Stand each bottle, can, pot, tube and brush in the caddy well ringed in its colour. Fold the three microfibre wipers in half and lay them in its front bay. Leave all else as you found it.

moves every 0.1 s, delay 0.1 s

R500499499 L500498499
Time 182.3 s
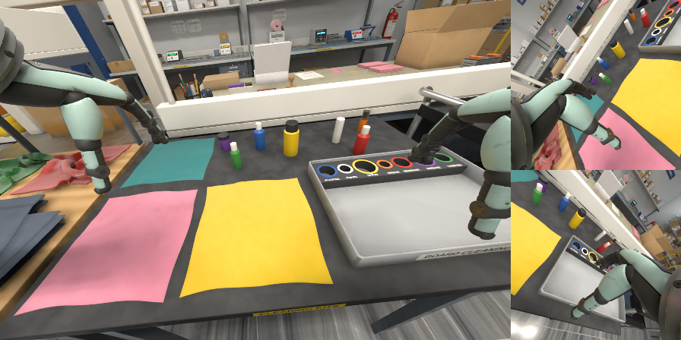C539 R545534280500600500521500598080t513490603i518589604m503590605e609508234 L459527293500600500479500402081t513510603i518411604m503410605e384510261 E513516

E490502
E465507
E432513
E405519
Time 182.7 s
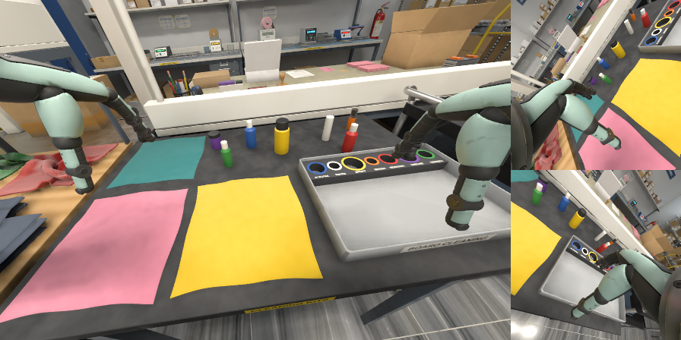C542 R535533287500600500505500600080t513490603i518589604m503590605e606507252 L448526286500600500495500400081t513510603i518411604m503410605e380509242 E503518

E395521
E406519
E435513
hold
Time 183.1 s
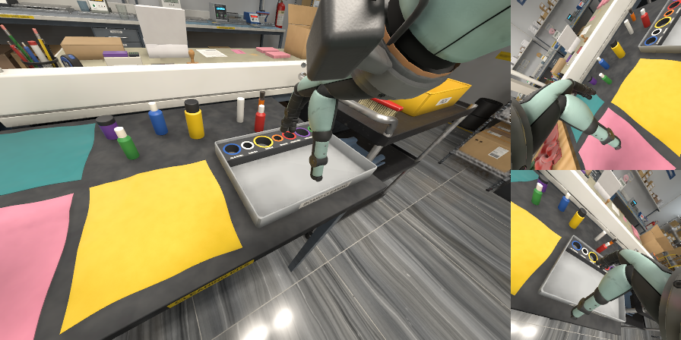C545 R512532296500600500473500596080t513490603i518589604m503590605e591506285 L430525267500600500527500404081t513510603i518411604m503410605e380508204 E483522

hold
R501498499
hold
hold
hold
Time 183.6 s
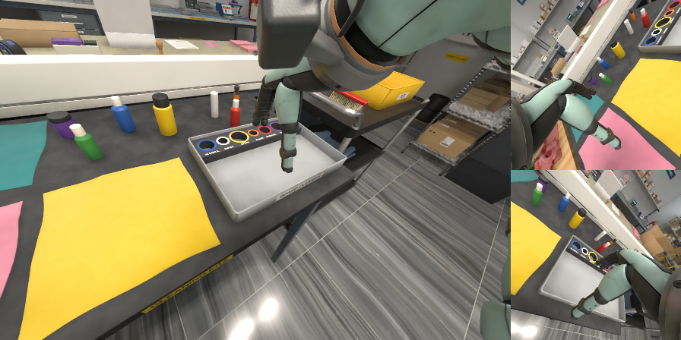C545 R509532296500600500469500595080t513490603i518589604m503590605e588506289 L428525264500600500532500405081t513510603i518411604m503410605e381508199 E480523

hold
E509500
E531501
E562503
E594504
E622505
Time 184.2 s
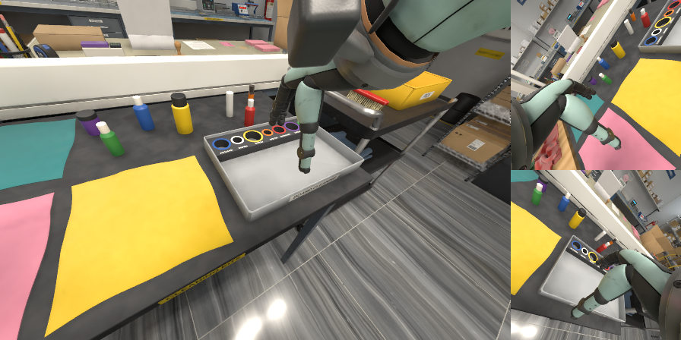C547 R523531293500600500488500599080t513490603i518589604m503590605e599505271 L438524278500600500512500401081t513510603i518411604m503410605e378507223 E492523

E641505
E650506
E648506
E637505
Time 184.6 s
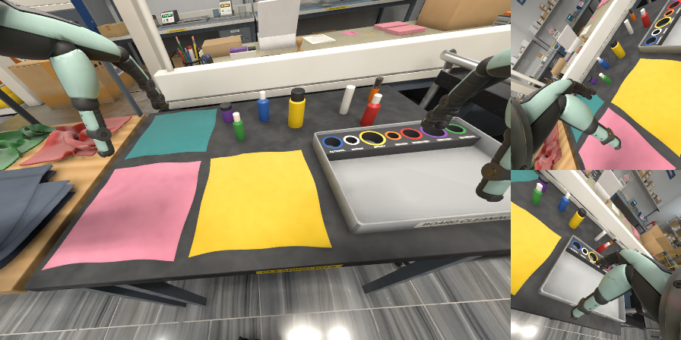C546 R554531273500600500537500593080t513490603i518589604m503590605e609505217 L471524301500600500463500407081t513510603i518411604m503410605e393508281 E524525

E615504
E585503
E550502
hold
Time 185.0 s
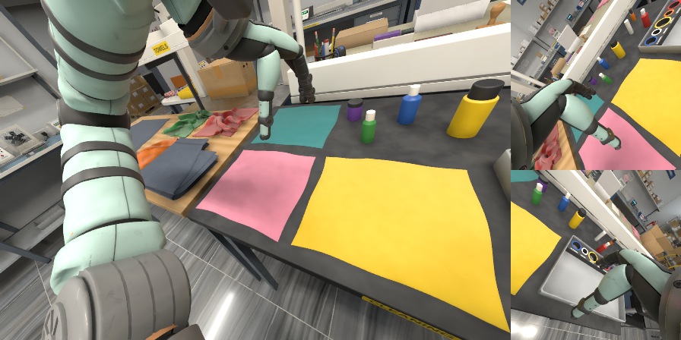C539 R570534243500600500575500566080t513490603i518589604m503590605e594507168 L509527305500600500425500434081t513510603i518411604m503410605e430510324 E551526

hold
hold
hold
hold
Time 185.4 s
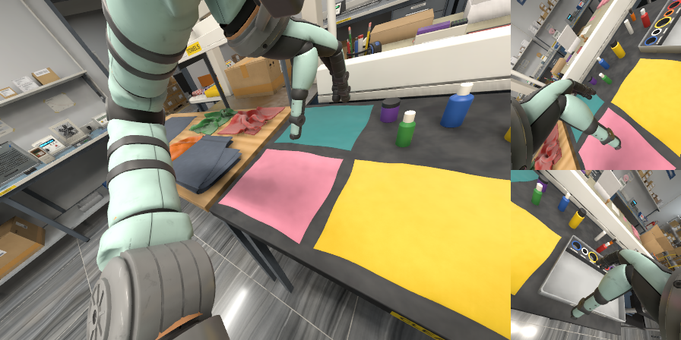C538 R570534239500600500579500562080t513490603i518589604m503590605e590508163 L513527305500600500421500438081t513510603i518411604m503410605e435510327 E554526

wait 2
B502495503
B506485508
B510474514
B514464519
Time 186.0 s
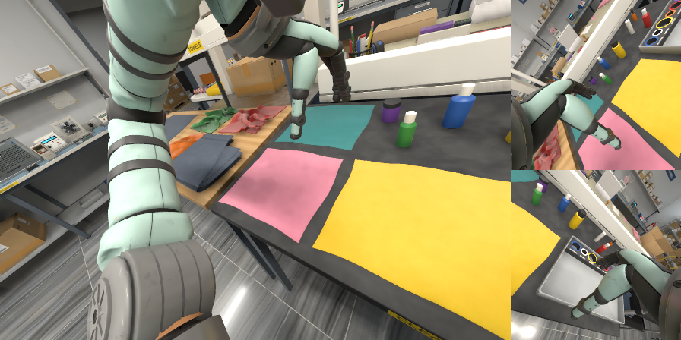C538 R571534239500600499579500562080t513490603i518589604m503590605e592508162 L513527305501600499422500438081t513510603i518411604m503410605e437510326 E554526

L503498496 B518456524
B521450527
B523445530
B524442532
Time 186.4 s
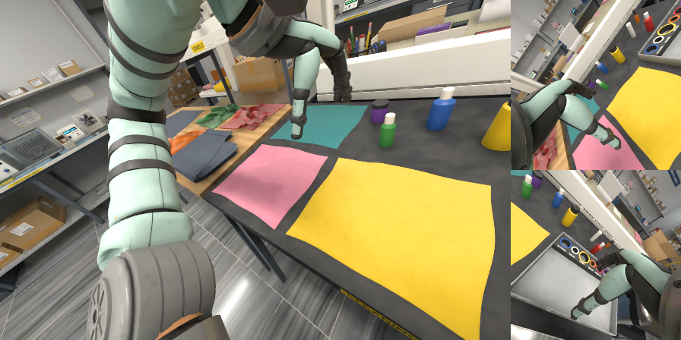C538 R571534239500600500579500562080t513490603i518589604m503590605e591508163 L513527305500600500421500438081t513510603i518411604m503410605e436510327 E554526

B525440533
B525441532
B523443531
B521447528
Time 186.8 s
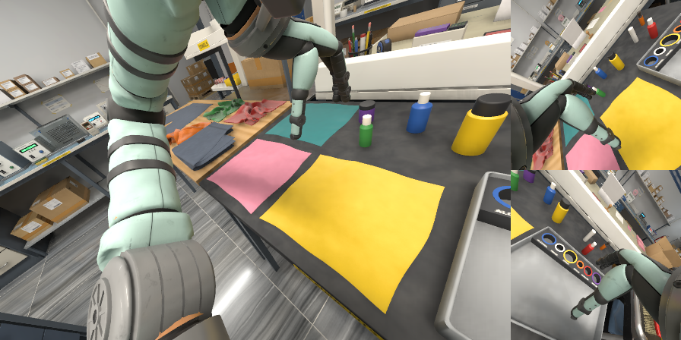C537 R570534239500600500579500562080t513490603i518589604m503590605e590508163 L513527305500600500421500438081t513510603i518411604m503410605e435510328 E554526

B519454525
B516462521
B512471516
B508480510
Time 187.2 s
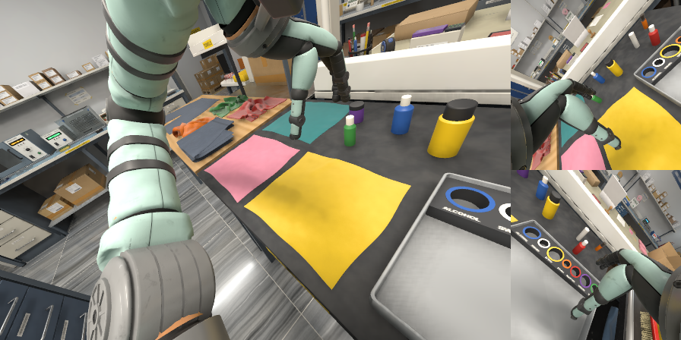C537 R570534239500600500579500562080t513490603i518589604m503590605e589508164 L512527305500600500421500438081t513510603i518411604m503410605e434510328 E554526

B503491505
hold
hold
hold
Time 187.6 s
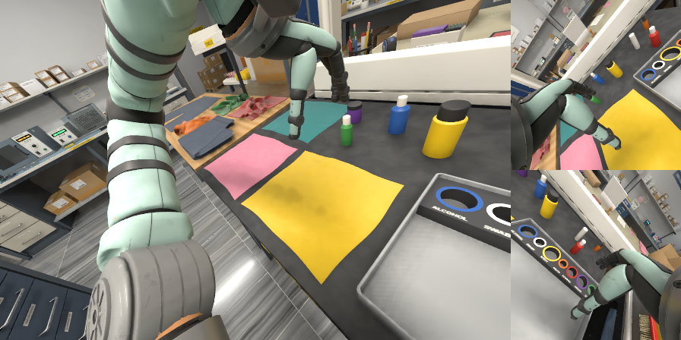C538 R570534239500600500579500562080t513490603i518589604m503590605e591508163 L513527305500600500421500438081t513510603i518411604m503410605e435510327 E554526

hold
hold
hold
hold
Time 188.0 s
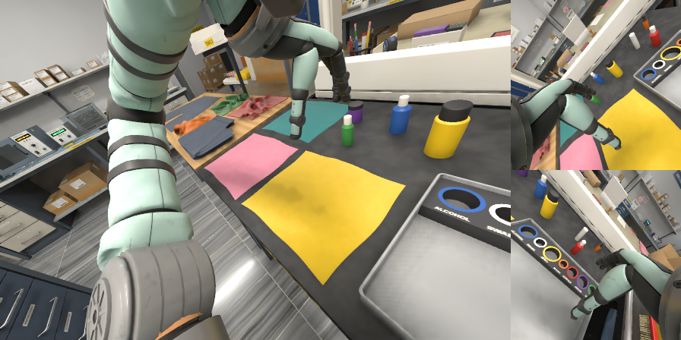C538 R570534239500600500579500562080t513490603i518589604m503590605e590508163 L513527305500600500421500438081t513510603i518411604m503410605e435510327 E554526

hold
E488499
E462497
E429494
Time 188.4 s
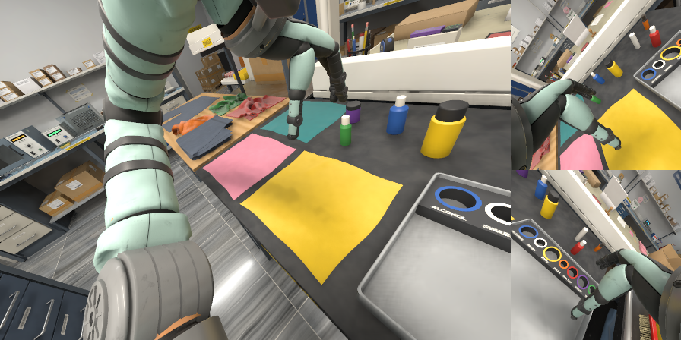C539 R569534245500600500573500568080t513490603i518589604m503590605e596507171 L506527305500600500427500431081t513510603i518411604m503410605e426510321 E549525

E397491
E374489
E361488
E363488
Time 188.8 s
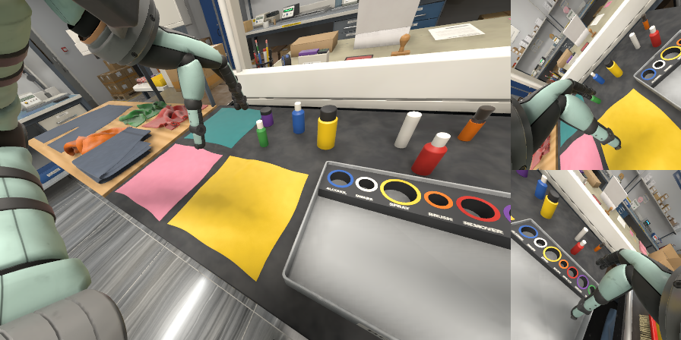C545 R553532273500600500536500593080t513490603i518589604m503590605e610505218 L471525300500600500464500407081t513510603i518411604m503410605e392508280 E523523

E377489
E404492
E439495
hold
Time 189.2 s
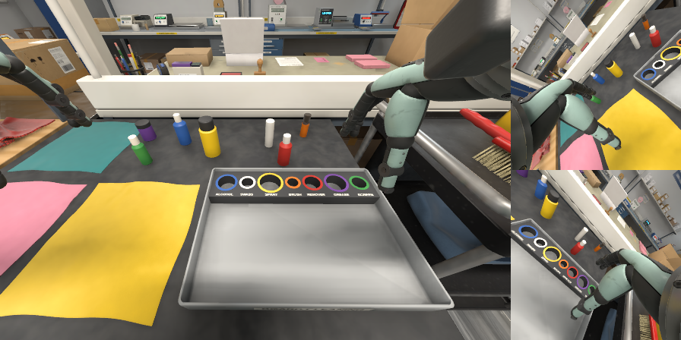C545 R527532291500600500493500600080t513490603i518589604m503590605e601506265 L441525280500600500507500400081t513510603i518411604m503410605e378508228 E496521

hold
hold
hold
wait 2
R500500505t500501501i500499501m500498500
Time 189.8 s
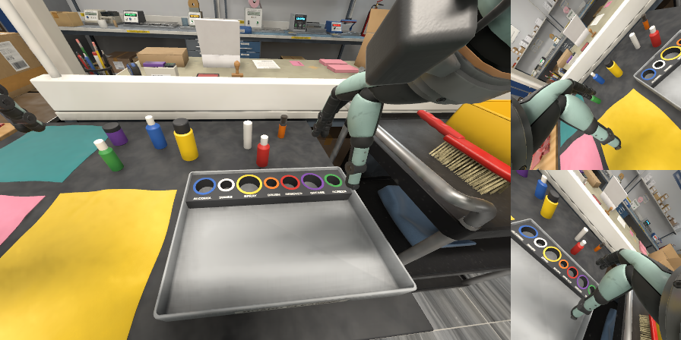C544 R526532292500600500491500600080t513490603i518589604m503590605e601506267 L439525279500600500509500400081t513510603i518411604m503410605e378508226 E494521

R500501511500501500500t500507501i500493501m500493500
R500501517t500511501i500488501m500488500
R500502523500501500500t500514501i500490500m500488500
R501503529501502500500t500513500i500494499m500488500
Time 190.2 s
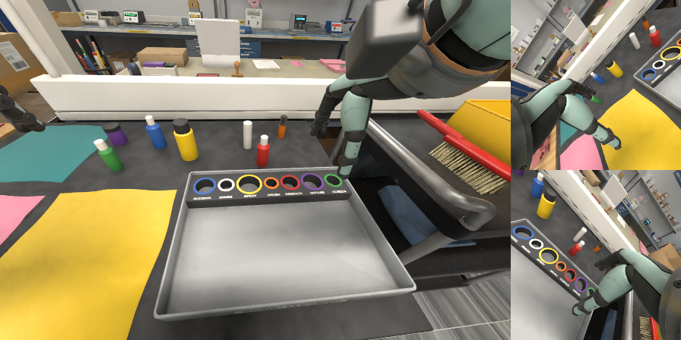C544 R525533298500600499492501600069t513498604i518579607m503581605e600507269 L439525279500600500509500400081t513510603i518411604m503410605e378508226 E494521

R500504535501502500500t500511500i500493499m500489500
R500504537501502500500t500505500i500496500m500495500
R500504537t500504500i500496500m500496500
R500504537501502500500t500499500i500499500m500499500
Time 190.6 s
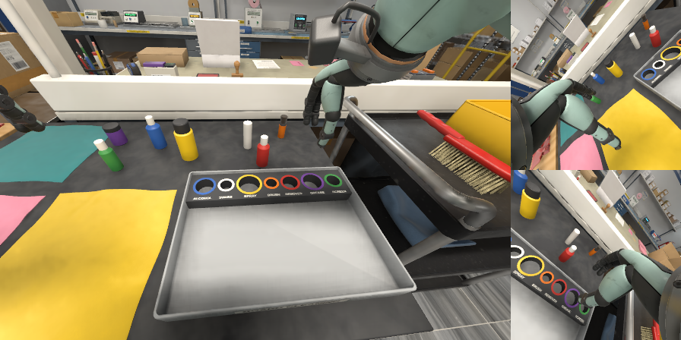C544 R525535313500600499495501600049t513509605i518572606m503570605e597510273 L439525279500600500509500400081t513510603i518411604m503410605e378508226 E494521

R500504537t500506500i500497500m500498500
R500504537501502501500t500501500i500499500
R500504537501502501500t500503500i500498500m500498500
R500504537501502500500t500499500i500498500m500499500
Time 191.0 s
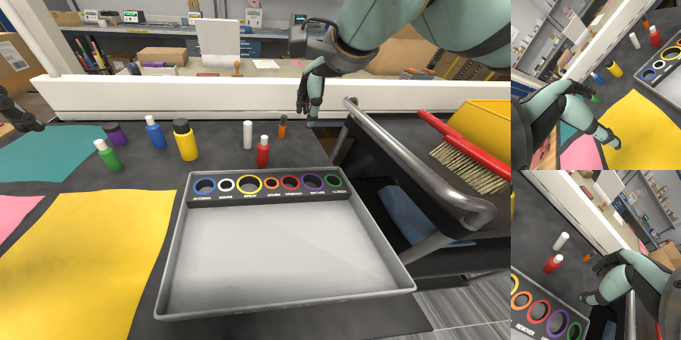C544 R525538332500600499498501600044t513512605i518570606m504568605e591513277 L439525279500600500509500400081t513510603i518411604m503410605e378508226 E494521

R499504537501502500500
R499504537501502500500
R500506537501502500500
R500508536501502500500
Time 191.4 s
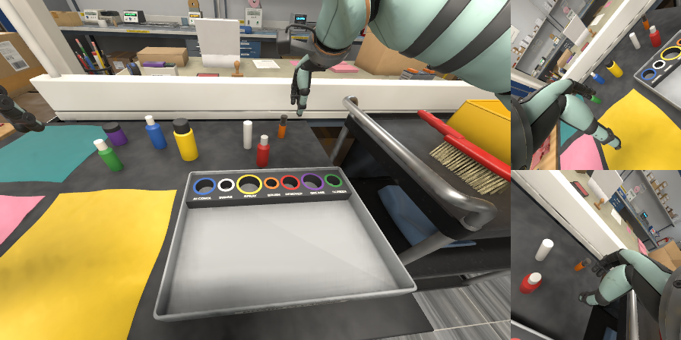C544 R525540347500600499501501600043t513512605i518568606m504567605e583515282 L439525279500600500509500400081t513510603i518411604m503410605e378508226 E494521

R499510535501502500500
R499514533501502500500
R499518531501502501500
R499518525502502501500
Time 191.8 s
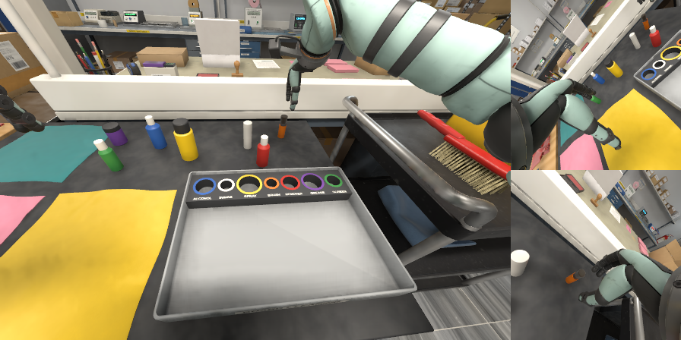C544 R524547364500600499504501600043t513511605i518568606m504567605e573520287 L439525279500600500509500400081t513510603i518411604m503410605e378508226 E494521

R499518518
R500514511501501500500
R500510506
R500505502
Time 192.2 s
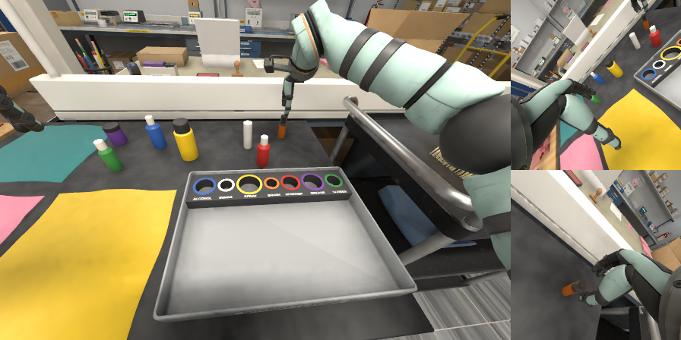C544 R524554370500600500506500600043t513511605i518568606m504567605e569524289 L439525278500600500509500400081t513510603i518411604m503410605e378508225 E494521

hold
hold
hold
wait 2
R501497498
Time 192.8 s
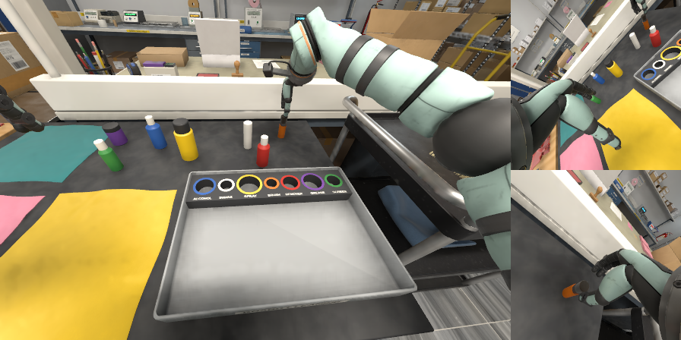C544 R524555371500600500506500600043t513511605i518568606m504567605e569525289 L439525278500600500509500400081t513510603i518411604m503410605e378508225 E494521

R501496497
hold
hold
hold
R501502499
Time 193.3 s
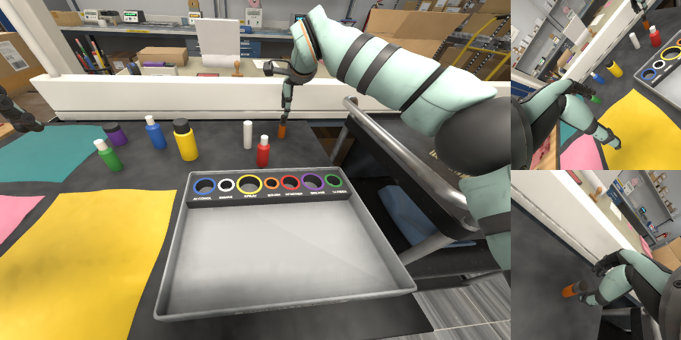C544 R524554370500600500506500600043t513511605i518568606m504567605e569524289 L439525279500600500509500400081t513510603i518411604m503410605e378508225 E494521

R501505498e498509503
R501508498
R501511498
R501515498
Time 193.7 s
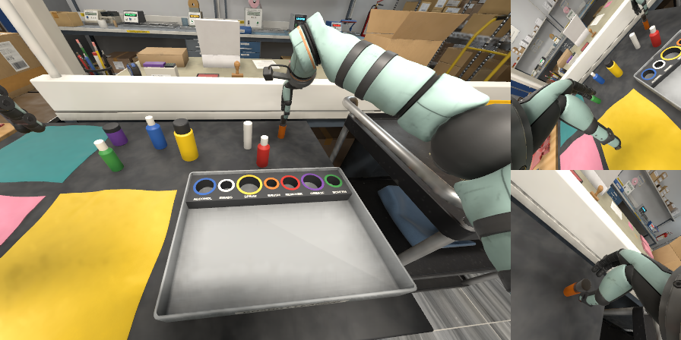C544 R524559370500600500506500600043t513511605i518568606m504567605e571528290 L439526279500600500509500400081t513510603i518411604m503410605e378508226 E494521

R500517498
R500515498
R501513498
R501509498
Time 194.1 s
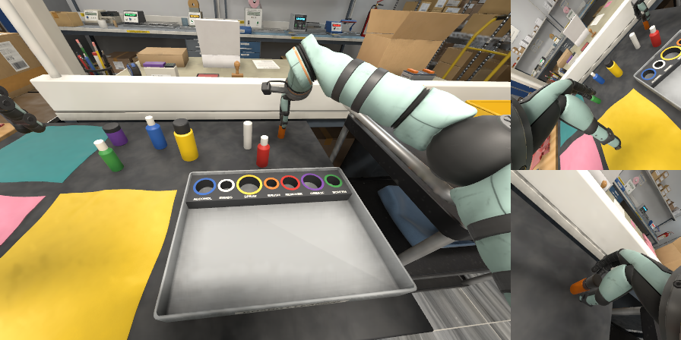C544 R524566370500600500506500600043t513511605i518568606m504567605e572531290 L439526279500600500509500400081t513510603i518411604m503410605e378508225 E494521

R501506498
hold
hold
hold
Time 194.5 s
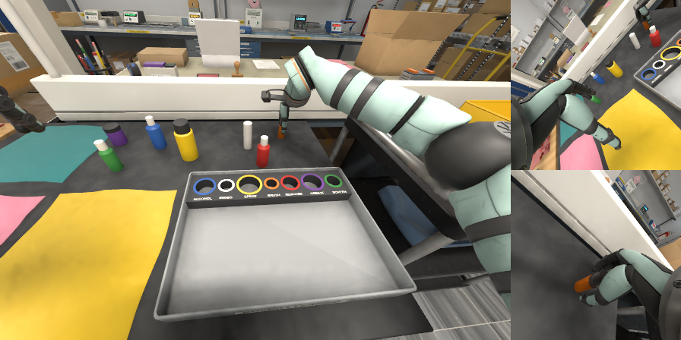C544 R524568370500600500506500600043t513511605i518568606m504567605e573532290 L439526279500600500509500400081t513510603i518411604m503410605e378508225 E494521

Rt500505500i500495500m500495500
hold
Ri500495500m500495500
Rt500504500i500494500m500495500
Rt500504500i500494500m500495500
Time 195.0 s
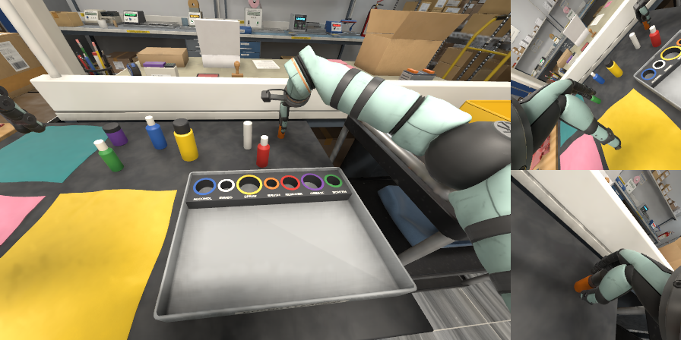C544 R524568370500600500506500600033t513516605i517562606m504562605e573532290 L439526279500600500509500400081t513510603i518411604m503410605e378508225 E494521

Rt500504500i500494500m500495500
R501499499t500505500i500494500m500495500
Rt500505500i500494500m500495500
Rt500505500i500494500m500495500
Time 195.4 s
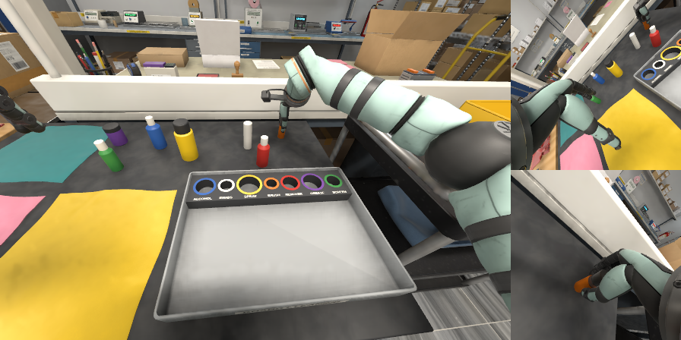C544 R524568370500600500506500600021t513521605i517554606m504555605e573532290 L439526279500600500509500400081t513510603i518411604m503410605e378508225 E494521

Rt500505500i500493500m500495500
Rt500500499i500499500m500495500
Ri500499499m500495500
hold
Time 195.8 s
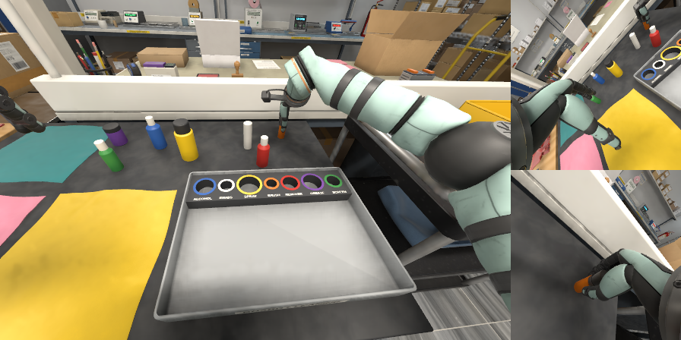C544 R524568370500600500506500600018t513521605i518553606m504550606e573532290 L439526279500600500509500400081t513510603i518411604m503410605e378508226 E494521

Rt500508499i500493498m500500499
Rt500513498i500491498m500499499
hold
Rt501511498m500498499
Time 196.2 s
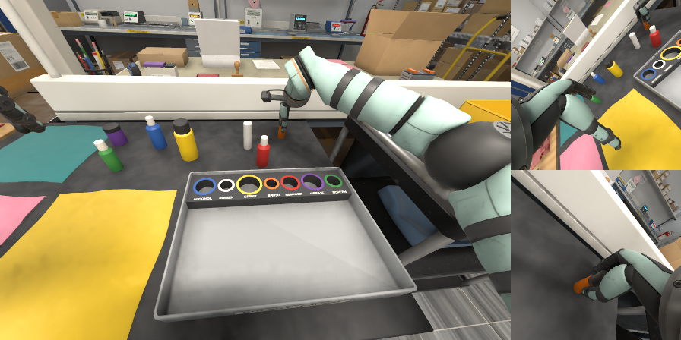C544 R524568370500600500506500600015t512523605i518551606m503550606e573532290 L439526279500600500509500400081t513510603i518411604m503410605e378508226 E494521

hold
Rm500497498
hold
Rt502511497i499491497
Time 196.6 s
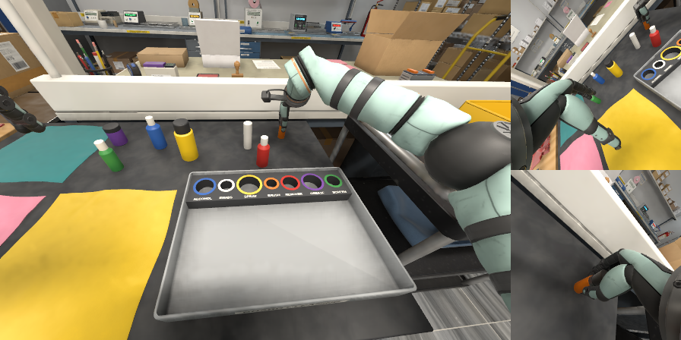C544 R524568370500600500506500600015t512523605i518551606m503550605e573532290 L439526279500600500509500400081t513510603i518411604m503410605e378508226 E494521

R500496498
R500491498
R501484498t502512497
R501478498500499500500
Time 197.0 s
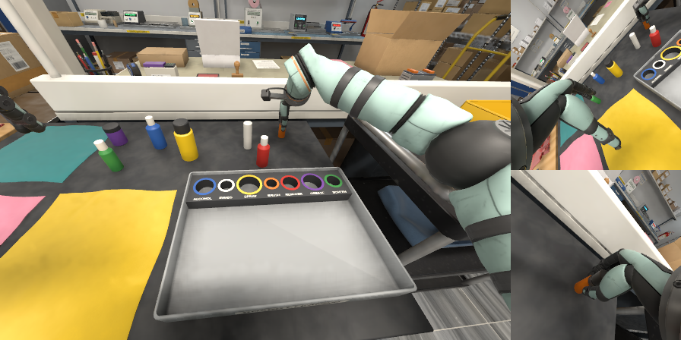C544 R524566370500600500506500600015t512523605i518551606m503550605e572530290 L439526279500600500509500400081t513510603i518411604m503410605e378508225 E494521

R501473495i499490497
R501469489500498500500
R501474479
R501485470500498500500t502513497
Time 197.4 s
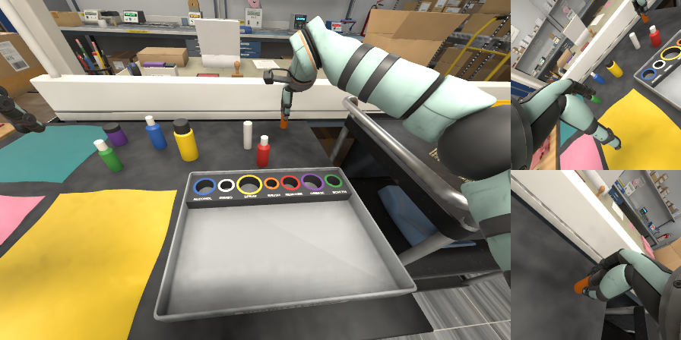C544 R524555367500600500504500600015t512523605i518551606m503550605e575524288 L439526279500600500509500400081t513510603i518411604m503410605e378508225 E494521

R502493465500498500500
R502497463500498500500e522499493
R502498462499498500500e522501492
R502499462499498500500
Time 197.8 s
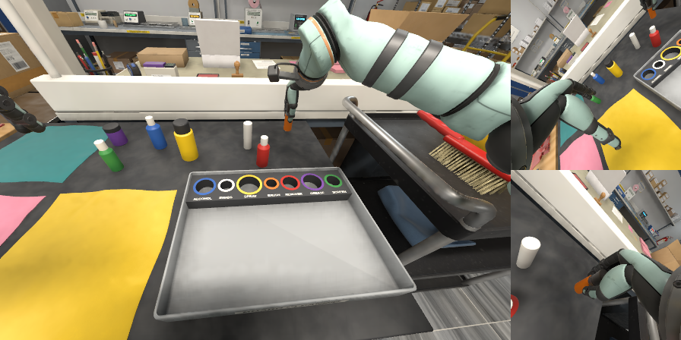C544 R525552350500600501501499600015t512523605i518551606m503550605e586522284 L439525278500600500509500400081t513510603i518411604m503410605e378508226 E494521

R502499462499498500500
R501498462499498500500
R501499462499498500500
R500499462499498500500
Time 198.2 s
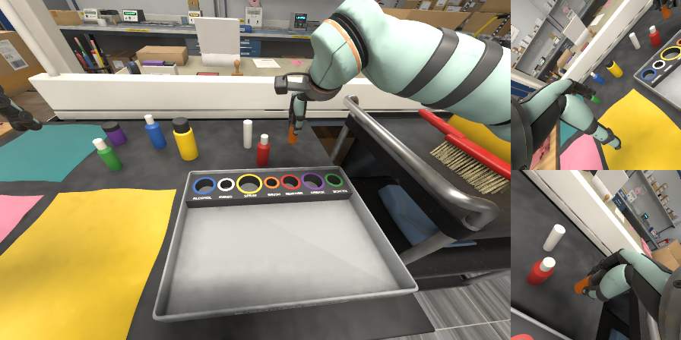C545 R525552335500600501498499600015t512523605i518551606m503550605e594520279 L439525278500600500509500400081t513510603i518411604m503410605e378508225 E494521

R496499463499498500500
R490500465499498500500
R483500469499498500500
R475500474499498500500
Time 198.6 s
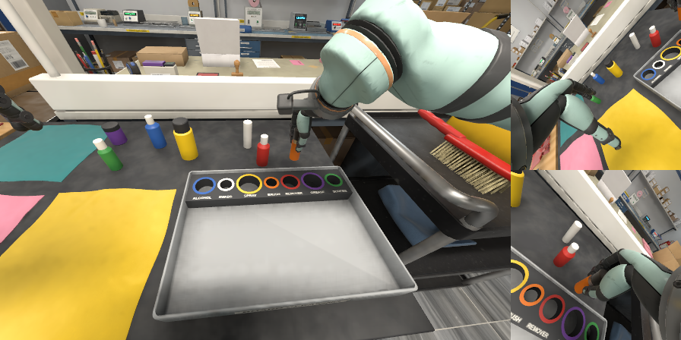C545 R522552320500600501495499600015t512523605i518551606m503550605e595517278 L439525278500600500509500400081t513510603i518411604m503410605e378508226 E494521

R474503479499498500500t503513496i499489496
R479507485
R486510491500499500500
R494511496500499500500
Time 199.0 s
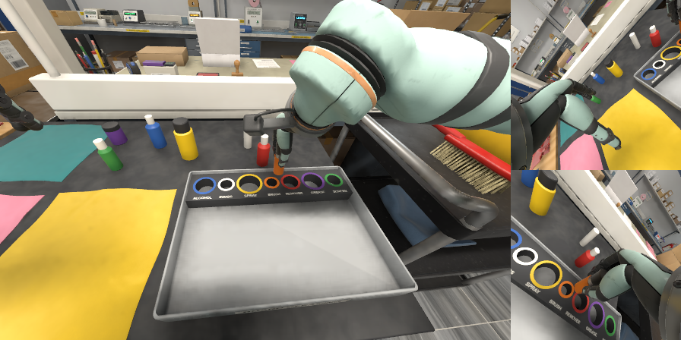C545 R512555312501600500493500600015t513523605i518551606m503550605e588517281 L439525278500600500509500400081t513510603i518411604m503410605e378508226 E494521

R499508498
R501503499500499501500
R501499499
hold
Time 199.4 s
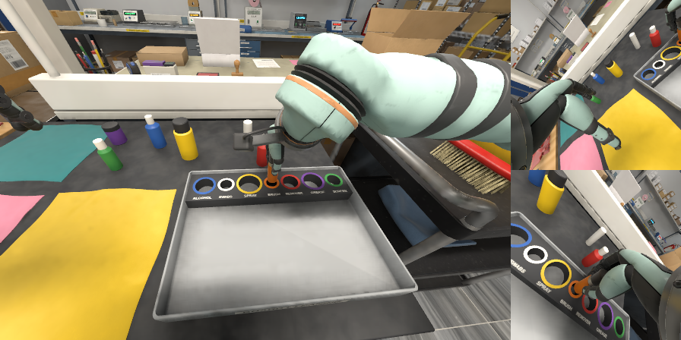C545 R511558312500600500491500600015t513523605i518551606m503550605e588518282 L439525278500600500509500400081t513510603i518411604m503410605e378508226 E494521

hold
R501500499501500501500
R502501498501500502500
R502501498501500502500
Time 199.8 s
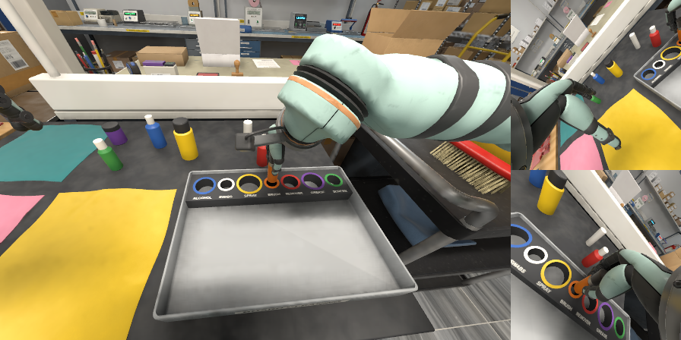C545 R511558312498600501491499600015t513523605i518551606m503550605e589519281 L439525278500600500509500400081t513510603i518411604m503410605e378508226 E494521

R502502498502500502500
R501502499
R501502499
R500504499
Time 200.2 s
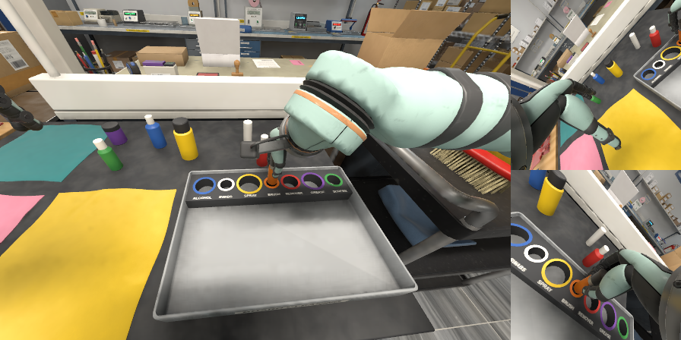C545 R511559312497600503491497600015t513523605i518551606m503550605e590520281 L439525278500600500509500400081t513510603i518411604m503410605e378508226 E494521

R500506499
R501507499
R501508499
R501508499
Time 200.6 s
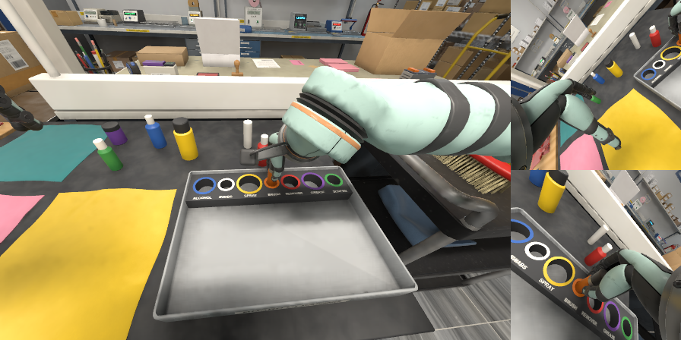C545 R512563312497600503491497600015t513523605i518551606m503550605e590522282 L439525278500600500509500400081t513510603i518411604m503410605e378508226 E494521

R500507499
R500504499
R501502499
R501501499
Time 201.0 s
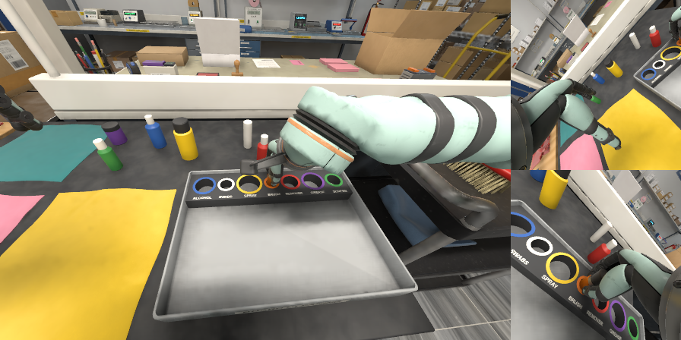C545 R512566312497600503491497600015t513523605i518551606m503550605e590523282 L439525278500600500509500400081t513510603i518411604m503410605e378508226 E494521

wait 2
Rt501507499i499494499m500499500
Rt500500501i500499500m500500501
Rt500499500i500501500m500501500
Rt500499500i500502500m500502500
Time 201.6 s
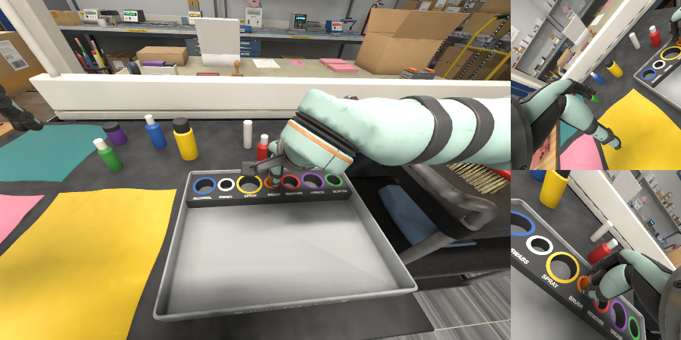C545 R512566312497600502491497600017t513521605i518552607m503550605e590523282 L439525278500600500509500400081t513510603i518411604m503410605e378508226 E494521

Rt500498499i500502499m500503499
Rt500498500i500503500m500503500
Rt500492499i500510499m500510500
Rt500493500i500510500m500510501
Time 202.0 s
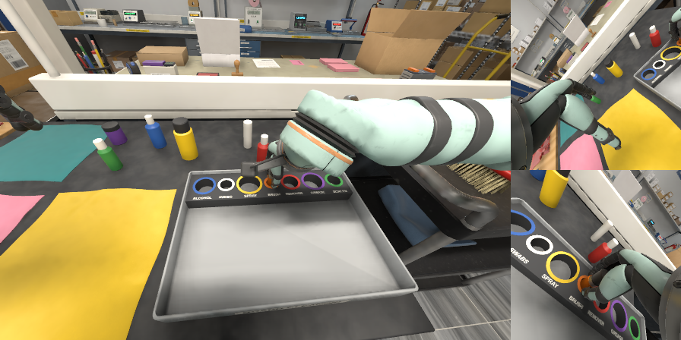C545 R512566312497600502491497600025t513518605i518556606m503555605e590523282 L439525278500600500509500400081t513510603i518411604m503410605e378508226 E494521

Rt500497500m500508500
Ri499503500
hold
hold
hold
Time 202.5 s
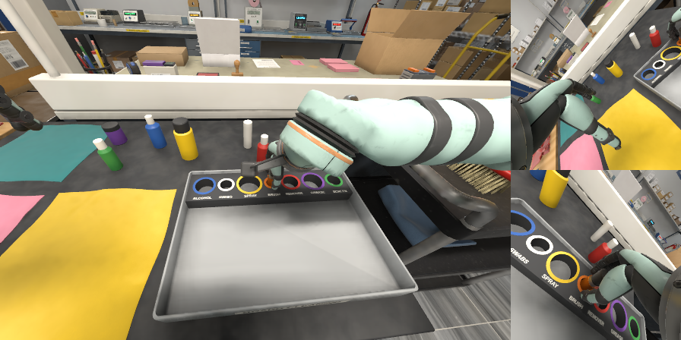C545 R512566312497600502491497600035t513515605i517564606m503563605e590523282 L439525278500600500509500400081t513510603i518411604m503410605e378508226 E494521

hold
R500493499t500497500i500503500m500504501
R500487499e500499500
R501481499m500503500e499496499
R501476499e499493498
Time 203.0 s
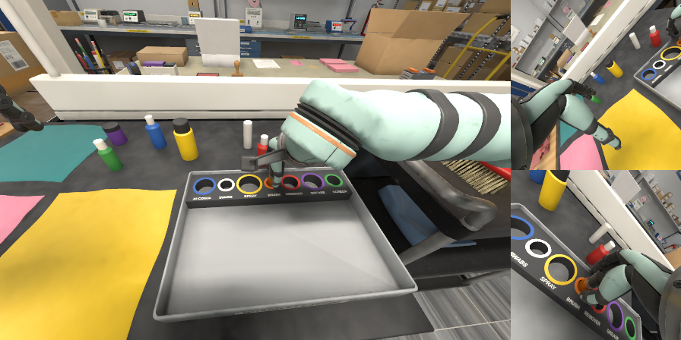C544 R511562312497600502491497600041t513513605i517566606m503566606e590522282 L439525279500600500509500400081t513510603i518411604m503410605e378508226 E494521

R500470501
R498466504
R494472513
R491481524500500500500
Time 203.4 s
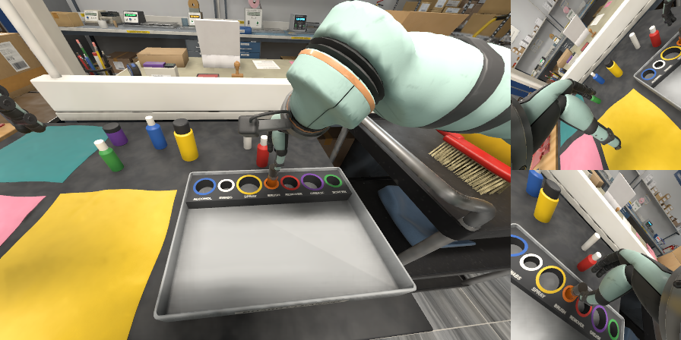C544 R510550315497600502491497600041t513512605i517566606m503566605e588517281 L439526279500600500509500400081t513510603i518411604m503410605e378509226 E494521

R489491530499500499500
R488496533
R488498533
R488498533
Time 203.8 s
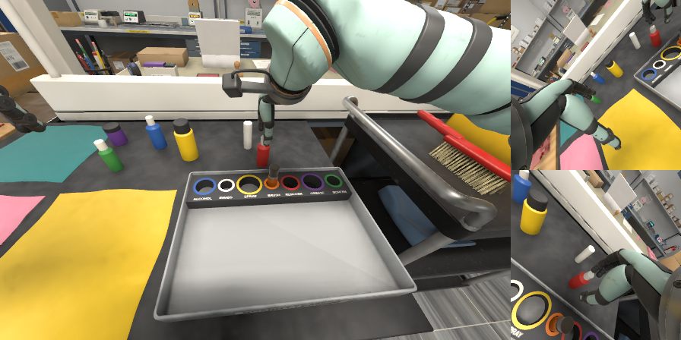C544 R504548331498600500491499600041t513512605i517566606m503566605e579516284 L439525279500600500509500400081t513510603i518411604m503410605e378508226 E494521

R488499533500500499500
R488499533
R488500533
R489501532501500500500
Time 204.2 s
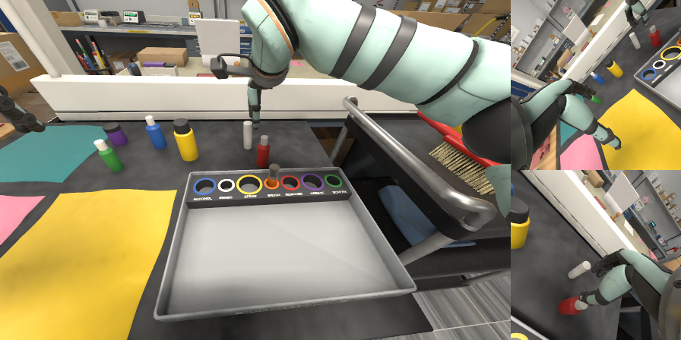C544 R499548346499600499491501600041t513512605i517566606m503566605e568518287 L439525279500600500509500400081t513510603i518411604m503410605e378508226 E494521

R492505527
R495509520501500500500
R498511513
R499510507
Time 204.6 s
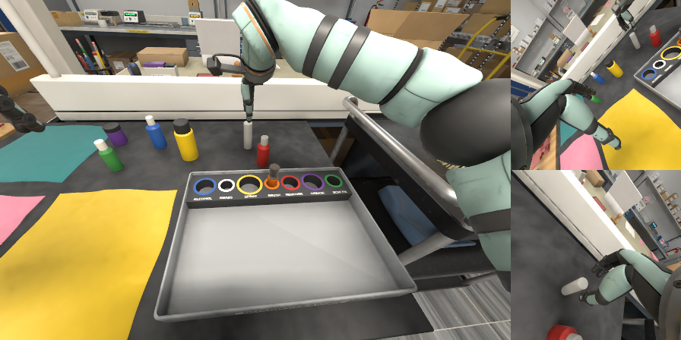C544 R497551354500600499491501600041t513512605i517566606m503566605e560521289 L439525279500600500509500400081t513510603i518411604m503410605e378508225 E494521

hold
R501500499
hold
hold
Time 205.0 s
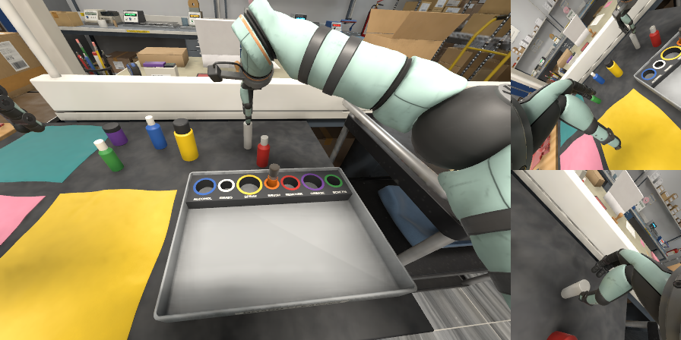C544 R496553355499600500491500600041t513512605i517566606m503566605e560522290 L439525279500600500509500400081t513510603i518411604m503410605e378508226 E494521

R501501499
R501504499
R501507499
R501509499e499511503
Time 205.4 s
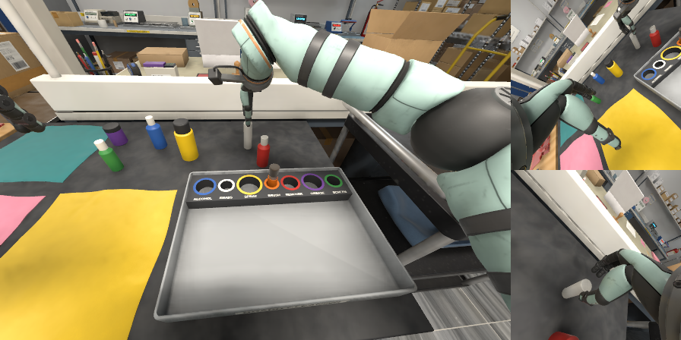C544 R496556355499600500491500600041t513512605i517566606m503566605e561523290 L439526279500600500509500400081t513510603i518411604m503410605e378508226 E494521

R501512499e499513504
R501514498
R501513499
R501510499
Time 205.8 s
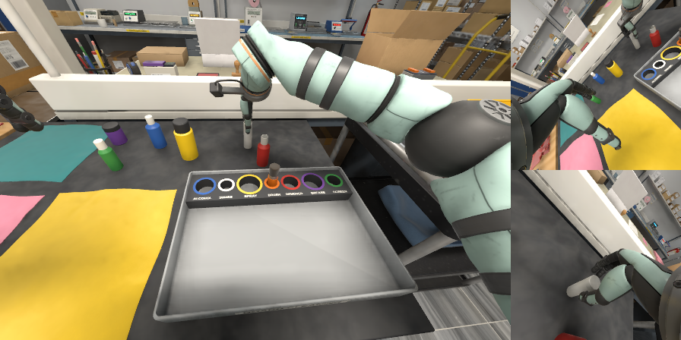C545 R496561355499600500491500600041t513512605i517566606m503566605e562527291 L439525278500600500509500400081t513510603i518411604m503410605e378508225 E494521

R501507498500500499500
R501504499
R501501499
hold
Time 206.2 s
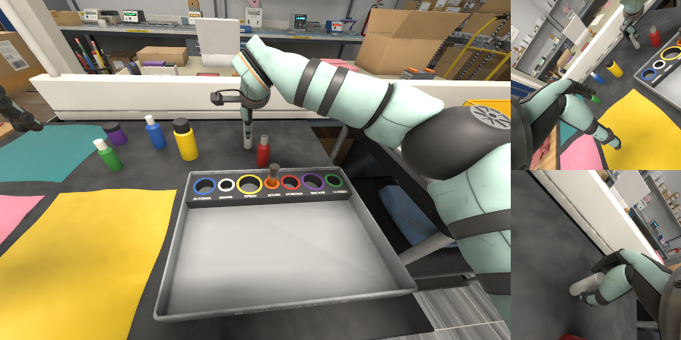C545 R496564355500600500491500600041t513512605i517566606m503566605e562528291 L439525278500600500509500400081t513510603i518411604m503410605e378508225 E494521

hold
Rt500506500i500494500m500495500
hold
Rt500506500i500494500m500495500
Rt500505500i500493500m500495500
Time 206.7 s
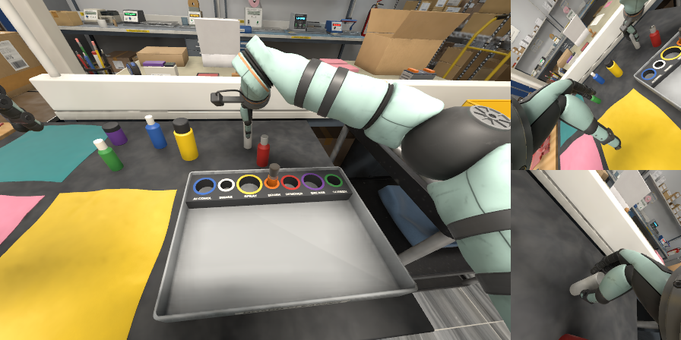C545 R496564355500600500491500600030t513518605i517560606m503561605e562528291 L439525278500600500509500400081t513510603i518411604m503410605e378508225 E494521

Rt500505500i500493500m500495500
Rt500505500i500493500m500495500
Rt500505500i500493500m500495500
Rt500500499i500498499m500495500
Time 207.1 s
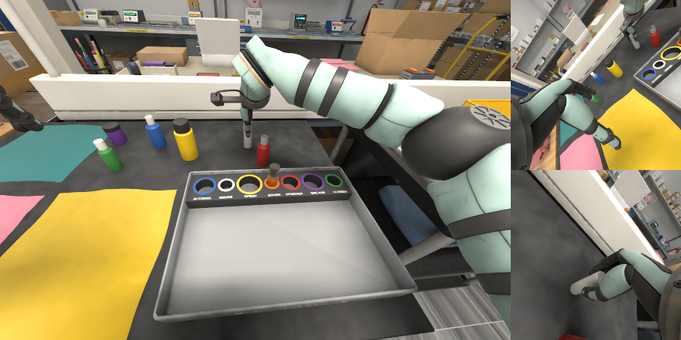C544 R496564355500600500491500600021t513522605i518554606m503556605e562528291 L439525278500600500509500400081t513510603i518411604m503410605e378508225 E494521

Rm500495500
Ri500499499m500495500
Rt500501500m500497500
Rt500505499i500497499m500500499
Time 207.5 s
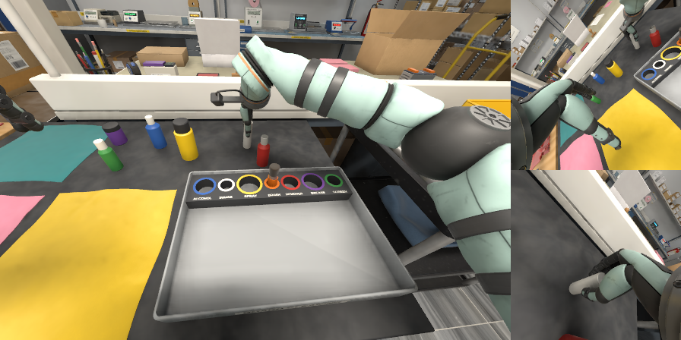C545 R496564355500600500491500600020t513520604i518553605m503552606e562528291 L439525278500600500509500400081t513510603i518411604m503410605e378508225 E494521

Rt500510498i500494498m500499498
Rt500508499i500496499m500499499
Rt501508498i500496499
Ri500495499
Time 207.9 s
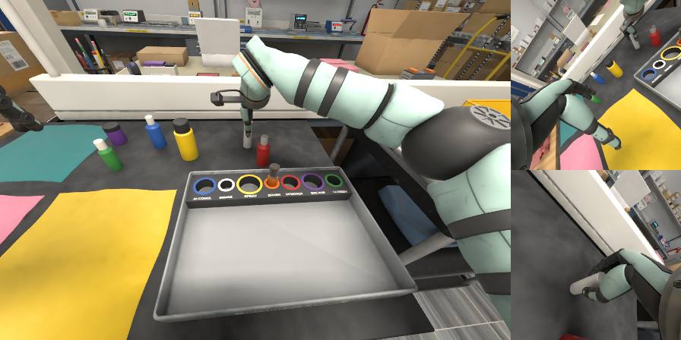C545 R496564355500600500491500600018t512522604i518553605m503553605e562528291 L439525278500600500509500400081t513510603i518411604m503410605e378508225 E494521

Rt501508498m501497499
Ri499494499
Ri499493498
R501496499t501508499m500496499
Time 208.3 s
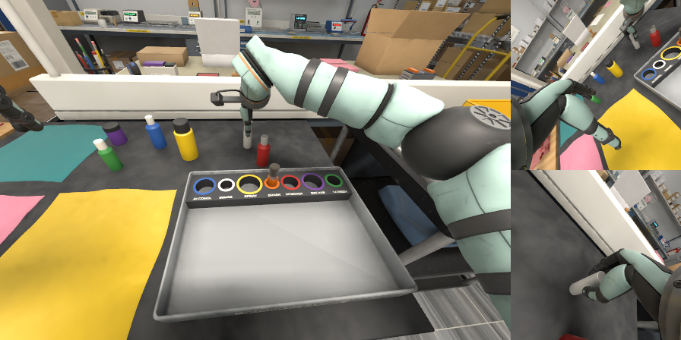C545 R496564355500600500491500600018t513522604i518553606m504553605e562528291 L439525278500600500509500400081t513510603i518411604m503410605e378508225 E494521

R501490498
R500483497t501510498m500497499
R500477497
R499473493
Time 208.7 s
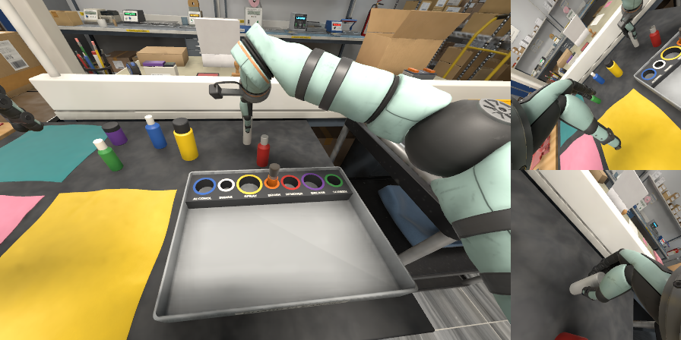C545 R496556354500600500491500600018t513522604i518552605m503552605e561525290 L439525278500600500509500400081t513510603i518411604m503410605e378508225 E494521

R497471484
R495477474
R494488466t501511498i500493498
R493496462t501511497
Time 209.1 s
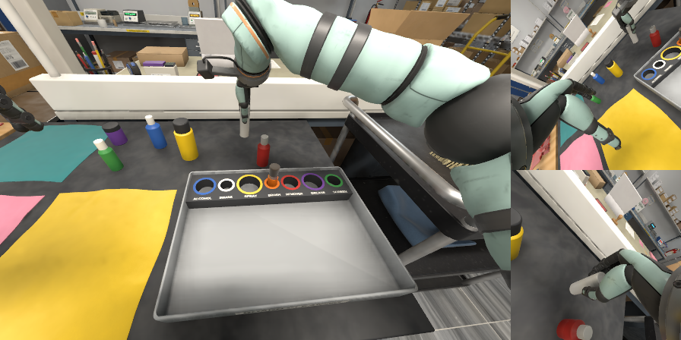C544 R493549342500600500491500600018t513522605i518552605m503552605e563518288 L439525278500600500509500400081t513510603i518411604m503410605e378508226 E494521

R492498461e505499499
R492499461e502498499
R492499461m500496498
R492498461500500501500
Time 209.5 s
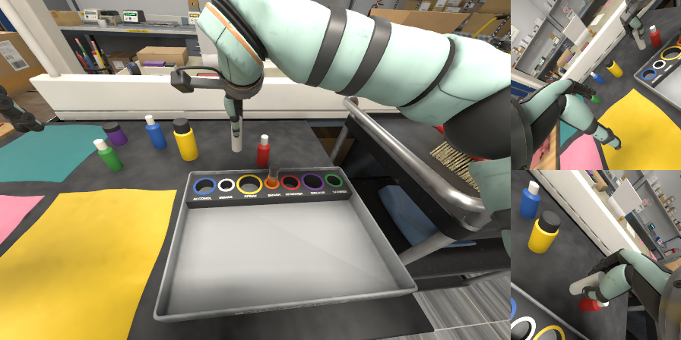C544 R489549326500600501491499600017t513522604i518552605m503552605e565515287 L439526279500600500509500400081t513510603i518411604m503410605e378508226 E494521

R492499461
R493502465
R495507471
R497510480
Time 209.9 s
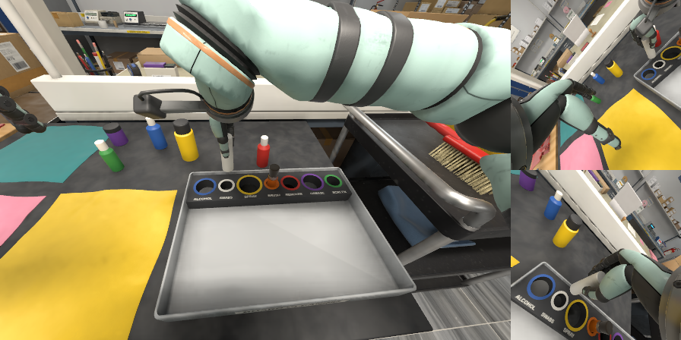C544 R486552312499600501491499600017t513522604i518552605m503552605e564513286 L439526279500600500509500400081t513510603i518411604m503410605e378509226 E494521

R500511489
R501508495
hold
hold
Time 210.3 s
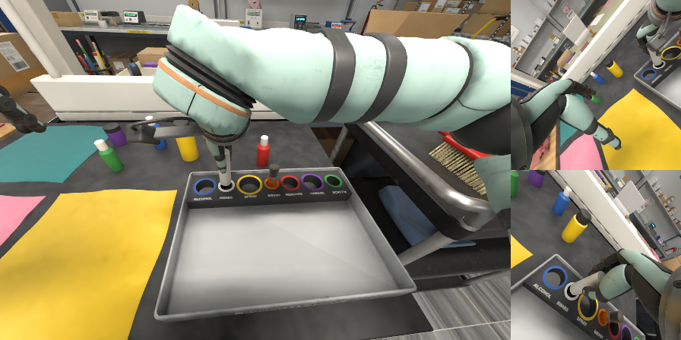C544 R486555310500600501491499600017t513522604i518552605m503552605e564514287 L439526279500600500509500400081t513510603i518411604m503410605e378509226 E494521

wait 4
R501499499
hold
hold
R501499498501500499500
R501500498
R501501498501500499500
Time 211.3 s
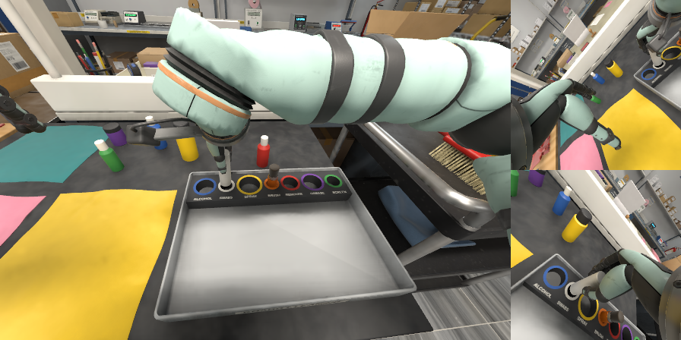C544 R486555310501600501491499600017t513522604i518552605m503552605e563514287 L439526279500600500509500400081t513510603i518411604m503410605e378509226 E494521

R501501498
R501501498
R501503499
R501505499
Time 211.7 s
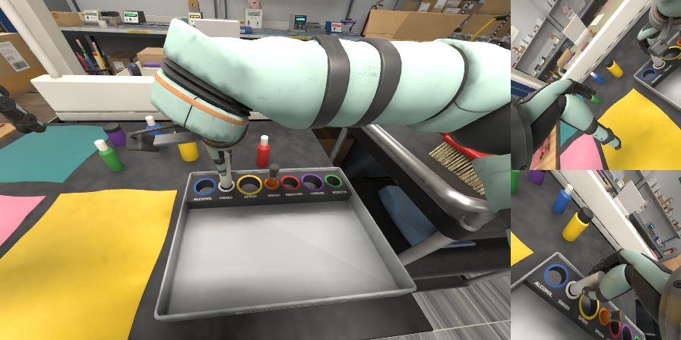C544 R486557310501600502491498600017t513522604i518552605m503552605e563514287 L439526279500600500509500400081t513510603i518411604m503410605e378508226 E494521

R501506499i499492497m500497499e500510504
R501508499
R501509499
R501507499
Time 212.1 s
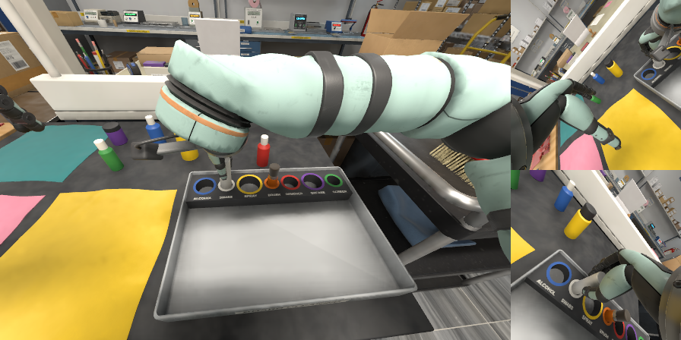C545 R486560309501600502491498600017t513522604i518552605m503552605e563517288 L439525279500600500509500400081t513510603i518411604m503410605e378508225 E494521

R501505499
R501503499
R501502499
hold
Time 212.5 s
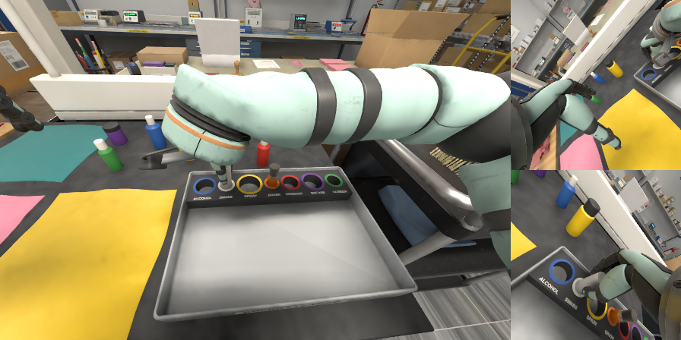C544 R486563310501600502491498600017t513522604i518552605m503552605e563518288 L439525279500600500509500400081t513510603i518411604m503410605e378508226 E494521

hold
hold
Rt501506499i500496499m500499500
Rt500501500i500499500m500499500
Rt500499500i500501500m500501500
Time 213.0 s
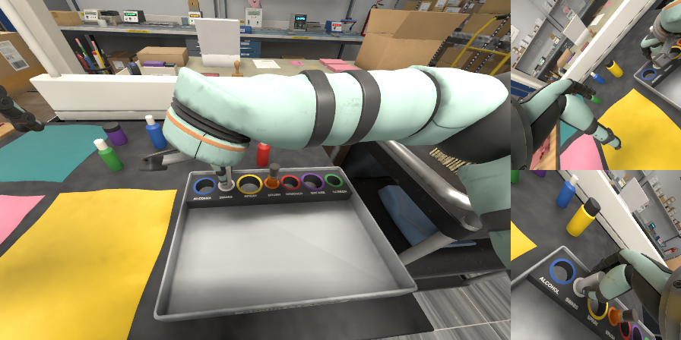C544 R486563310501600502491498600019t513521604i518553605m503552605e563518288 L439525279500600500509500400081t513510603i518411604m503410605e378508226 E494521

Rt500498500i500501500m500502500
Rt500498500i500502500m500503500
Rt500498500i500503500m500503500
Rt500493500i500509500m500510500
Rt500492500i500511500m500511500
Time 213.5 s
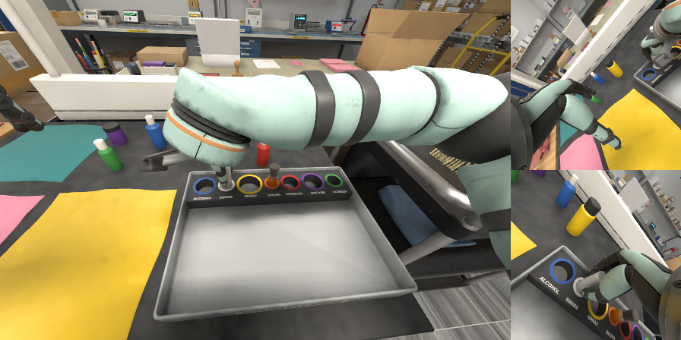C544 R486563310501600502491499600024t513519604i518556605m503556605e563518288 L439525279500600500509500400081t513510603i518411604m503410605e378508226 E494521

Rt500494500
hold
hold
hold
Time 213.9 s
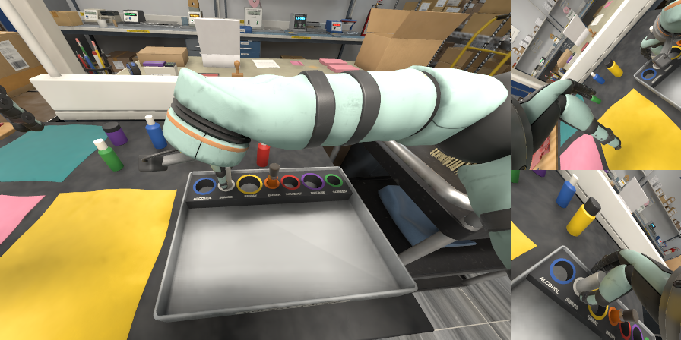C544 R486563310501600502491498600041t513512604i518566605m503566605e563518288 L439525279500600500509500400081t513510603i518411604m503410605e378508226 E494521

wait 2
R501494499t500496500i500504500m501505500
R501489499t500495500i500506500m501506500
R501483499
R501479499
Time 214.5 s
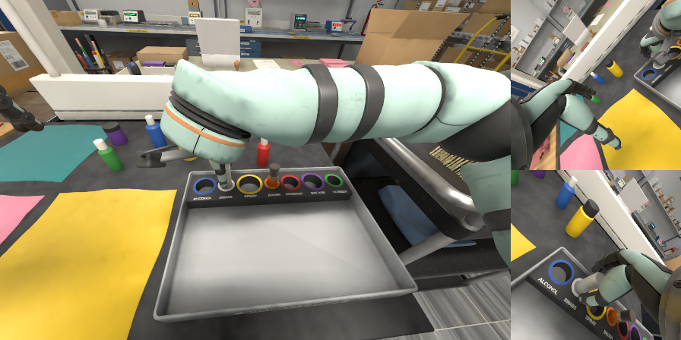C544 R486560309501600502491498600049t512509605i518570605m504570605e563516287 L439525279500600500509500400081t513510603i518411604m503410605e378508226 E494521

R503474501
R506472505
R512478513
R517488519
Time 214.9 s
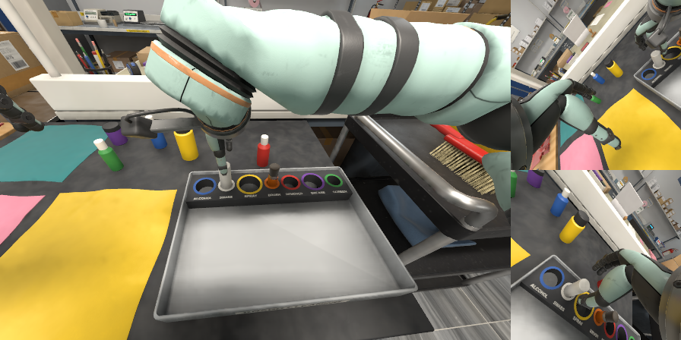C544 R489549313501600502491499600052t512507604i518572605m504572605e565511285 L439525279500600500509500400081t513510603i518411604m503410605e379508226 E494521

R520495523
R520498524
R520499524499500501500e514512503
R520499524e513512503
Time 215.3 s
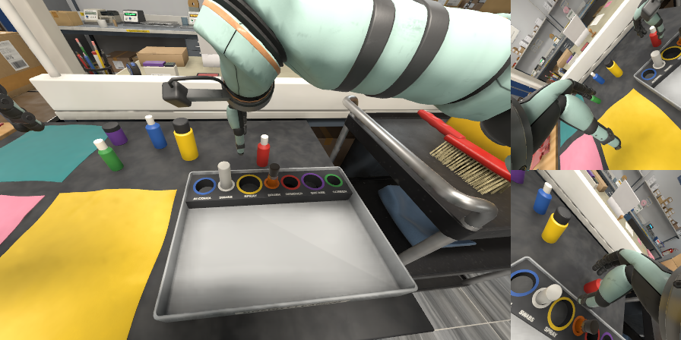C544 R496548322501600501491499600052t512507604i518572605m504572605e572514285 L439525279500600500509500400081t513510603i518411604m503410605e378508226 E494521

R521499524e512510501
R520499524e511510501
R517503520e508511502
R513507515e507511502
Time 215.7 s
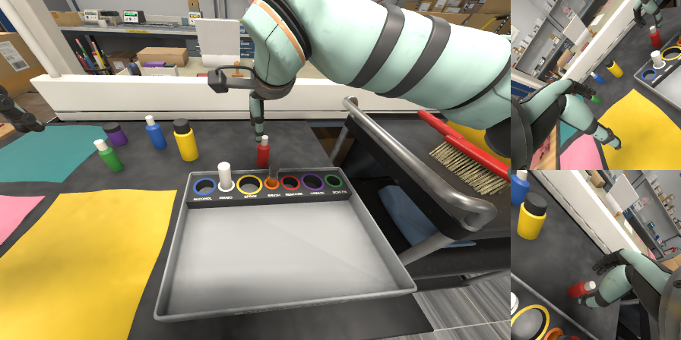C544 R504549333500600500491500600052t512507604i518572605m504572605e577518286 L439526279500600500509500400081t513510603i518411604m503410605e378509226 E494521

R509507509e503507502
R505507504
R502503501
R501500499
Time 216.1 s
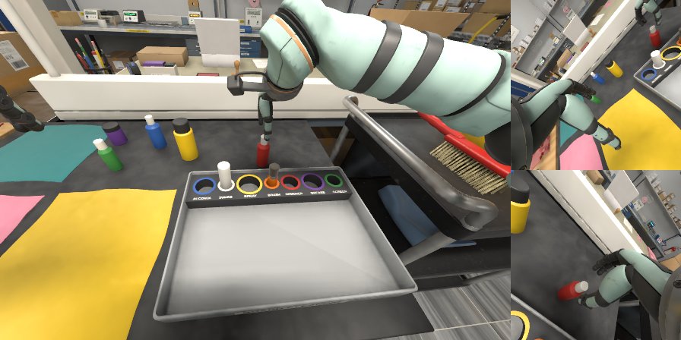C545 R507552336500600500491500600052t512507604i518572605m504572605e579519285 L439525278500600500509500400081t513510603i518411604m503410605e378508225 E494521

hold
hold
hold
R501501499
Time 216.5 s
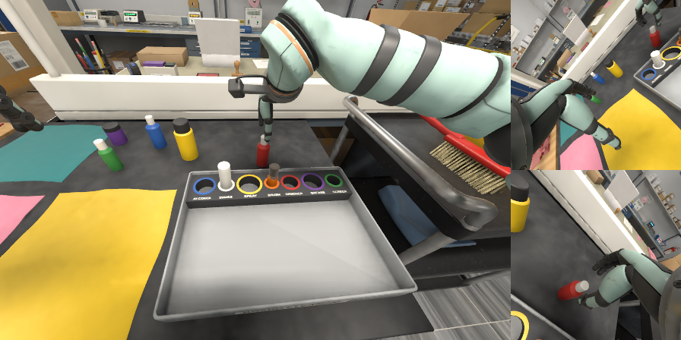C544 R507552337500600500491500600052t512507604i518572605m504572605e579519286 L439525278500600500509500400081t513510603i518411604m503410605e378508226 E494521

R501505499
R501509499
R500512498
R500515498
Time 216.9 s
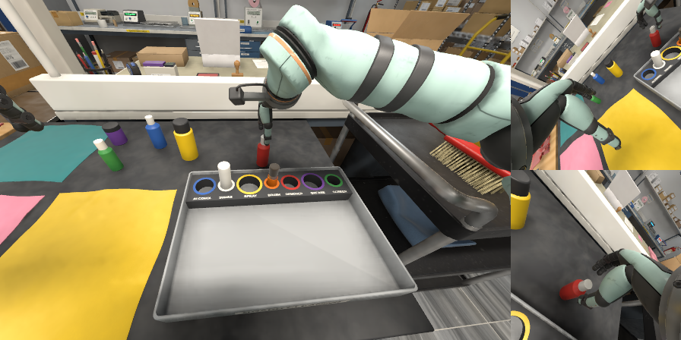C544 R507556336500600501491499600052t512507604i518572605m504572605e579521286 L439525278500600500509500400081t513510603i518411604m503410605e378508226 E494521

R500518498
R501516499
R501513498
R500509498
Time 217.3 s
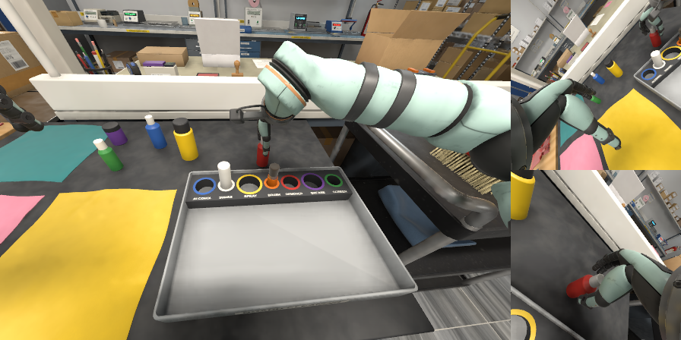C545 R507564336500600500491500600052t512507604i518572605m504572605e580525287 L439525278500600500509500400081t513510603i518411604m503410605e378508226 E494521

R500506499
R501503499
R501500499
hold
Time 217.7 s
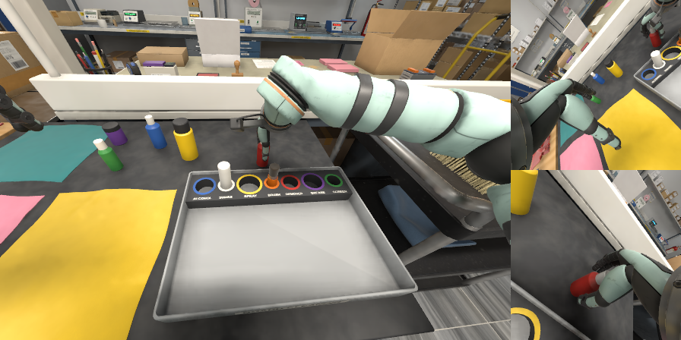C544 R507566336500600500491500600052t512507604i518572605m504572605e580526287 L439525278500600500509500400081t513510603i518411604m503410605e378508226 E494521

hold
Rt500506500i500495500m500495500
hold
Ri500495500m500495500
Rt500505500i500495500m500495500
Rt500504500i500495500m500495500
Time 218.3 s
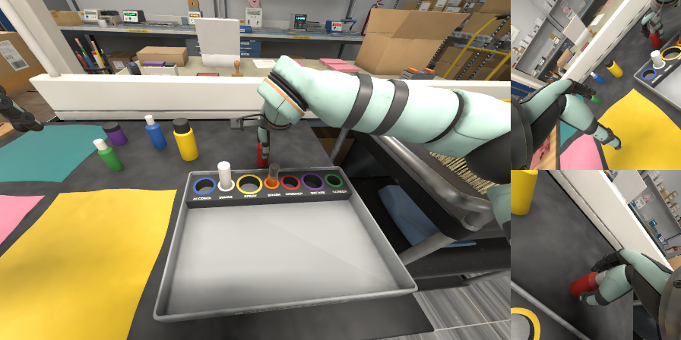C544 R507566336500600500491500600041t513513605i518567605m504567605e580526287 L439525278500600500509500400081t513510603i518411604m503410605e378508226 E494521

Rt500504500i500495500m500495500
Rt500504500i500495500m500495500
Rt500504500i500494500m500495500
Rt500504500i500494500m500495500
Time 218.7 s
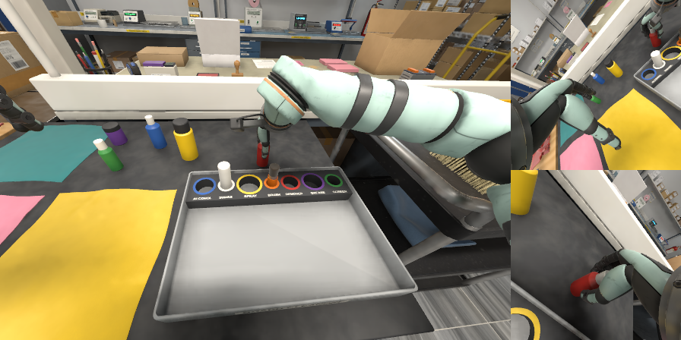C544 R507566336500600500491500600031t513517605i518561605m504560605e580526287 L439525278500600500509500400081t513510603i518411604m503410605e378508226 E494521

Rt500504500i500494500m500495500
Rt500501500i500498500m499500500
Rt501506499i500497499m500499499
Rt501511498i499495498m500498499
Rt501513497i499493498m500497499
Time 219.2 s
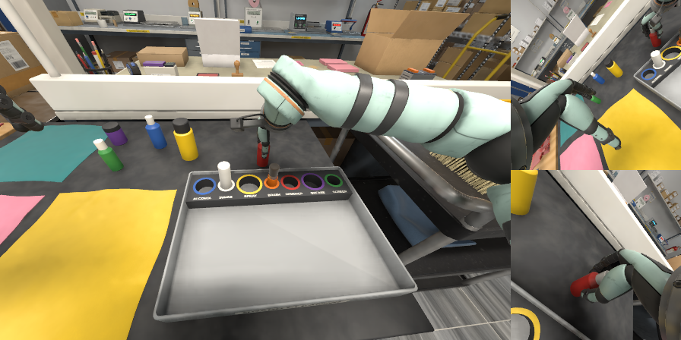C544 R507566336500600500491500600026t513519605i518558605m504558605e580526287 L439525278500600500509500400081t513510603i518411604m503410605e378508226 E494521

hold
Ri500491498m500496499
hold
hold
R501494499
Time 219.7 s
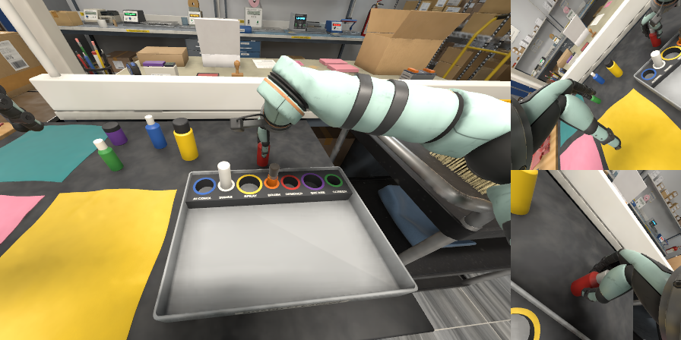C544 R507566336500600500491500600025t513519604i518557605m503557605e580526287 L439525278500600500509500400081t513510603i518411604m503410605e378508226 E494521

R501490499
R501485499
R502481499499500501500
R503476497
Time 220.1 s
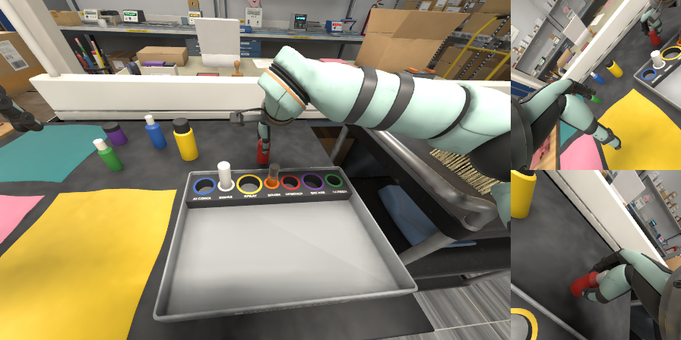C545 R507560336500600500491500600025t513519604i518557605m503557605e580523286 L439525278500600500509500400081t513510603i518411604m503410605e378508225 E494521

R506474495
R511479489
R516487483
R519493481
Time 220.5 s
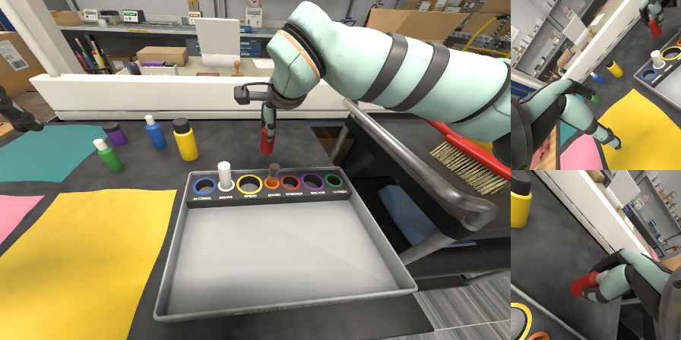C544 R512552332499600500491500600025t513519604i518557605m503557605e585519283 L439525278500600500509500400081t513510603i518411604m503410605e378508226 E494521

R520496480
R519498478
R517499477e519503492
R513500476
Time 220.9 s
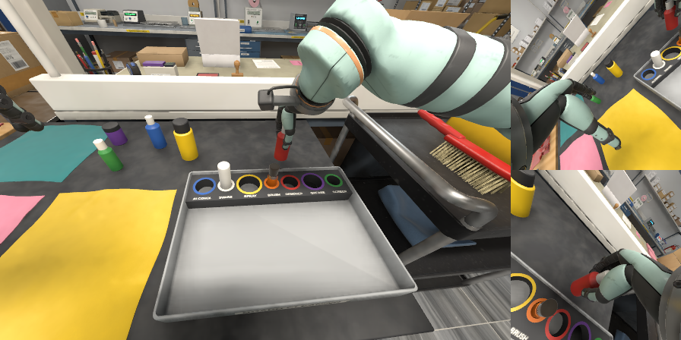C544 R519552323499600500491500600025t513519604i518557605m503557605e594519279 L439525279500600500509500400081t513510603i518411604m503410605e378508226 E494521

R509501475
R504503478
R502506483
R500508490
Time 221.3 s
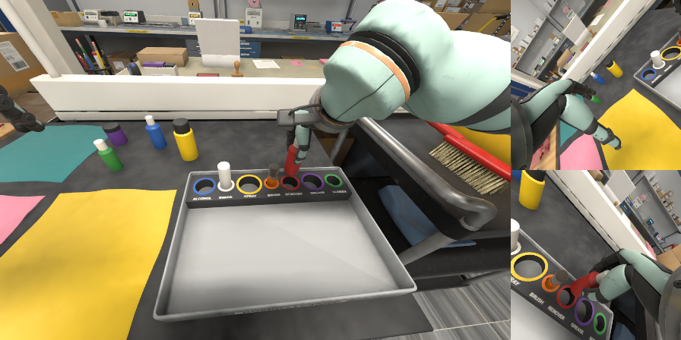C544 R522554315499600500491500600025t513519604i518557605m503557605e598519276 L439525279500600500509500400081t513510603i518411604m503410605e378508226 E494521

R500507496
hold
R501500499
hold
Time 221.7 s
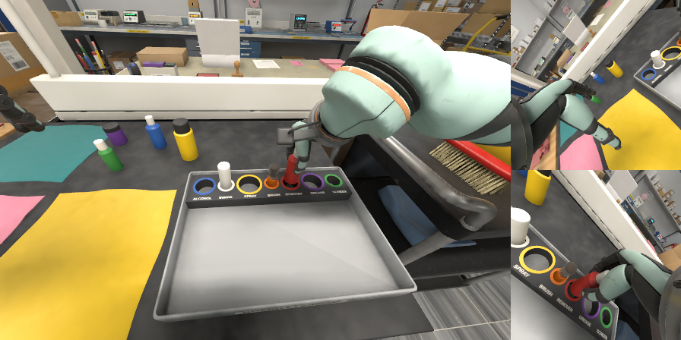C544 R522557313499600500491500600025t513519604i518557605m503557605e598519277 L439525279500600500509500400081t513510603i518411604m503410605e378508226 E494521

hold
R500498499
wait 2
R500499498501499499500
R500500498
R500500498502500499500
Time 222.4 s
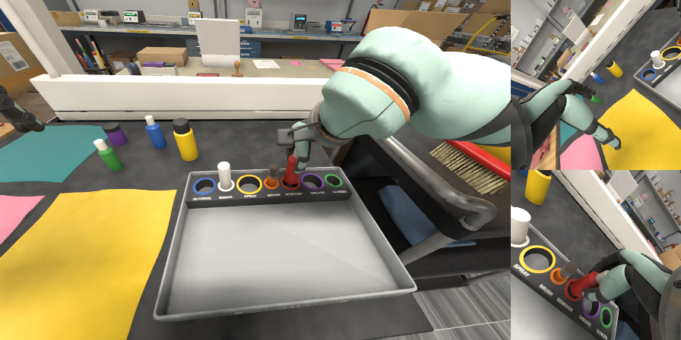C544 R522557313500600500490500600025t513519604i518557605m503557605e598519277 L439525279500600500509500400081t513510603i518411604m503410605e378508226 E494521

R500501498
R500501498
R500502498
R500503499
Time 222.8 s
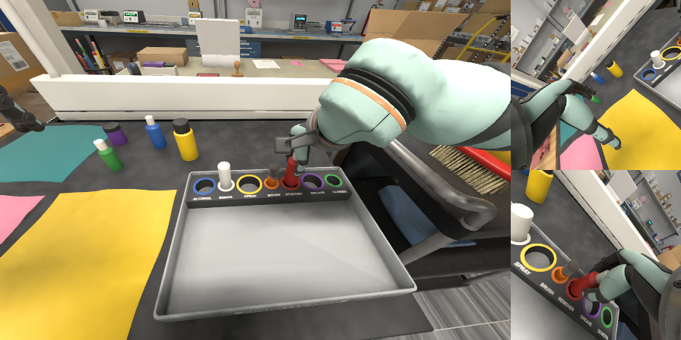C544 R522558313501600502491498600025t513519604i518557605m503557605e598520277 L439525279500600500509500400081t513510603i518411604m503410605e378508226 E494521

R500505499
R501508499
R501509499
R500507499
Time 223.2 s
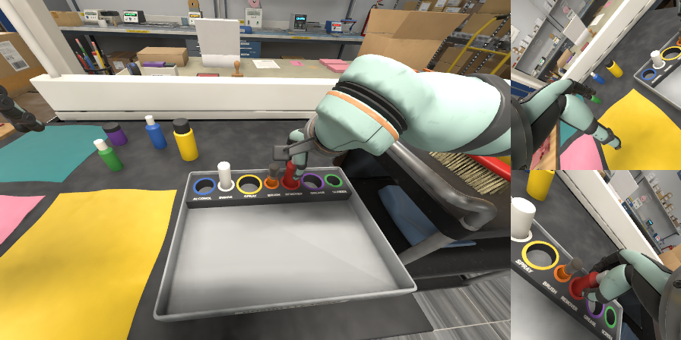C544 R522562313501600502491498600025t513519604i518557605m503557605e598521277 L439525279500600500509500400081t513510603i518411604m503410605e378508226 E494521

R500506499
R500505499
R501503499
hold
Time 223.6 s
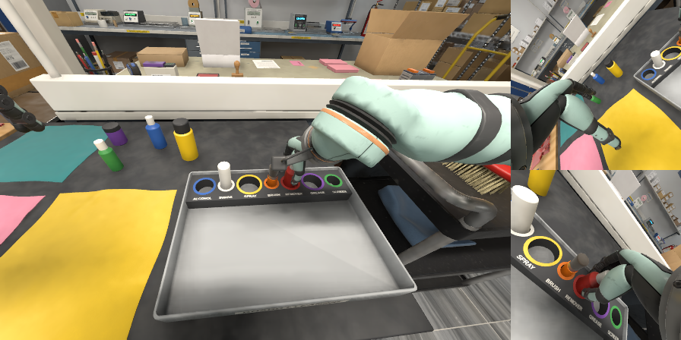C544 R522565313501600502491498600025t513519604i518557605m503557605e598523278 L439525279500600500509500400081t513510603i518411604m503410605e378508226 E494521

hold
R500499499
hold
hold
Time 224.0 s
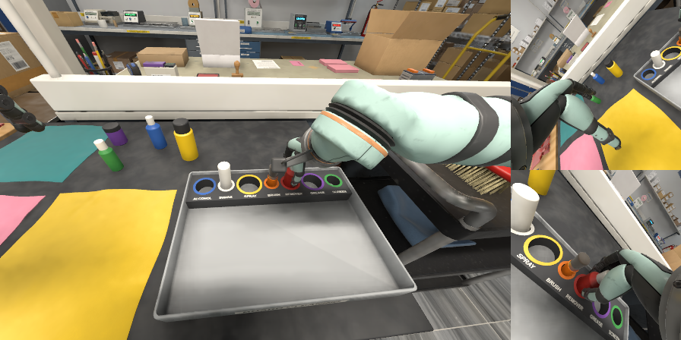C544 R521565313501600502491498600028t512518605i518558606m503558605e598523278 L439525279500600500509500400081t513510603i518411604m503410605e378508226 E494521

Rt500509498i499494498
Rt500503500i500498500m500499500
Rt500499500i500501500m500501500
Rt500499500i500501500m500502500
Rt500498500i500502500m500502500
Rt500498500i500502500m500503500
Rt500494500i500507500m500506500
Rt500492500i500510500m500509500
Rt501494500
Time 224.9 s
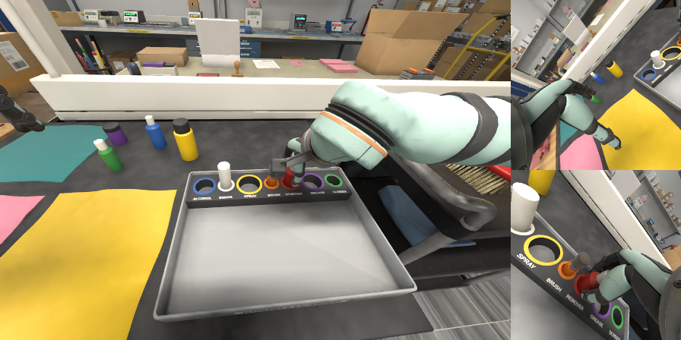C544 R521565313501600502491498600036t512514605i518563606m503563605e598523278 L439525279500600500509500400081t513510603i518411604m503410605e378508226 E494521

hold
hold
Ri499500500
hold
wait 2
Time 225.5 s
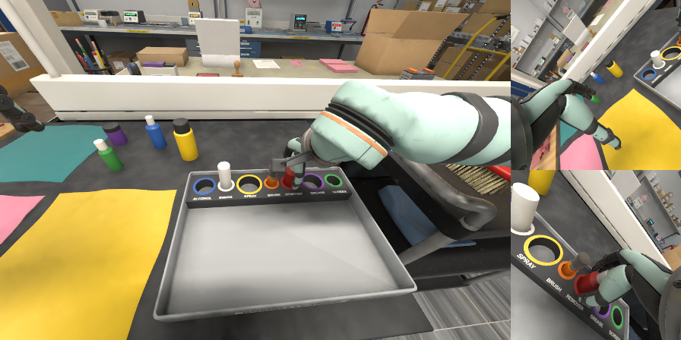C544 R521565313501600502491498600047t513509605i517569606m503569605e598523278 L439525279500600500509500400081t513510603i518411604m503410605e378508226 E494521

R501494499 L498500504t500495501i500505501m500506500
R501489499 L495501509t500489501i500511501m500511500
R500484499 L491503515500499500500t500492501i500512501m500512500
R500479499 L489504520t500495500i500505500m500505500
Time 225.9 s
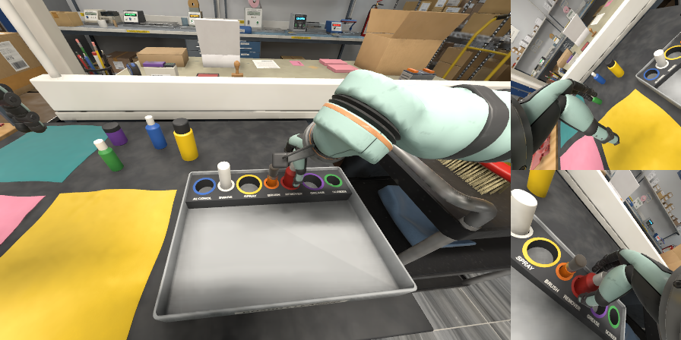C544 R522561313501600502491498600047t513509605i517569606m503569605e598521277 L437527283500600499510499400069t513502605i518421606m503420605e378510226 E494521

R500473499 L486506526t500496500i500503500m500504500
R502470499 L483507531501499500500m500501500
R507470498500502500500 L482507533t500487501i500508501m500505500
R513473496500505500500 L482508533501499500500t500498500i500501500m500501500
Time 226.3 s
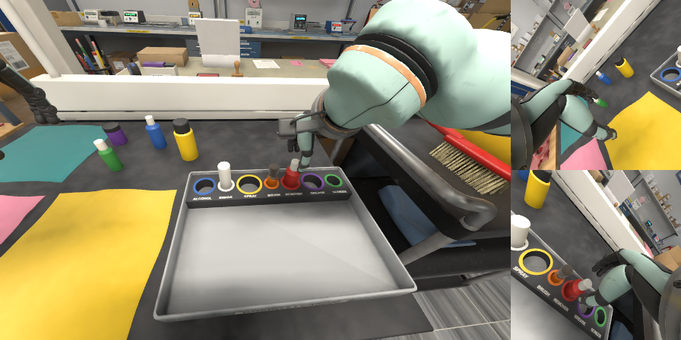C544 R524548312501600502493498600047t513509605i517569606m503569605e598515275 L429531298501600499511499401056t513494605i518427606m504425605e378513229 E494521

R520479493500506500500 L482508533501498501500t500491500i500505500m500504500
R526486492500506500500 L482507533t500504499i500497499m500499500
R530490492500507500500 L483507533501499500500
R530490492500507500500 L483507533501499500500
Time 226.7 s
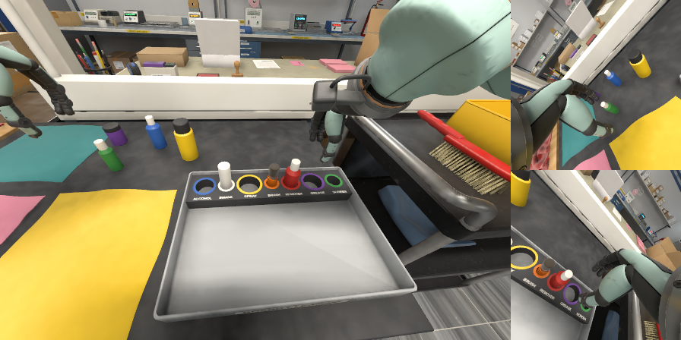C544 R535542309501600502503498600047t513509605i517569606m503569605e605513268 L421535313500600499513499401058t513495604i518425605m504425605e378515235 E494521

R529490491500507500500 L482507533
R529490491499507500500 L482507533501499500500
R529491491499507500500 L482508533501498500500
R529492491500507500500 L482508533e509505519
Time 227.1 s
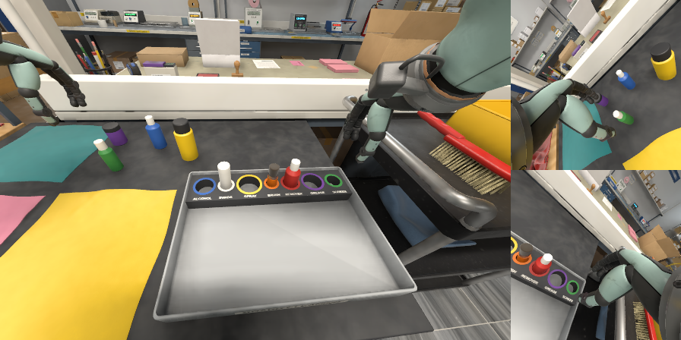C544 R547539306500600501513499599047t513509605i517569606m503569605e613513259 L412539328501600499515499401060t513497604i518424605m504424605e381518242 E494521

R530493492500507500500 L482508533501499501500e511505521
R530493491499507499500 L483507533501499501500e513506523
R530494491499506499500 L484511532501499500500
R529495491500506500500 L485515531501498500500
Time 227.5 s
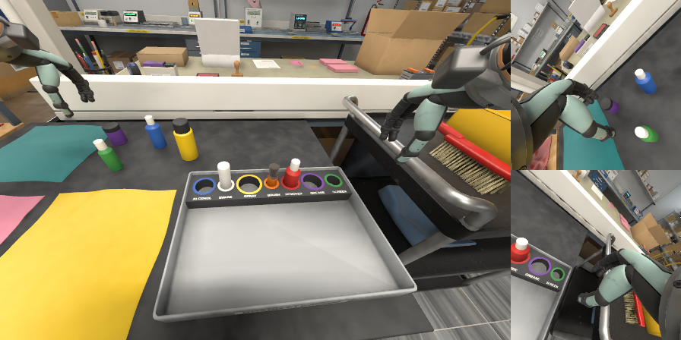C544 R559537303501600501522499598047t513509605i517569606m503569605e619514249 L405543341500600499516499401060t513497604i518424605m504424605e386520251 E494521

R529497491500507500500 L488520529
R530497491500507500500 L491523527
R526498492499506500500 L494523521502499501500
R521498493499505500500 L497521514
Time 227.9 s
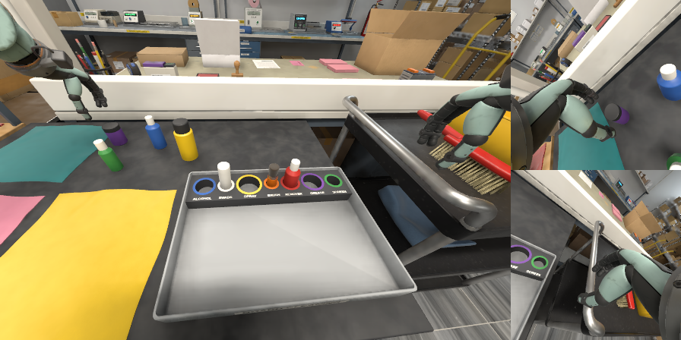C544 R571536299500600500531500595047t513509605i517569606m503569605e625517240 L401553353500600499518499402060t513497604i518424605m504424605e390526259 E494521

R515498495500504499500 L499516509501499500500
R510499496 L500511506
R506499497500501500500 L500505502
hold
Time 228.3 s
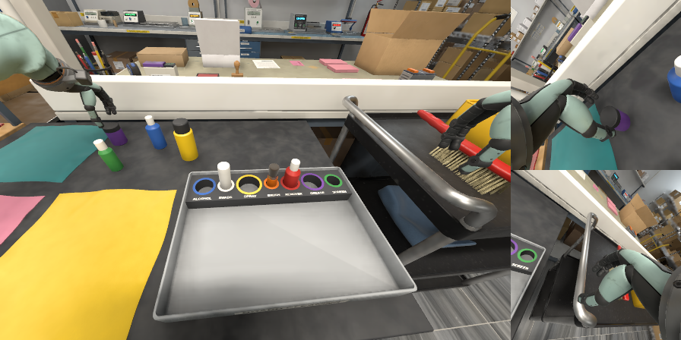C544 R576536298500600500535500594047t513509605i517569606m503569605e626519236 L401559356500600500519500402060t513497604i518424605m504424605e392528261 E494521

L500499499
L500499499
hold
hold
hold
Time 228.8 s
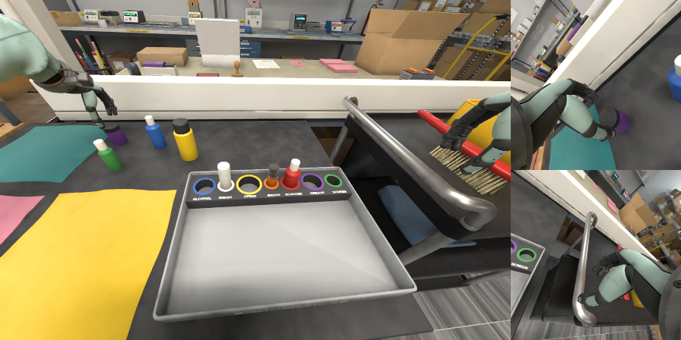C544 R576536298500600500535500594047t513509605i517569606m503569605e626519236 L401559356500600500519500402060t513497604i518424605m504424605e392529261 E494521

hold
L500497498
R499498499 L500496497
hold
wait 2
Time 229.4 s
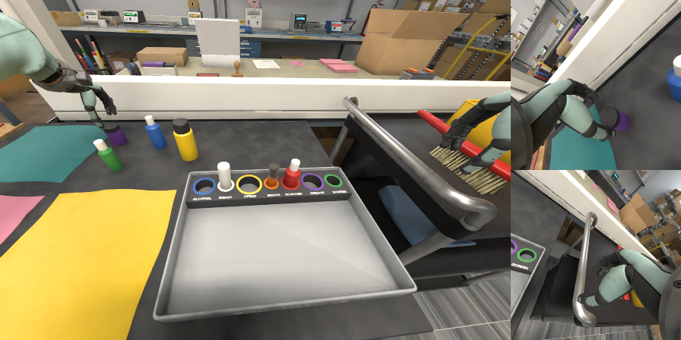C544 R576536298500600500535500594047t513509605i517569606m503569605e626519236 L401559356500600500519500402060t513497604i518424605m504424605e392528261 E494521

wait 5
L500501499
L500504499
L500506498
L500508498
L500509498
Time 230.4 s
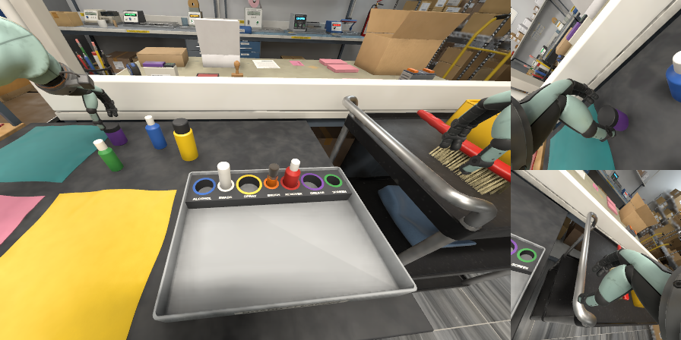C544 R576536298500600500535500594047t513509605i517569606m503569605e626519236 L401562356500600500519500402060t513497604i518424605m504424605e391530260 E494521

L500509498
L499507499
L499505499
hold
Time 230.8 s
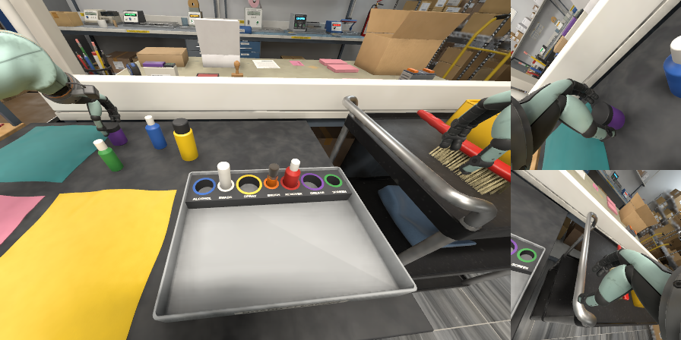C544 R576536298500600500535500594047t513509605i517569606m503569605e626519236 L400566356500600500519500402060t513497604i518424605m504424605e390531260 E494521

hold
hold
Lt500493500i500506500m500505500
hold
Li500506500m500505500
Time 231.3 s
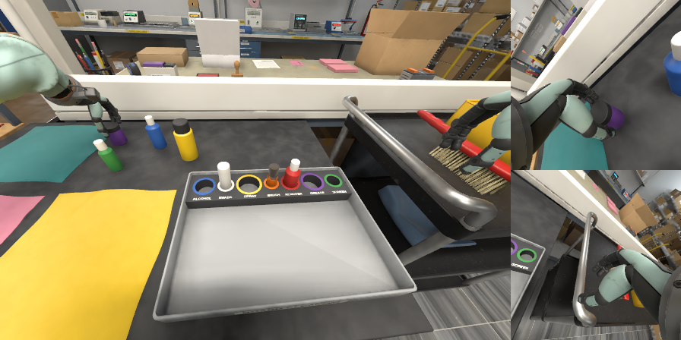C544 R576536298500600500535500594047t513509605i517569606m503569605e626519236 L400566356500600500519500402052t513492604i518429605m504427605e390531260 E494521

Lt500495500i500505500m500505500
Lt500495500i500505500m500505500
Li500505500m500505500
Lt500496500i500505500m500505500
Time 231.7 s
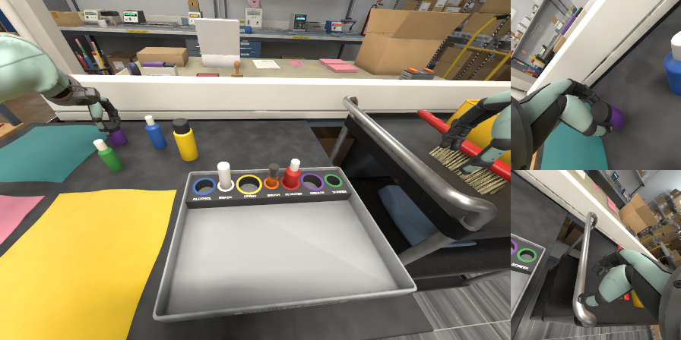C544 R576536298500600500535500594047t513509605i517569606m503569605e626519236 L400566356500600500519500402042t513488604i518434605m504432605e390531260 E494521

Lt500496500i500505500m500505500
Lt500496500i500505500m500505500
Lt500501500i500499500m500505500
Li500499500m500505500
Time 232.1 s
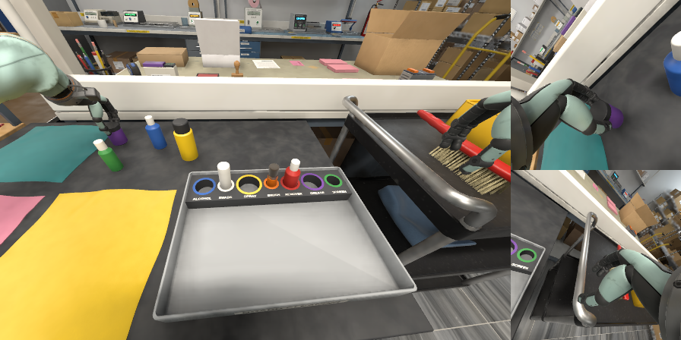C544 R576536298500600500535500594047t513509605i517569606m503569605e626519236 L400566356500600500519500402036t513486604i518437605m504438606e390531260 E494521

Lt500496500i500503500m500501500
Lt500490499i500506499m500501499
Lt500491499i500505499m500500499
Lt500494499i500503499
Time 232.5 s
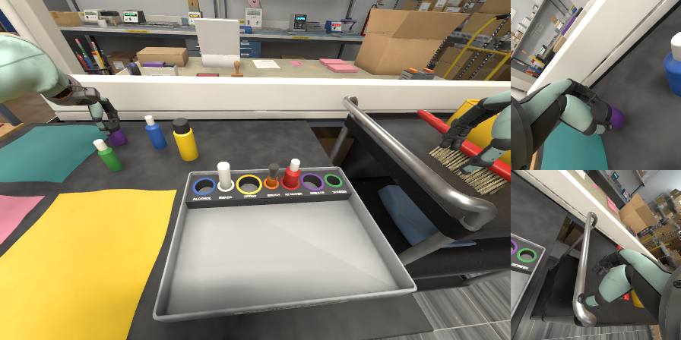C544 R576536298500600500535500594047t513509605i517569606m503569605e626519236 L400566356500600500519500402035t513485605i518438605m504438605e390531260 E494521

Lt501493499i500504499m500502499
Lt501493499i500505499
hold
Lt501492499
L501495498
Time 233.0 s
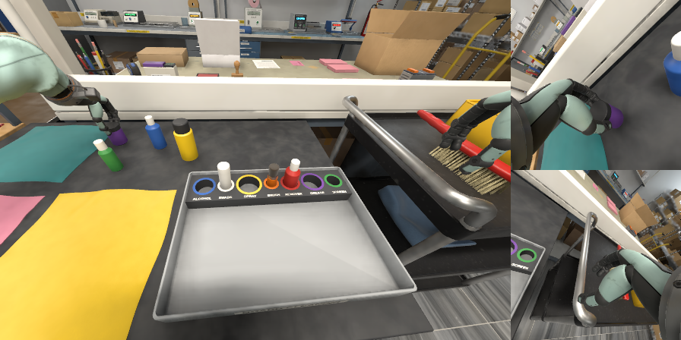C544 R576536298500600500535500594047t513509605i517569606m503569605e626519236 L400566356500600500519500402034t513485604i518438605m504438605e390531260 E494521

L501489498
L501481497t501491499
L502473496i499506500
L504465495i499506499m500503499
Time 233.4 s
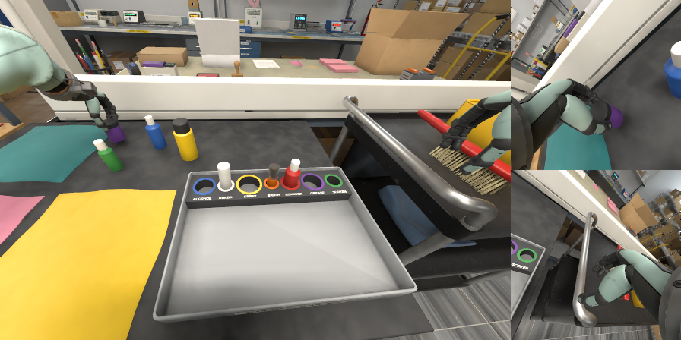C544 R576536298500600500535500594047t513509605i517569606m503569605e626519236 L401561355500600500519500402034t513485604i518438605m503438605e391529260 E494521

L506459493t500490498i499507499e509482502
L513459489500501500500
L522464485500502500500
L531474481500502500500
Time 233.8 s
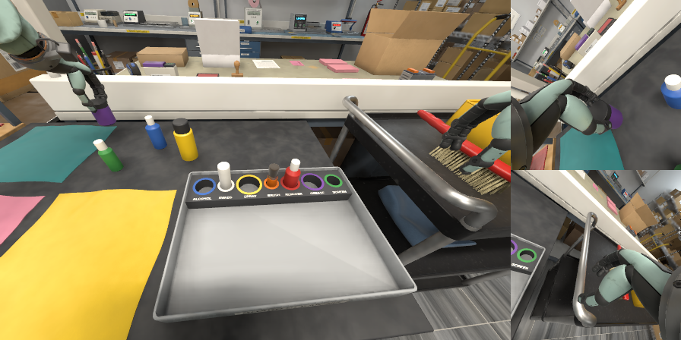C544 R576536298500600500535500594047t513509605i517569606m503569605e626519236 L407543351500600500517500401034t512485604i517438605m503438605e393521259 E494521

L536483479500502500500
L538489477499502500500
L539492477499502500500
L541493478500502500500
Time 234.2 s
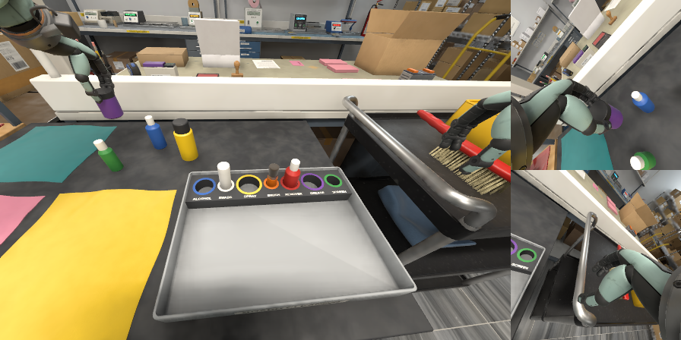C544 R576536298500600500535500594047t513509605i517569606m503569605e626519236 L421538343500600500515500401034t512485604i517438605m503438605e392517256 E494521

L542493478500503499500
L542494479
L542495480499502500500e512489505
L541496482499502500500e515487506
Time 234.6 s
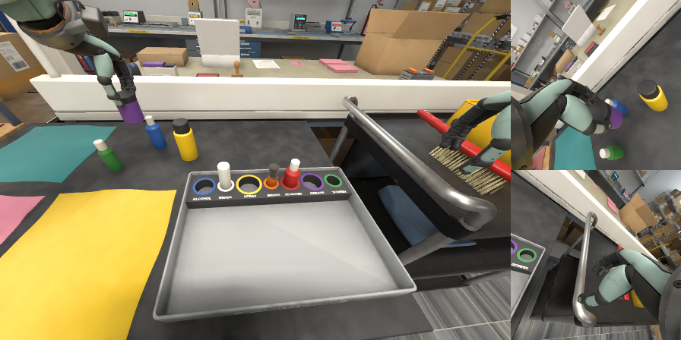C544 R576536298500600500535500594047t513509605i517569606m503569605e626519236 L441536333499600500511500401034t512485604i517438605m503438605e395512257 E494521

L542497483500502499500e516490508
L543498483500502499500
L543498484500503500500
L543499486
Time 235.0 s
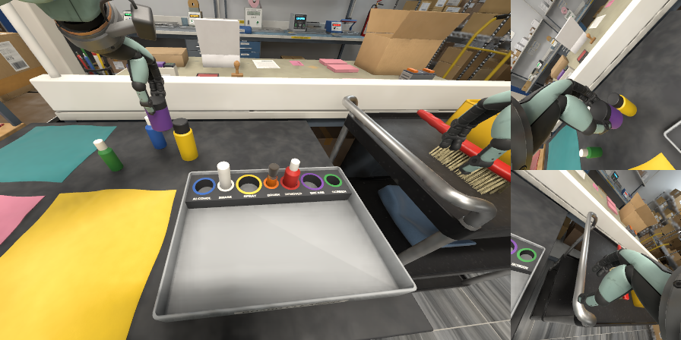C544 R576536298500600500535500594047t513509605i517569606m503569605e626519236 L460535326499600500508500400034t512485604i517438605m503438605e402507260 E494521

L543500486500502499500
L543500487500502499500
L543500487500502500500
L544500487500503500500
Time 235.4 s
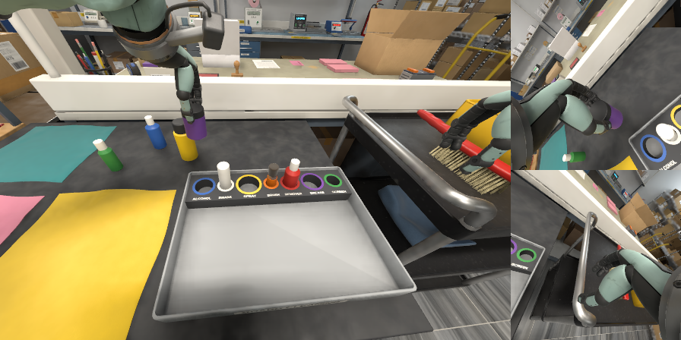C544 R576536298500600500535500594047t513509605i517569606m503569605e626519236 L480536321499600500505500400034t512485604i517438605m503438605e414503264 E494521

L543500487
L543500487500502499500
R499498499 L543501487500502499500
L539501487500502499500
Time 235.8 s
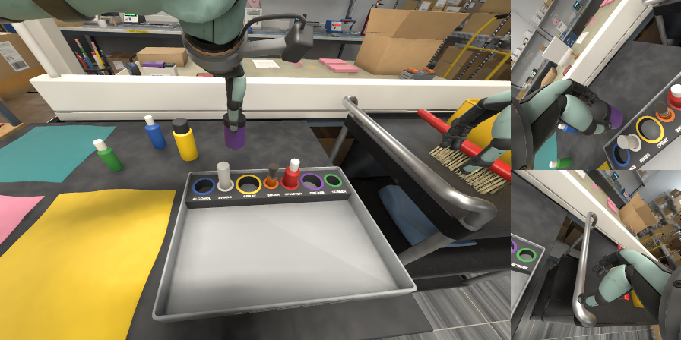C544 R576536298500600500535500594047t513509605i517569606m503569605e626519236 L499537316499600500502500400034t512485604i517438605m503438605e429500267 E494521

L533500489500502500500
L526499492500502500500
L519499494
L511499495
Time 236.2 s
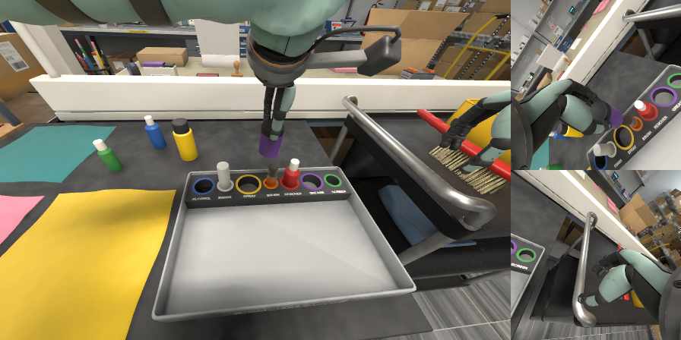C544 R576536298500600500535500594047t513509605i517569606m503569605e626519237 L511537313499600500500500400034t512485604i517438605m503438605e439499268 E494521

hold
hold
hold
L499498499
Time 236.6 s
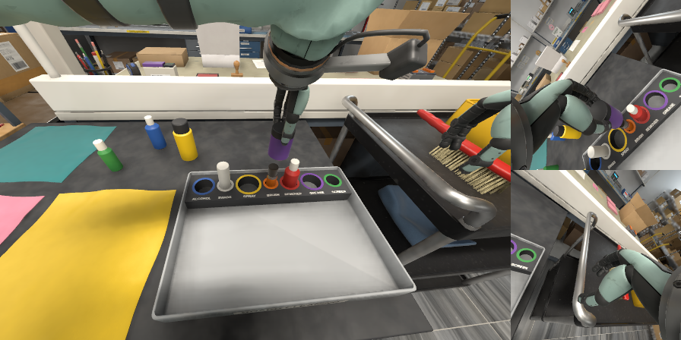C544 R576536298500600500535500594047t513509605i517569606m503569605e626519236 L513537312500600500500500400034t512485604i517438605m503438605e440499268 E494521

hold
L499498499
L498498499
hold
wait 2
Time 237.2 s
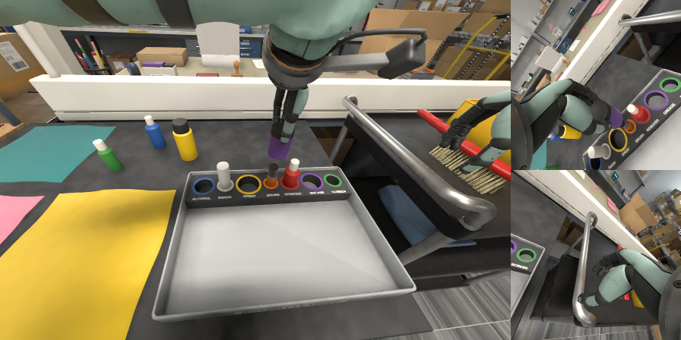C544 R576536298500600500535500594047t513509605i517569606m503569605e626519236 L512537312500600500500500400034t512485604i517438605m503438605e440499268 E494521

B500496500
B500483500
B500467500
B500457501
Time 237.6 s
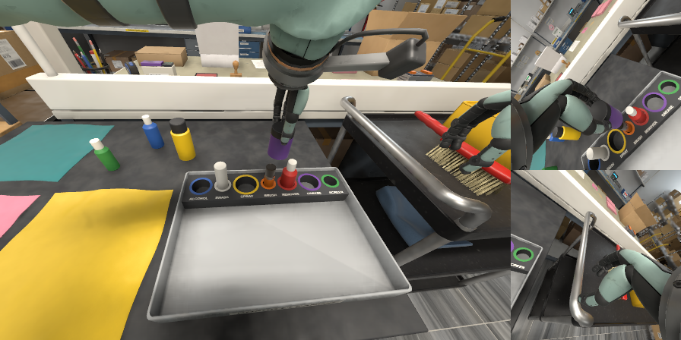C544 R577536298501600500535500594047t513509605i517569606m503569605e625519236 L513537312500600500499500400034t512485604i517438605m503438605e440499268 E494521

B500456501
B500463500
B500478500
hold
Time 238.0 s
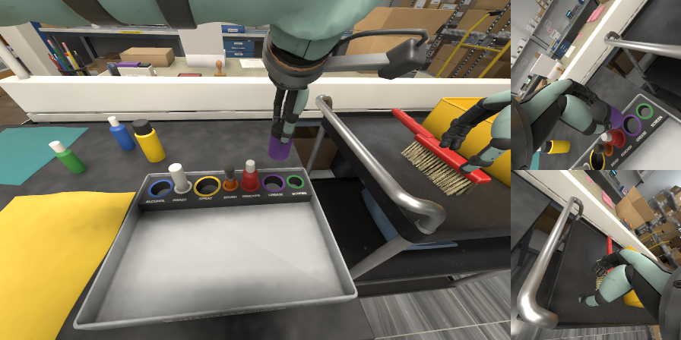C545 R575537298499600500535500594047t513509605i517569606m503569605e623518237 L511537312499600500500500400034t512485604i517438605m503438605e437498268 E494521

hold
hold
hold
hold
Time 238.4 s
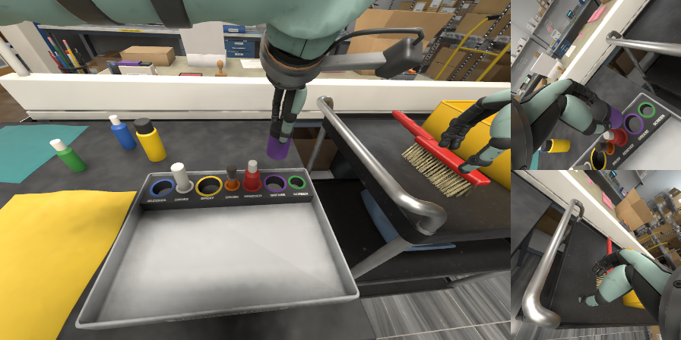C544 R576536298500600500535500594047t513509605i517569606m503569605e626519236 L513537312500600500499500400034t512485604i517438605m503438605e440499268 E494521

hold
hold
hold
L499501499
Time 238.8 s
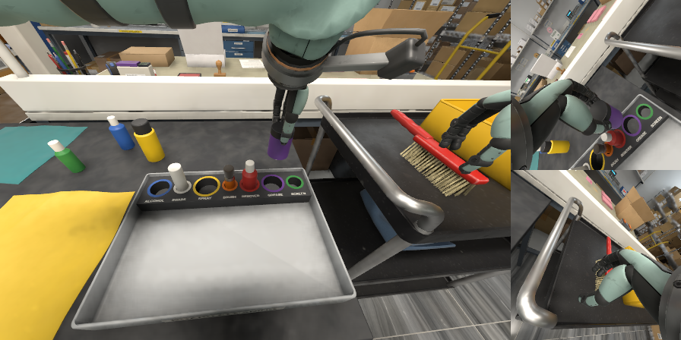C544 R576536298500600500535500594047t513509605i517569606m503569605e626519237 L512537312500600500500500400034t512485604i517438605m503438605e440499268 E494521

L500505499
L500509498
L499512498
R499498499 L498515499
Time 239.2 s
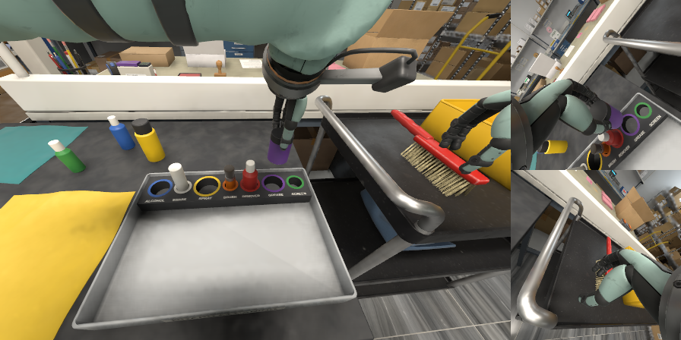C544 R576536298500600500535500594047t513509605i517569606m503569605e626519236 L513542312500600500500500400034t512485604i517438605m503438605e440500269 E494521

L498518499
L499519499500499499500
L499519499
L499517498
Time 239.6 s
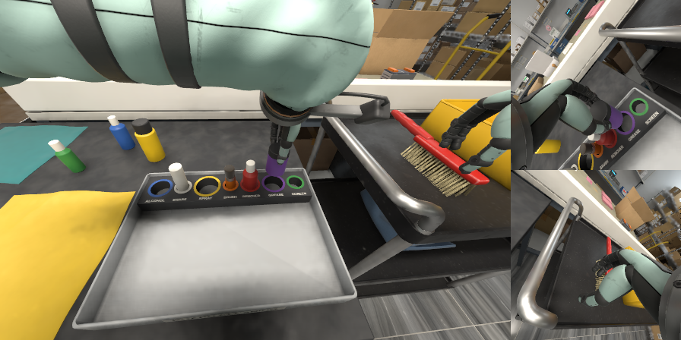C544 R576536298500600500535500594047t513509605i517569606m503569605e626519236 L512551312500600500500500400034t512485604i517438605m503438605e439504271 E494521

L499513498
L499509499
L499506499
hold
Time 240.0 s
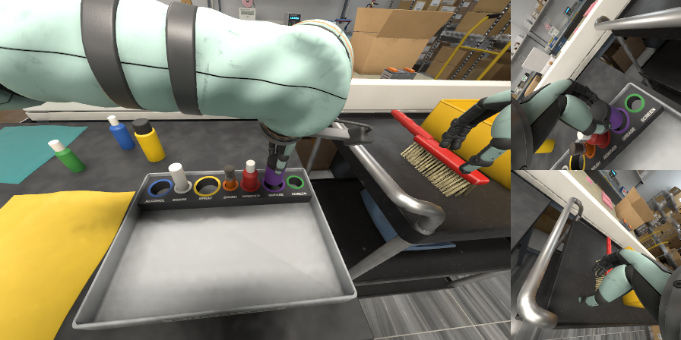C544 R576536298500600500535500594047t513509605i517569606m503569605e626519236 L512556312500600500500500400034t512485604i517438605m503438605e439506272 E494521

hold
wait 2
L499499499
hold
hold
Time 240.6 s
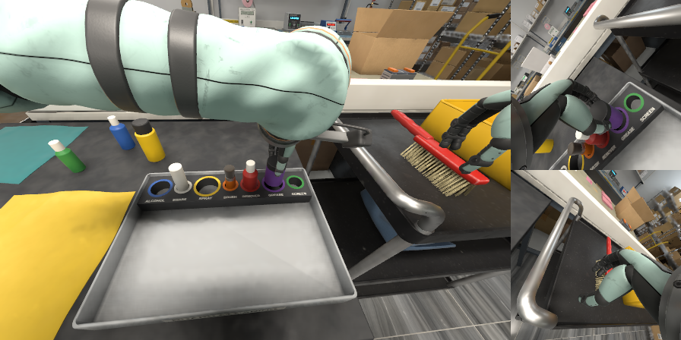C544 R576536298500600500535500594047t513509605i517569606m503569605e626519236 L512556312500600500500500400034t512485604i517438605m503438605e439506273 E494521

hold
L499499498
L499500498501500499500
L499500498
L499500498501500499500
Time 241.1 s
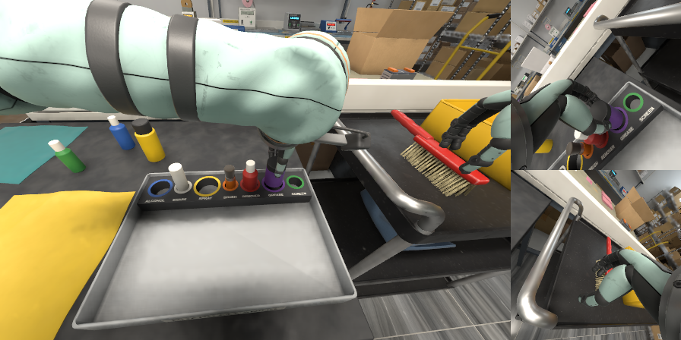C544 R576536298500600500535500594047t513509605i517569606m503569605e626519236 L512557312501600501500501400034t512485604i517438605m503438605e438506273 E494521

L499501499
L499502499t501490498i500508498m500502500
L500504499
L500505499
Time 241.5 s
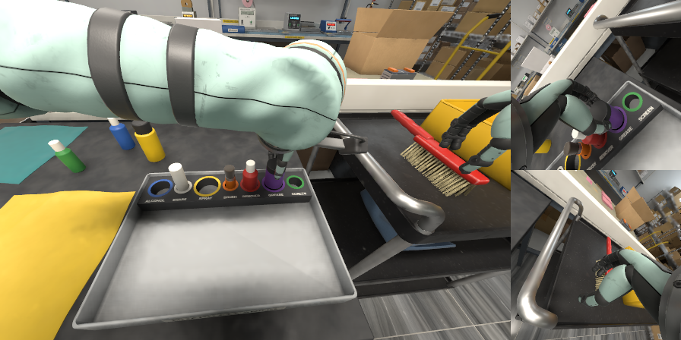C544 R576536298500600500535500594047t513509605i517569606m503569605e626519236 L512559312502600501500501400034t512485604i518438605m503438605e438507273 E494521

L499507498
L499508498
L499507499
L499506499
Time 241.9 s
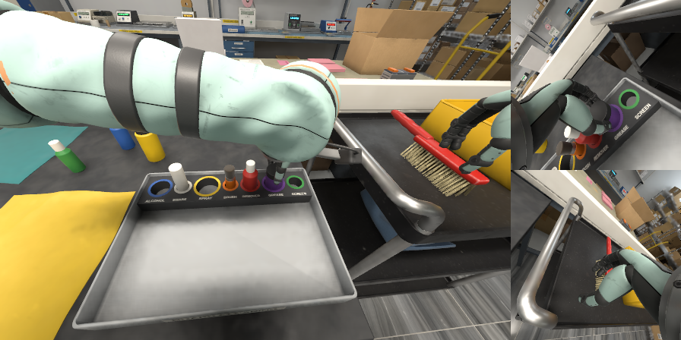C544 R576536298500600500535500594047t513509605i517569606m503569605e626519236 L512563312502600501500501400034t512485604i518438605m503438605e438509274 E494521

L499505499
L499503499
hold
hold
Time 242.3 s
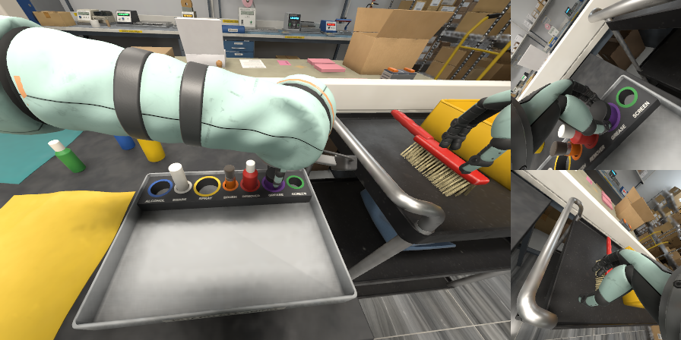C544 R576536298500600500535500594047t513509605i517569606m503569605e626519236 L512565312502600501500501400034t512485604i518438605m503438605e438510275 E494521

hold
Lt501495500i500504500m500501500
Lt500501500i500501500m500501500
Li500499500m500499500
Lt500501500i500498500m500498500
Lt500502500i500498500m500497500
Lt500503500i500497500m500497500
Lt500507500i500493500m500492500
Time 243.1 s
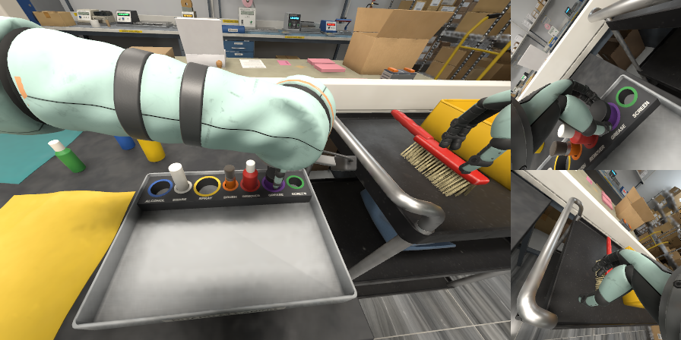C544 R576536298500600500535500594047t513509605i517569606m503569605e626519236 L512565312502600501500501400040t512488604i518435605m503435605e438510275 E494521

Li500493500
Lt500504500
hold
hold
hold
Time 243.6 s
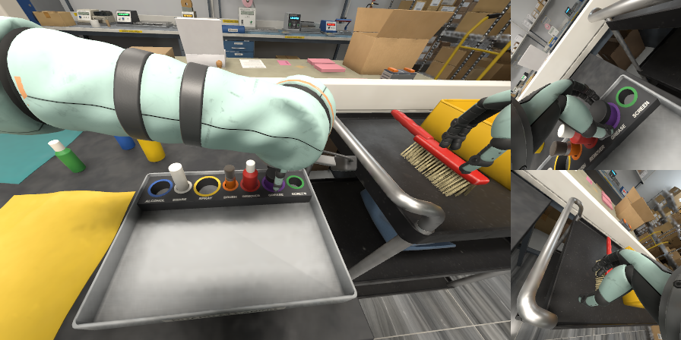C544 R576536298500600500535500594047t513509605i517569606m503569605e626519236 L512565312502600501500501400052t512493604i518429605m503428605e438510275 E494521

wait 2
L499492498t500498500i500501500m500501500
L499484498
L500476499
L498469499
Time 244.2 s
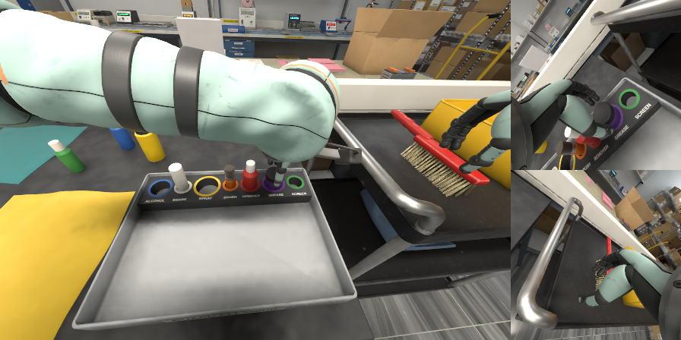C544 R576536298500600500535500594047t513509605i517569606m503569605e626519236 L513557312502600501500501400050t512492604i518429605m503429605e438507273 E494521

L492463499500499500500
L484462499
L471473500500498500500
L459487501500498500500
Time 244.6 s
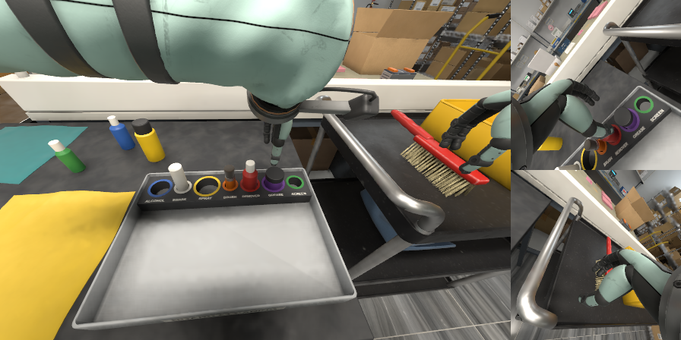C544 R576536298500600500535500594047t513509605i517569606m503569605e626519237 L503545312502600501503501400050t512492604i518429605m503429605e432501269 E494521

L453496502500498500500
L452498502500498500500
L453498501499497500500
L453498500499497501500
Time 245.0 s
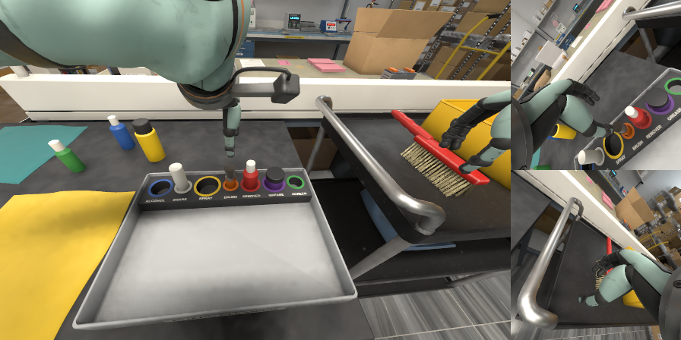C544 R576536298500600500535500594047t513509605i517569606m503569605e626519236 L485544313502600501505501400050t512492604i518429605m503429605e414503264 E494521

L453498501500498501500
L452497501500498501500
L452498501500498501500
L453498501500498500500
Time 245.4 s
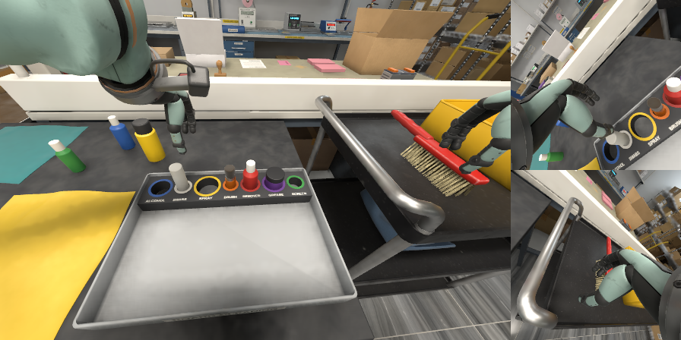C544 R576536298500600500535500594047t513509605i517569606m503569605e626519236 L465544314501600501508501400050t512492604i518429605m503429605e399507256 E494521

L453498502499497500500
L453498503
L454499504500498501500
L454499504500497501500
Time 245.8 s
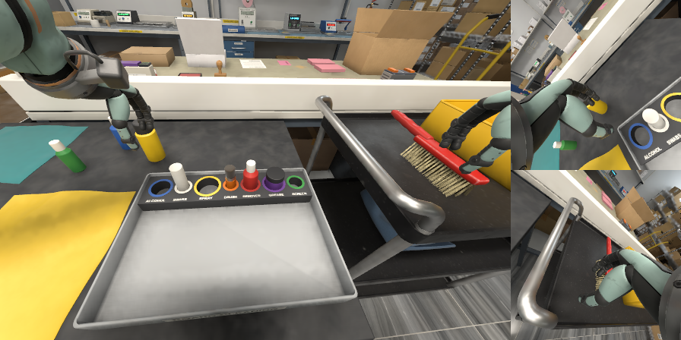C544 R576536298500600500535500594047t513509605i517569606m503569605e626519236 L442544316501600501512500401050t512492604i518429605m503429605e387512247 E494521

L453499505
L453499506500498501500
L454500508500497501500
L455500509
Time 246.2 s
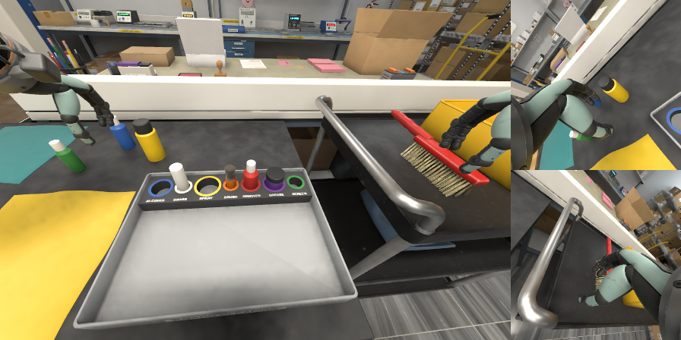C544 R576536298500600500535500594047t513509605i517569606m503569605e626519236 L421544320501600500516500401050t512492604i518429605m503429605e380516239 E494521

L455500509500498500500
L455500509500498500500
L455501510501498501500
L457502510501498501500
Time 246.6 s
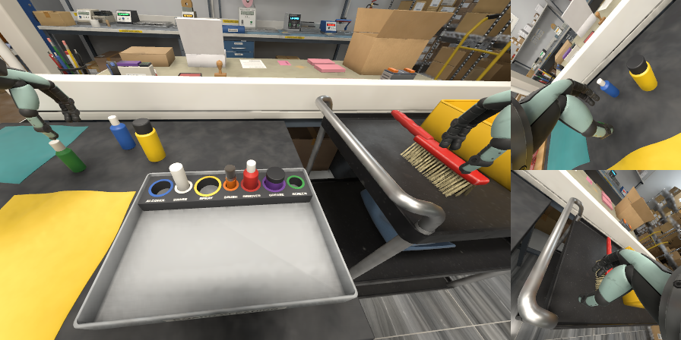C544 R576536298500600500535500594047t513509605i517569606m503569605e626519236 L401545324501600500518500402050t512492604i518429605m503429605e377519235 E494521

L465508507
L475514504
L486515502
L494513500
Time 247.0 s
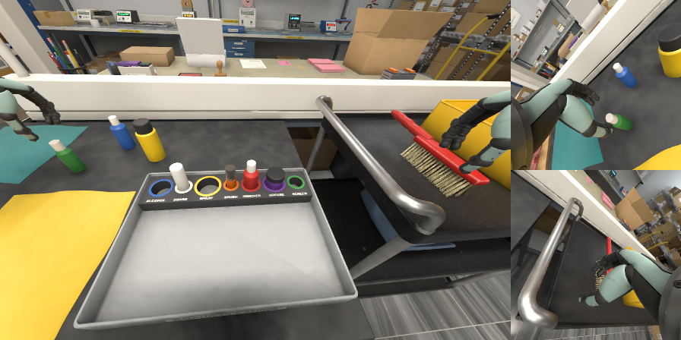C544 R576536298500600500535500594047t513509605i517569606m503569605e627519236 L392551326501600500519500402050t512492604i518429605m503429605e375522233 E494521

L498507499
hold
L501499498
hold
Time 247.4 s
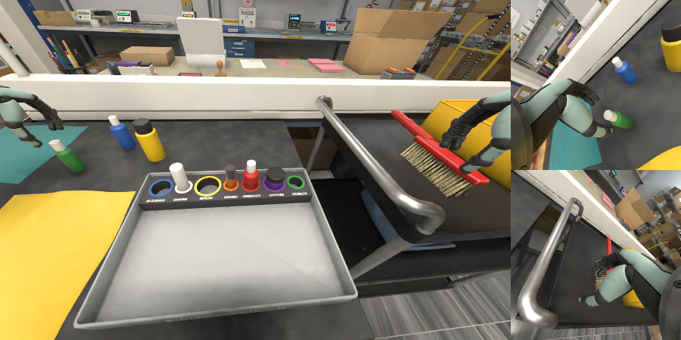C544 R576536298500600500535500594047t513509605i517569606m503569605e626519236 L391553326500600500519500402050t512492604i518429605m503429605e375523233 E494521

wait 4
L501498499
hold
hold
L501499499
hold
hold
L500501499
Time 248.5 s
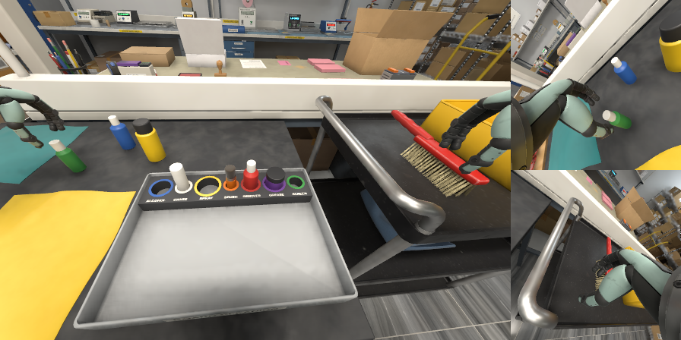C544 R576536298500600500535500594047t513509605i517569606m503569605e626519236 L392553326500600500519500402050t512492604i518429605m503429605e375523233 E494521

L500504499
L500508499
L500511499
L501515499
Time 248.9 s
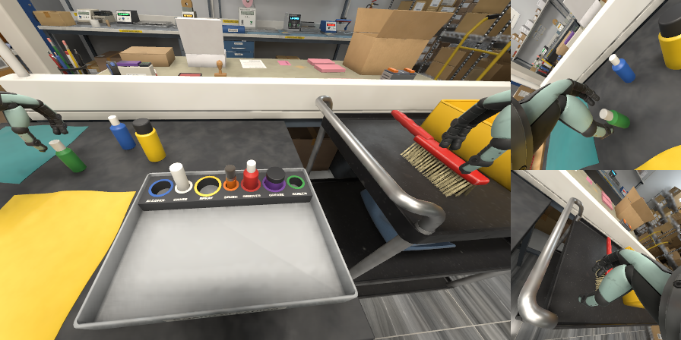C544 R576536298500600500535500594047t513509605i517569606m503569605e626519236 L392557326500600500519500402050t512492604i518429605m503429605e374524232 E494521

L501517499
L500515500
L500513499
L501510499
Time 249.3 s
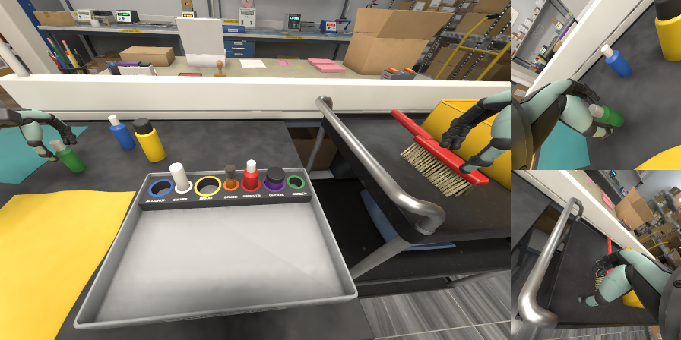C544 R576536298500600500535500594047t513509605i517569606m503569605e626519236 L392565326500600500519500402050t512492604i518429605m503429605e374525232 E494521

L501506499
L501502499
hold
hold
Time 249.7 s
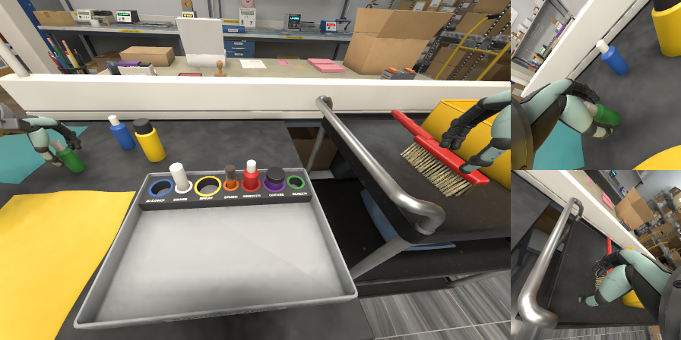C544 R576536298500600500535500594047t513509605i517569606m503569605e626519236 L392567326500600500519500402050t512492604i518429605m503429605e373526232 E494521

Lt500497500i500503500m500503500
Lt500494500i500505500m500505500
Li500505500m500505500
Lt500495500i500505500m500505500
Lt500496500i500505500m500505500
Lt500496500i500505500m500505500
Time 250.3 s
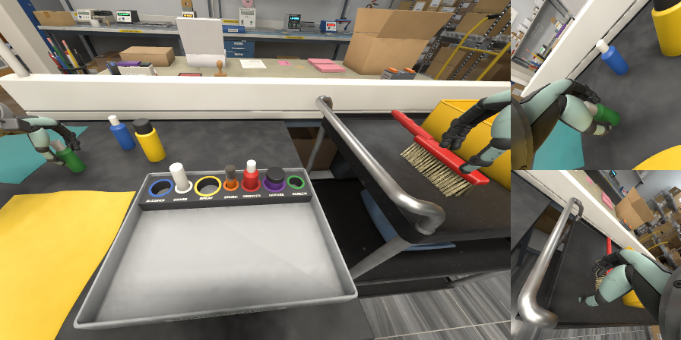C544 R576536298500600500535500594047t513509605i517569606m503569605e626519236 L392567326500600500519500402036t513485604i518436605m503436605e373526232 E494521

Li500505500m500505500
Lt500496500i500505500m500505500
Li500505500m500505500
Lt500496500i500505500m500505500
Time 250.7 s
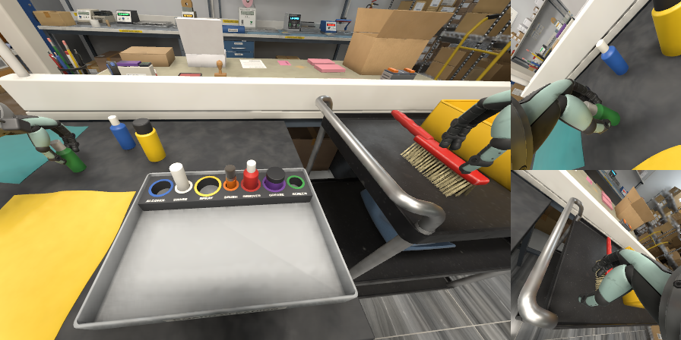C544 R576536298500600500535500594047t513509605i517569606m503569605e626519236 L392567326500600500519500402028t513482604i518442605m503441605e373526232 E494521

Lt500496500i500505500m500506500
Lt500501500i499500500m500506500
Lt500498500i500501500m500501500
Lt501493499i500504499m500501499
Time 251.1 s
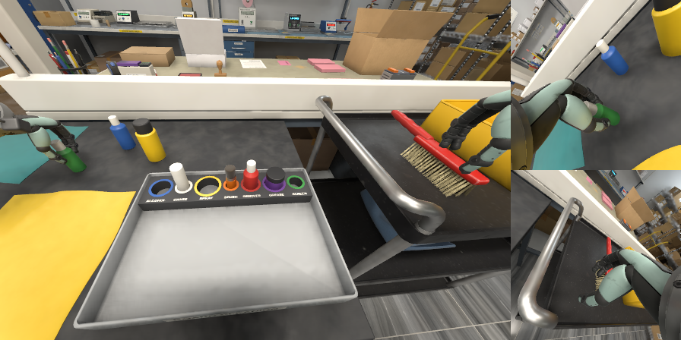C544 R576536298500600500535500594047t513509605i517569606m503569605e626519236 L392567326500600500519500402024t513482605i518444606m503446606e373526232 E494521

Lt501488497i500507498m500501498
Lt500491498i500505498
Lt500491499i500506499m500504499
hold
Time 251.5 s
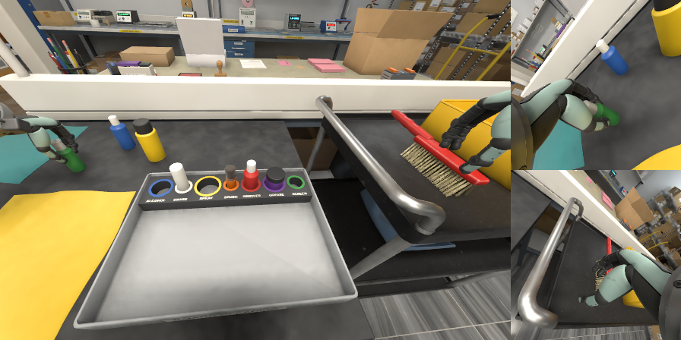C544 R576536298500600500535500594047t513509605i517569606m503569605e626519236 L392567326500600500519500402022t513480604i518445605m503445605e373526232 E494521

L500498499t501491498
Li499506498
hold
L500498499t501490498
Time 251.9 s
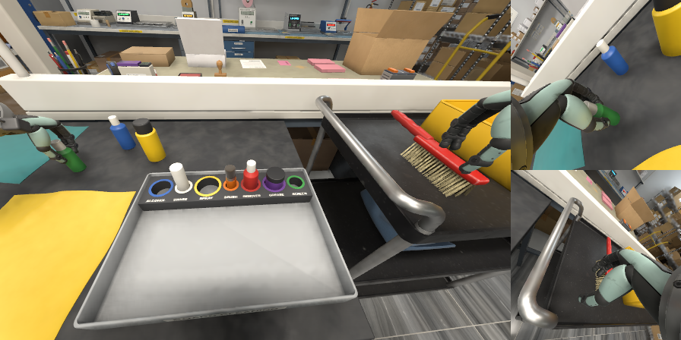C544 R576536298500600500535500594047t513509605i517569606m503569605e626519236 L392567326500600500519500402022t513480605i518445606m503446606e373526232 E494521

L500492499
L501484499e503494503
L502476498t501489498i500507499
L502469498i500507498
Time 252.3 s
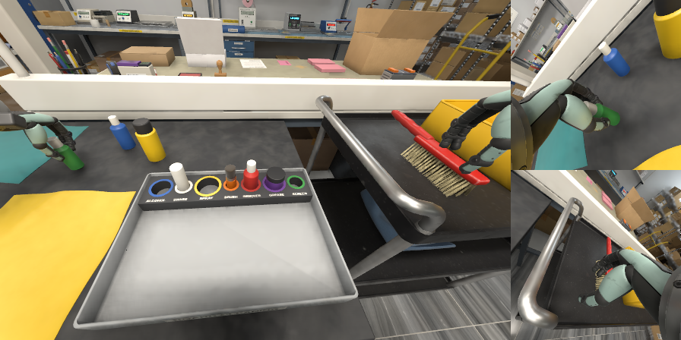C544 R576536298500600500535500594047t513509605i517569606m503569605e626519236 L392563326500600500519500402022t513480605i518445605m503446606e374524232 E494521

L503462498499501500500
L507457497m501504498
L518461494500501500500t501488497i499508498
L529468491500502500500
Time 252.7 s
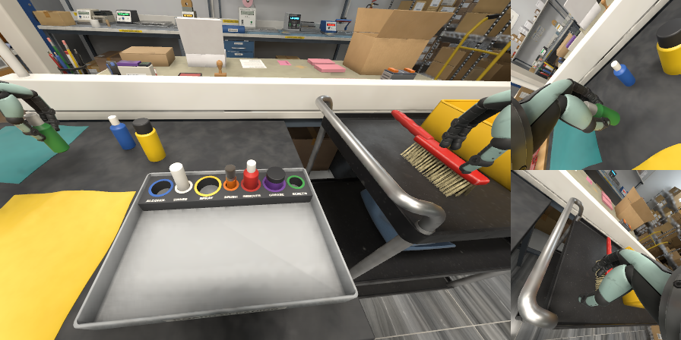C544 R576536298500600500535500594047t513509605i517569606m503569605e626519236 L394547325501600499518499402021t513480605i518446605m503446605e376520234 E494521

L537480489500503500500
L542490488500503501500
L544495488500503500500
L544496487
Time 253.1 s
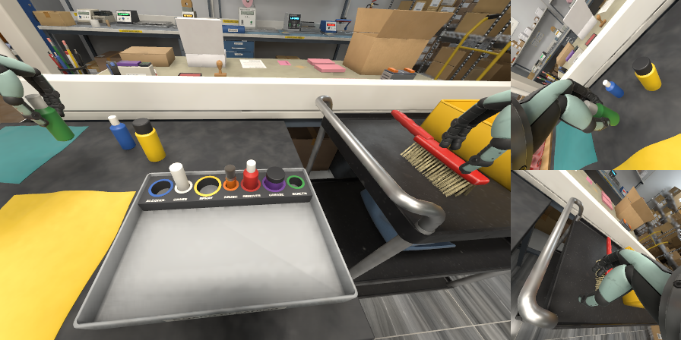C544 R576536298500600500535500594047t513509605i517569606m503569605e626519236 L411540321499600500514500401021t513480605i518446606m504446605e378517237 E494521

L544496487500502500500e509491511
L544497488500503500500e511490513
L545497489500503500500e513491516
L544497491500503499500e516490518
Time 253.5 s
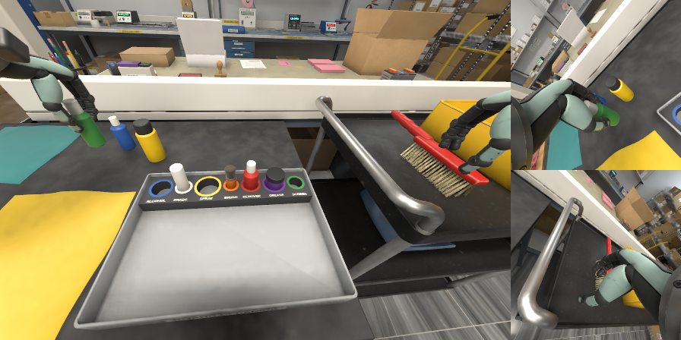C544 R576536298500600500535500594047t513509605i517569606m503569605e626519237 L433539316499600500510500400021t513480605i518446606m504446605e383513242 E494521

L544497492499503499500e518491520
L545498492499503500500e521491522
L546498494500503500500e523490522
L545497495500503499500
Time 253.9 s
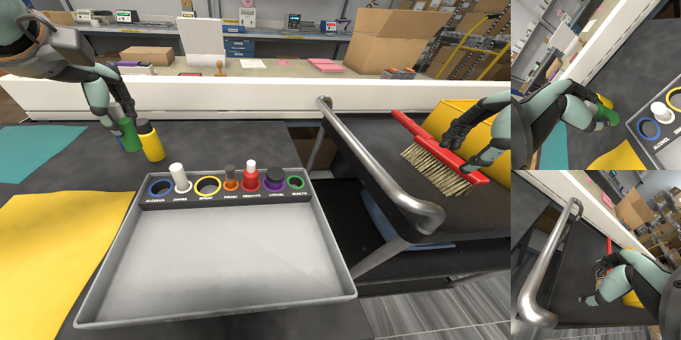C545 R576536298500600500535500594047t513509605i517569606m503569605e626518236 L450538313499600499506499400021t513480605i518446606m504446605e392508250 E494521

L545498496500503499500
L545499497
L545499499500502500500
L544499500501503500500
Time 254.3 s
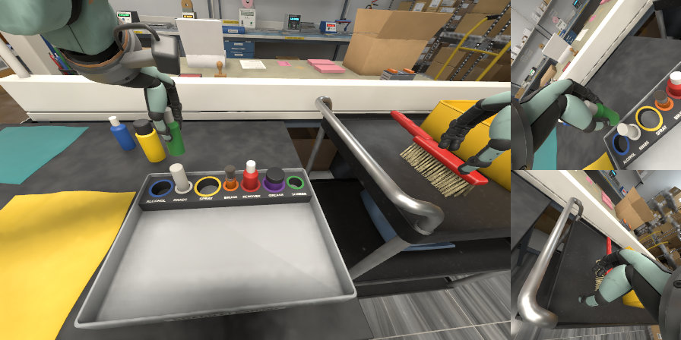C544 R576536298500600500535500594047t513509605i517569606m503569605e626519237 L470539312500600499503499400021t513480605i518446606m504446605e405503259 E494521

L544498500501503499500
L545498499500503499500
L545499499500503499500
L544499500501503499500
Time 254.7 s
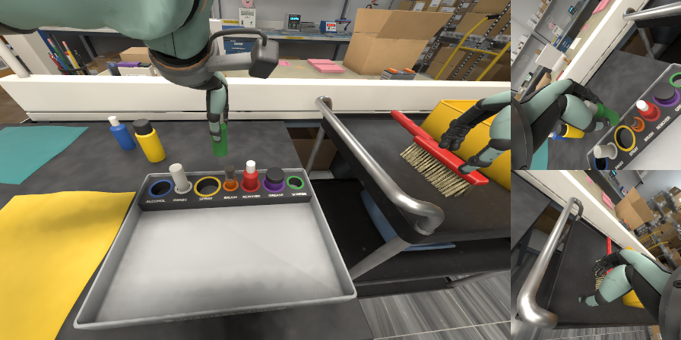C544 R576536298500600500535500594047t513509605i517569606m503569605e626519236 L490539313499600499498499400021t513480605i518446606m504446605e421501266 E494521

L544499500501503500500
L544499500500503500500
L544500500
L543503499501501499500
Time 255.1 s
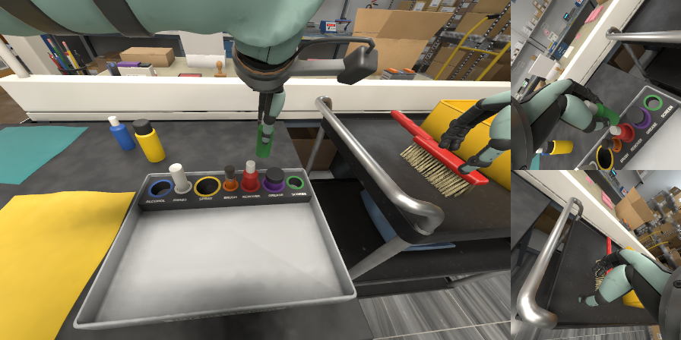C544 R576536298500600500535500594047t513509605i517569606m503569605e626519236 L510539313499600499494499400021t513480605i518446606m504446605e440500269 E494521

L535515499501501499500
L524527500
L512531500
L504529500
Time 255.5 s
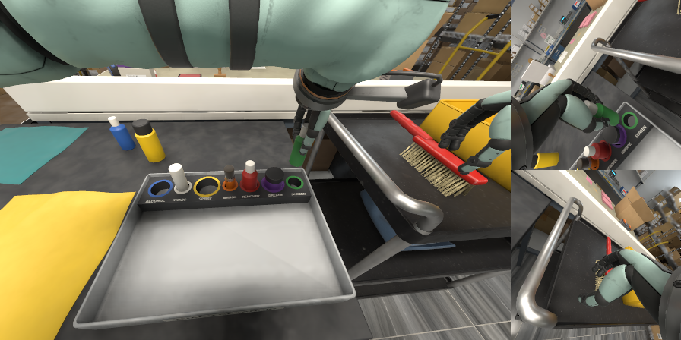C544 R576536298500600500535500594047t513509605i517569606m503569605e626519237 L524548314499600499494499400021t513480605i518446606m504446605e450505272 E494521

L501522499
L500515499
L499507498
hold
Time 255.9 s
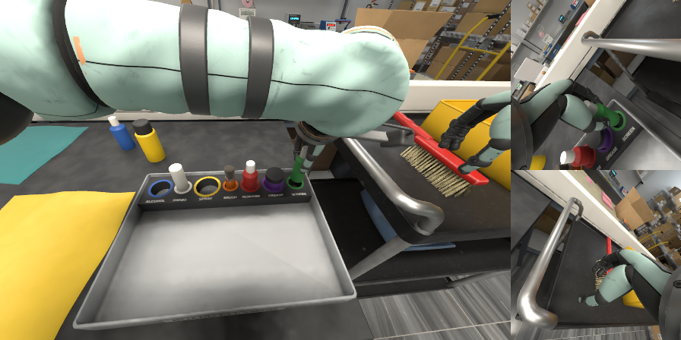C544 R576536298500600500535500594047t513509605i517569606m503569605e626519236 L525557313500600499493499400021t513480605i518446606m504446605e450508273 E494521

L499498499
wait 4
L498498498
hold
L498498499
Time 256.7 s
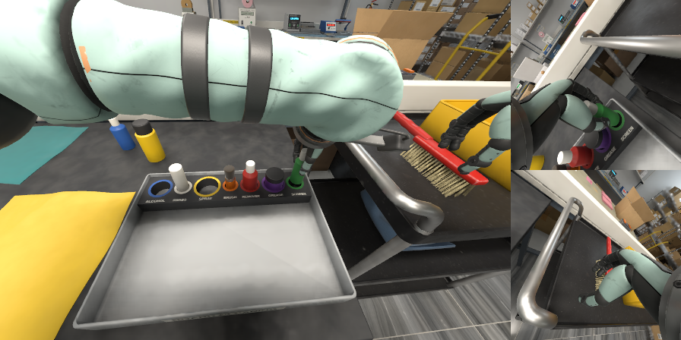C544 R576536298500600500535500594047t513509605i517569606m503569605e626519236 L525557313500600499493499400021t513480605i518446606m504446605e450508273 E494521

hold
hold
L499499499500500499500
L498500499
L498500499500500498500
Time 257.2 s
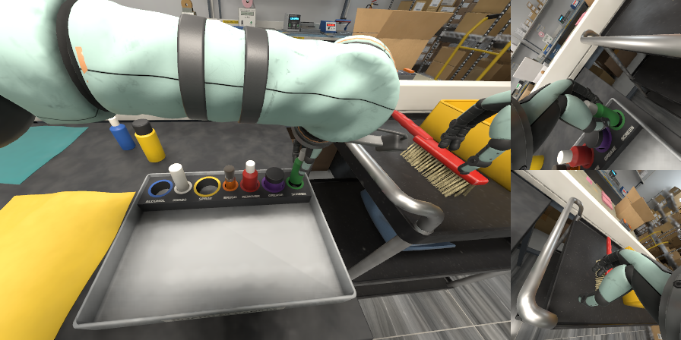C544 R576536298500600500535500594047t513509605i517569606m503569605e626519237 L525558314501600499493499400021t513480605i518446606m504446605e449509274 E494521

L498500499
L498501499
L499502499
L499504499
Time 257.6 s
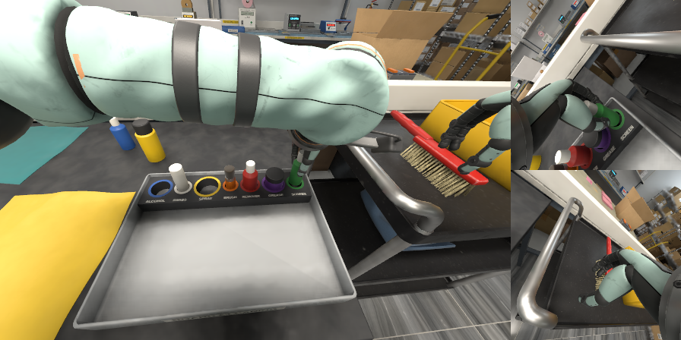C544 R576536298500600500535500594047t513509605i517569606m503569605e626519236 L525559314502600499493499400021t513480605i518446606m504446605e448509274 E494521

L499505499
L499507499
L499508498
L499508498
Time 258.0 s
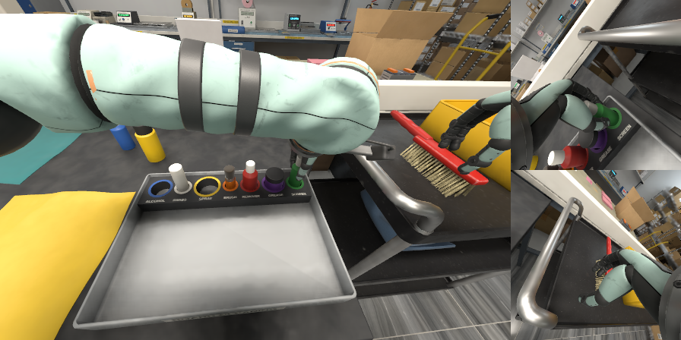C544 R576536298500600500535500594047t513509605i517569606m503569605e626519236 L524563314502600499493499400021t513480605i518446606m504446605e448511275 E494521

L499507499
L499504499
L499502499
hold
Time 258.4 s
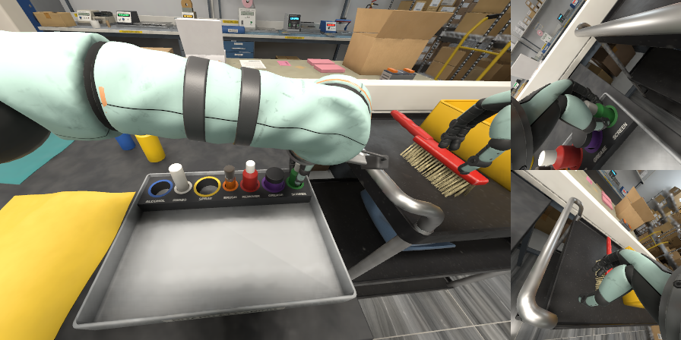C544 R576536298500600500535500594047t513509605i517569606m503569605e626519236 L524566314502600499493499400021t513480605i518446606m504446605e448512276 E494521

hold
Lt502488497m500503499
hold
hold
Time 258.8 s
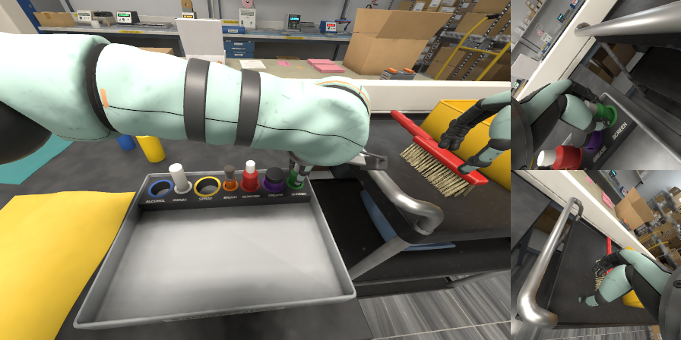C544 R576536298500600500535500594047t513509605i517569606m503569605e626519237 L524566314502600499493499400021t513480604i518446606m503446605e448512276 E494521

Lt501494499i500504499m500502500
Lt499500500i500501500m501500500
Lt500501500i500499500m500499500
Lt500501500i500498500m500498500
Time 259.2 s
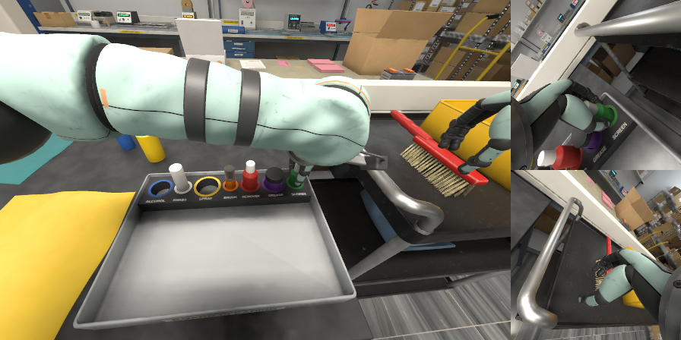C544 R576536298500600500535500594047t513509605i517569606m503569605e626519237 L524566314502600499493499400024t513482605i518445606m504445606e448512276 E494521

Lt500502500i500497500m500497500
Lt500502500i500497500m500497500
Lt500507500i500491500m500491500
Lt500508500i500490500m500490500
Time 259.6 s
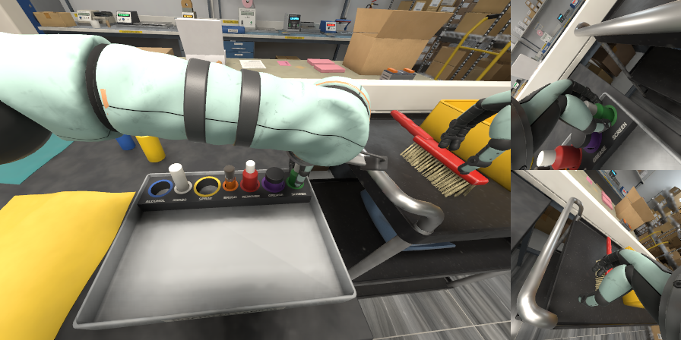C544 R576536298500600500535500594047t513509605i517569606m503569605e626519236 L524566314502600499493499400034t513486605i518438606m504439606e448512276 E494521

Lt500505500
hold
hold
hold
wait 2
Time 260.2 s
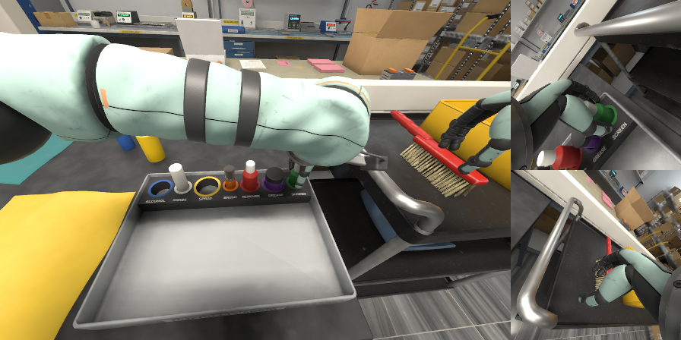C544 R576536298500600500535500594047t513509605i517569606m503569605e626519236 L524566314502600499493499400044t513489605i518433606m504433606e448512276 E494521

L499492499t500504500i500495500m500495500
L499484499t500506500i500494500m500493500
L499476499
L499469499
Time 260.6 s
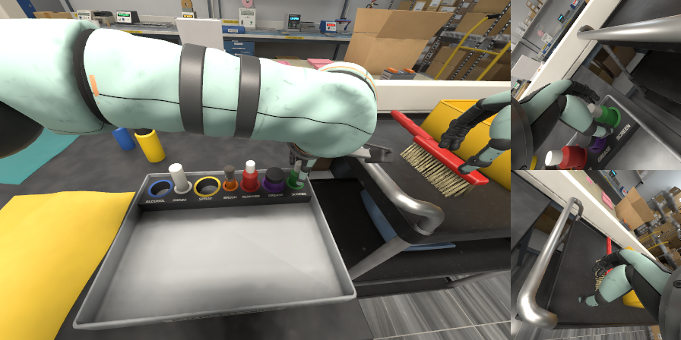C544 R576536298500600500535500594047t513509605i517569606m503569605e626519236 L524560314502600499493499400054t512494605i518427606m504427606e448510274 E494521

L494462500
L486460501500499500500
L472470504500498500500
L461483507500498500500
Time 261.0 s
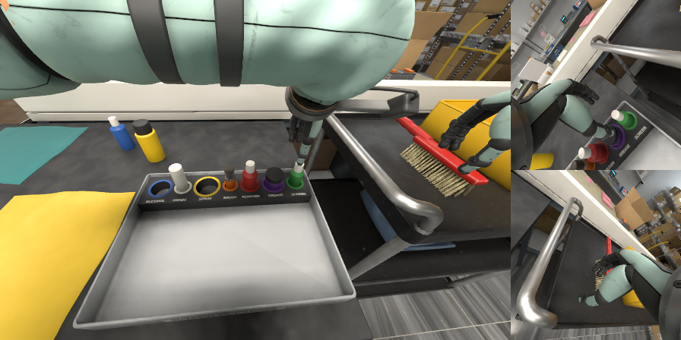C544 R576536298500600500535500594047t513509605i517569606m503569605e626519237 L518545315502600499495499400056t512495605i518427606m504426606e443503271 E494521

L454492509500497500500
L453495510500497500500
L453497509500498501500
L453497509500498501500
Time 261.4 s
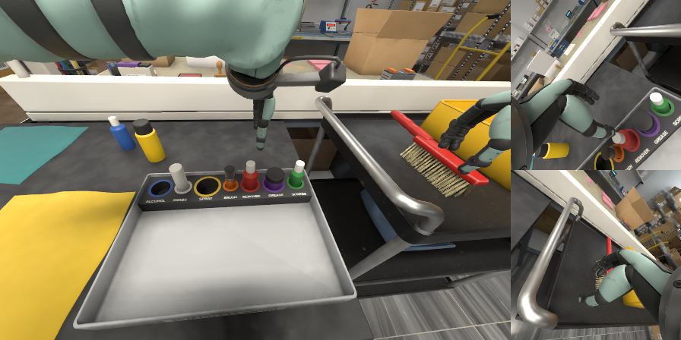C544 R576536298500600500535500594047t513509605i517569606m503569605e626519236 L496543320502600500499500400056t512495605i518427606m504426606e426504269 E494521

L454496509500497500500
L454496509500497500500
L453496509500498501500
L453496509500498501500
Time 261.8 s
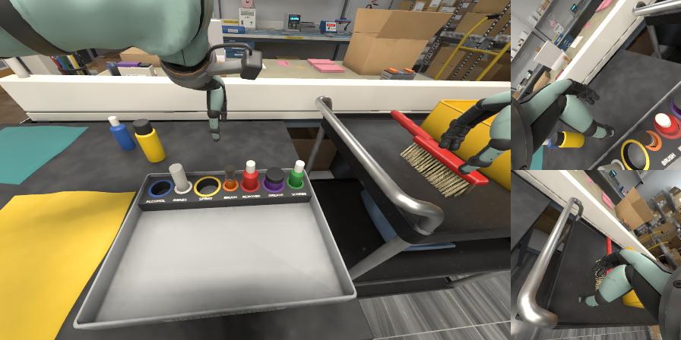C544 R576536298500600500535500594047t513509605i517569606m503569605e626519236 L475542325502600500502500400056t512495605i518427606m504426606e411507265 E494521

L453496510500497501500
L454497510500497501500
L454497511500498500500
L455498512500498500500
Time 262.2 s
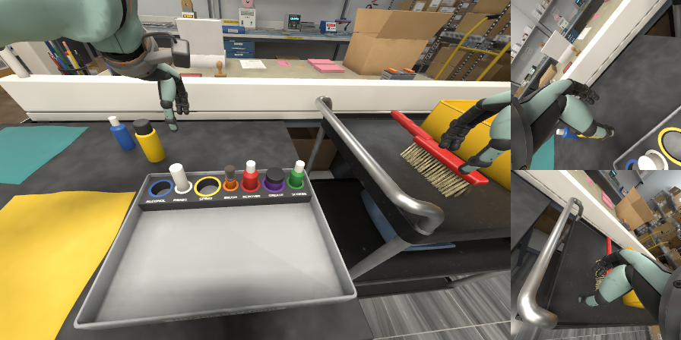C544 R576536298500600500535500594047t513509605i517569606m503569605e626519236 L458541329502600500506500400056t512495605i518427606m504426606e400511260 E494521

L455498513500497501500
L455498514500497501500
L456499516
L457499518501498500500
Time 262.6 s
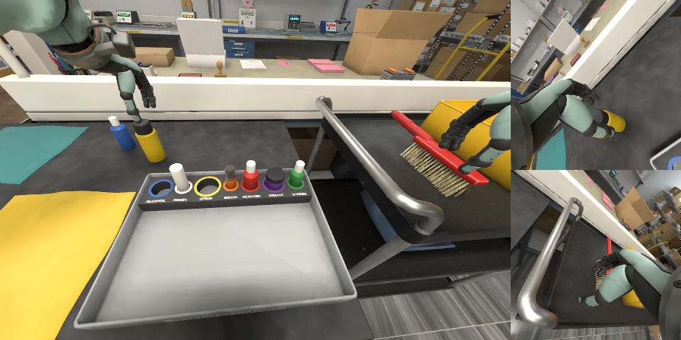C544 R576536298500600500535500594047t513509605i517569606m503569605e626519236 L438541336501600499509499400056t512495605i518427606m504426606e393515257 E494521

L457500519501497500500
L458501520500497501500
L459502520501498501500
L461504520501498501500
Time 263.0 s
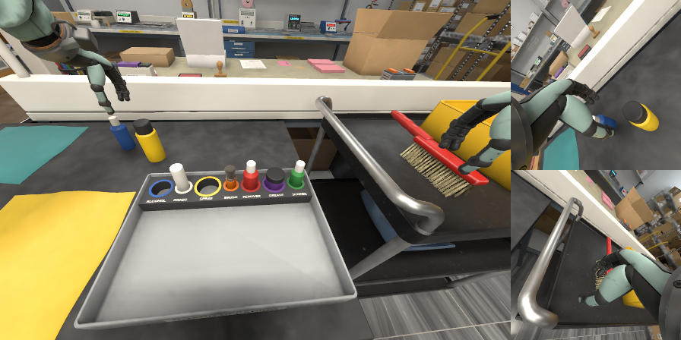C544 R576536298500600500535500594047t513509605i517569606m503569605e626519236 L417543346501600500513500401056t512495605i518427606m504426606e391519257 E494521

L469511516
L480517510
L490517505
L496514502
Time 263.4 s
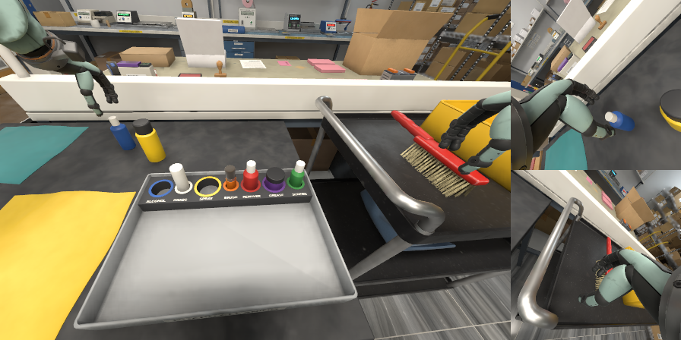C544 R576536298500600500535500594047t513509605i517569606m503569605e626519236 L409550351500600500514500401056t512495605i518427606m504426606e391523258 E494521

L499507500
hold
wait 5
L501499499
hold
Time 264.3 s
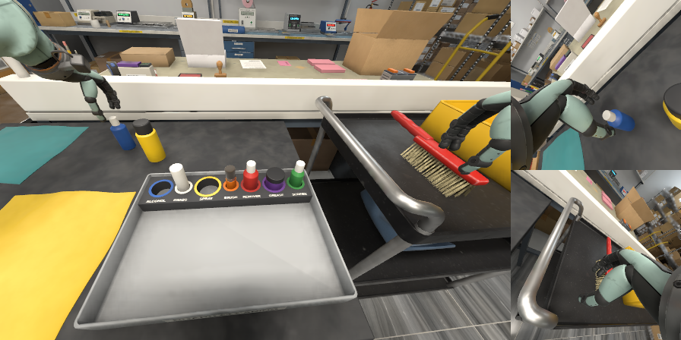C544 R576536298500600500535500594047t513509605i517569606m503569605e626519236 L409551351500600500514500401056t512495605i518427606m504426606e391524258 E494521

hold
hold
L500501498
L500505498
L500508499
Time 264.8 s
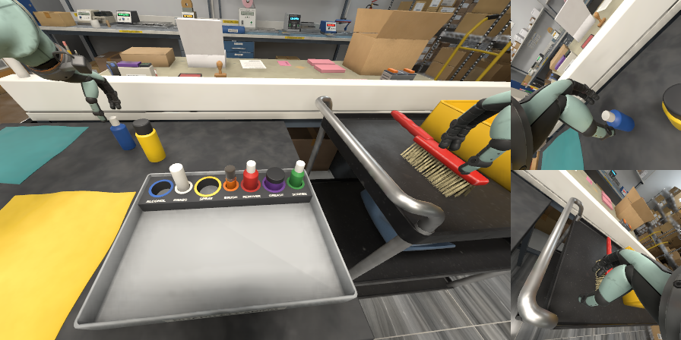C544 R576536298500600500535500594047t513509605i517569606m503569605e626519236 L409553351500600500514500401056t512495605i518427606m504426606e390525258 E494521

L501511499
L501515498
L500517498e498505499
L500516499
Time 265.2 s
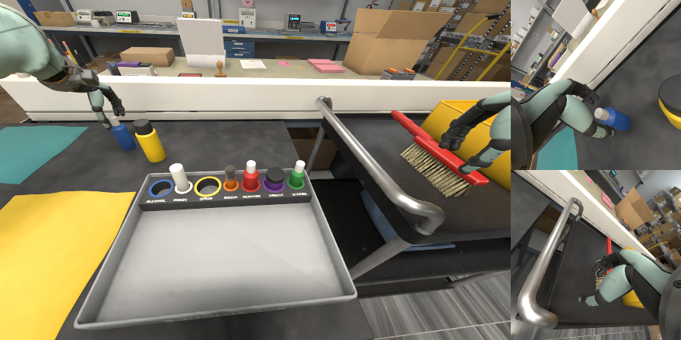C544 R576536298500600500535500594047t513509605i517569606m503569605e626519236 L410558351500600500514500401056t512495605i518427606m504426606e389527258 E494521

L500513499
L500510498
L500506498
L500502499
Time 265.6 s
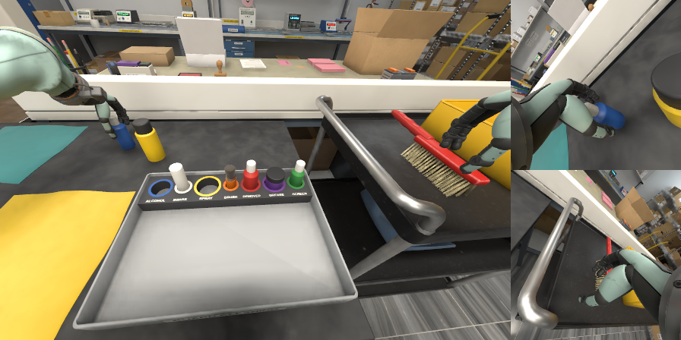C544 R576536298500600500535500594047t513509605i517569606m503569605e626519236 L410564351500600500514500401056t512495605i518427606m504426606e388528257 E494521

hold
hold
hold
Lt500496500i500503500m500505500
hold
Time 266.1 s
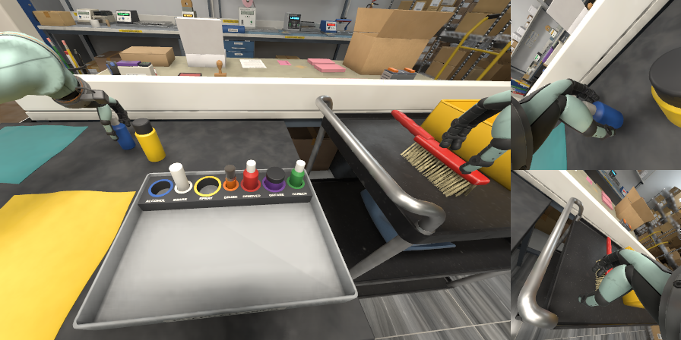C544 R576536298500600500535500594047t513509605i517569606m503569605e626519236 L410565351500600500514500401053t513494605i518428606m504428606e388528257 E494521

Lt500496500m500505500
Lt500496500i500504500m500505500
Lm500505500
Lt500496500i500504500m500506500
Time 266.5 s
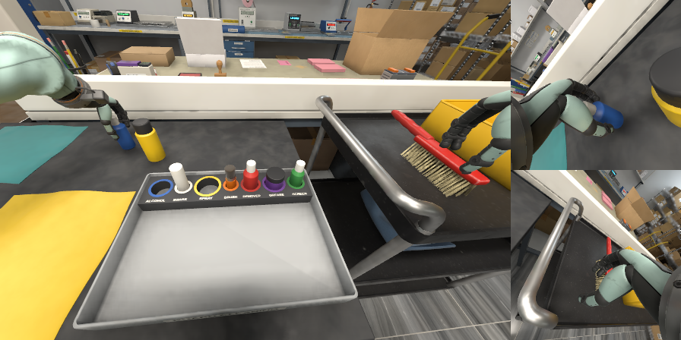C544 R576536298500600500535500594047t513509605i517569606m503569605e626519236 L410565351500600500514500401044t513490605i518432606m504434606e388528257 E494521

Lt500496500i500505500m500506500
Lt500496500i500506500m500506500
Lt500496500i500506500m500506500
Lt500496500i500507500m500506500
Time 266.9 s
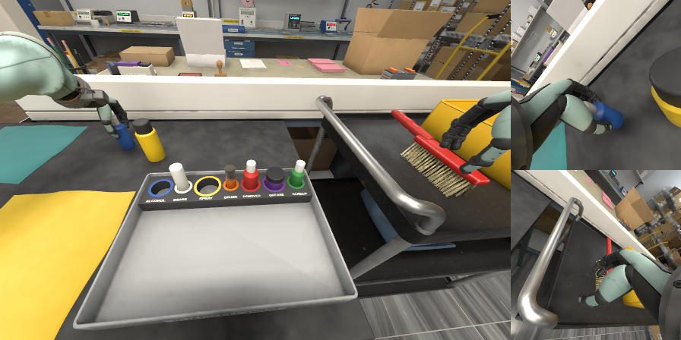C544 R576536298500600500535500594047t513509605i517569606m503569605e626519236 L410565351500600500514500401033t513486605i518439606m504441606e388528257 E494521

Lt500500499i500507500m500501500
Li500507499m500500499
Lt500497499i500503499m500503499
Lt500491499i500503499m500504499
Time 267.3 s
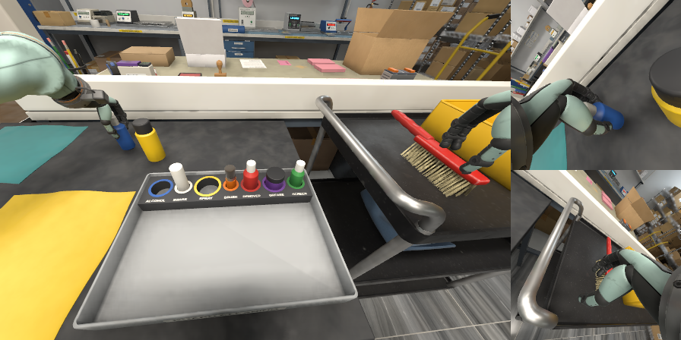C544 R576536298500600500535500594047t513509605i517569606m503569605e626519236 L410565351500600500514500401032t513487604i518443605m504443605e388528257 E494521

Lt501488499i500504499m500504499
Lt501490499i500504499
Lt501490499i499505499
Lm500504499
hold
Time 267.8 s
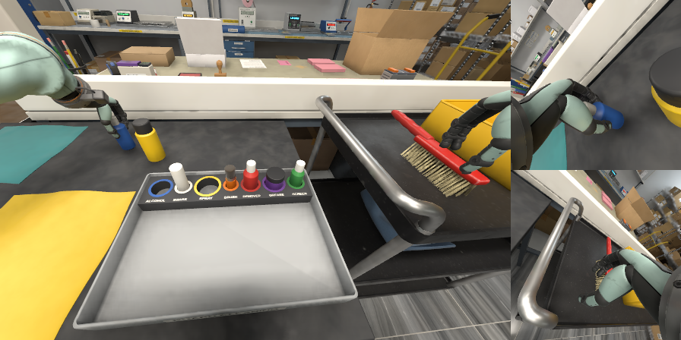C544 R576536298500600500535500594047t513509605i517569606m503569605e626519236 L410565351500600500514500401030t513485604i518443606m504443605e388528257 E494521

hold
L500493498i500506499
L500487497
L500480496500501500500t500490498i500506498
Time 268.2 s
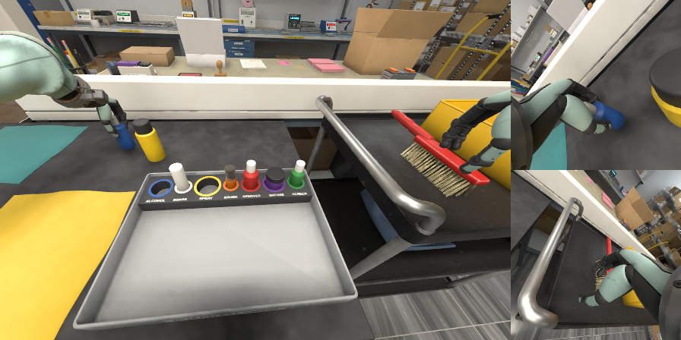C544 R576536298500600500535500594047t513509605i517569606m503569605e626519236 L410563351500600500514500401030t513485604i518443606m503443606e388527257 E494521

L501474494m500505498
L502471487t500488498i500507498
L504472478
L506481470500501500500
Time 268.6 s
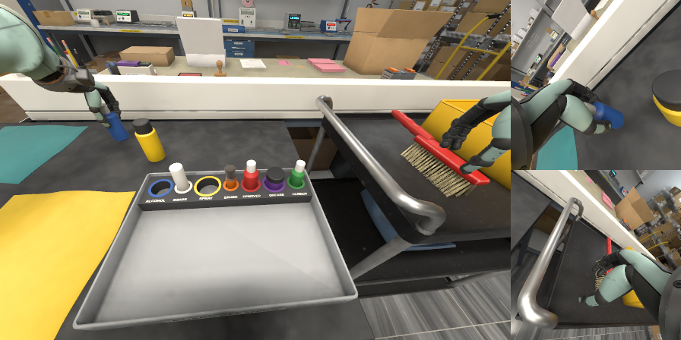C544 R576536298500600500535500594047t513509605i517569606m503569605e626519236 L410553347500600500513500401029t513485604i518443605m503443605e387523254 E494521

L507491464
L507497461
L508498461
L511499462499501500500
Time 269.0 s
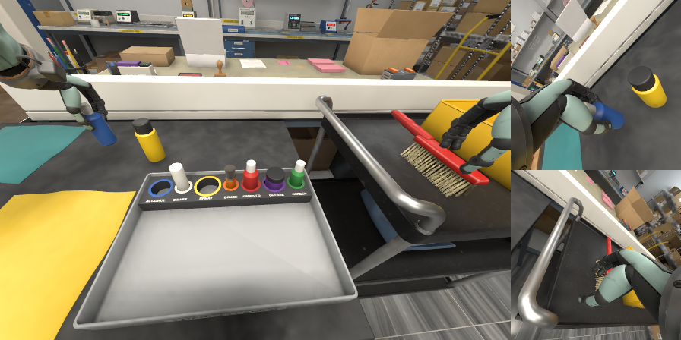C544 R576536298500600500535500594047t513509605i517569606m503569605e626519236 L414550330500600501512501401029t513485604i518443605m503443605e380521243 E494521

L514499463
L519498467499501499500
L525498471
L531499477499501500500
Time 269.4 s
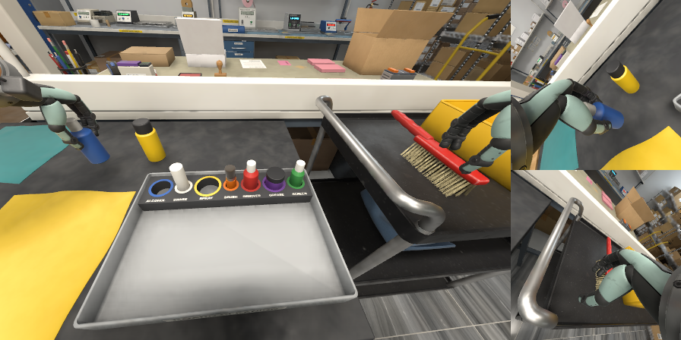C544 R576536298500600500535500594047t513509605i517569606m503569605e626519237 L422550316500600500511500401029t513485604i518443605m503443605e377520236 E494521

L535499483e508491510
L537499487
L538499490500501500500
L538499491
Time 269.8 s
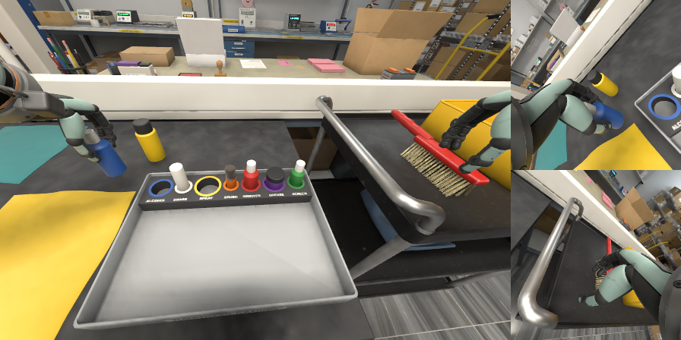C544 R576536298500600500535500594047t513509605i517569606m503569605e626519237 L438550310499600500510500400029t513485604i518443605m503443605e381516241 E494521

L536499492
L530503493500501499500
L523508494
L512510496
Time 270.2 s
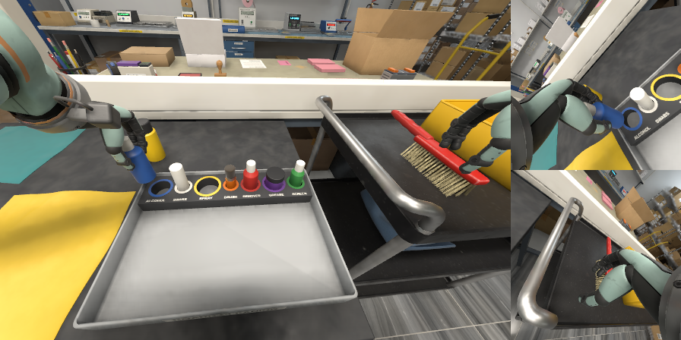C544 R576536298500600500535500594047t513509605i517569606m503569605e626519236 L451552307500600500509500400029t513485604i518443605m503443605e386514248 E494521

L504510498
L500505499
hold
hold
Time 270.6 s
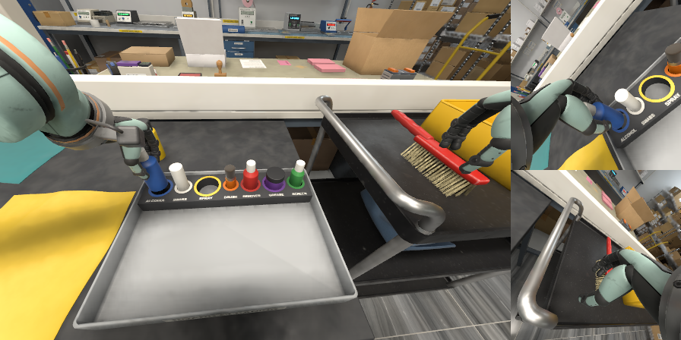C544 R576536298500600500535500594047t513509605i517569606m503569605e626519236 L452555307500600500509500400029t513485604i518443605m503443605e387515249 E494521

hold
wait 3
L499499499
hold
hold
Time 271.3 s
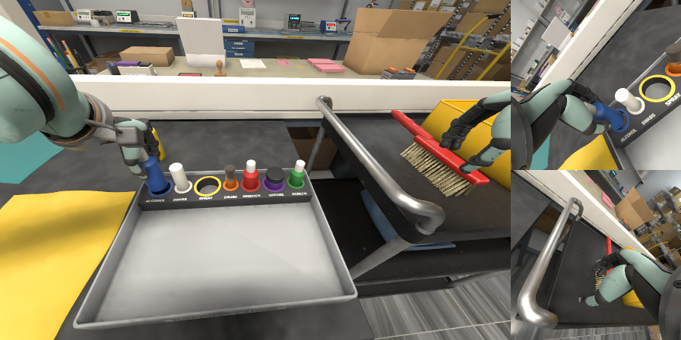C544 R576536298500600500535500594047t513509605i517569606m503569605e626519236 L452555307500600500509500400029t513485604i518443605m503443605e387515249 E494521

hold
L500499499500500501500
L501500500
L501500500499500501500
L501500499
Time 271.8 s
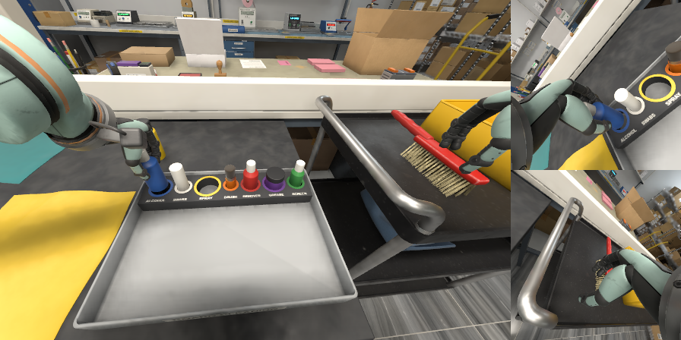C544 R576536298500600500535500594047t513509605i517569606m503569605e626519236 L452556307499600499509499400029t513485604i518443605m503443605e387515250 E494521

L500501499
L500502499
L500503499
L500505499
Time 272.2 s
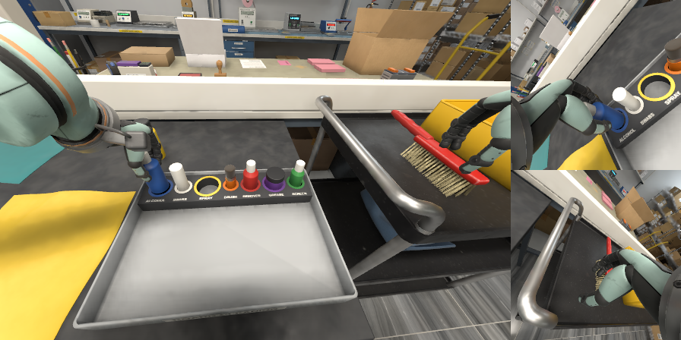C544 R576536298500600500535500594047t513509605i517569606m503569605e626519236 L452558307499600499509499400029t513485604i518443605m503443605e387515250 E494521

L500507499
L500509498
L500508498t501488498m501506498
L499506499
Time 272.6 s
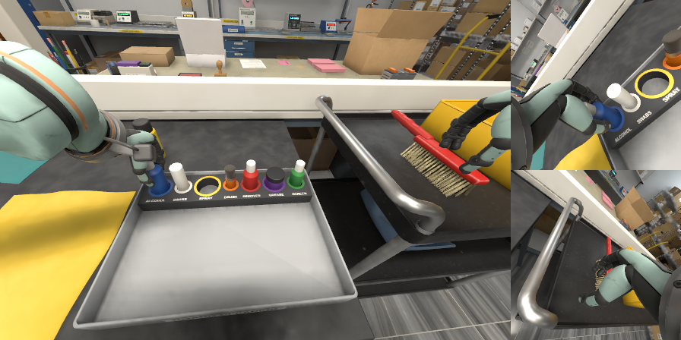C544 R576536298500600500535500594047t513509605i517569606m503569605e626519236 L452562307499600499509499400029t513485604i518443605m504443605e387517251 E494521

L499504499
L500502499
L500500499
hold
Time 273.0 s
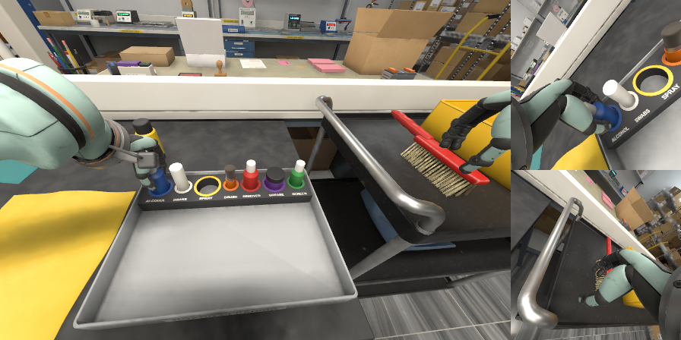C544 R576536298500600500535500594047t513509605i517569606m503569605e626519236 L452563307499600499509499400029t513485604i518443605m504443605e387518251 E494521

hold
L500499499t501494499i499503499m500503499
Lt499500500i500501500m500501500
Lt500501500i500499500m500499500
Lt500501500i500498500m500498500
Lt500502500i500497500m500497500
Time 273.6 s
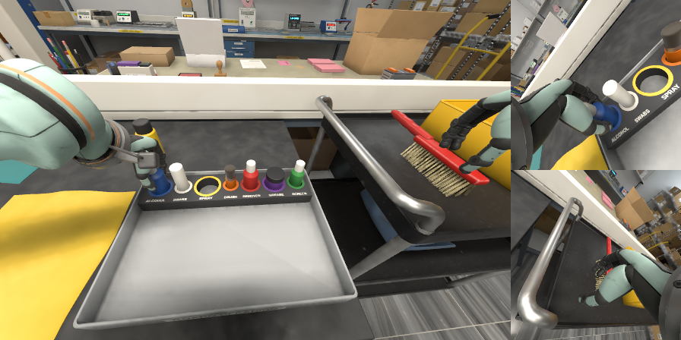C544 R576536298500600500535500594047t513509605i517569606m503569605e626519236 L452563307499600499509499400033t513487604i518441605m504442605e387518251 E494521

Lt500502500i500497500m500497500
Lt500508500i500489500m500489500
Lt500507500i500489500m500489500
Lt500503500
hold
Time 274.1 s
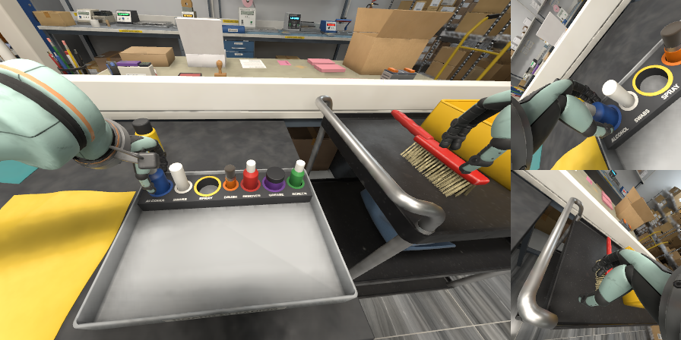C544 R576536298500600500535500594047t513509605i517569606m503569605e626519236 L452564307499600499509499400051t513494604i518430605m504430605e387518251 E494521

hold
hold
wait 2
L499494499t500503500i500496500m500496500
L499489499
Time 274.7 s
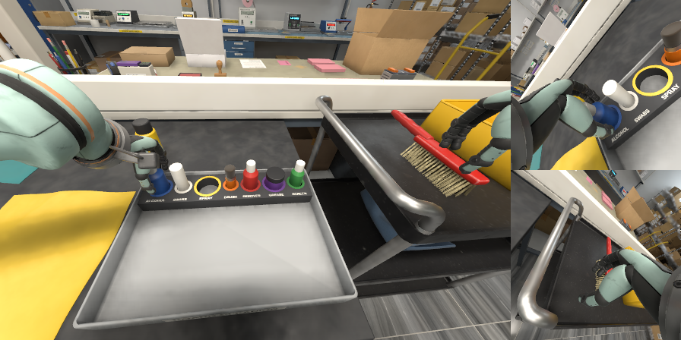C544 R576536298500600500535500594047t513509605i517569606m503569605e626519236 L452563307499600499509499400052t513493604i518428605m504429605e387518251 E494521

L500483499
L500478499
L500472499
L499469500
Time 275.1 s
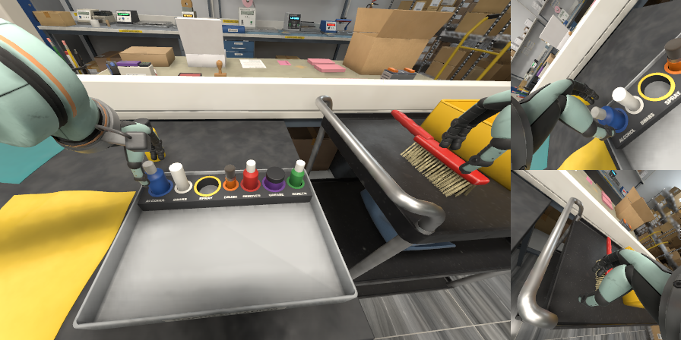C544 R576536298500600500535500594047t513509605i517569606m503569605e626519236 L452552308499600499509499400057t513496604i518425605m504425605e388514250 E494521

L496470506
L492474513501500500500
L488483519
L485492524
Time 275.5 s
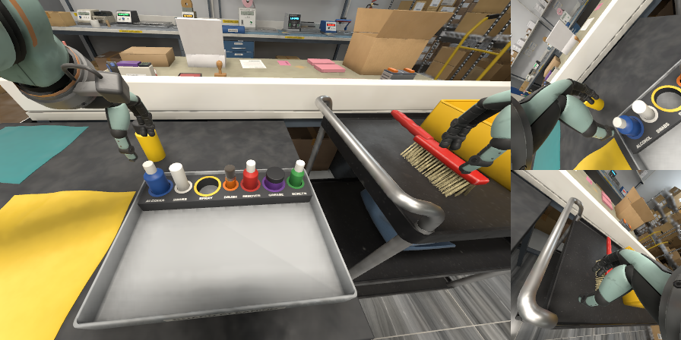C544 R576536298500600500535500594047t513509605i517569606m503569605e626519237 L449544313499600500509500400057t513496604i518425605m504425605e389512250 E494521

L484497527
L484498528
L484498527
L484498526501500499500
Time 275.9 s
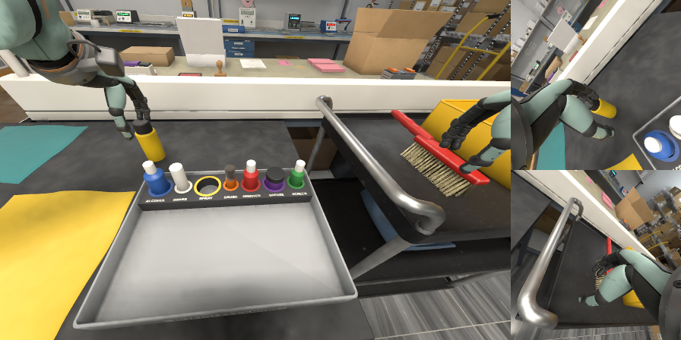C544 R576536298500600500535500594047t513509605i517569606m503569605e626519236 L442543325499600499509499400057t513496604i518425605m504425605e390515253 E494521

L484498527
L485500526
L487503522
L490506516
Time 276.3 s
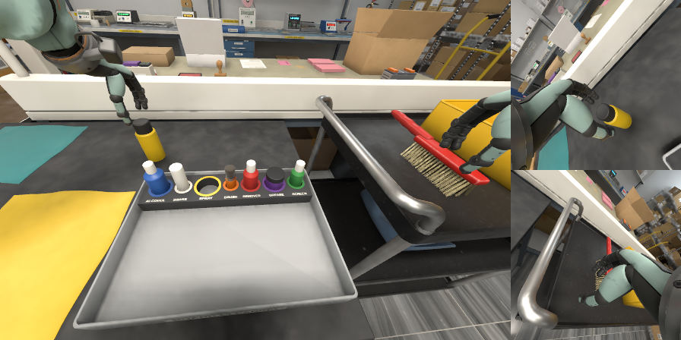C544 R576536298500600500535500594047t513509605i517569606m503569605e626519236 L436544337500600499509499400057t513496604i518425605m504425605e392518257 E494521

L494508509
L497508504
hold
L499500499
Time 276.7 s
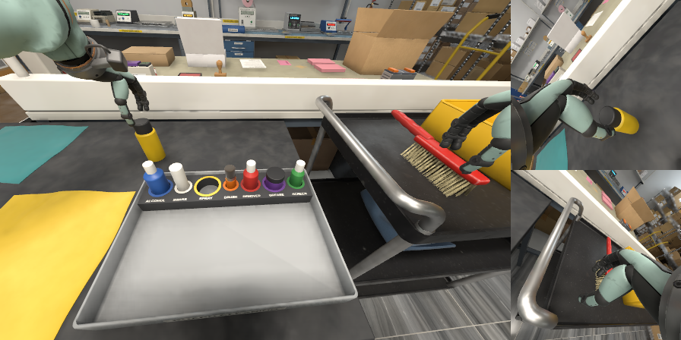C544 R576536298500600500535500594047t513509605i517569606m503569605e626519236 L434547340500600500509500400057t513496604i518425605m504425605e392520258 E494521

hold
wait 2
L500501499
L500504499
L500507498
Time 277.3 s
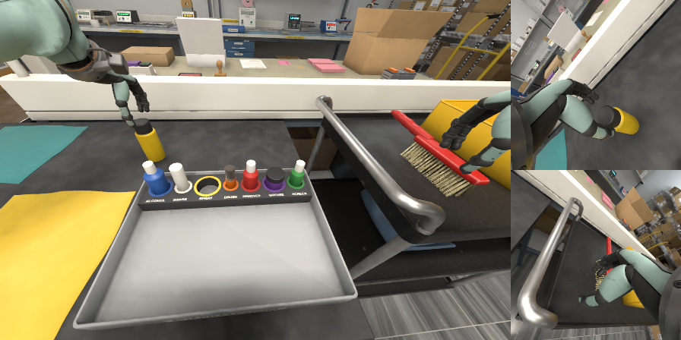C544 R576536298500600500535500594047t513509605i517569606m503569605e626519236 L434549340500600500509500400057t513496604i518425605m504425605e392521258 E494521

L500510498
L499511499
L499510499
L500508499e500502501
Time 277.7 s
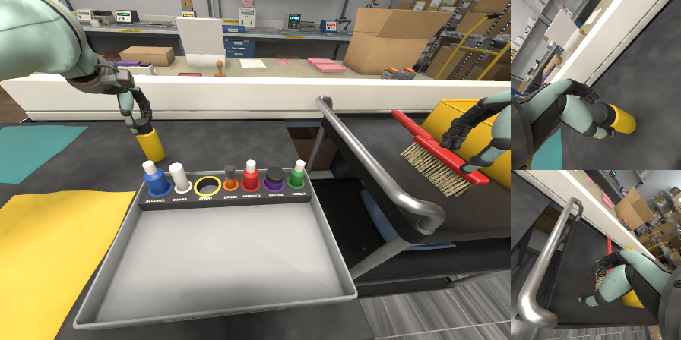C544 R576536298500600500535500594047t513509605i517569606m503569605e626519236 L434554340500600500509500400057t513496604i518425605m504425605e391523258 E494521

L500505499
hold
hold
L500499498
hold
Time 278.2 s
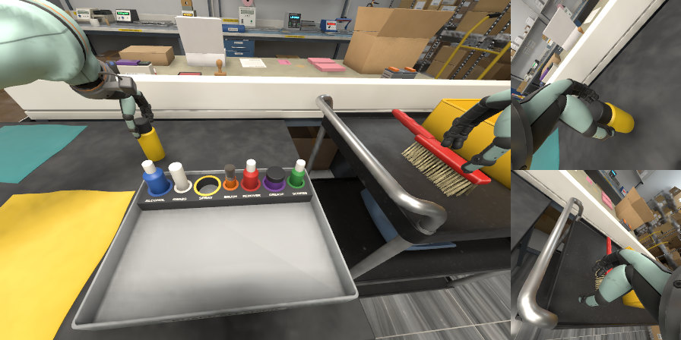C545 R576536298500600500535500594047t513509605i517569606m503569605e626519236 L434555340500600500509500400057t513496604i518425605m504425605e391522258 E494521

Lt500497500i500503500m500503500
Lt500494500i500505500m500505500
hold
Lt500495500i500505500m500505500
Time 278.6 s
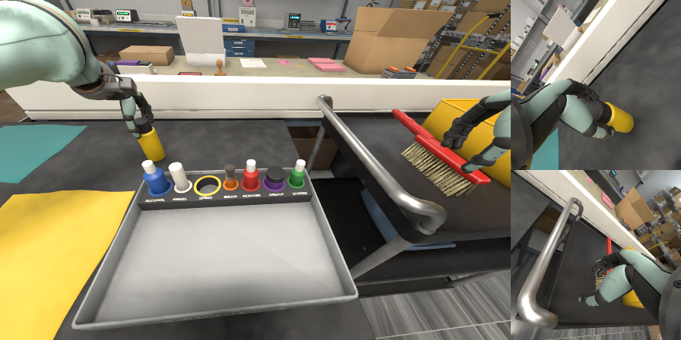C545 R576536298500600500535500594047t513509605i517569606m503569605e626519236 L434555340500600500509500400049t513491604i518429605m504429605e391522258 E494521

Lt500496500i500505500m500505500
Lt500496500i500505500m500505500
Lt500496500i500505500m500505500
Lt500496500i500505500m500505500
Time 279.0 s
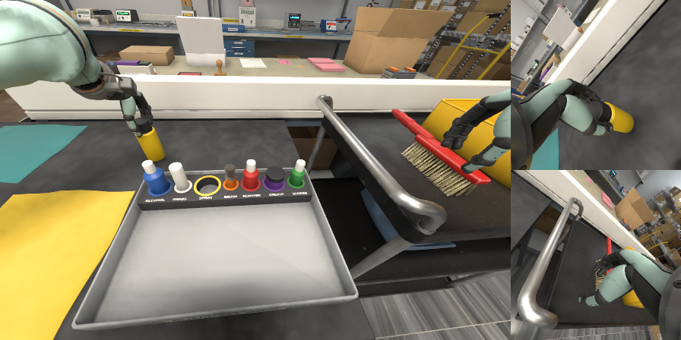C545 R576536298500600500535500594047t513509605i517569606m503569605e626519236 L434555340500600500509500400040t513487604i518434605m504434605e391522258 E494521

Lt500496500i500505500m500505500
Lt500496500i500505500m500505500
Lt500501500i500505500m500505500
Lt500500499i500501500m500501500
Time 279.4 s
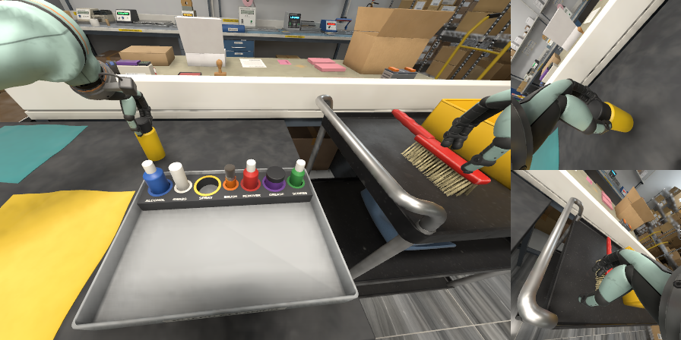C545 R576536298500600500535500594047t513509605i517569606m503569605e626519236 L434555340500600500509500400033t513485605i518439606m504440606e391522258 E494521

Lt500494499i499503499m500501499
Lt501487498i499505499m500502499
Lt501484497i499508498m500504498
Li500508498
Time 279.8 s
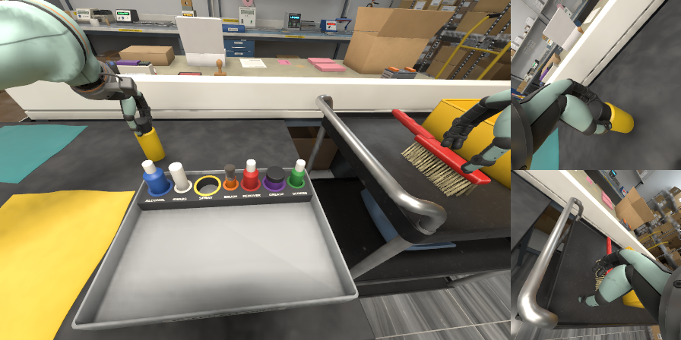C545 R576536298500600500535500594047t513509605i517569606m503569605e626519236 L434555340500600500509500400031t513484604i517440605m504440605e391522258 E494521

Li500509498m500505499
hold
hold
L500494499
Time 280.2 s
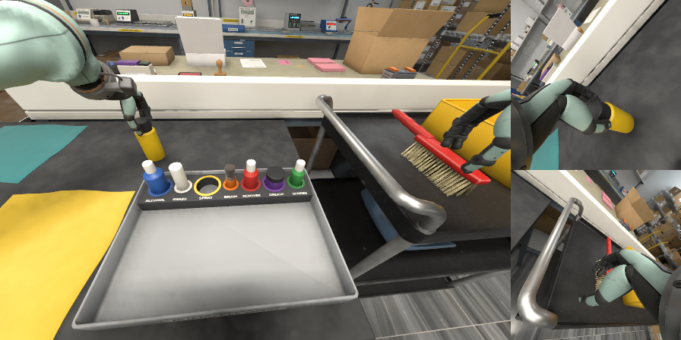C545 R576536298500600500535500594047t513509605i517569606m503569605e626519236 L434555340500600500509500400030t513484604i518440605m504440605e391522258 E494521

L501489499
L502483498
L503479496
L507474496
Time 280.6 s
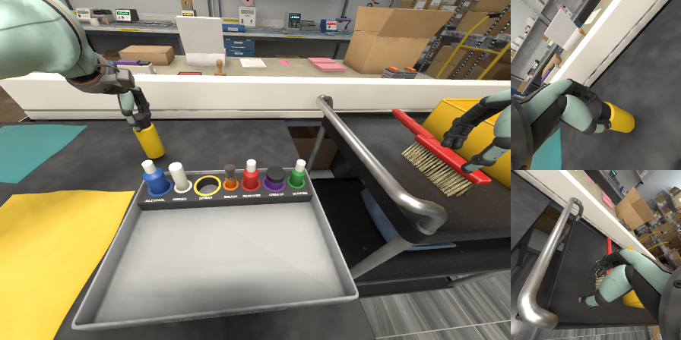C545 R576536298500600500535500594047t513509605i517569606m503569605e626519236 L435550340500600500509500400030t513483604i518440605m504440606e392520258 E494521

L512473496
L519479495
L526486494
L529493493
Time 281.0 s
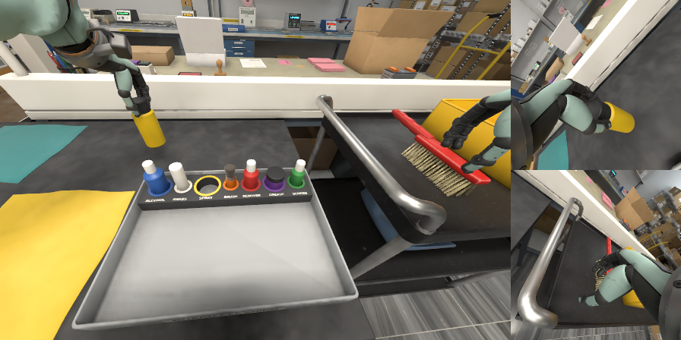C545 R576536298500600500535500594047t513509605i517569606m503569605e626519236 L441541338500600500509500400030t513483604i518440605m504440606e397515260 E494521

L530497493
L530497493
L530497494
L530498494
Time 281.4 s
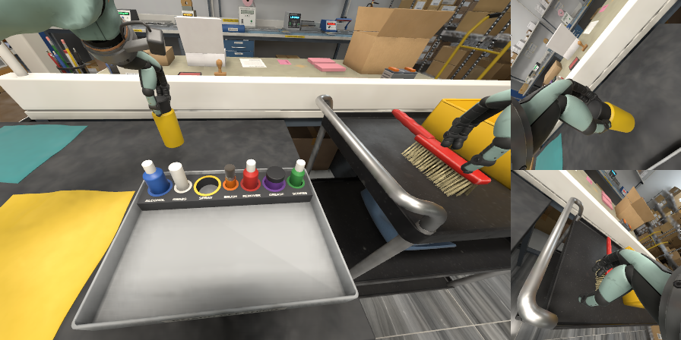C545 R576536298500600500535500594047t513509605i517569606m503569605e626519236 L455540336500600500509500400030t513483604i518440605m504440606e403513264 E494521

L530498493
L529498490500501499500
L527498487
L523498481
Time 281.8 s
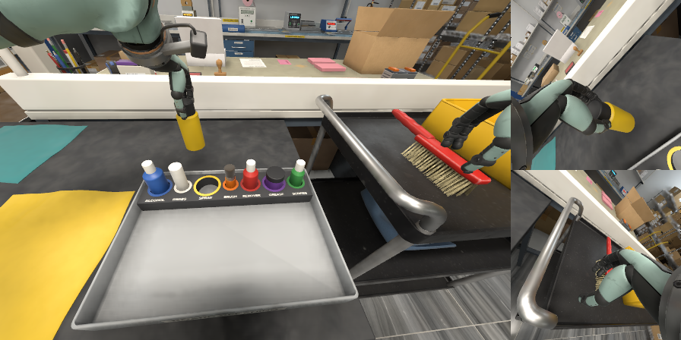C545 R576536298500600500535500594047t513509605i517569606m503569605e626519236 L468540332500600500508500400030t513483604i518440605m504440606e410510266 E494521

L517498476
L510498471
L505498469
L502499468
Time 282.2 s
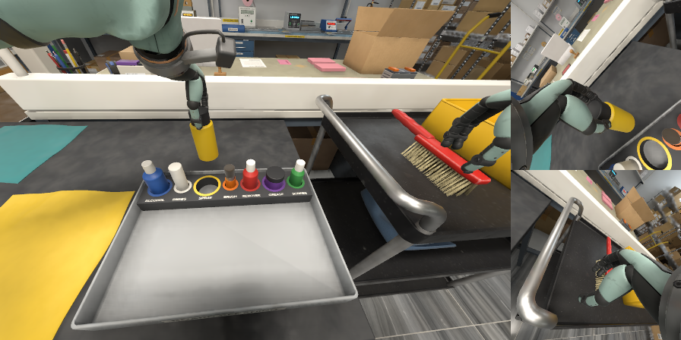C545 R576536298500600500535500594047t513509605i517569606m503569605e626519236 L475540320500600501508501400030t513483604i518440605m504440606e409506264 E494521

L502500469
L501503475
L501507482
L500509491
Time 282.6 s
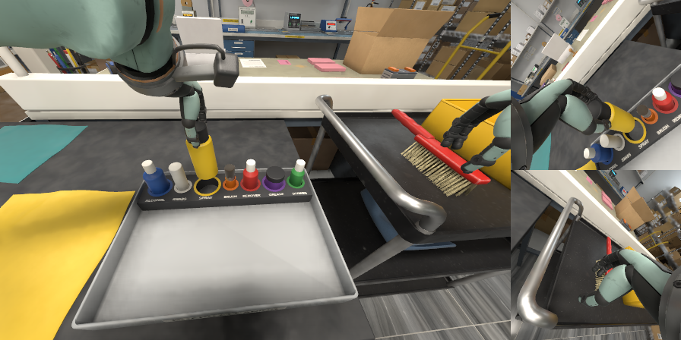C545 R576536298500600500535500594047t513509605i517569606m503569605e626519236 L476542310500600501508501400030t513483604i518440605m504440606e407504261 E494521

L499509496
L499505498
hold
hold
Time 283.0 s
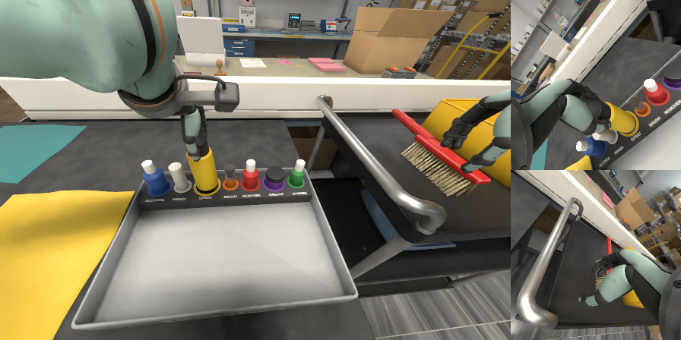C545 R576536298500600500535500594047t513509605i517569606m503569605e626519236 L476546309500600500508500400030t513483604i518440605m504440606e406505261 E494521

hold
hold
L500499499500500501500
L500499499501500502500
L500499498501500502500
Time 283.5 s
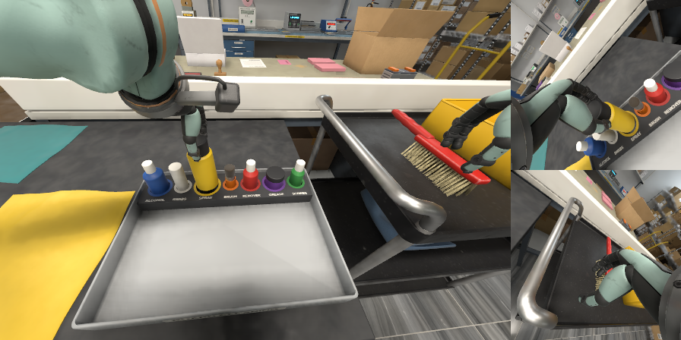C545 R576536298500600500535500594047t513509605i517569606m503569605e626519236 L476546309499600500508500400030t513483604i518440605m504440606e407505261 E494521

L500500498501500502500
L499501498
L499502499t500487498m500506498
L499504499
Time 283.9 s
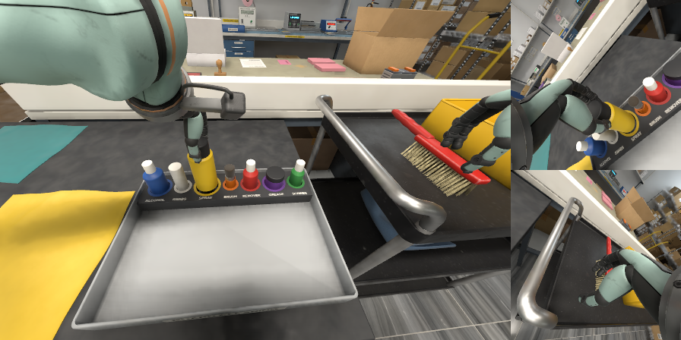C545 R576536298500600500535500594047t513509605i517569606m503569605e626519236 L476547309497600501508502400030t513484604i518440605m504440605e408505262 E494521

L499505498
L500507498
L500508499
L499508499
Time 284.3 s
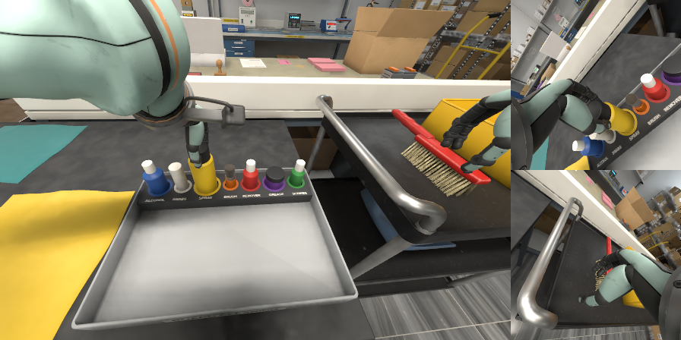C545 R576536298500600500535500594047t513509605i517569606m503569605e626519236 L476550309497600501508502400030t512484604i518441605m503441605e407506263 E494521

L499506499
L499504499
L499502498
hold
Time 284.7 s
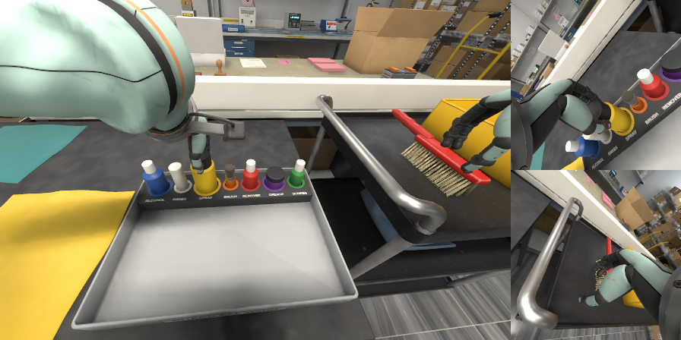C545 R576536298500600500535500594047t513509605i517569606m503569605e626519236 L476554309497600501508502400030t512484604i518441605m503441605e407507263 E494521

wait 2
L500499499t500493499i500504499m500503499
Lt500499500i500500501m500501500
Lt500501500i500499500m500499500
Lt500502500i500498500m500498500
Lt500502500m500497500
Lt500502500i500497500m500497500
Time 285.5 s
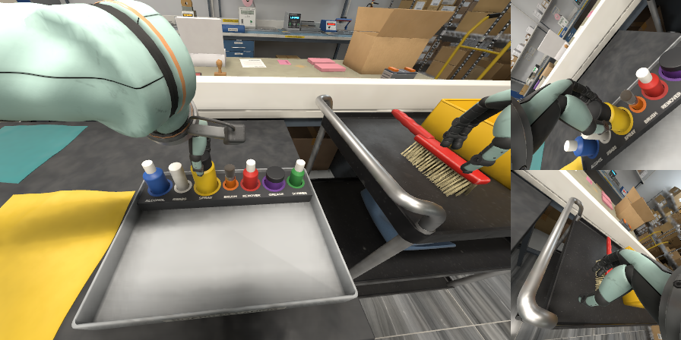C545 R576536298500600500535500594047t513509605i517569606m503569605e626519236 L476554309497600501508501400035t512486605i518439606m503439605e407507263 E494521

Lt501507500i500491500m500491500
L499498499t501506500
Lt501504500
Lt500501500
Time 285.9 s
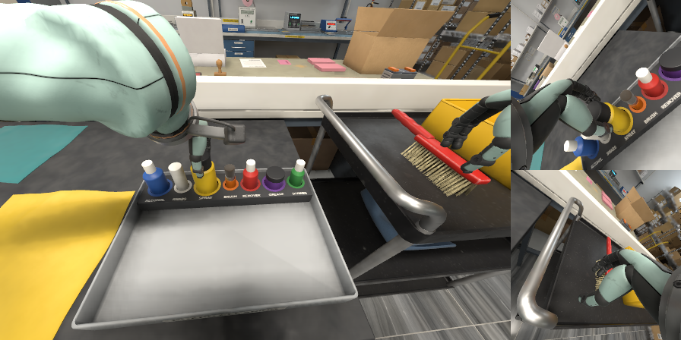C545 R576536298500600500535500594047t513509605i517569606m503569605e626519236 L476554309497600501508501400048t513492605i518431606m503431605e407507263 E494521

hold
hold
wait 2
R494499500500499500500t500503500i500499500m500499500 L499496499t500498500i500501500m500501500
R487499502500498500500t500507499i500496499m500497499 L499494499t501490499i499506499m500503499
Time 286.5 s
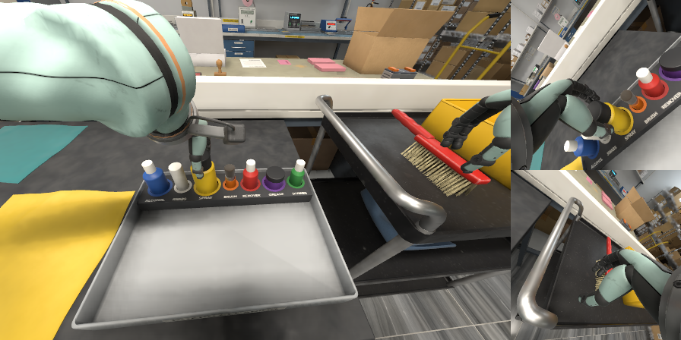C545 R575536298500600500535500594046t513510605i517569606m503569605e626518237 L476553309497600501508501400049t513492605i518430606m503430605e407507263 E494521

R481499505500496500500t500502500i500499500m500499500 L499492499t500498500i500501500m500501500
R475500508500494500500t500499500 L499489499t500491499i500506499m500504499
R468501510500493500500 L499486498500500499500t499502500i500499500m500501500
R463501512501492500500 L499484498t500502500
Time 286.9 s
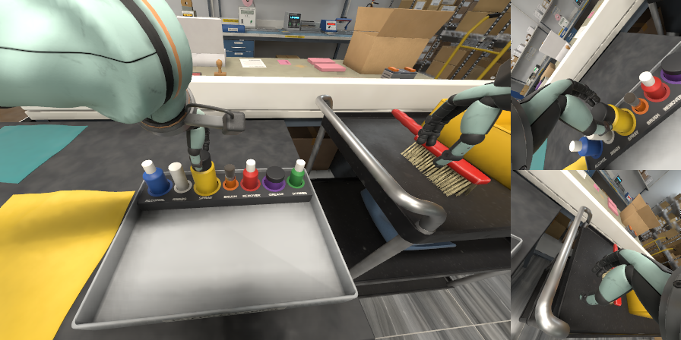C545 R563537302500600500526500597044t513511604i517568606m503568605e622516246 L476548309498600501508501400040t513486604i518434605m503433605e407506262 E494521

R461501513501492500500 L498483499
R461502512500492500500 L498484500500499499500
R462502512500492501500 L495485501
R461501512501491501500 L492487502
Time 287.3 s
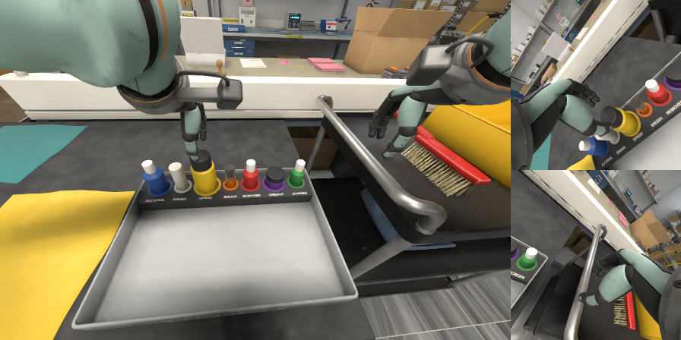C545 R546538308500600500514500599044t513511604i517568606m503568605e612513259 L475542309499600501509501400043t513488604i518433605m503433605e407503260 E494521

R461501512501491500500 L489491504
R461502512500492500500 L487495505
R461502513500492501500 L486497506500500499500
R463501512501492501500 L487498506
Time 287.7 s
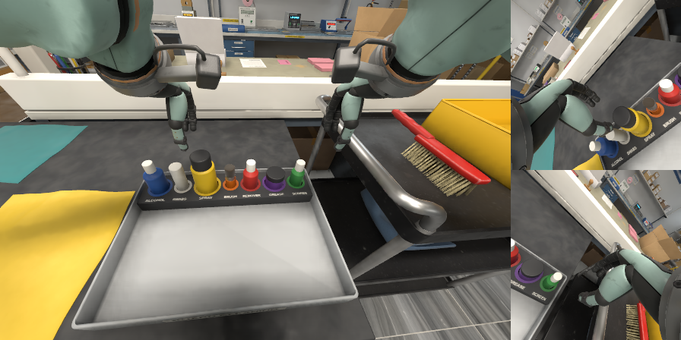C545 R531539314500600499502501600044t513511604i517568606m503568605e601512270 L470541312499600501509501400043t513488604i518432605m503433605e404504259 E494521

R467501510501493500500 L488499505
R473501508501494500500 L491498503
R480500506501495501500 L493498502
R487499504500497501500 L495499501500500499500
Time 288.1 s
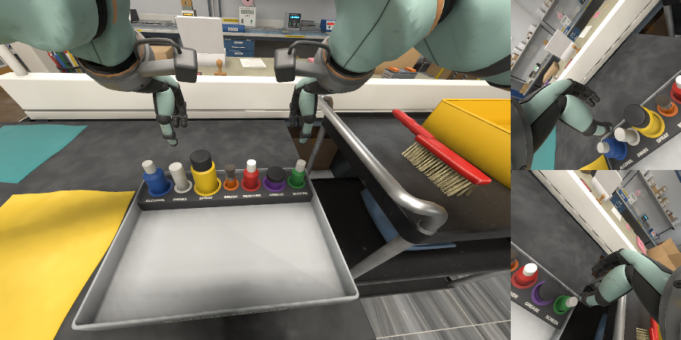C545 R518541318500600500493500600044t513511604i517568606m503568605e592512277 L466541314500600501509501400043t513488604i518432605m503433605e401506258 E494521

R494498502 L498499500
hold
hold
R500499498
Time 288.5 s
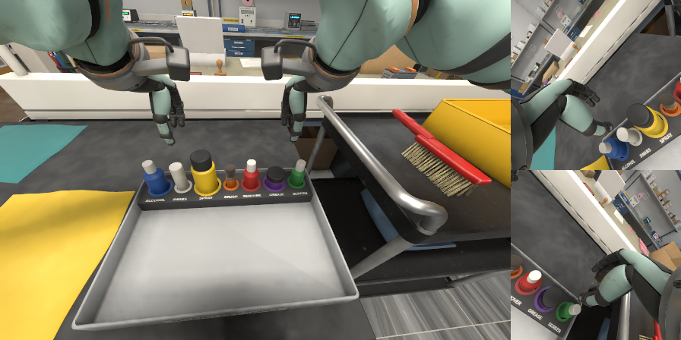C545 R517540319500600500492500600044t513511604i517568606m503568605e590512278 L465541314500600501509501400043t513488604i518432605m503433605e400507257 E494521

hold
R500498499500499500500
hold
hold
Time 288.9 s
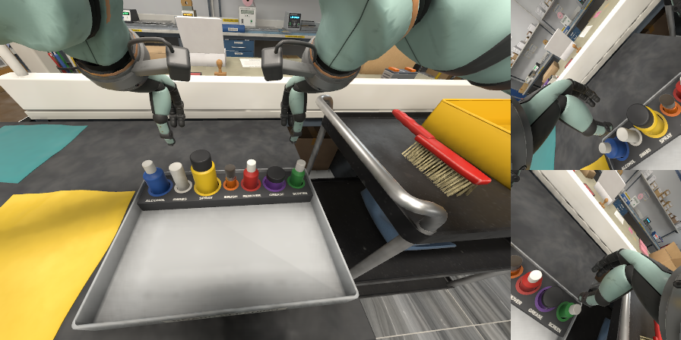C545 R517540319500600500491500600044t513511604i517568606m503568605e591513278 L465541314500600501509501400043t513488604i518432605m503433605e400507257 E494521

L501498499
hold
hold
hold
B499502500
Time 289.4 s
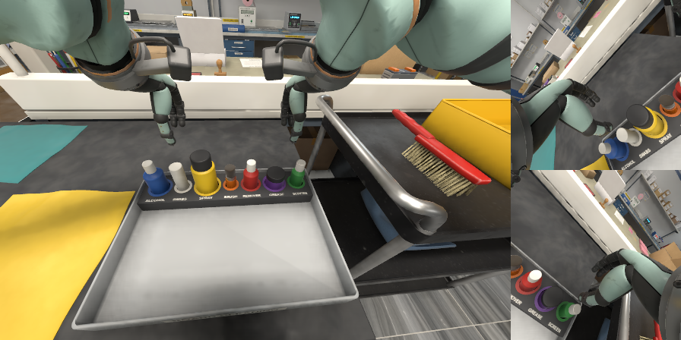C545 R517540319500600500491500600044t513511604i517568606m503568605e591513278 L466541314500600501509501400043t513488604i518432605m503433605e400507258 E494521

B497509500
B493518500
L496498497 B490527499
B487536499
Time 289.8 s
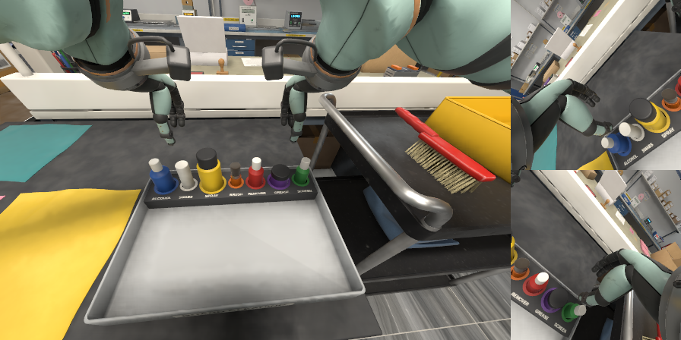C545 R517540318499600500491500600044t513511604i517568606m503568605e589512277 L465540314500600501509501400043t513488604i518432605m503433605e399506257 E494521

L498498497500500500500 B484544500
L499499499 B481551500
B479556499
B478560499
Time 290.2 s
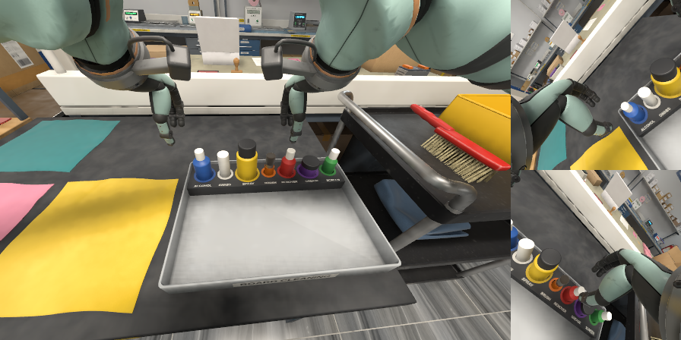C545 R517540318500600500491500600044t513511604i517568606m503568605e593512279 L465541314500600500509500400043t513488604i518432605m503433605e403506259 E494521

B477562500
B476563500
R500499499 B476563499
B477561499
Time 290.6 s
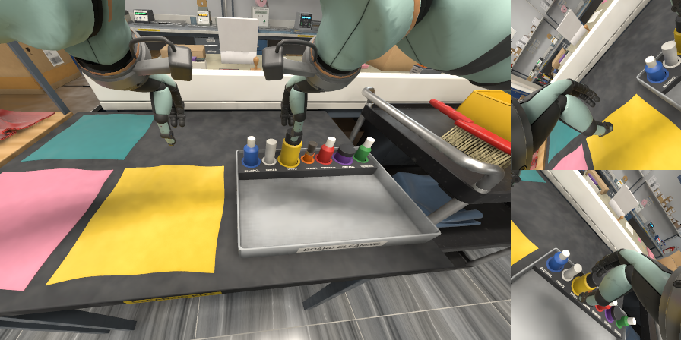C545 R517540319500600500491500600044t513511604i517568606m503568605e591513278 L466541314500600500509500400043t513488604i518432605m503433605e401506258 E494521

B479557500
B481552500
B483546500
B486539500
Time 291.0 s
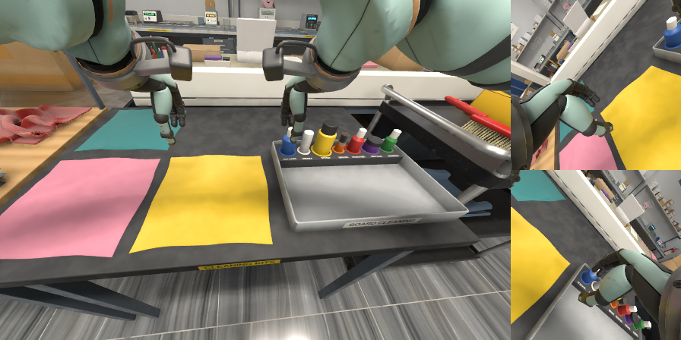C545 R517541319500600500491500600044t513511604i517568606m503568605e591513278 L466541314500600500509500400043t513488604i518432605m503433605e401507258 E494521

B489530500
B492521500
B495512500
hold
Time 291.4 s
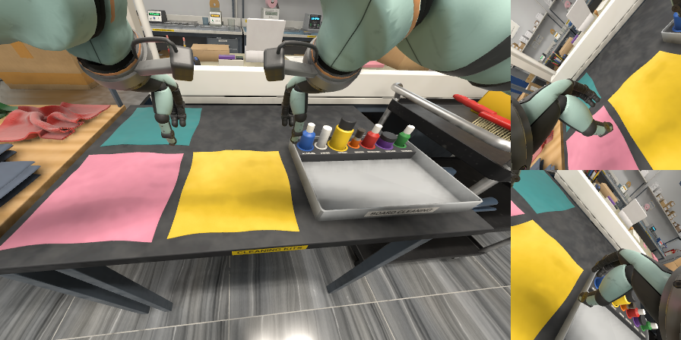C544 R518541319500600500491500600044t513511604i517568606m503568605e592513278 L466541315500600501509500400043t513488604i518432605m503433605e402506258 E494521

hold
hold
hold
hold
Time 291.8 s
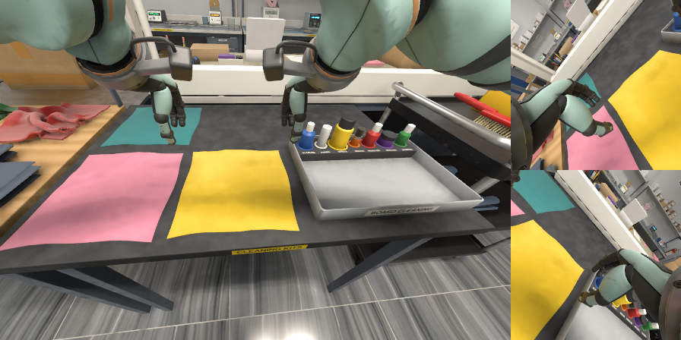C545 R517541319500600500491500600044t513511604i517568606m503568605e590513277 L466541314500600500509500400043t513488604i518432605m503433605e400506257 E494521

hold
hold
hold
R500503499 L500503499
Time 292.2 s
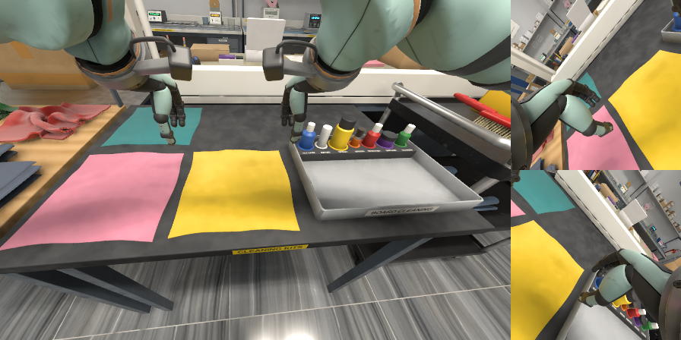C545 R517541319500600500491500600044t513511604i517568606m503568605e591513278 L466541314500600500509500400043t513488604i518432605m503433605e401506258 E494521

R500508499 L500508499
R500513499 L500513499
R501518499 L500518500
R501523499 L500523500
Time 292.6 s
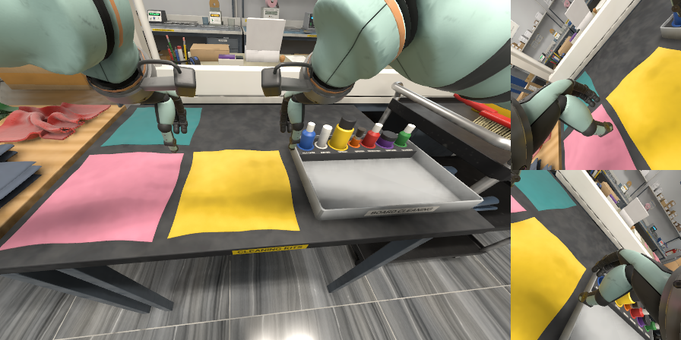C545 R517548319500600500491500600044t513511604i517568606m503568605e592516278 L466548315500600500509500400043t513488604i518432605m503433605e400509259 E494521

R501528500 L500527500
R501530500 L500529500
R501529499 L500530500
R500529499 L500529500
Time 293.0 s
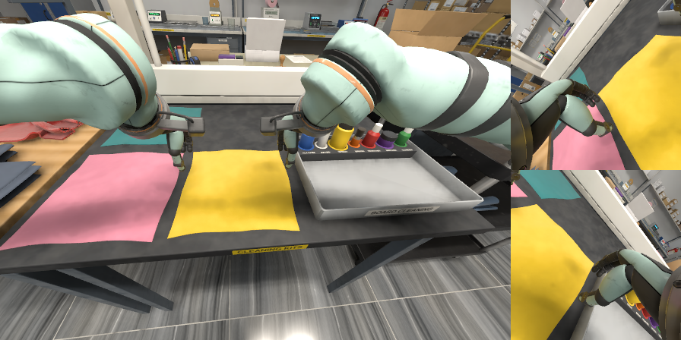C545 R518560319500600500491500600044t513511604i517568606m503568605e593522280 L466560315500600500509500400043t513488604i518432605m503433605e399515261 E494521

R500528499 L499528500
R501525499 L499525500
R501520499 L500521499
R500515499 L500515499
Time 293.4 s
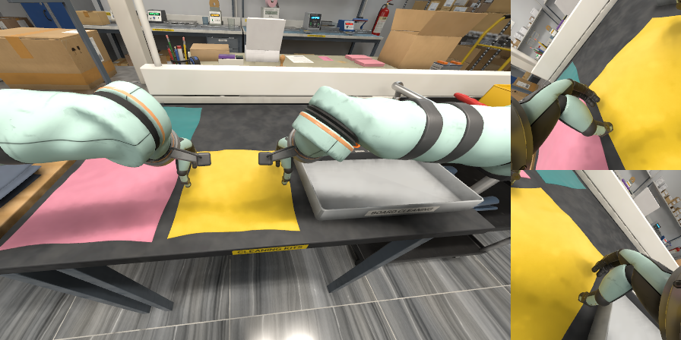C545 R518572319500600500491500600044t513511604i517568606m503568605e594527281 L465573315500600500509500400043t513488604i518432605m503433605e398520263 E494521

R500510499 L500510499
hold
R501500499 L500500499
hold
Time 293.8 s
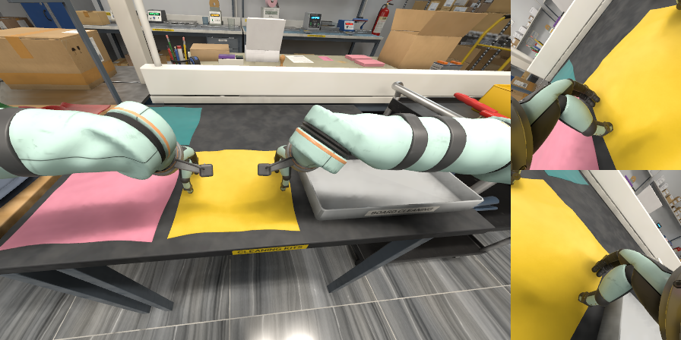C545 R518575319500600500491500600044t513511604i517568606m503568605e594529281 L465575315500600500509500400043t513488604i518432605m503433605e398522264 E494521

R500498499
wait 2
R500499499501499500500 L500499499500499500500
R500500499 L500500499
R500501499501500500500 L500501499
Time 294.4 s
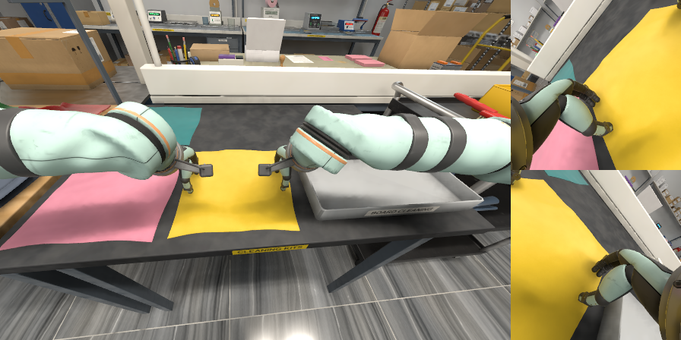C545 R518575319500600501490499600044t513511604i517568606m503568605e594529281 L465575316500600500510500400043t513488604i518432605m503433605e398522264 E494521

R499502499501500500500 L500502499501500500500
R499502499501500500500
R500502500501500500500 L500501499
R500502500
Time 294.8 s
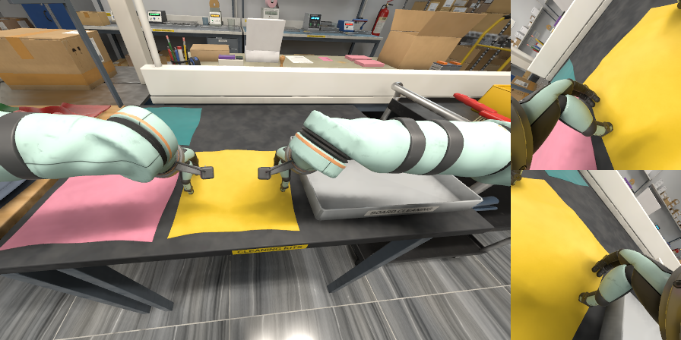C544 R518576319500600502491498600044t512511604i517568606m503568605e594530282 L465576316500600501509501400043t513488604i518432605m503433605e398523264 E494521

L500501499
Rm501500500 Lt500501500
hold
Lt500502500
Rm500501500 Lt500502501m500500501
Rt500503500i500497500m500497500 Lt500498501i500503501m500502501
Rt500505500i500495500m500495500 Lt500496500i500505500m500505500
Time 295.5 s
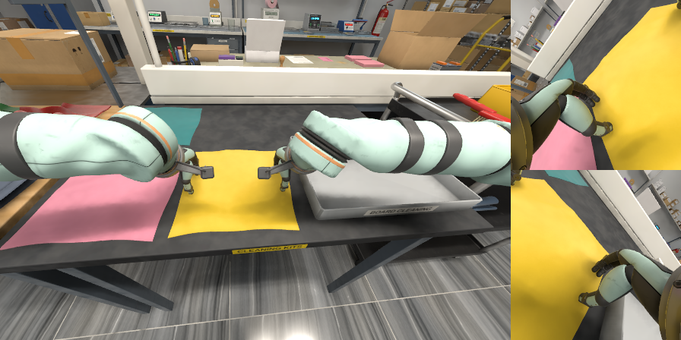C544 R518576320500600502491498600043t512511604i517567606m504567605e594530282 L465576316500600501510501400042t513488605i518433606m503433606e398523265 E494521

R500501499i500495500 Lt500495500
Ri500494500m500495500 Li500506500m500506500
Rt501505500i500494500m500495500 Li500505500m500505500
Ri500494500m500495500 Lt500495500i500505500m500505500
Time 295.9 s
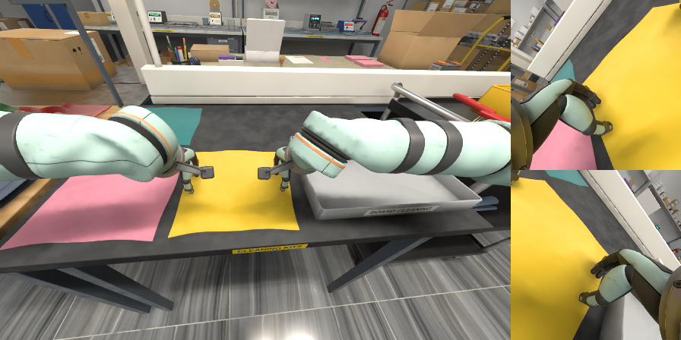C544 R518576320500600502490498600037t512512604i517560606m504562605e594530282 L465576316500600501509501400036t513487605i518440605m503437606e398523265 E494521

Ri500493500m500495500 Li500506500m500506500
Rt501505500i500493500m500494500 Lt500499500i500505500
Rt500506500i500493500m500494500 Li500505500m500506500
Rt500501500i500493500m500494500 Li500506500m500501500
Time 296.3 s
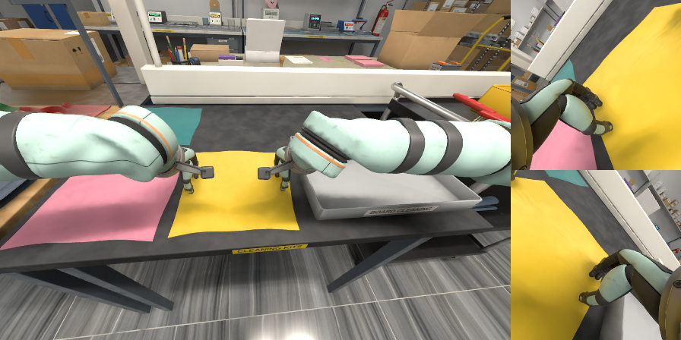C544 R518575320500600502490498600030t512512605i517552606m504559606e594530282 L465576316500600501509501400033t513488605i518446606m503439606e398523264 E494521

Ri500493499m500499499 L500501499i500506500m500501499
Ri500493499 Li500506500
Ri500494500 Li500506500
Ri500495500 Li500508499
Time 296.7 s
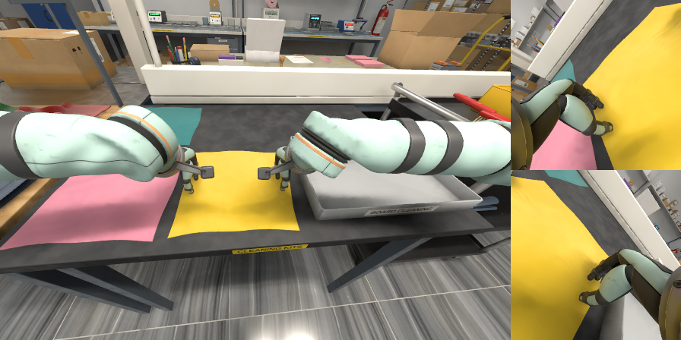C545 R518575319500600502490498600027t512512604i517545606m504558605e594530282 L465575316500600502510502400030t513488605i518450607m503440605e398523264 E494521

Ri500494499 Lt500491499i500507498m500502500
Rt501504500i500497499 Lt501478495i499515493m500507498
Rt501516498i499491496m500496499 Lt503468490i498522489m500512497
Rt503529493i498484492m500491497 Lt504468488i498520489m501512496
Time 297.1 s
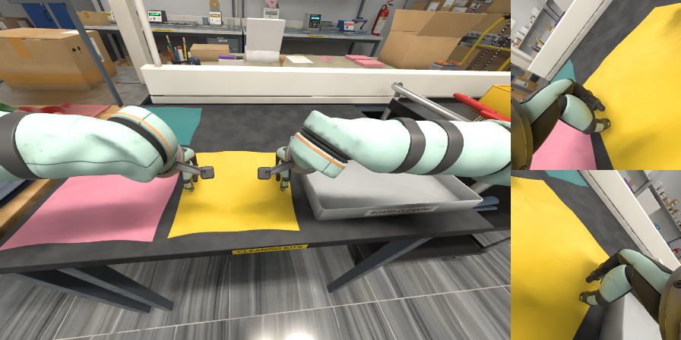C545 R518575319500600502490498600017t512516604i517535603m504557605e594530282 L465576316500600501510501400001t513469601i517463601m503448603e398523264 E494521

Rt504537487i498481489m500488496 Li499513493m501509497
Rt504530488i498486491m500489497 Lt504481491i498515493m500506498
Rt504525489i497486490m500491498 Lt505483492i498517493m500504500
Rt506522490m500494499 Lt503509505i501494503m499494504
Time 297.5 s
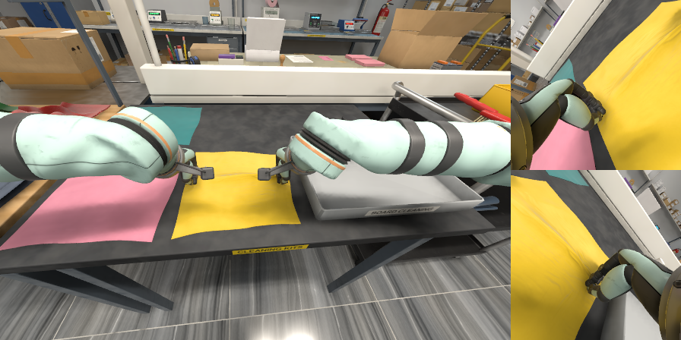C545 R518576319500600502490498600000t509535600i516530600m503547602e594530282 L465576315500600501509501400000t509462599i517467602m504454602e398523264 E494521

Ri498488492m500493499 Lt503506506i501495503m500498504
Rt507519491m501492498 Lt504504505i501496502m500500503
Lt504499502m500503501
R500499499t507520490m501491496 Lt503496501m500504500
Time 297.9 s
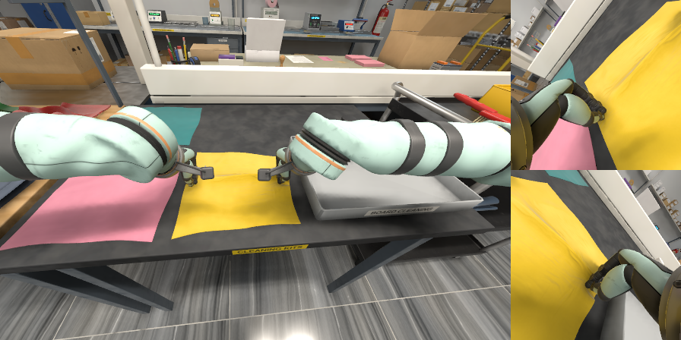C545 R518576319500600502491498600000t509536600i516530600m504547603e594530282 L465576316500600501509501400000t509466604i518461604m504453605e398523264 E494521

L500500499t503495501m500505500
R500496499t507520490 L500498499t503494500m500505500
R500494499 L500497499m500505500
R500492500 L500495499t503495499m500506499
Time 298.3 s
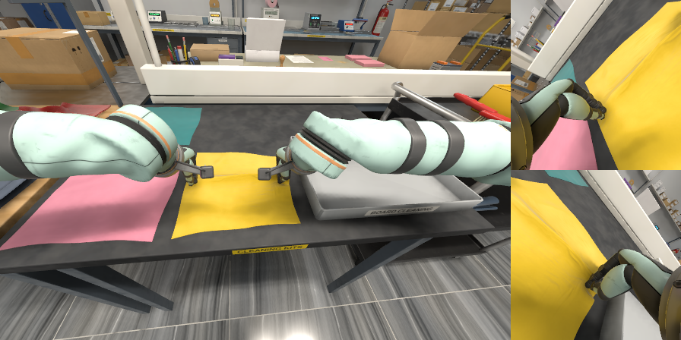C545 R518575319500600502490498600000t509536600i516530600m504547604e594529281 L465575315500600501509501400000t510464605i518460605m503457606e398522264 E494521

R500491499 L500493499t504483495i498509496m500505497
R500493499 Lt506471487i497516491m501509494
R500496499 Lt508462479i496522486m501512492
hold
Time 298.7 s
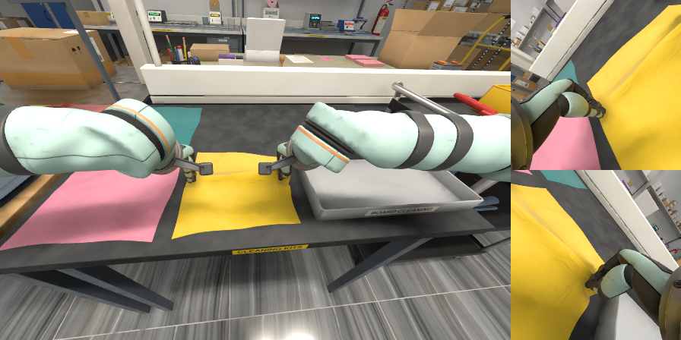C545 R518572319500600502491498600000t509536601i516530600m504547604e594528281 L465574316500600501510501400000t510458604i518464603m504456606e398522264 E494521

Lt503504501i500495502m499502499
hold
hold
Lt502503500i501497501
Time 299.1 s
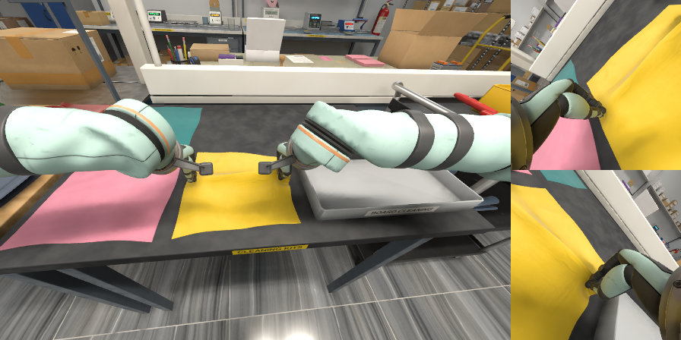C545 R518572319500600502491498600000t509536601i516530600m504547604e594528281 L465574316500600501510501400000t510461604i517461605m503455607e398522264 E494521

Lt502505501i501494502m500499500
L501499498t502520503i502481505m500489502
L502499498t500537502i502462503m500467501
L503499498t501541499i501460499m500466499
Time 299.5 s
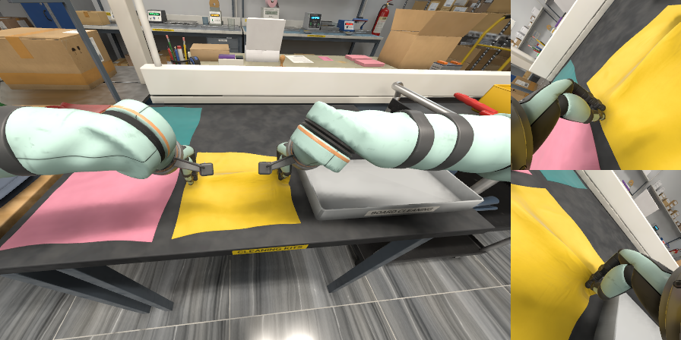C545 R518573319500600502491498600000t509536601i516530600m504547604e594528281 L466574315500600501509501400021t511478607i519444608m503443609e398522264 E494521

L503499498t501529497i499471497m501475498
L502499498500501500500m501485497
Lt501506499
Lt501502500i499497499m500496499
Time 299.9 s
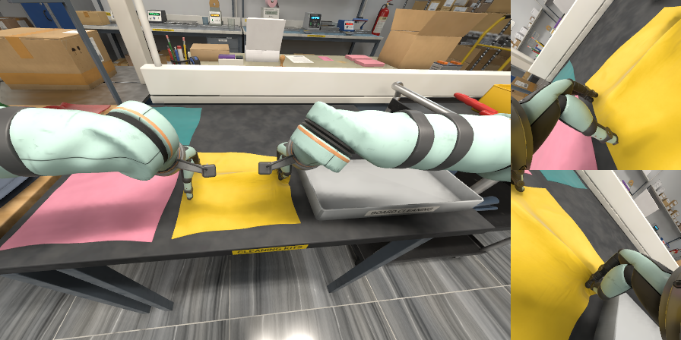C545 R518573319500600502491498600000t509536601i516530600m504547604e594528281 L466574315500600501509501400077t512506604i518417606m503416606e399522264 E494521

hold
hold
L501499499i500497499
hold
hold
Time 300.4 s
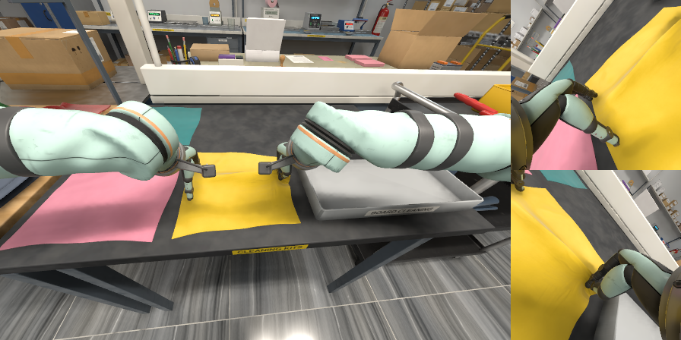C545 R518573319500600502491498600000t509536601i516530600m504547604e594528281 L467574315500600501509501400078t512507604i518418606m503415606e399522264 E494521

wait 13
L500499499
L500500499
L499502499
L499503499501499501500
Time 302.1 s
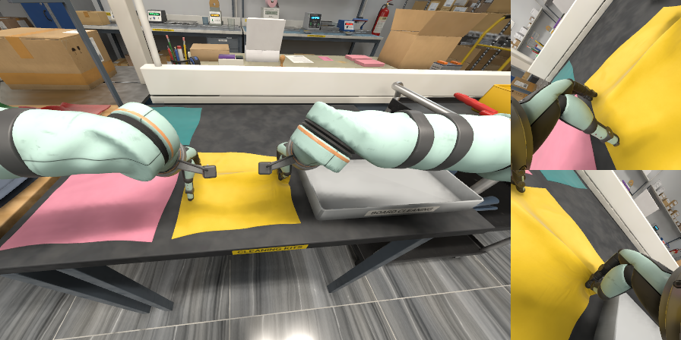C545 R518573319500600502491498600000t509536601i516530600m504547604e594528281 L466575315500600501509501400078t512506604i518417606m503415606e399522264 E494521

L500503499
hold
L500501499t501500500
R500499499
hold
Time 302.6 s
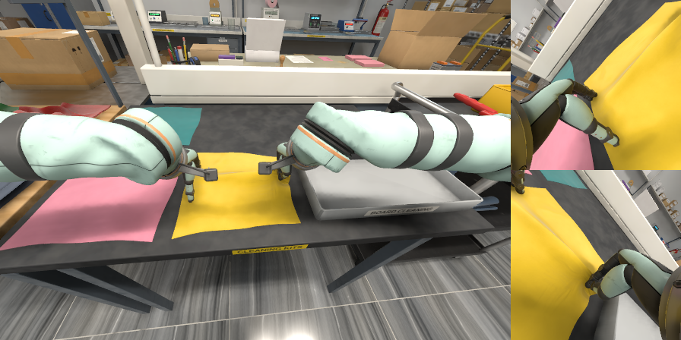C545 R518573319500600502491498600000t509536601i516530600m504547604e594528281 L466576315499600502510502400078t512507604i518417606m503415606e399522265 E494521

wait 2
Lt501494500i500501499m500505500
Lt501488500i500507499m500510500
Lt501487500i500508499m500511500
Lt500487500m500512500
Lt500497501i500508500m500512500
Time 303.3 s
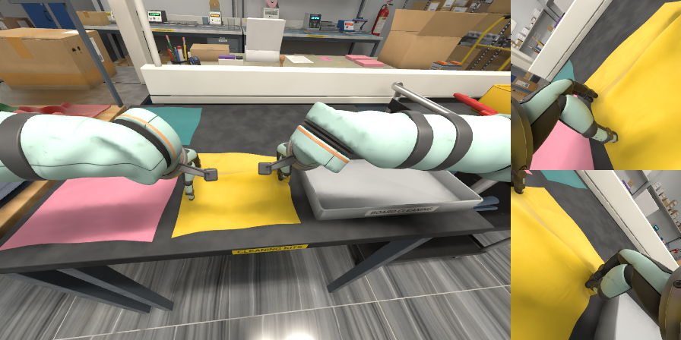C545 R518573319500600502491498600000t509536601i516530600m504547604e594528282 L466576315499600502509502400064t513500604i518424606m503422605e399522265 E494521

Lt500501500i500511500m500512500
Lt500501500i500512500m500512500
Li500511500m500511500
Lt501485500i500505499m500505499
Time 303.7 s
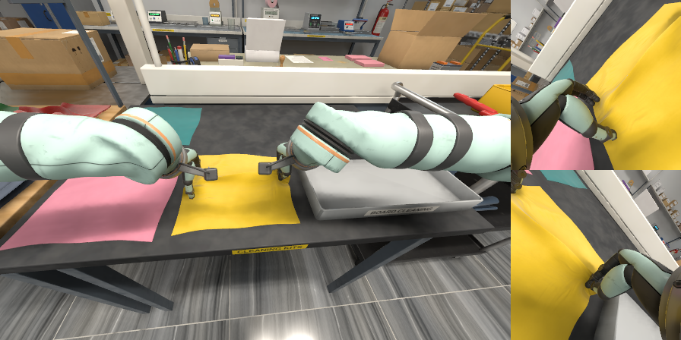C545 R518573319500600502491498600000t509536601i516530600m504547604e594528281 L466576316499600502510502400055t512500604i518435606m503431606e399522265 E494521

Lt502470497i500511497m501510497
Lt503459492i500517494m501514496
Lt503462491i500517495m500512497
Lt502474491i499514496m500512498
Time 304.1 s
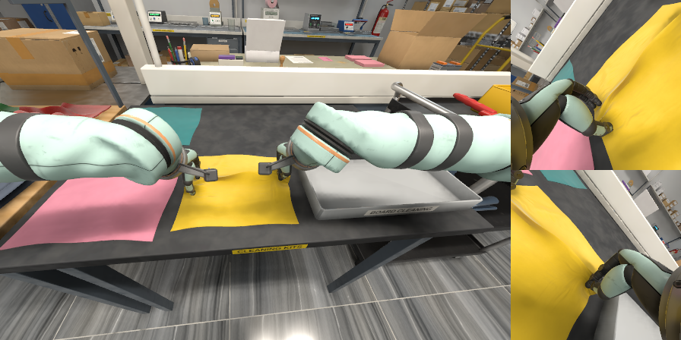C545 R518573319500600502491498600000t509536601i516530600m504547604e594528282 L466576315499600502509502400013t514472602i518450602m504443603e399523265 E494521

Lt500492497i499507499
Lt500499501i500504501m500505501
Lt500502501i500502501
Lt499503502i501501501m500500502
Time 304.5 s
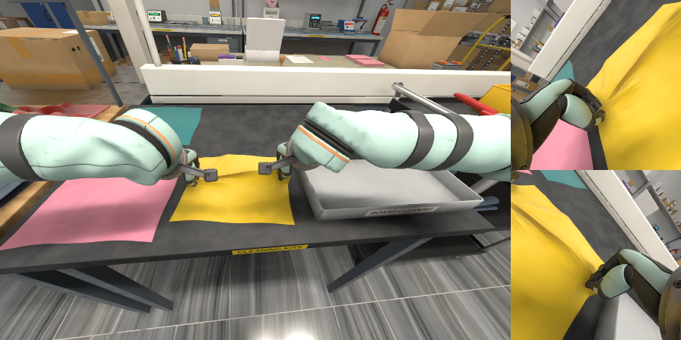C545 R518573319500600502491498600000t509536601i516530600m504547604e594528281 L466576315499600502510502400003t514468601i517453603m504452603e399522265 E494521

Lt499503501i500501501m500501501
Lt499503501i500500501m500500501
Lt499503501i500499501
Lt499503501m500500501
Lt500503501i500498501
Lt500503501m500499501
hold
Lt499503501
hold
hold
hold
Lt500504501
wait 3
Lt500497499i500503499m500501500
Lt501486495i500510496m500505499
Lt503476489i499517492m500508497
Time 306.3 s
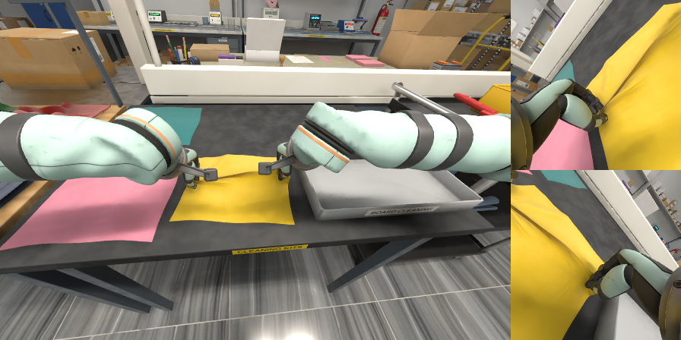C545 R518573319500600502491498600000t509536601i516530600m504547604e594528281 L466576315499600502510502400006t513472603i517453604m504453604e399522265 E494521

Lt503475488i499517492m500509497
Lt503476488
Li497518492m501508497
Lt503475487i498519491m501509496
Lt503474487i498520490m501510496
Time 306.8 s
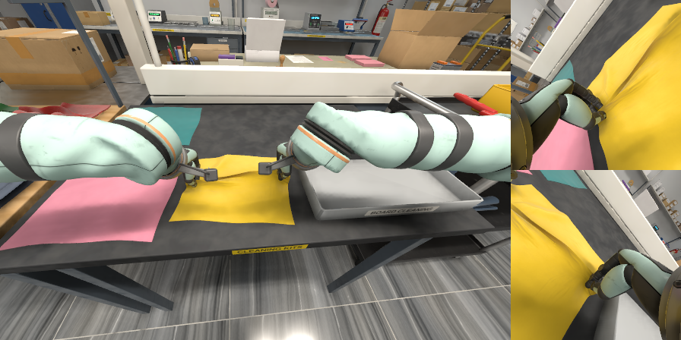C545 R518573319500600502491498600000t509536601i516530600m504547604e594528281 L466576315499600502509502400000t513468603i518455604m503457604e399522265 E494521

Lt503473486
Li498520490m501510495
Lt504472486i498521490
Lm502510495
Lt504471485i498521489
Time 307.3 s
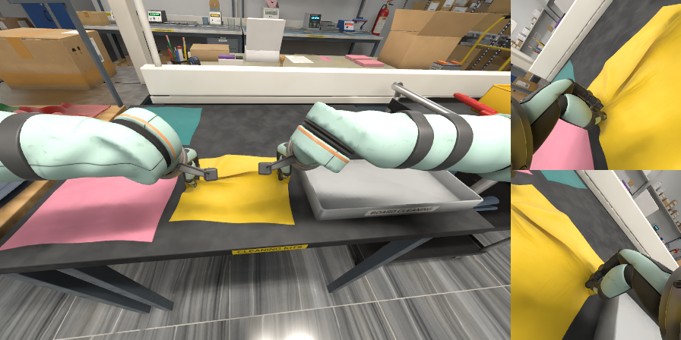C545 R518573319500600502491498600000t509536601i516530600m504547604e594528281 L466575316499600502509502400000t513469603i518456605m502459604e399522265 E494521

Li498522488m503510495
Lt504470484
hold
Li498523488
R500498499 L500501498
R500496500 L500499498t504469484
R500494500t507520490 L500496498m503510495
R500492499 L500493498499500500500i498523488
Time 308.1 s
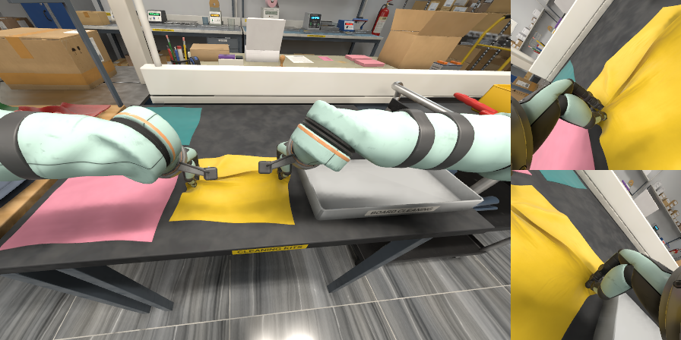C545 R518572319500600502491498600000t509536601i516530600m504547604e594528281 L466575315499600502510502400000t513469604i517456606m502460604e399522264 E494521

R500490499m500490496 L499489498
R500489499499500500500 L499485498t504469484m502509495
R500488499 L500484498499501500500i497524487
R500488500t507521489 L500485499m502510494
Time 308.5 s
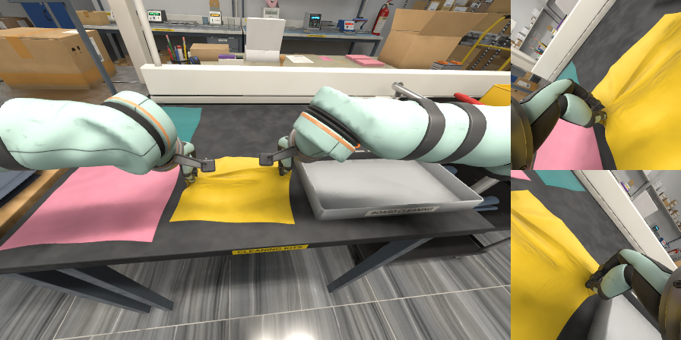C545 R518568319500600501491499600000t509536601i516530600m503546604e594525281 L466570315499600501509501400000t514468604i518457606m504460605e399519263 E494521

R499489500 L500486499t503468483
R499490500499500500500 L500488499499500499500
R500492500 L500490499
R500494499 L500492498
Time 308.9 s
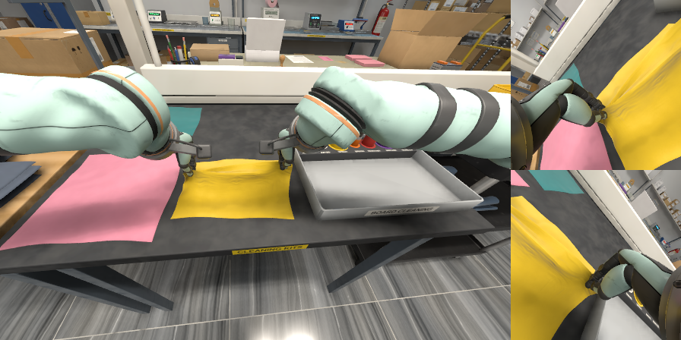C545 R518564320500600500490500600000t509536601i516530600m503547604e594524280 L466565315500600499509499400000t514468604i519457606m503461605e399517262 E494521

R500495499 L500495499
L500497499
hold
hold
hold
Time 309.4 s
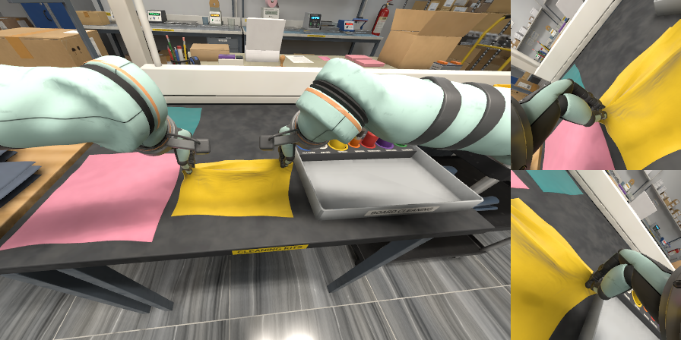C545 R518563320500600500491500600000t509536601i516530600m503547604e594523280 L466564315500600499509499400000t514468604i519457606m503461605e399517262 E494521

R500496499 L500496499
R500493499 L500493499
R501490498 L500489499
R501487498 L500486499
R500484499 L500483499
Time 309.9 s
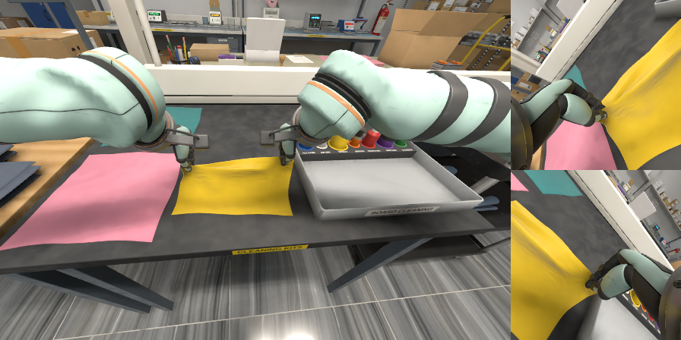C545 R518560319500600500491500600000t509536601i516530600m503547604e594521280 L466561315500600499509499400000t514468604i519457606m503461605e399515261 E494521

R500481499 L500481499
R500480499 L500481498
R500480498 L500480498
R500481497 L500480498500499501500
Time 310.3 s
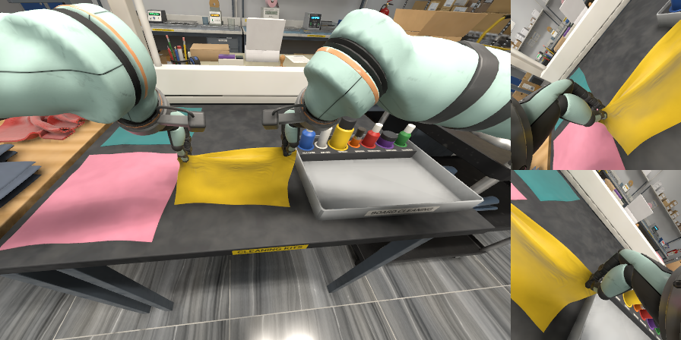C545 R518553319500600500491500600000t509536601i516530600m503547604e593517279 L466553315500600500509499400000t514468604i519457606m503461605e399512260 E494521

R500481496 L500480497
R501481495 L500480495
R501481494 L501480493
R501481493 L501481492501500500500
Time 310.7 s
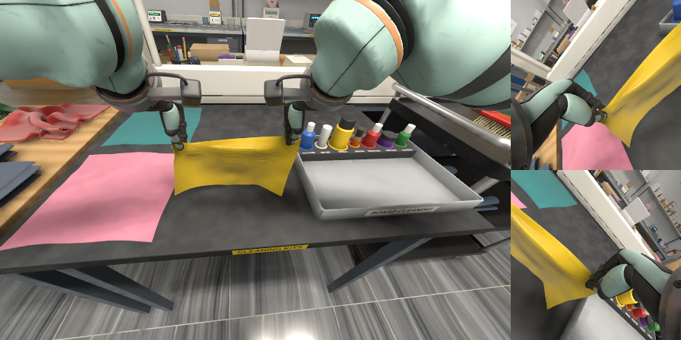C545 R518545318500600500490500600000t509536601i516530600m503547604e592513277 L466545313500600499509499400000t514468604i519457606m503461605e401507258 E494521

R501482492 L501482492
R500484493 L500483493
R500487494 L500486494
R500490495 L501490495
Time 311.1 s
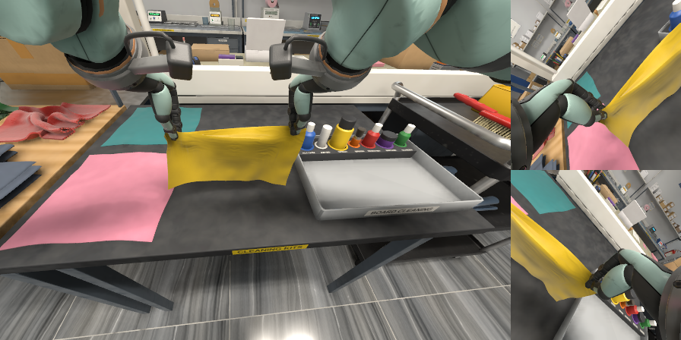C545 R518537315500600500490500600000t509536601i516530600m503547604e592510275 L466537310500600500509500400000t514468604i519457606m503461605e401504256 E494521

R501492496 L501493496
L500495497
hold
hold
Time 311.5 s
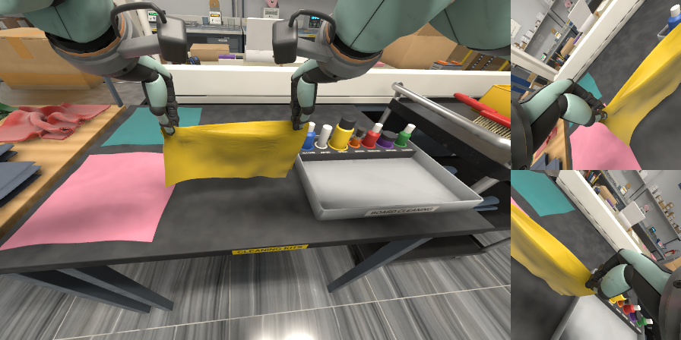C545 R518536314500600500491500600000t509536601i516530600m503547604e592509275 L466536310500600500509500400000t514468604i519457606m503461605e401503255 E494521

hold
hold
hold
hold
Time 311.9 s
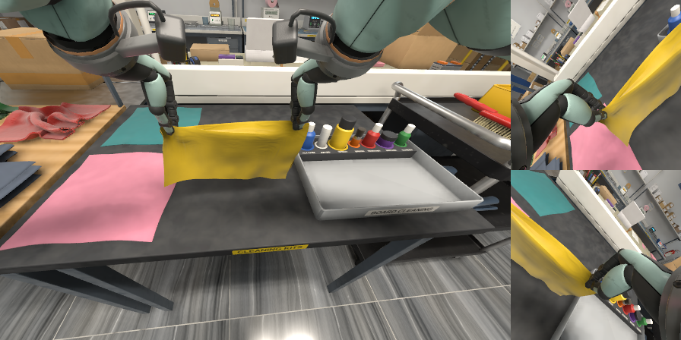C545 R518536314500600500491500600000t509536601i516530600m503547604e592509275 L466536310500600500509500400000t514468604i519457606m503461605e401503255 E494521

hold
hold
hold
hold
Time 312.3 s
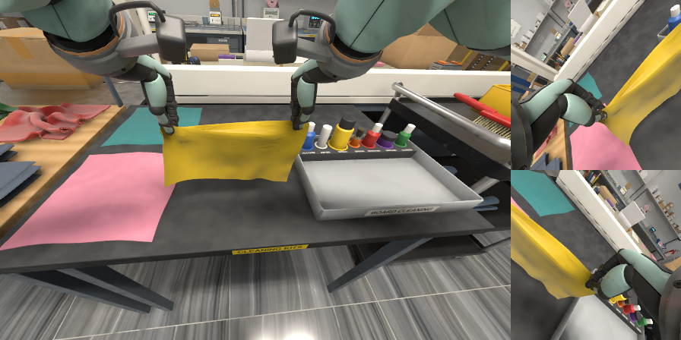C545 R518536314500600500490500600000t509536601i516530600m503547604e592509275 L466536310500600500509500400000t514468604i519457606m503461605e401503255 E494521

hold
hold
hold
hold
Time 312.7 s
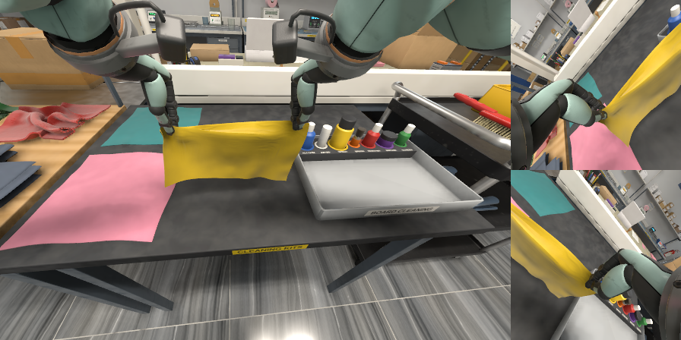C545 R518536314500600500490500600000t509536601i516530600m503547604e592509275 L466536310500600500509500400000t514468604i519457606m503461605e401503255 E494521

hold
hold
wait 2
R500498496 L501498496
R501498492 L501498492
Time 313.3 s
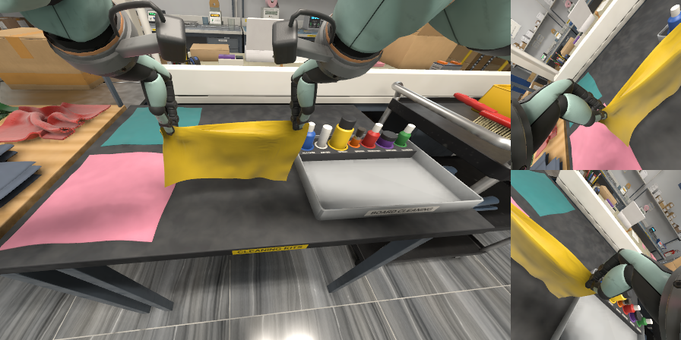C545 R518536314500600500490500600000t509536601i516530600m503547604e592509275 L467536309500600500509500400000t514468604i519457606m503461605e401503255 E494521

R502497488 L501498488
R501497484 L501497485
R501498480500501499500 L501497481
R502498478 L501497478
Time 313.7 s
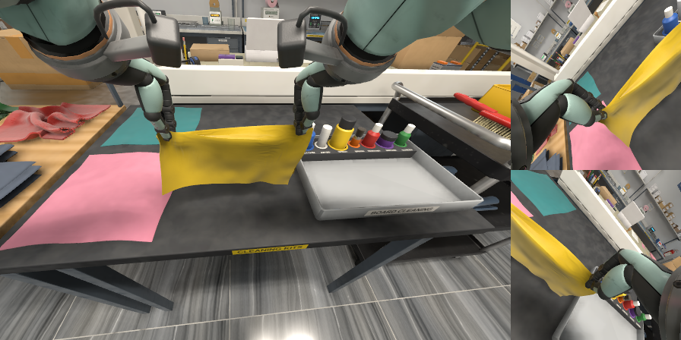C545 R519535308500600500491500600000t509536601i516530600m503547604e593508273 L467535303500600500509500400000t514468604i519457606m503461605e400501253 E494521

R503497477 L502497476
R503497476 L502497476
R502497476 L502498477
R502497477 L502498477
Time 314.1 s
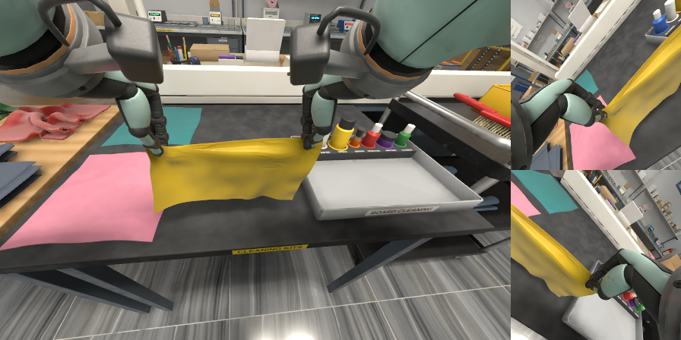C545 R520535297500600501491499600000t509536601i516530600m503547604e595506271 L468535292500600501509501400000t514468604i519457606m503461605e398499249 E494521

R502497480 L502497480
R502497484 L501497483
R501498488 L501498487499500500500
R501498491e500503502 L501498491
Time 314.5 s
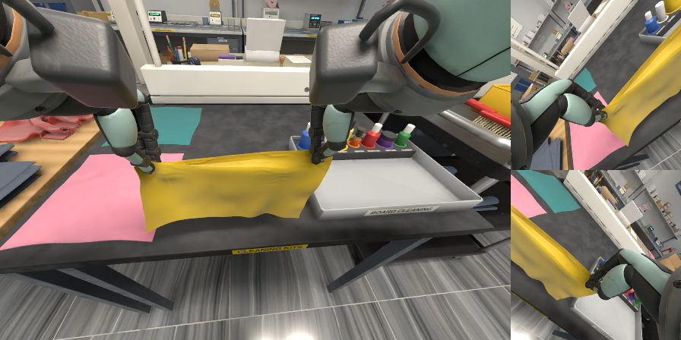C545 R521534291501600501491499600000t509536601i516530600m503547604e596504269 L469535286500600500510500400000t514468604i519457606m503461605e398496246 E494521

R500498495
R500499498
hold
hold
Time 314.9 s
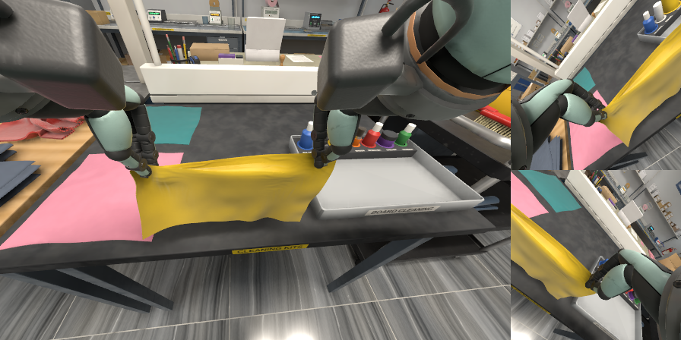C545 R521534290501600500491500600000t509536601i516530600m503547604e596504269 L469534285500600500509500400000t514468604i519457606m503461605e398496245 E494521

hold
B500499500
B500494500
B499484500
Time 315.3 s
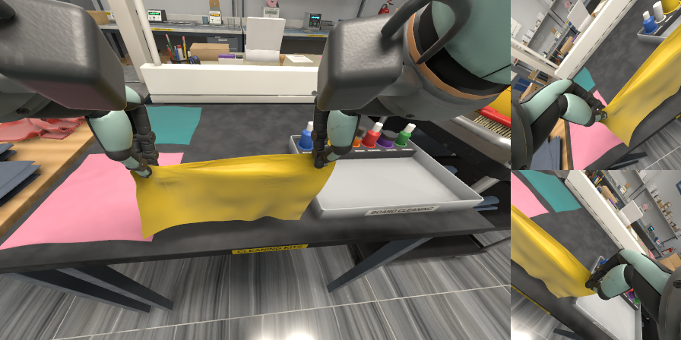C545 R521534290501600500491500600000t509536601i516530600m503547604e597504269 L469534285500600500509500400000t514468604i519457606m503461605e399496246 E494521

L503498499500500500500 B498472500
B498462500
B498454500
B497446500
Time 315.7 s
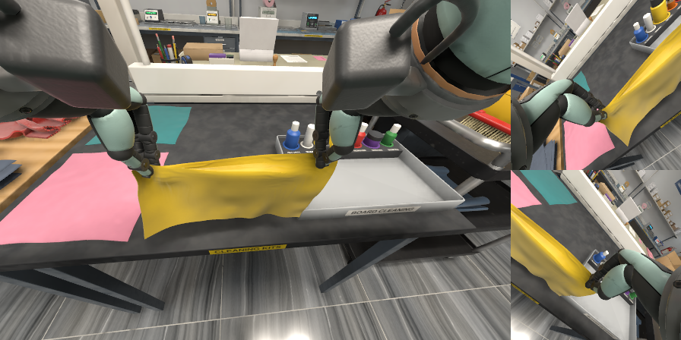C545 R521534290501600500491500600000t509536601i516530600m503547604e597505269 L469534285500600500509500400000t514468604i519457606m503461605e399496246 E494521

L499499499 B497440501
R501498498 B497437501
B497435500
B496434500
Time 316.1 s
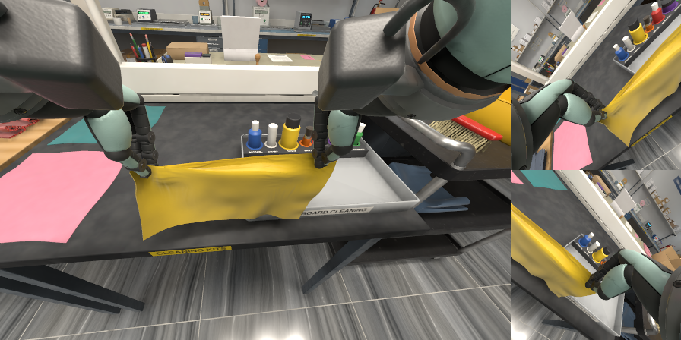C545 R521534289501600500491500600000t509536601i516530600m503547604e592504269 L469534285500600500509500400000t514468604i519457606m503461605e394496245 E494521

B496436500
B497439500
B498445500
B498452500
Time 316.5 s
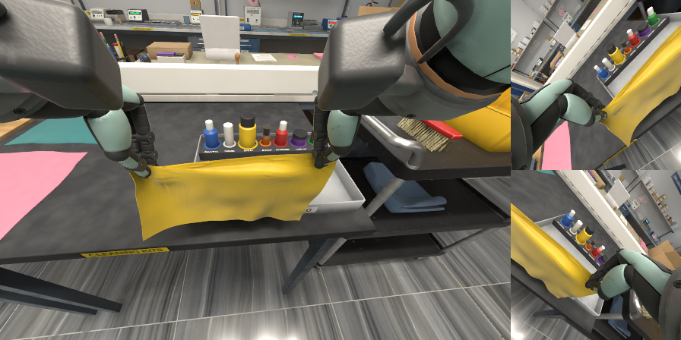C545 R521534290500600500491500600000t509536601i516530600m503547604e592504269 L468534285500600500509500400000t514468604i519457606m503461605e394496245 E494521

B498461500
B498471500
B499481500
hold
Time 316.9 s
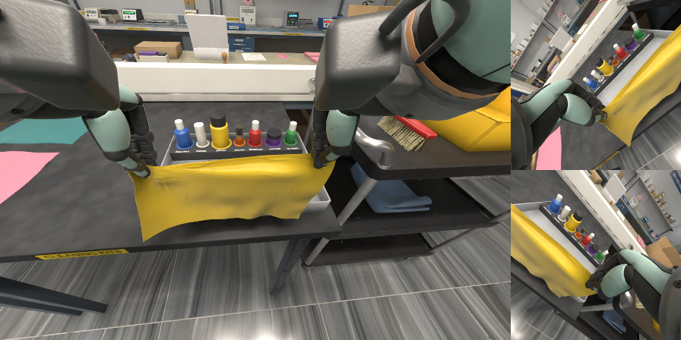C545 R520534289500600500491500600000t509536601i516530600m503547604e594504270 L468534285500600500509500400000t514468604i519457606m503461605e396496245 E494521

hold
hold
hold
hold
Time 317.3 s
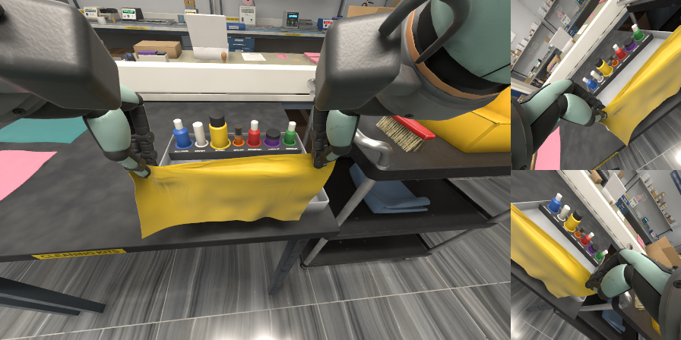C545 R521534289501600500491500600000t509536601i516530600m503547604e597504269 L469534285500600500509500400000t514468604i519457606m503461605e398496245 E494521

hold
hold
hold
hold
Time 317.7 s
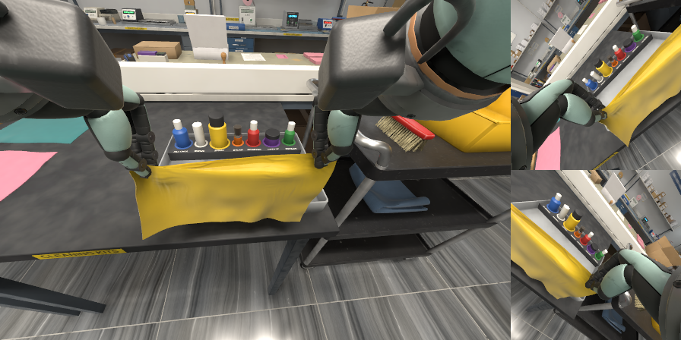C545 R521534289501600500491500600000t509536601i516530600m503547604e596504269 L469534285500600500509500400000t514468604i519457606m503461605e398496245 E494521

hold
hold
hold
hold
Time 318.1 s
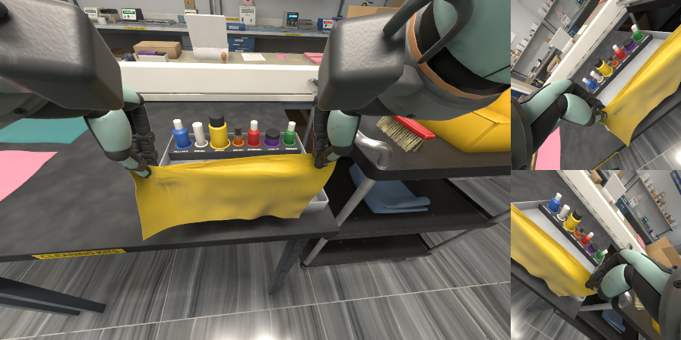C545 R521534289501600500491500600000t509536601i516530600m503547604e596504269 L469534285500600500509500400000t514468604i519457606m503461605e398496245 E494521

hold
hold
hold
hold
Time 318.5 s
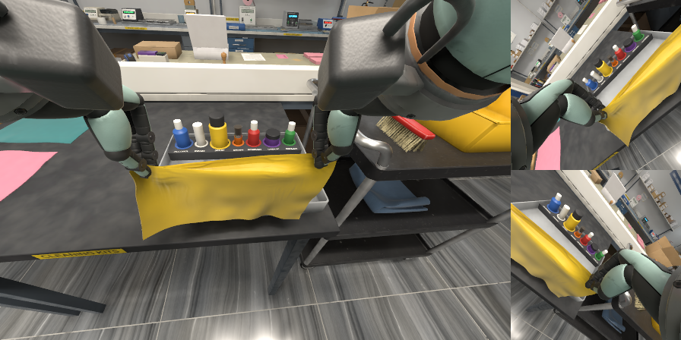C545 R521534289501600500491500600000t509536601i516530600m503547604e596504269 L469534285500600500509500400000t514468604i519457606m503461605e398496245 E494521

hold
hold
hold
hold
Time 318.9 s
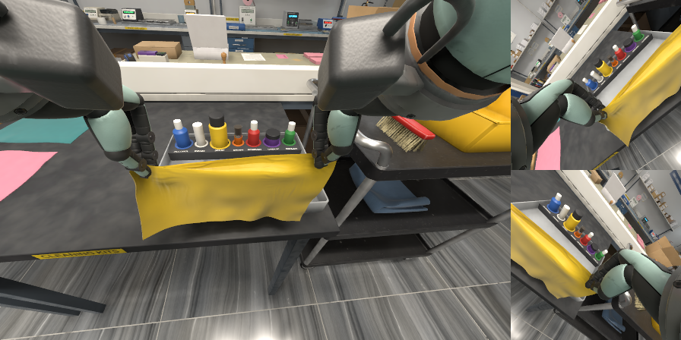C545 R521534289501600500491500600000t509536601i516530600m503547604e596504269 L469534285500600500509500400000t514468604i519457606m503461605e398496245 E494521

hold
hold
hold
hold
hold
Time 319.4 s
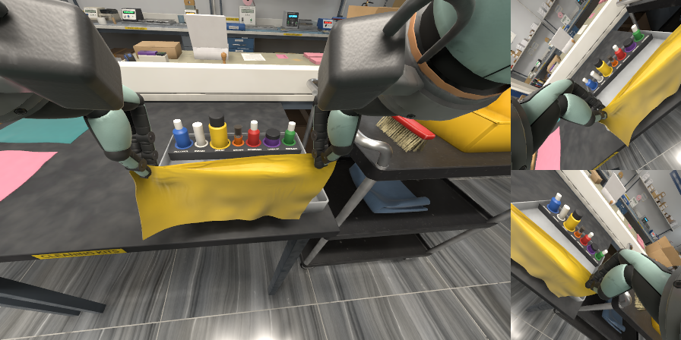C545 R521534289501600500491500600000t509536601i516530600m503547604e596504269 L469534285500600500509500400000t514468604i519457606m503461605e398496245 E494521

hold
R500500497499500500500 L500500497499500500500
R501502495498500500500 L500502495498500500500
R501504493496500500500 L501504493496500500500
R501506491495500500500 L501506491495500499500
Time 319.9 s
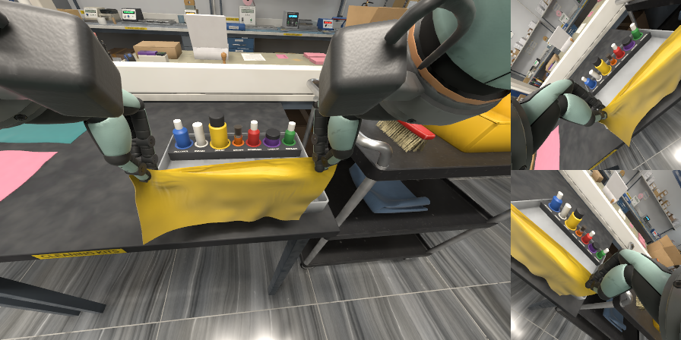C545 R521536287501600496491504600000t509536601i516530600m503547604e596505270 L469536283500600495509495401000t514468604i519457606m503461605e398496245 E494521

R501510491494500499500 L501509491494500499500
R501513491492500499500 L500513491492500499500
R500515494492500500500 L500515494492500499500
R500515499492500500500 L500515498493500500500
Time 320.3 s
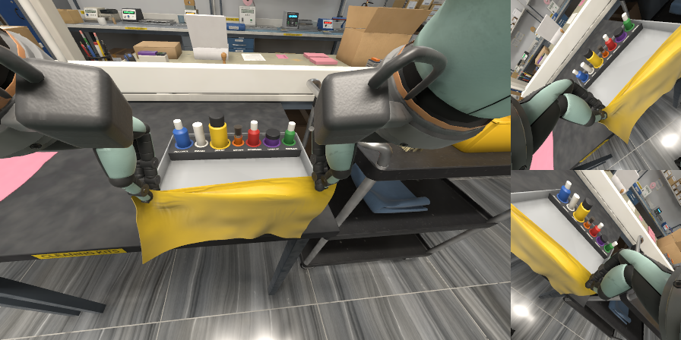C545 R521541284501599486491514599000t509536601i516530600m503547604e596508271 L469541280502599486509486401000t514468604i519457606m503461605e397497247 E494521

R500514504494500499500 L500514504494500500500
R500513508497500500500 L500512508
R499509512499500500500 L499509512
R499505515 L498506515
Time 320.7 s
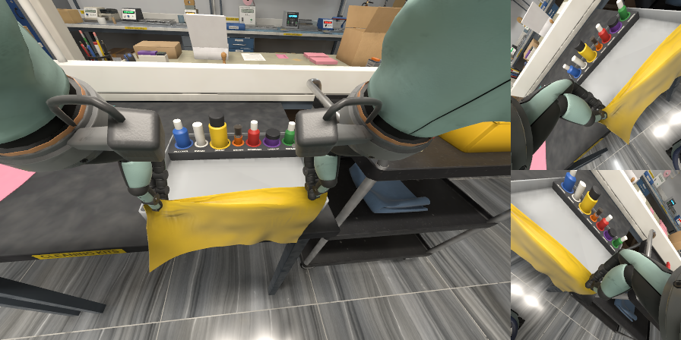C545 R521548289502598480491520598000t509536601i516530600m503547604e596511273 L469548284502598480509480402000t514468604i519457606m503461605e397501250 E494521

R498503516 L498503516
R498502516 L498502516
R499502516 L498502516
R499503516 L499503516
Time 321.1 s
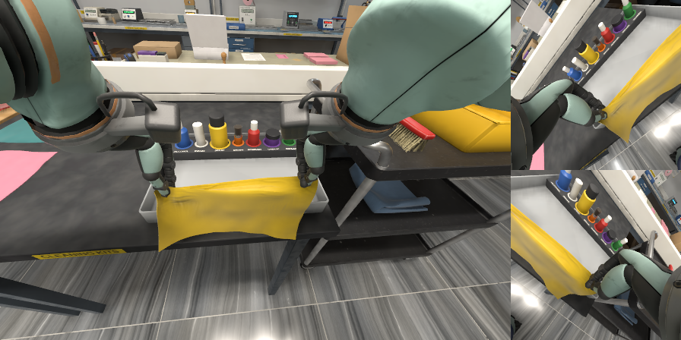C545 R520549296502598480491520598000t509536601i516530600m503547604e595513275 L468549292502598480509480402000t514468604i519457606m503461605e398503253 E494521

R499503516 L499503516
R499504516 L498504516500501500500
R498506515 L498505515
R498506515 L498506515
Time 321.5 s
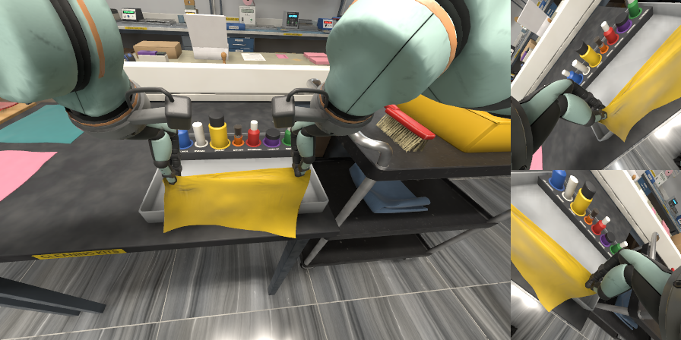C545 R519552304502598480491520598000t509536601i516530600m503547604e594515277 L467552299502598480508480402000t514468604i519457606m503461605e399506256 E494521

R499506515 L499507515
R499507514 L499507514
R499508514 L498508514
R499508514 L498507514
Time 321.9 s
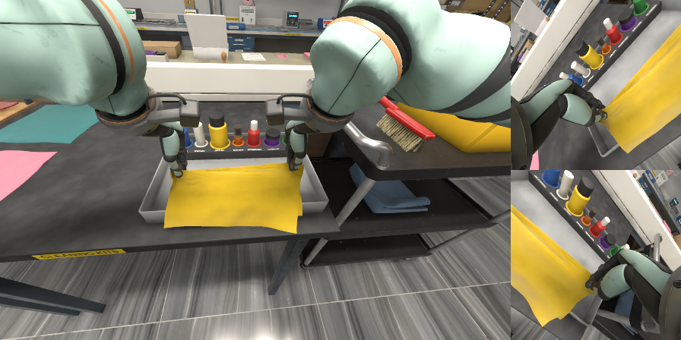C545 R519555310502598480491520598000t509536601i516530600m503547604e593517278 L467556305502598480509480402000t514468604i519457606m503461605e400510259 E494521

R499508514 L499508514
R499507514 L499507513
R499507512 L499506511
R499506509 L499505509
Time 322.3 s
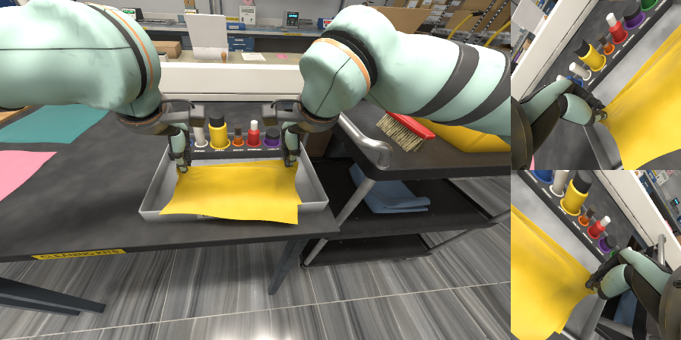C545 R519559316502598480491520598000t509536601i516530600m503547604e591520280 L466559311502598480508480402000t514468604i519457606m503461605e401513262 E494521

R499503506 L499504507
R499501505 L499502504
R500500502 L500500502
hold
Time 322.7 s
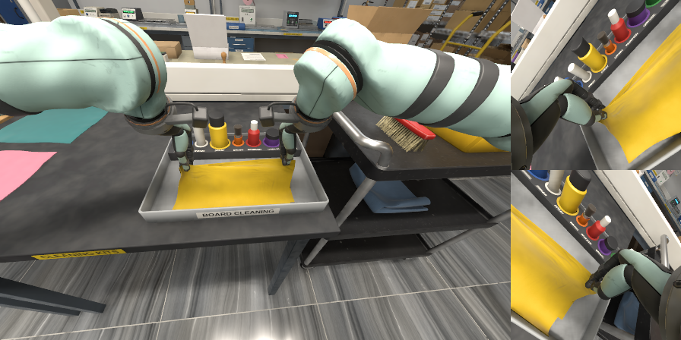C545 R518561319502598480491520598000t509536601i516530600m503547604e591521281 L466561314502598480508480402000t514468604i519457606m503461605e401514263 E494521

hold
hold
R500500501 L499500501
R500502504 L499502503
R500504507 L500504506
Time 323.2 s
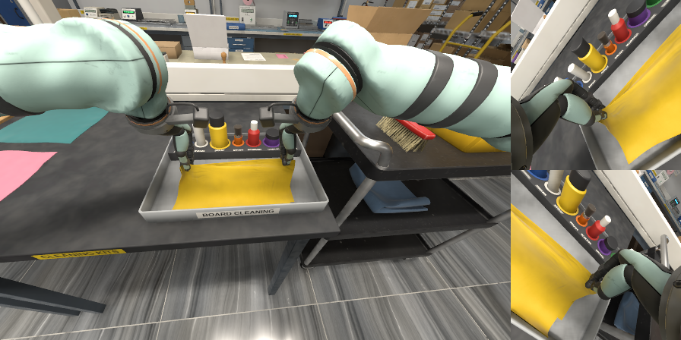C545 R518562320502598480491520598000t509536601i516530600m503547604e590521281 L466562315502598480509480402000t514468604i519457606m503461605e402515263 E494521

R500505509 L500505508
R499508510 L499508511
R499510512 L499510512
R499512512 L499511512
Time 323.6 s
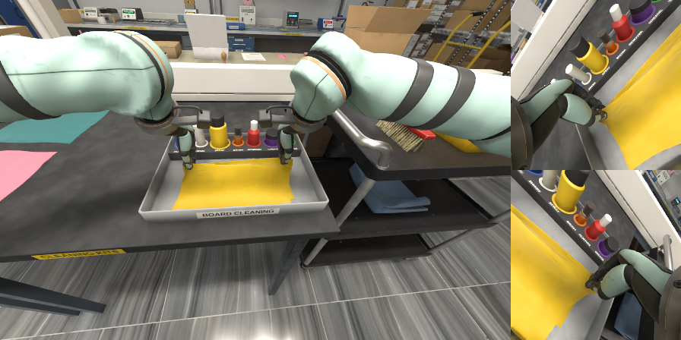C545 R518566325502598480491520598000t509536601i516530600m503547604e589524283 L466566320502598480509480402000t514468604i519457606m503461605e403518266 E494521

R499512511 L499511511501499500500
R500510509 L499511509
R500509507 L499509506
R500507504 L500506504
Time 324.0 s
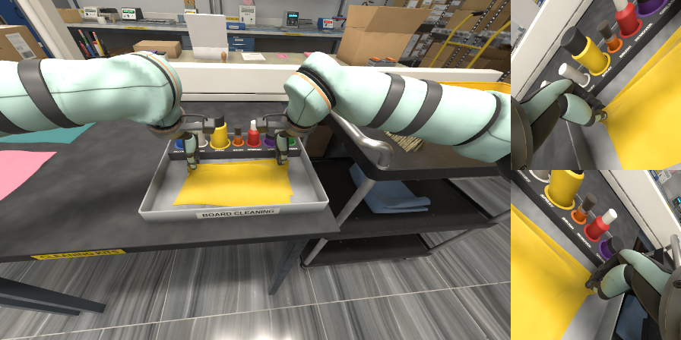C545 R518571329502598480491520598000t509536601i516530600m503547604e588527284 L465571324502598480509480402000t514468604i519457606m503461605e404521268 E494521

R500504503 L500504503
R500501501
hold
hold
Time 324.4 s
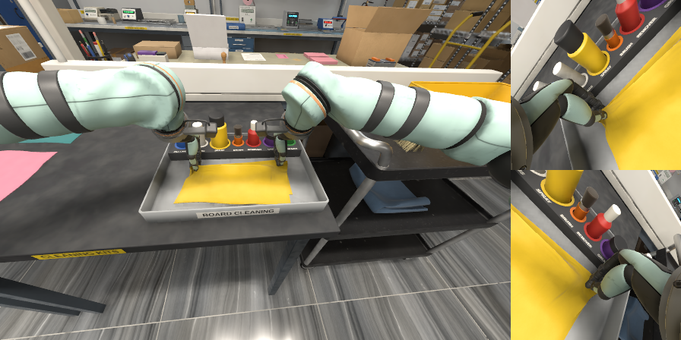C545 R517573330502598480491520598000t509536601i516530600m503546604e587528285 L465573326502598481509480402000t514468604i519457606m503461605e404523268 E494521

hold
hold
hold
hold
Ri498489493
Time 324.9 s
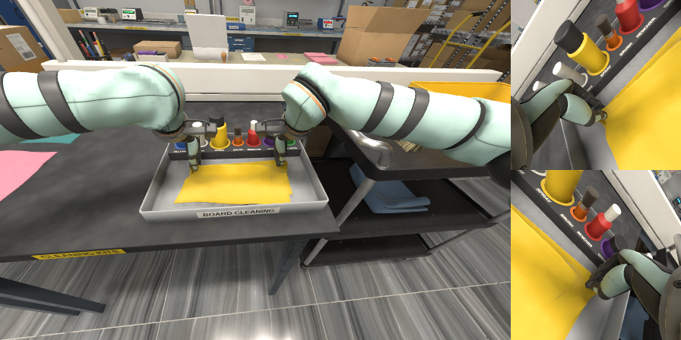C545 R517573330502598480491520598000t509536601i516530600m503546604e587528285 L465573326502598481509480402000t514468604i519457606m503461605e404522268 E494521

Rt506516492i499494496m501493496 Lt502474487i497519490m501507495
Rt505502500i501511504m500502500 Lt500491496i499502498m500495499
Rt504488503i502524505m500509501 Lt499508500i499489500m500486501
Rt504483504i501525504m500510501 Lt498513500i499485500m501482501
Rt504481504i501520503m500513501 Lt498516501i499485499m501482500
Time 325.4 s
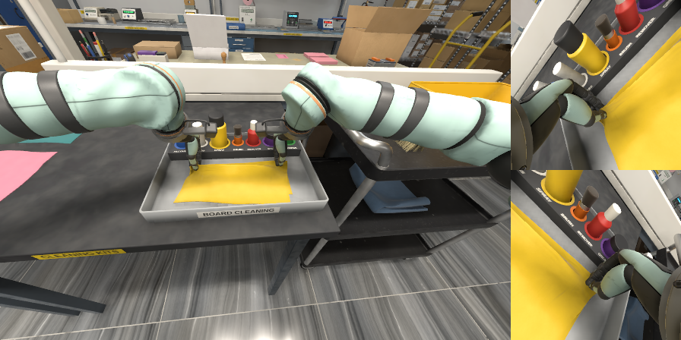C545 R517573330502598480491520598008t512529603i518547604m503551605e587528285 L465573326502598481509481402010t513472604i518448606m503451605e404523269 E494521

Rt501490502i500515501m500512501 Lt499509500i500492499m501487500
Rt500497500i499511500m500510500 Li500498500m501489501
Ri499510500 Lm501490501
Rm500507500 Li500501500
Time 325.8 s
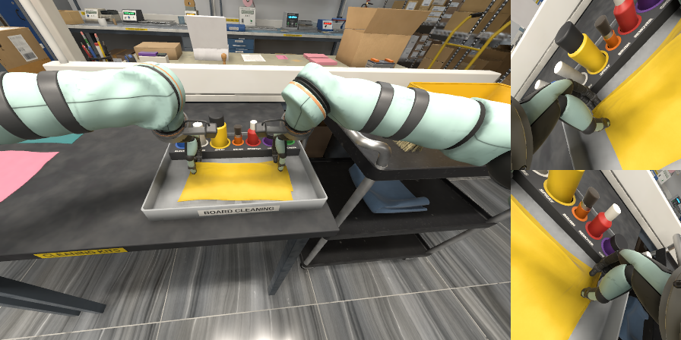C544 R517573330502598481492519598027t513519604i517559605m503558604e587528286 L465572326502598481510481402026t512481604i518441606m504444604e404523269 E494521

Lt500500501m500490502
Lm500489502
Ri500504501m501507501
Rm501507502 Lm500489502
hold
Ri500503501 Lm500489502
Lm500489502
hold
Ri500503501 Lm500489501
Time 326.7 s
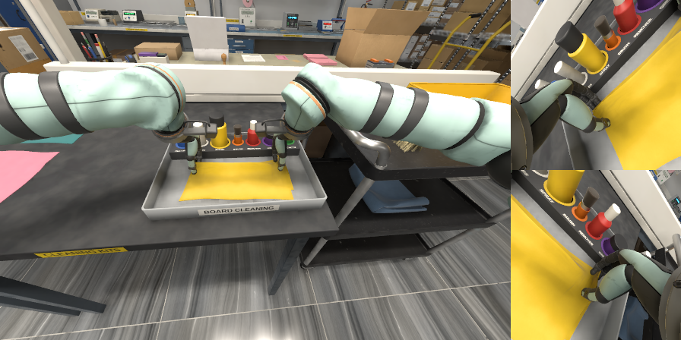C544 R517572331502598481492519598027t513519604i518560606m504559605e587528286 L465572326502598481510481402027t512481605i518441605m504442605e404523270 E494521

Ri500502501m500506501
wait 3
R500499502i500502500 L499498503
R500496502500500500500 L499495503500501499500m499489501
R500492502501500501500i500501500 L499492503
R500488501502499501500 L500489501501500500500
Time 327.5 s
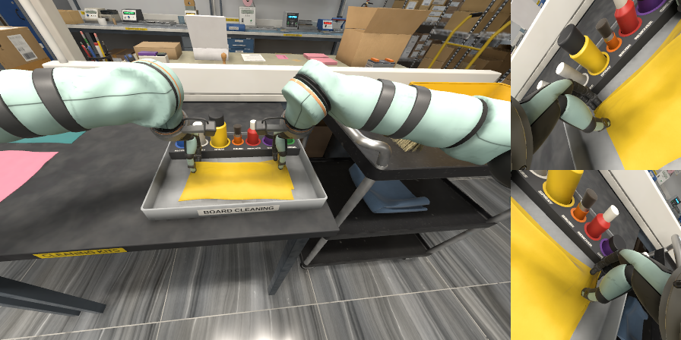C545 R517570331501598482491518598029t513519604i518561606m504562606e587527285 L465570326502598482509482402028t512481605i518441605m503439605e404522268 E494521

R500484499502499500500m500504501 L500484500502500501500
R500481497503500500500i500499499m500501500 L500481498503501500500m500494501
R500480495503500500500i500498499m500496499e499495499 L500480495503501500500m501503500
R500480494503500500500i500498500m500495499e500497499 L501480494503500500500m501508499
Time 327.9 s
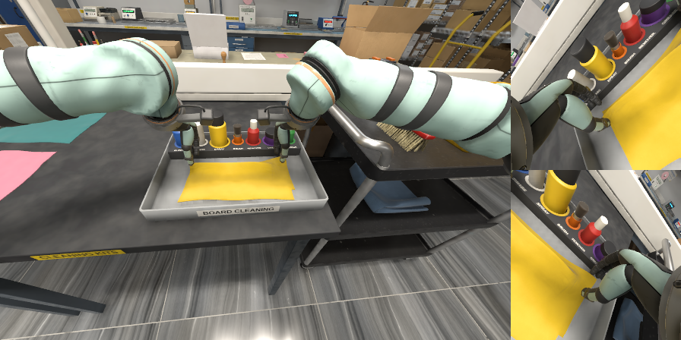C545 R518562329501599486491514599029t513519604i518559605m504562606e588524283 L465562325502599486509486401031t512481605i518441605m503434606e404518266 E494521

R501484494502500500500 L501483495502500500500m500509499
R501487496502500501500 L501487496502500500500m500506499
R500491497m500499500 L500491496
R500493497501500500500m500499500 L500493497
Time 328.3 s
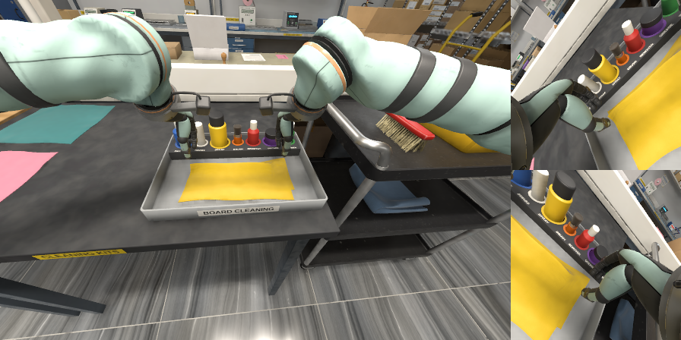C545 R518558328500599489491511599027t513519604i518559606m504559605e589522282 L465558324502599489509489401027t512481605i518441605m503441605e403516265 E494521

R500495498 L500495498
hold
hold
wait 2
R500501497501500500500
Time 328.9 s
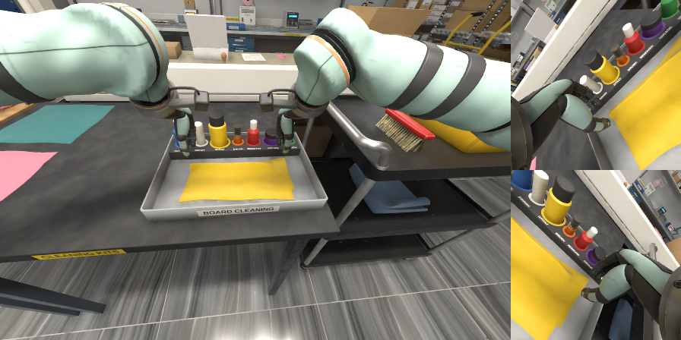C545 R518557328501599489491511599027t513519604i518559606m504559605e589521282 L465557324502599489509488401027t512481605i518441605m503441605e403515265 E494521

R499504494502500500500
R499507491502500500500
R499509489502500500500
R499511487503500500500
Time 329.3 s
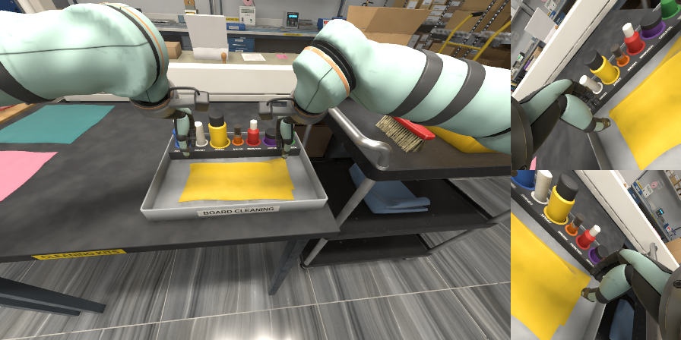C545 R517561325501600492491508599027t513519604i518559606m504559605e590523282 L465557324502599489509488401027t512481605i518441605m503441605e403515265 E494521

R498514485504500500500
R498516485504500500500
R499516487504500501500
R499515491504500501500
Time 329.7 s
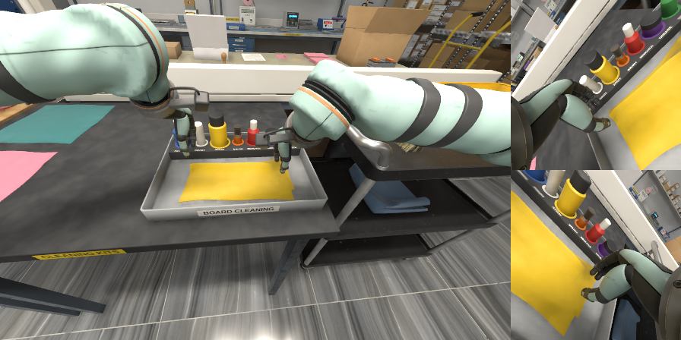C545 R517568320500600498491502600027t513519604i518559606m504559605e593526282 L465557324502599489509488401027t512481605i518441605m503441605e403515265 E494521

R499513495503500500500
R500511497502500500500
R500507498
R500503499
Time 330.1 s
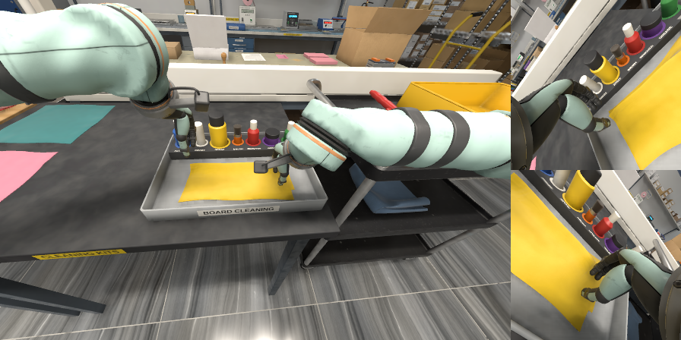C545 R516573319500600502491498600027t513519604i518559606m504559605e593528282 L465557324502599489509488401027t512481605i518441605m503441605e403515265 E494521

hold
hold
hold
R500500501
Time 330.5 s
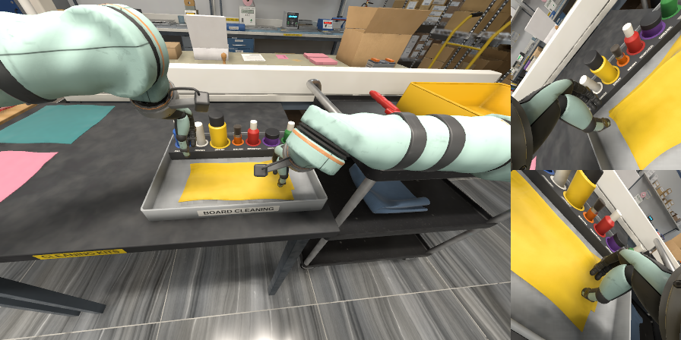C545 R516574319500600502491498600026t513520604i518559606m504559605e593528282 L465557324502599489509488401027t512481605i518441605m503441605e403515265 E494521

R500500503
R500500505t500501501
R500500505
R499500505501500500500t501503500
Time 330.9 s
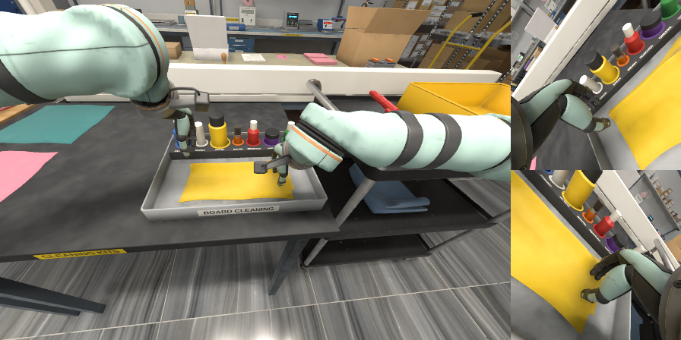C545 R516573321500600501491498600030t512516605i518559606m504559605e593528283 L465557324502599489509489401027t512481605i518441605m503441605e403516265 E494521

R499500505t501505499
Rt501507499
hold
Rt501505499
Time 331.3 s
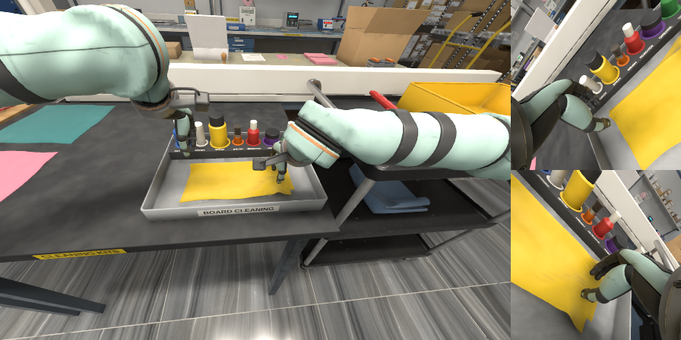C545 R516574322500600502491498600025t513521604i518559606m504559605e592529283 L465557324502599489509488401027t512481605i518441605m503441605e403515265 E494521

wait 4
Rt500501500
hold
R501499502t500500501
R501499503
R500500504
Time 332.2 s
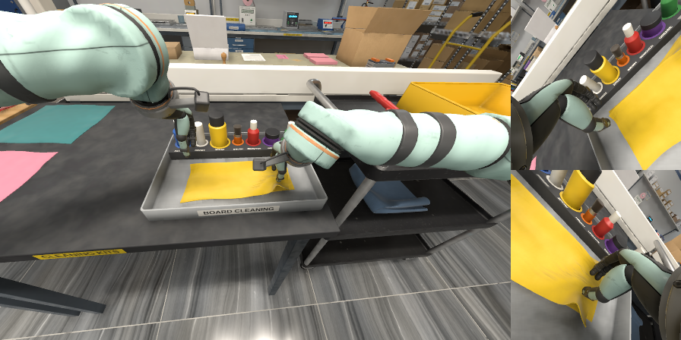C545 R516573323500600502491498600025t513520605i518559606m504559605e592529283 L465557324502599489509489401027t512481605i518441605m503441605e403515265 E494521

R500500504t499500500
R500500504
R500500504t500502499
R500500503
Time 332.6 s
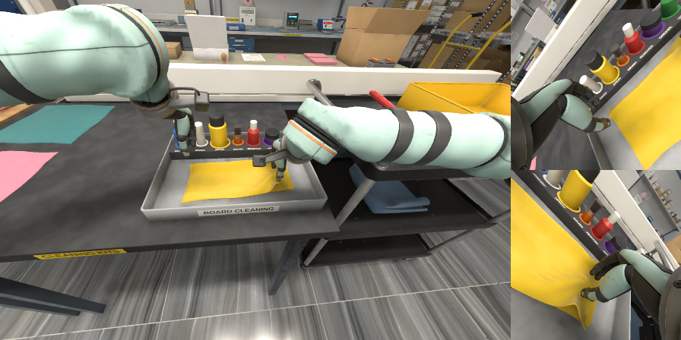C545 R516573324500600502491498600028t513518605i518559606m504559605e592529283 L465557324502599489509489401027t512481605i518441605m503441605e403515265 E494521

Rt500503499
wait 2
R500499499
R500496499
R500492499
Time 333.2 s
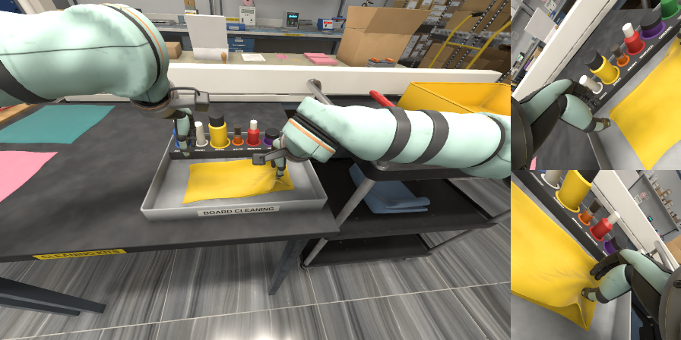C545 R516573325500600502491498600026t513520604i518559606m504559605e591529283 L465557324502599489509488401027t512481605i518441605m503441605e403515265 E494521

R501487499
R501482498499500500500t500499500
R502478497
R503476497
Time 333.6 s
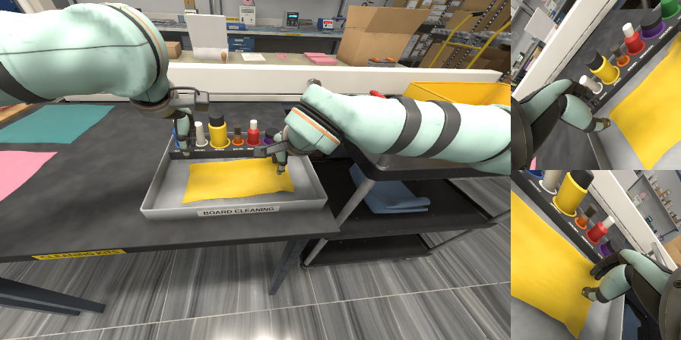C545 R516568324500600501491499600025t513521604i518559606m504559605e592525282 L465557324502599489509489401027t512481605i518441605m503441605e403515265 E494521

R503477498
R502481498499500499500
R501486498
R501490498
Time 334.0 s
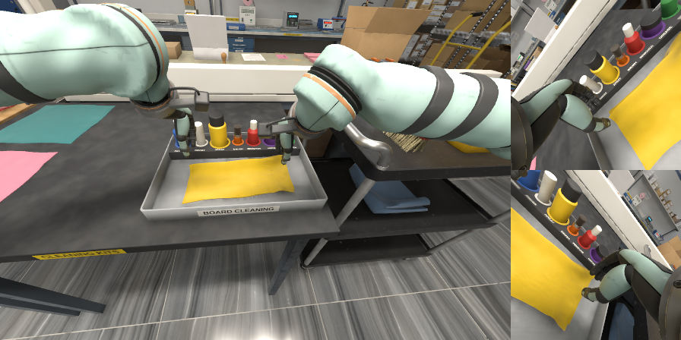C545 R517559324501600500491500600026t513520604i518559606m504559605e592521280 L465557324502599489509488401027t512481605i518441605m503441605e403515265 E494521

R501494498
hold
hold
hold
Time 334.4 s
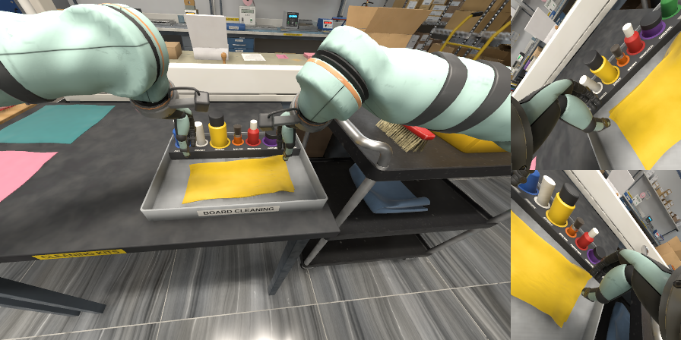C545 R518557324501600500491500600026t513520604i518559606m504559605e592520280 L465557324502599489509488401027t512481605i518441605m503441605e403515265 E494521

hold
B500502500
B500506500
B500513500
B500521500
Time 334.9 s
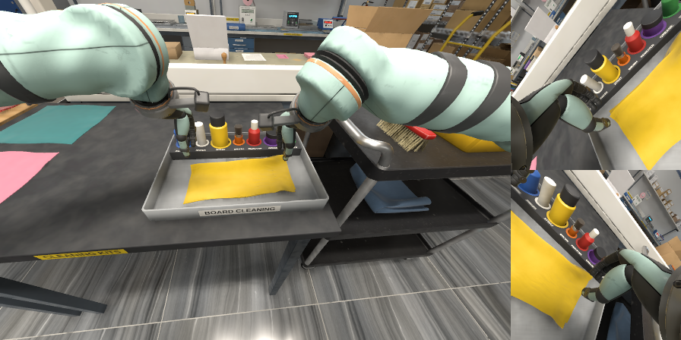C545 R517558324500600500491500600026t513520604i518559606m504559605e591520280 L465557324501599489509488401027t512481605i518441605m503441605e402515264 E494521

B500529500
B500535501
B500541501
B500547500
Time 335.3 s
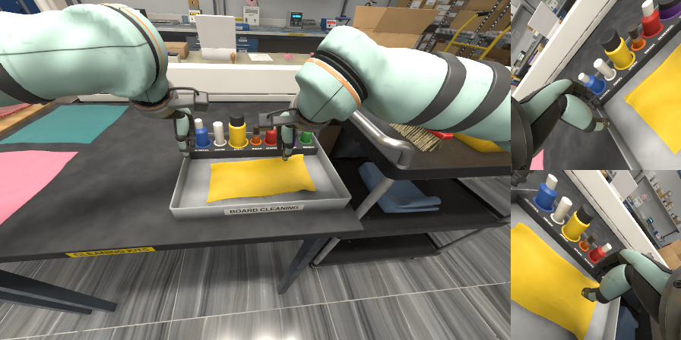C545 R517558324500600500491500600026t513520604i518559606m504559605e591520280 L465557324502599489509488401027t512481605i518441605m503441605e403515264 E494521

B500552500
B500556501
B500561501
B499565501
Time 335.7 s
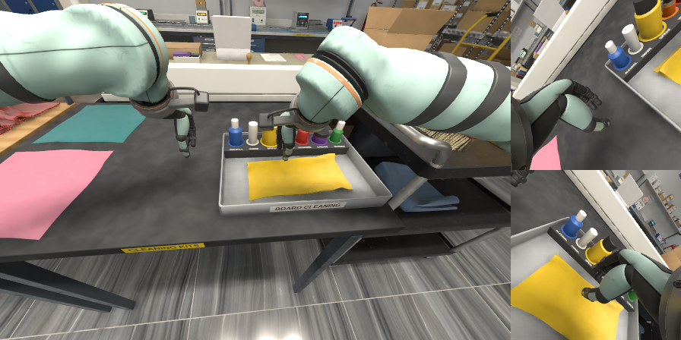C545 R517558324500600500491500600026t513520604i518559606m504559605e595520280 L465557324502599489509488401027t512481605i518441605m503441605e406515265 E494521

B499568501
B500569501
B500570501
B500571501
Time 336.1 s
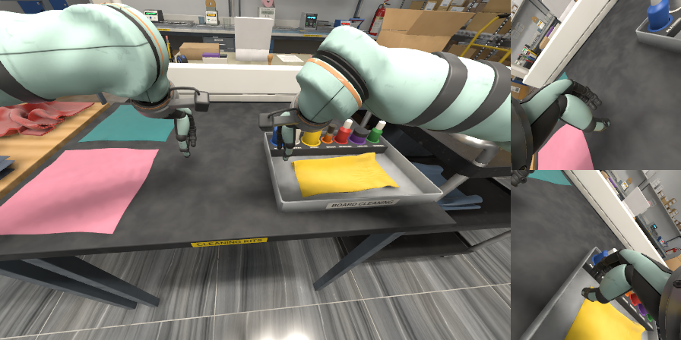C545 R518558324501600500491500600026t513520604i518559606m504559605e592520280 L465557324502599489509488401027t512481605i518441605m503441605e403515265 E494521

B500571501
B500570501
B500569501
B500566501
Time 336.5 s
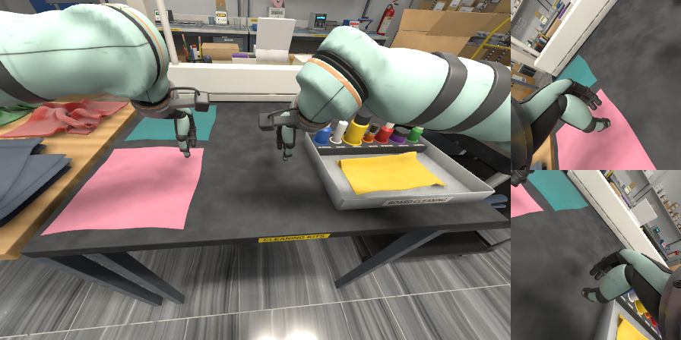C545 R518557324501600500491500600026t513520604i518559606m504559605e596520280 L465557324502599489509489401027t512481605i518441605m503441605e407515265 E494521

B499563501
B499559501
B500555500
B500550500
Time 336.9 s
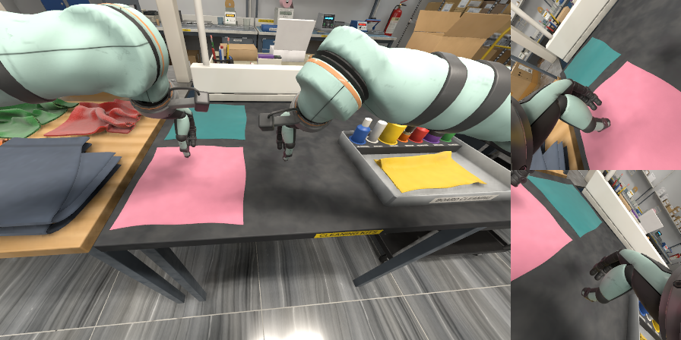C545 R518557324501600500491500600026t513520604i518559606m504559605e592520280 L465557324502599489509489401027t512481605i518441605m503441605e404515265 E494521

B500544501
B500538501
B500532500
B500525500
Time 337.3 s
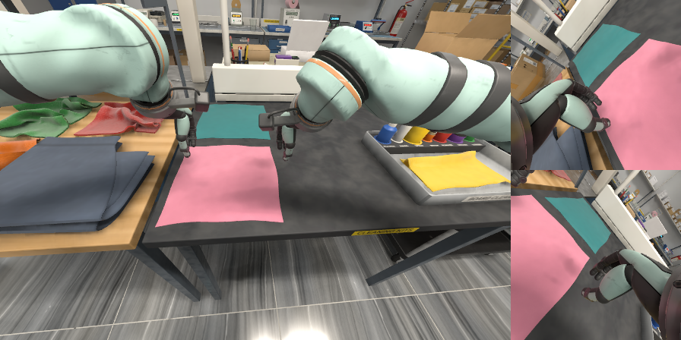C545 R518557324501600500491500600026t513520604i518559606m504559605e594520280 L465557324502599489509488401027t512481605i518441605m503441605e405515265 E494521

B500518500
B500511500
hold
hold
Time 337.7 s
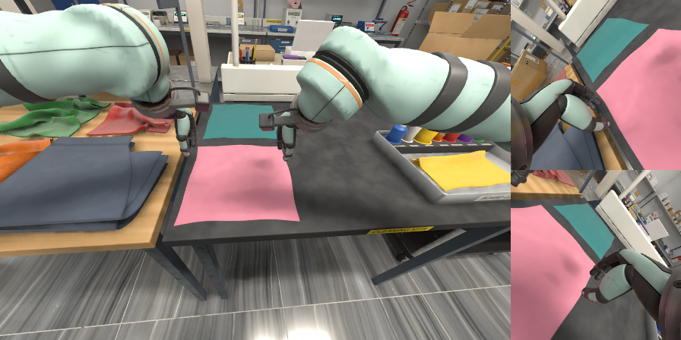C545 R518558324501600500491500600026t513520604i518559606m504559605e593520280 L465557324502599489509488401027t512481605i518441605m503441605e404515265 E494521

R502499499t500499500i500501500m500501500 Li500499500m500499500
R501500499t500494500i500506500m500506500 L501500498501500500500t500506500i500494500m500494500
R500502498t500488500i500512500m500512500 L500503497t500511500i500488500m500488500
R500505498t500484500i500516500m500516500 L500505497502500500500t500516500i500484500m500484500
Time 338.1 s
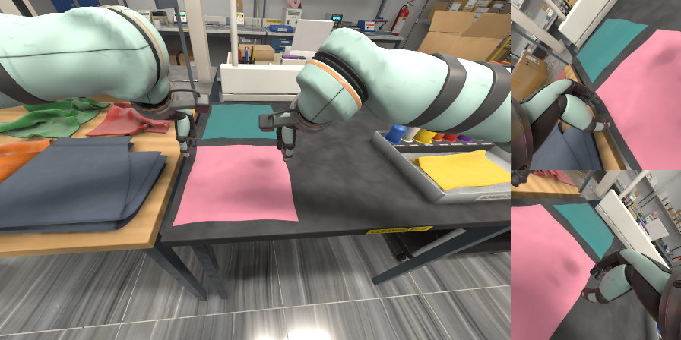C545 R518559323501600500491500600041t513513604i518567606m504567605e592521280 L466559323502599490509490401042t512487605i518433605m503433605e403516265 E494521

R502508499t500486500i500513500m500513500 L501507496503500500500t500513500i500487500m500487500
R503510498 L502509495503500501500
R503511498501501501500 L502511495504500501500
R502512498 L502512495504500501500
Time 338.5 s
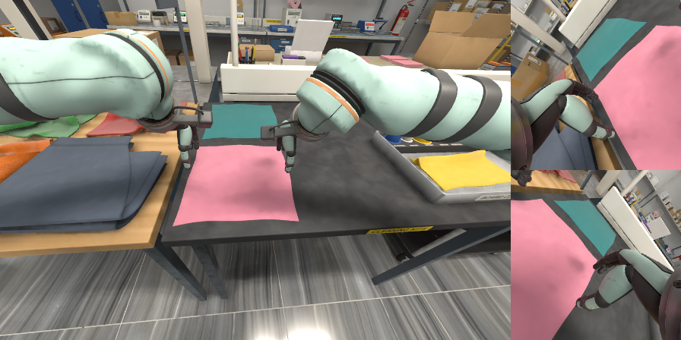C545 R519564323500600501492499600062t513502604i518577606m504577605e594523280 L466564322501600495509495400062t512498605i518423605m503423605e402517265 E494521

R502513498 L501512495504501500500
R502512498501500500500 L501513495504501500500
R501512499 L501513496504500501500
R501512499 L501513497503500501500
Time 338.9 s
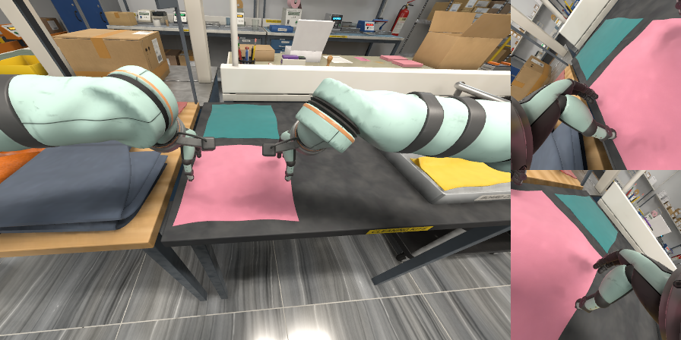C545 R519570323500600502492498600063t513501604i518577606m504577605e595526280 L467570321500600501508501400063t512498605i518423605m503423605e400520265 E494521

R501512498 L501513498
R500511499 L501511498
R500509499 L500508498
R500506499 L500506499
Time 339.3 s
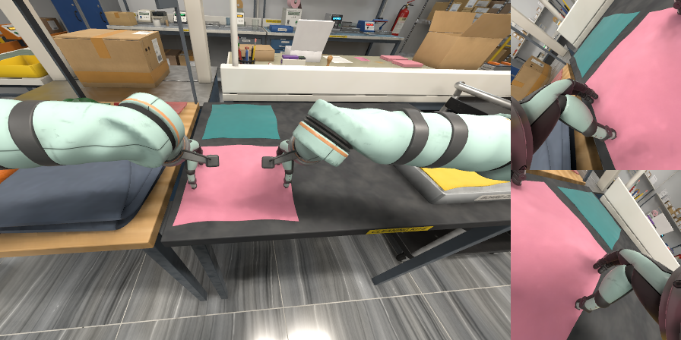C545 R520575323500600502492498600063t513501604i518577606m504577605e595529281 L467575320500600502508502400063t512498605i518423605m503423605e400523266 E494521

R500503499 L500503499
L500501499
R500501499
Lt501501499
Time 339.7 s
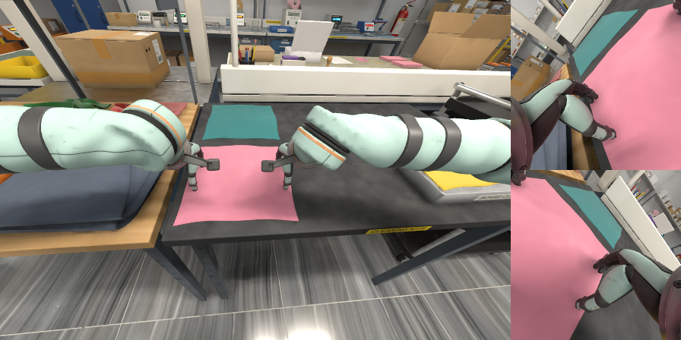C545 R520576323500600502492498600063t512501604i518577606m503577605e595529282 L467576321500600501508501400063t512498605i518423605m503423605e400524266 E494521

hold
L500501499501500500500t502501499
hold
Rt501500501
Rt501504501i500499500m500497500 Lt501496501i500503500m500503500
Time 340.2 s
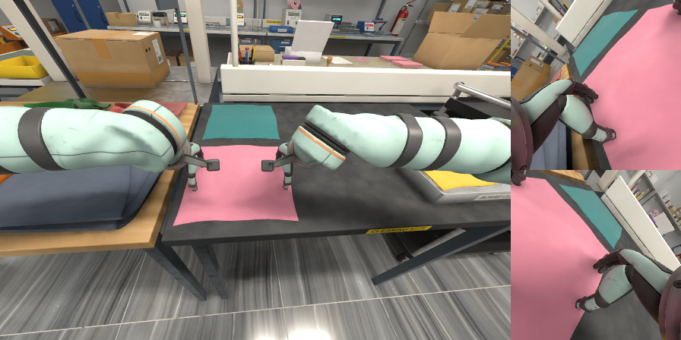C545 R520575323500600502492498600062t512502605i518577606m503577605e595529282 L467576321500600502508502400063t512499604i518424605m503423605e400524266 E494521

Rt501506500i500497499m500495500 Lt501493501i500505500m500505500
Rt501504500 Li500505500
Ri500496500m500495500 Li500505500m500505500
Rt501505500i500494500m500495500 Li500505500m500505500
Ri500494500m500495500 Li500505500m500505500
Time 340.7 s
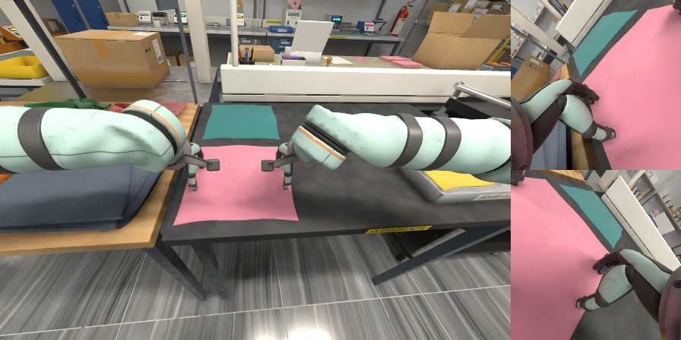C545 R519576323500600502492498600058t512502604i518573605m503574605e595529282 L467576321500600502508502400057t512497604i518429605m503427605e400524267 E494521

Ri500495500m500495500 Lt501499500i500505500m500505500
Rt501503500i500495500m500495500 Li500505500m500505500
Rt501502500i500495500m500495500 Li500505500m500505500
Ri500495500 Li500505500m500505500
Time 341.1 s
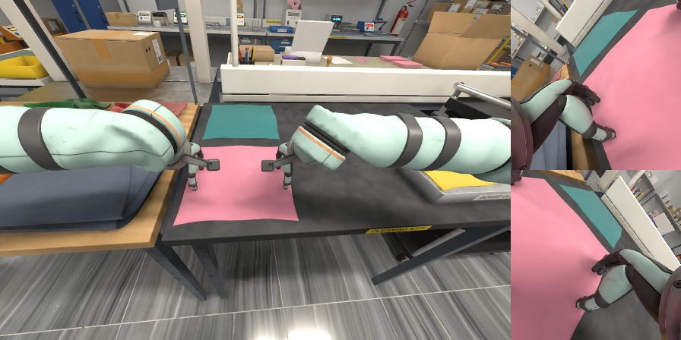C545 R519575323500600502492498600055t512502604i518566605m503572605e595529282 L467576321500600502508502400054t512498604i518435605m503429605e400524267 E494521

Ri500495500m500495500 Li500505500m500505500
Ri500495500m500499500 Li500505500m500505500
Ri500495500 Li500505500m500505500
Ri500495500 Li500506500m500505500
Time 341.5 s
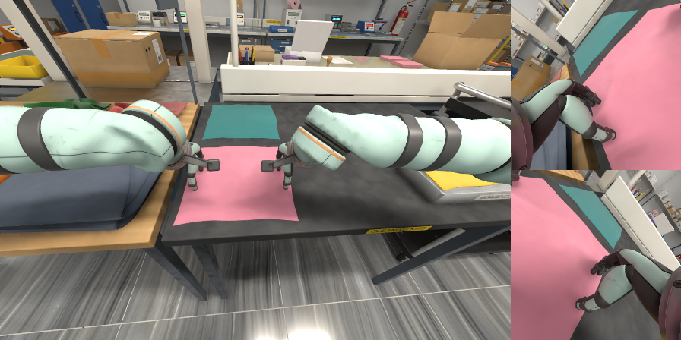C545 R519575323500600502492498600052t512502604i518560605m503572605e595529282 L467576321500600502508502400051t512499604i518438606m503432605e400524266 E494521

Ri500495500 Li500506500m500505500
Ri500495500 Li500507500m500506500
Ri500495500 L499501499i500502499m500506499
Ri500494500 Lm500506500
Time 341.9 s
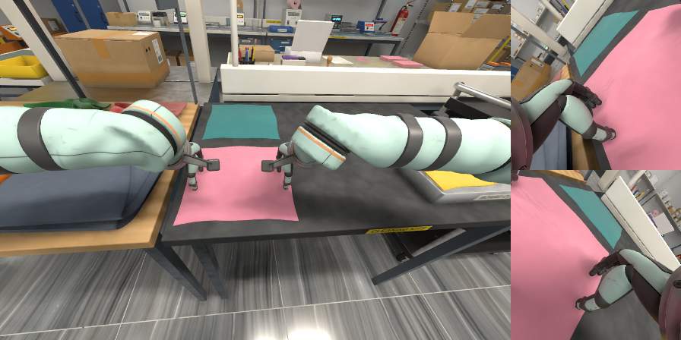C545 R519575323500600502492498600049t512502604i518556606m503572605e595529282 L467575321500600503508503400046t512498604i518440606m503438606e400524266 E494521

Rt500504501i500498500 Lm500505500
Rt501517500i499490497m500495499 Lm500505500
Rt502530496i499482493m500490498 L500501499m500506499
Rt503539492i499477490m500488498 Lt500491500i500503499m500503499
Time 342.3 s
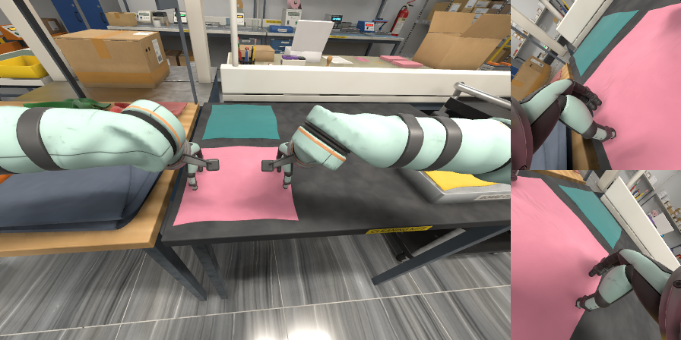C545 R519575323500600502492498600036t512508605i517547604m503567605e595529282 L467576321500600502508502400042t512497604i518441605m503442606e400524267 E494521

Rt503536491i499483492m500489498 Lt501478498i500511497m500506497
Rt502523491i499487495m500489498 Lt503465494i499519494m500509496
R500500500t499491503i501513506m500500502 Lt503462491i499519493m500510496
Rt499490502m500499502 Lt503470490i499516494m501510497
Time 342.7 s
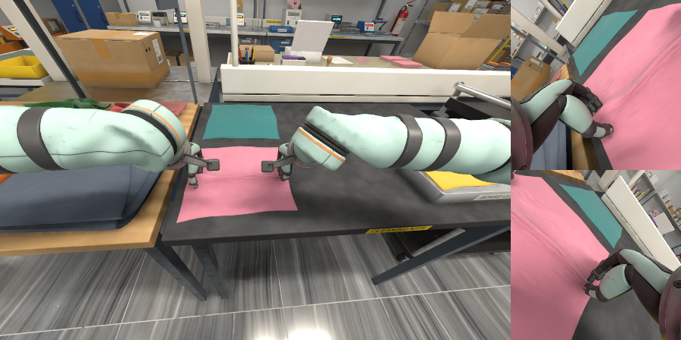C545 R519576323500600502492498600006t514527602i518538601m503555603e595530282 L467576321500600502508502400011t513476602i517455601m503450602e400524267 E494521

Rt499491502m500499502 Lt502483494i500511497m501509499
Rm500497501 Lt502483493i501513496m500508500
Rm500496500 Lt503481492i502514495m500507499
Ri500502500m500495500 Lt503478490i501516493m500508498
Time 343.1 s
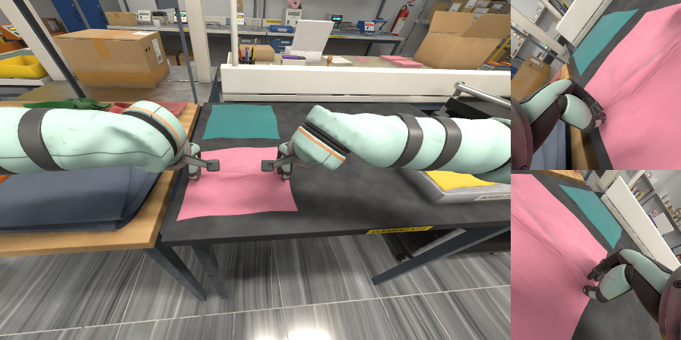C545 R519575323500600502492498600017t513523604i518550605m503555605e595529281 L467576321500600502508502400000t513471602i515459602m504459602e400524266 E494521

Rm500495500 Lt503476489i501517492m501508497
Rm500497500 Lt503475488i499518492m501508497
Rt501512497i500491497m500496498 Lt503473488i498519492m501507498
Rt502524492i499483494m500492496 Lt503472487i498519491m501507498
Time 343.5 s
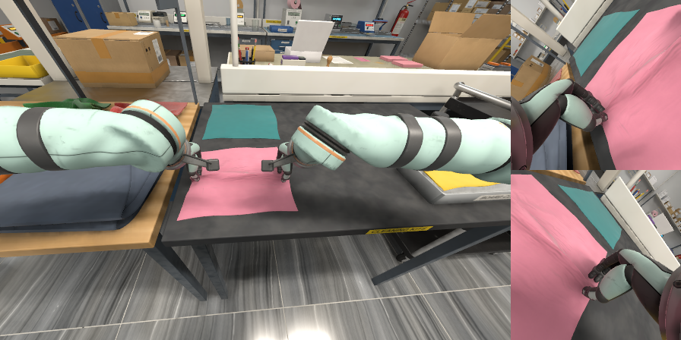C545 R519575323500600502492498600016t513523604i518549605m503554606e595529281 L467575321500600502508503400000t514473603i517462603m504464602e400524266 E494521

Rt504532486i499480490m501489494 Lt502470486i497519490m501508497
Rt503525488m501491496 Lt502468485i497519489m500509496
Rt503523489i499485492 Lt502467484i497519488
hold
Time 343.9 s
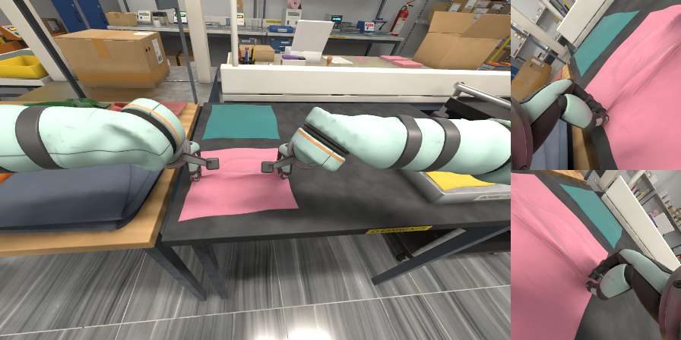C545 R520576323500600502492498600000t513534602i518544603m504545602e595530282 L467575321500600502508502400000t515474604i517464603m504466603e400524266 E494521

Rt503522489i499483492m500496499 Lt503466483
Rt503523489i498482492m500495499
Rt503523488m500494498 Lt502466484
Rt503525487i498481490m500493498
Ri498480490
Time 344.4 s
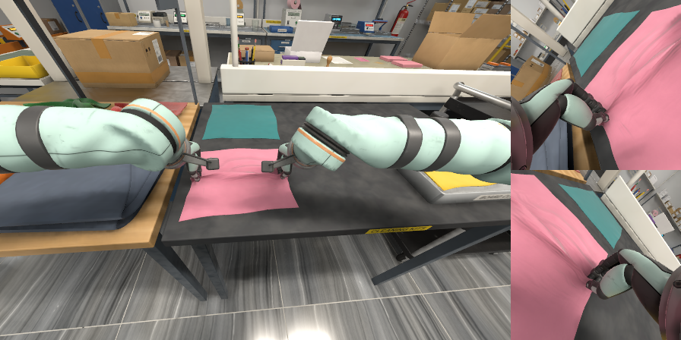C545 R519576323500600502492498600000t513533602i518543604m504543603e595530282 L467575321500600502508502400000t515473604i518463604m504465604e400524266 E494521

hold
Rt504526487m500493497 Lt502466483
Rt504527486i498480489
Ri498479489m500493497
Rt504528485
Rm500492496
Ri498478489
hold
Rt504529484
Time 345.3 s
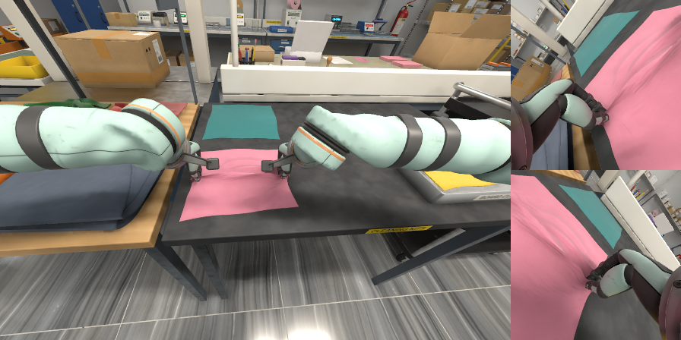C545 R519575324499600502492498600000t513532603i517541605m503542603e595529282 L467575321500600502508502400000t515473604i518463604m504465604e400524266 E494521

Rt504530484i498478488m501492496
hold
hold
hold
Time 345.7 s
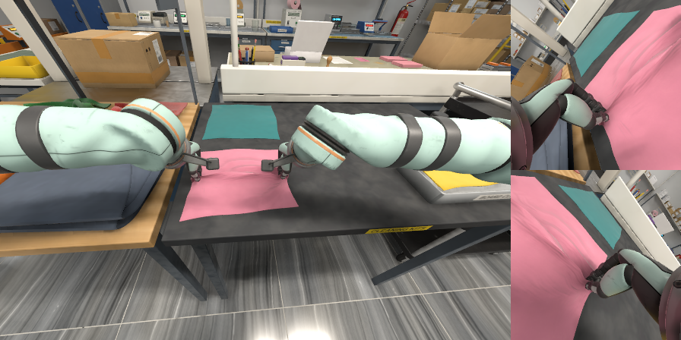C545 R519575323499600502492498600000t513532603i518541605m506542604e595529282 L467575321500600502508502400000t515473604i518463604m504465604e400524267 E494521

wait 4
R500499500 L500500499
R500495500 L500496499499500500500
R501490500499500500500 L500491498
R501485499 L500486497499500500500
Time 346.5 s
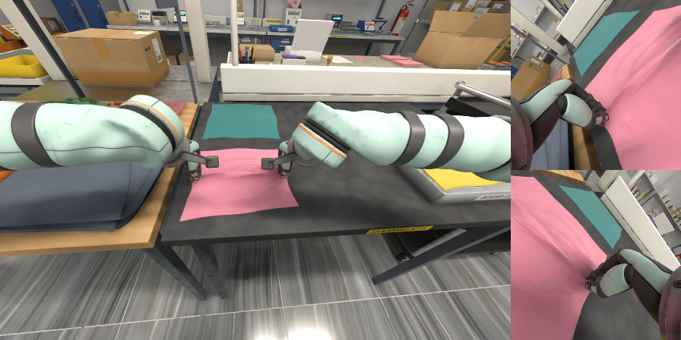C545 R520573323500600501492499600000t513532603i518541605m507542604e595528280 L467572320500600501508501400000t515471604i518462604m504466604e400522265 E494521

R500483499 L500484497
R500483499499500500500 L500484498499500500500
R500487500 L500488499
R500491500 L500492499
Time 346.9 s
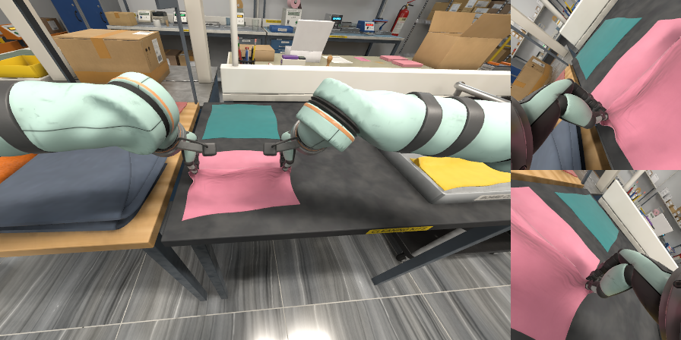C545 R520567324499600500492500600000t513532603i518541605m507542604e595525280 L467567320500600500508500400000t515471604i518462604m504466604e400519265 E494521

L500495499
R500498499
hold
hold
hold
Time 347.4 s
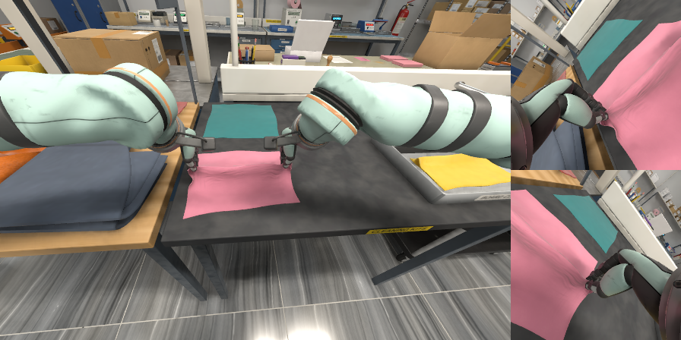C545 R520566323500600500492500600000t513532603i518541605m507542604e595524280 L467566320500600500508500400000t515471604i518462604m504466604e400519264 E494521

hold
hold
R499500499 L499500499
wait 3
R500495499 L500495499
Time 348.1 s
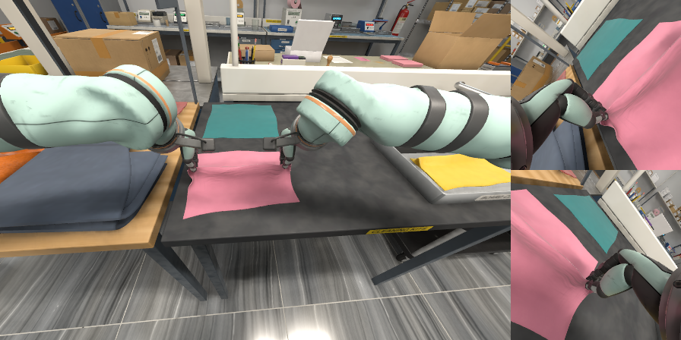C545 R519566323500600500492500600000t513532603i518541605m507542604e594525280 L466567320500600500508500400000t515471604i518462604m504466604e400519264 E494521

R500492499 L500491499
R500488499 L500487499
R500484499 L500484498
R500480499 L501480498
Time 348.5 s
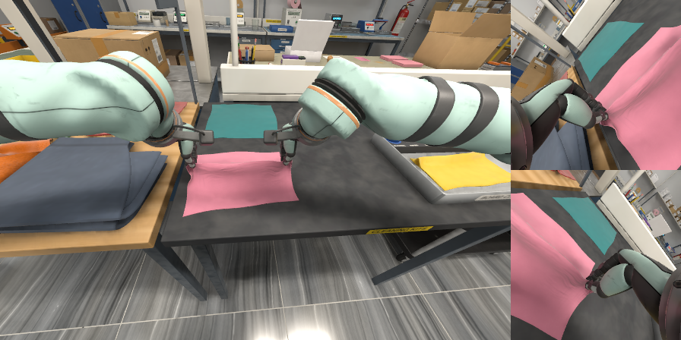C545 R519562323500600500492500600000t513532603i518541605m507542604e594522280 L466562320500600500508500400000t515471604i518462604m504466604e400517263 E494521

R500477499 L501477499
R500475499500500499500 L500475499
R500476499 L500475499
R500476498 L500475498
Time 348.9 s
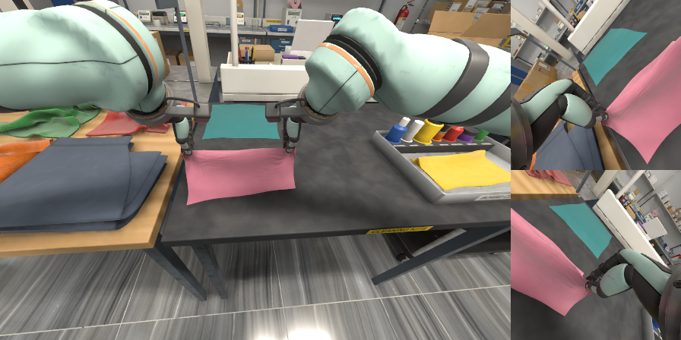C545 R519551323500600500492500600000t513532603i518541605m507542604e593517278 L467551320500600500508500400000t515471604i518462604m504466604e402512262 E494521

R500476497 L500476497
R500476495 L501476495
R500477492 L501477491
R501480487 L501480486
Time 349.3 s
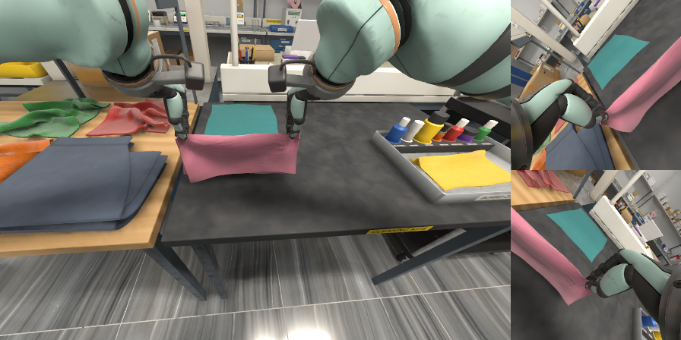C545 R519542322500600500492500600000t513532603i518541605m507542604e592512277 L467542318500600500508500400000t515471604i518462604m504466604e402508260 E494521

R501483483 L501483482
R502487480 L502487480
R502490478 L502490478
R502492477 L502492477
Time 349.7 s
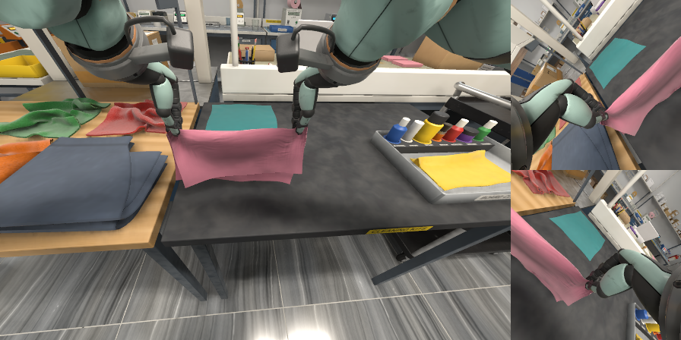C545 R520537312500600500492500600000t513532603i518541605m507542604e594509274 L468536308500600500508500400000t515471604i518462604m504466604e401504256 E494521

R502493477 L502493476
R501493477 L502494476
R501493476 L501493477
R502493477 L501493477
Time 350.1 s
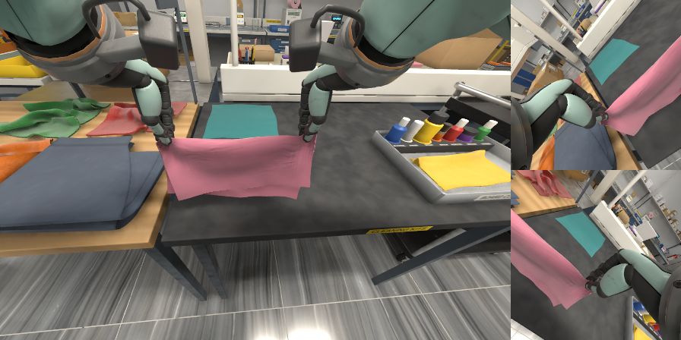C545 R521535304500600500492500600000t513532603i518541605m507542604e595506271 L468534300500600500508500400000t515471604i518462604m504466604e400500252 E494521

R502493478 L502493477
R502494480 L502494479499500500500
R501494483e500500500 L502495483
R501496487 L501496487
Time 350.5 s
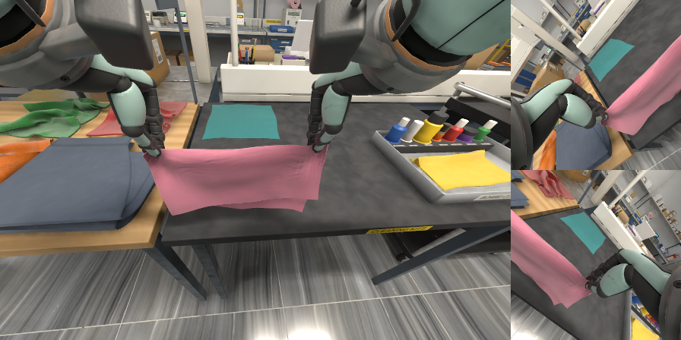C545 R522532295500600500492500600000t513532603i518541605m507542604e596504269 L469532291500600500508500400000t515471604i518462604m504466604e399497248 E494521

R500497491 L500497491
L500497495
R500498498
hold
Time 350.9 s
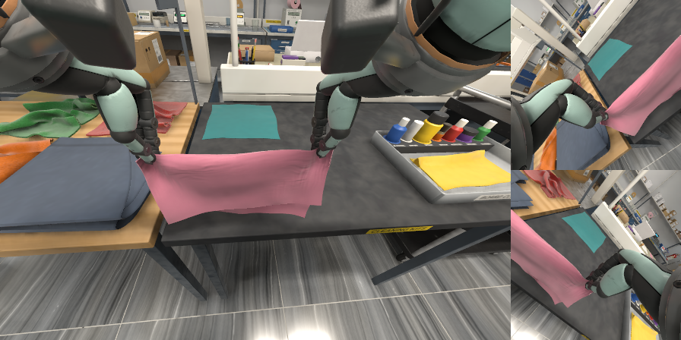C545 R522532293500600500492500600000t513532603i518541605m507542604e597504269 L469532289500600500508500400000t515470604i518462604m504466604e399496247 E494521

hold
hold
hold
hold
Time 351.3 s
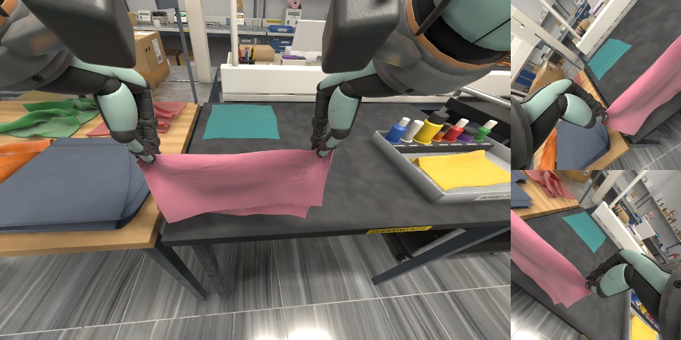C545 R522532293500600500492500600000t513532603i518541605m507542604e597504269 L469532289500600499508499400000t515470604i518462604m504466604e399496247 E494521

hold
hold
hold
hold
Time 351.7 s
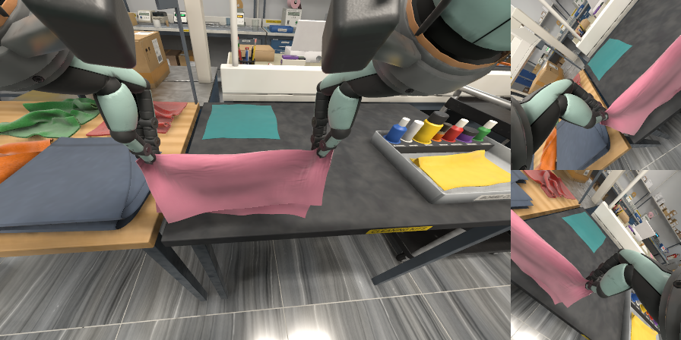C545 R522532293500600500492500600000t513532603i518541605m507542604e597504269 L469532289500600499508499400000t515470604i518462604m504466604e399496247 E494521

hold
hold
hold
B500495500
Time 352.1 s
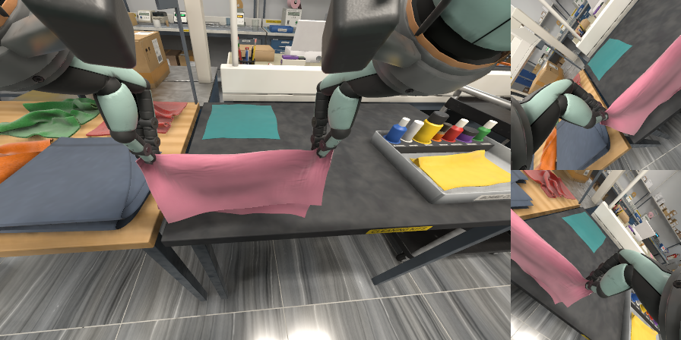C545 R522532293500600500492500600000t513532603i518541605m507542604e597504269 L469532289500600499508499400000t515470604i518462604m504466604e399496247 E494521

B500487500
B500479500
B500473500
B500466500
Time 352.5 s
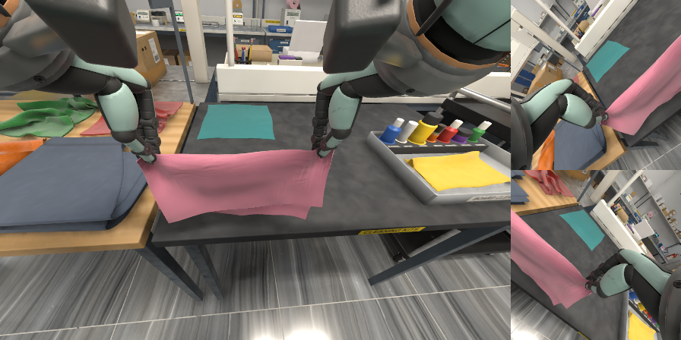C545 R522532293500600500492500600000t513532603i518541605m507542604e595504268 L469532289500600499508499400000t515470604i518462604m504466604e397496247 E494521

B500459500
B500454500
B500449500
B500444500
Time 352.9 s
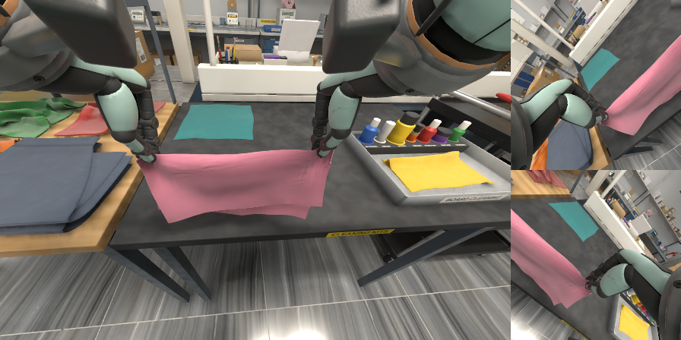C545 R522532293501600500492500600000t513532603i518541605m507542604e594504268 L469532289500600499508499400000t515470604i518462604m504466604e396496247 E494521

B500440500
B500436500
B500433500
B500431500
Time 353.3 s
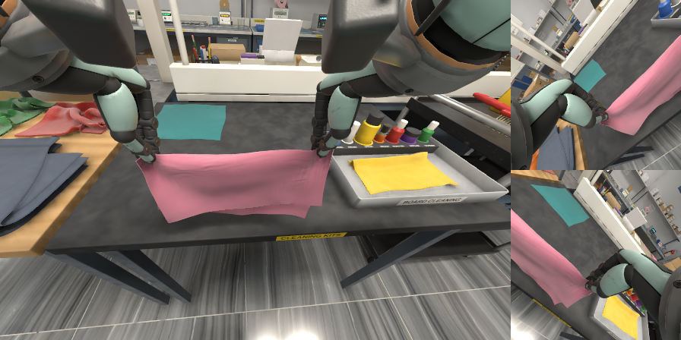C545 R522532293501600500492500600000t513532603i518541605m507542604e597504269 L469532289500600499508499400000t515470604i518462604m504466604e399496247 E494521

B500429500
B500428500
B500428500
B500430500
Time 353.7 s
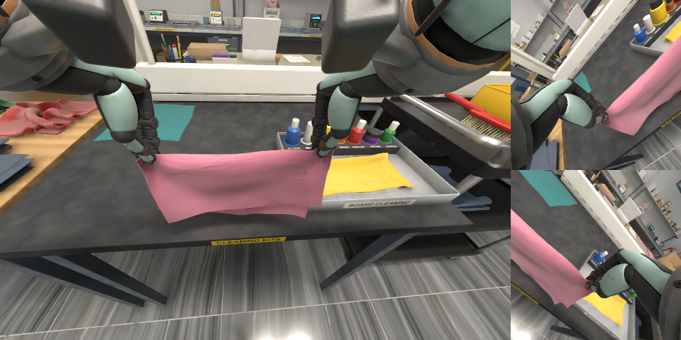C545 R522532293500600500492500600000t513532603i518541605m507542604e596504269 L469532289500600499508499400000t515470604i518462604m504466604e398496247 E494521

B500431500
B499433500
B499436500
B500440500
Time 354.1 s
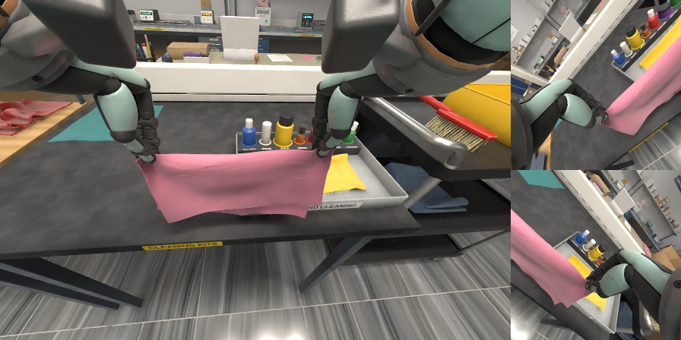C545 R522532293500600500492500600000t513532603i518541605m507542604e596504269 L469532289500600499508499400000t515470604i518462604m504466604e398496247 E494521

B500444500
B500449501
B500454501
B500460500
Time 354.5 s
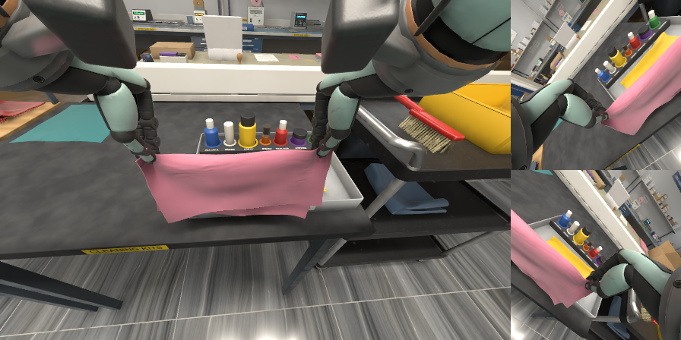C545 R522532293500600500492500600000t513532603i518541605m507542604e596504269 L469532289500600499508499400000t515470604i518462604m504466604e398496247 E494521

B500466500
B500473500
B500480500
B500487500
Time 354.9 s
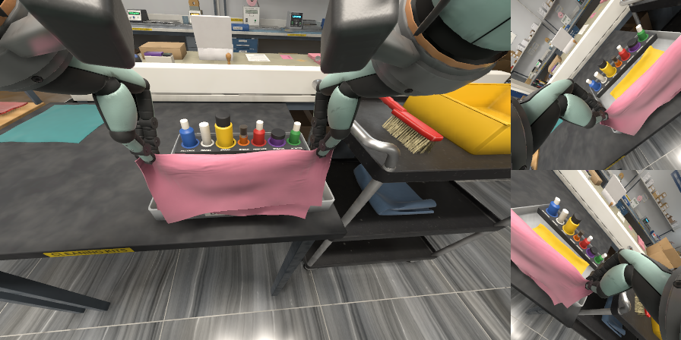C545 R521532293500600500492500600000t513532603i518541605m507542604e596504269 L469532289500600499508499400000t515470604i518462604m504466604e398496247 E494521

B500494500
hold
hold
hold
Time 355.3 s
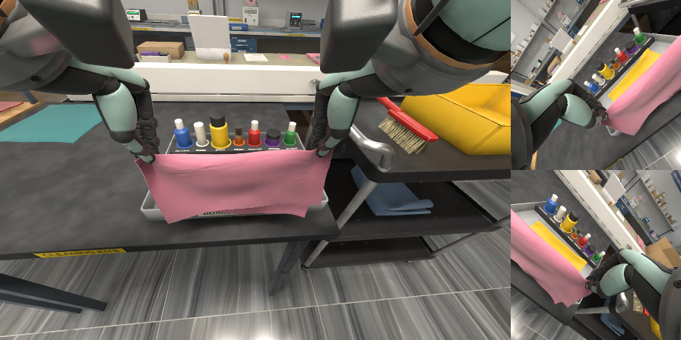C545 R522532293500600500492500600000t513532603i518541605m507542604e597504269 L469532289500600499508499400000t515470604i518462604m504466604e399496247 E494521

hold
hold
hold
hold
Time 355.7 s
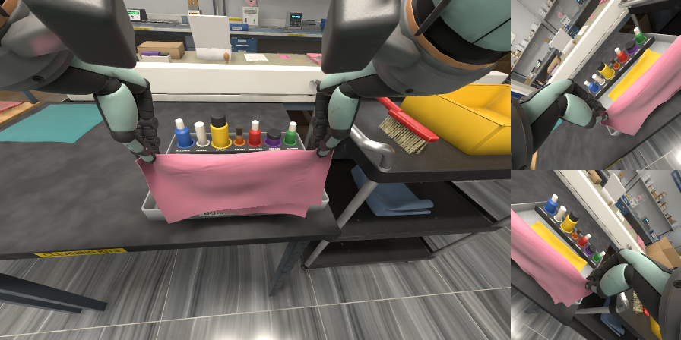C545 R522532293500600500492500600000t513532603i518541605m507542604e597504269 L469532289500600499508499400000t515470604i518462604m504466604e399496247 E494521

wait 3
R500500497 L500500497
R500502495499500500500 L500502494499500500500
R500504492498500500500 L500504492498500500500
R500505490498500500500 L500505490498500500500
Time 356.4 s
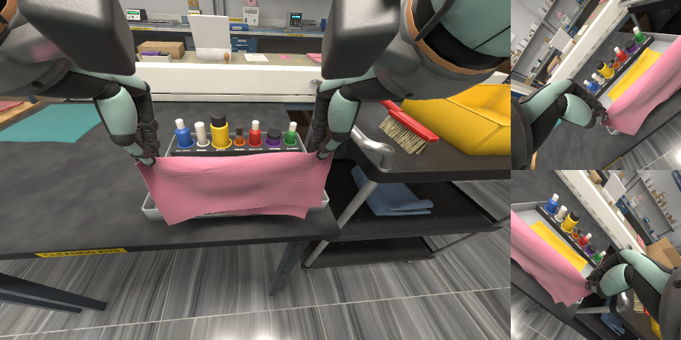C545 R522533292500600498492502600000t513532603i518541605m507542604e597504269 L469533287500600498508498400000t515470604i518462604m504466604e398496247 E494521

R500507488497500500500 L499508489497500500500
R500510487496500500500 L499511488496500499500
R500513488496500499500 L500513489496500499500
R500514491497500499500 L500514491497500500500
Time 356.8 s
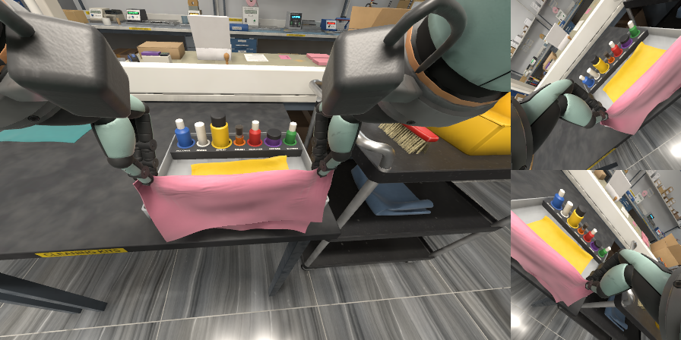C545 R522537287500600494492506600000t513532603i518541605m507542604e597506270 L469538283501600494508494400000t515470604i518462604m504466604e397497246 E494521

R500515496497500500500 L500515496497500500500
R500516500496500500500 L500515500496500499500
R499514505 L500514505
R499512509 L499512510499500500500
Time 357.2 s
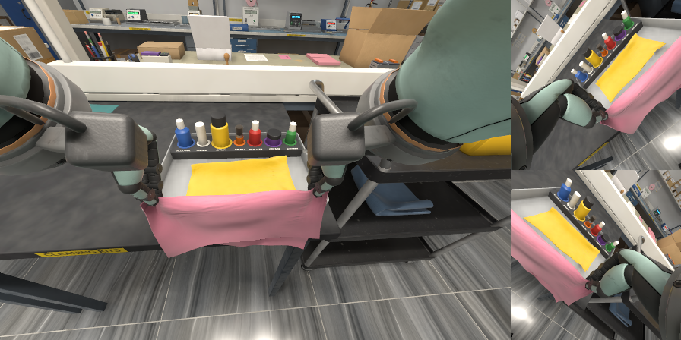C545 R522545287501599489492511599000t513532603i518541605m507542604e597509272 L469546283501599489508488401000t515470604i518462604m504466604e397500248 E494521

R499508513499500500500 L499509513
R499505515 L499505515
R499503516 L498503516
R499502517 L498502516500500500500
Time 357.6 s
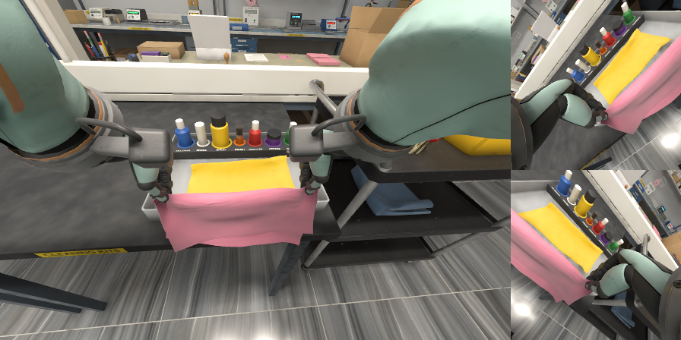C545 R521549293501599487492513599000t513532603i518541605m507542604e597512273 L468549290501599488508488401000t515470604i518462604m504466604e397503252 E494521

R499502517 L499502516
R498503516 L499503516
R499505516 L499504516
R499505516 L499505516
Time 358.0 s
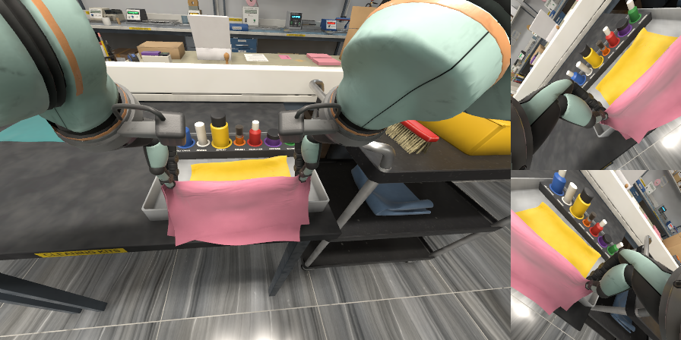C545 R520550300501599487492513599000t513532603i518541605m507542604e596514275 L468551296501599488508487401000t515470604i518462604m504466604e398506255 E494521

R499506515 L499506515
R499507514 L499507514
R499507514 L499507514
R499507515 L498508514
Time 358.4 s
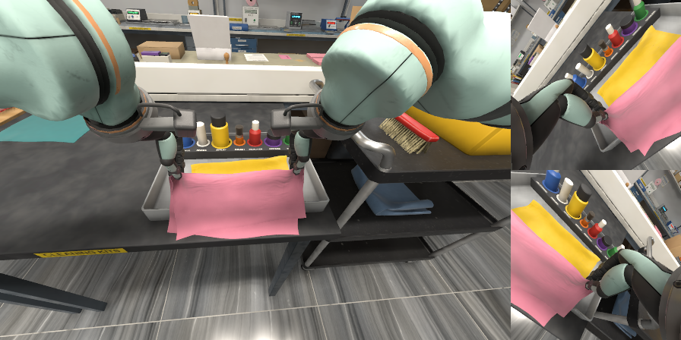C545 R520554308501599487492513599000t513532603i518541605m507542604e595516277 L467555304501599487508487401000t515470604i518462604m504466604e399509258 E494521

R498508514 L498507515
R498508514 L499508515
R499508514 L499508514
R499508514 L499508514
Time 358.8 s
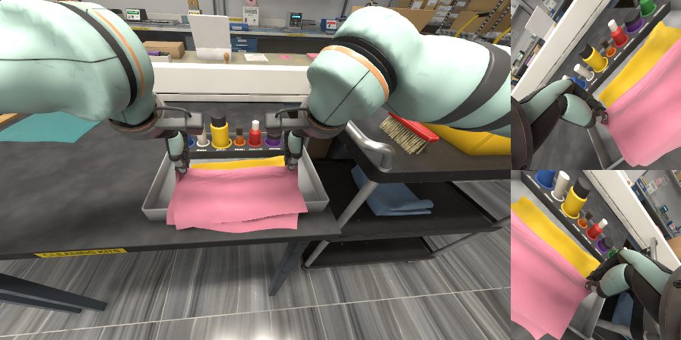C545 R519558314501599487492513599000t513532603i518541605m507542604e593519279 L467558310501599487508487401000t515470604i518462604m504466604e400513261 E494521

R499508514 L499508513
R499508514 L499508513
R499509514 L499509514
R499510513 L499510513
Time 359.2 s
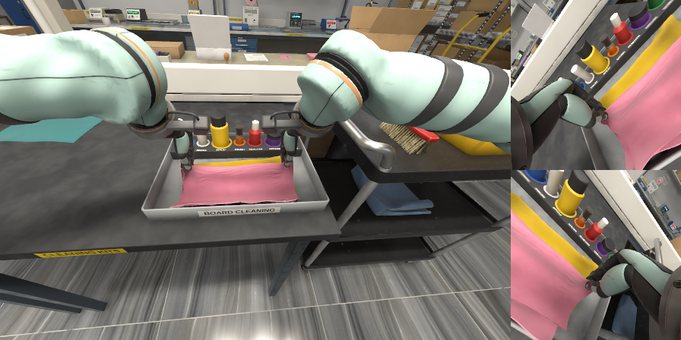C545 R519562321501599487492513599000t513532603i518541605m507542604e592522281 L466562317501599488508488401000t515470604i518462604m504466604e401516264 E494521

R499510512 L499510512
R499510511 L499510511
R500509509 L499509509
R500508507 L499508507
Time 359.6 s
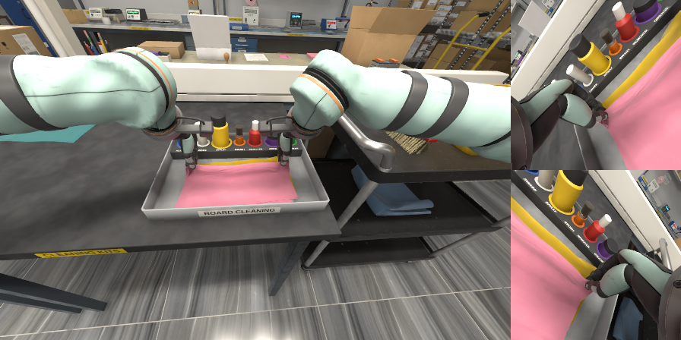C545 R519568327501599487492513599000t513532603i518541605m507542604e590525282 L466568323501599487508487401000t515470604i518462604m504466604e402520266 E494521

R499506505501500500500 L500505505
R499503503 L500503503
R500501501 L500501501
R500499500
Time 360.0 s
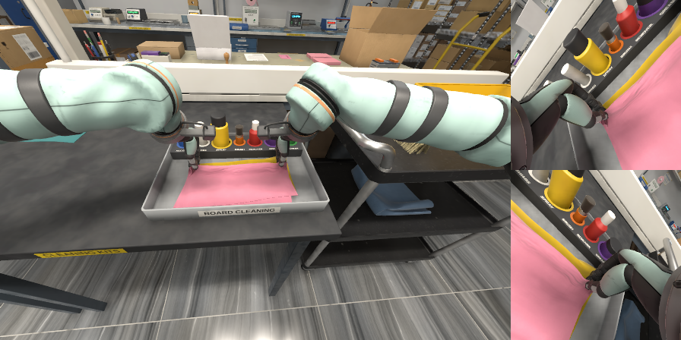C545 R518570329501599488492512599000t513532603i518541605m507542604e590526283 L465570325501599488508488401000t515470604i518462604m504466604e403521267 E494521

hold
hold
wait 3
R502498499 L501498500
hold
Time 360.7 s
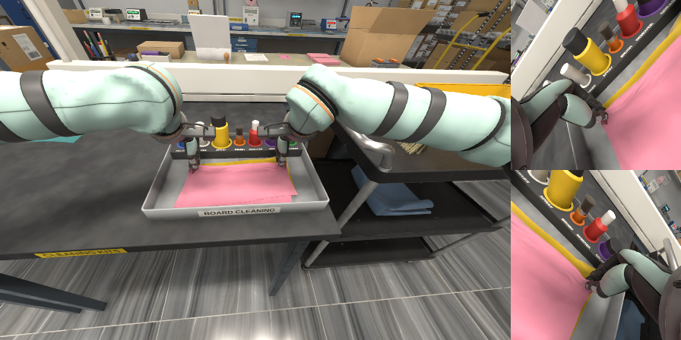C545 R519570329501599488493512599000t513532603i518541605m507542604e590526283 L466570325501599488508488401000t515470604i518462604m504466604e403521267 E494521

L501498499
R500498499
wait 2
R500498500501500500500 L500498499502500500500
R500498501503500501500 L500498500503500500500
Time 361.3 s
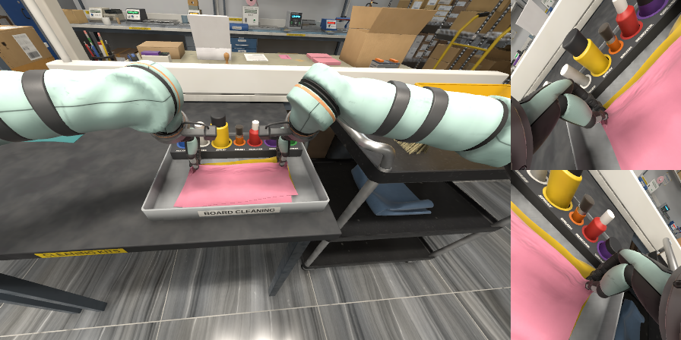C545 R519570329501599488493512599000t513532603i518541605m507542604e590526283 L466570325501599488508488401000t515470604i518462604m504466604e403521267 E494521

R500498502504500501500 L500498501504500500500
R500498503505500500500 L500498501505500501500
R500498503505500500500 L500498501505500501500
R500498502504500501500 L500498500504501500500
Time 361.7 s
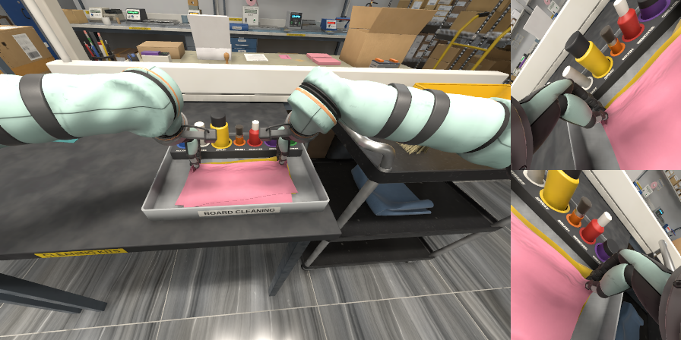C545 R519570331501600495492505600000t513532603i518541605m507542604e591527283 L466570326500600495508495400000t515470604i518462604m504466604e402522267 E494521

hold
hold
Lt502470485m501507495
Rt503522490i498487493m497496497 Lt500477490i498512493m500500497
Rt501505498i500502499m497506500 Lt498494497i500495500m500490500
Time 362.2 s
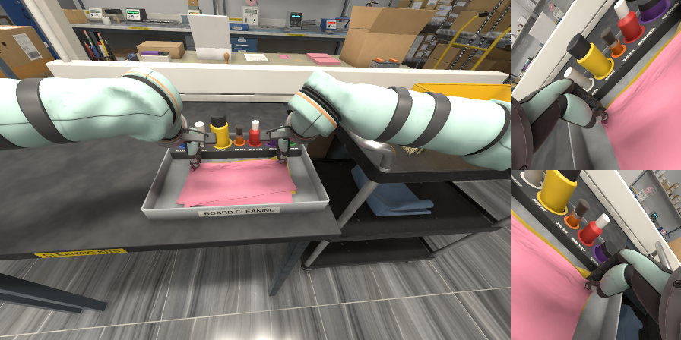C545 R519570332500600497492503600000t513532603i518541605m506542604e591527283 L466570326501600497507497400000t515470604i518461604m504466603e402522267 E494521

Rt500492501i500513500m498513501 Lt498506500i500485502m500481502
Rt499489502i499516501m499514502 Lt498509501i500484501m500483502
Rt500487502i499513500 Lt498510502i499486500m500485502
Rt500494501i499505500m500504501 Lt499505501i500494500m500493501
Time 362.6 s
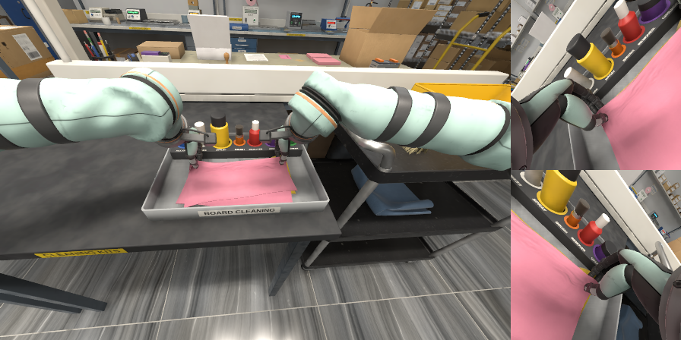C545 R519570332500600497492503600019t513524605i518556606m503556605e591527283 L466570326501600497507497400017t513476604i518445606m504447605e402522267 E494521

Rt500498500 Li500499500m500497500
Rm500499500
Ri500499500
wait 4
R500496499 L500496499
R500493498 L500494499
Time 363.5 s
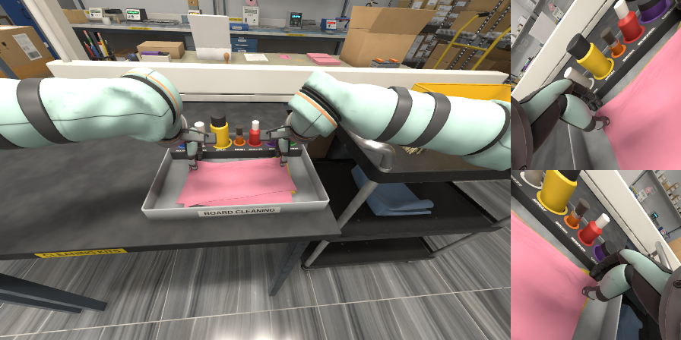C545 R519570332500600497492503600021t513522605i517556605m503556605e591527283 L466570326501600497507497400021t512478605i518444606m504444605e402522266 E494521

R500490497 L500491498
R500488496501500500500 L501488497501499501500
R500486494 L501486495
R501486491501500499500 L501486492501500500500
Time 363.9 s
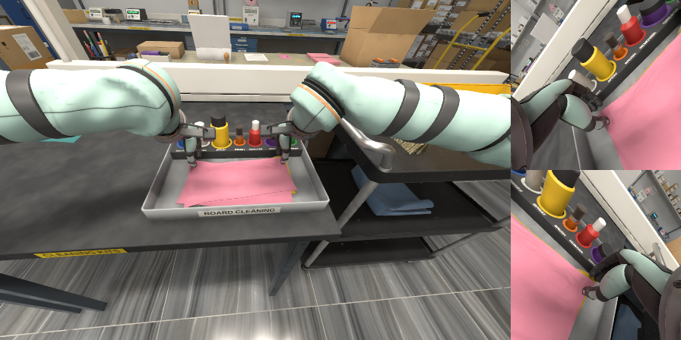C545 R519566331500600498492502600021t513522605i517556605m503556605e591524282 L466566326500600498508498400021t512478605i518444606m504444605e402519266 E494521

R500486488 L501486489
R499487486501500500500 L500487488501500500500
R500490487 L500489489
R500492489501500500500 L501492490
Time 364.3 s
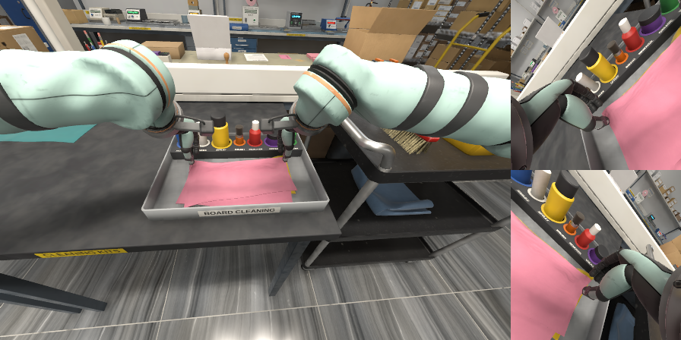C545 R519561325500600499492501600021t513522605i517556605m503556605e593521280 L466561321500600499508499400021t512478605i518444606m504444605e401516264 E494521

R500494492 L501494492
R500496494 L501495494
R500497496e499504502
L500498498501500500500
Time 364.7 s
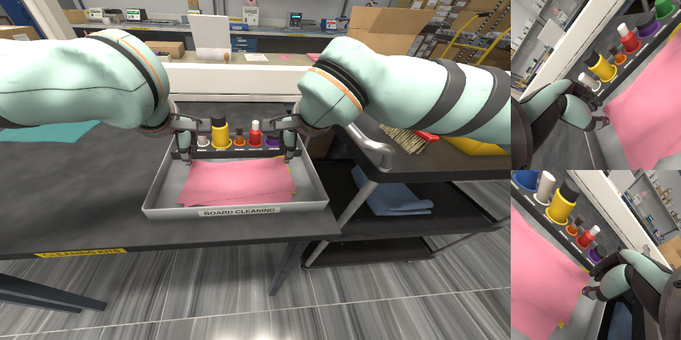C545 R519559323500600500493500600021t513522605i517556605m503556605e593521280 L467559319500600499508499400021t512478605i518444606m504444605e401515263 E494521

hold
hold
hold
hold
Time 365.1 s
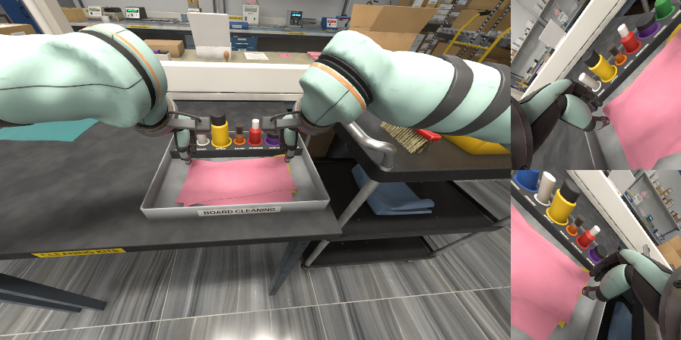C545 R519558322500600500493500600021t513522605i517556605m503556605e593520279 L467559319500600500508500400021t512478605i518444606m504444605e400515262 E494521

R500501498 L501500497500499500500
R500503496 L502502494
R500505494501499500500 L503504491500499500500
R499507493501498500500 L504506489500498500500
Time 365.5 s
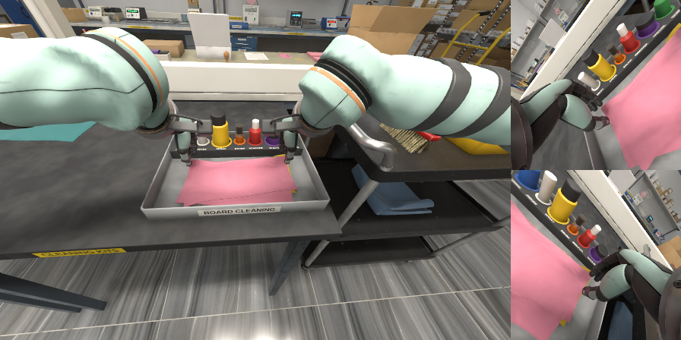C545 R519560321500600500492500600021t513522605i517556605m503556605e594521279 L467560317500600500509500400021t512478605i518444606m504444605e401515262 E494521

R499510491500498500500 L505508486500498501500
R499512491500497500500 L506510484501498501500
R499513492501497501500 L506512484501497500500
R500514493501498501500 L505513487
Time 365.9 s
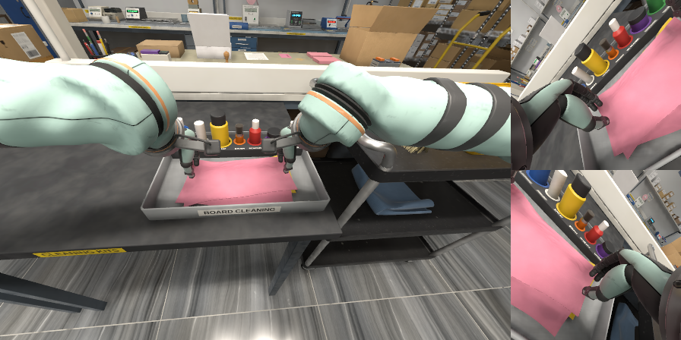C545 R518566318500600501488499599021t513522605i517556605m503556605e595524280 L470565311499600501513501401021t512478605i518444606m504444605e402514263 E494521

R500512496501498500500 L504513491500498500500
R500510498500498500500 L502512495500498500500
R500507498500499500500 L500509497
R500505498500499500500 L500506498500499500500
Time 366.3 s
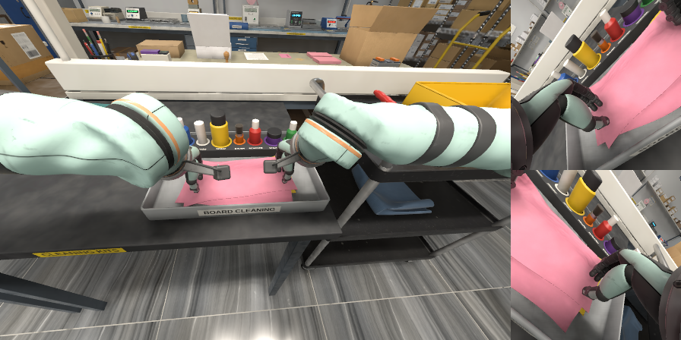C545 R518571317500600502486498599021t513522605i517556605m503556605e596526280 L471571308499600501515501401021t512478605i518444606m504444605e403516264 E494521

L500503499
R500499499t500501500
hold
hold
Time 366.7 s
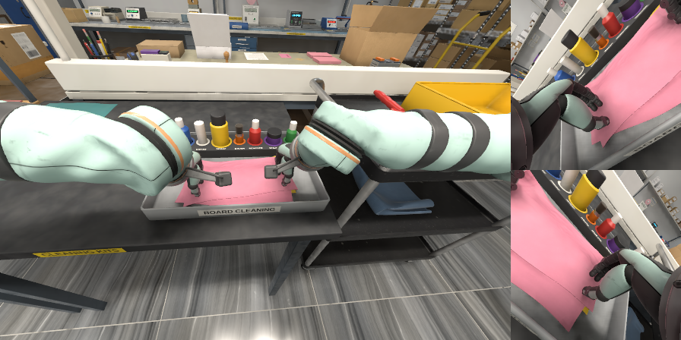C545 R518572317500600502485498599020t513523605i517556605m503556605e596527280 L471572308499600501516502401021t512478605i518444606m504444605e403516265 E494521

R499499497501501500500 L499498499500501500500
R499499496501502500500 L499498500500502500500
R499498495500503500500 L498498500500503500500
R499498494500503500500 L498498500
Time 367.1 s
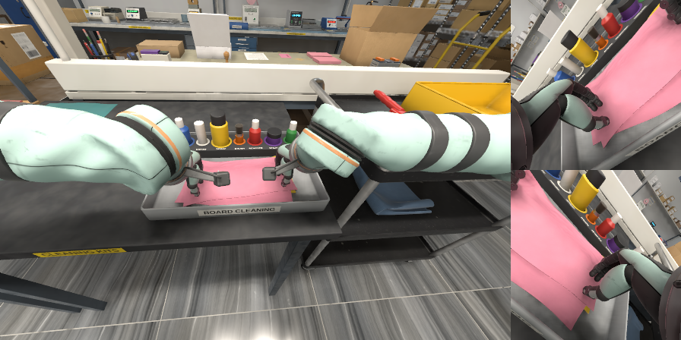C545 R518572316500600502488498599019t512524605i517556605m503556605e595526280 L470572309499600501512501401021t512478605i518444606m504444605e402517264 E494521

R499499494500502500500 L498499500501502500500
R499499495500502500500 L498499500501503500500
R499499495500503500500t501499500 L498499500500503500500
R499498495500503500500 L498499500500502500500
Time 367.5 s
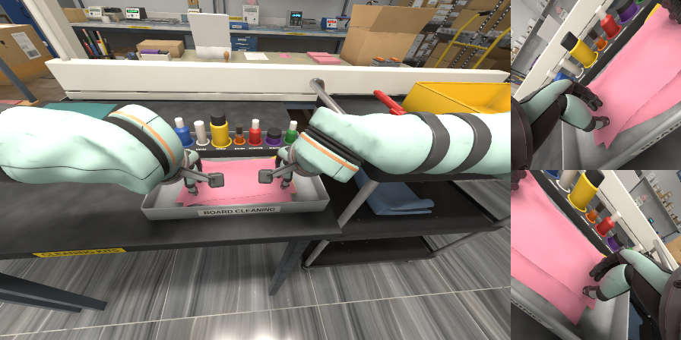C545 R518572314500600502491498600019t512524605i517556605m503556605e594526280 L469572309499600502509502400021t512478605i518444606m504444605e400518264 E494521

R499498496t501499499 L499498500500502500500
L500498499t500499500
Rt499500500
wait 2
R499499497500501500500 L499498499
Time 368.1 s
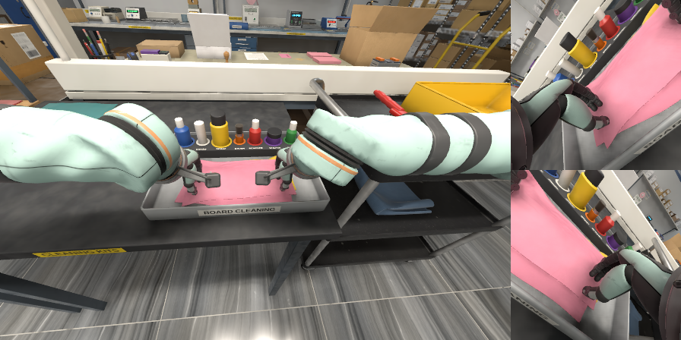C545 R517572313500600502493498600020t512523604i517556605m503556605e594525281 L469572309499600502507502400021t513477605i518444606m504444605e400518264 E494521

R499499496500502500500 L498498499500501500500
R499498495500502500500 L497499500500503500500
R498498494500502500500 L497499500
R498499494500502500500 L497499500500502500500
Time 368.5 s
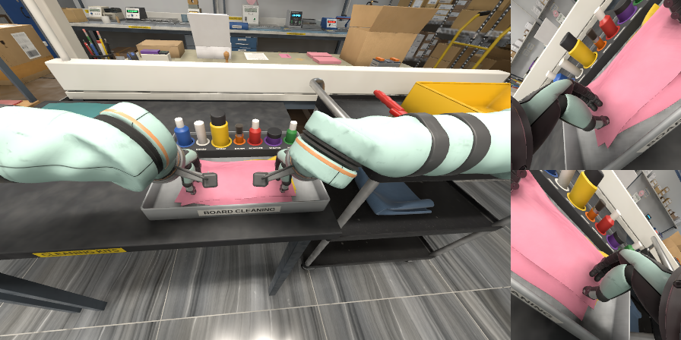C545 R517572312500600502495498600020t512523604i517556605m503556605e593525281 L468572310499600502505502400020t513477605i518444606m504444605e398519263 E494521

R499499495500502500500 L498498499500502500500
R499498495500503500500 L498498499500503500500
R499498495 L497499500
hold
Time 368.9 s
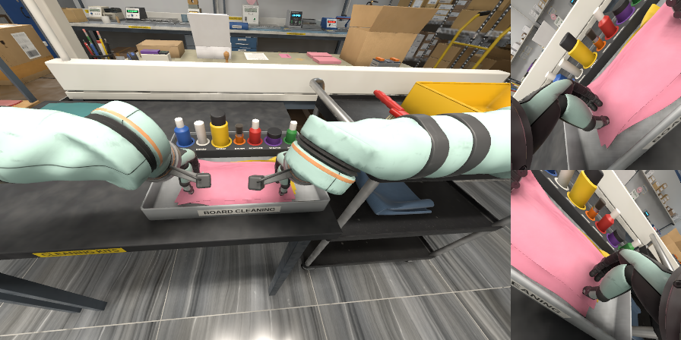C545 R516572310500600502499498600020t512523604i517556605m503556605e592524281 L467572310499600502501502400020t513477605i518444606m504444605e397520262 E494521

hold
hold
R500495499 L501495499
R500491499 L500492499t500501500
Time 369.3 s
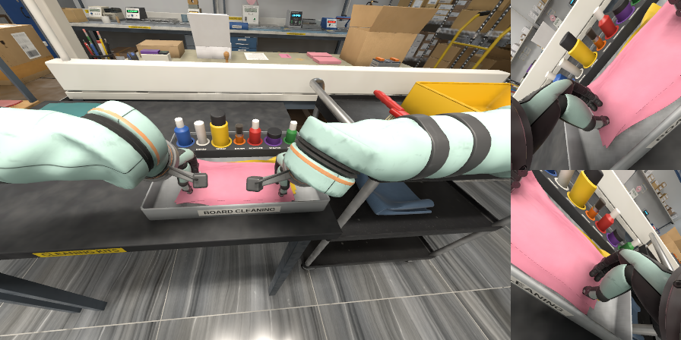C545 R516571309500600502499498600020t512523604i517556605m503556605e591523281 L467571310499600501501501400020t513477605i518444606m504444605e397520262 E494521

R500486500500499500500 L500488499
R500483502 L500484500500499500500
R502480506499498500500 L500481503500498500500
R503479510 L500479506500498500500t500499500
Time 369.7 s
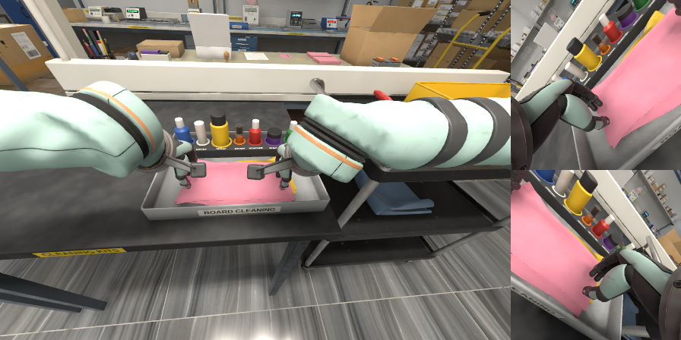C545 R517564312500600501497499600020t512523604i517556605m503556605e592521280 L467564311500600501503501400021t513478605i518444606m504444605e397517261 E494521

R504480514500498500500 L501479508499498499500
R505481517500498500500 L500481509499498499500
R504485515500498500500 L500483509500498500500
R503488512500498500500 L500486508
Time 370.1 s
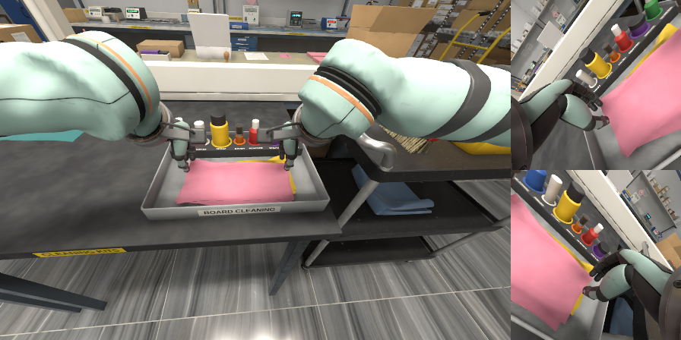C545 R518557319500600500494500600020t512523604i517556605m503556605e593519279 L467557315500600500506500400020t513477605i518444606m504444605e399514261 E494521

R503490509 L500489506500499500500
R502492506 L500492504
R501495503
hold
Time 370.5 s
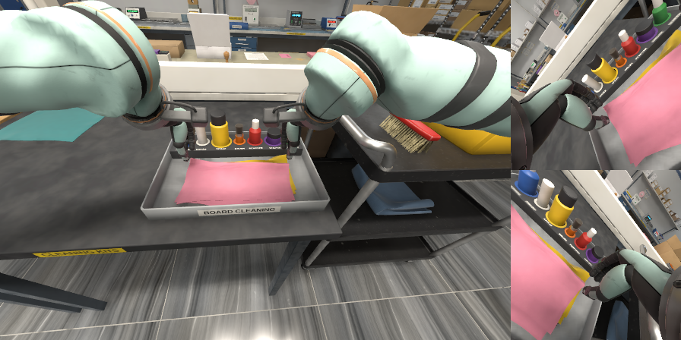C545 R519555321500600500493500600020t512523604i517556605m503556605e593518278 L467555317500600500507500400020t513477605i518444606m504444605e400513261 E494521

hold
L500498499
hold
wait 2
B500506500
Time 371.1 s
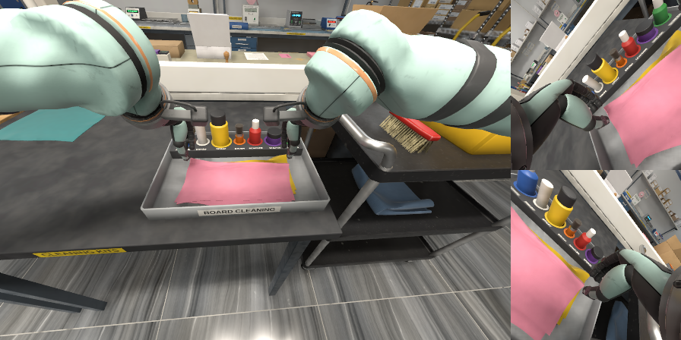C545 R519555321500600500493500600020t512523604i517556605m503556605e593518278 L467555317500600500507500400020t513477605i518444606m504444605e400513261 E494521

B501516500
R497498498500499499500 B502528499
B503539499
B504549499
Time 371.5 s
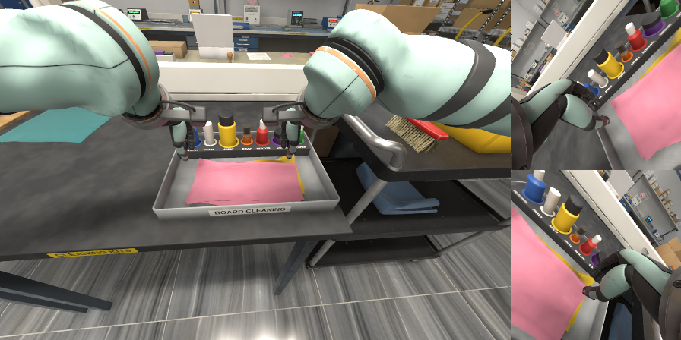C545 R518555321500600500492500600020t512523604i517556605m503556605e595518279 L466555317500600500507500400020t513477605i518444606m504444605e402513261 E494521

B504556499
B504561498
B504563498
B504564498
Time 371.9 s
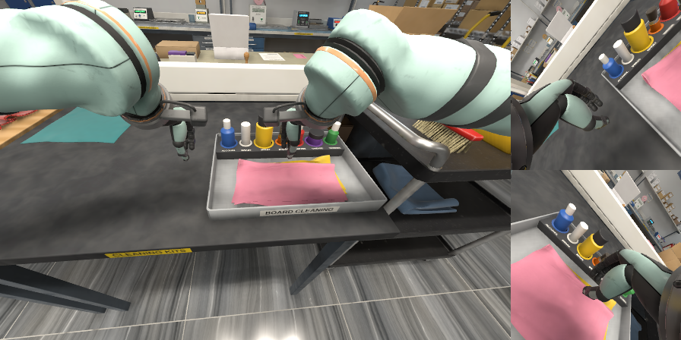C545 R519555321500600500493500600020t512523604i517556605m503556605e593518278 L467555317500600500507500400020t513477605i518444606m504444605e400513261 E494521

B504563499
B504560499
B504554499
B504545499
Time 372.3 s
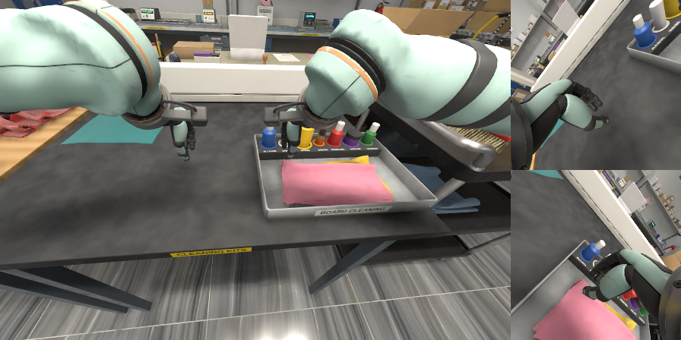C545 R519555321501600500493500600020t512523604i517556605m503556605e594518278 L467555317501600500507500400020t513477605i518444606m504444605e401513261 E494521

B503535499
B502525499
B501514500
B501506500
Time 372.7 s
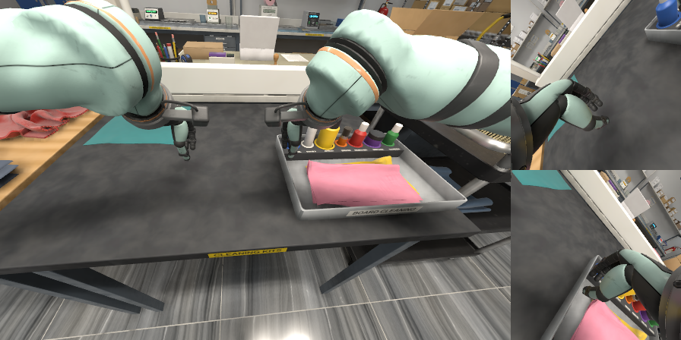C545 R520555321501600500493500600020t512523604i517556605m503556605e595518278 L467555317501600500507500400020t513477605i518444606m504444605e402513261 E494521

R502499499 B503509500
B506520500
B510531500
B513541500
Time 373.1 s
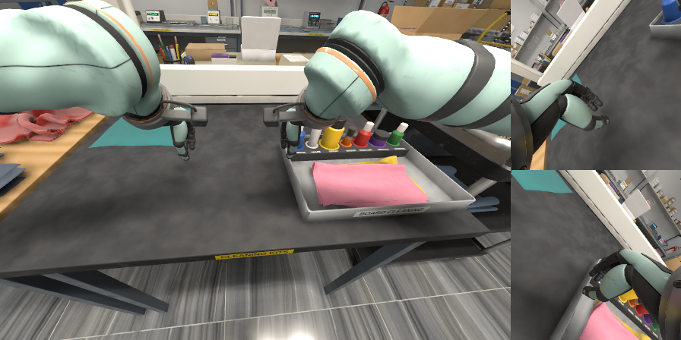C545 R518555321500600500493500600020t512523604i517556605m503556605e591518279 L466555317500600500507500400020t513477605i518444606m504444605e398513262 E494521

B516549500
B518555500
B519559500
B520561500
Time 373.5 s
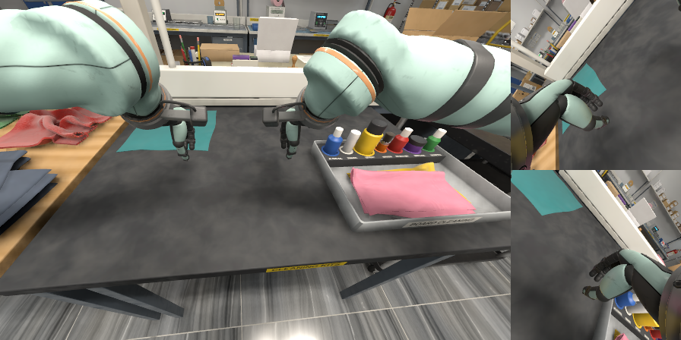C545 R519555321500600500493500600020t512523604i517556605m503556605e593518278 L467555317500600500507500400020t513477605i518444606m504444605e400513261 E494521

B520562500
B520561501
B519558501
R501498499 B517552500
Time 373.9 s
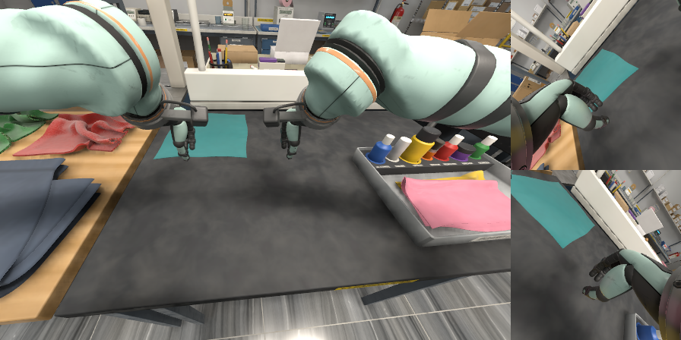C545 R519555321501600500493500600020t512523604i517556605m503556605e594518278 L467555317501600500507500400020t513477605i518444606m504444605e401513261 E494521

B514545500
B512537500
B509527500
B505516500
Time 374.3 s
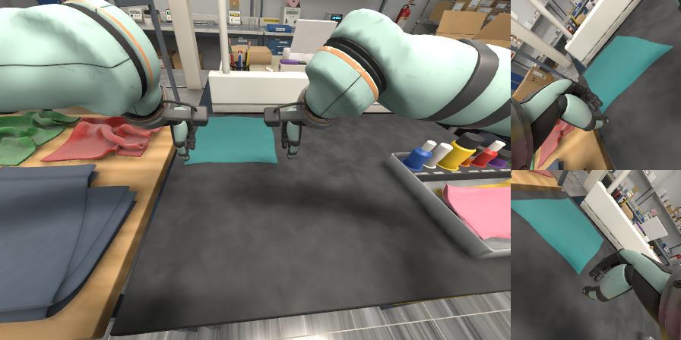C545 R519555321501600500493500600020t512523604i517556605m503556605e595518278 L467555317501600500507500400020t513477605i518444606m504444605e402513261 E494521

hold
hold
hold
hold
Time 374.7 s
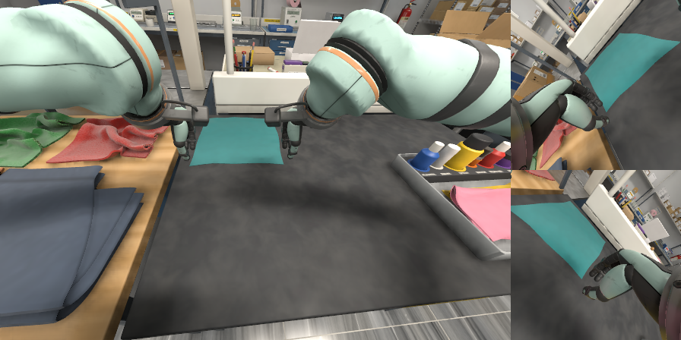C545 R519555321500600500493500600020t512523604i517556605m503556605e593518278 L467555317500600500507500400020t513477605i518444606m504444605e400513261 E494521

hold
hold
hold
hold
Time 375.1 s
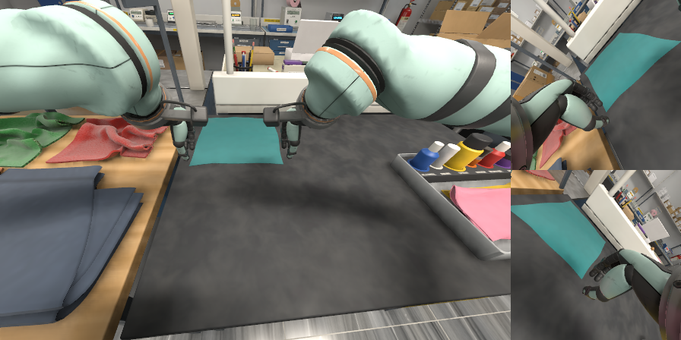C545 R519555321500600500493500600020t512523604i517556605m503556605e593518278 L467555317500600500507500400020t513477605i518444606m504444605e400513261 E494521

R500499502t500497500i500503500m500503500 L500499502t500503500i500497500m500498500
R499500507t500491500i500509500m500509500 L499501507t500509500i500492500m500492500
R499502512t500486500i500514500m500514500 L498502512t500514500i500487500m500487500
R499503516t501483500i500517500m500517500 L498502516t500517500i500483500m500483500
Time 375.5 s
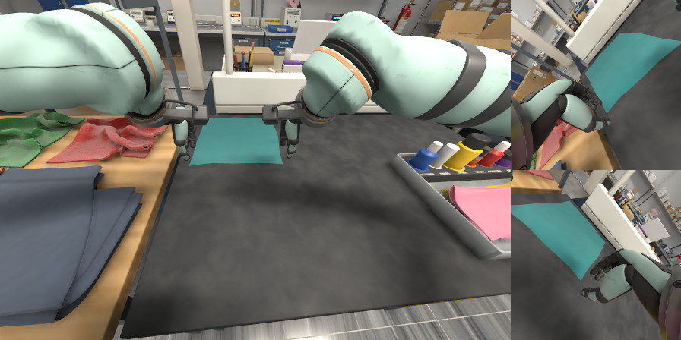C545 R519556325500600500493500600035t512516605i517564606m503563606e592519279 L466556321500600500507500400034t513484605i518437606m504437605e401514262 E494521

R499503519t500485500i500514500m500514500 L498502520501499500500t500515500i500486500m500486500
R498503522501500500500 L498504523
R498504524 L498504524
R498504525 L497504525501500500500
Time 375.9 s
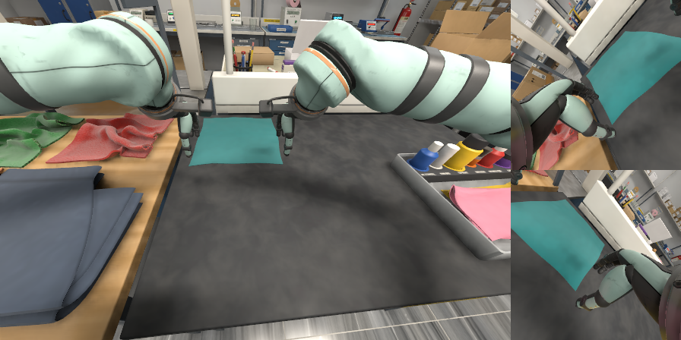C545 R518558336501600500493500600063t512501605i517577606m503577606e589521282 L465558332500600500507500400062t513498605i518423606m504423605e404517266 E494521

R498504524501499500500 L497504525
R498504524 L498504524
R498504524 L498504524502499500500
R498504525502500501500 L497504524
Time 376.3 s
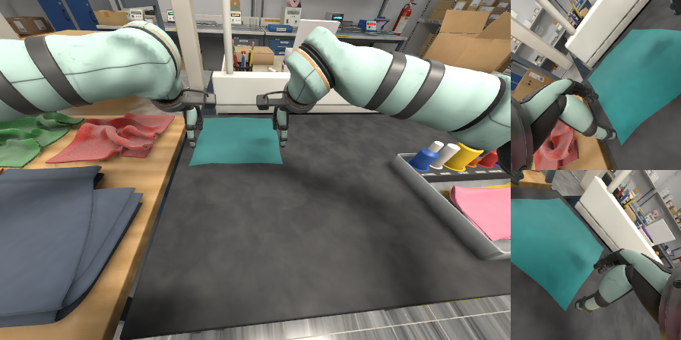C545 R517561347501600501492500600064t512501605i517577606m503577606e584524285 L464561344500600501508501400063t512499605i518423606m504423605e408521270 E494521

R498504524 L497504525
R498505524 L498504525
R498507523 L498507523
R498510521 L498510522
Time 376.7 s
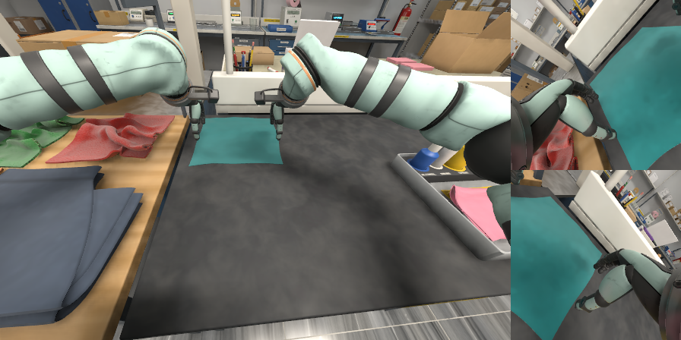C545 R516563357500600501492499600064t512501605i517578606m503577606e578527287 L463563353500600501508501400063t512499605i518423606m504423605e414526274 E494521

R499514518 L498514519
R499517515 L498517515
R499517510 L499517510
R499515506 L499515506
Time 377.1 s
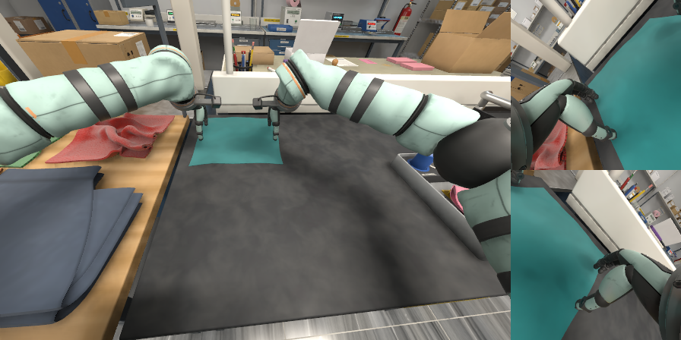C545 R516571364500600501492499600064t512501605i517578606m503577606e574532289 L462571361500600501508501400063t512499605i518423606m504423605e419531277 E494521

R499511502 L500511502
R500507500 L500508500
R500503500
R500501499t501501500 L500501499i500499500m500501500
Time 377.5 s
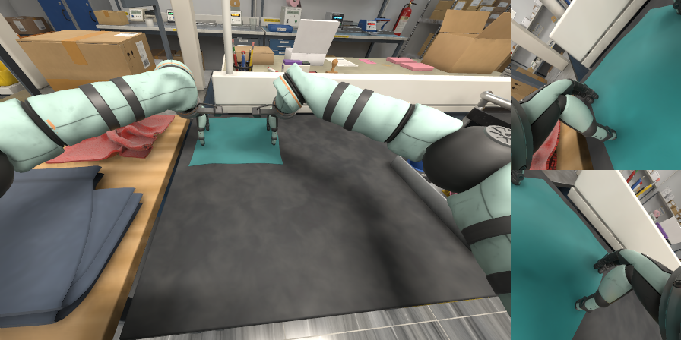C545 R515575366500600502492498600064t512501604i517578606m503577605e573534290 L462575362500600502508502400063t512499605i518423606m504423605e419534278 E494521

Lt501496500i500502500m500502500
Lt501492500i500505500m500504500
Lt501490500i500506500
Rt501501500 Lt501491500
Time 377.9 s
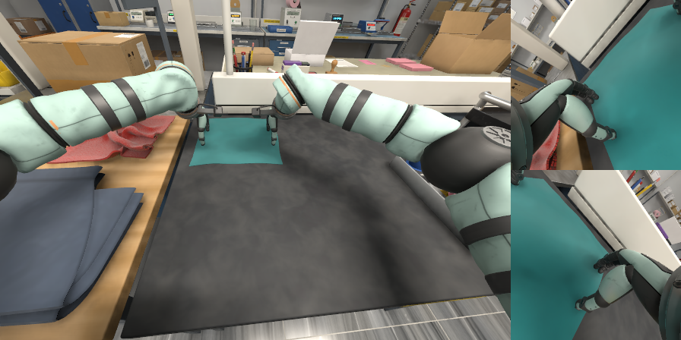C545 R515575366500600502492498600064t512501604i517578606m503578605e573534291 L462575363500600501508501400058t512498605i518428606m504425605e419534278 E494521

Rt501504500i500498500m500497500 Lt501490500i500504500m500504500
Rt501506500i500496500m500495500 Lt501478498i499511499m500508499
Lt502466494i499519497m500513498
Rt501507501i500496500 Lt503463492i499520496m500514498
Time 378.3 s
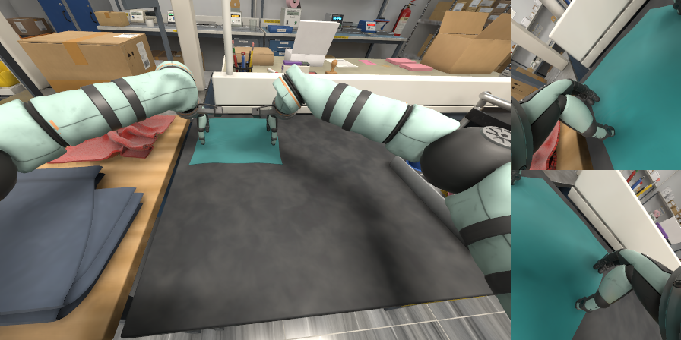C545 R515575366500600502492498600061t512502604i517574606m503576605e573535291 L462575363500600501508501400027t513478603i517442604m504435604e419534278 E494521

Ri500496500m500495500 Lt503468490i500519495m500515498
Rt500502501i500496500 Lt502481492i500515495m500514497
R501501499t501501500i500496500m500495500 Lt501489496i500512497m500514498
Ri500496500 Lt501488495i500513496m500510498
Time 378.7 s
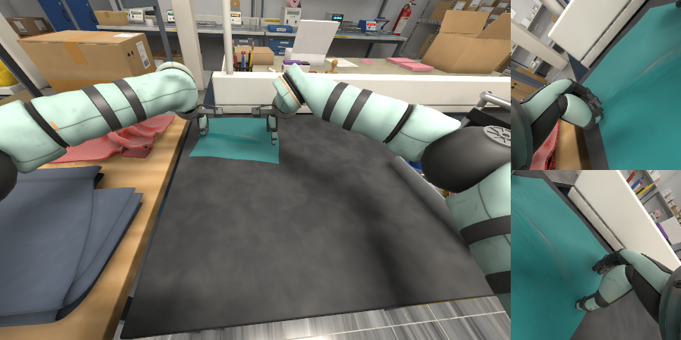C545 R515575366500600502492498600058t512501604i517569606m503573605e573534290 L463575363500600502508502400000t515461599i517450603m504451601e419534278 E494521

Rt501500500i500496500m500495500 Lt501487494i500514495m500506499
Ri500495500 Lt501485493i499516494m500506500
Ri500495500m500495500 Lt501484492i499517493m500506499
Rt500501500i500495500m500495500 Li499518493
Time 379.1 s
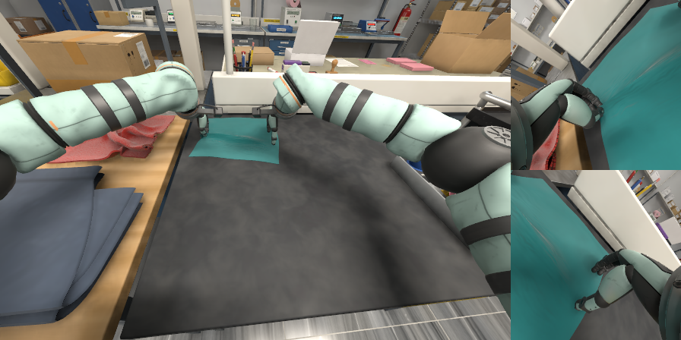C545 R515575366500600502492498600055t513500604i517565606m503572605e573534290 L463575363500600502508502400000t515461599i518451604m503455602e419534278 E494521

Ri500494500m500495500 Lt502483491i499519492m500506498
Ri500494500m500495500 Lt502483491m501507498
Ri500494500m500495500 Li495517492
Ri500493499m500495499 Lt504482490i499519491
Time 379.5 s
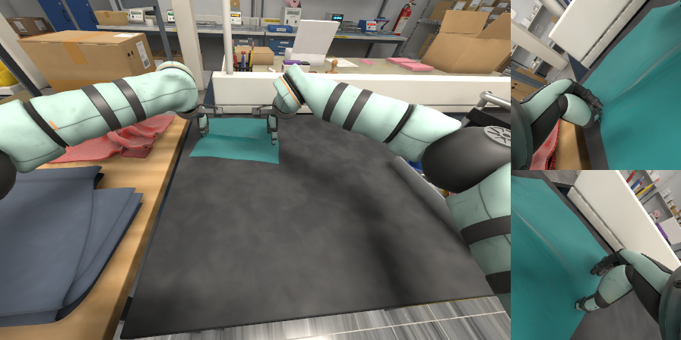C545 R515575366500600502492498600052t513500604i517561606m503568606e573534290 L463575362500600502508502400000t513460600i518453604m504456603e419534278 E494521

Ri500492499m500495499 Lm500507497
Ri500497499m500495500
Rm500496500 Lt503481490
Rm500496500 Li498519491
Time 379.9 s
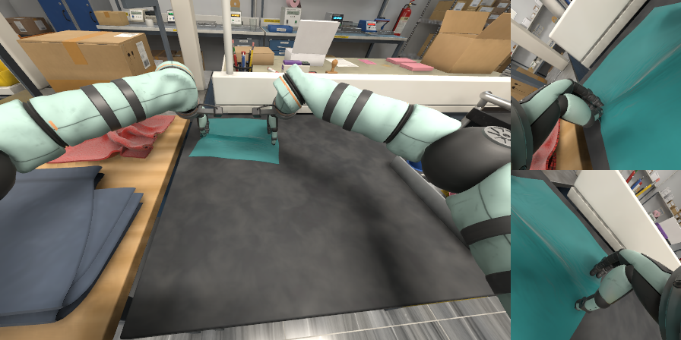C545 R515575366500600502492498600048t512500604i517558605m503564605e573534290 L463575363500600502508502400000t513460600i519453604m503456603e419534278 E494521

Rm500495500
Rm500495500 Lt504481489i498520490m502508496
Rm500495500 Lt504480489i499521490
Rm500495500
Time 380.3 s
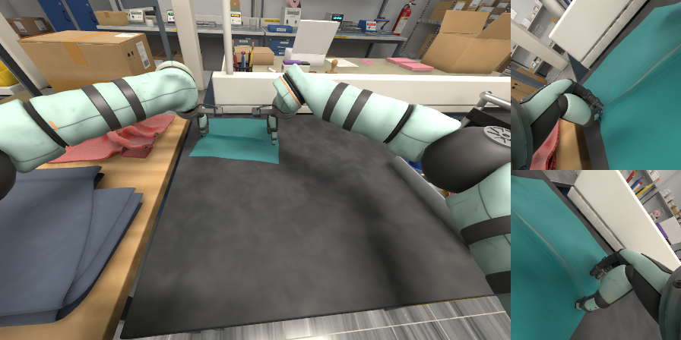C545 R515575366500600502492498600046t513500604i517558605m503561606e573534290 L463575363500600502508502400000t513459601i518453605m504456604e419534278 E494521

Rt500508500i500497499m500498499 Lm500509496
Rt501522499i500489497m500494498
Rt502535495i500482494m501489496 Lt504480488
Rt503538493i499481493m501488496 Lt504479488i498522489m500510495
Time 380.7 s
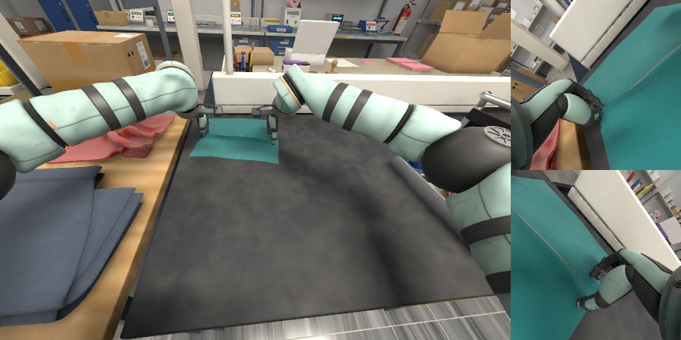C545 R515575365500600502492498600027t513512604i518548602m503556604e573534291 L463575363500600502508502400000t513459601i518452605m504456604e419534278 E494521

Rt503533491i499484494m500488497
Rt502520492i499488496m500489498
Ri500487496m500491499
Rt502520492i499486495m500493499
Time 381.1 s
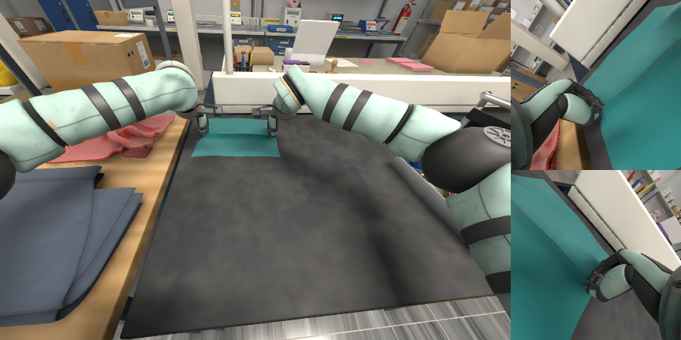C545 R515575366500600502492498600000t514529602i517539602m504541601e573534290 L463575363500600502508502400000t513459601i518452605m502458604e419534278 E494521

Rt502521490i498484493m500494499
Rt503524489i498483493m500494499 Lt504478487
Rt503525488i498482491m501494499
Rt503528487i497482490m501493499
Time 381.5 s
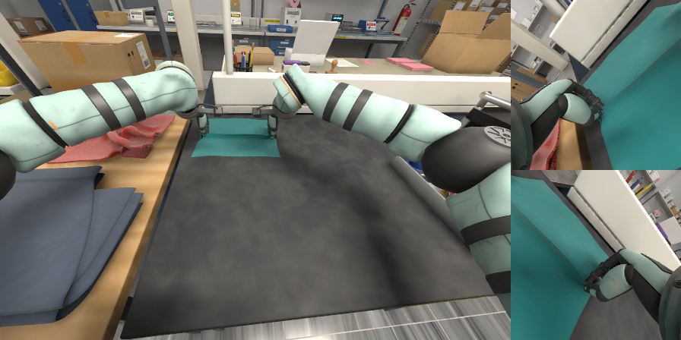C545 R515575366500600502492498600000t513526603i517536603m504537601e573534290 L463575363500600502508502400000t513459601i519452605m502458604e419534278 E494521

Rt503530486i497482489m501493498
hold
Rt503531485m501493497
Rt504533485m501492497
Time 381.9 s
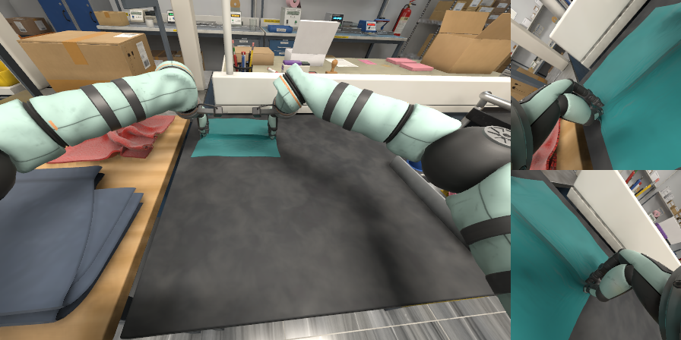C545 R515574366500600502492498600000t513526604i517535603m504534602e573534291 L462575363500600502508502400000t513459601i519452605m502458604e419534278 E494521

Rm501493497
hold
hold
Rt503533484
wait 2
R500499499 L500497499
R500495499 L500493498
R500490499499499500500 L500487498i497523489
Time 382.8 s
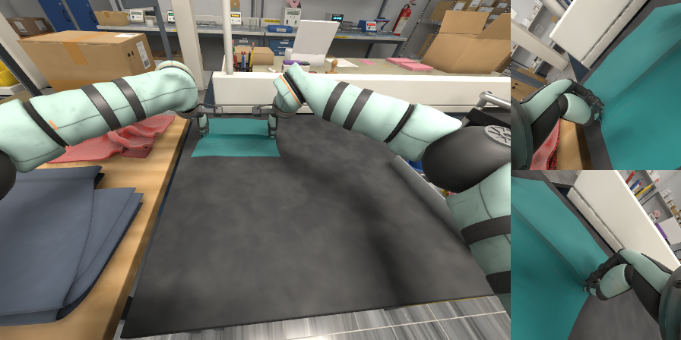C545 R515574365500600502492498600000t514527604i517536603m504535603e573533290 L463574362500600502508502400000t513459601i519452605m502458604e419533277 E494521

R500484499 L500482497499499500500
R500481499 L500481496
R500482499499500500500 L500482497499500501500m503509496
R500486499 L499486498
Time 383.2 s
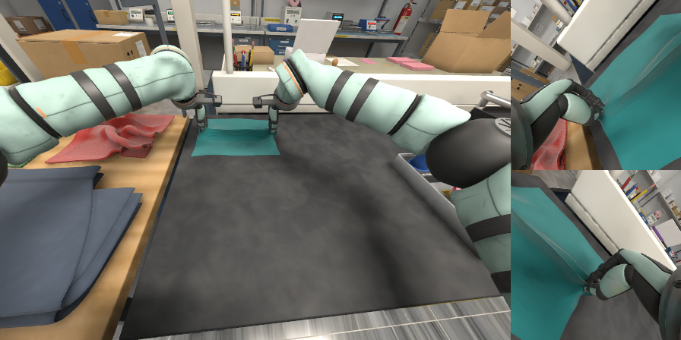C545 R515568366500600501491499600000t514527604i517536603m504535603e571530290 L463567362500600501509501400000t513460601i519453606m502458604e421530277 E494521

R500490499 L500490498
R500495499 Lt503477486m499510494
L500497499
hold
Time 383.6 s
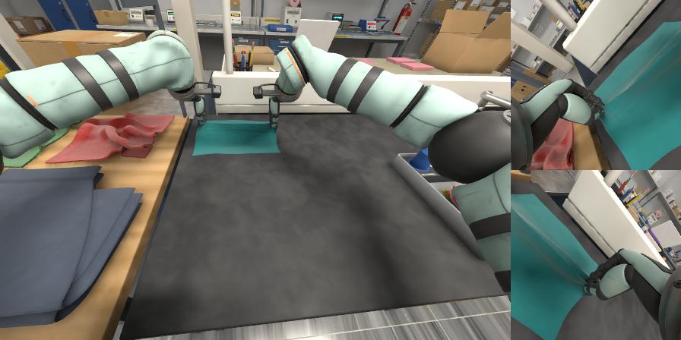C545 R515565366500600500491500600000t514527604i517536603m504535603e571529289 L462564361499600500509500400000t514460602i519453606m503458605e421528277 E494521

Lt504476486i497523488
hold
Li497523488
L500499498i498524488
hold
hold
R500499498
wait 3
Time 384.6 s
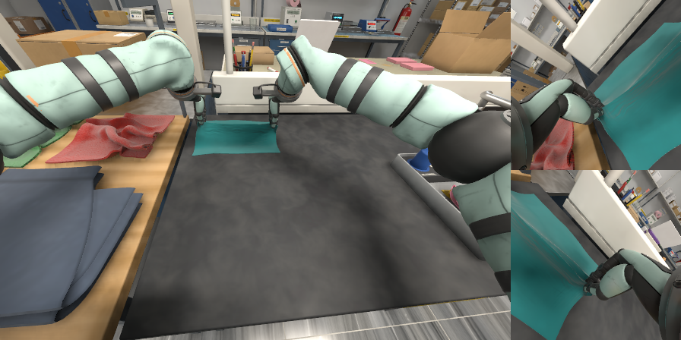C545 R515565366500600500491500600000t514527604i517536603m504535603e571529289 L462564361499600500509500400000t512460602i518453606m502459604e421528277 E494521

Lt504476485
hold
hold
hold
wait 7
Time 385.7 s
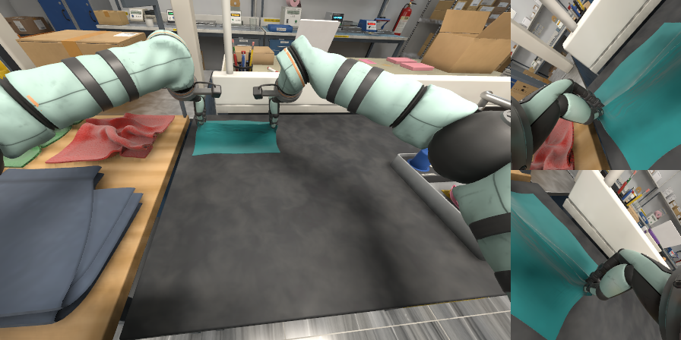C545 R515565366500600500491500600000t514527604i517536603m504535603e571529289 L462564361499600500509500400000t512460602i518453606m502460604e421528277 E494521

hold
Lt504479487
hold
hold
R500494498 L500495498
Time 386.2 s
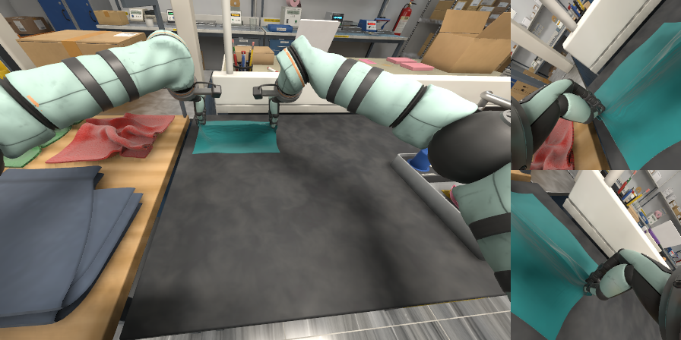C545 R515565366500600500491500600000t514527604i517536603m504535603e571529289 L463564361499600500509500400000t512456601i518456605m502460604e421528277 E494521

R500490497 L500490497e504495500
R500485497 L500484496
R501480496 L500480495
R501475495 L500476495
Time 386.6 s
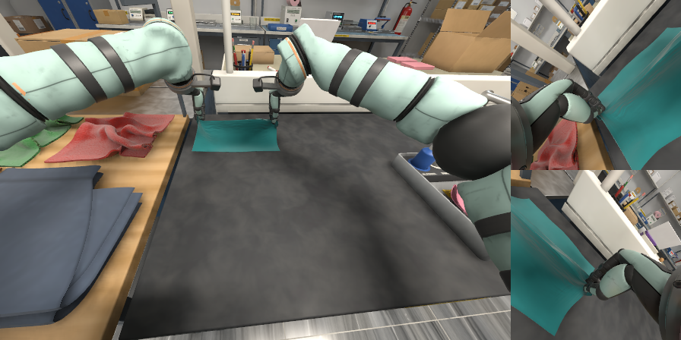C545 R515557365500600500491500600000t514527604i517536603m504535603e571525289 L463557360499600500509500400000t512456601i518456605m502459604e421524276 E494521

R501472495 L500472494
R501471494 L500471493
R501471493 L500471492
R501471490 L501472489
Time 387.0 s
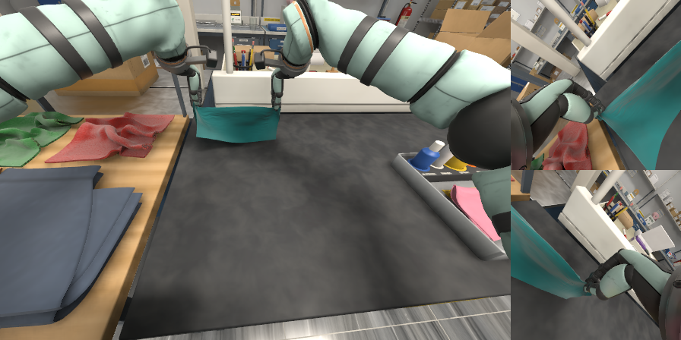C545 R515547363500600500491500600000t514527604i517536603m504535603e570519287 L463547358499600500509500400000t512456601i518456605m502459604e422519275 E494521

R501473485e500492497 L501474485
R502478480 L501479480
R502482477 L502483476
R503487474 L502487473
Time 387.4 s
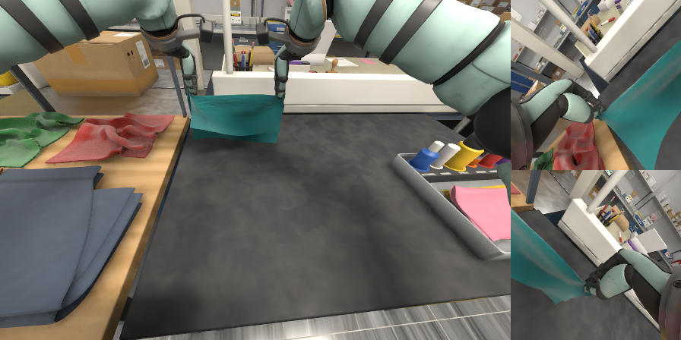C545 R516537354500600500491499600000t514527604i517536603m504535603e573514285 L464537349499600501509501400000t512456601i518456605m502459604e419514272 E494521

R503491472 L502491471499500499500
R503494471 L502494471
R503495470 L502495471
R502495470 L503496471
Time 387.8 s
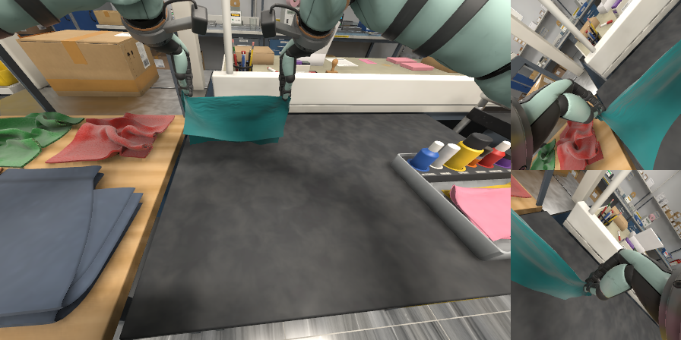C545 R517535342500600501491499600000t514527604i517536603m504535603e581511281 L465535337500600500509500400000t512456601i518456605m502459604e412511267 E494521

R502496471 L503496470
R503496471 L502495470
R503495471 L502495471
R503495470 L502496471
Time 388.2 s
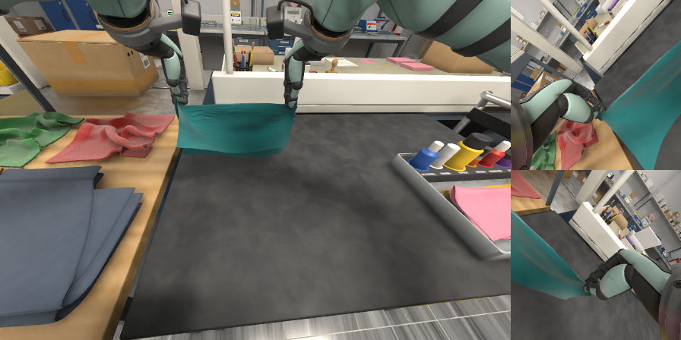C545 R518534331500600501491499600000t514527604i517536603m504535603e587509277 L466534326500600500509500400000t512456601i518456605m502459604e406507262 E494521

R502496470499500499500 L503496471
R502496471 L503496471
R503495471 L502496470
R503495471 L502495470
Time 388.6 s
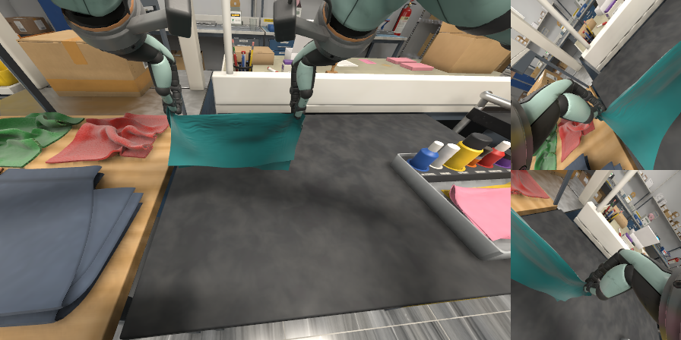C545 R519533318501600500491500600000t514527604i517536603m504535603e591507274 L467533314500600500509500400000t512456601i518456605m502459604e403504257 E494521

R503495471 L502495471
R503495471 L503495471
R503496471 L503495471
R502495471 L502496471
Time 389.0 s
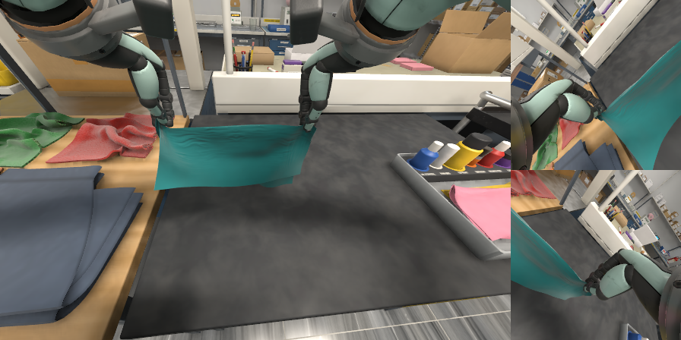C545 R521531304500600500491500600000t514527604i517536603m504535603e595504270 L468531300500600500509500400000t512456601i518456605m502459604e400500252 E494521

R502495472 L502496472
R502496475 L502496475
R502497479 L502496479
R502497484e501501500 L501497484
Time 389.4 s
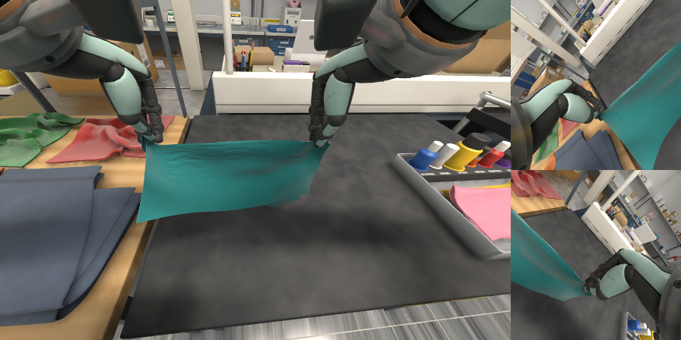C545 R521530295501600500491500600000t514527604i517536603m504535603e596502268 L469530290500600500509500400000t512456601i518456605m502459604e399497248 E494521

R501497489 L501497489
R501498494 L500498494
hold
R500498499
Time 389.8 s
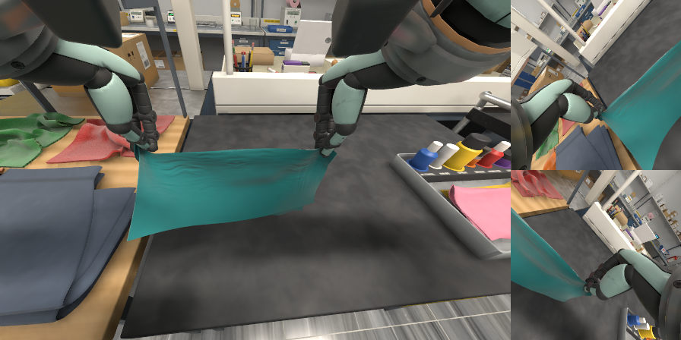C545 R522530293501600500491500600000t514527604i518536603m504535603e597503267 L469530288500600500509500400000t512456601i518456605m502459604e399496246 E494521

hold
hold
B499499500
B496493500
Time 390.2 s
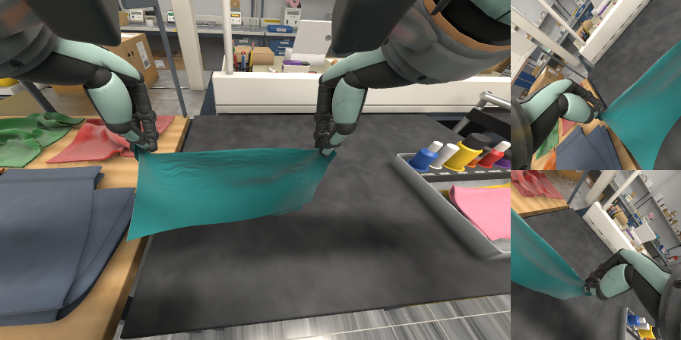C545 R522530293501600500491500600000t514527604i518536603m504535603e597502267 L469530288500600499509499400000t512456601i518456605m502459604e399496246 E494521

B491483500
B485472500
B479463500
B475455501
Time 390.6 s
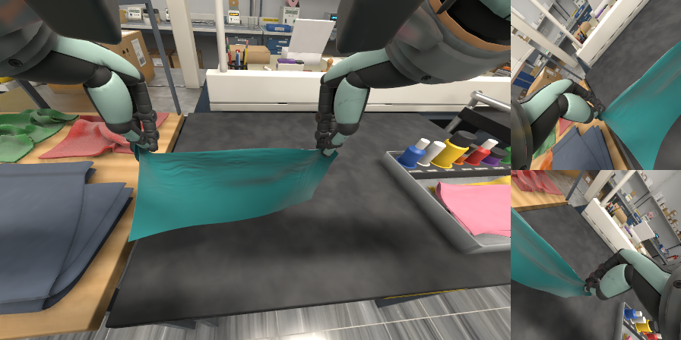C545 R522530292501600500491500600000t514527604i518536603m504535603e595502268 L469530288500600500509500400000t512456601i518456605m502459604e397495247 E494521

L502498498 B472449501
B470446500
B470445500
B471447500
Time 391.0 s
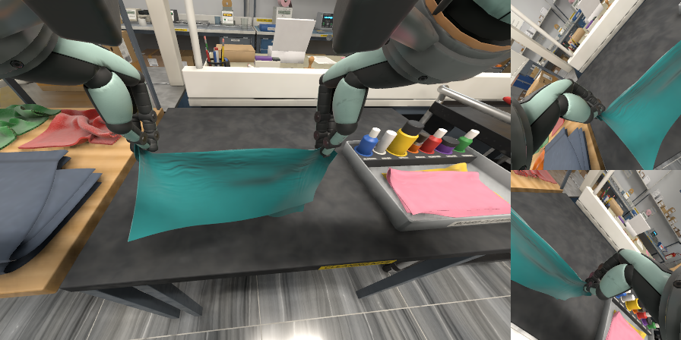C545 R522530293501600500491500600000t514527604i518536603m504535603e597502267 L469530288500600500509500400000t512456601i518456605m502459604e399496247 E494521

B474452500
R499499500500501500500 B477459500
R497499500 B482467500
B488477500
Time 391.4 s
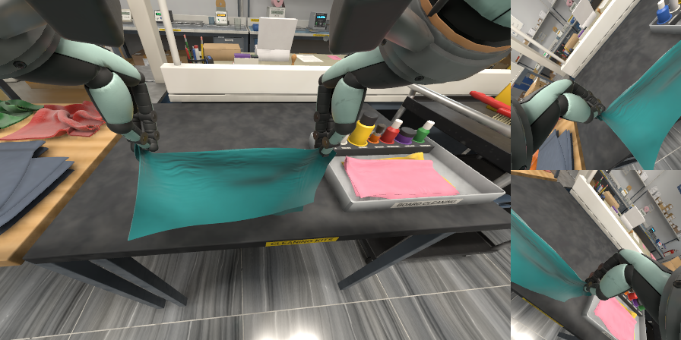C545 R521530293500600500492500600000t514527604i518536603m504535603e595503268 L469530288500600500509500400000t512456601i518456605m502459604e398496247 E494521

B494488500
B498494500
B500491500
B500481501
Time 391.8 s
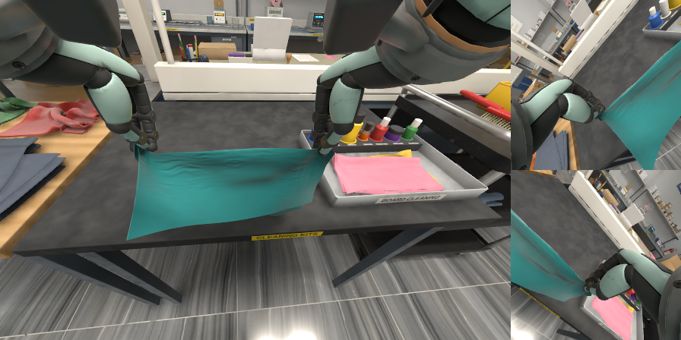C545 R522530293501600500492501600000t514527604i518536603m504535603e597502268 L469530288501600499509499400000t512456601i518456605m502459604e400496247 E494521

B500470501
B500460500
B500452500
B500446500
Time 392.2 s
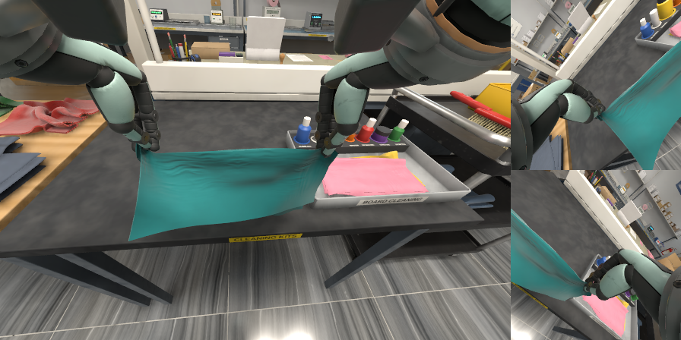C545 R522530293500600500492500600000t514527604i518536603m504535603e597503267 L469530288500600500509500400000t512456601i518456605m502459604e399496247 E494521

B500440500
B500436500
B500434500
B500433500
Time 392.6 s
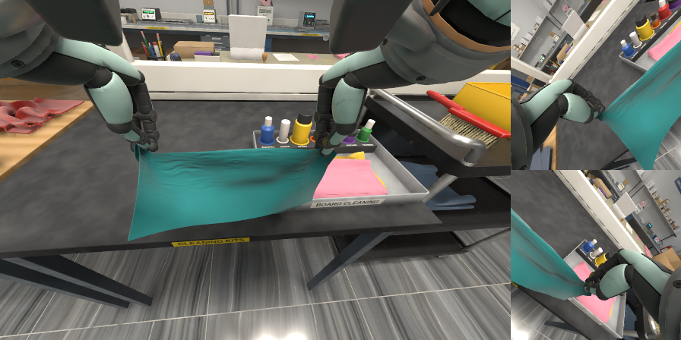C545 R522530293500600500492500600000t514527604i518536603m504535603e593502267 L469530288500600500509500400000t512456601i518456605m502459604e395496246 E494521

B500433500
B500435500
B500440500
B500446500
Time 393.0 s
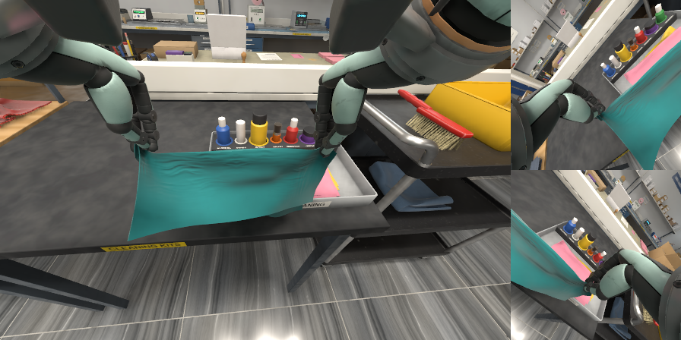C545 R522530293500600500492500600000t514527604i518536603m504535603e596502267 L469530288500600500509500400000t512456601i518456605m502459604e398496246 E494521

B500452500
B500460500
B500469500
B500478500
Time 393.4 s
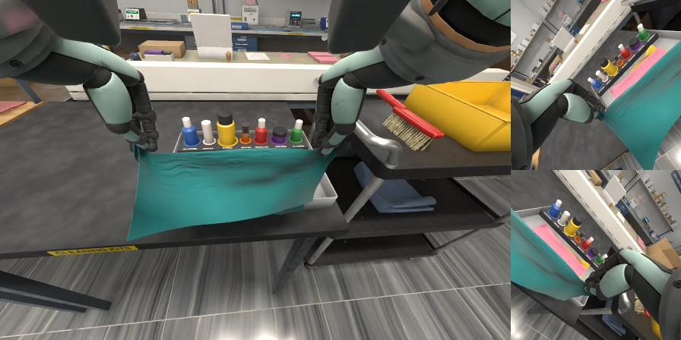C545 R521530293500600500492500600000t514527604i518536603m504535603e595502267 L469530288500600500509500400000t512456601i518456605m502459604e398496246 E494521

B500489500
hold
hold
hold
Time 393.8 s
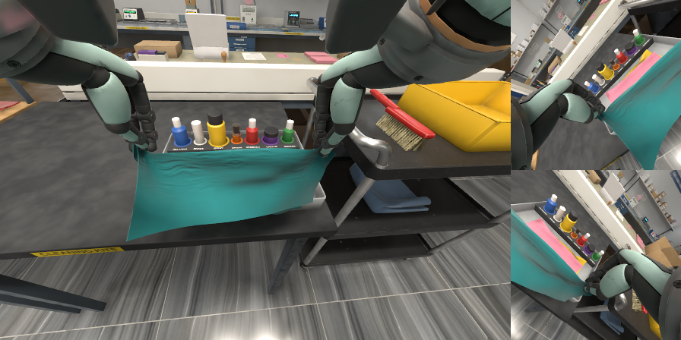C545 R521530293501600500492500600000t514527604i518536603m504535603e596502268 L469530288500600500509500400000t512456601i518456605m502459604e399496246 E494521

hold
hold
hold
hold
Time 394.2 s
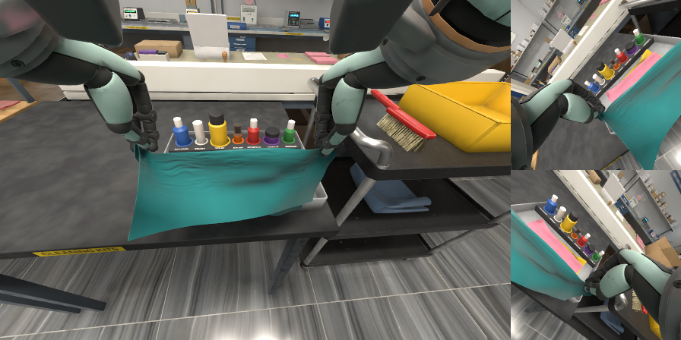C545 R522530293500600500492500600000t514527604i518536603m504535603e596502267 L469530288500600500509500400000t512456601i518456605m502459604e399496246 E494521

hold
hold
hold
hold
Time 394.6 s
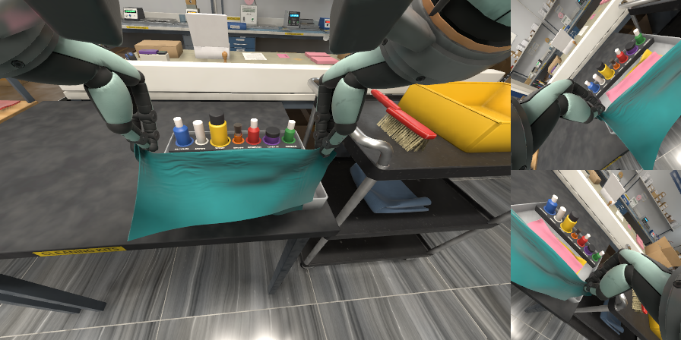C545 R522530293500600500492500600000t514527604i518536603m504535603e596502267 L469530288500600500509500400000t512456601i518456605m502459604e399496247 E494521

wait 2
R500500497499500500500 L500500497499500500500
R500501494498500500500 L500501494498500500500
R501502492496500500500 L500502491496500500500
R501504489495500500500 L501504489495500500500
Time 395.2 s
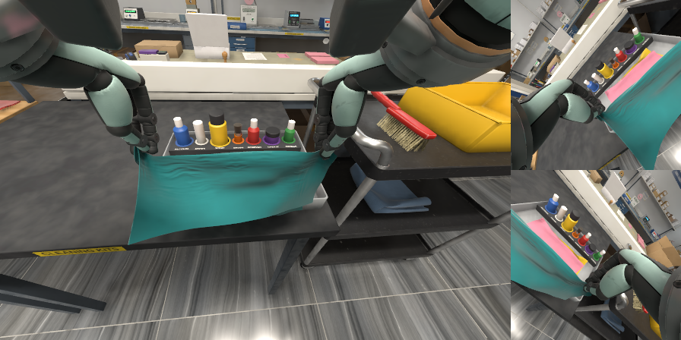C545 R522531291501600496492504600000t514527604i518536603m504535603e597503267 L469531286500600496509496400000t512456601i518456605m502459604e399496246 E494521

R501506487493500499500 L501506487493500499500
R502507485492500499500 L501507486492500499500
R501509485492500500500m501492495 L501508486492500500500
R501510487492500500500 L501510487492501500500
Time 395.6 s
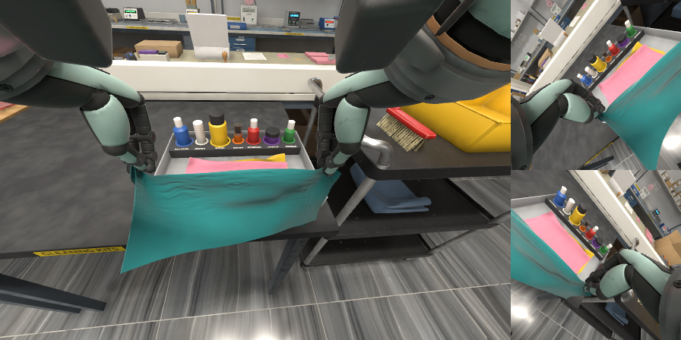C545 R522534286501599487492513599000t514528604i518537603m504535603e597504268 L469534281501599487509487401000t512456601i518456605m502459604e399495246 E494521

R501512491492500499500 L501513491492501499500
R501515494492500499500 L500515494493500499500
R500516499 L500516499495500500500
R500515504 L500515504498500500500
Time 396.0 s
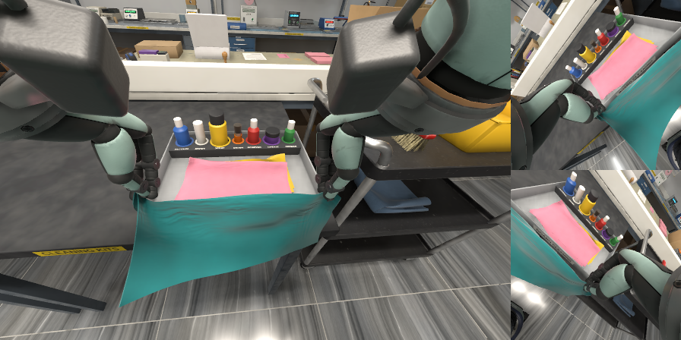C545 R523542282502597476492524597000t514528604i518537604m504535603e597507270 L470542278502597475508475403000t512456601i518456605m502459604e398498248 E494521

R500513509 L499512508
R499510512 L498509512
R498506514 L498506515
R499503516 L499503516
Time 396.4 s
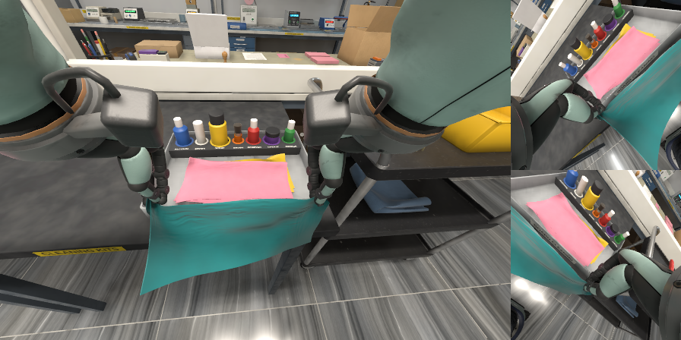C545 R522546287502597476492525597000t514528604i518537604m504535603e597510272 L469546282502597475508475404000t512456601i518456605m502459604e398501251 E494521

R499502517 L499502517
R499501517 L498501517
R499501517 L498501516
R499501516 L498501516
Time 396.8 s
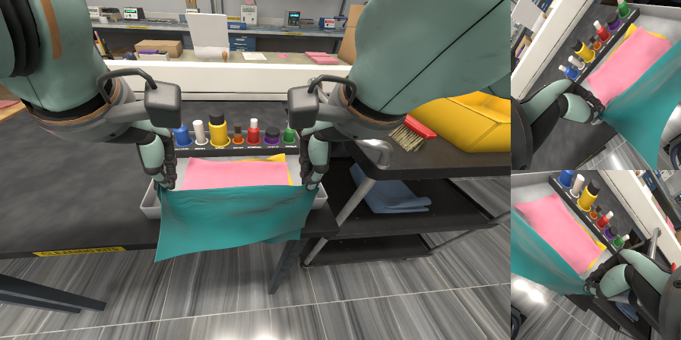C545 R522548294502597475492525597000t514528604i518537604m504535603e596511274 L469548290502597475508475404000t512456601i518456605m502459604e399503254 E494521

R498502516 L499502517
R498503517500500500500 L499503516
R499504516 L498504516
R499505515 L498505516
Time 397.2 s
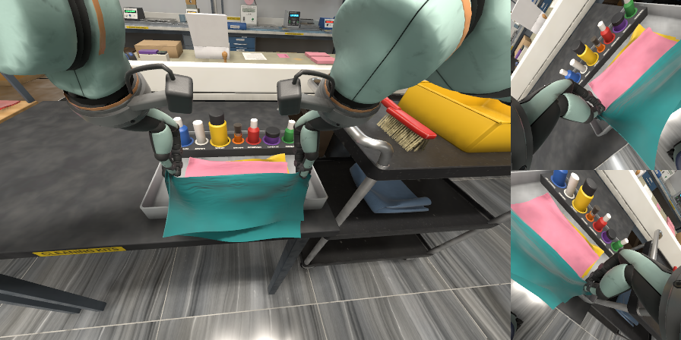C545 R521550302502597475492525596000t514528604i518537604m504535603e594513276 L468549298502597475508475404000t512456601i518456605m502459604e400506257 E494521

R499506515 L499506515
R499506515 L499506514
R499505513 L498506512
R499504510 L499505510
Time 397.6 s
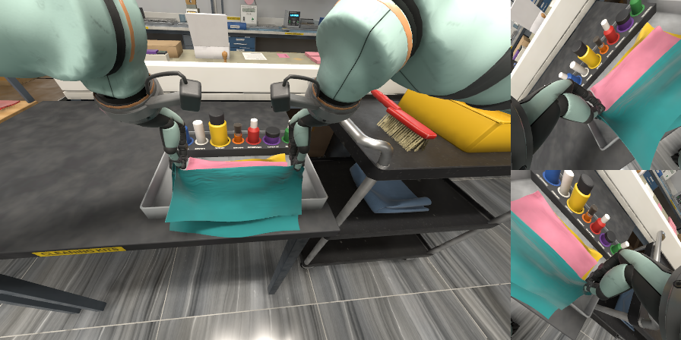C545 R520553310502597475492525596000t514528604i518537604m504535603e593515277 L467553305502597475508475404000t512456601i518456605m502459604e401509260 E494521

R500503507 L499502507
R500502504 L499501505
R500500502 L500500502
hold
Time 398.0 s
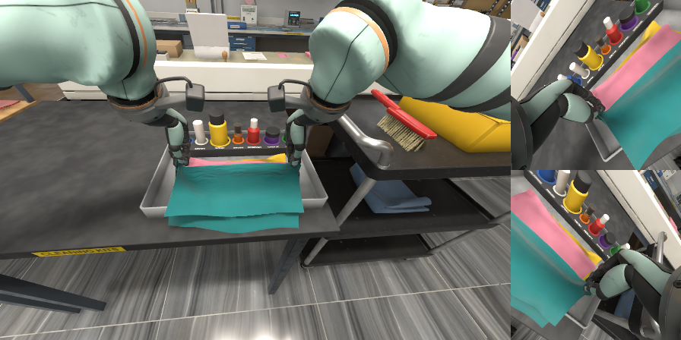C545 R520554313502597475492525597000t514528604i518537604m504535603e592516278 L467554308502597475508475404000t512456601i518456605m502459604e402510261 E494521

hold
hold
hold
R500499501 L499499501501500500500
R500500503501500500500 L499500503
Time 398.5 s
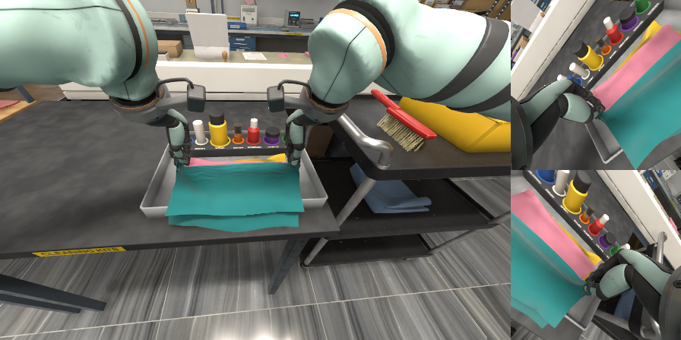C545 R520555313502597475492525597000t514528604i518537604m504535603e592516278 L467555309502597476508476403000t512456601i518456605m502459604e402510261 E494521

R499502505502500500500 L499502505502500500500
R499503507503500501500 L499503508503500500500
R499504510504500501500 L499504510503500501500
R499505512504500500500 L499505511504500501500
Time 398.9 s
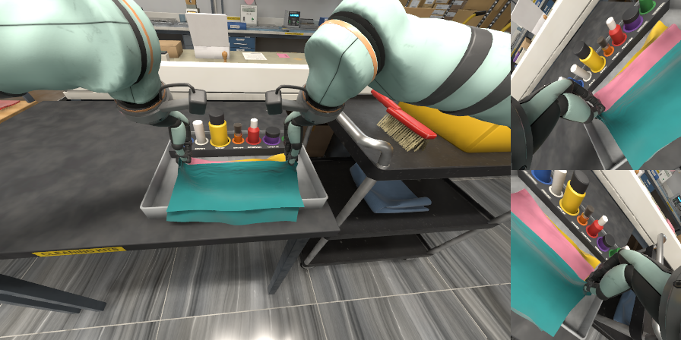C545 R519557318501598480492520598000t514528604i518537604m504535603e592517279 L467557313501598479508479402000t512456601i518456605m502459604e402512262 E494521

R499505512504500500500 L499505512505500500500
R499505512504500500500 L498506512504500500500
R499506512504500501500 L498506512504500500500
R499507512504500501500 L498506512504500500500
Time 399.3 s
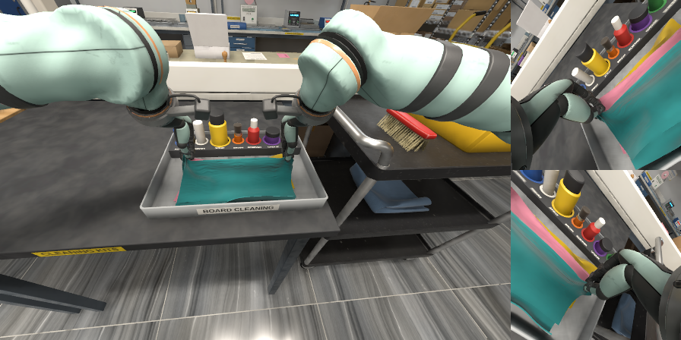C545 R519560324501599485492515599000t514528604i518537604m504535603e591520280 L466560319501599486508485401000t512456601i518456605m502459604e402515264 E494521

R499507511505500500500 L499507511504500501500
R498507511505500500500 L499508510505500501500
R499508510504500500500 L498509510505500500500
R500509510504500501500 L499508510504500500500
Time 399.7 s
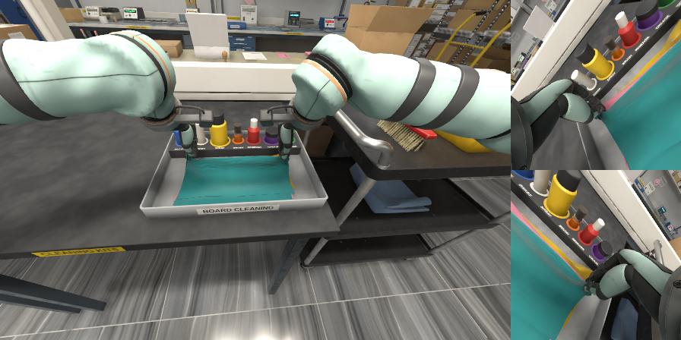C545 R518564329501600491492509599000t514528604i518537603m504535603e590522282 L465564325501600492508492401000t512456601i518456605m502459604e402519266 E494521

R500508508504500501500 L499507508503500500500
R500506506503500500500 L500506506503500500500
R499504504502500500500 L499505504503500500500
R499502503502500500500 L499503503
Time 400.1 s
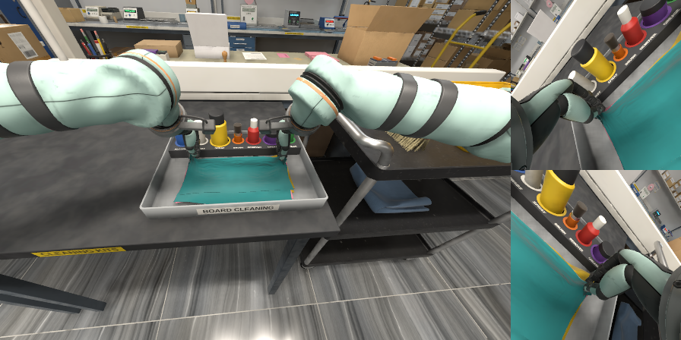C545 R518567332500600495492505600000t514528604i518536603m504534603e590525282 L465567328500600495508495400000t512456601i518456605m502459604e403521267 E494521

L500500501501500500500
L500499499
hold
R500499499
hold
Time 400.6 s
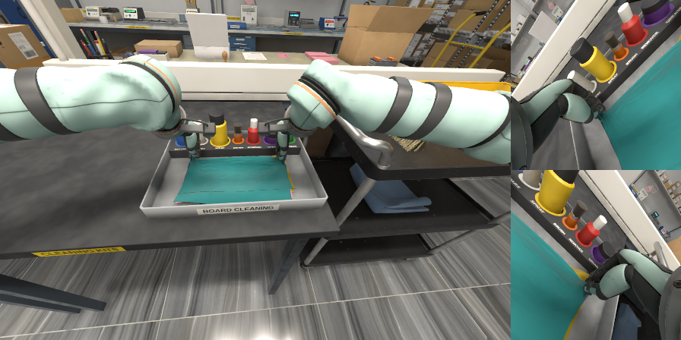C545 R518568333500600496492504600000t514528604i518536603m504534603e590525283 L465568328500600496508496400000t512456600i518456605m502459604e403522267 E494521

hold
Rt503532485 Lt504480488
Rt502524490i498490494m500499498 Lt503489494i499514493m502504498
Rt500508497i500508501m500511501 Lt501507501i500499498m501494500
Rt499497500i500515502m500522504 Lt501520504i501490500m501488501
Rt499494500i500517501m500519502 Lt500523504i502491499m501486501
Rt499491501i499515500m500513500 Lt499524504i501492500m501486501
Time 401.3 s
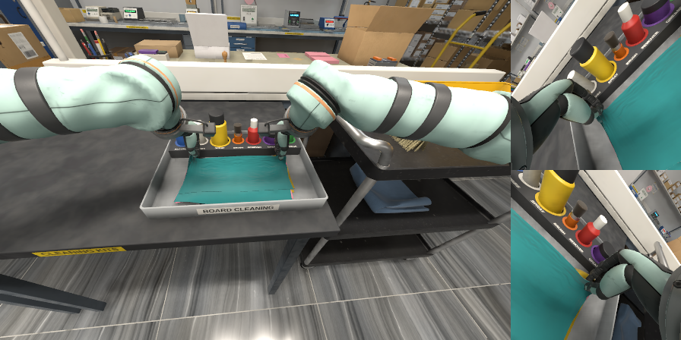C545 R518568333500600496492504600006t513529603i518546605m503549606e590525283 L465568328500600496508496400001t514465602i517450605m503452604e403522267 E494521

Rt500495501i500507500m500504499 Lt499509501i500496500m501494500
Lt500502500m500498500
Lt500498500i500501500
Ri500499500 Lt500498500
hold
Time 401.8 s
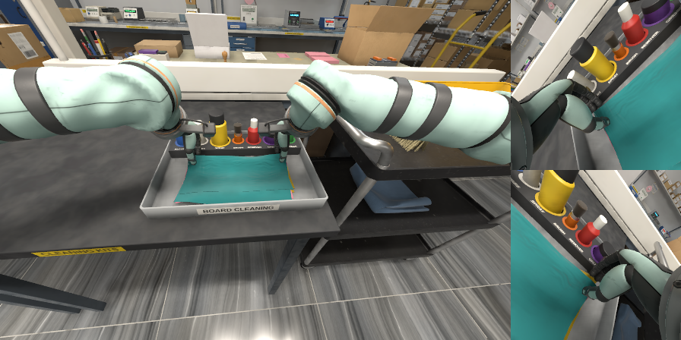C545 R518568333500600496492504600021t513522605i518556605m503556605e590525283 L465568328500600496508496400021t513477604i518444605m503444605e403522267 E494521

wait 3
R500495499 L500496499
R500492498 L501492498501500500500
R500489496501500500500 L501489497
R500487494502499500500 L501487495501500500500
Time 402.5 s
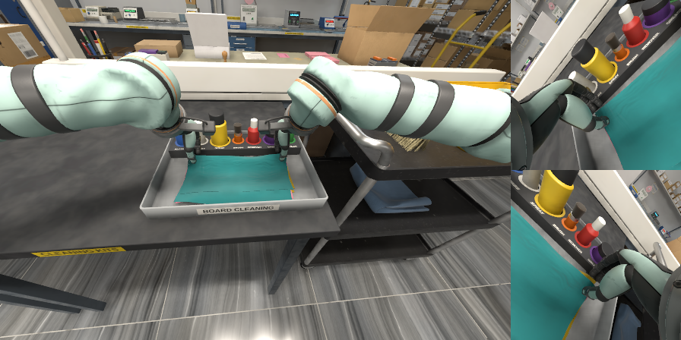C545 R518566332500600496492504600021t513522605i518556605m503556605e590524282 L465566328500600497508497400021t513477604i518445605m503444605e403521266 E494521

R498487489502499501500 L502488489502500500500
R497490484502500501500 L504490484502500501500
R497495480502500500500 L504495481502500501500
R497499479502500500500 L504499480502500500500
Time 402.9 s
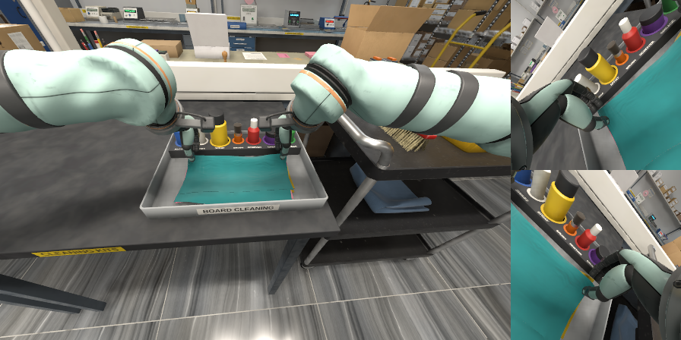C545 R517562327500600500491500600021t513522605i518556605m503556605e591521281 L467562323500600500508500400021t513477604i518445605m503444605e401518264 E494521

R497501482 L503500482
R497501485501500500500 L503500485501500500500
R498500488 L502500488
R499499492 L502500491
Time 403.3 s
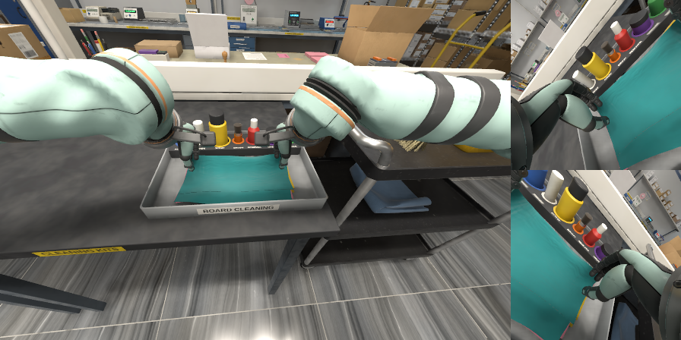C545 R516563320500600502491498600021t513522605i518556605m503556605e592520280 L468563316500600502508502400021t513477604i518445605m503444605e400516263 E494521

R499499495
hold
R500498499
hold
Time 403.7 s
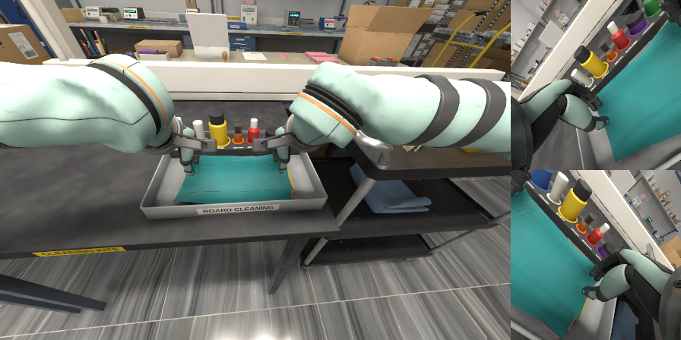C545 R515563319500600502491498600021t513522605i518556605m503556605e592520280 L468563315500600502508502400021t513477604i518445605m503444605e400516263 E494521

hold
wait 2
R500501499 L500501498
R500504499 L500504498
R500508499501499500500 L500507498501499500500
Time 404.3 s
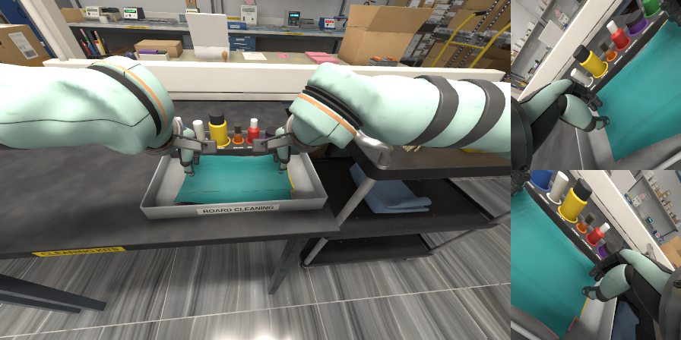C545 R515564319500600502491498600021t513522605i518556605m503556605e592521280 L468564315500600502509502400021t513477604i518445605m503444605e400517263 E494521

R500510499 L500510498
R500511499500499500500e501513504 L500511498500498500500
R500510499500499500500 L500510498
R500508499 L500508498
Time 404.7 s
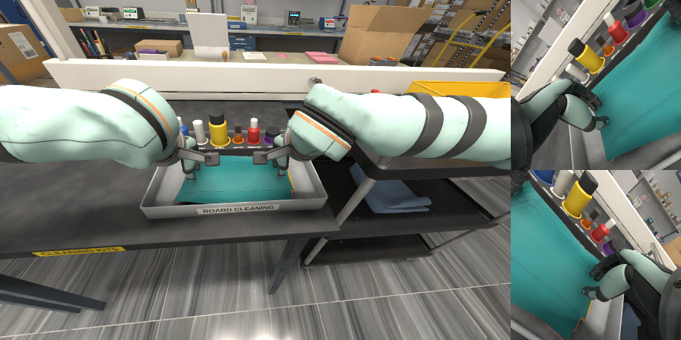C545 R516569319500600502489498599021t513522605i518556605m503556605e592524281 L468569314500600502511502401021t513477604i518445605m503444605e400519264 E494521

R500505499 L500505498
hold
R500500499 L500499498500499500500
hold
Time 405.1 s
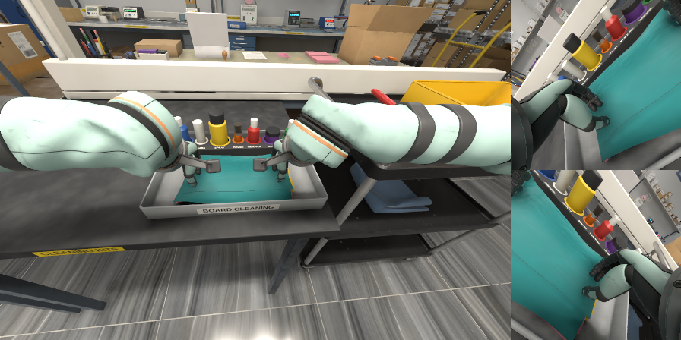C545 R516571319500600502489498599021t513522605i518556605m503556605e593525281 L468571314500600502511502401021t513477604i518445605m503444605e400519264 E494521

hold
hold
R500498497 L500499498
R500498495 L500499497500501500500
R500498494 L500498496
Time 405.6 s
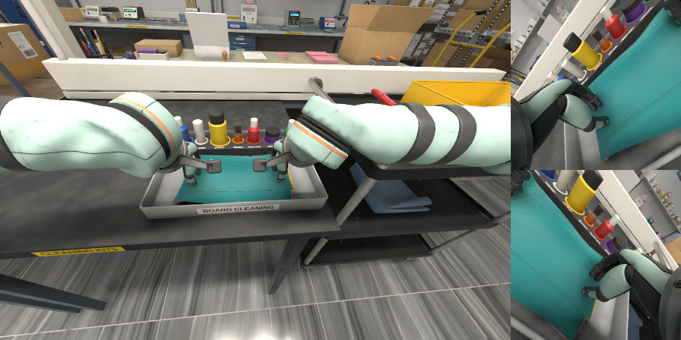C545 R516571318499600502489498599021t513522605i518556605m503556605e593525281 L468571313500600502511502401021t513477604i518445605m503444605e400519264 E494521

R499499494 L500498496
R499499495500501499500 L499498496500501500500
R500498495 L499498496
R500498495 L500499496
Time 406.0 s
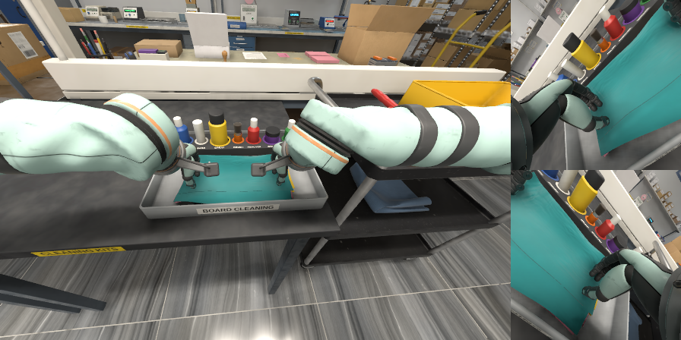C545 R515571316500600502490498600021t513522605i518556605m503556605e592524281 L468571312500600502510502400021t513477604i518445605m503444605e399519263 E494521

R500498495 L500499496
L500498497
hold
hold
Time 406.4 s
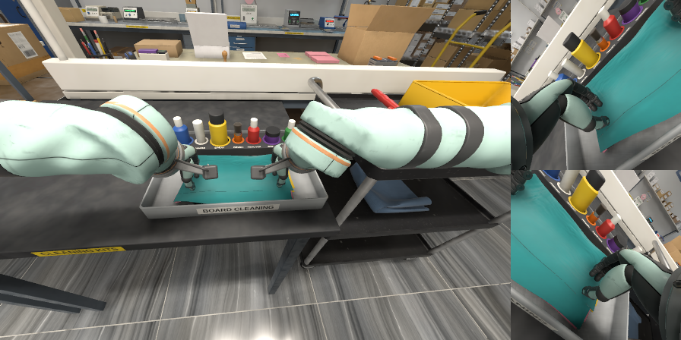C545 R515571315500600502490498600021t513522605i518556605m503556605e592524281 L468571311500600502510502400021t513477604i518445605m503444605e399519263 E494521

hold
R500498500 L500498500
R500496501 L500496500
R500495503500500501500 L501495501
R500495504 L501496503
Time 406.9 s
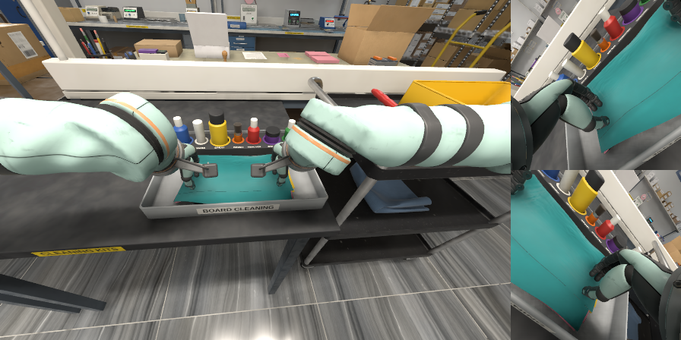C545 R515570316500600502490498600021t513522605i518556605m503556605e592524281 L468570312500600502510502400021t513477604i518445605m503444605e399519263 E494521

R500499505 L501499503
R500503505500499500500 L501502502501499500500
R500503503 L500503502
R501502501 L500502501
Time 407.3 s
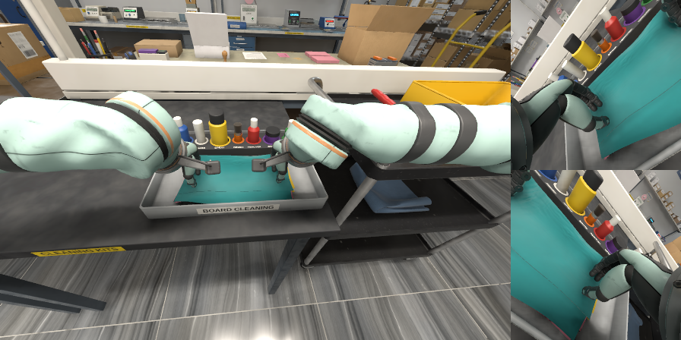C545 R515571318500600502489498599021t513522605i518556605m503556605e592525281 L468571314500600503511503401021t513477604i518445605m503444605e400519264 E494521

hold
R500499499
R500499498t500501500 L500498498
R500499496 L500499497
R500499495 L500499496500501500500
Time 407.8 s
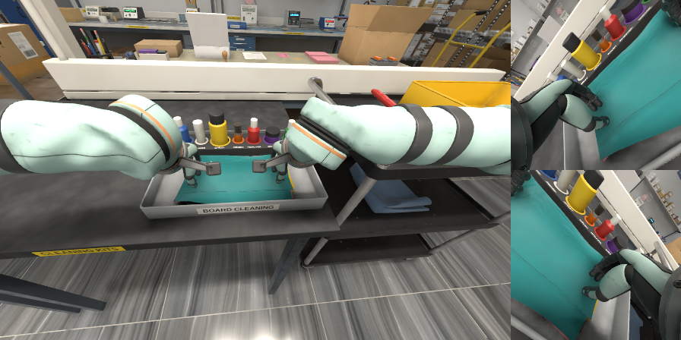C545 R515571318500600502489498599020t513523605i518556605m503556605e592525281 L468571313500600503511503401020t513477604i518445605m503444605e400520264 E494521

R499498494500501500500 L500498496
R499498494 L499498496
R499499494t499499499 L499498495500501500500
R500499495500501500500 L500499496
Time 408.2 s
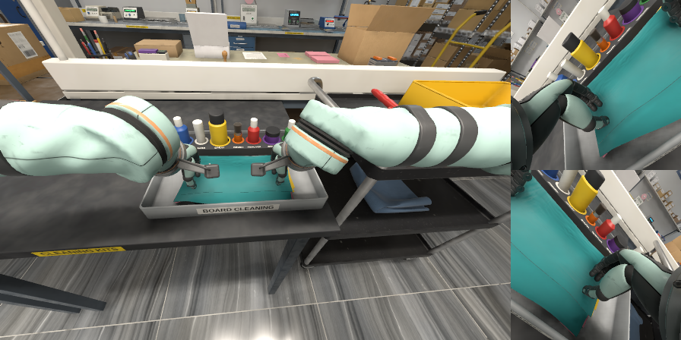C545 R515571316500600502490498600019t513524604i518556605m503556605e592525281 L468571312500600503509503400020t513477604i518445605m503444605e399520263 E494521

R500498495t499498500 L500499496
hold
Rt500501500i500499500
Rt501506499i500496499m500498499
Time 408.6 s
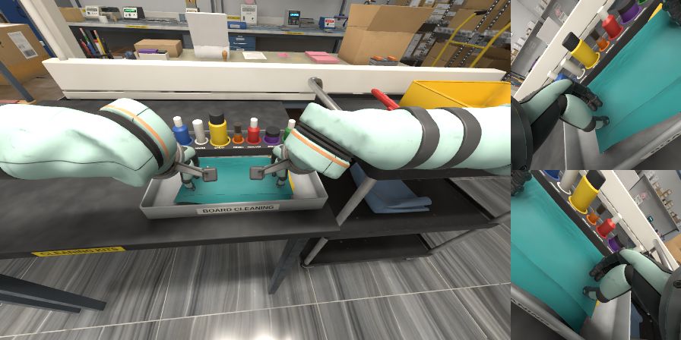C545 R515571315500600502491498600020t512523604i518556605m503556605e592525281 L468571311500600503509503400020t513477604i518445605m503444605e399519263 E494521

R500499499t501509498i500495499m500497499
hold
Rt500503500
Rt500499500i500501500
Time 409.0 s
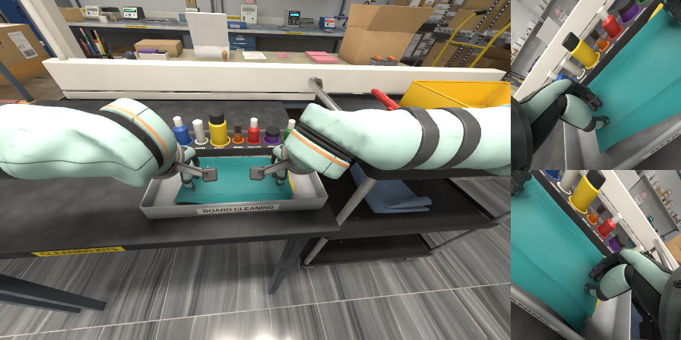C545 R515571315500600502491498600009t513530603i518551604m503553604e592525281 L468571311500600502509503400020t513477604i518445605m503444605e399519263 E494521

Rt500497501m500500501
R499498497t500497501i500502501 L500498497
R499498495t500497501 L500498496
R500498495 L500499495
R500499495m500499500 L500499495500501500500t499501500
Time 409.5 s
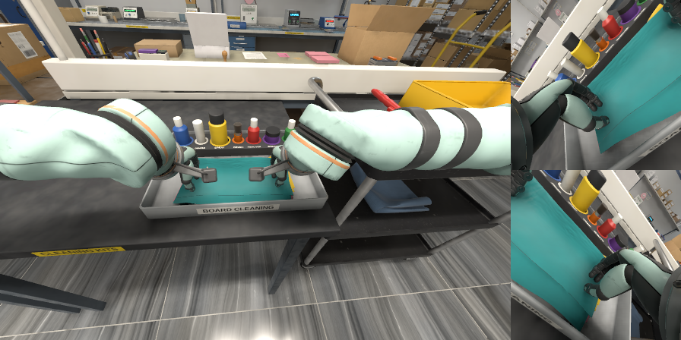C545 R515571313500600502491498600013t513527604i518553605m503554605e592524281 L468571310500600503509503400020t513477604i518445605m503444605e399519263 E494521

R500499495 L500498495
R499499495500501500500 L499498495
R499498495t500499500 L499499495
R500498495 L500499496
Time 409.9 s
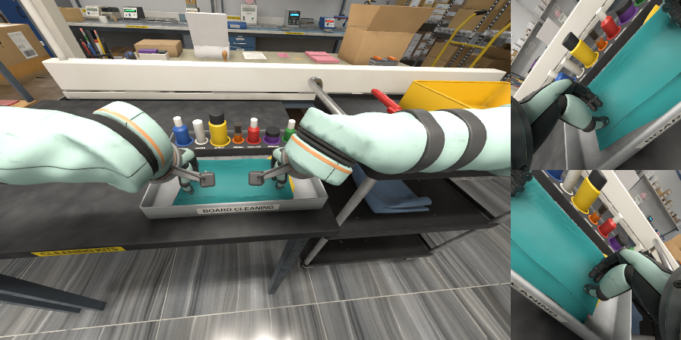C545 R515571312500600502492498600013t513527604i518553605m503553605e592524281 L468571309500600503508503400020t512477604i518445605m503444605e398519262 E494521

R500499495 L500498496
R500499495 L500498495t500501500
hold
Lt501500500
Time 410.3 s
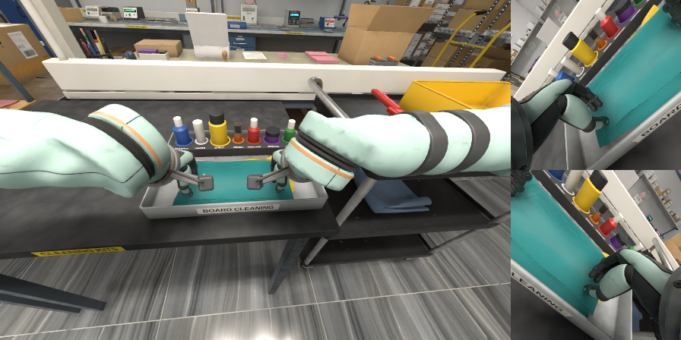C545 R514571310500600502492498600014t513526604i518553605m503553605e592524281 L468571307500600503508503400021t512478604i518445605m503444605e398519262 E494521

L500499499t501499500
Lt501494499i500503500m500501500
Lt501491498i500505499m500502499
hold
Lt500497500i500502500m500502500
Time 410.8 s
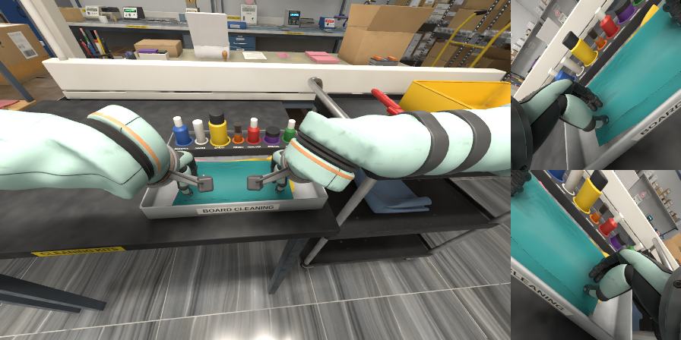C545 R514571310500600502492498600014t513526604i518553605m503553605e592524281 L467571307500600502508502400013t513472603i518448605m503445604e398519262 E494521

R500498499 L500498499t500501501i500499501m500500501
R500494499 L500495499t499503501m500500501
R500490499 L500491499m500501500
R500486499t500497501i500503500m500503500 L500486499
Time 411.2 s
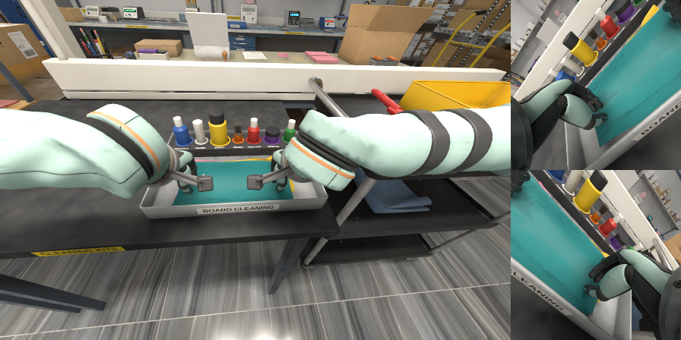C545 R514570310500600502492498600014t513526604i518553605m503553605e592523281 L467570307500600502508502400013t513472604i518448605m503445605e398518261 E494521

R501482500 L500483500499500500500t500505501i500497500m500499500
R503478502 L500479501
R505476503499500500500 L498476502
R507475504 L497475503499500500500
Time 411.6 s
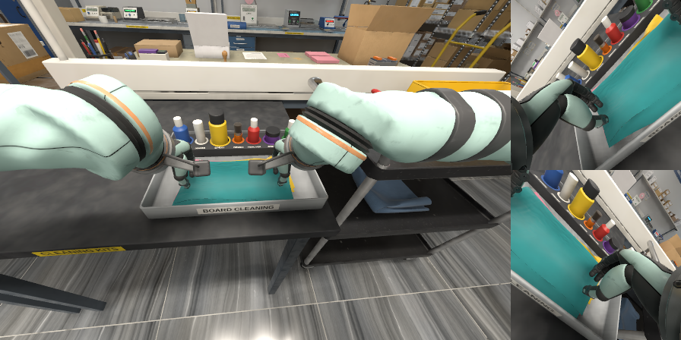C545 R515562311500600502492498600019t513524605i518556605m503556605e593519279 L467563308500600501508501400018t513476605i518445605m503445605e398514260 E494521

R509476506 L496477503
R509480506 L496480503
R508484505 L496483503
R506488504 L497487503
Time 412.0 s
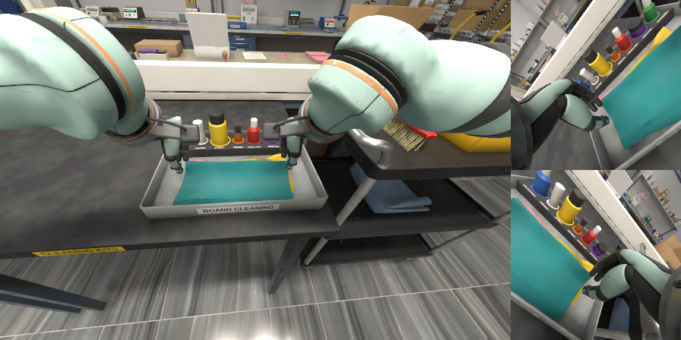C545 R519553314500600501492499600020t513523605i518556605m503556605e595516276 L465553310500600500508500400020t513477605i518445605m503445605e397511258 E494521

R504492502 L498491501
R502495500 L499495500
R501497499500500500500
L500498499
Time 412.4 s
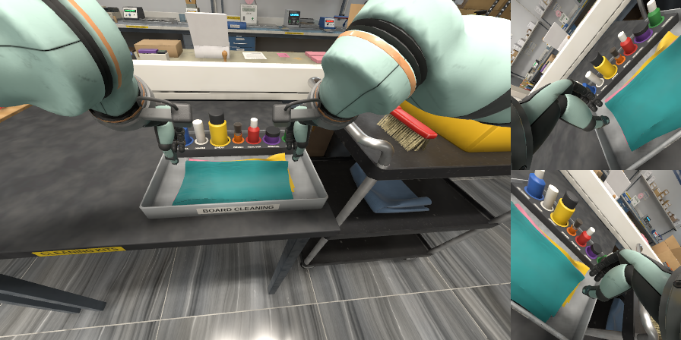C545 R520551315500600501492499600020t513523605i518556605m503556605e596515275 L465551310500600500508500400020t513477605i518445605m503445605e397511257 E494521

hold
hold
R500498499 L500498498
R501496498t500494500i500506500m500506500 L499496497t500506500i500494500m500494500
R503494496t500488500i500511500m500511500 L497494496t500511500i500489500m500489500
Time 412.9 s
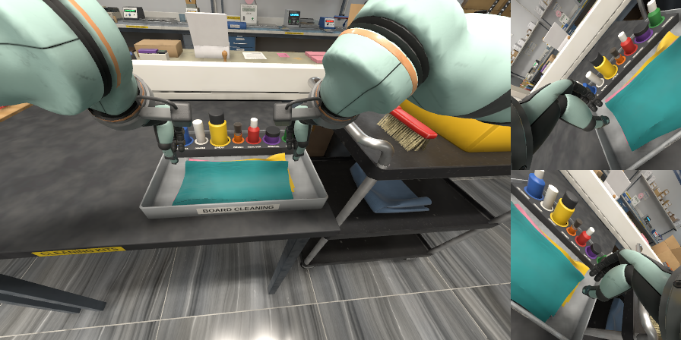C545 R521550315500600501492499600025t513521605i518559605m503559605e596515275 L464550310500600500508500400025t513479605i518442605m503442605e397510257 E494521

R505491494t500484500i500516500m500516500 L495491494t500516500i500484500m500484500
R506489493t500482500i500517500m500518500 L493489492t500518500i500483500m500482500
R508486492t500481500i500518500m500518500 L492486490499500500500t500519500i500482500m500482500
R509484491499500499500t500481499i500516500m500518500 L490484489t500518499i500485500m500482500
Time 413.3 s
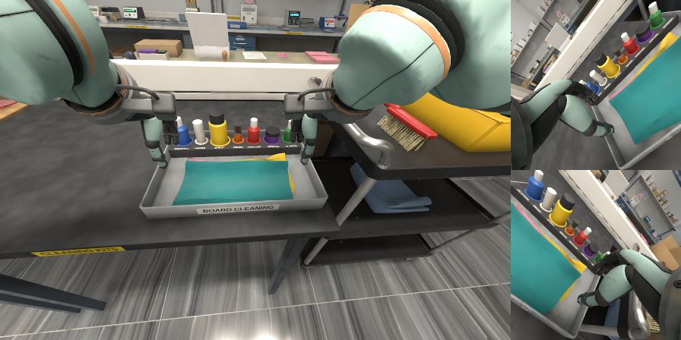C545 R523546312499600501492499600062t513502605i518577605m503577605e598513273 L462546307500600500508500400062t513498605i518423606m503423605e395509254 E494521

R510483491t500487498i500511499 L489483488t500513498i500490499m500487500
R510484490i500506499 L490484488i500493498
R509484490 L490483488i500496499
R510483490 L490483488
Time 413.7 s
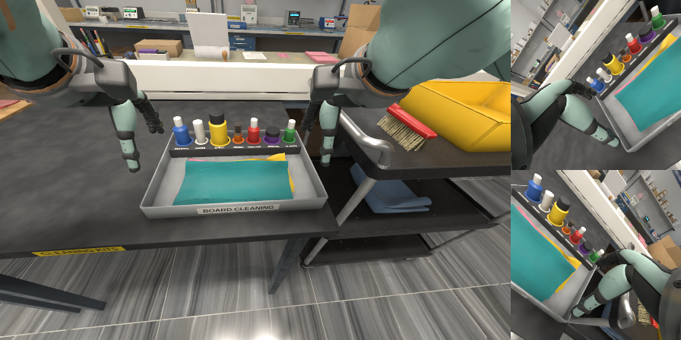C545 R528539308500600500492500600080t513490603i518589604m503589605e601510269 L456539302500600500508500400081t513510603i518411604m503410605e391507248 E494521

R510483490 L490483488
R510483490 L489483489
R509483491 L489483489
R509484491 L490484488
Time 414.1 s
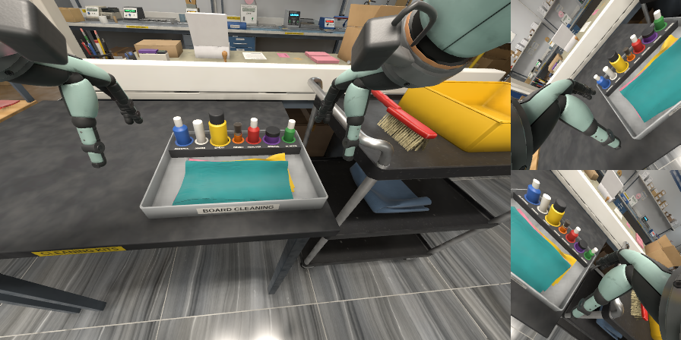C545 R532532304500600500492500600080t513489603i518589604m503589605e605508265 L452532297500600500508500400081t513511603i518411604m503410605e388505243 E494521

R508486491 L491485490
R507487493 L493487492
R505490495 L495490493
R504493496 L497493495
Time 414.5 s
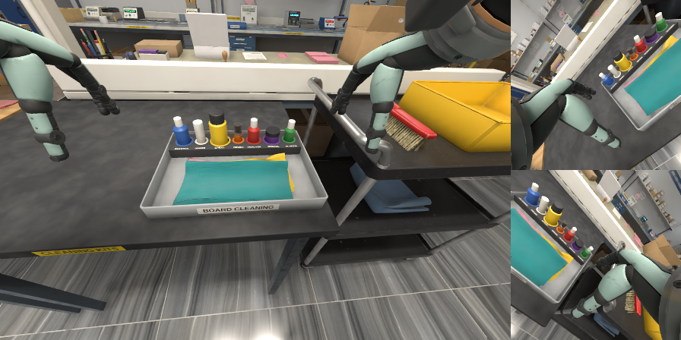C545 R535528302500600500492500600080t513489603i518589604m503589605e606507262 L449528294500600500508500400081t513511603i518411604m503410605e386505239 E494521

L498496497
hold
hold
hold
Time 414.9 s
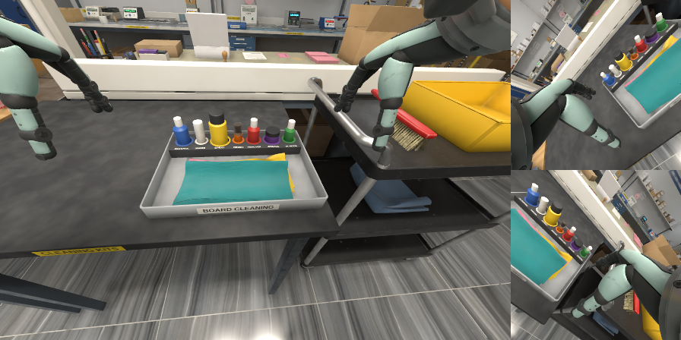C545 R535527302500600500492500600080t513489603i518589604m503589605e607506261 L448527294500600500508500400081t513511603i518411604m503410605e386504238 E494521

hold
hold
hold
hold
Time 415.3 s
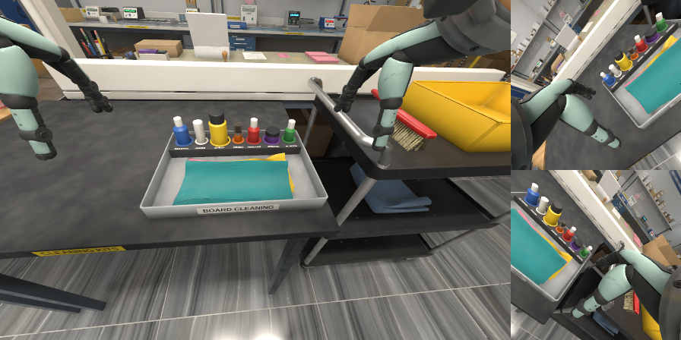C545 R535527302500600500492500600080t513489603i518589604m503589605e607506261 L448527294500600500508500400081t513511603i518411604m503410605e386504238 E494521

hold
hold
hold
hold
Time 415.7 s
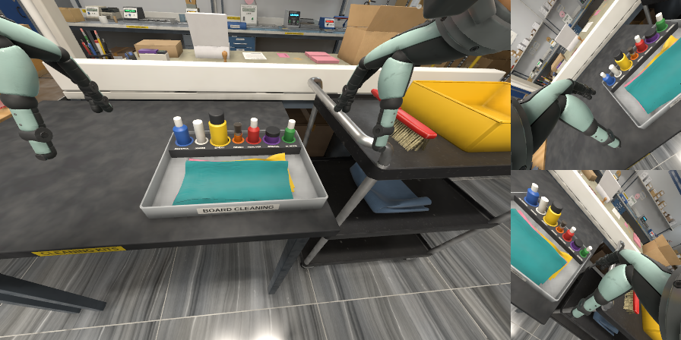C545 R535527302500600500492500600080t513489603i518589604m503589605e607506261 L448527294500600500508500400081t513511603i518411604m503410605e386504238 E494521

done
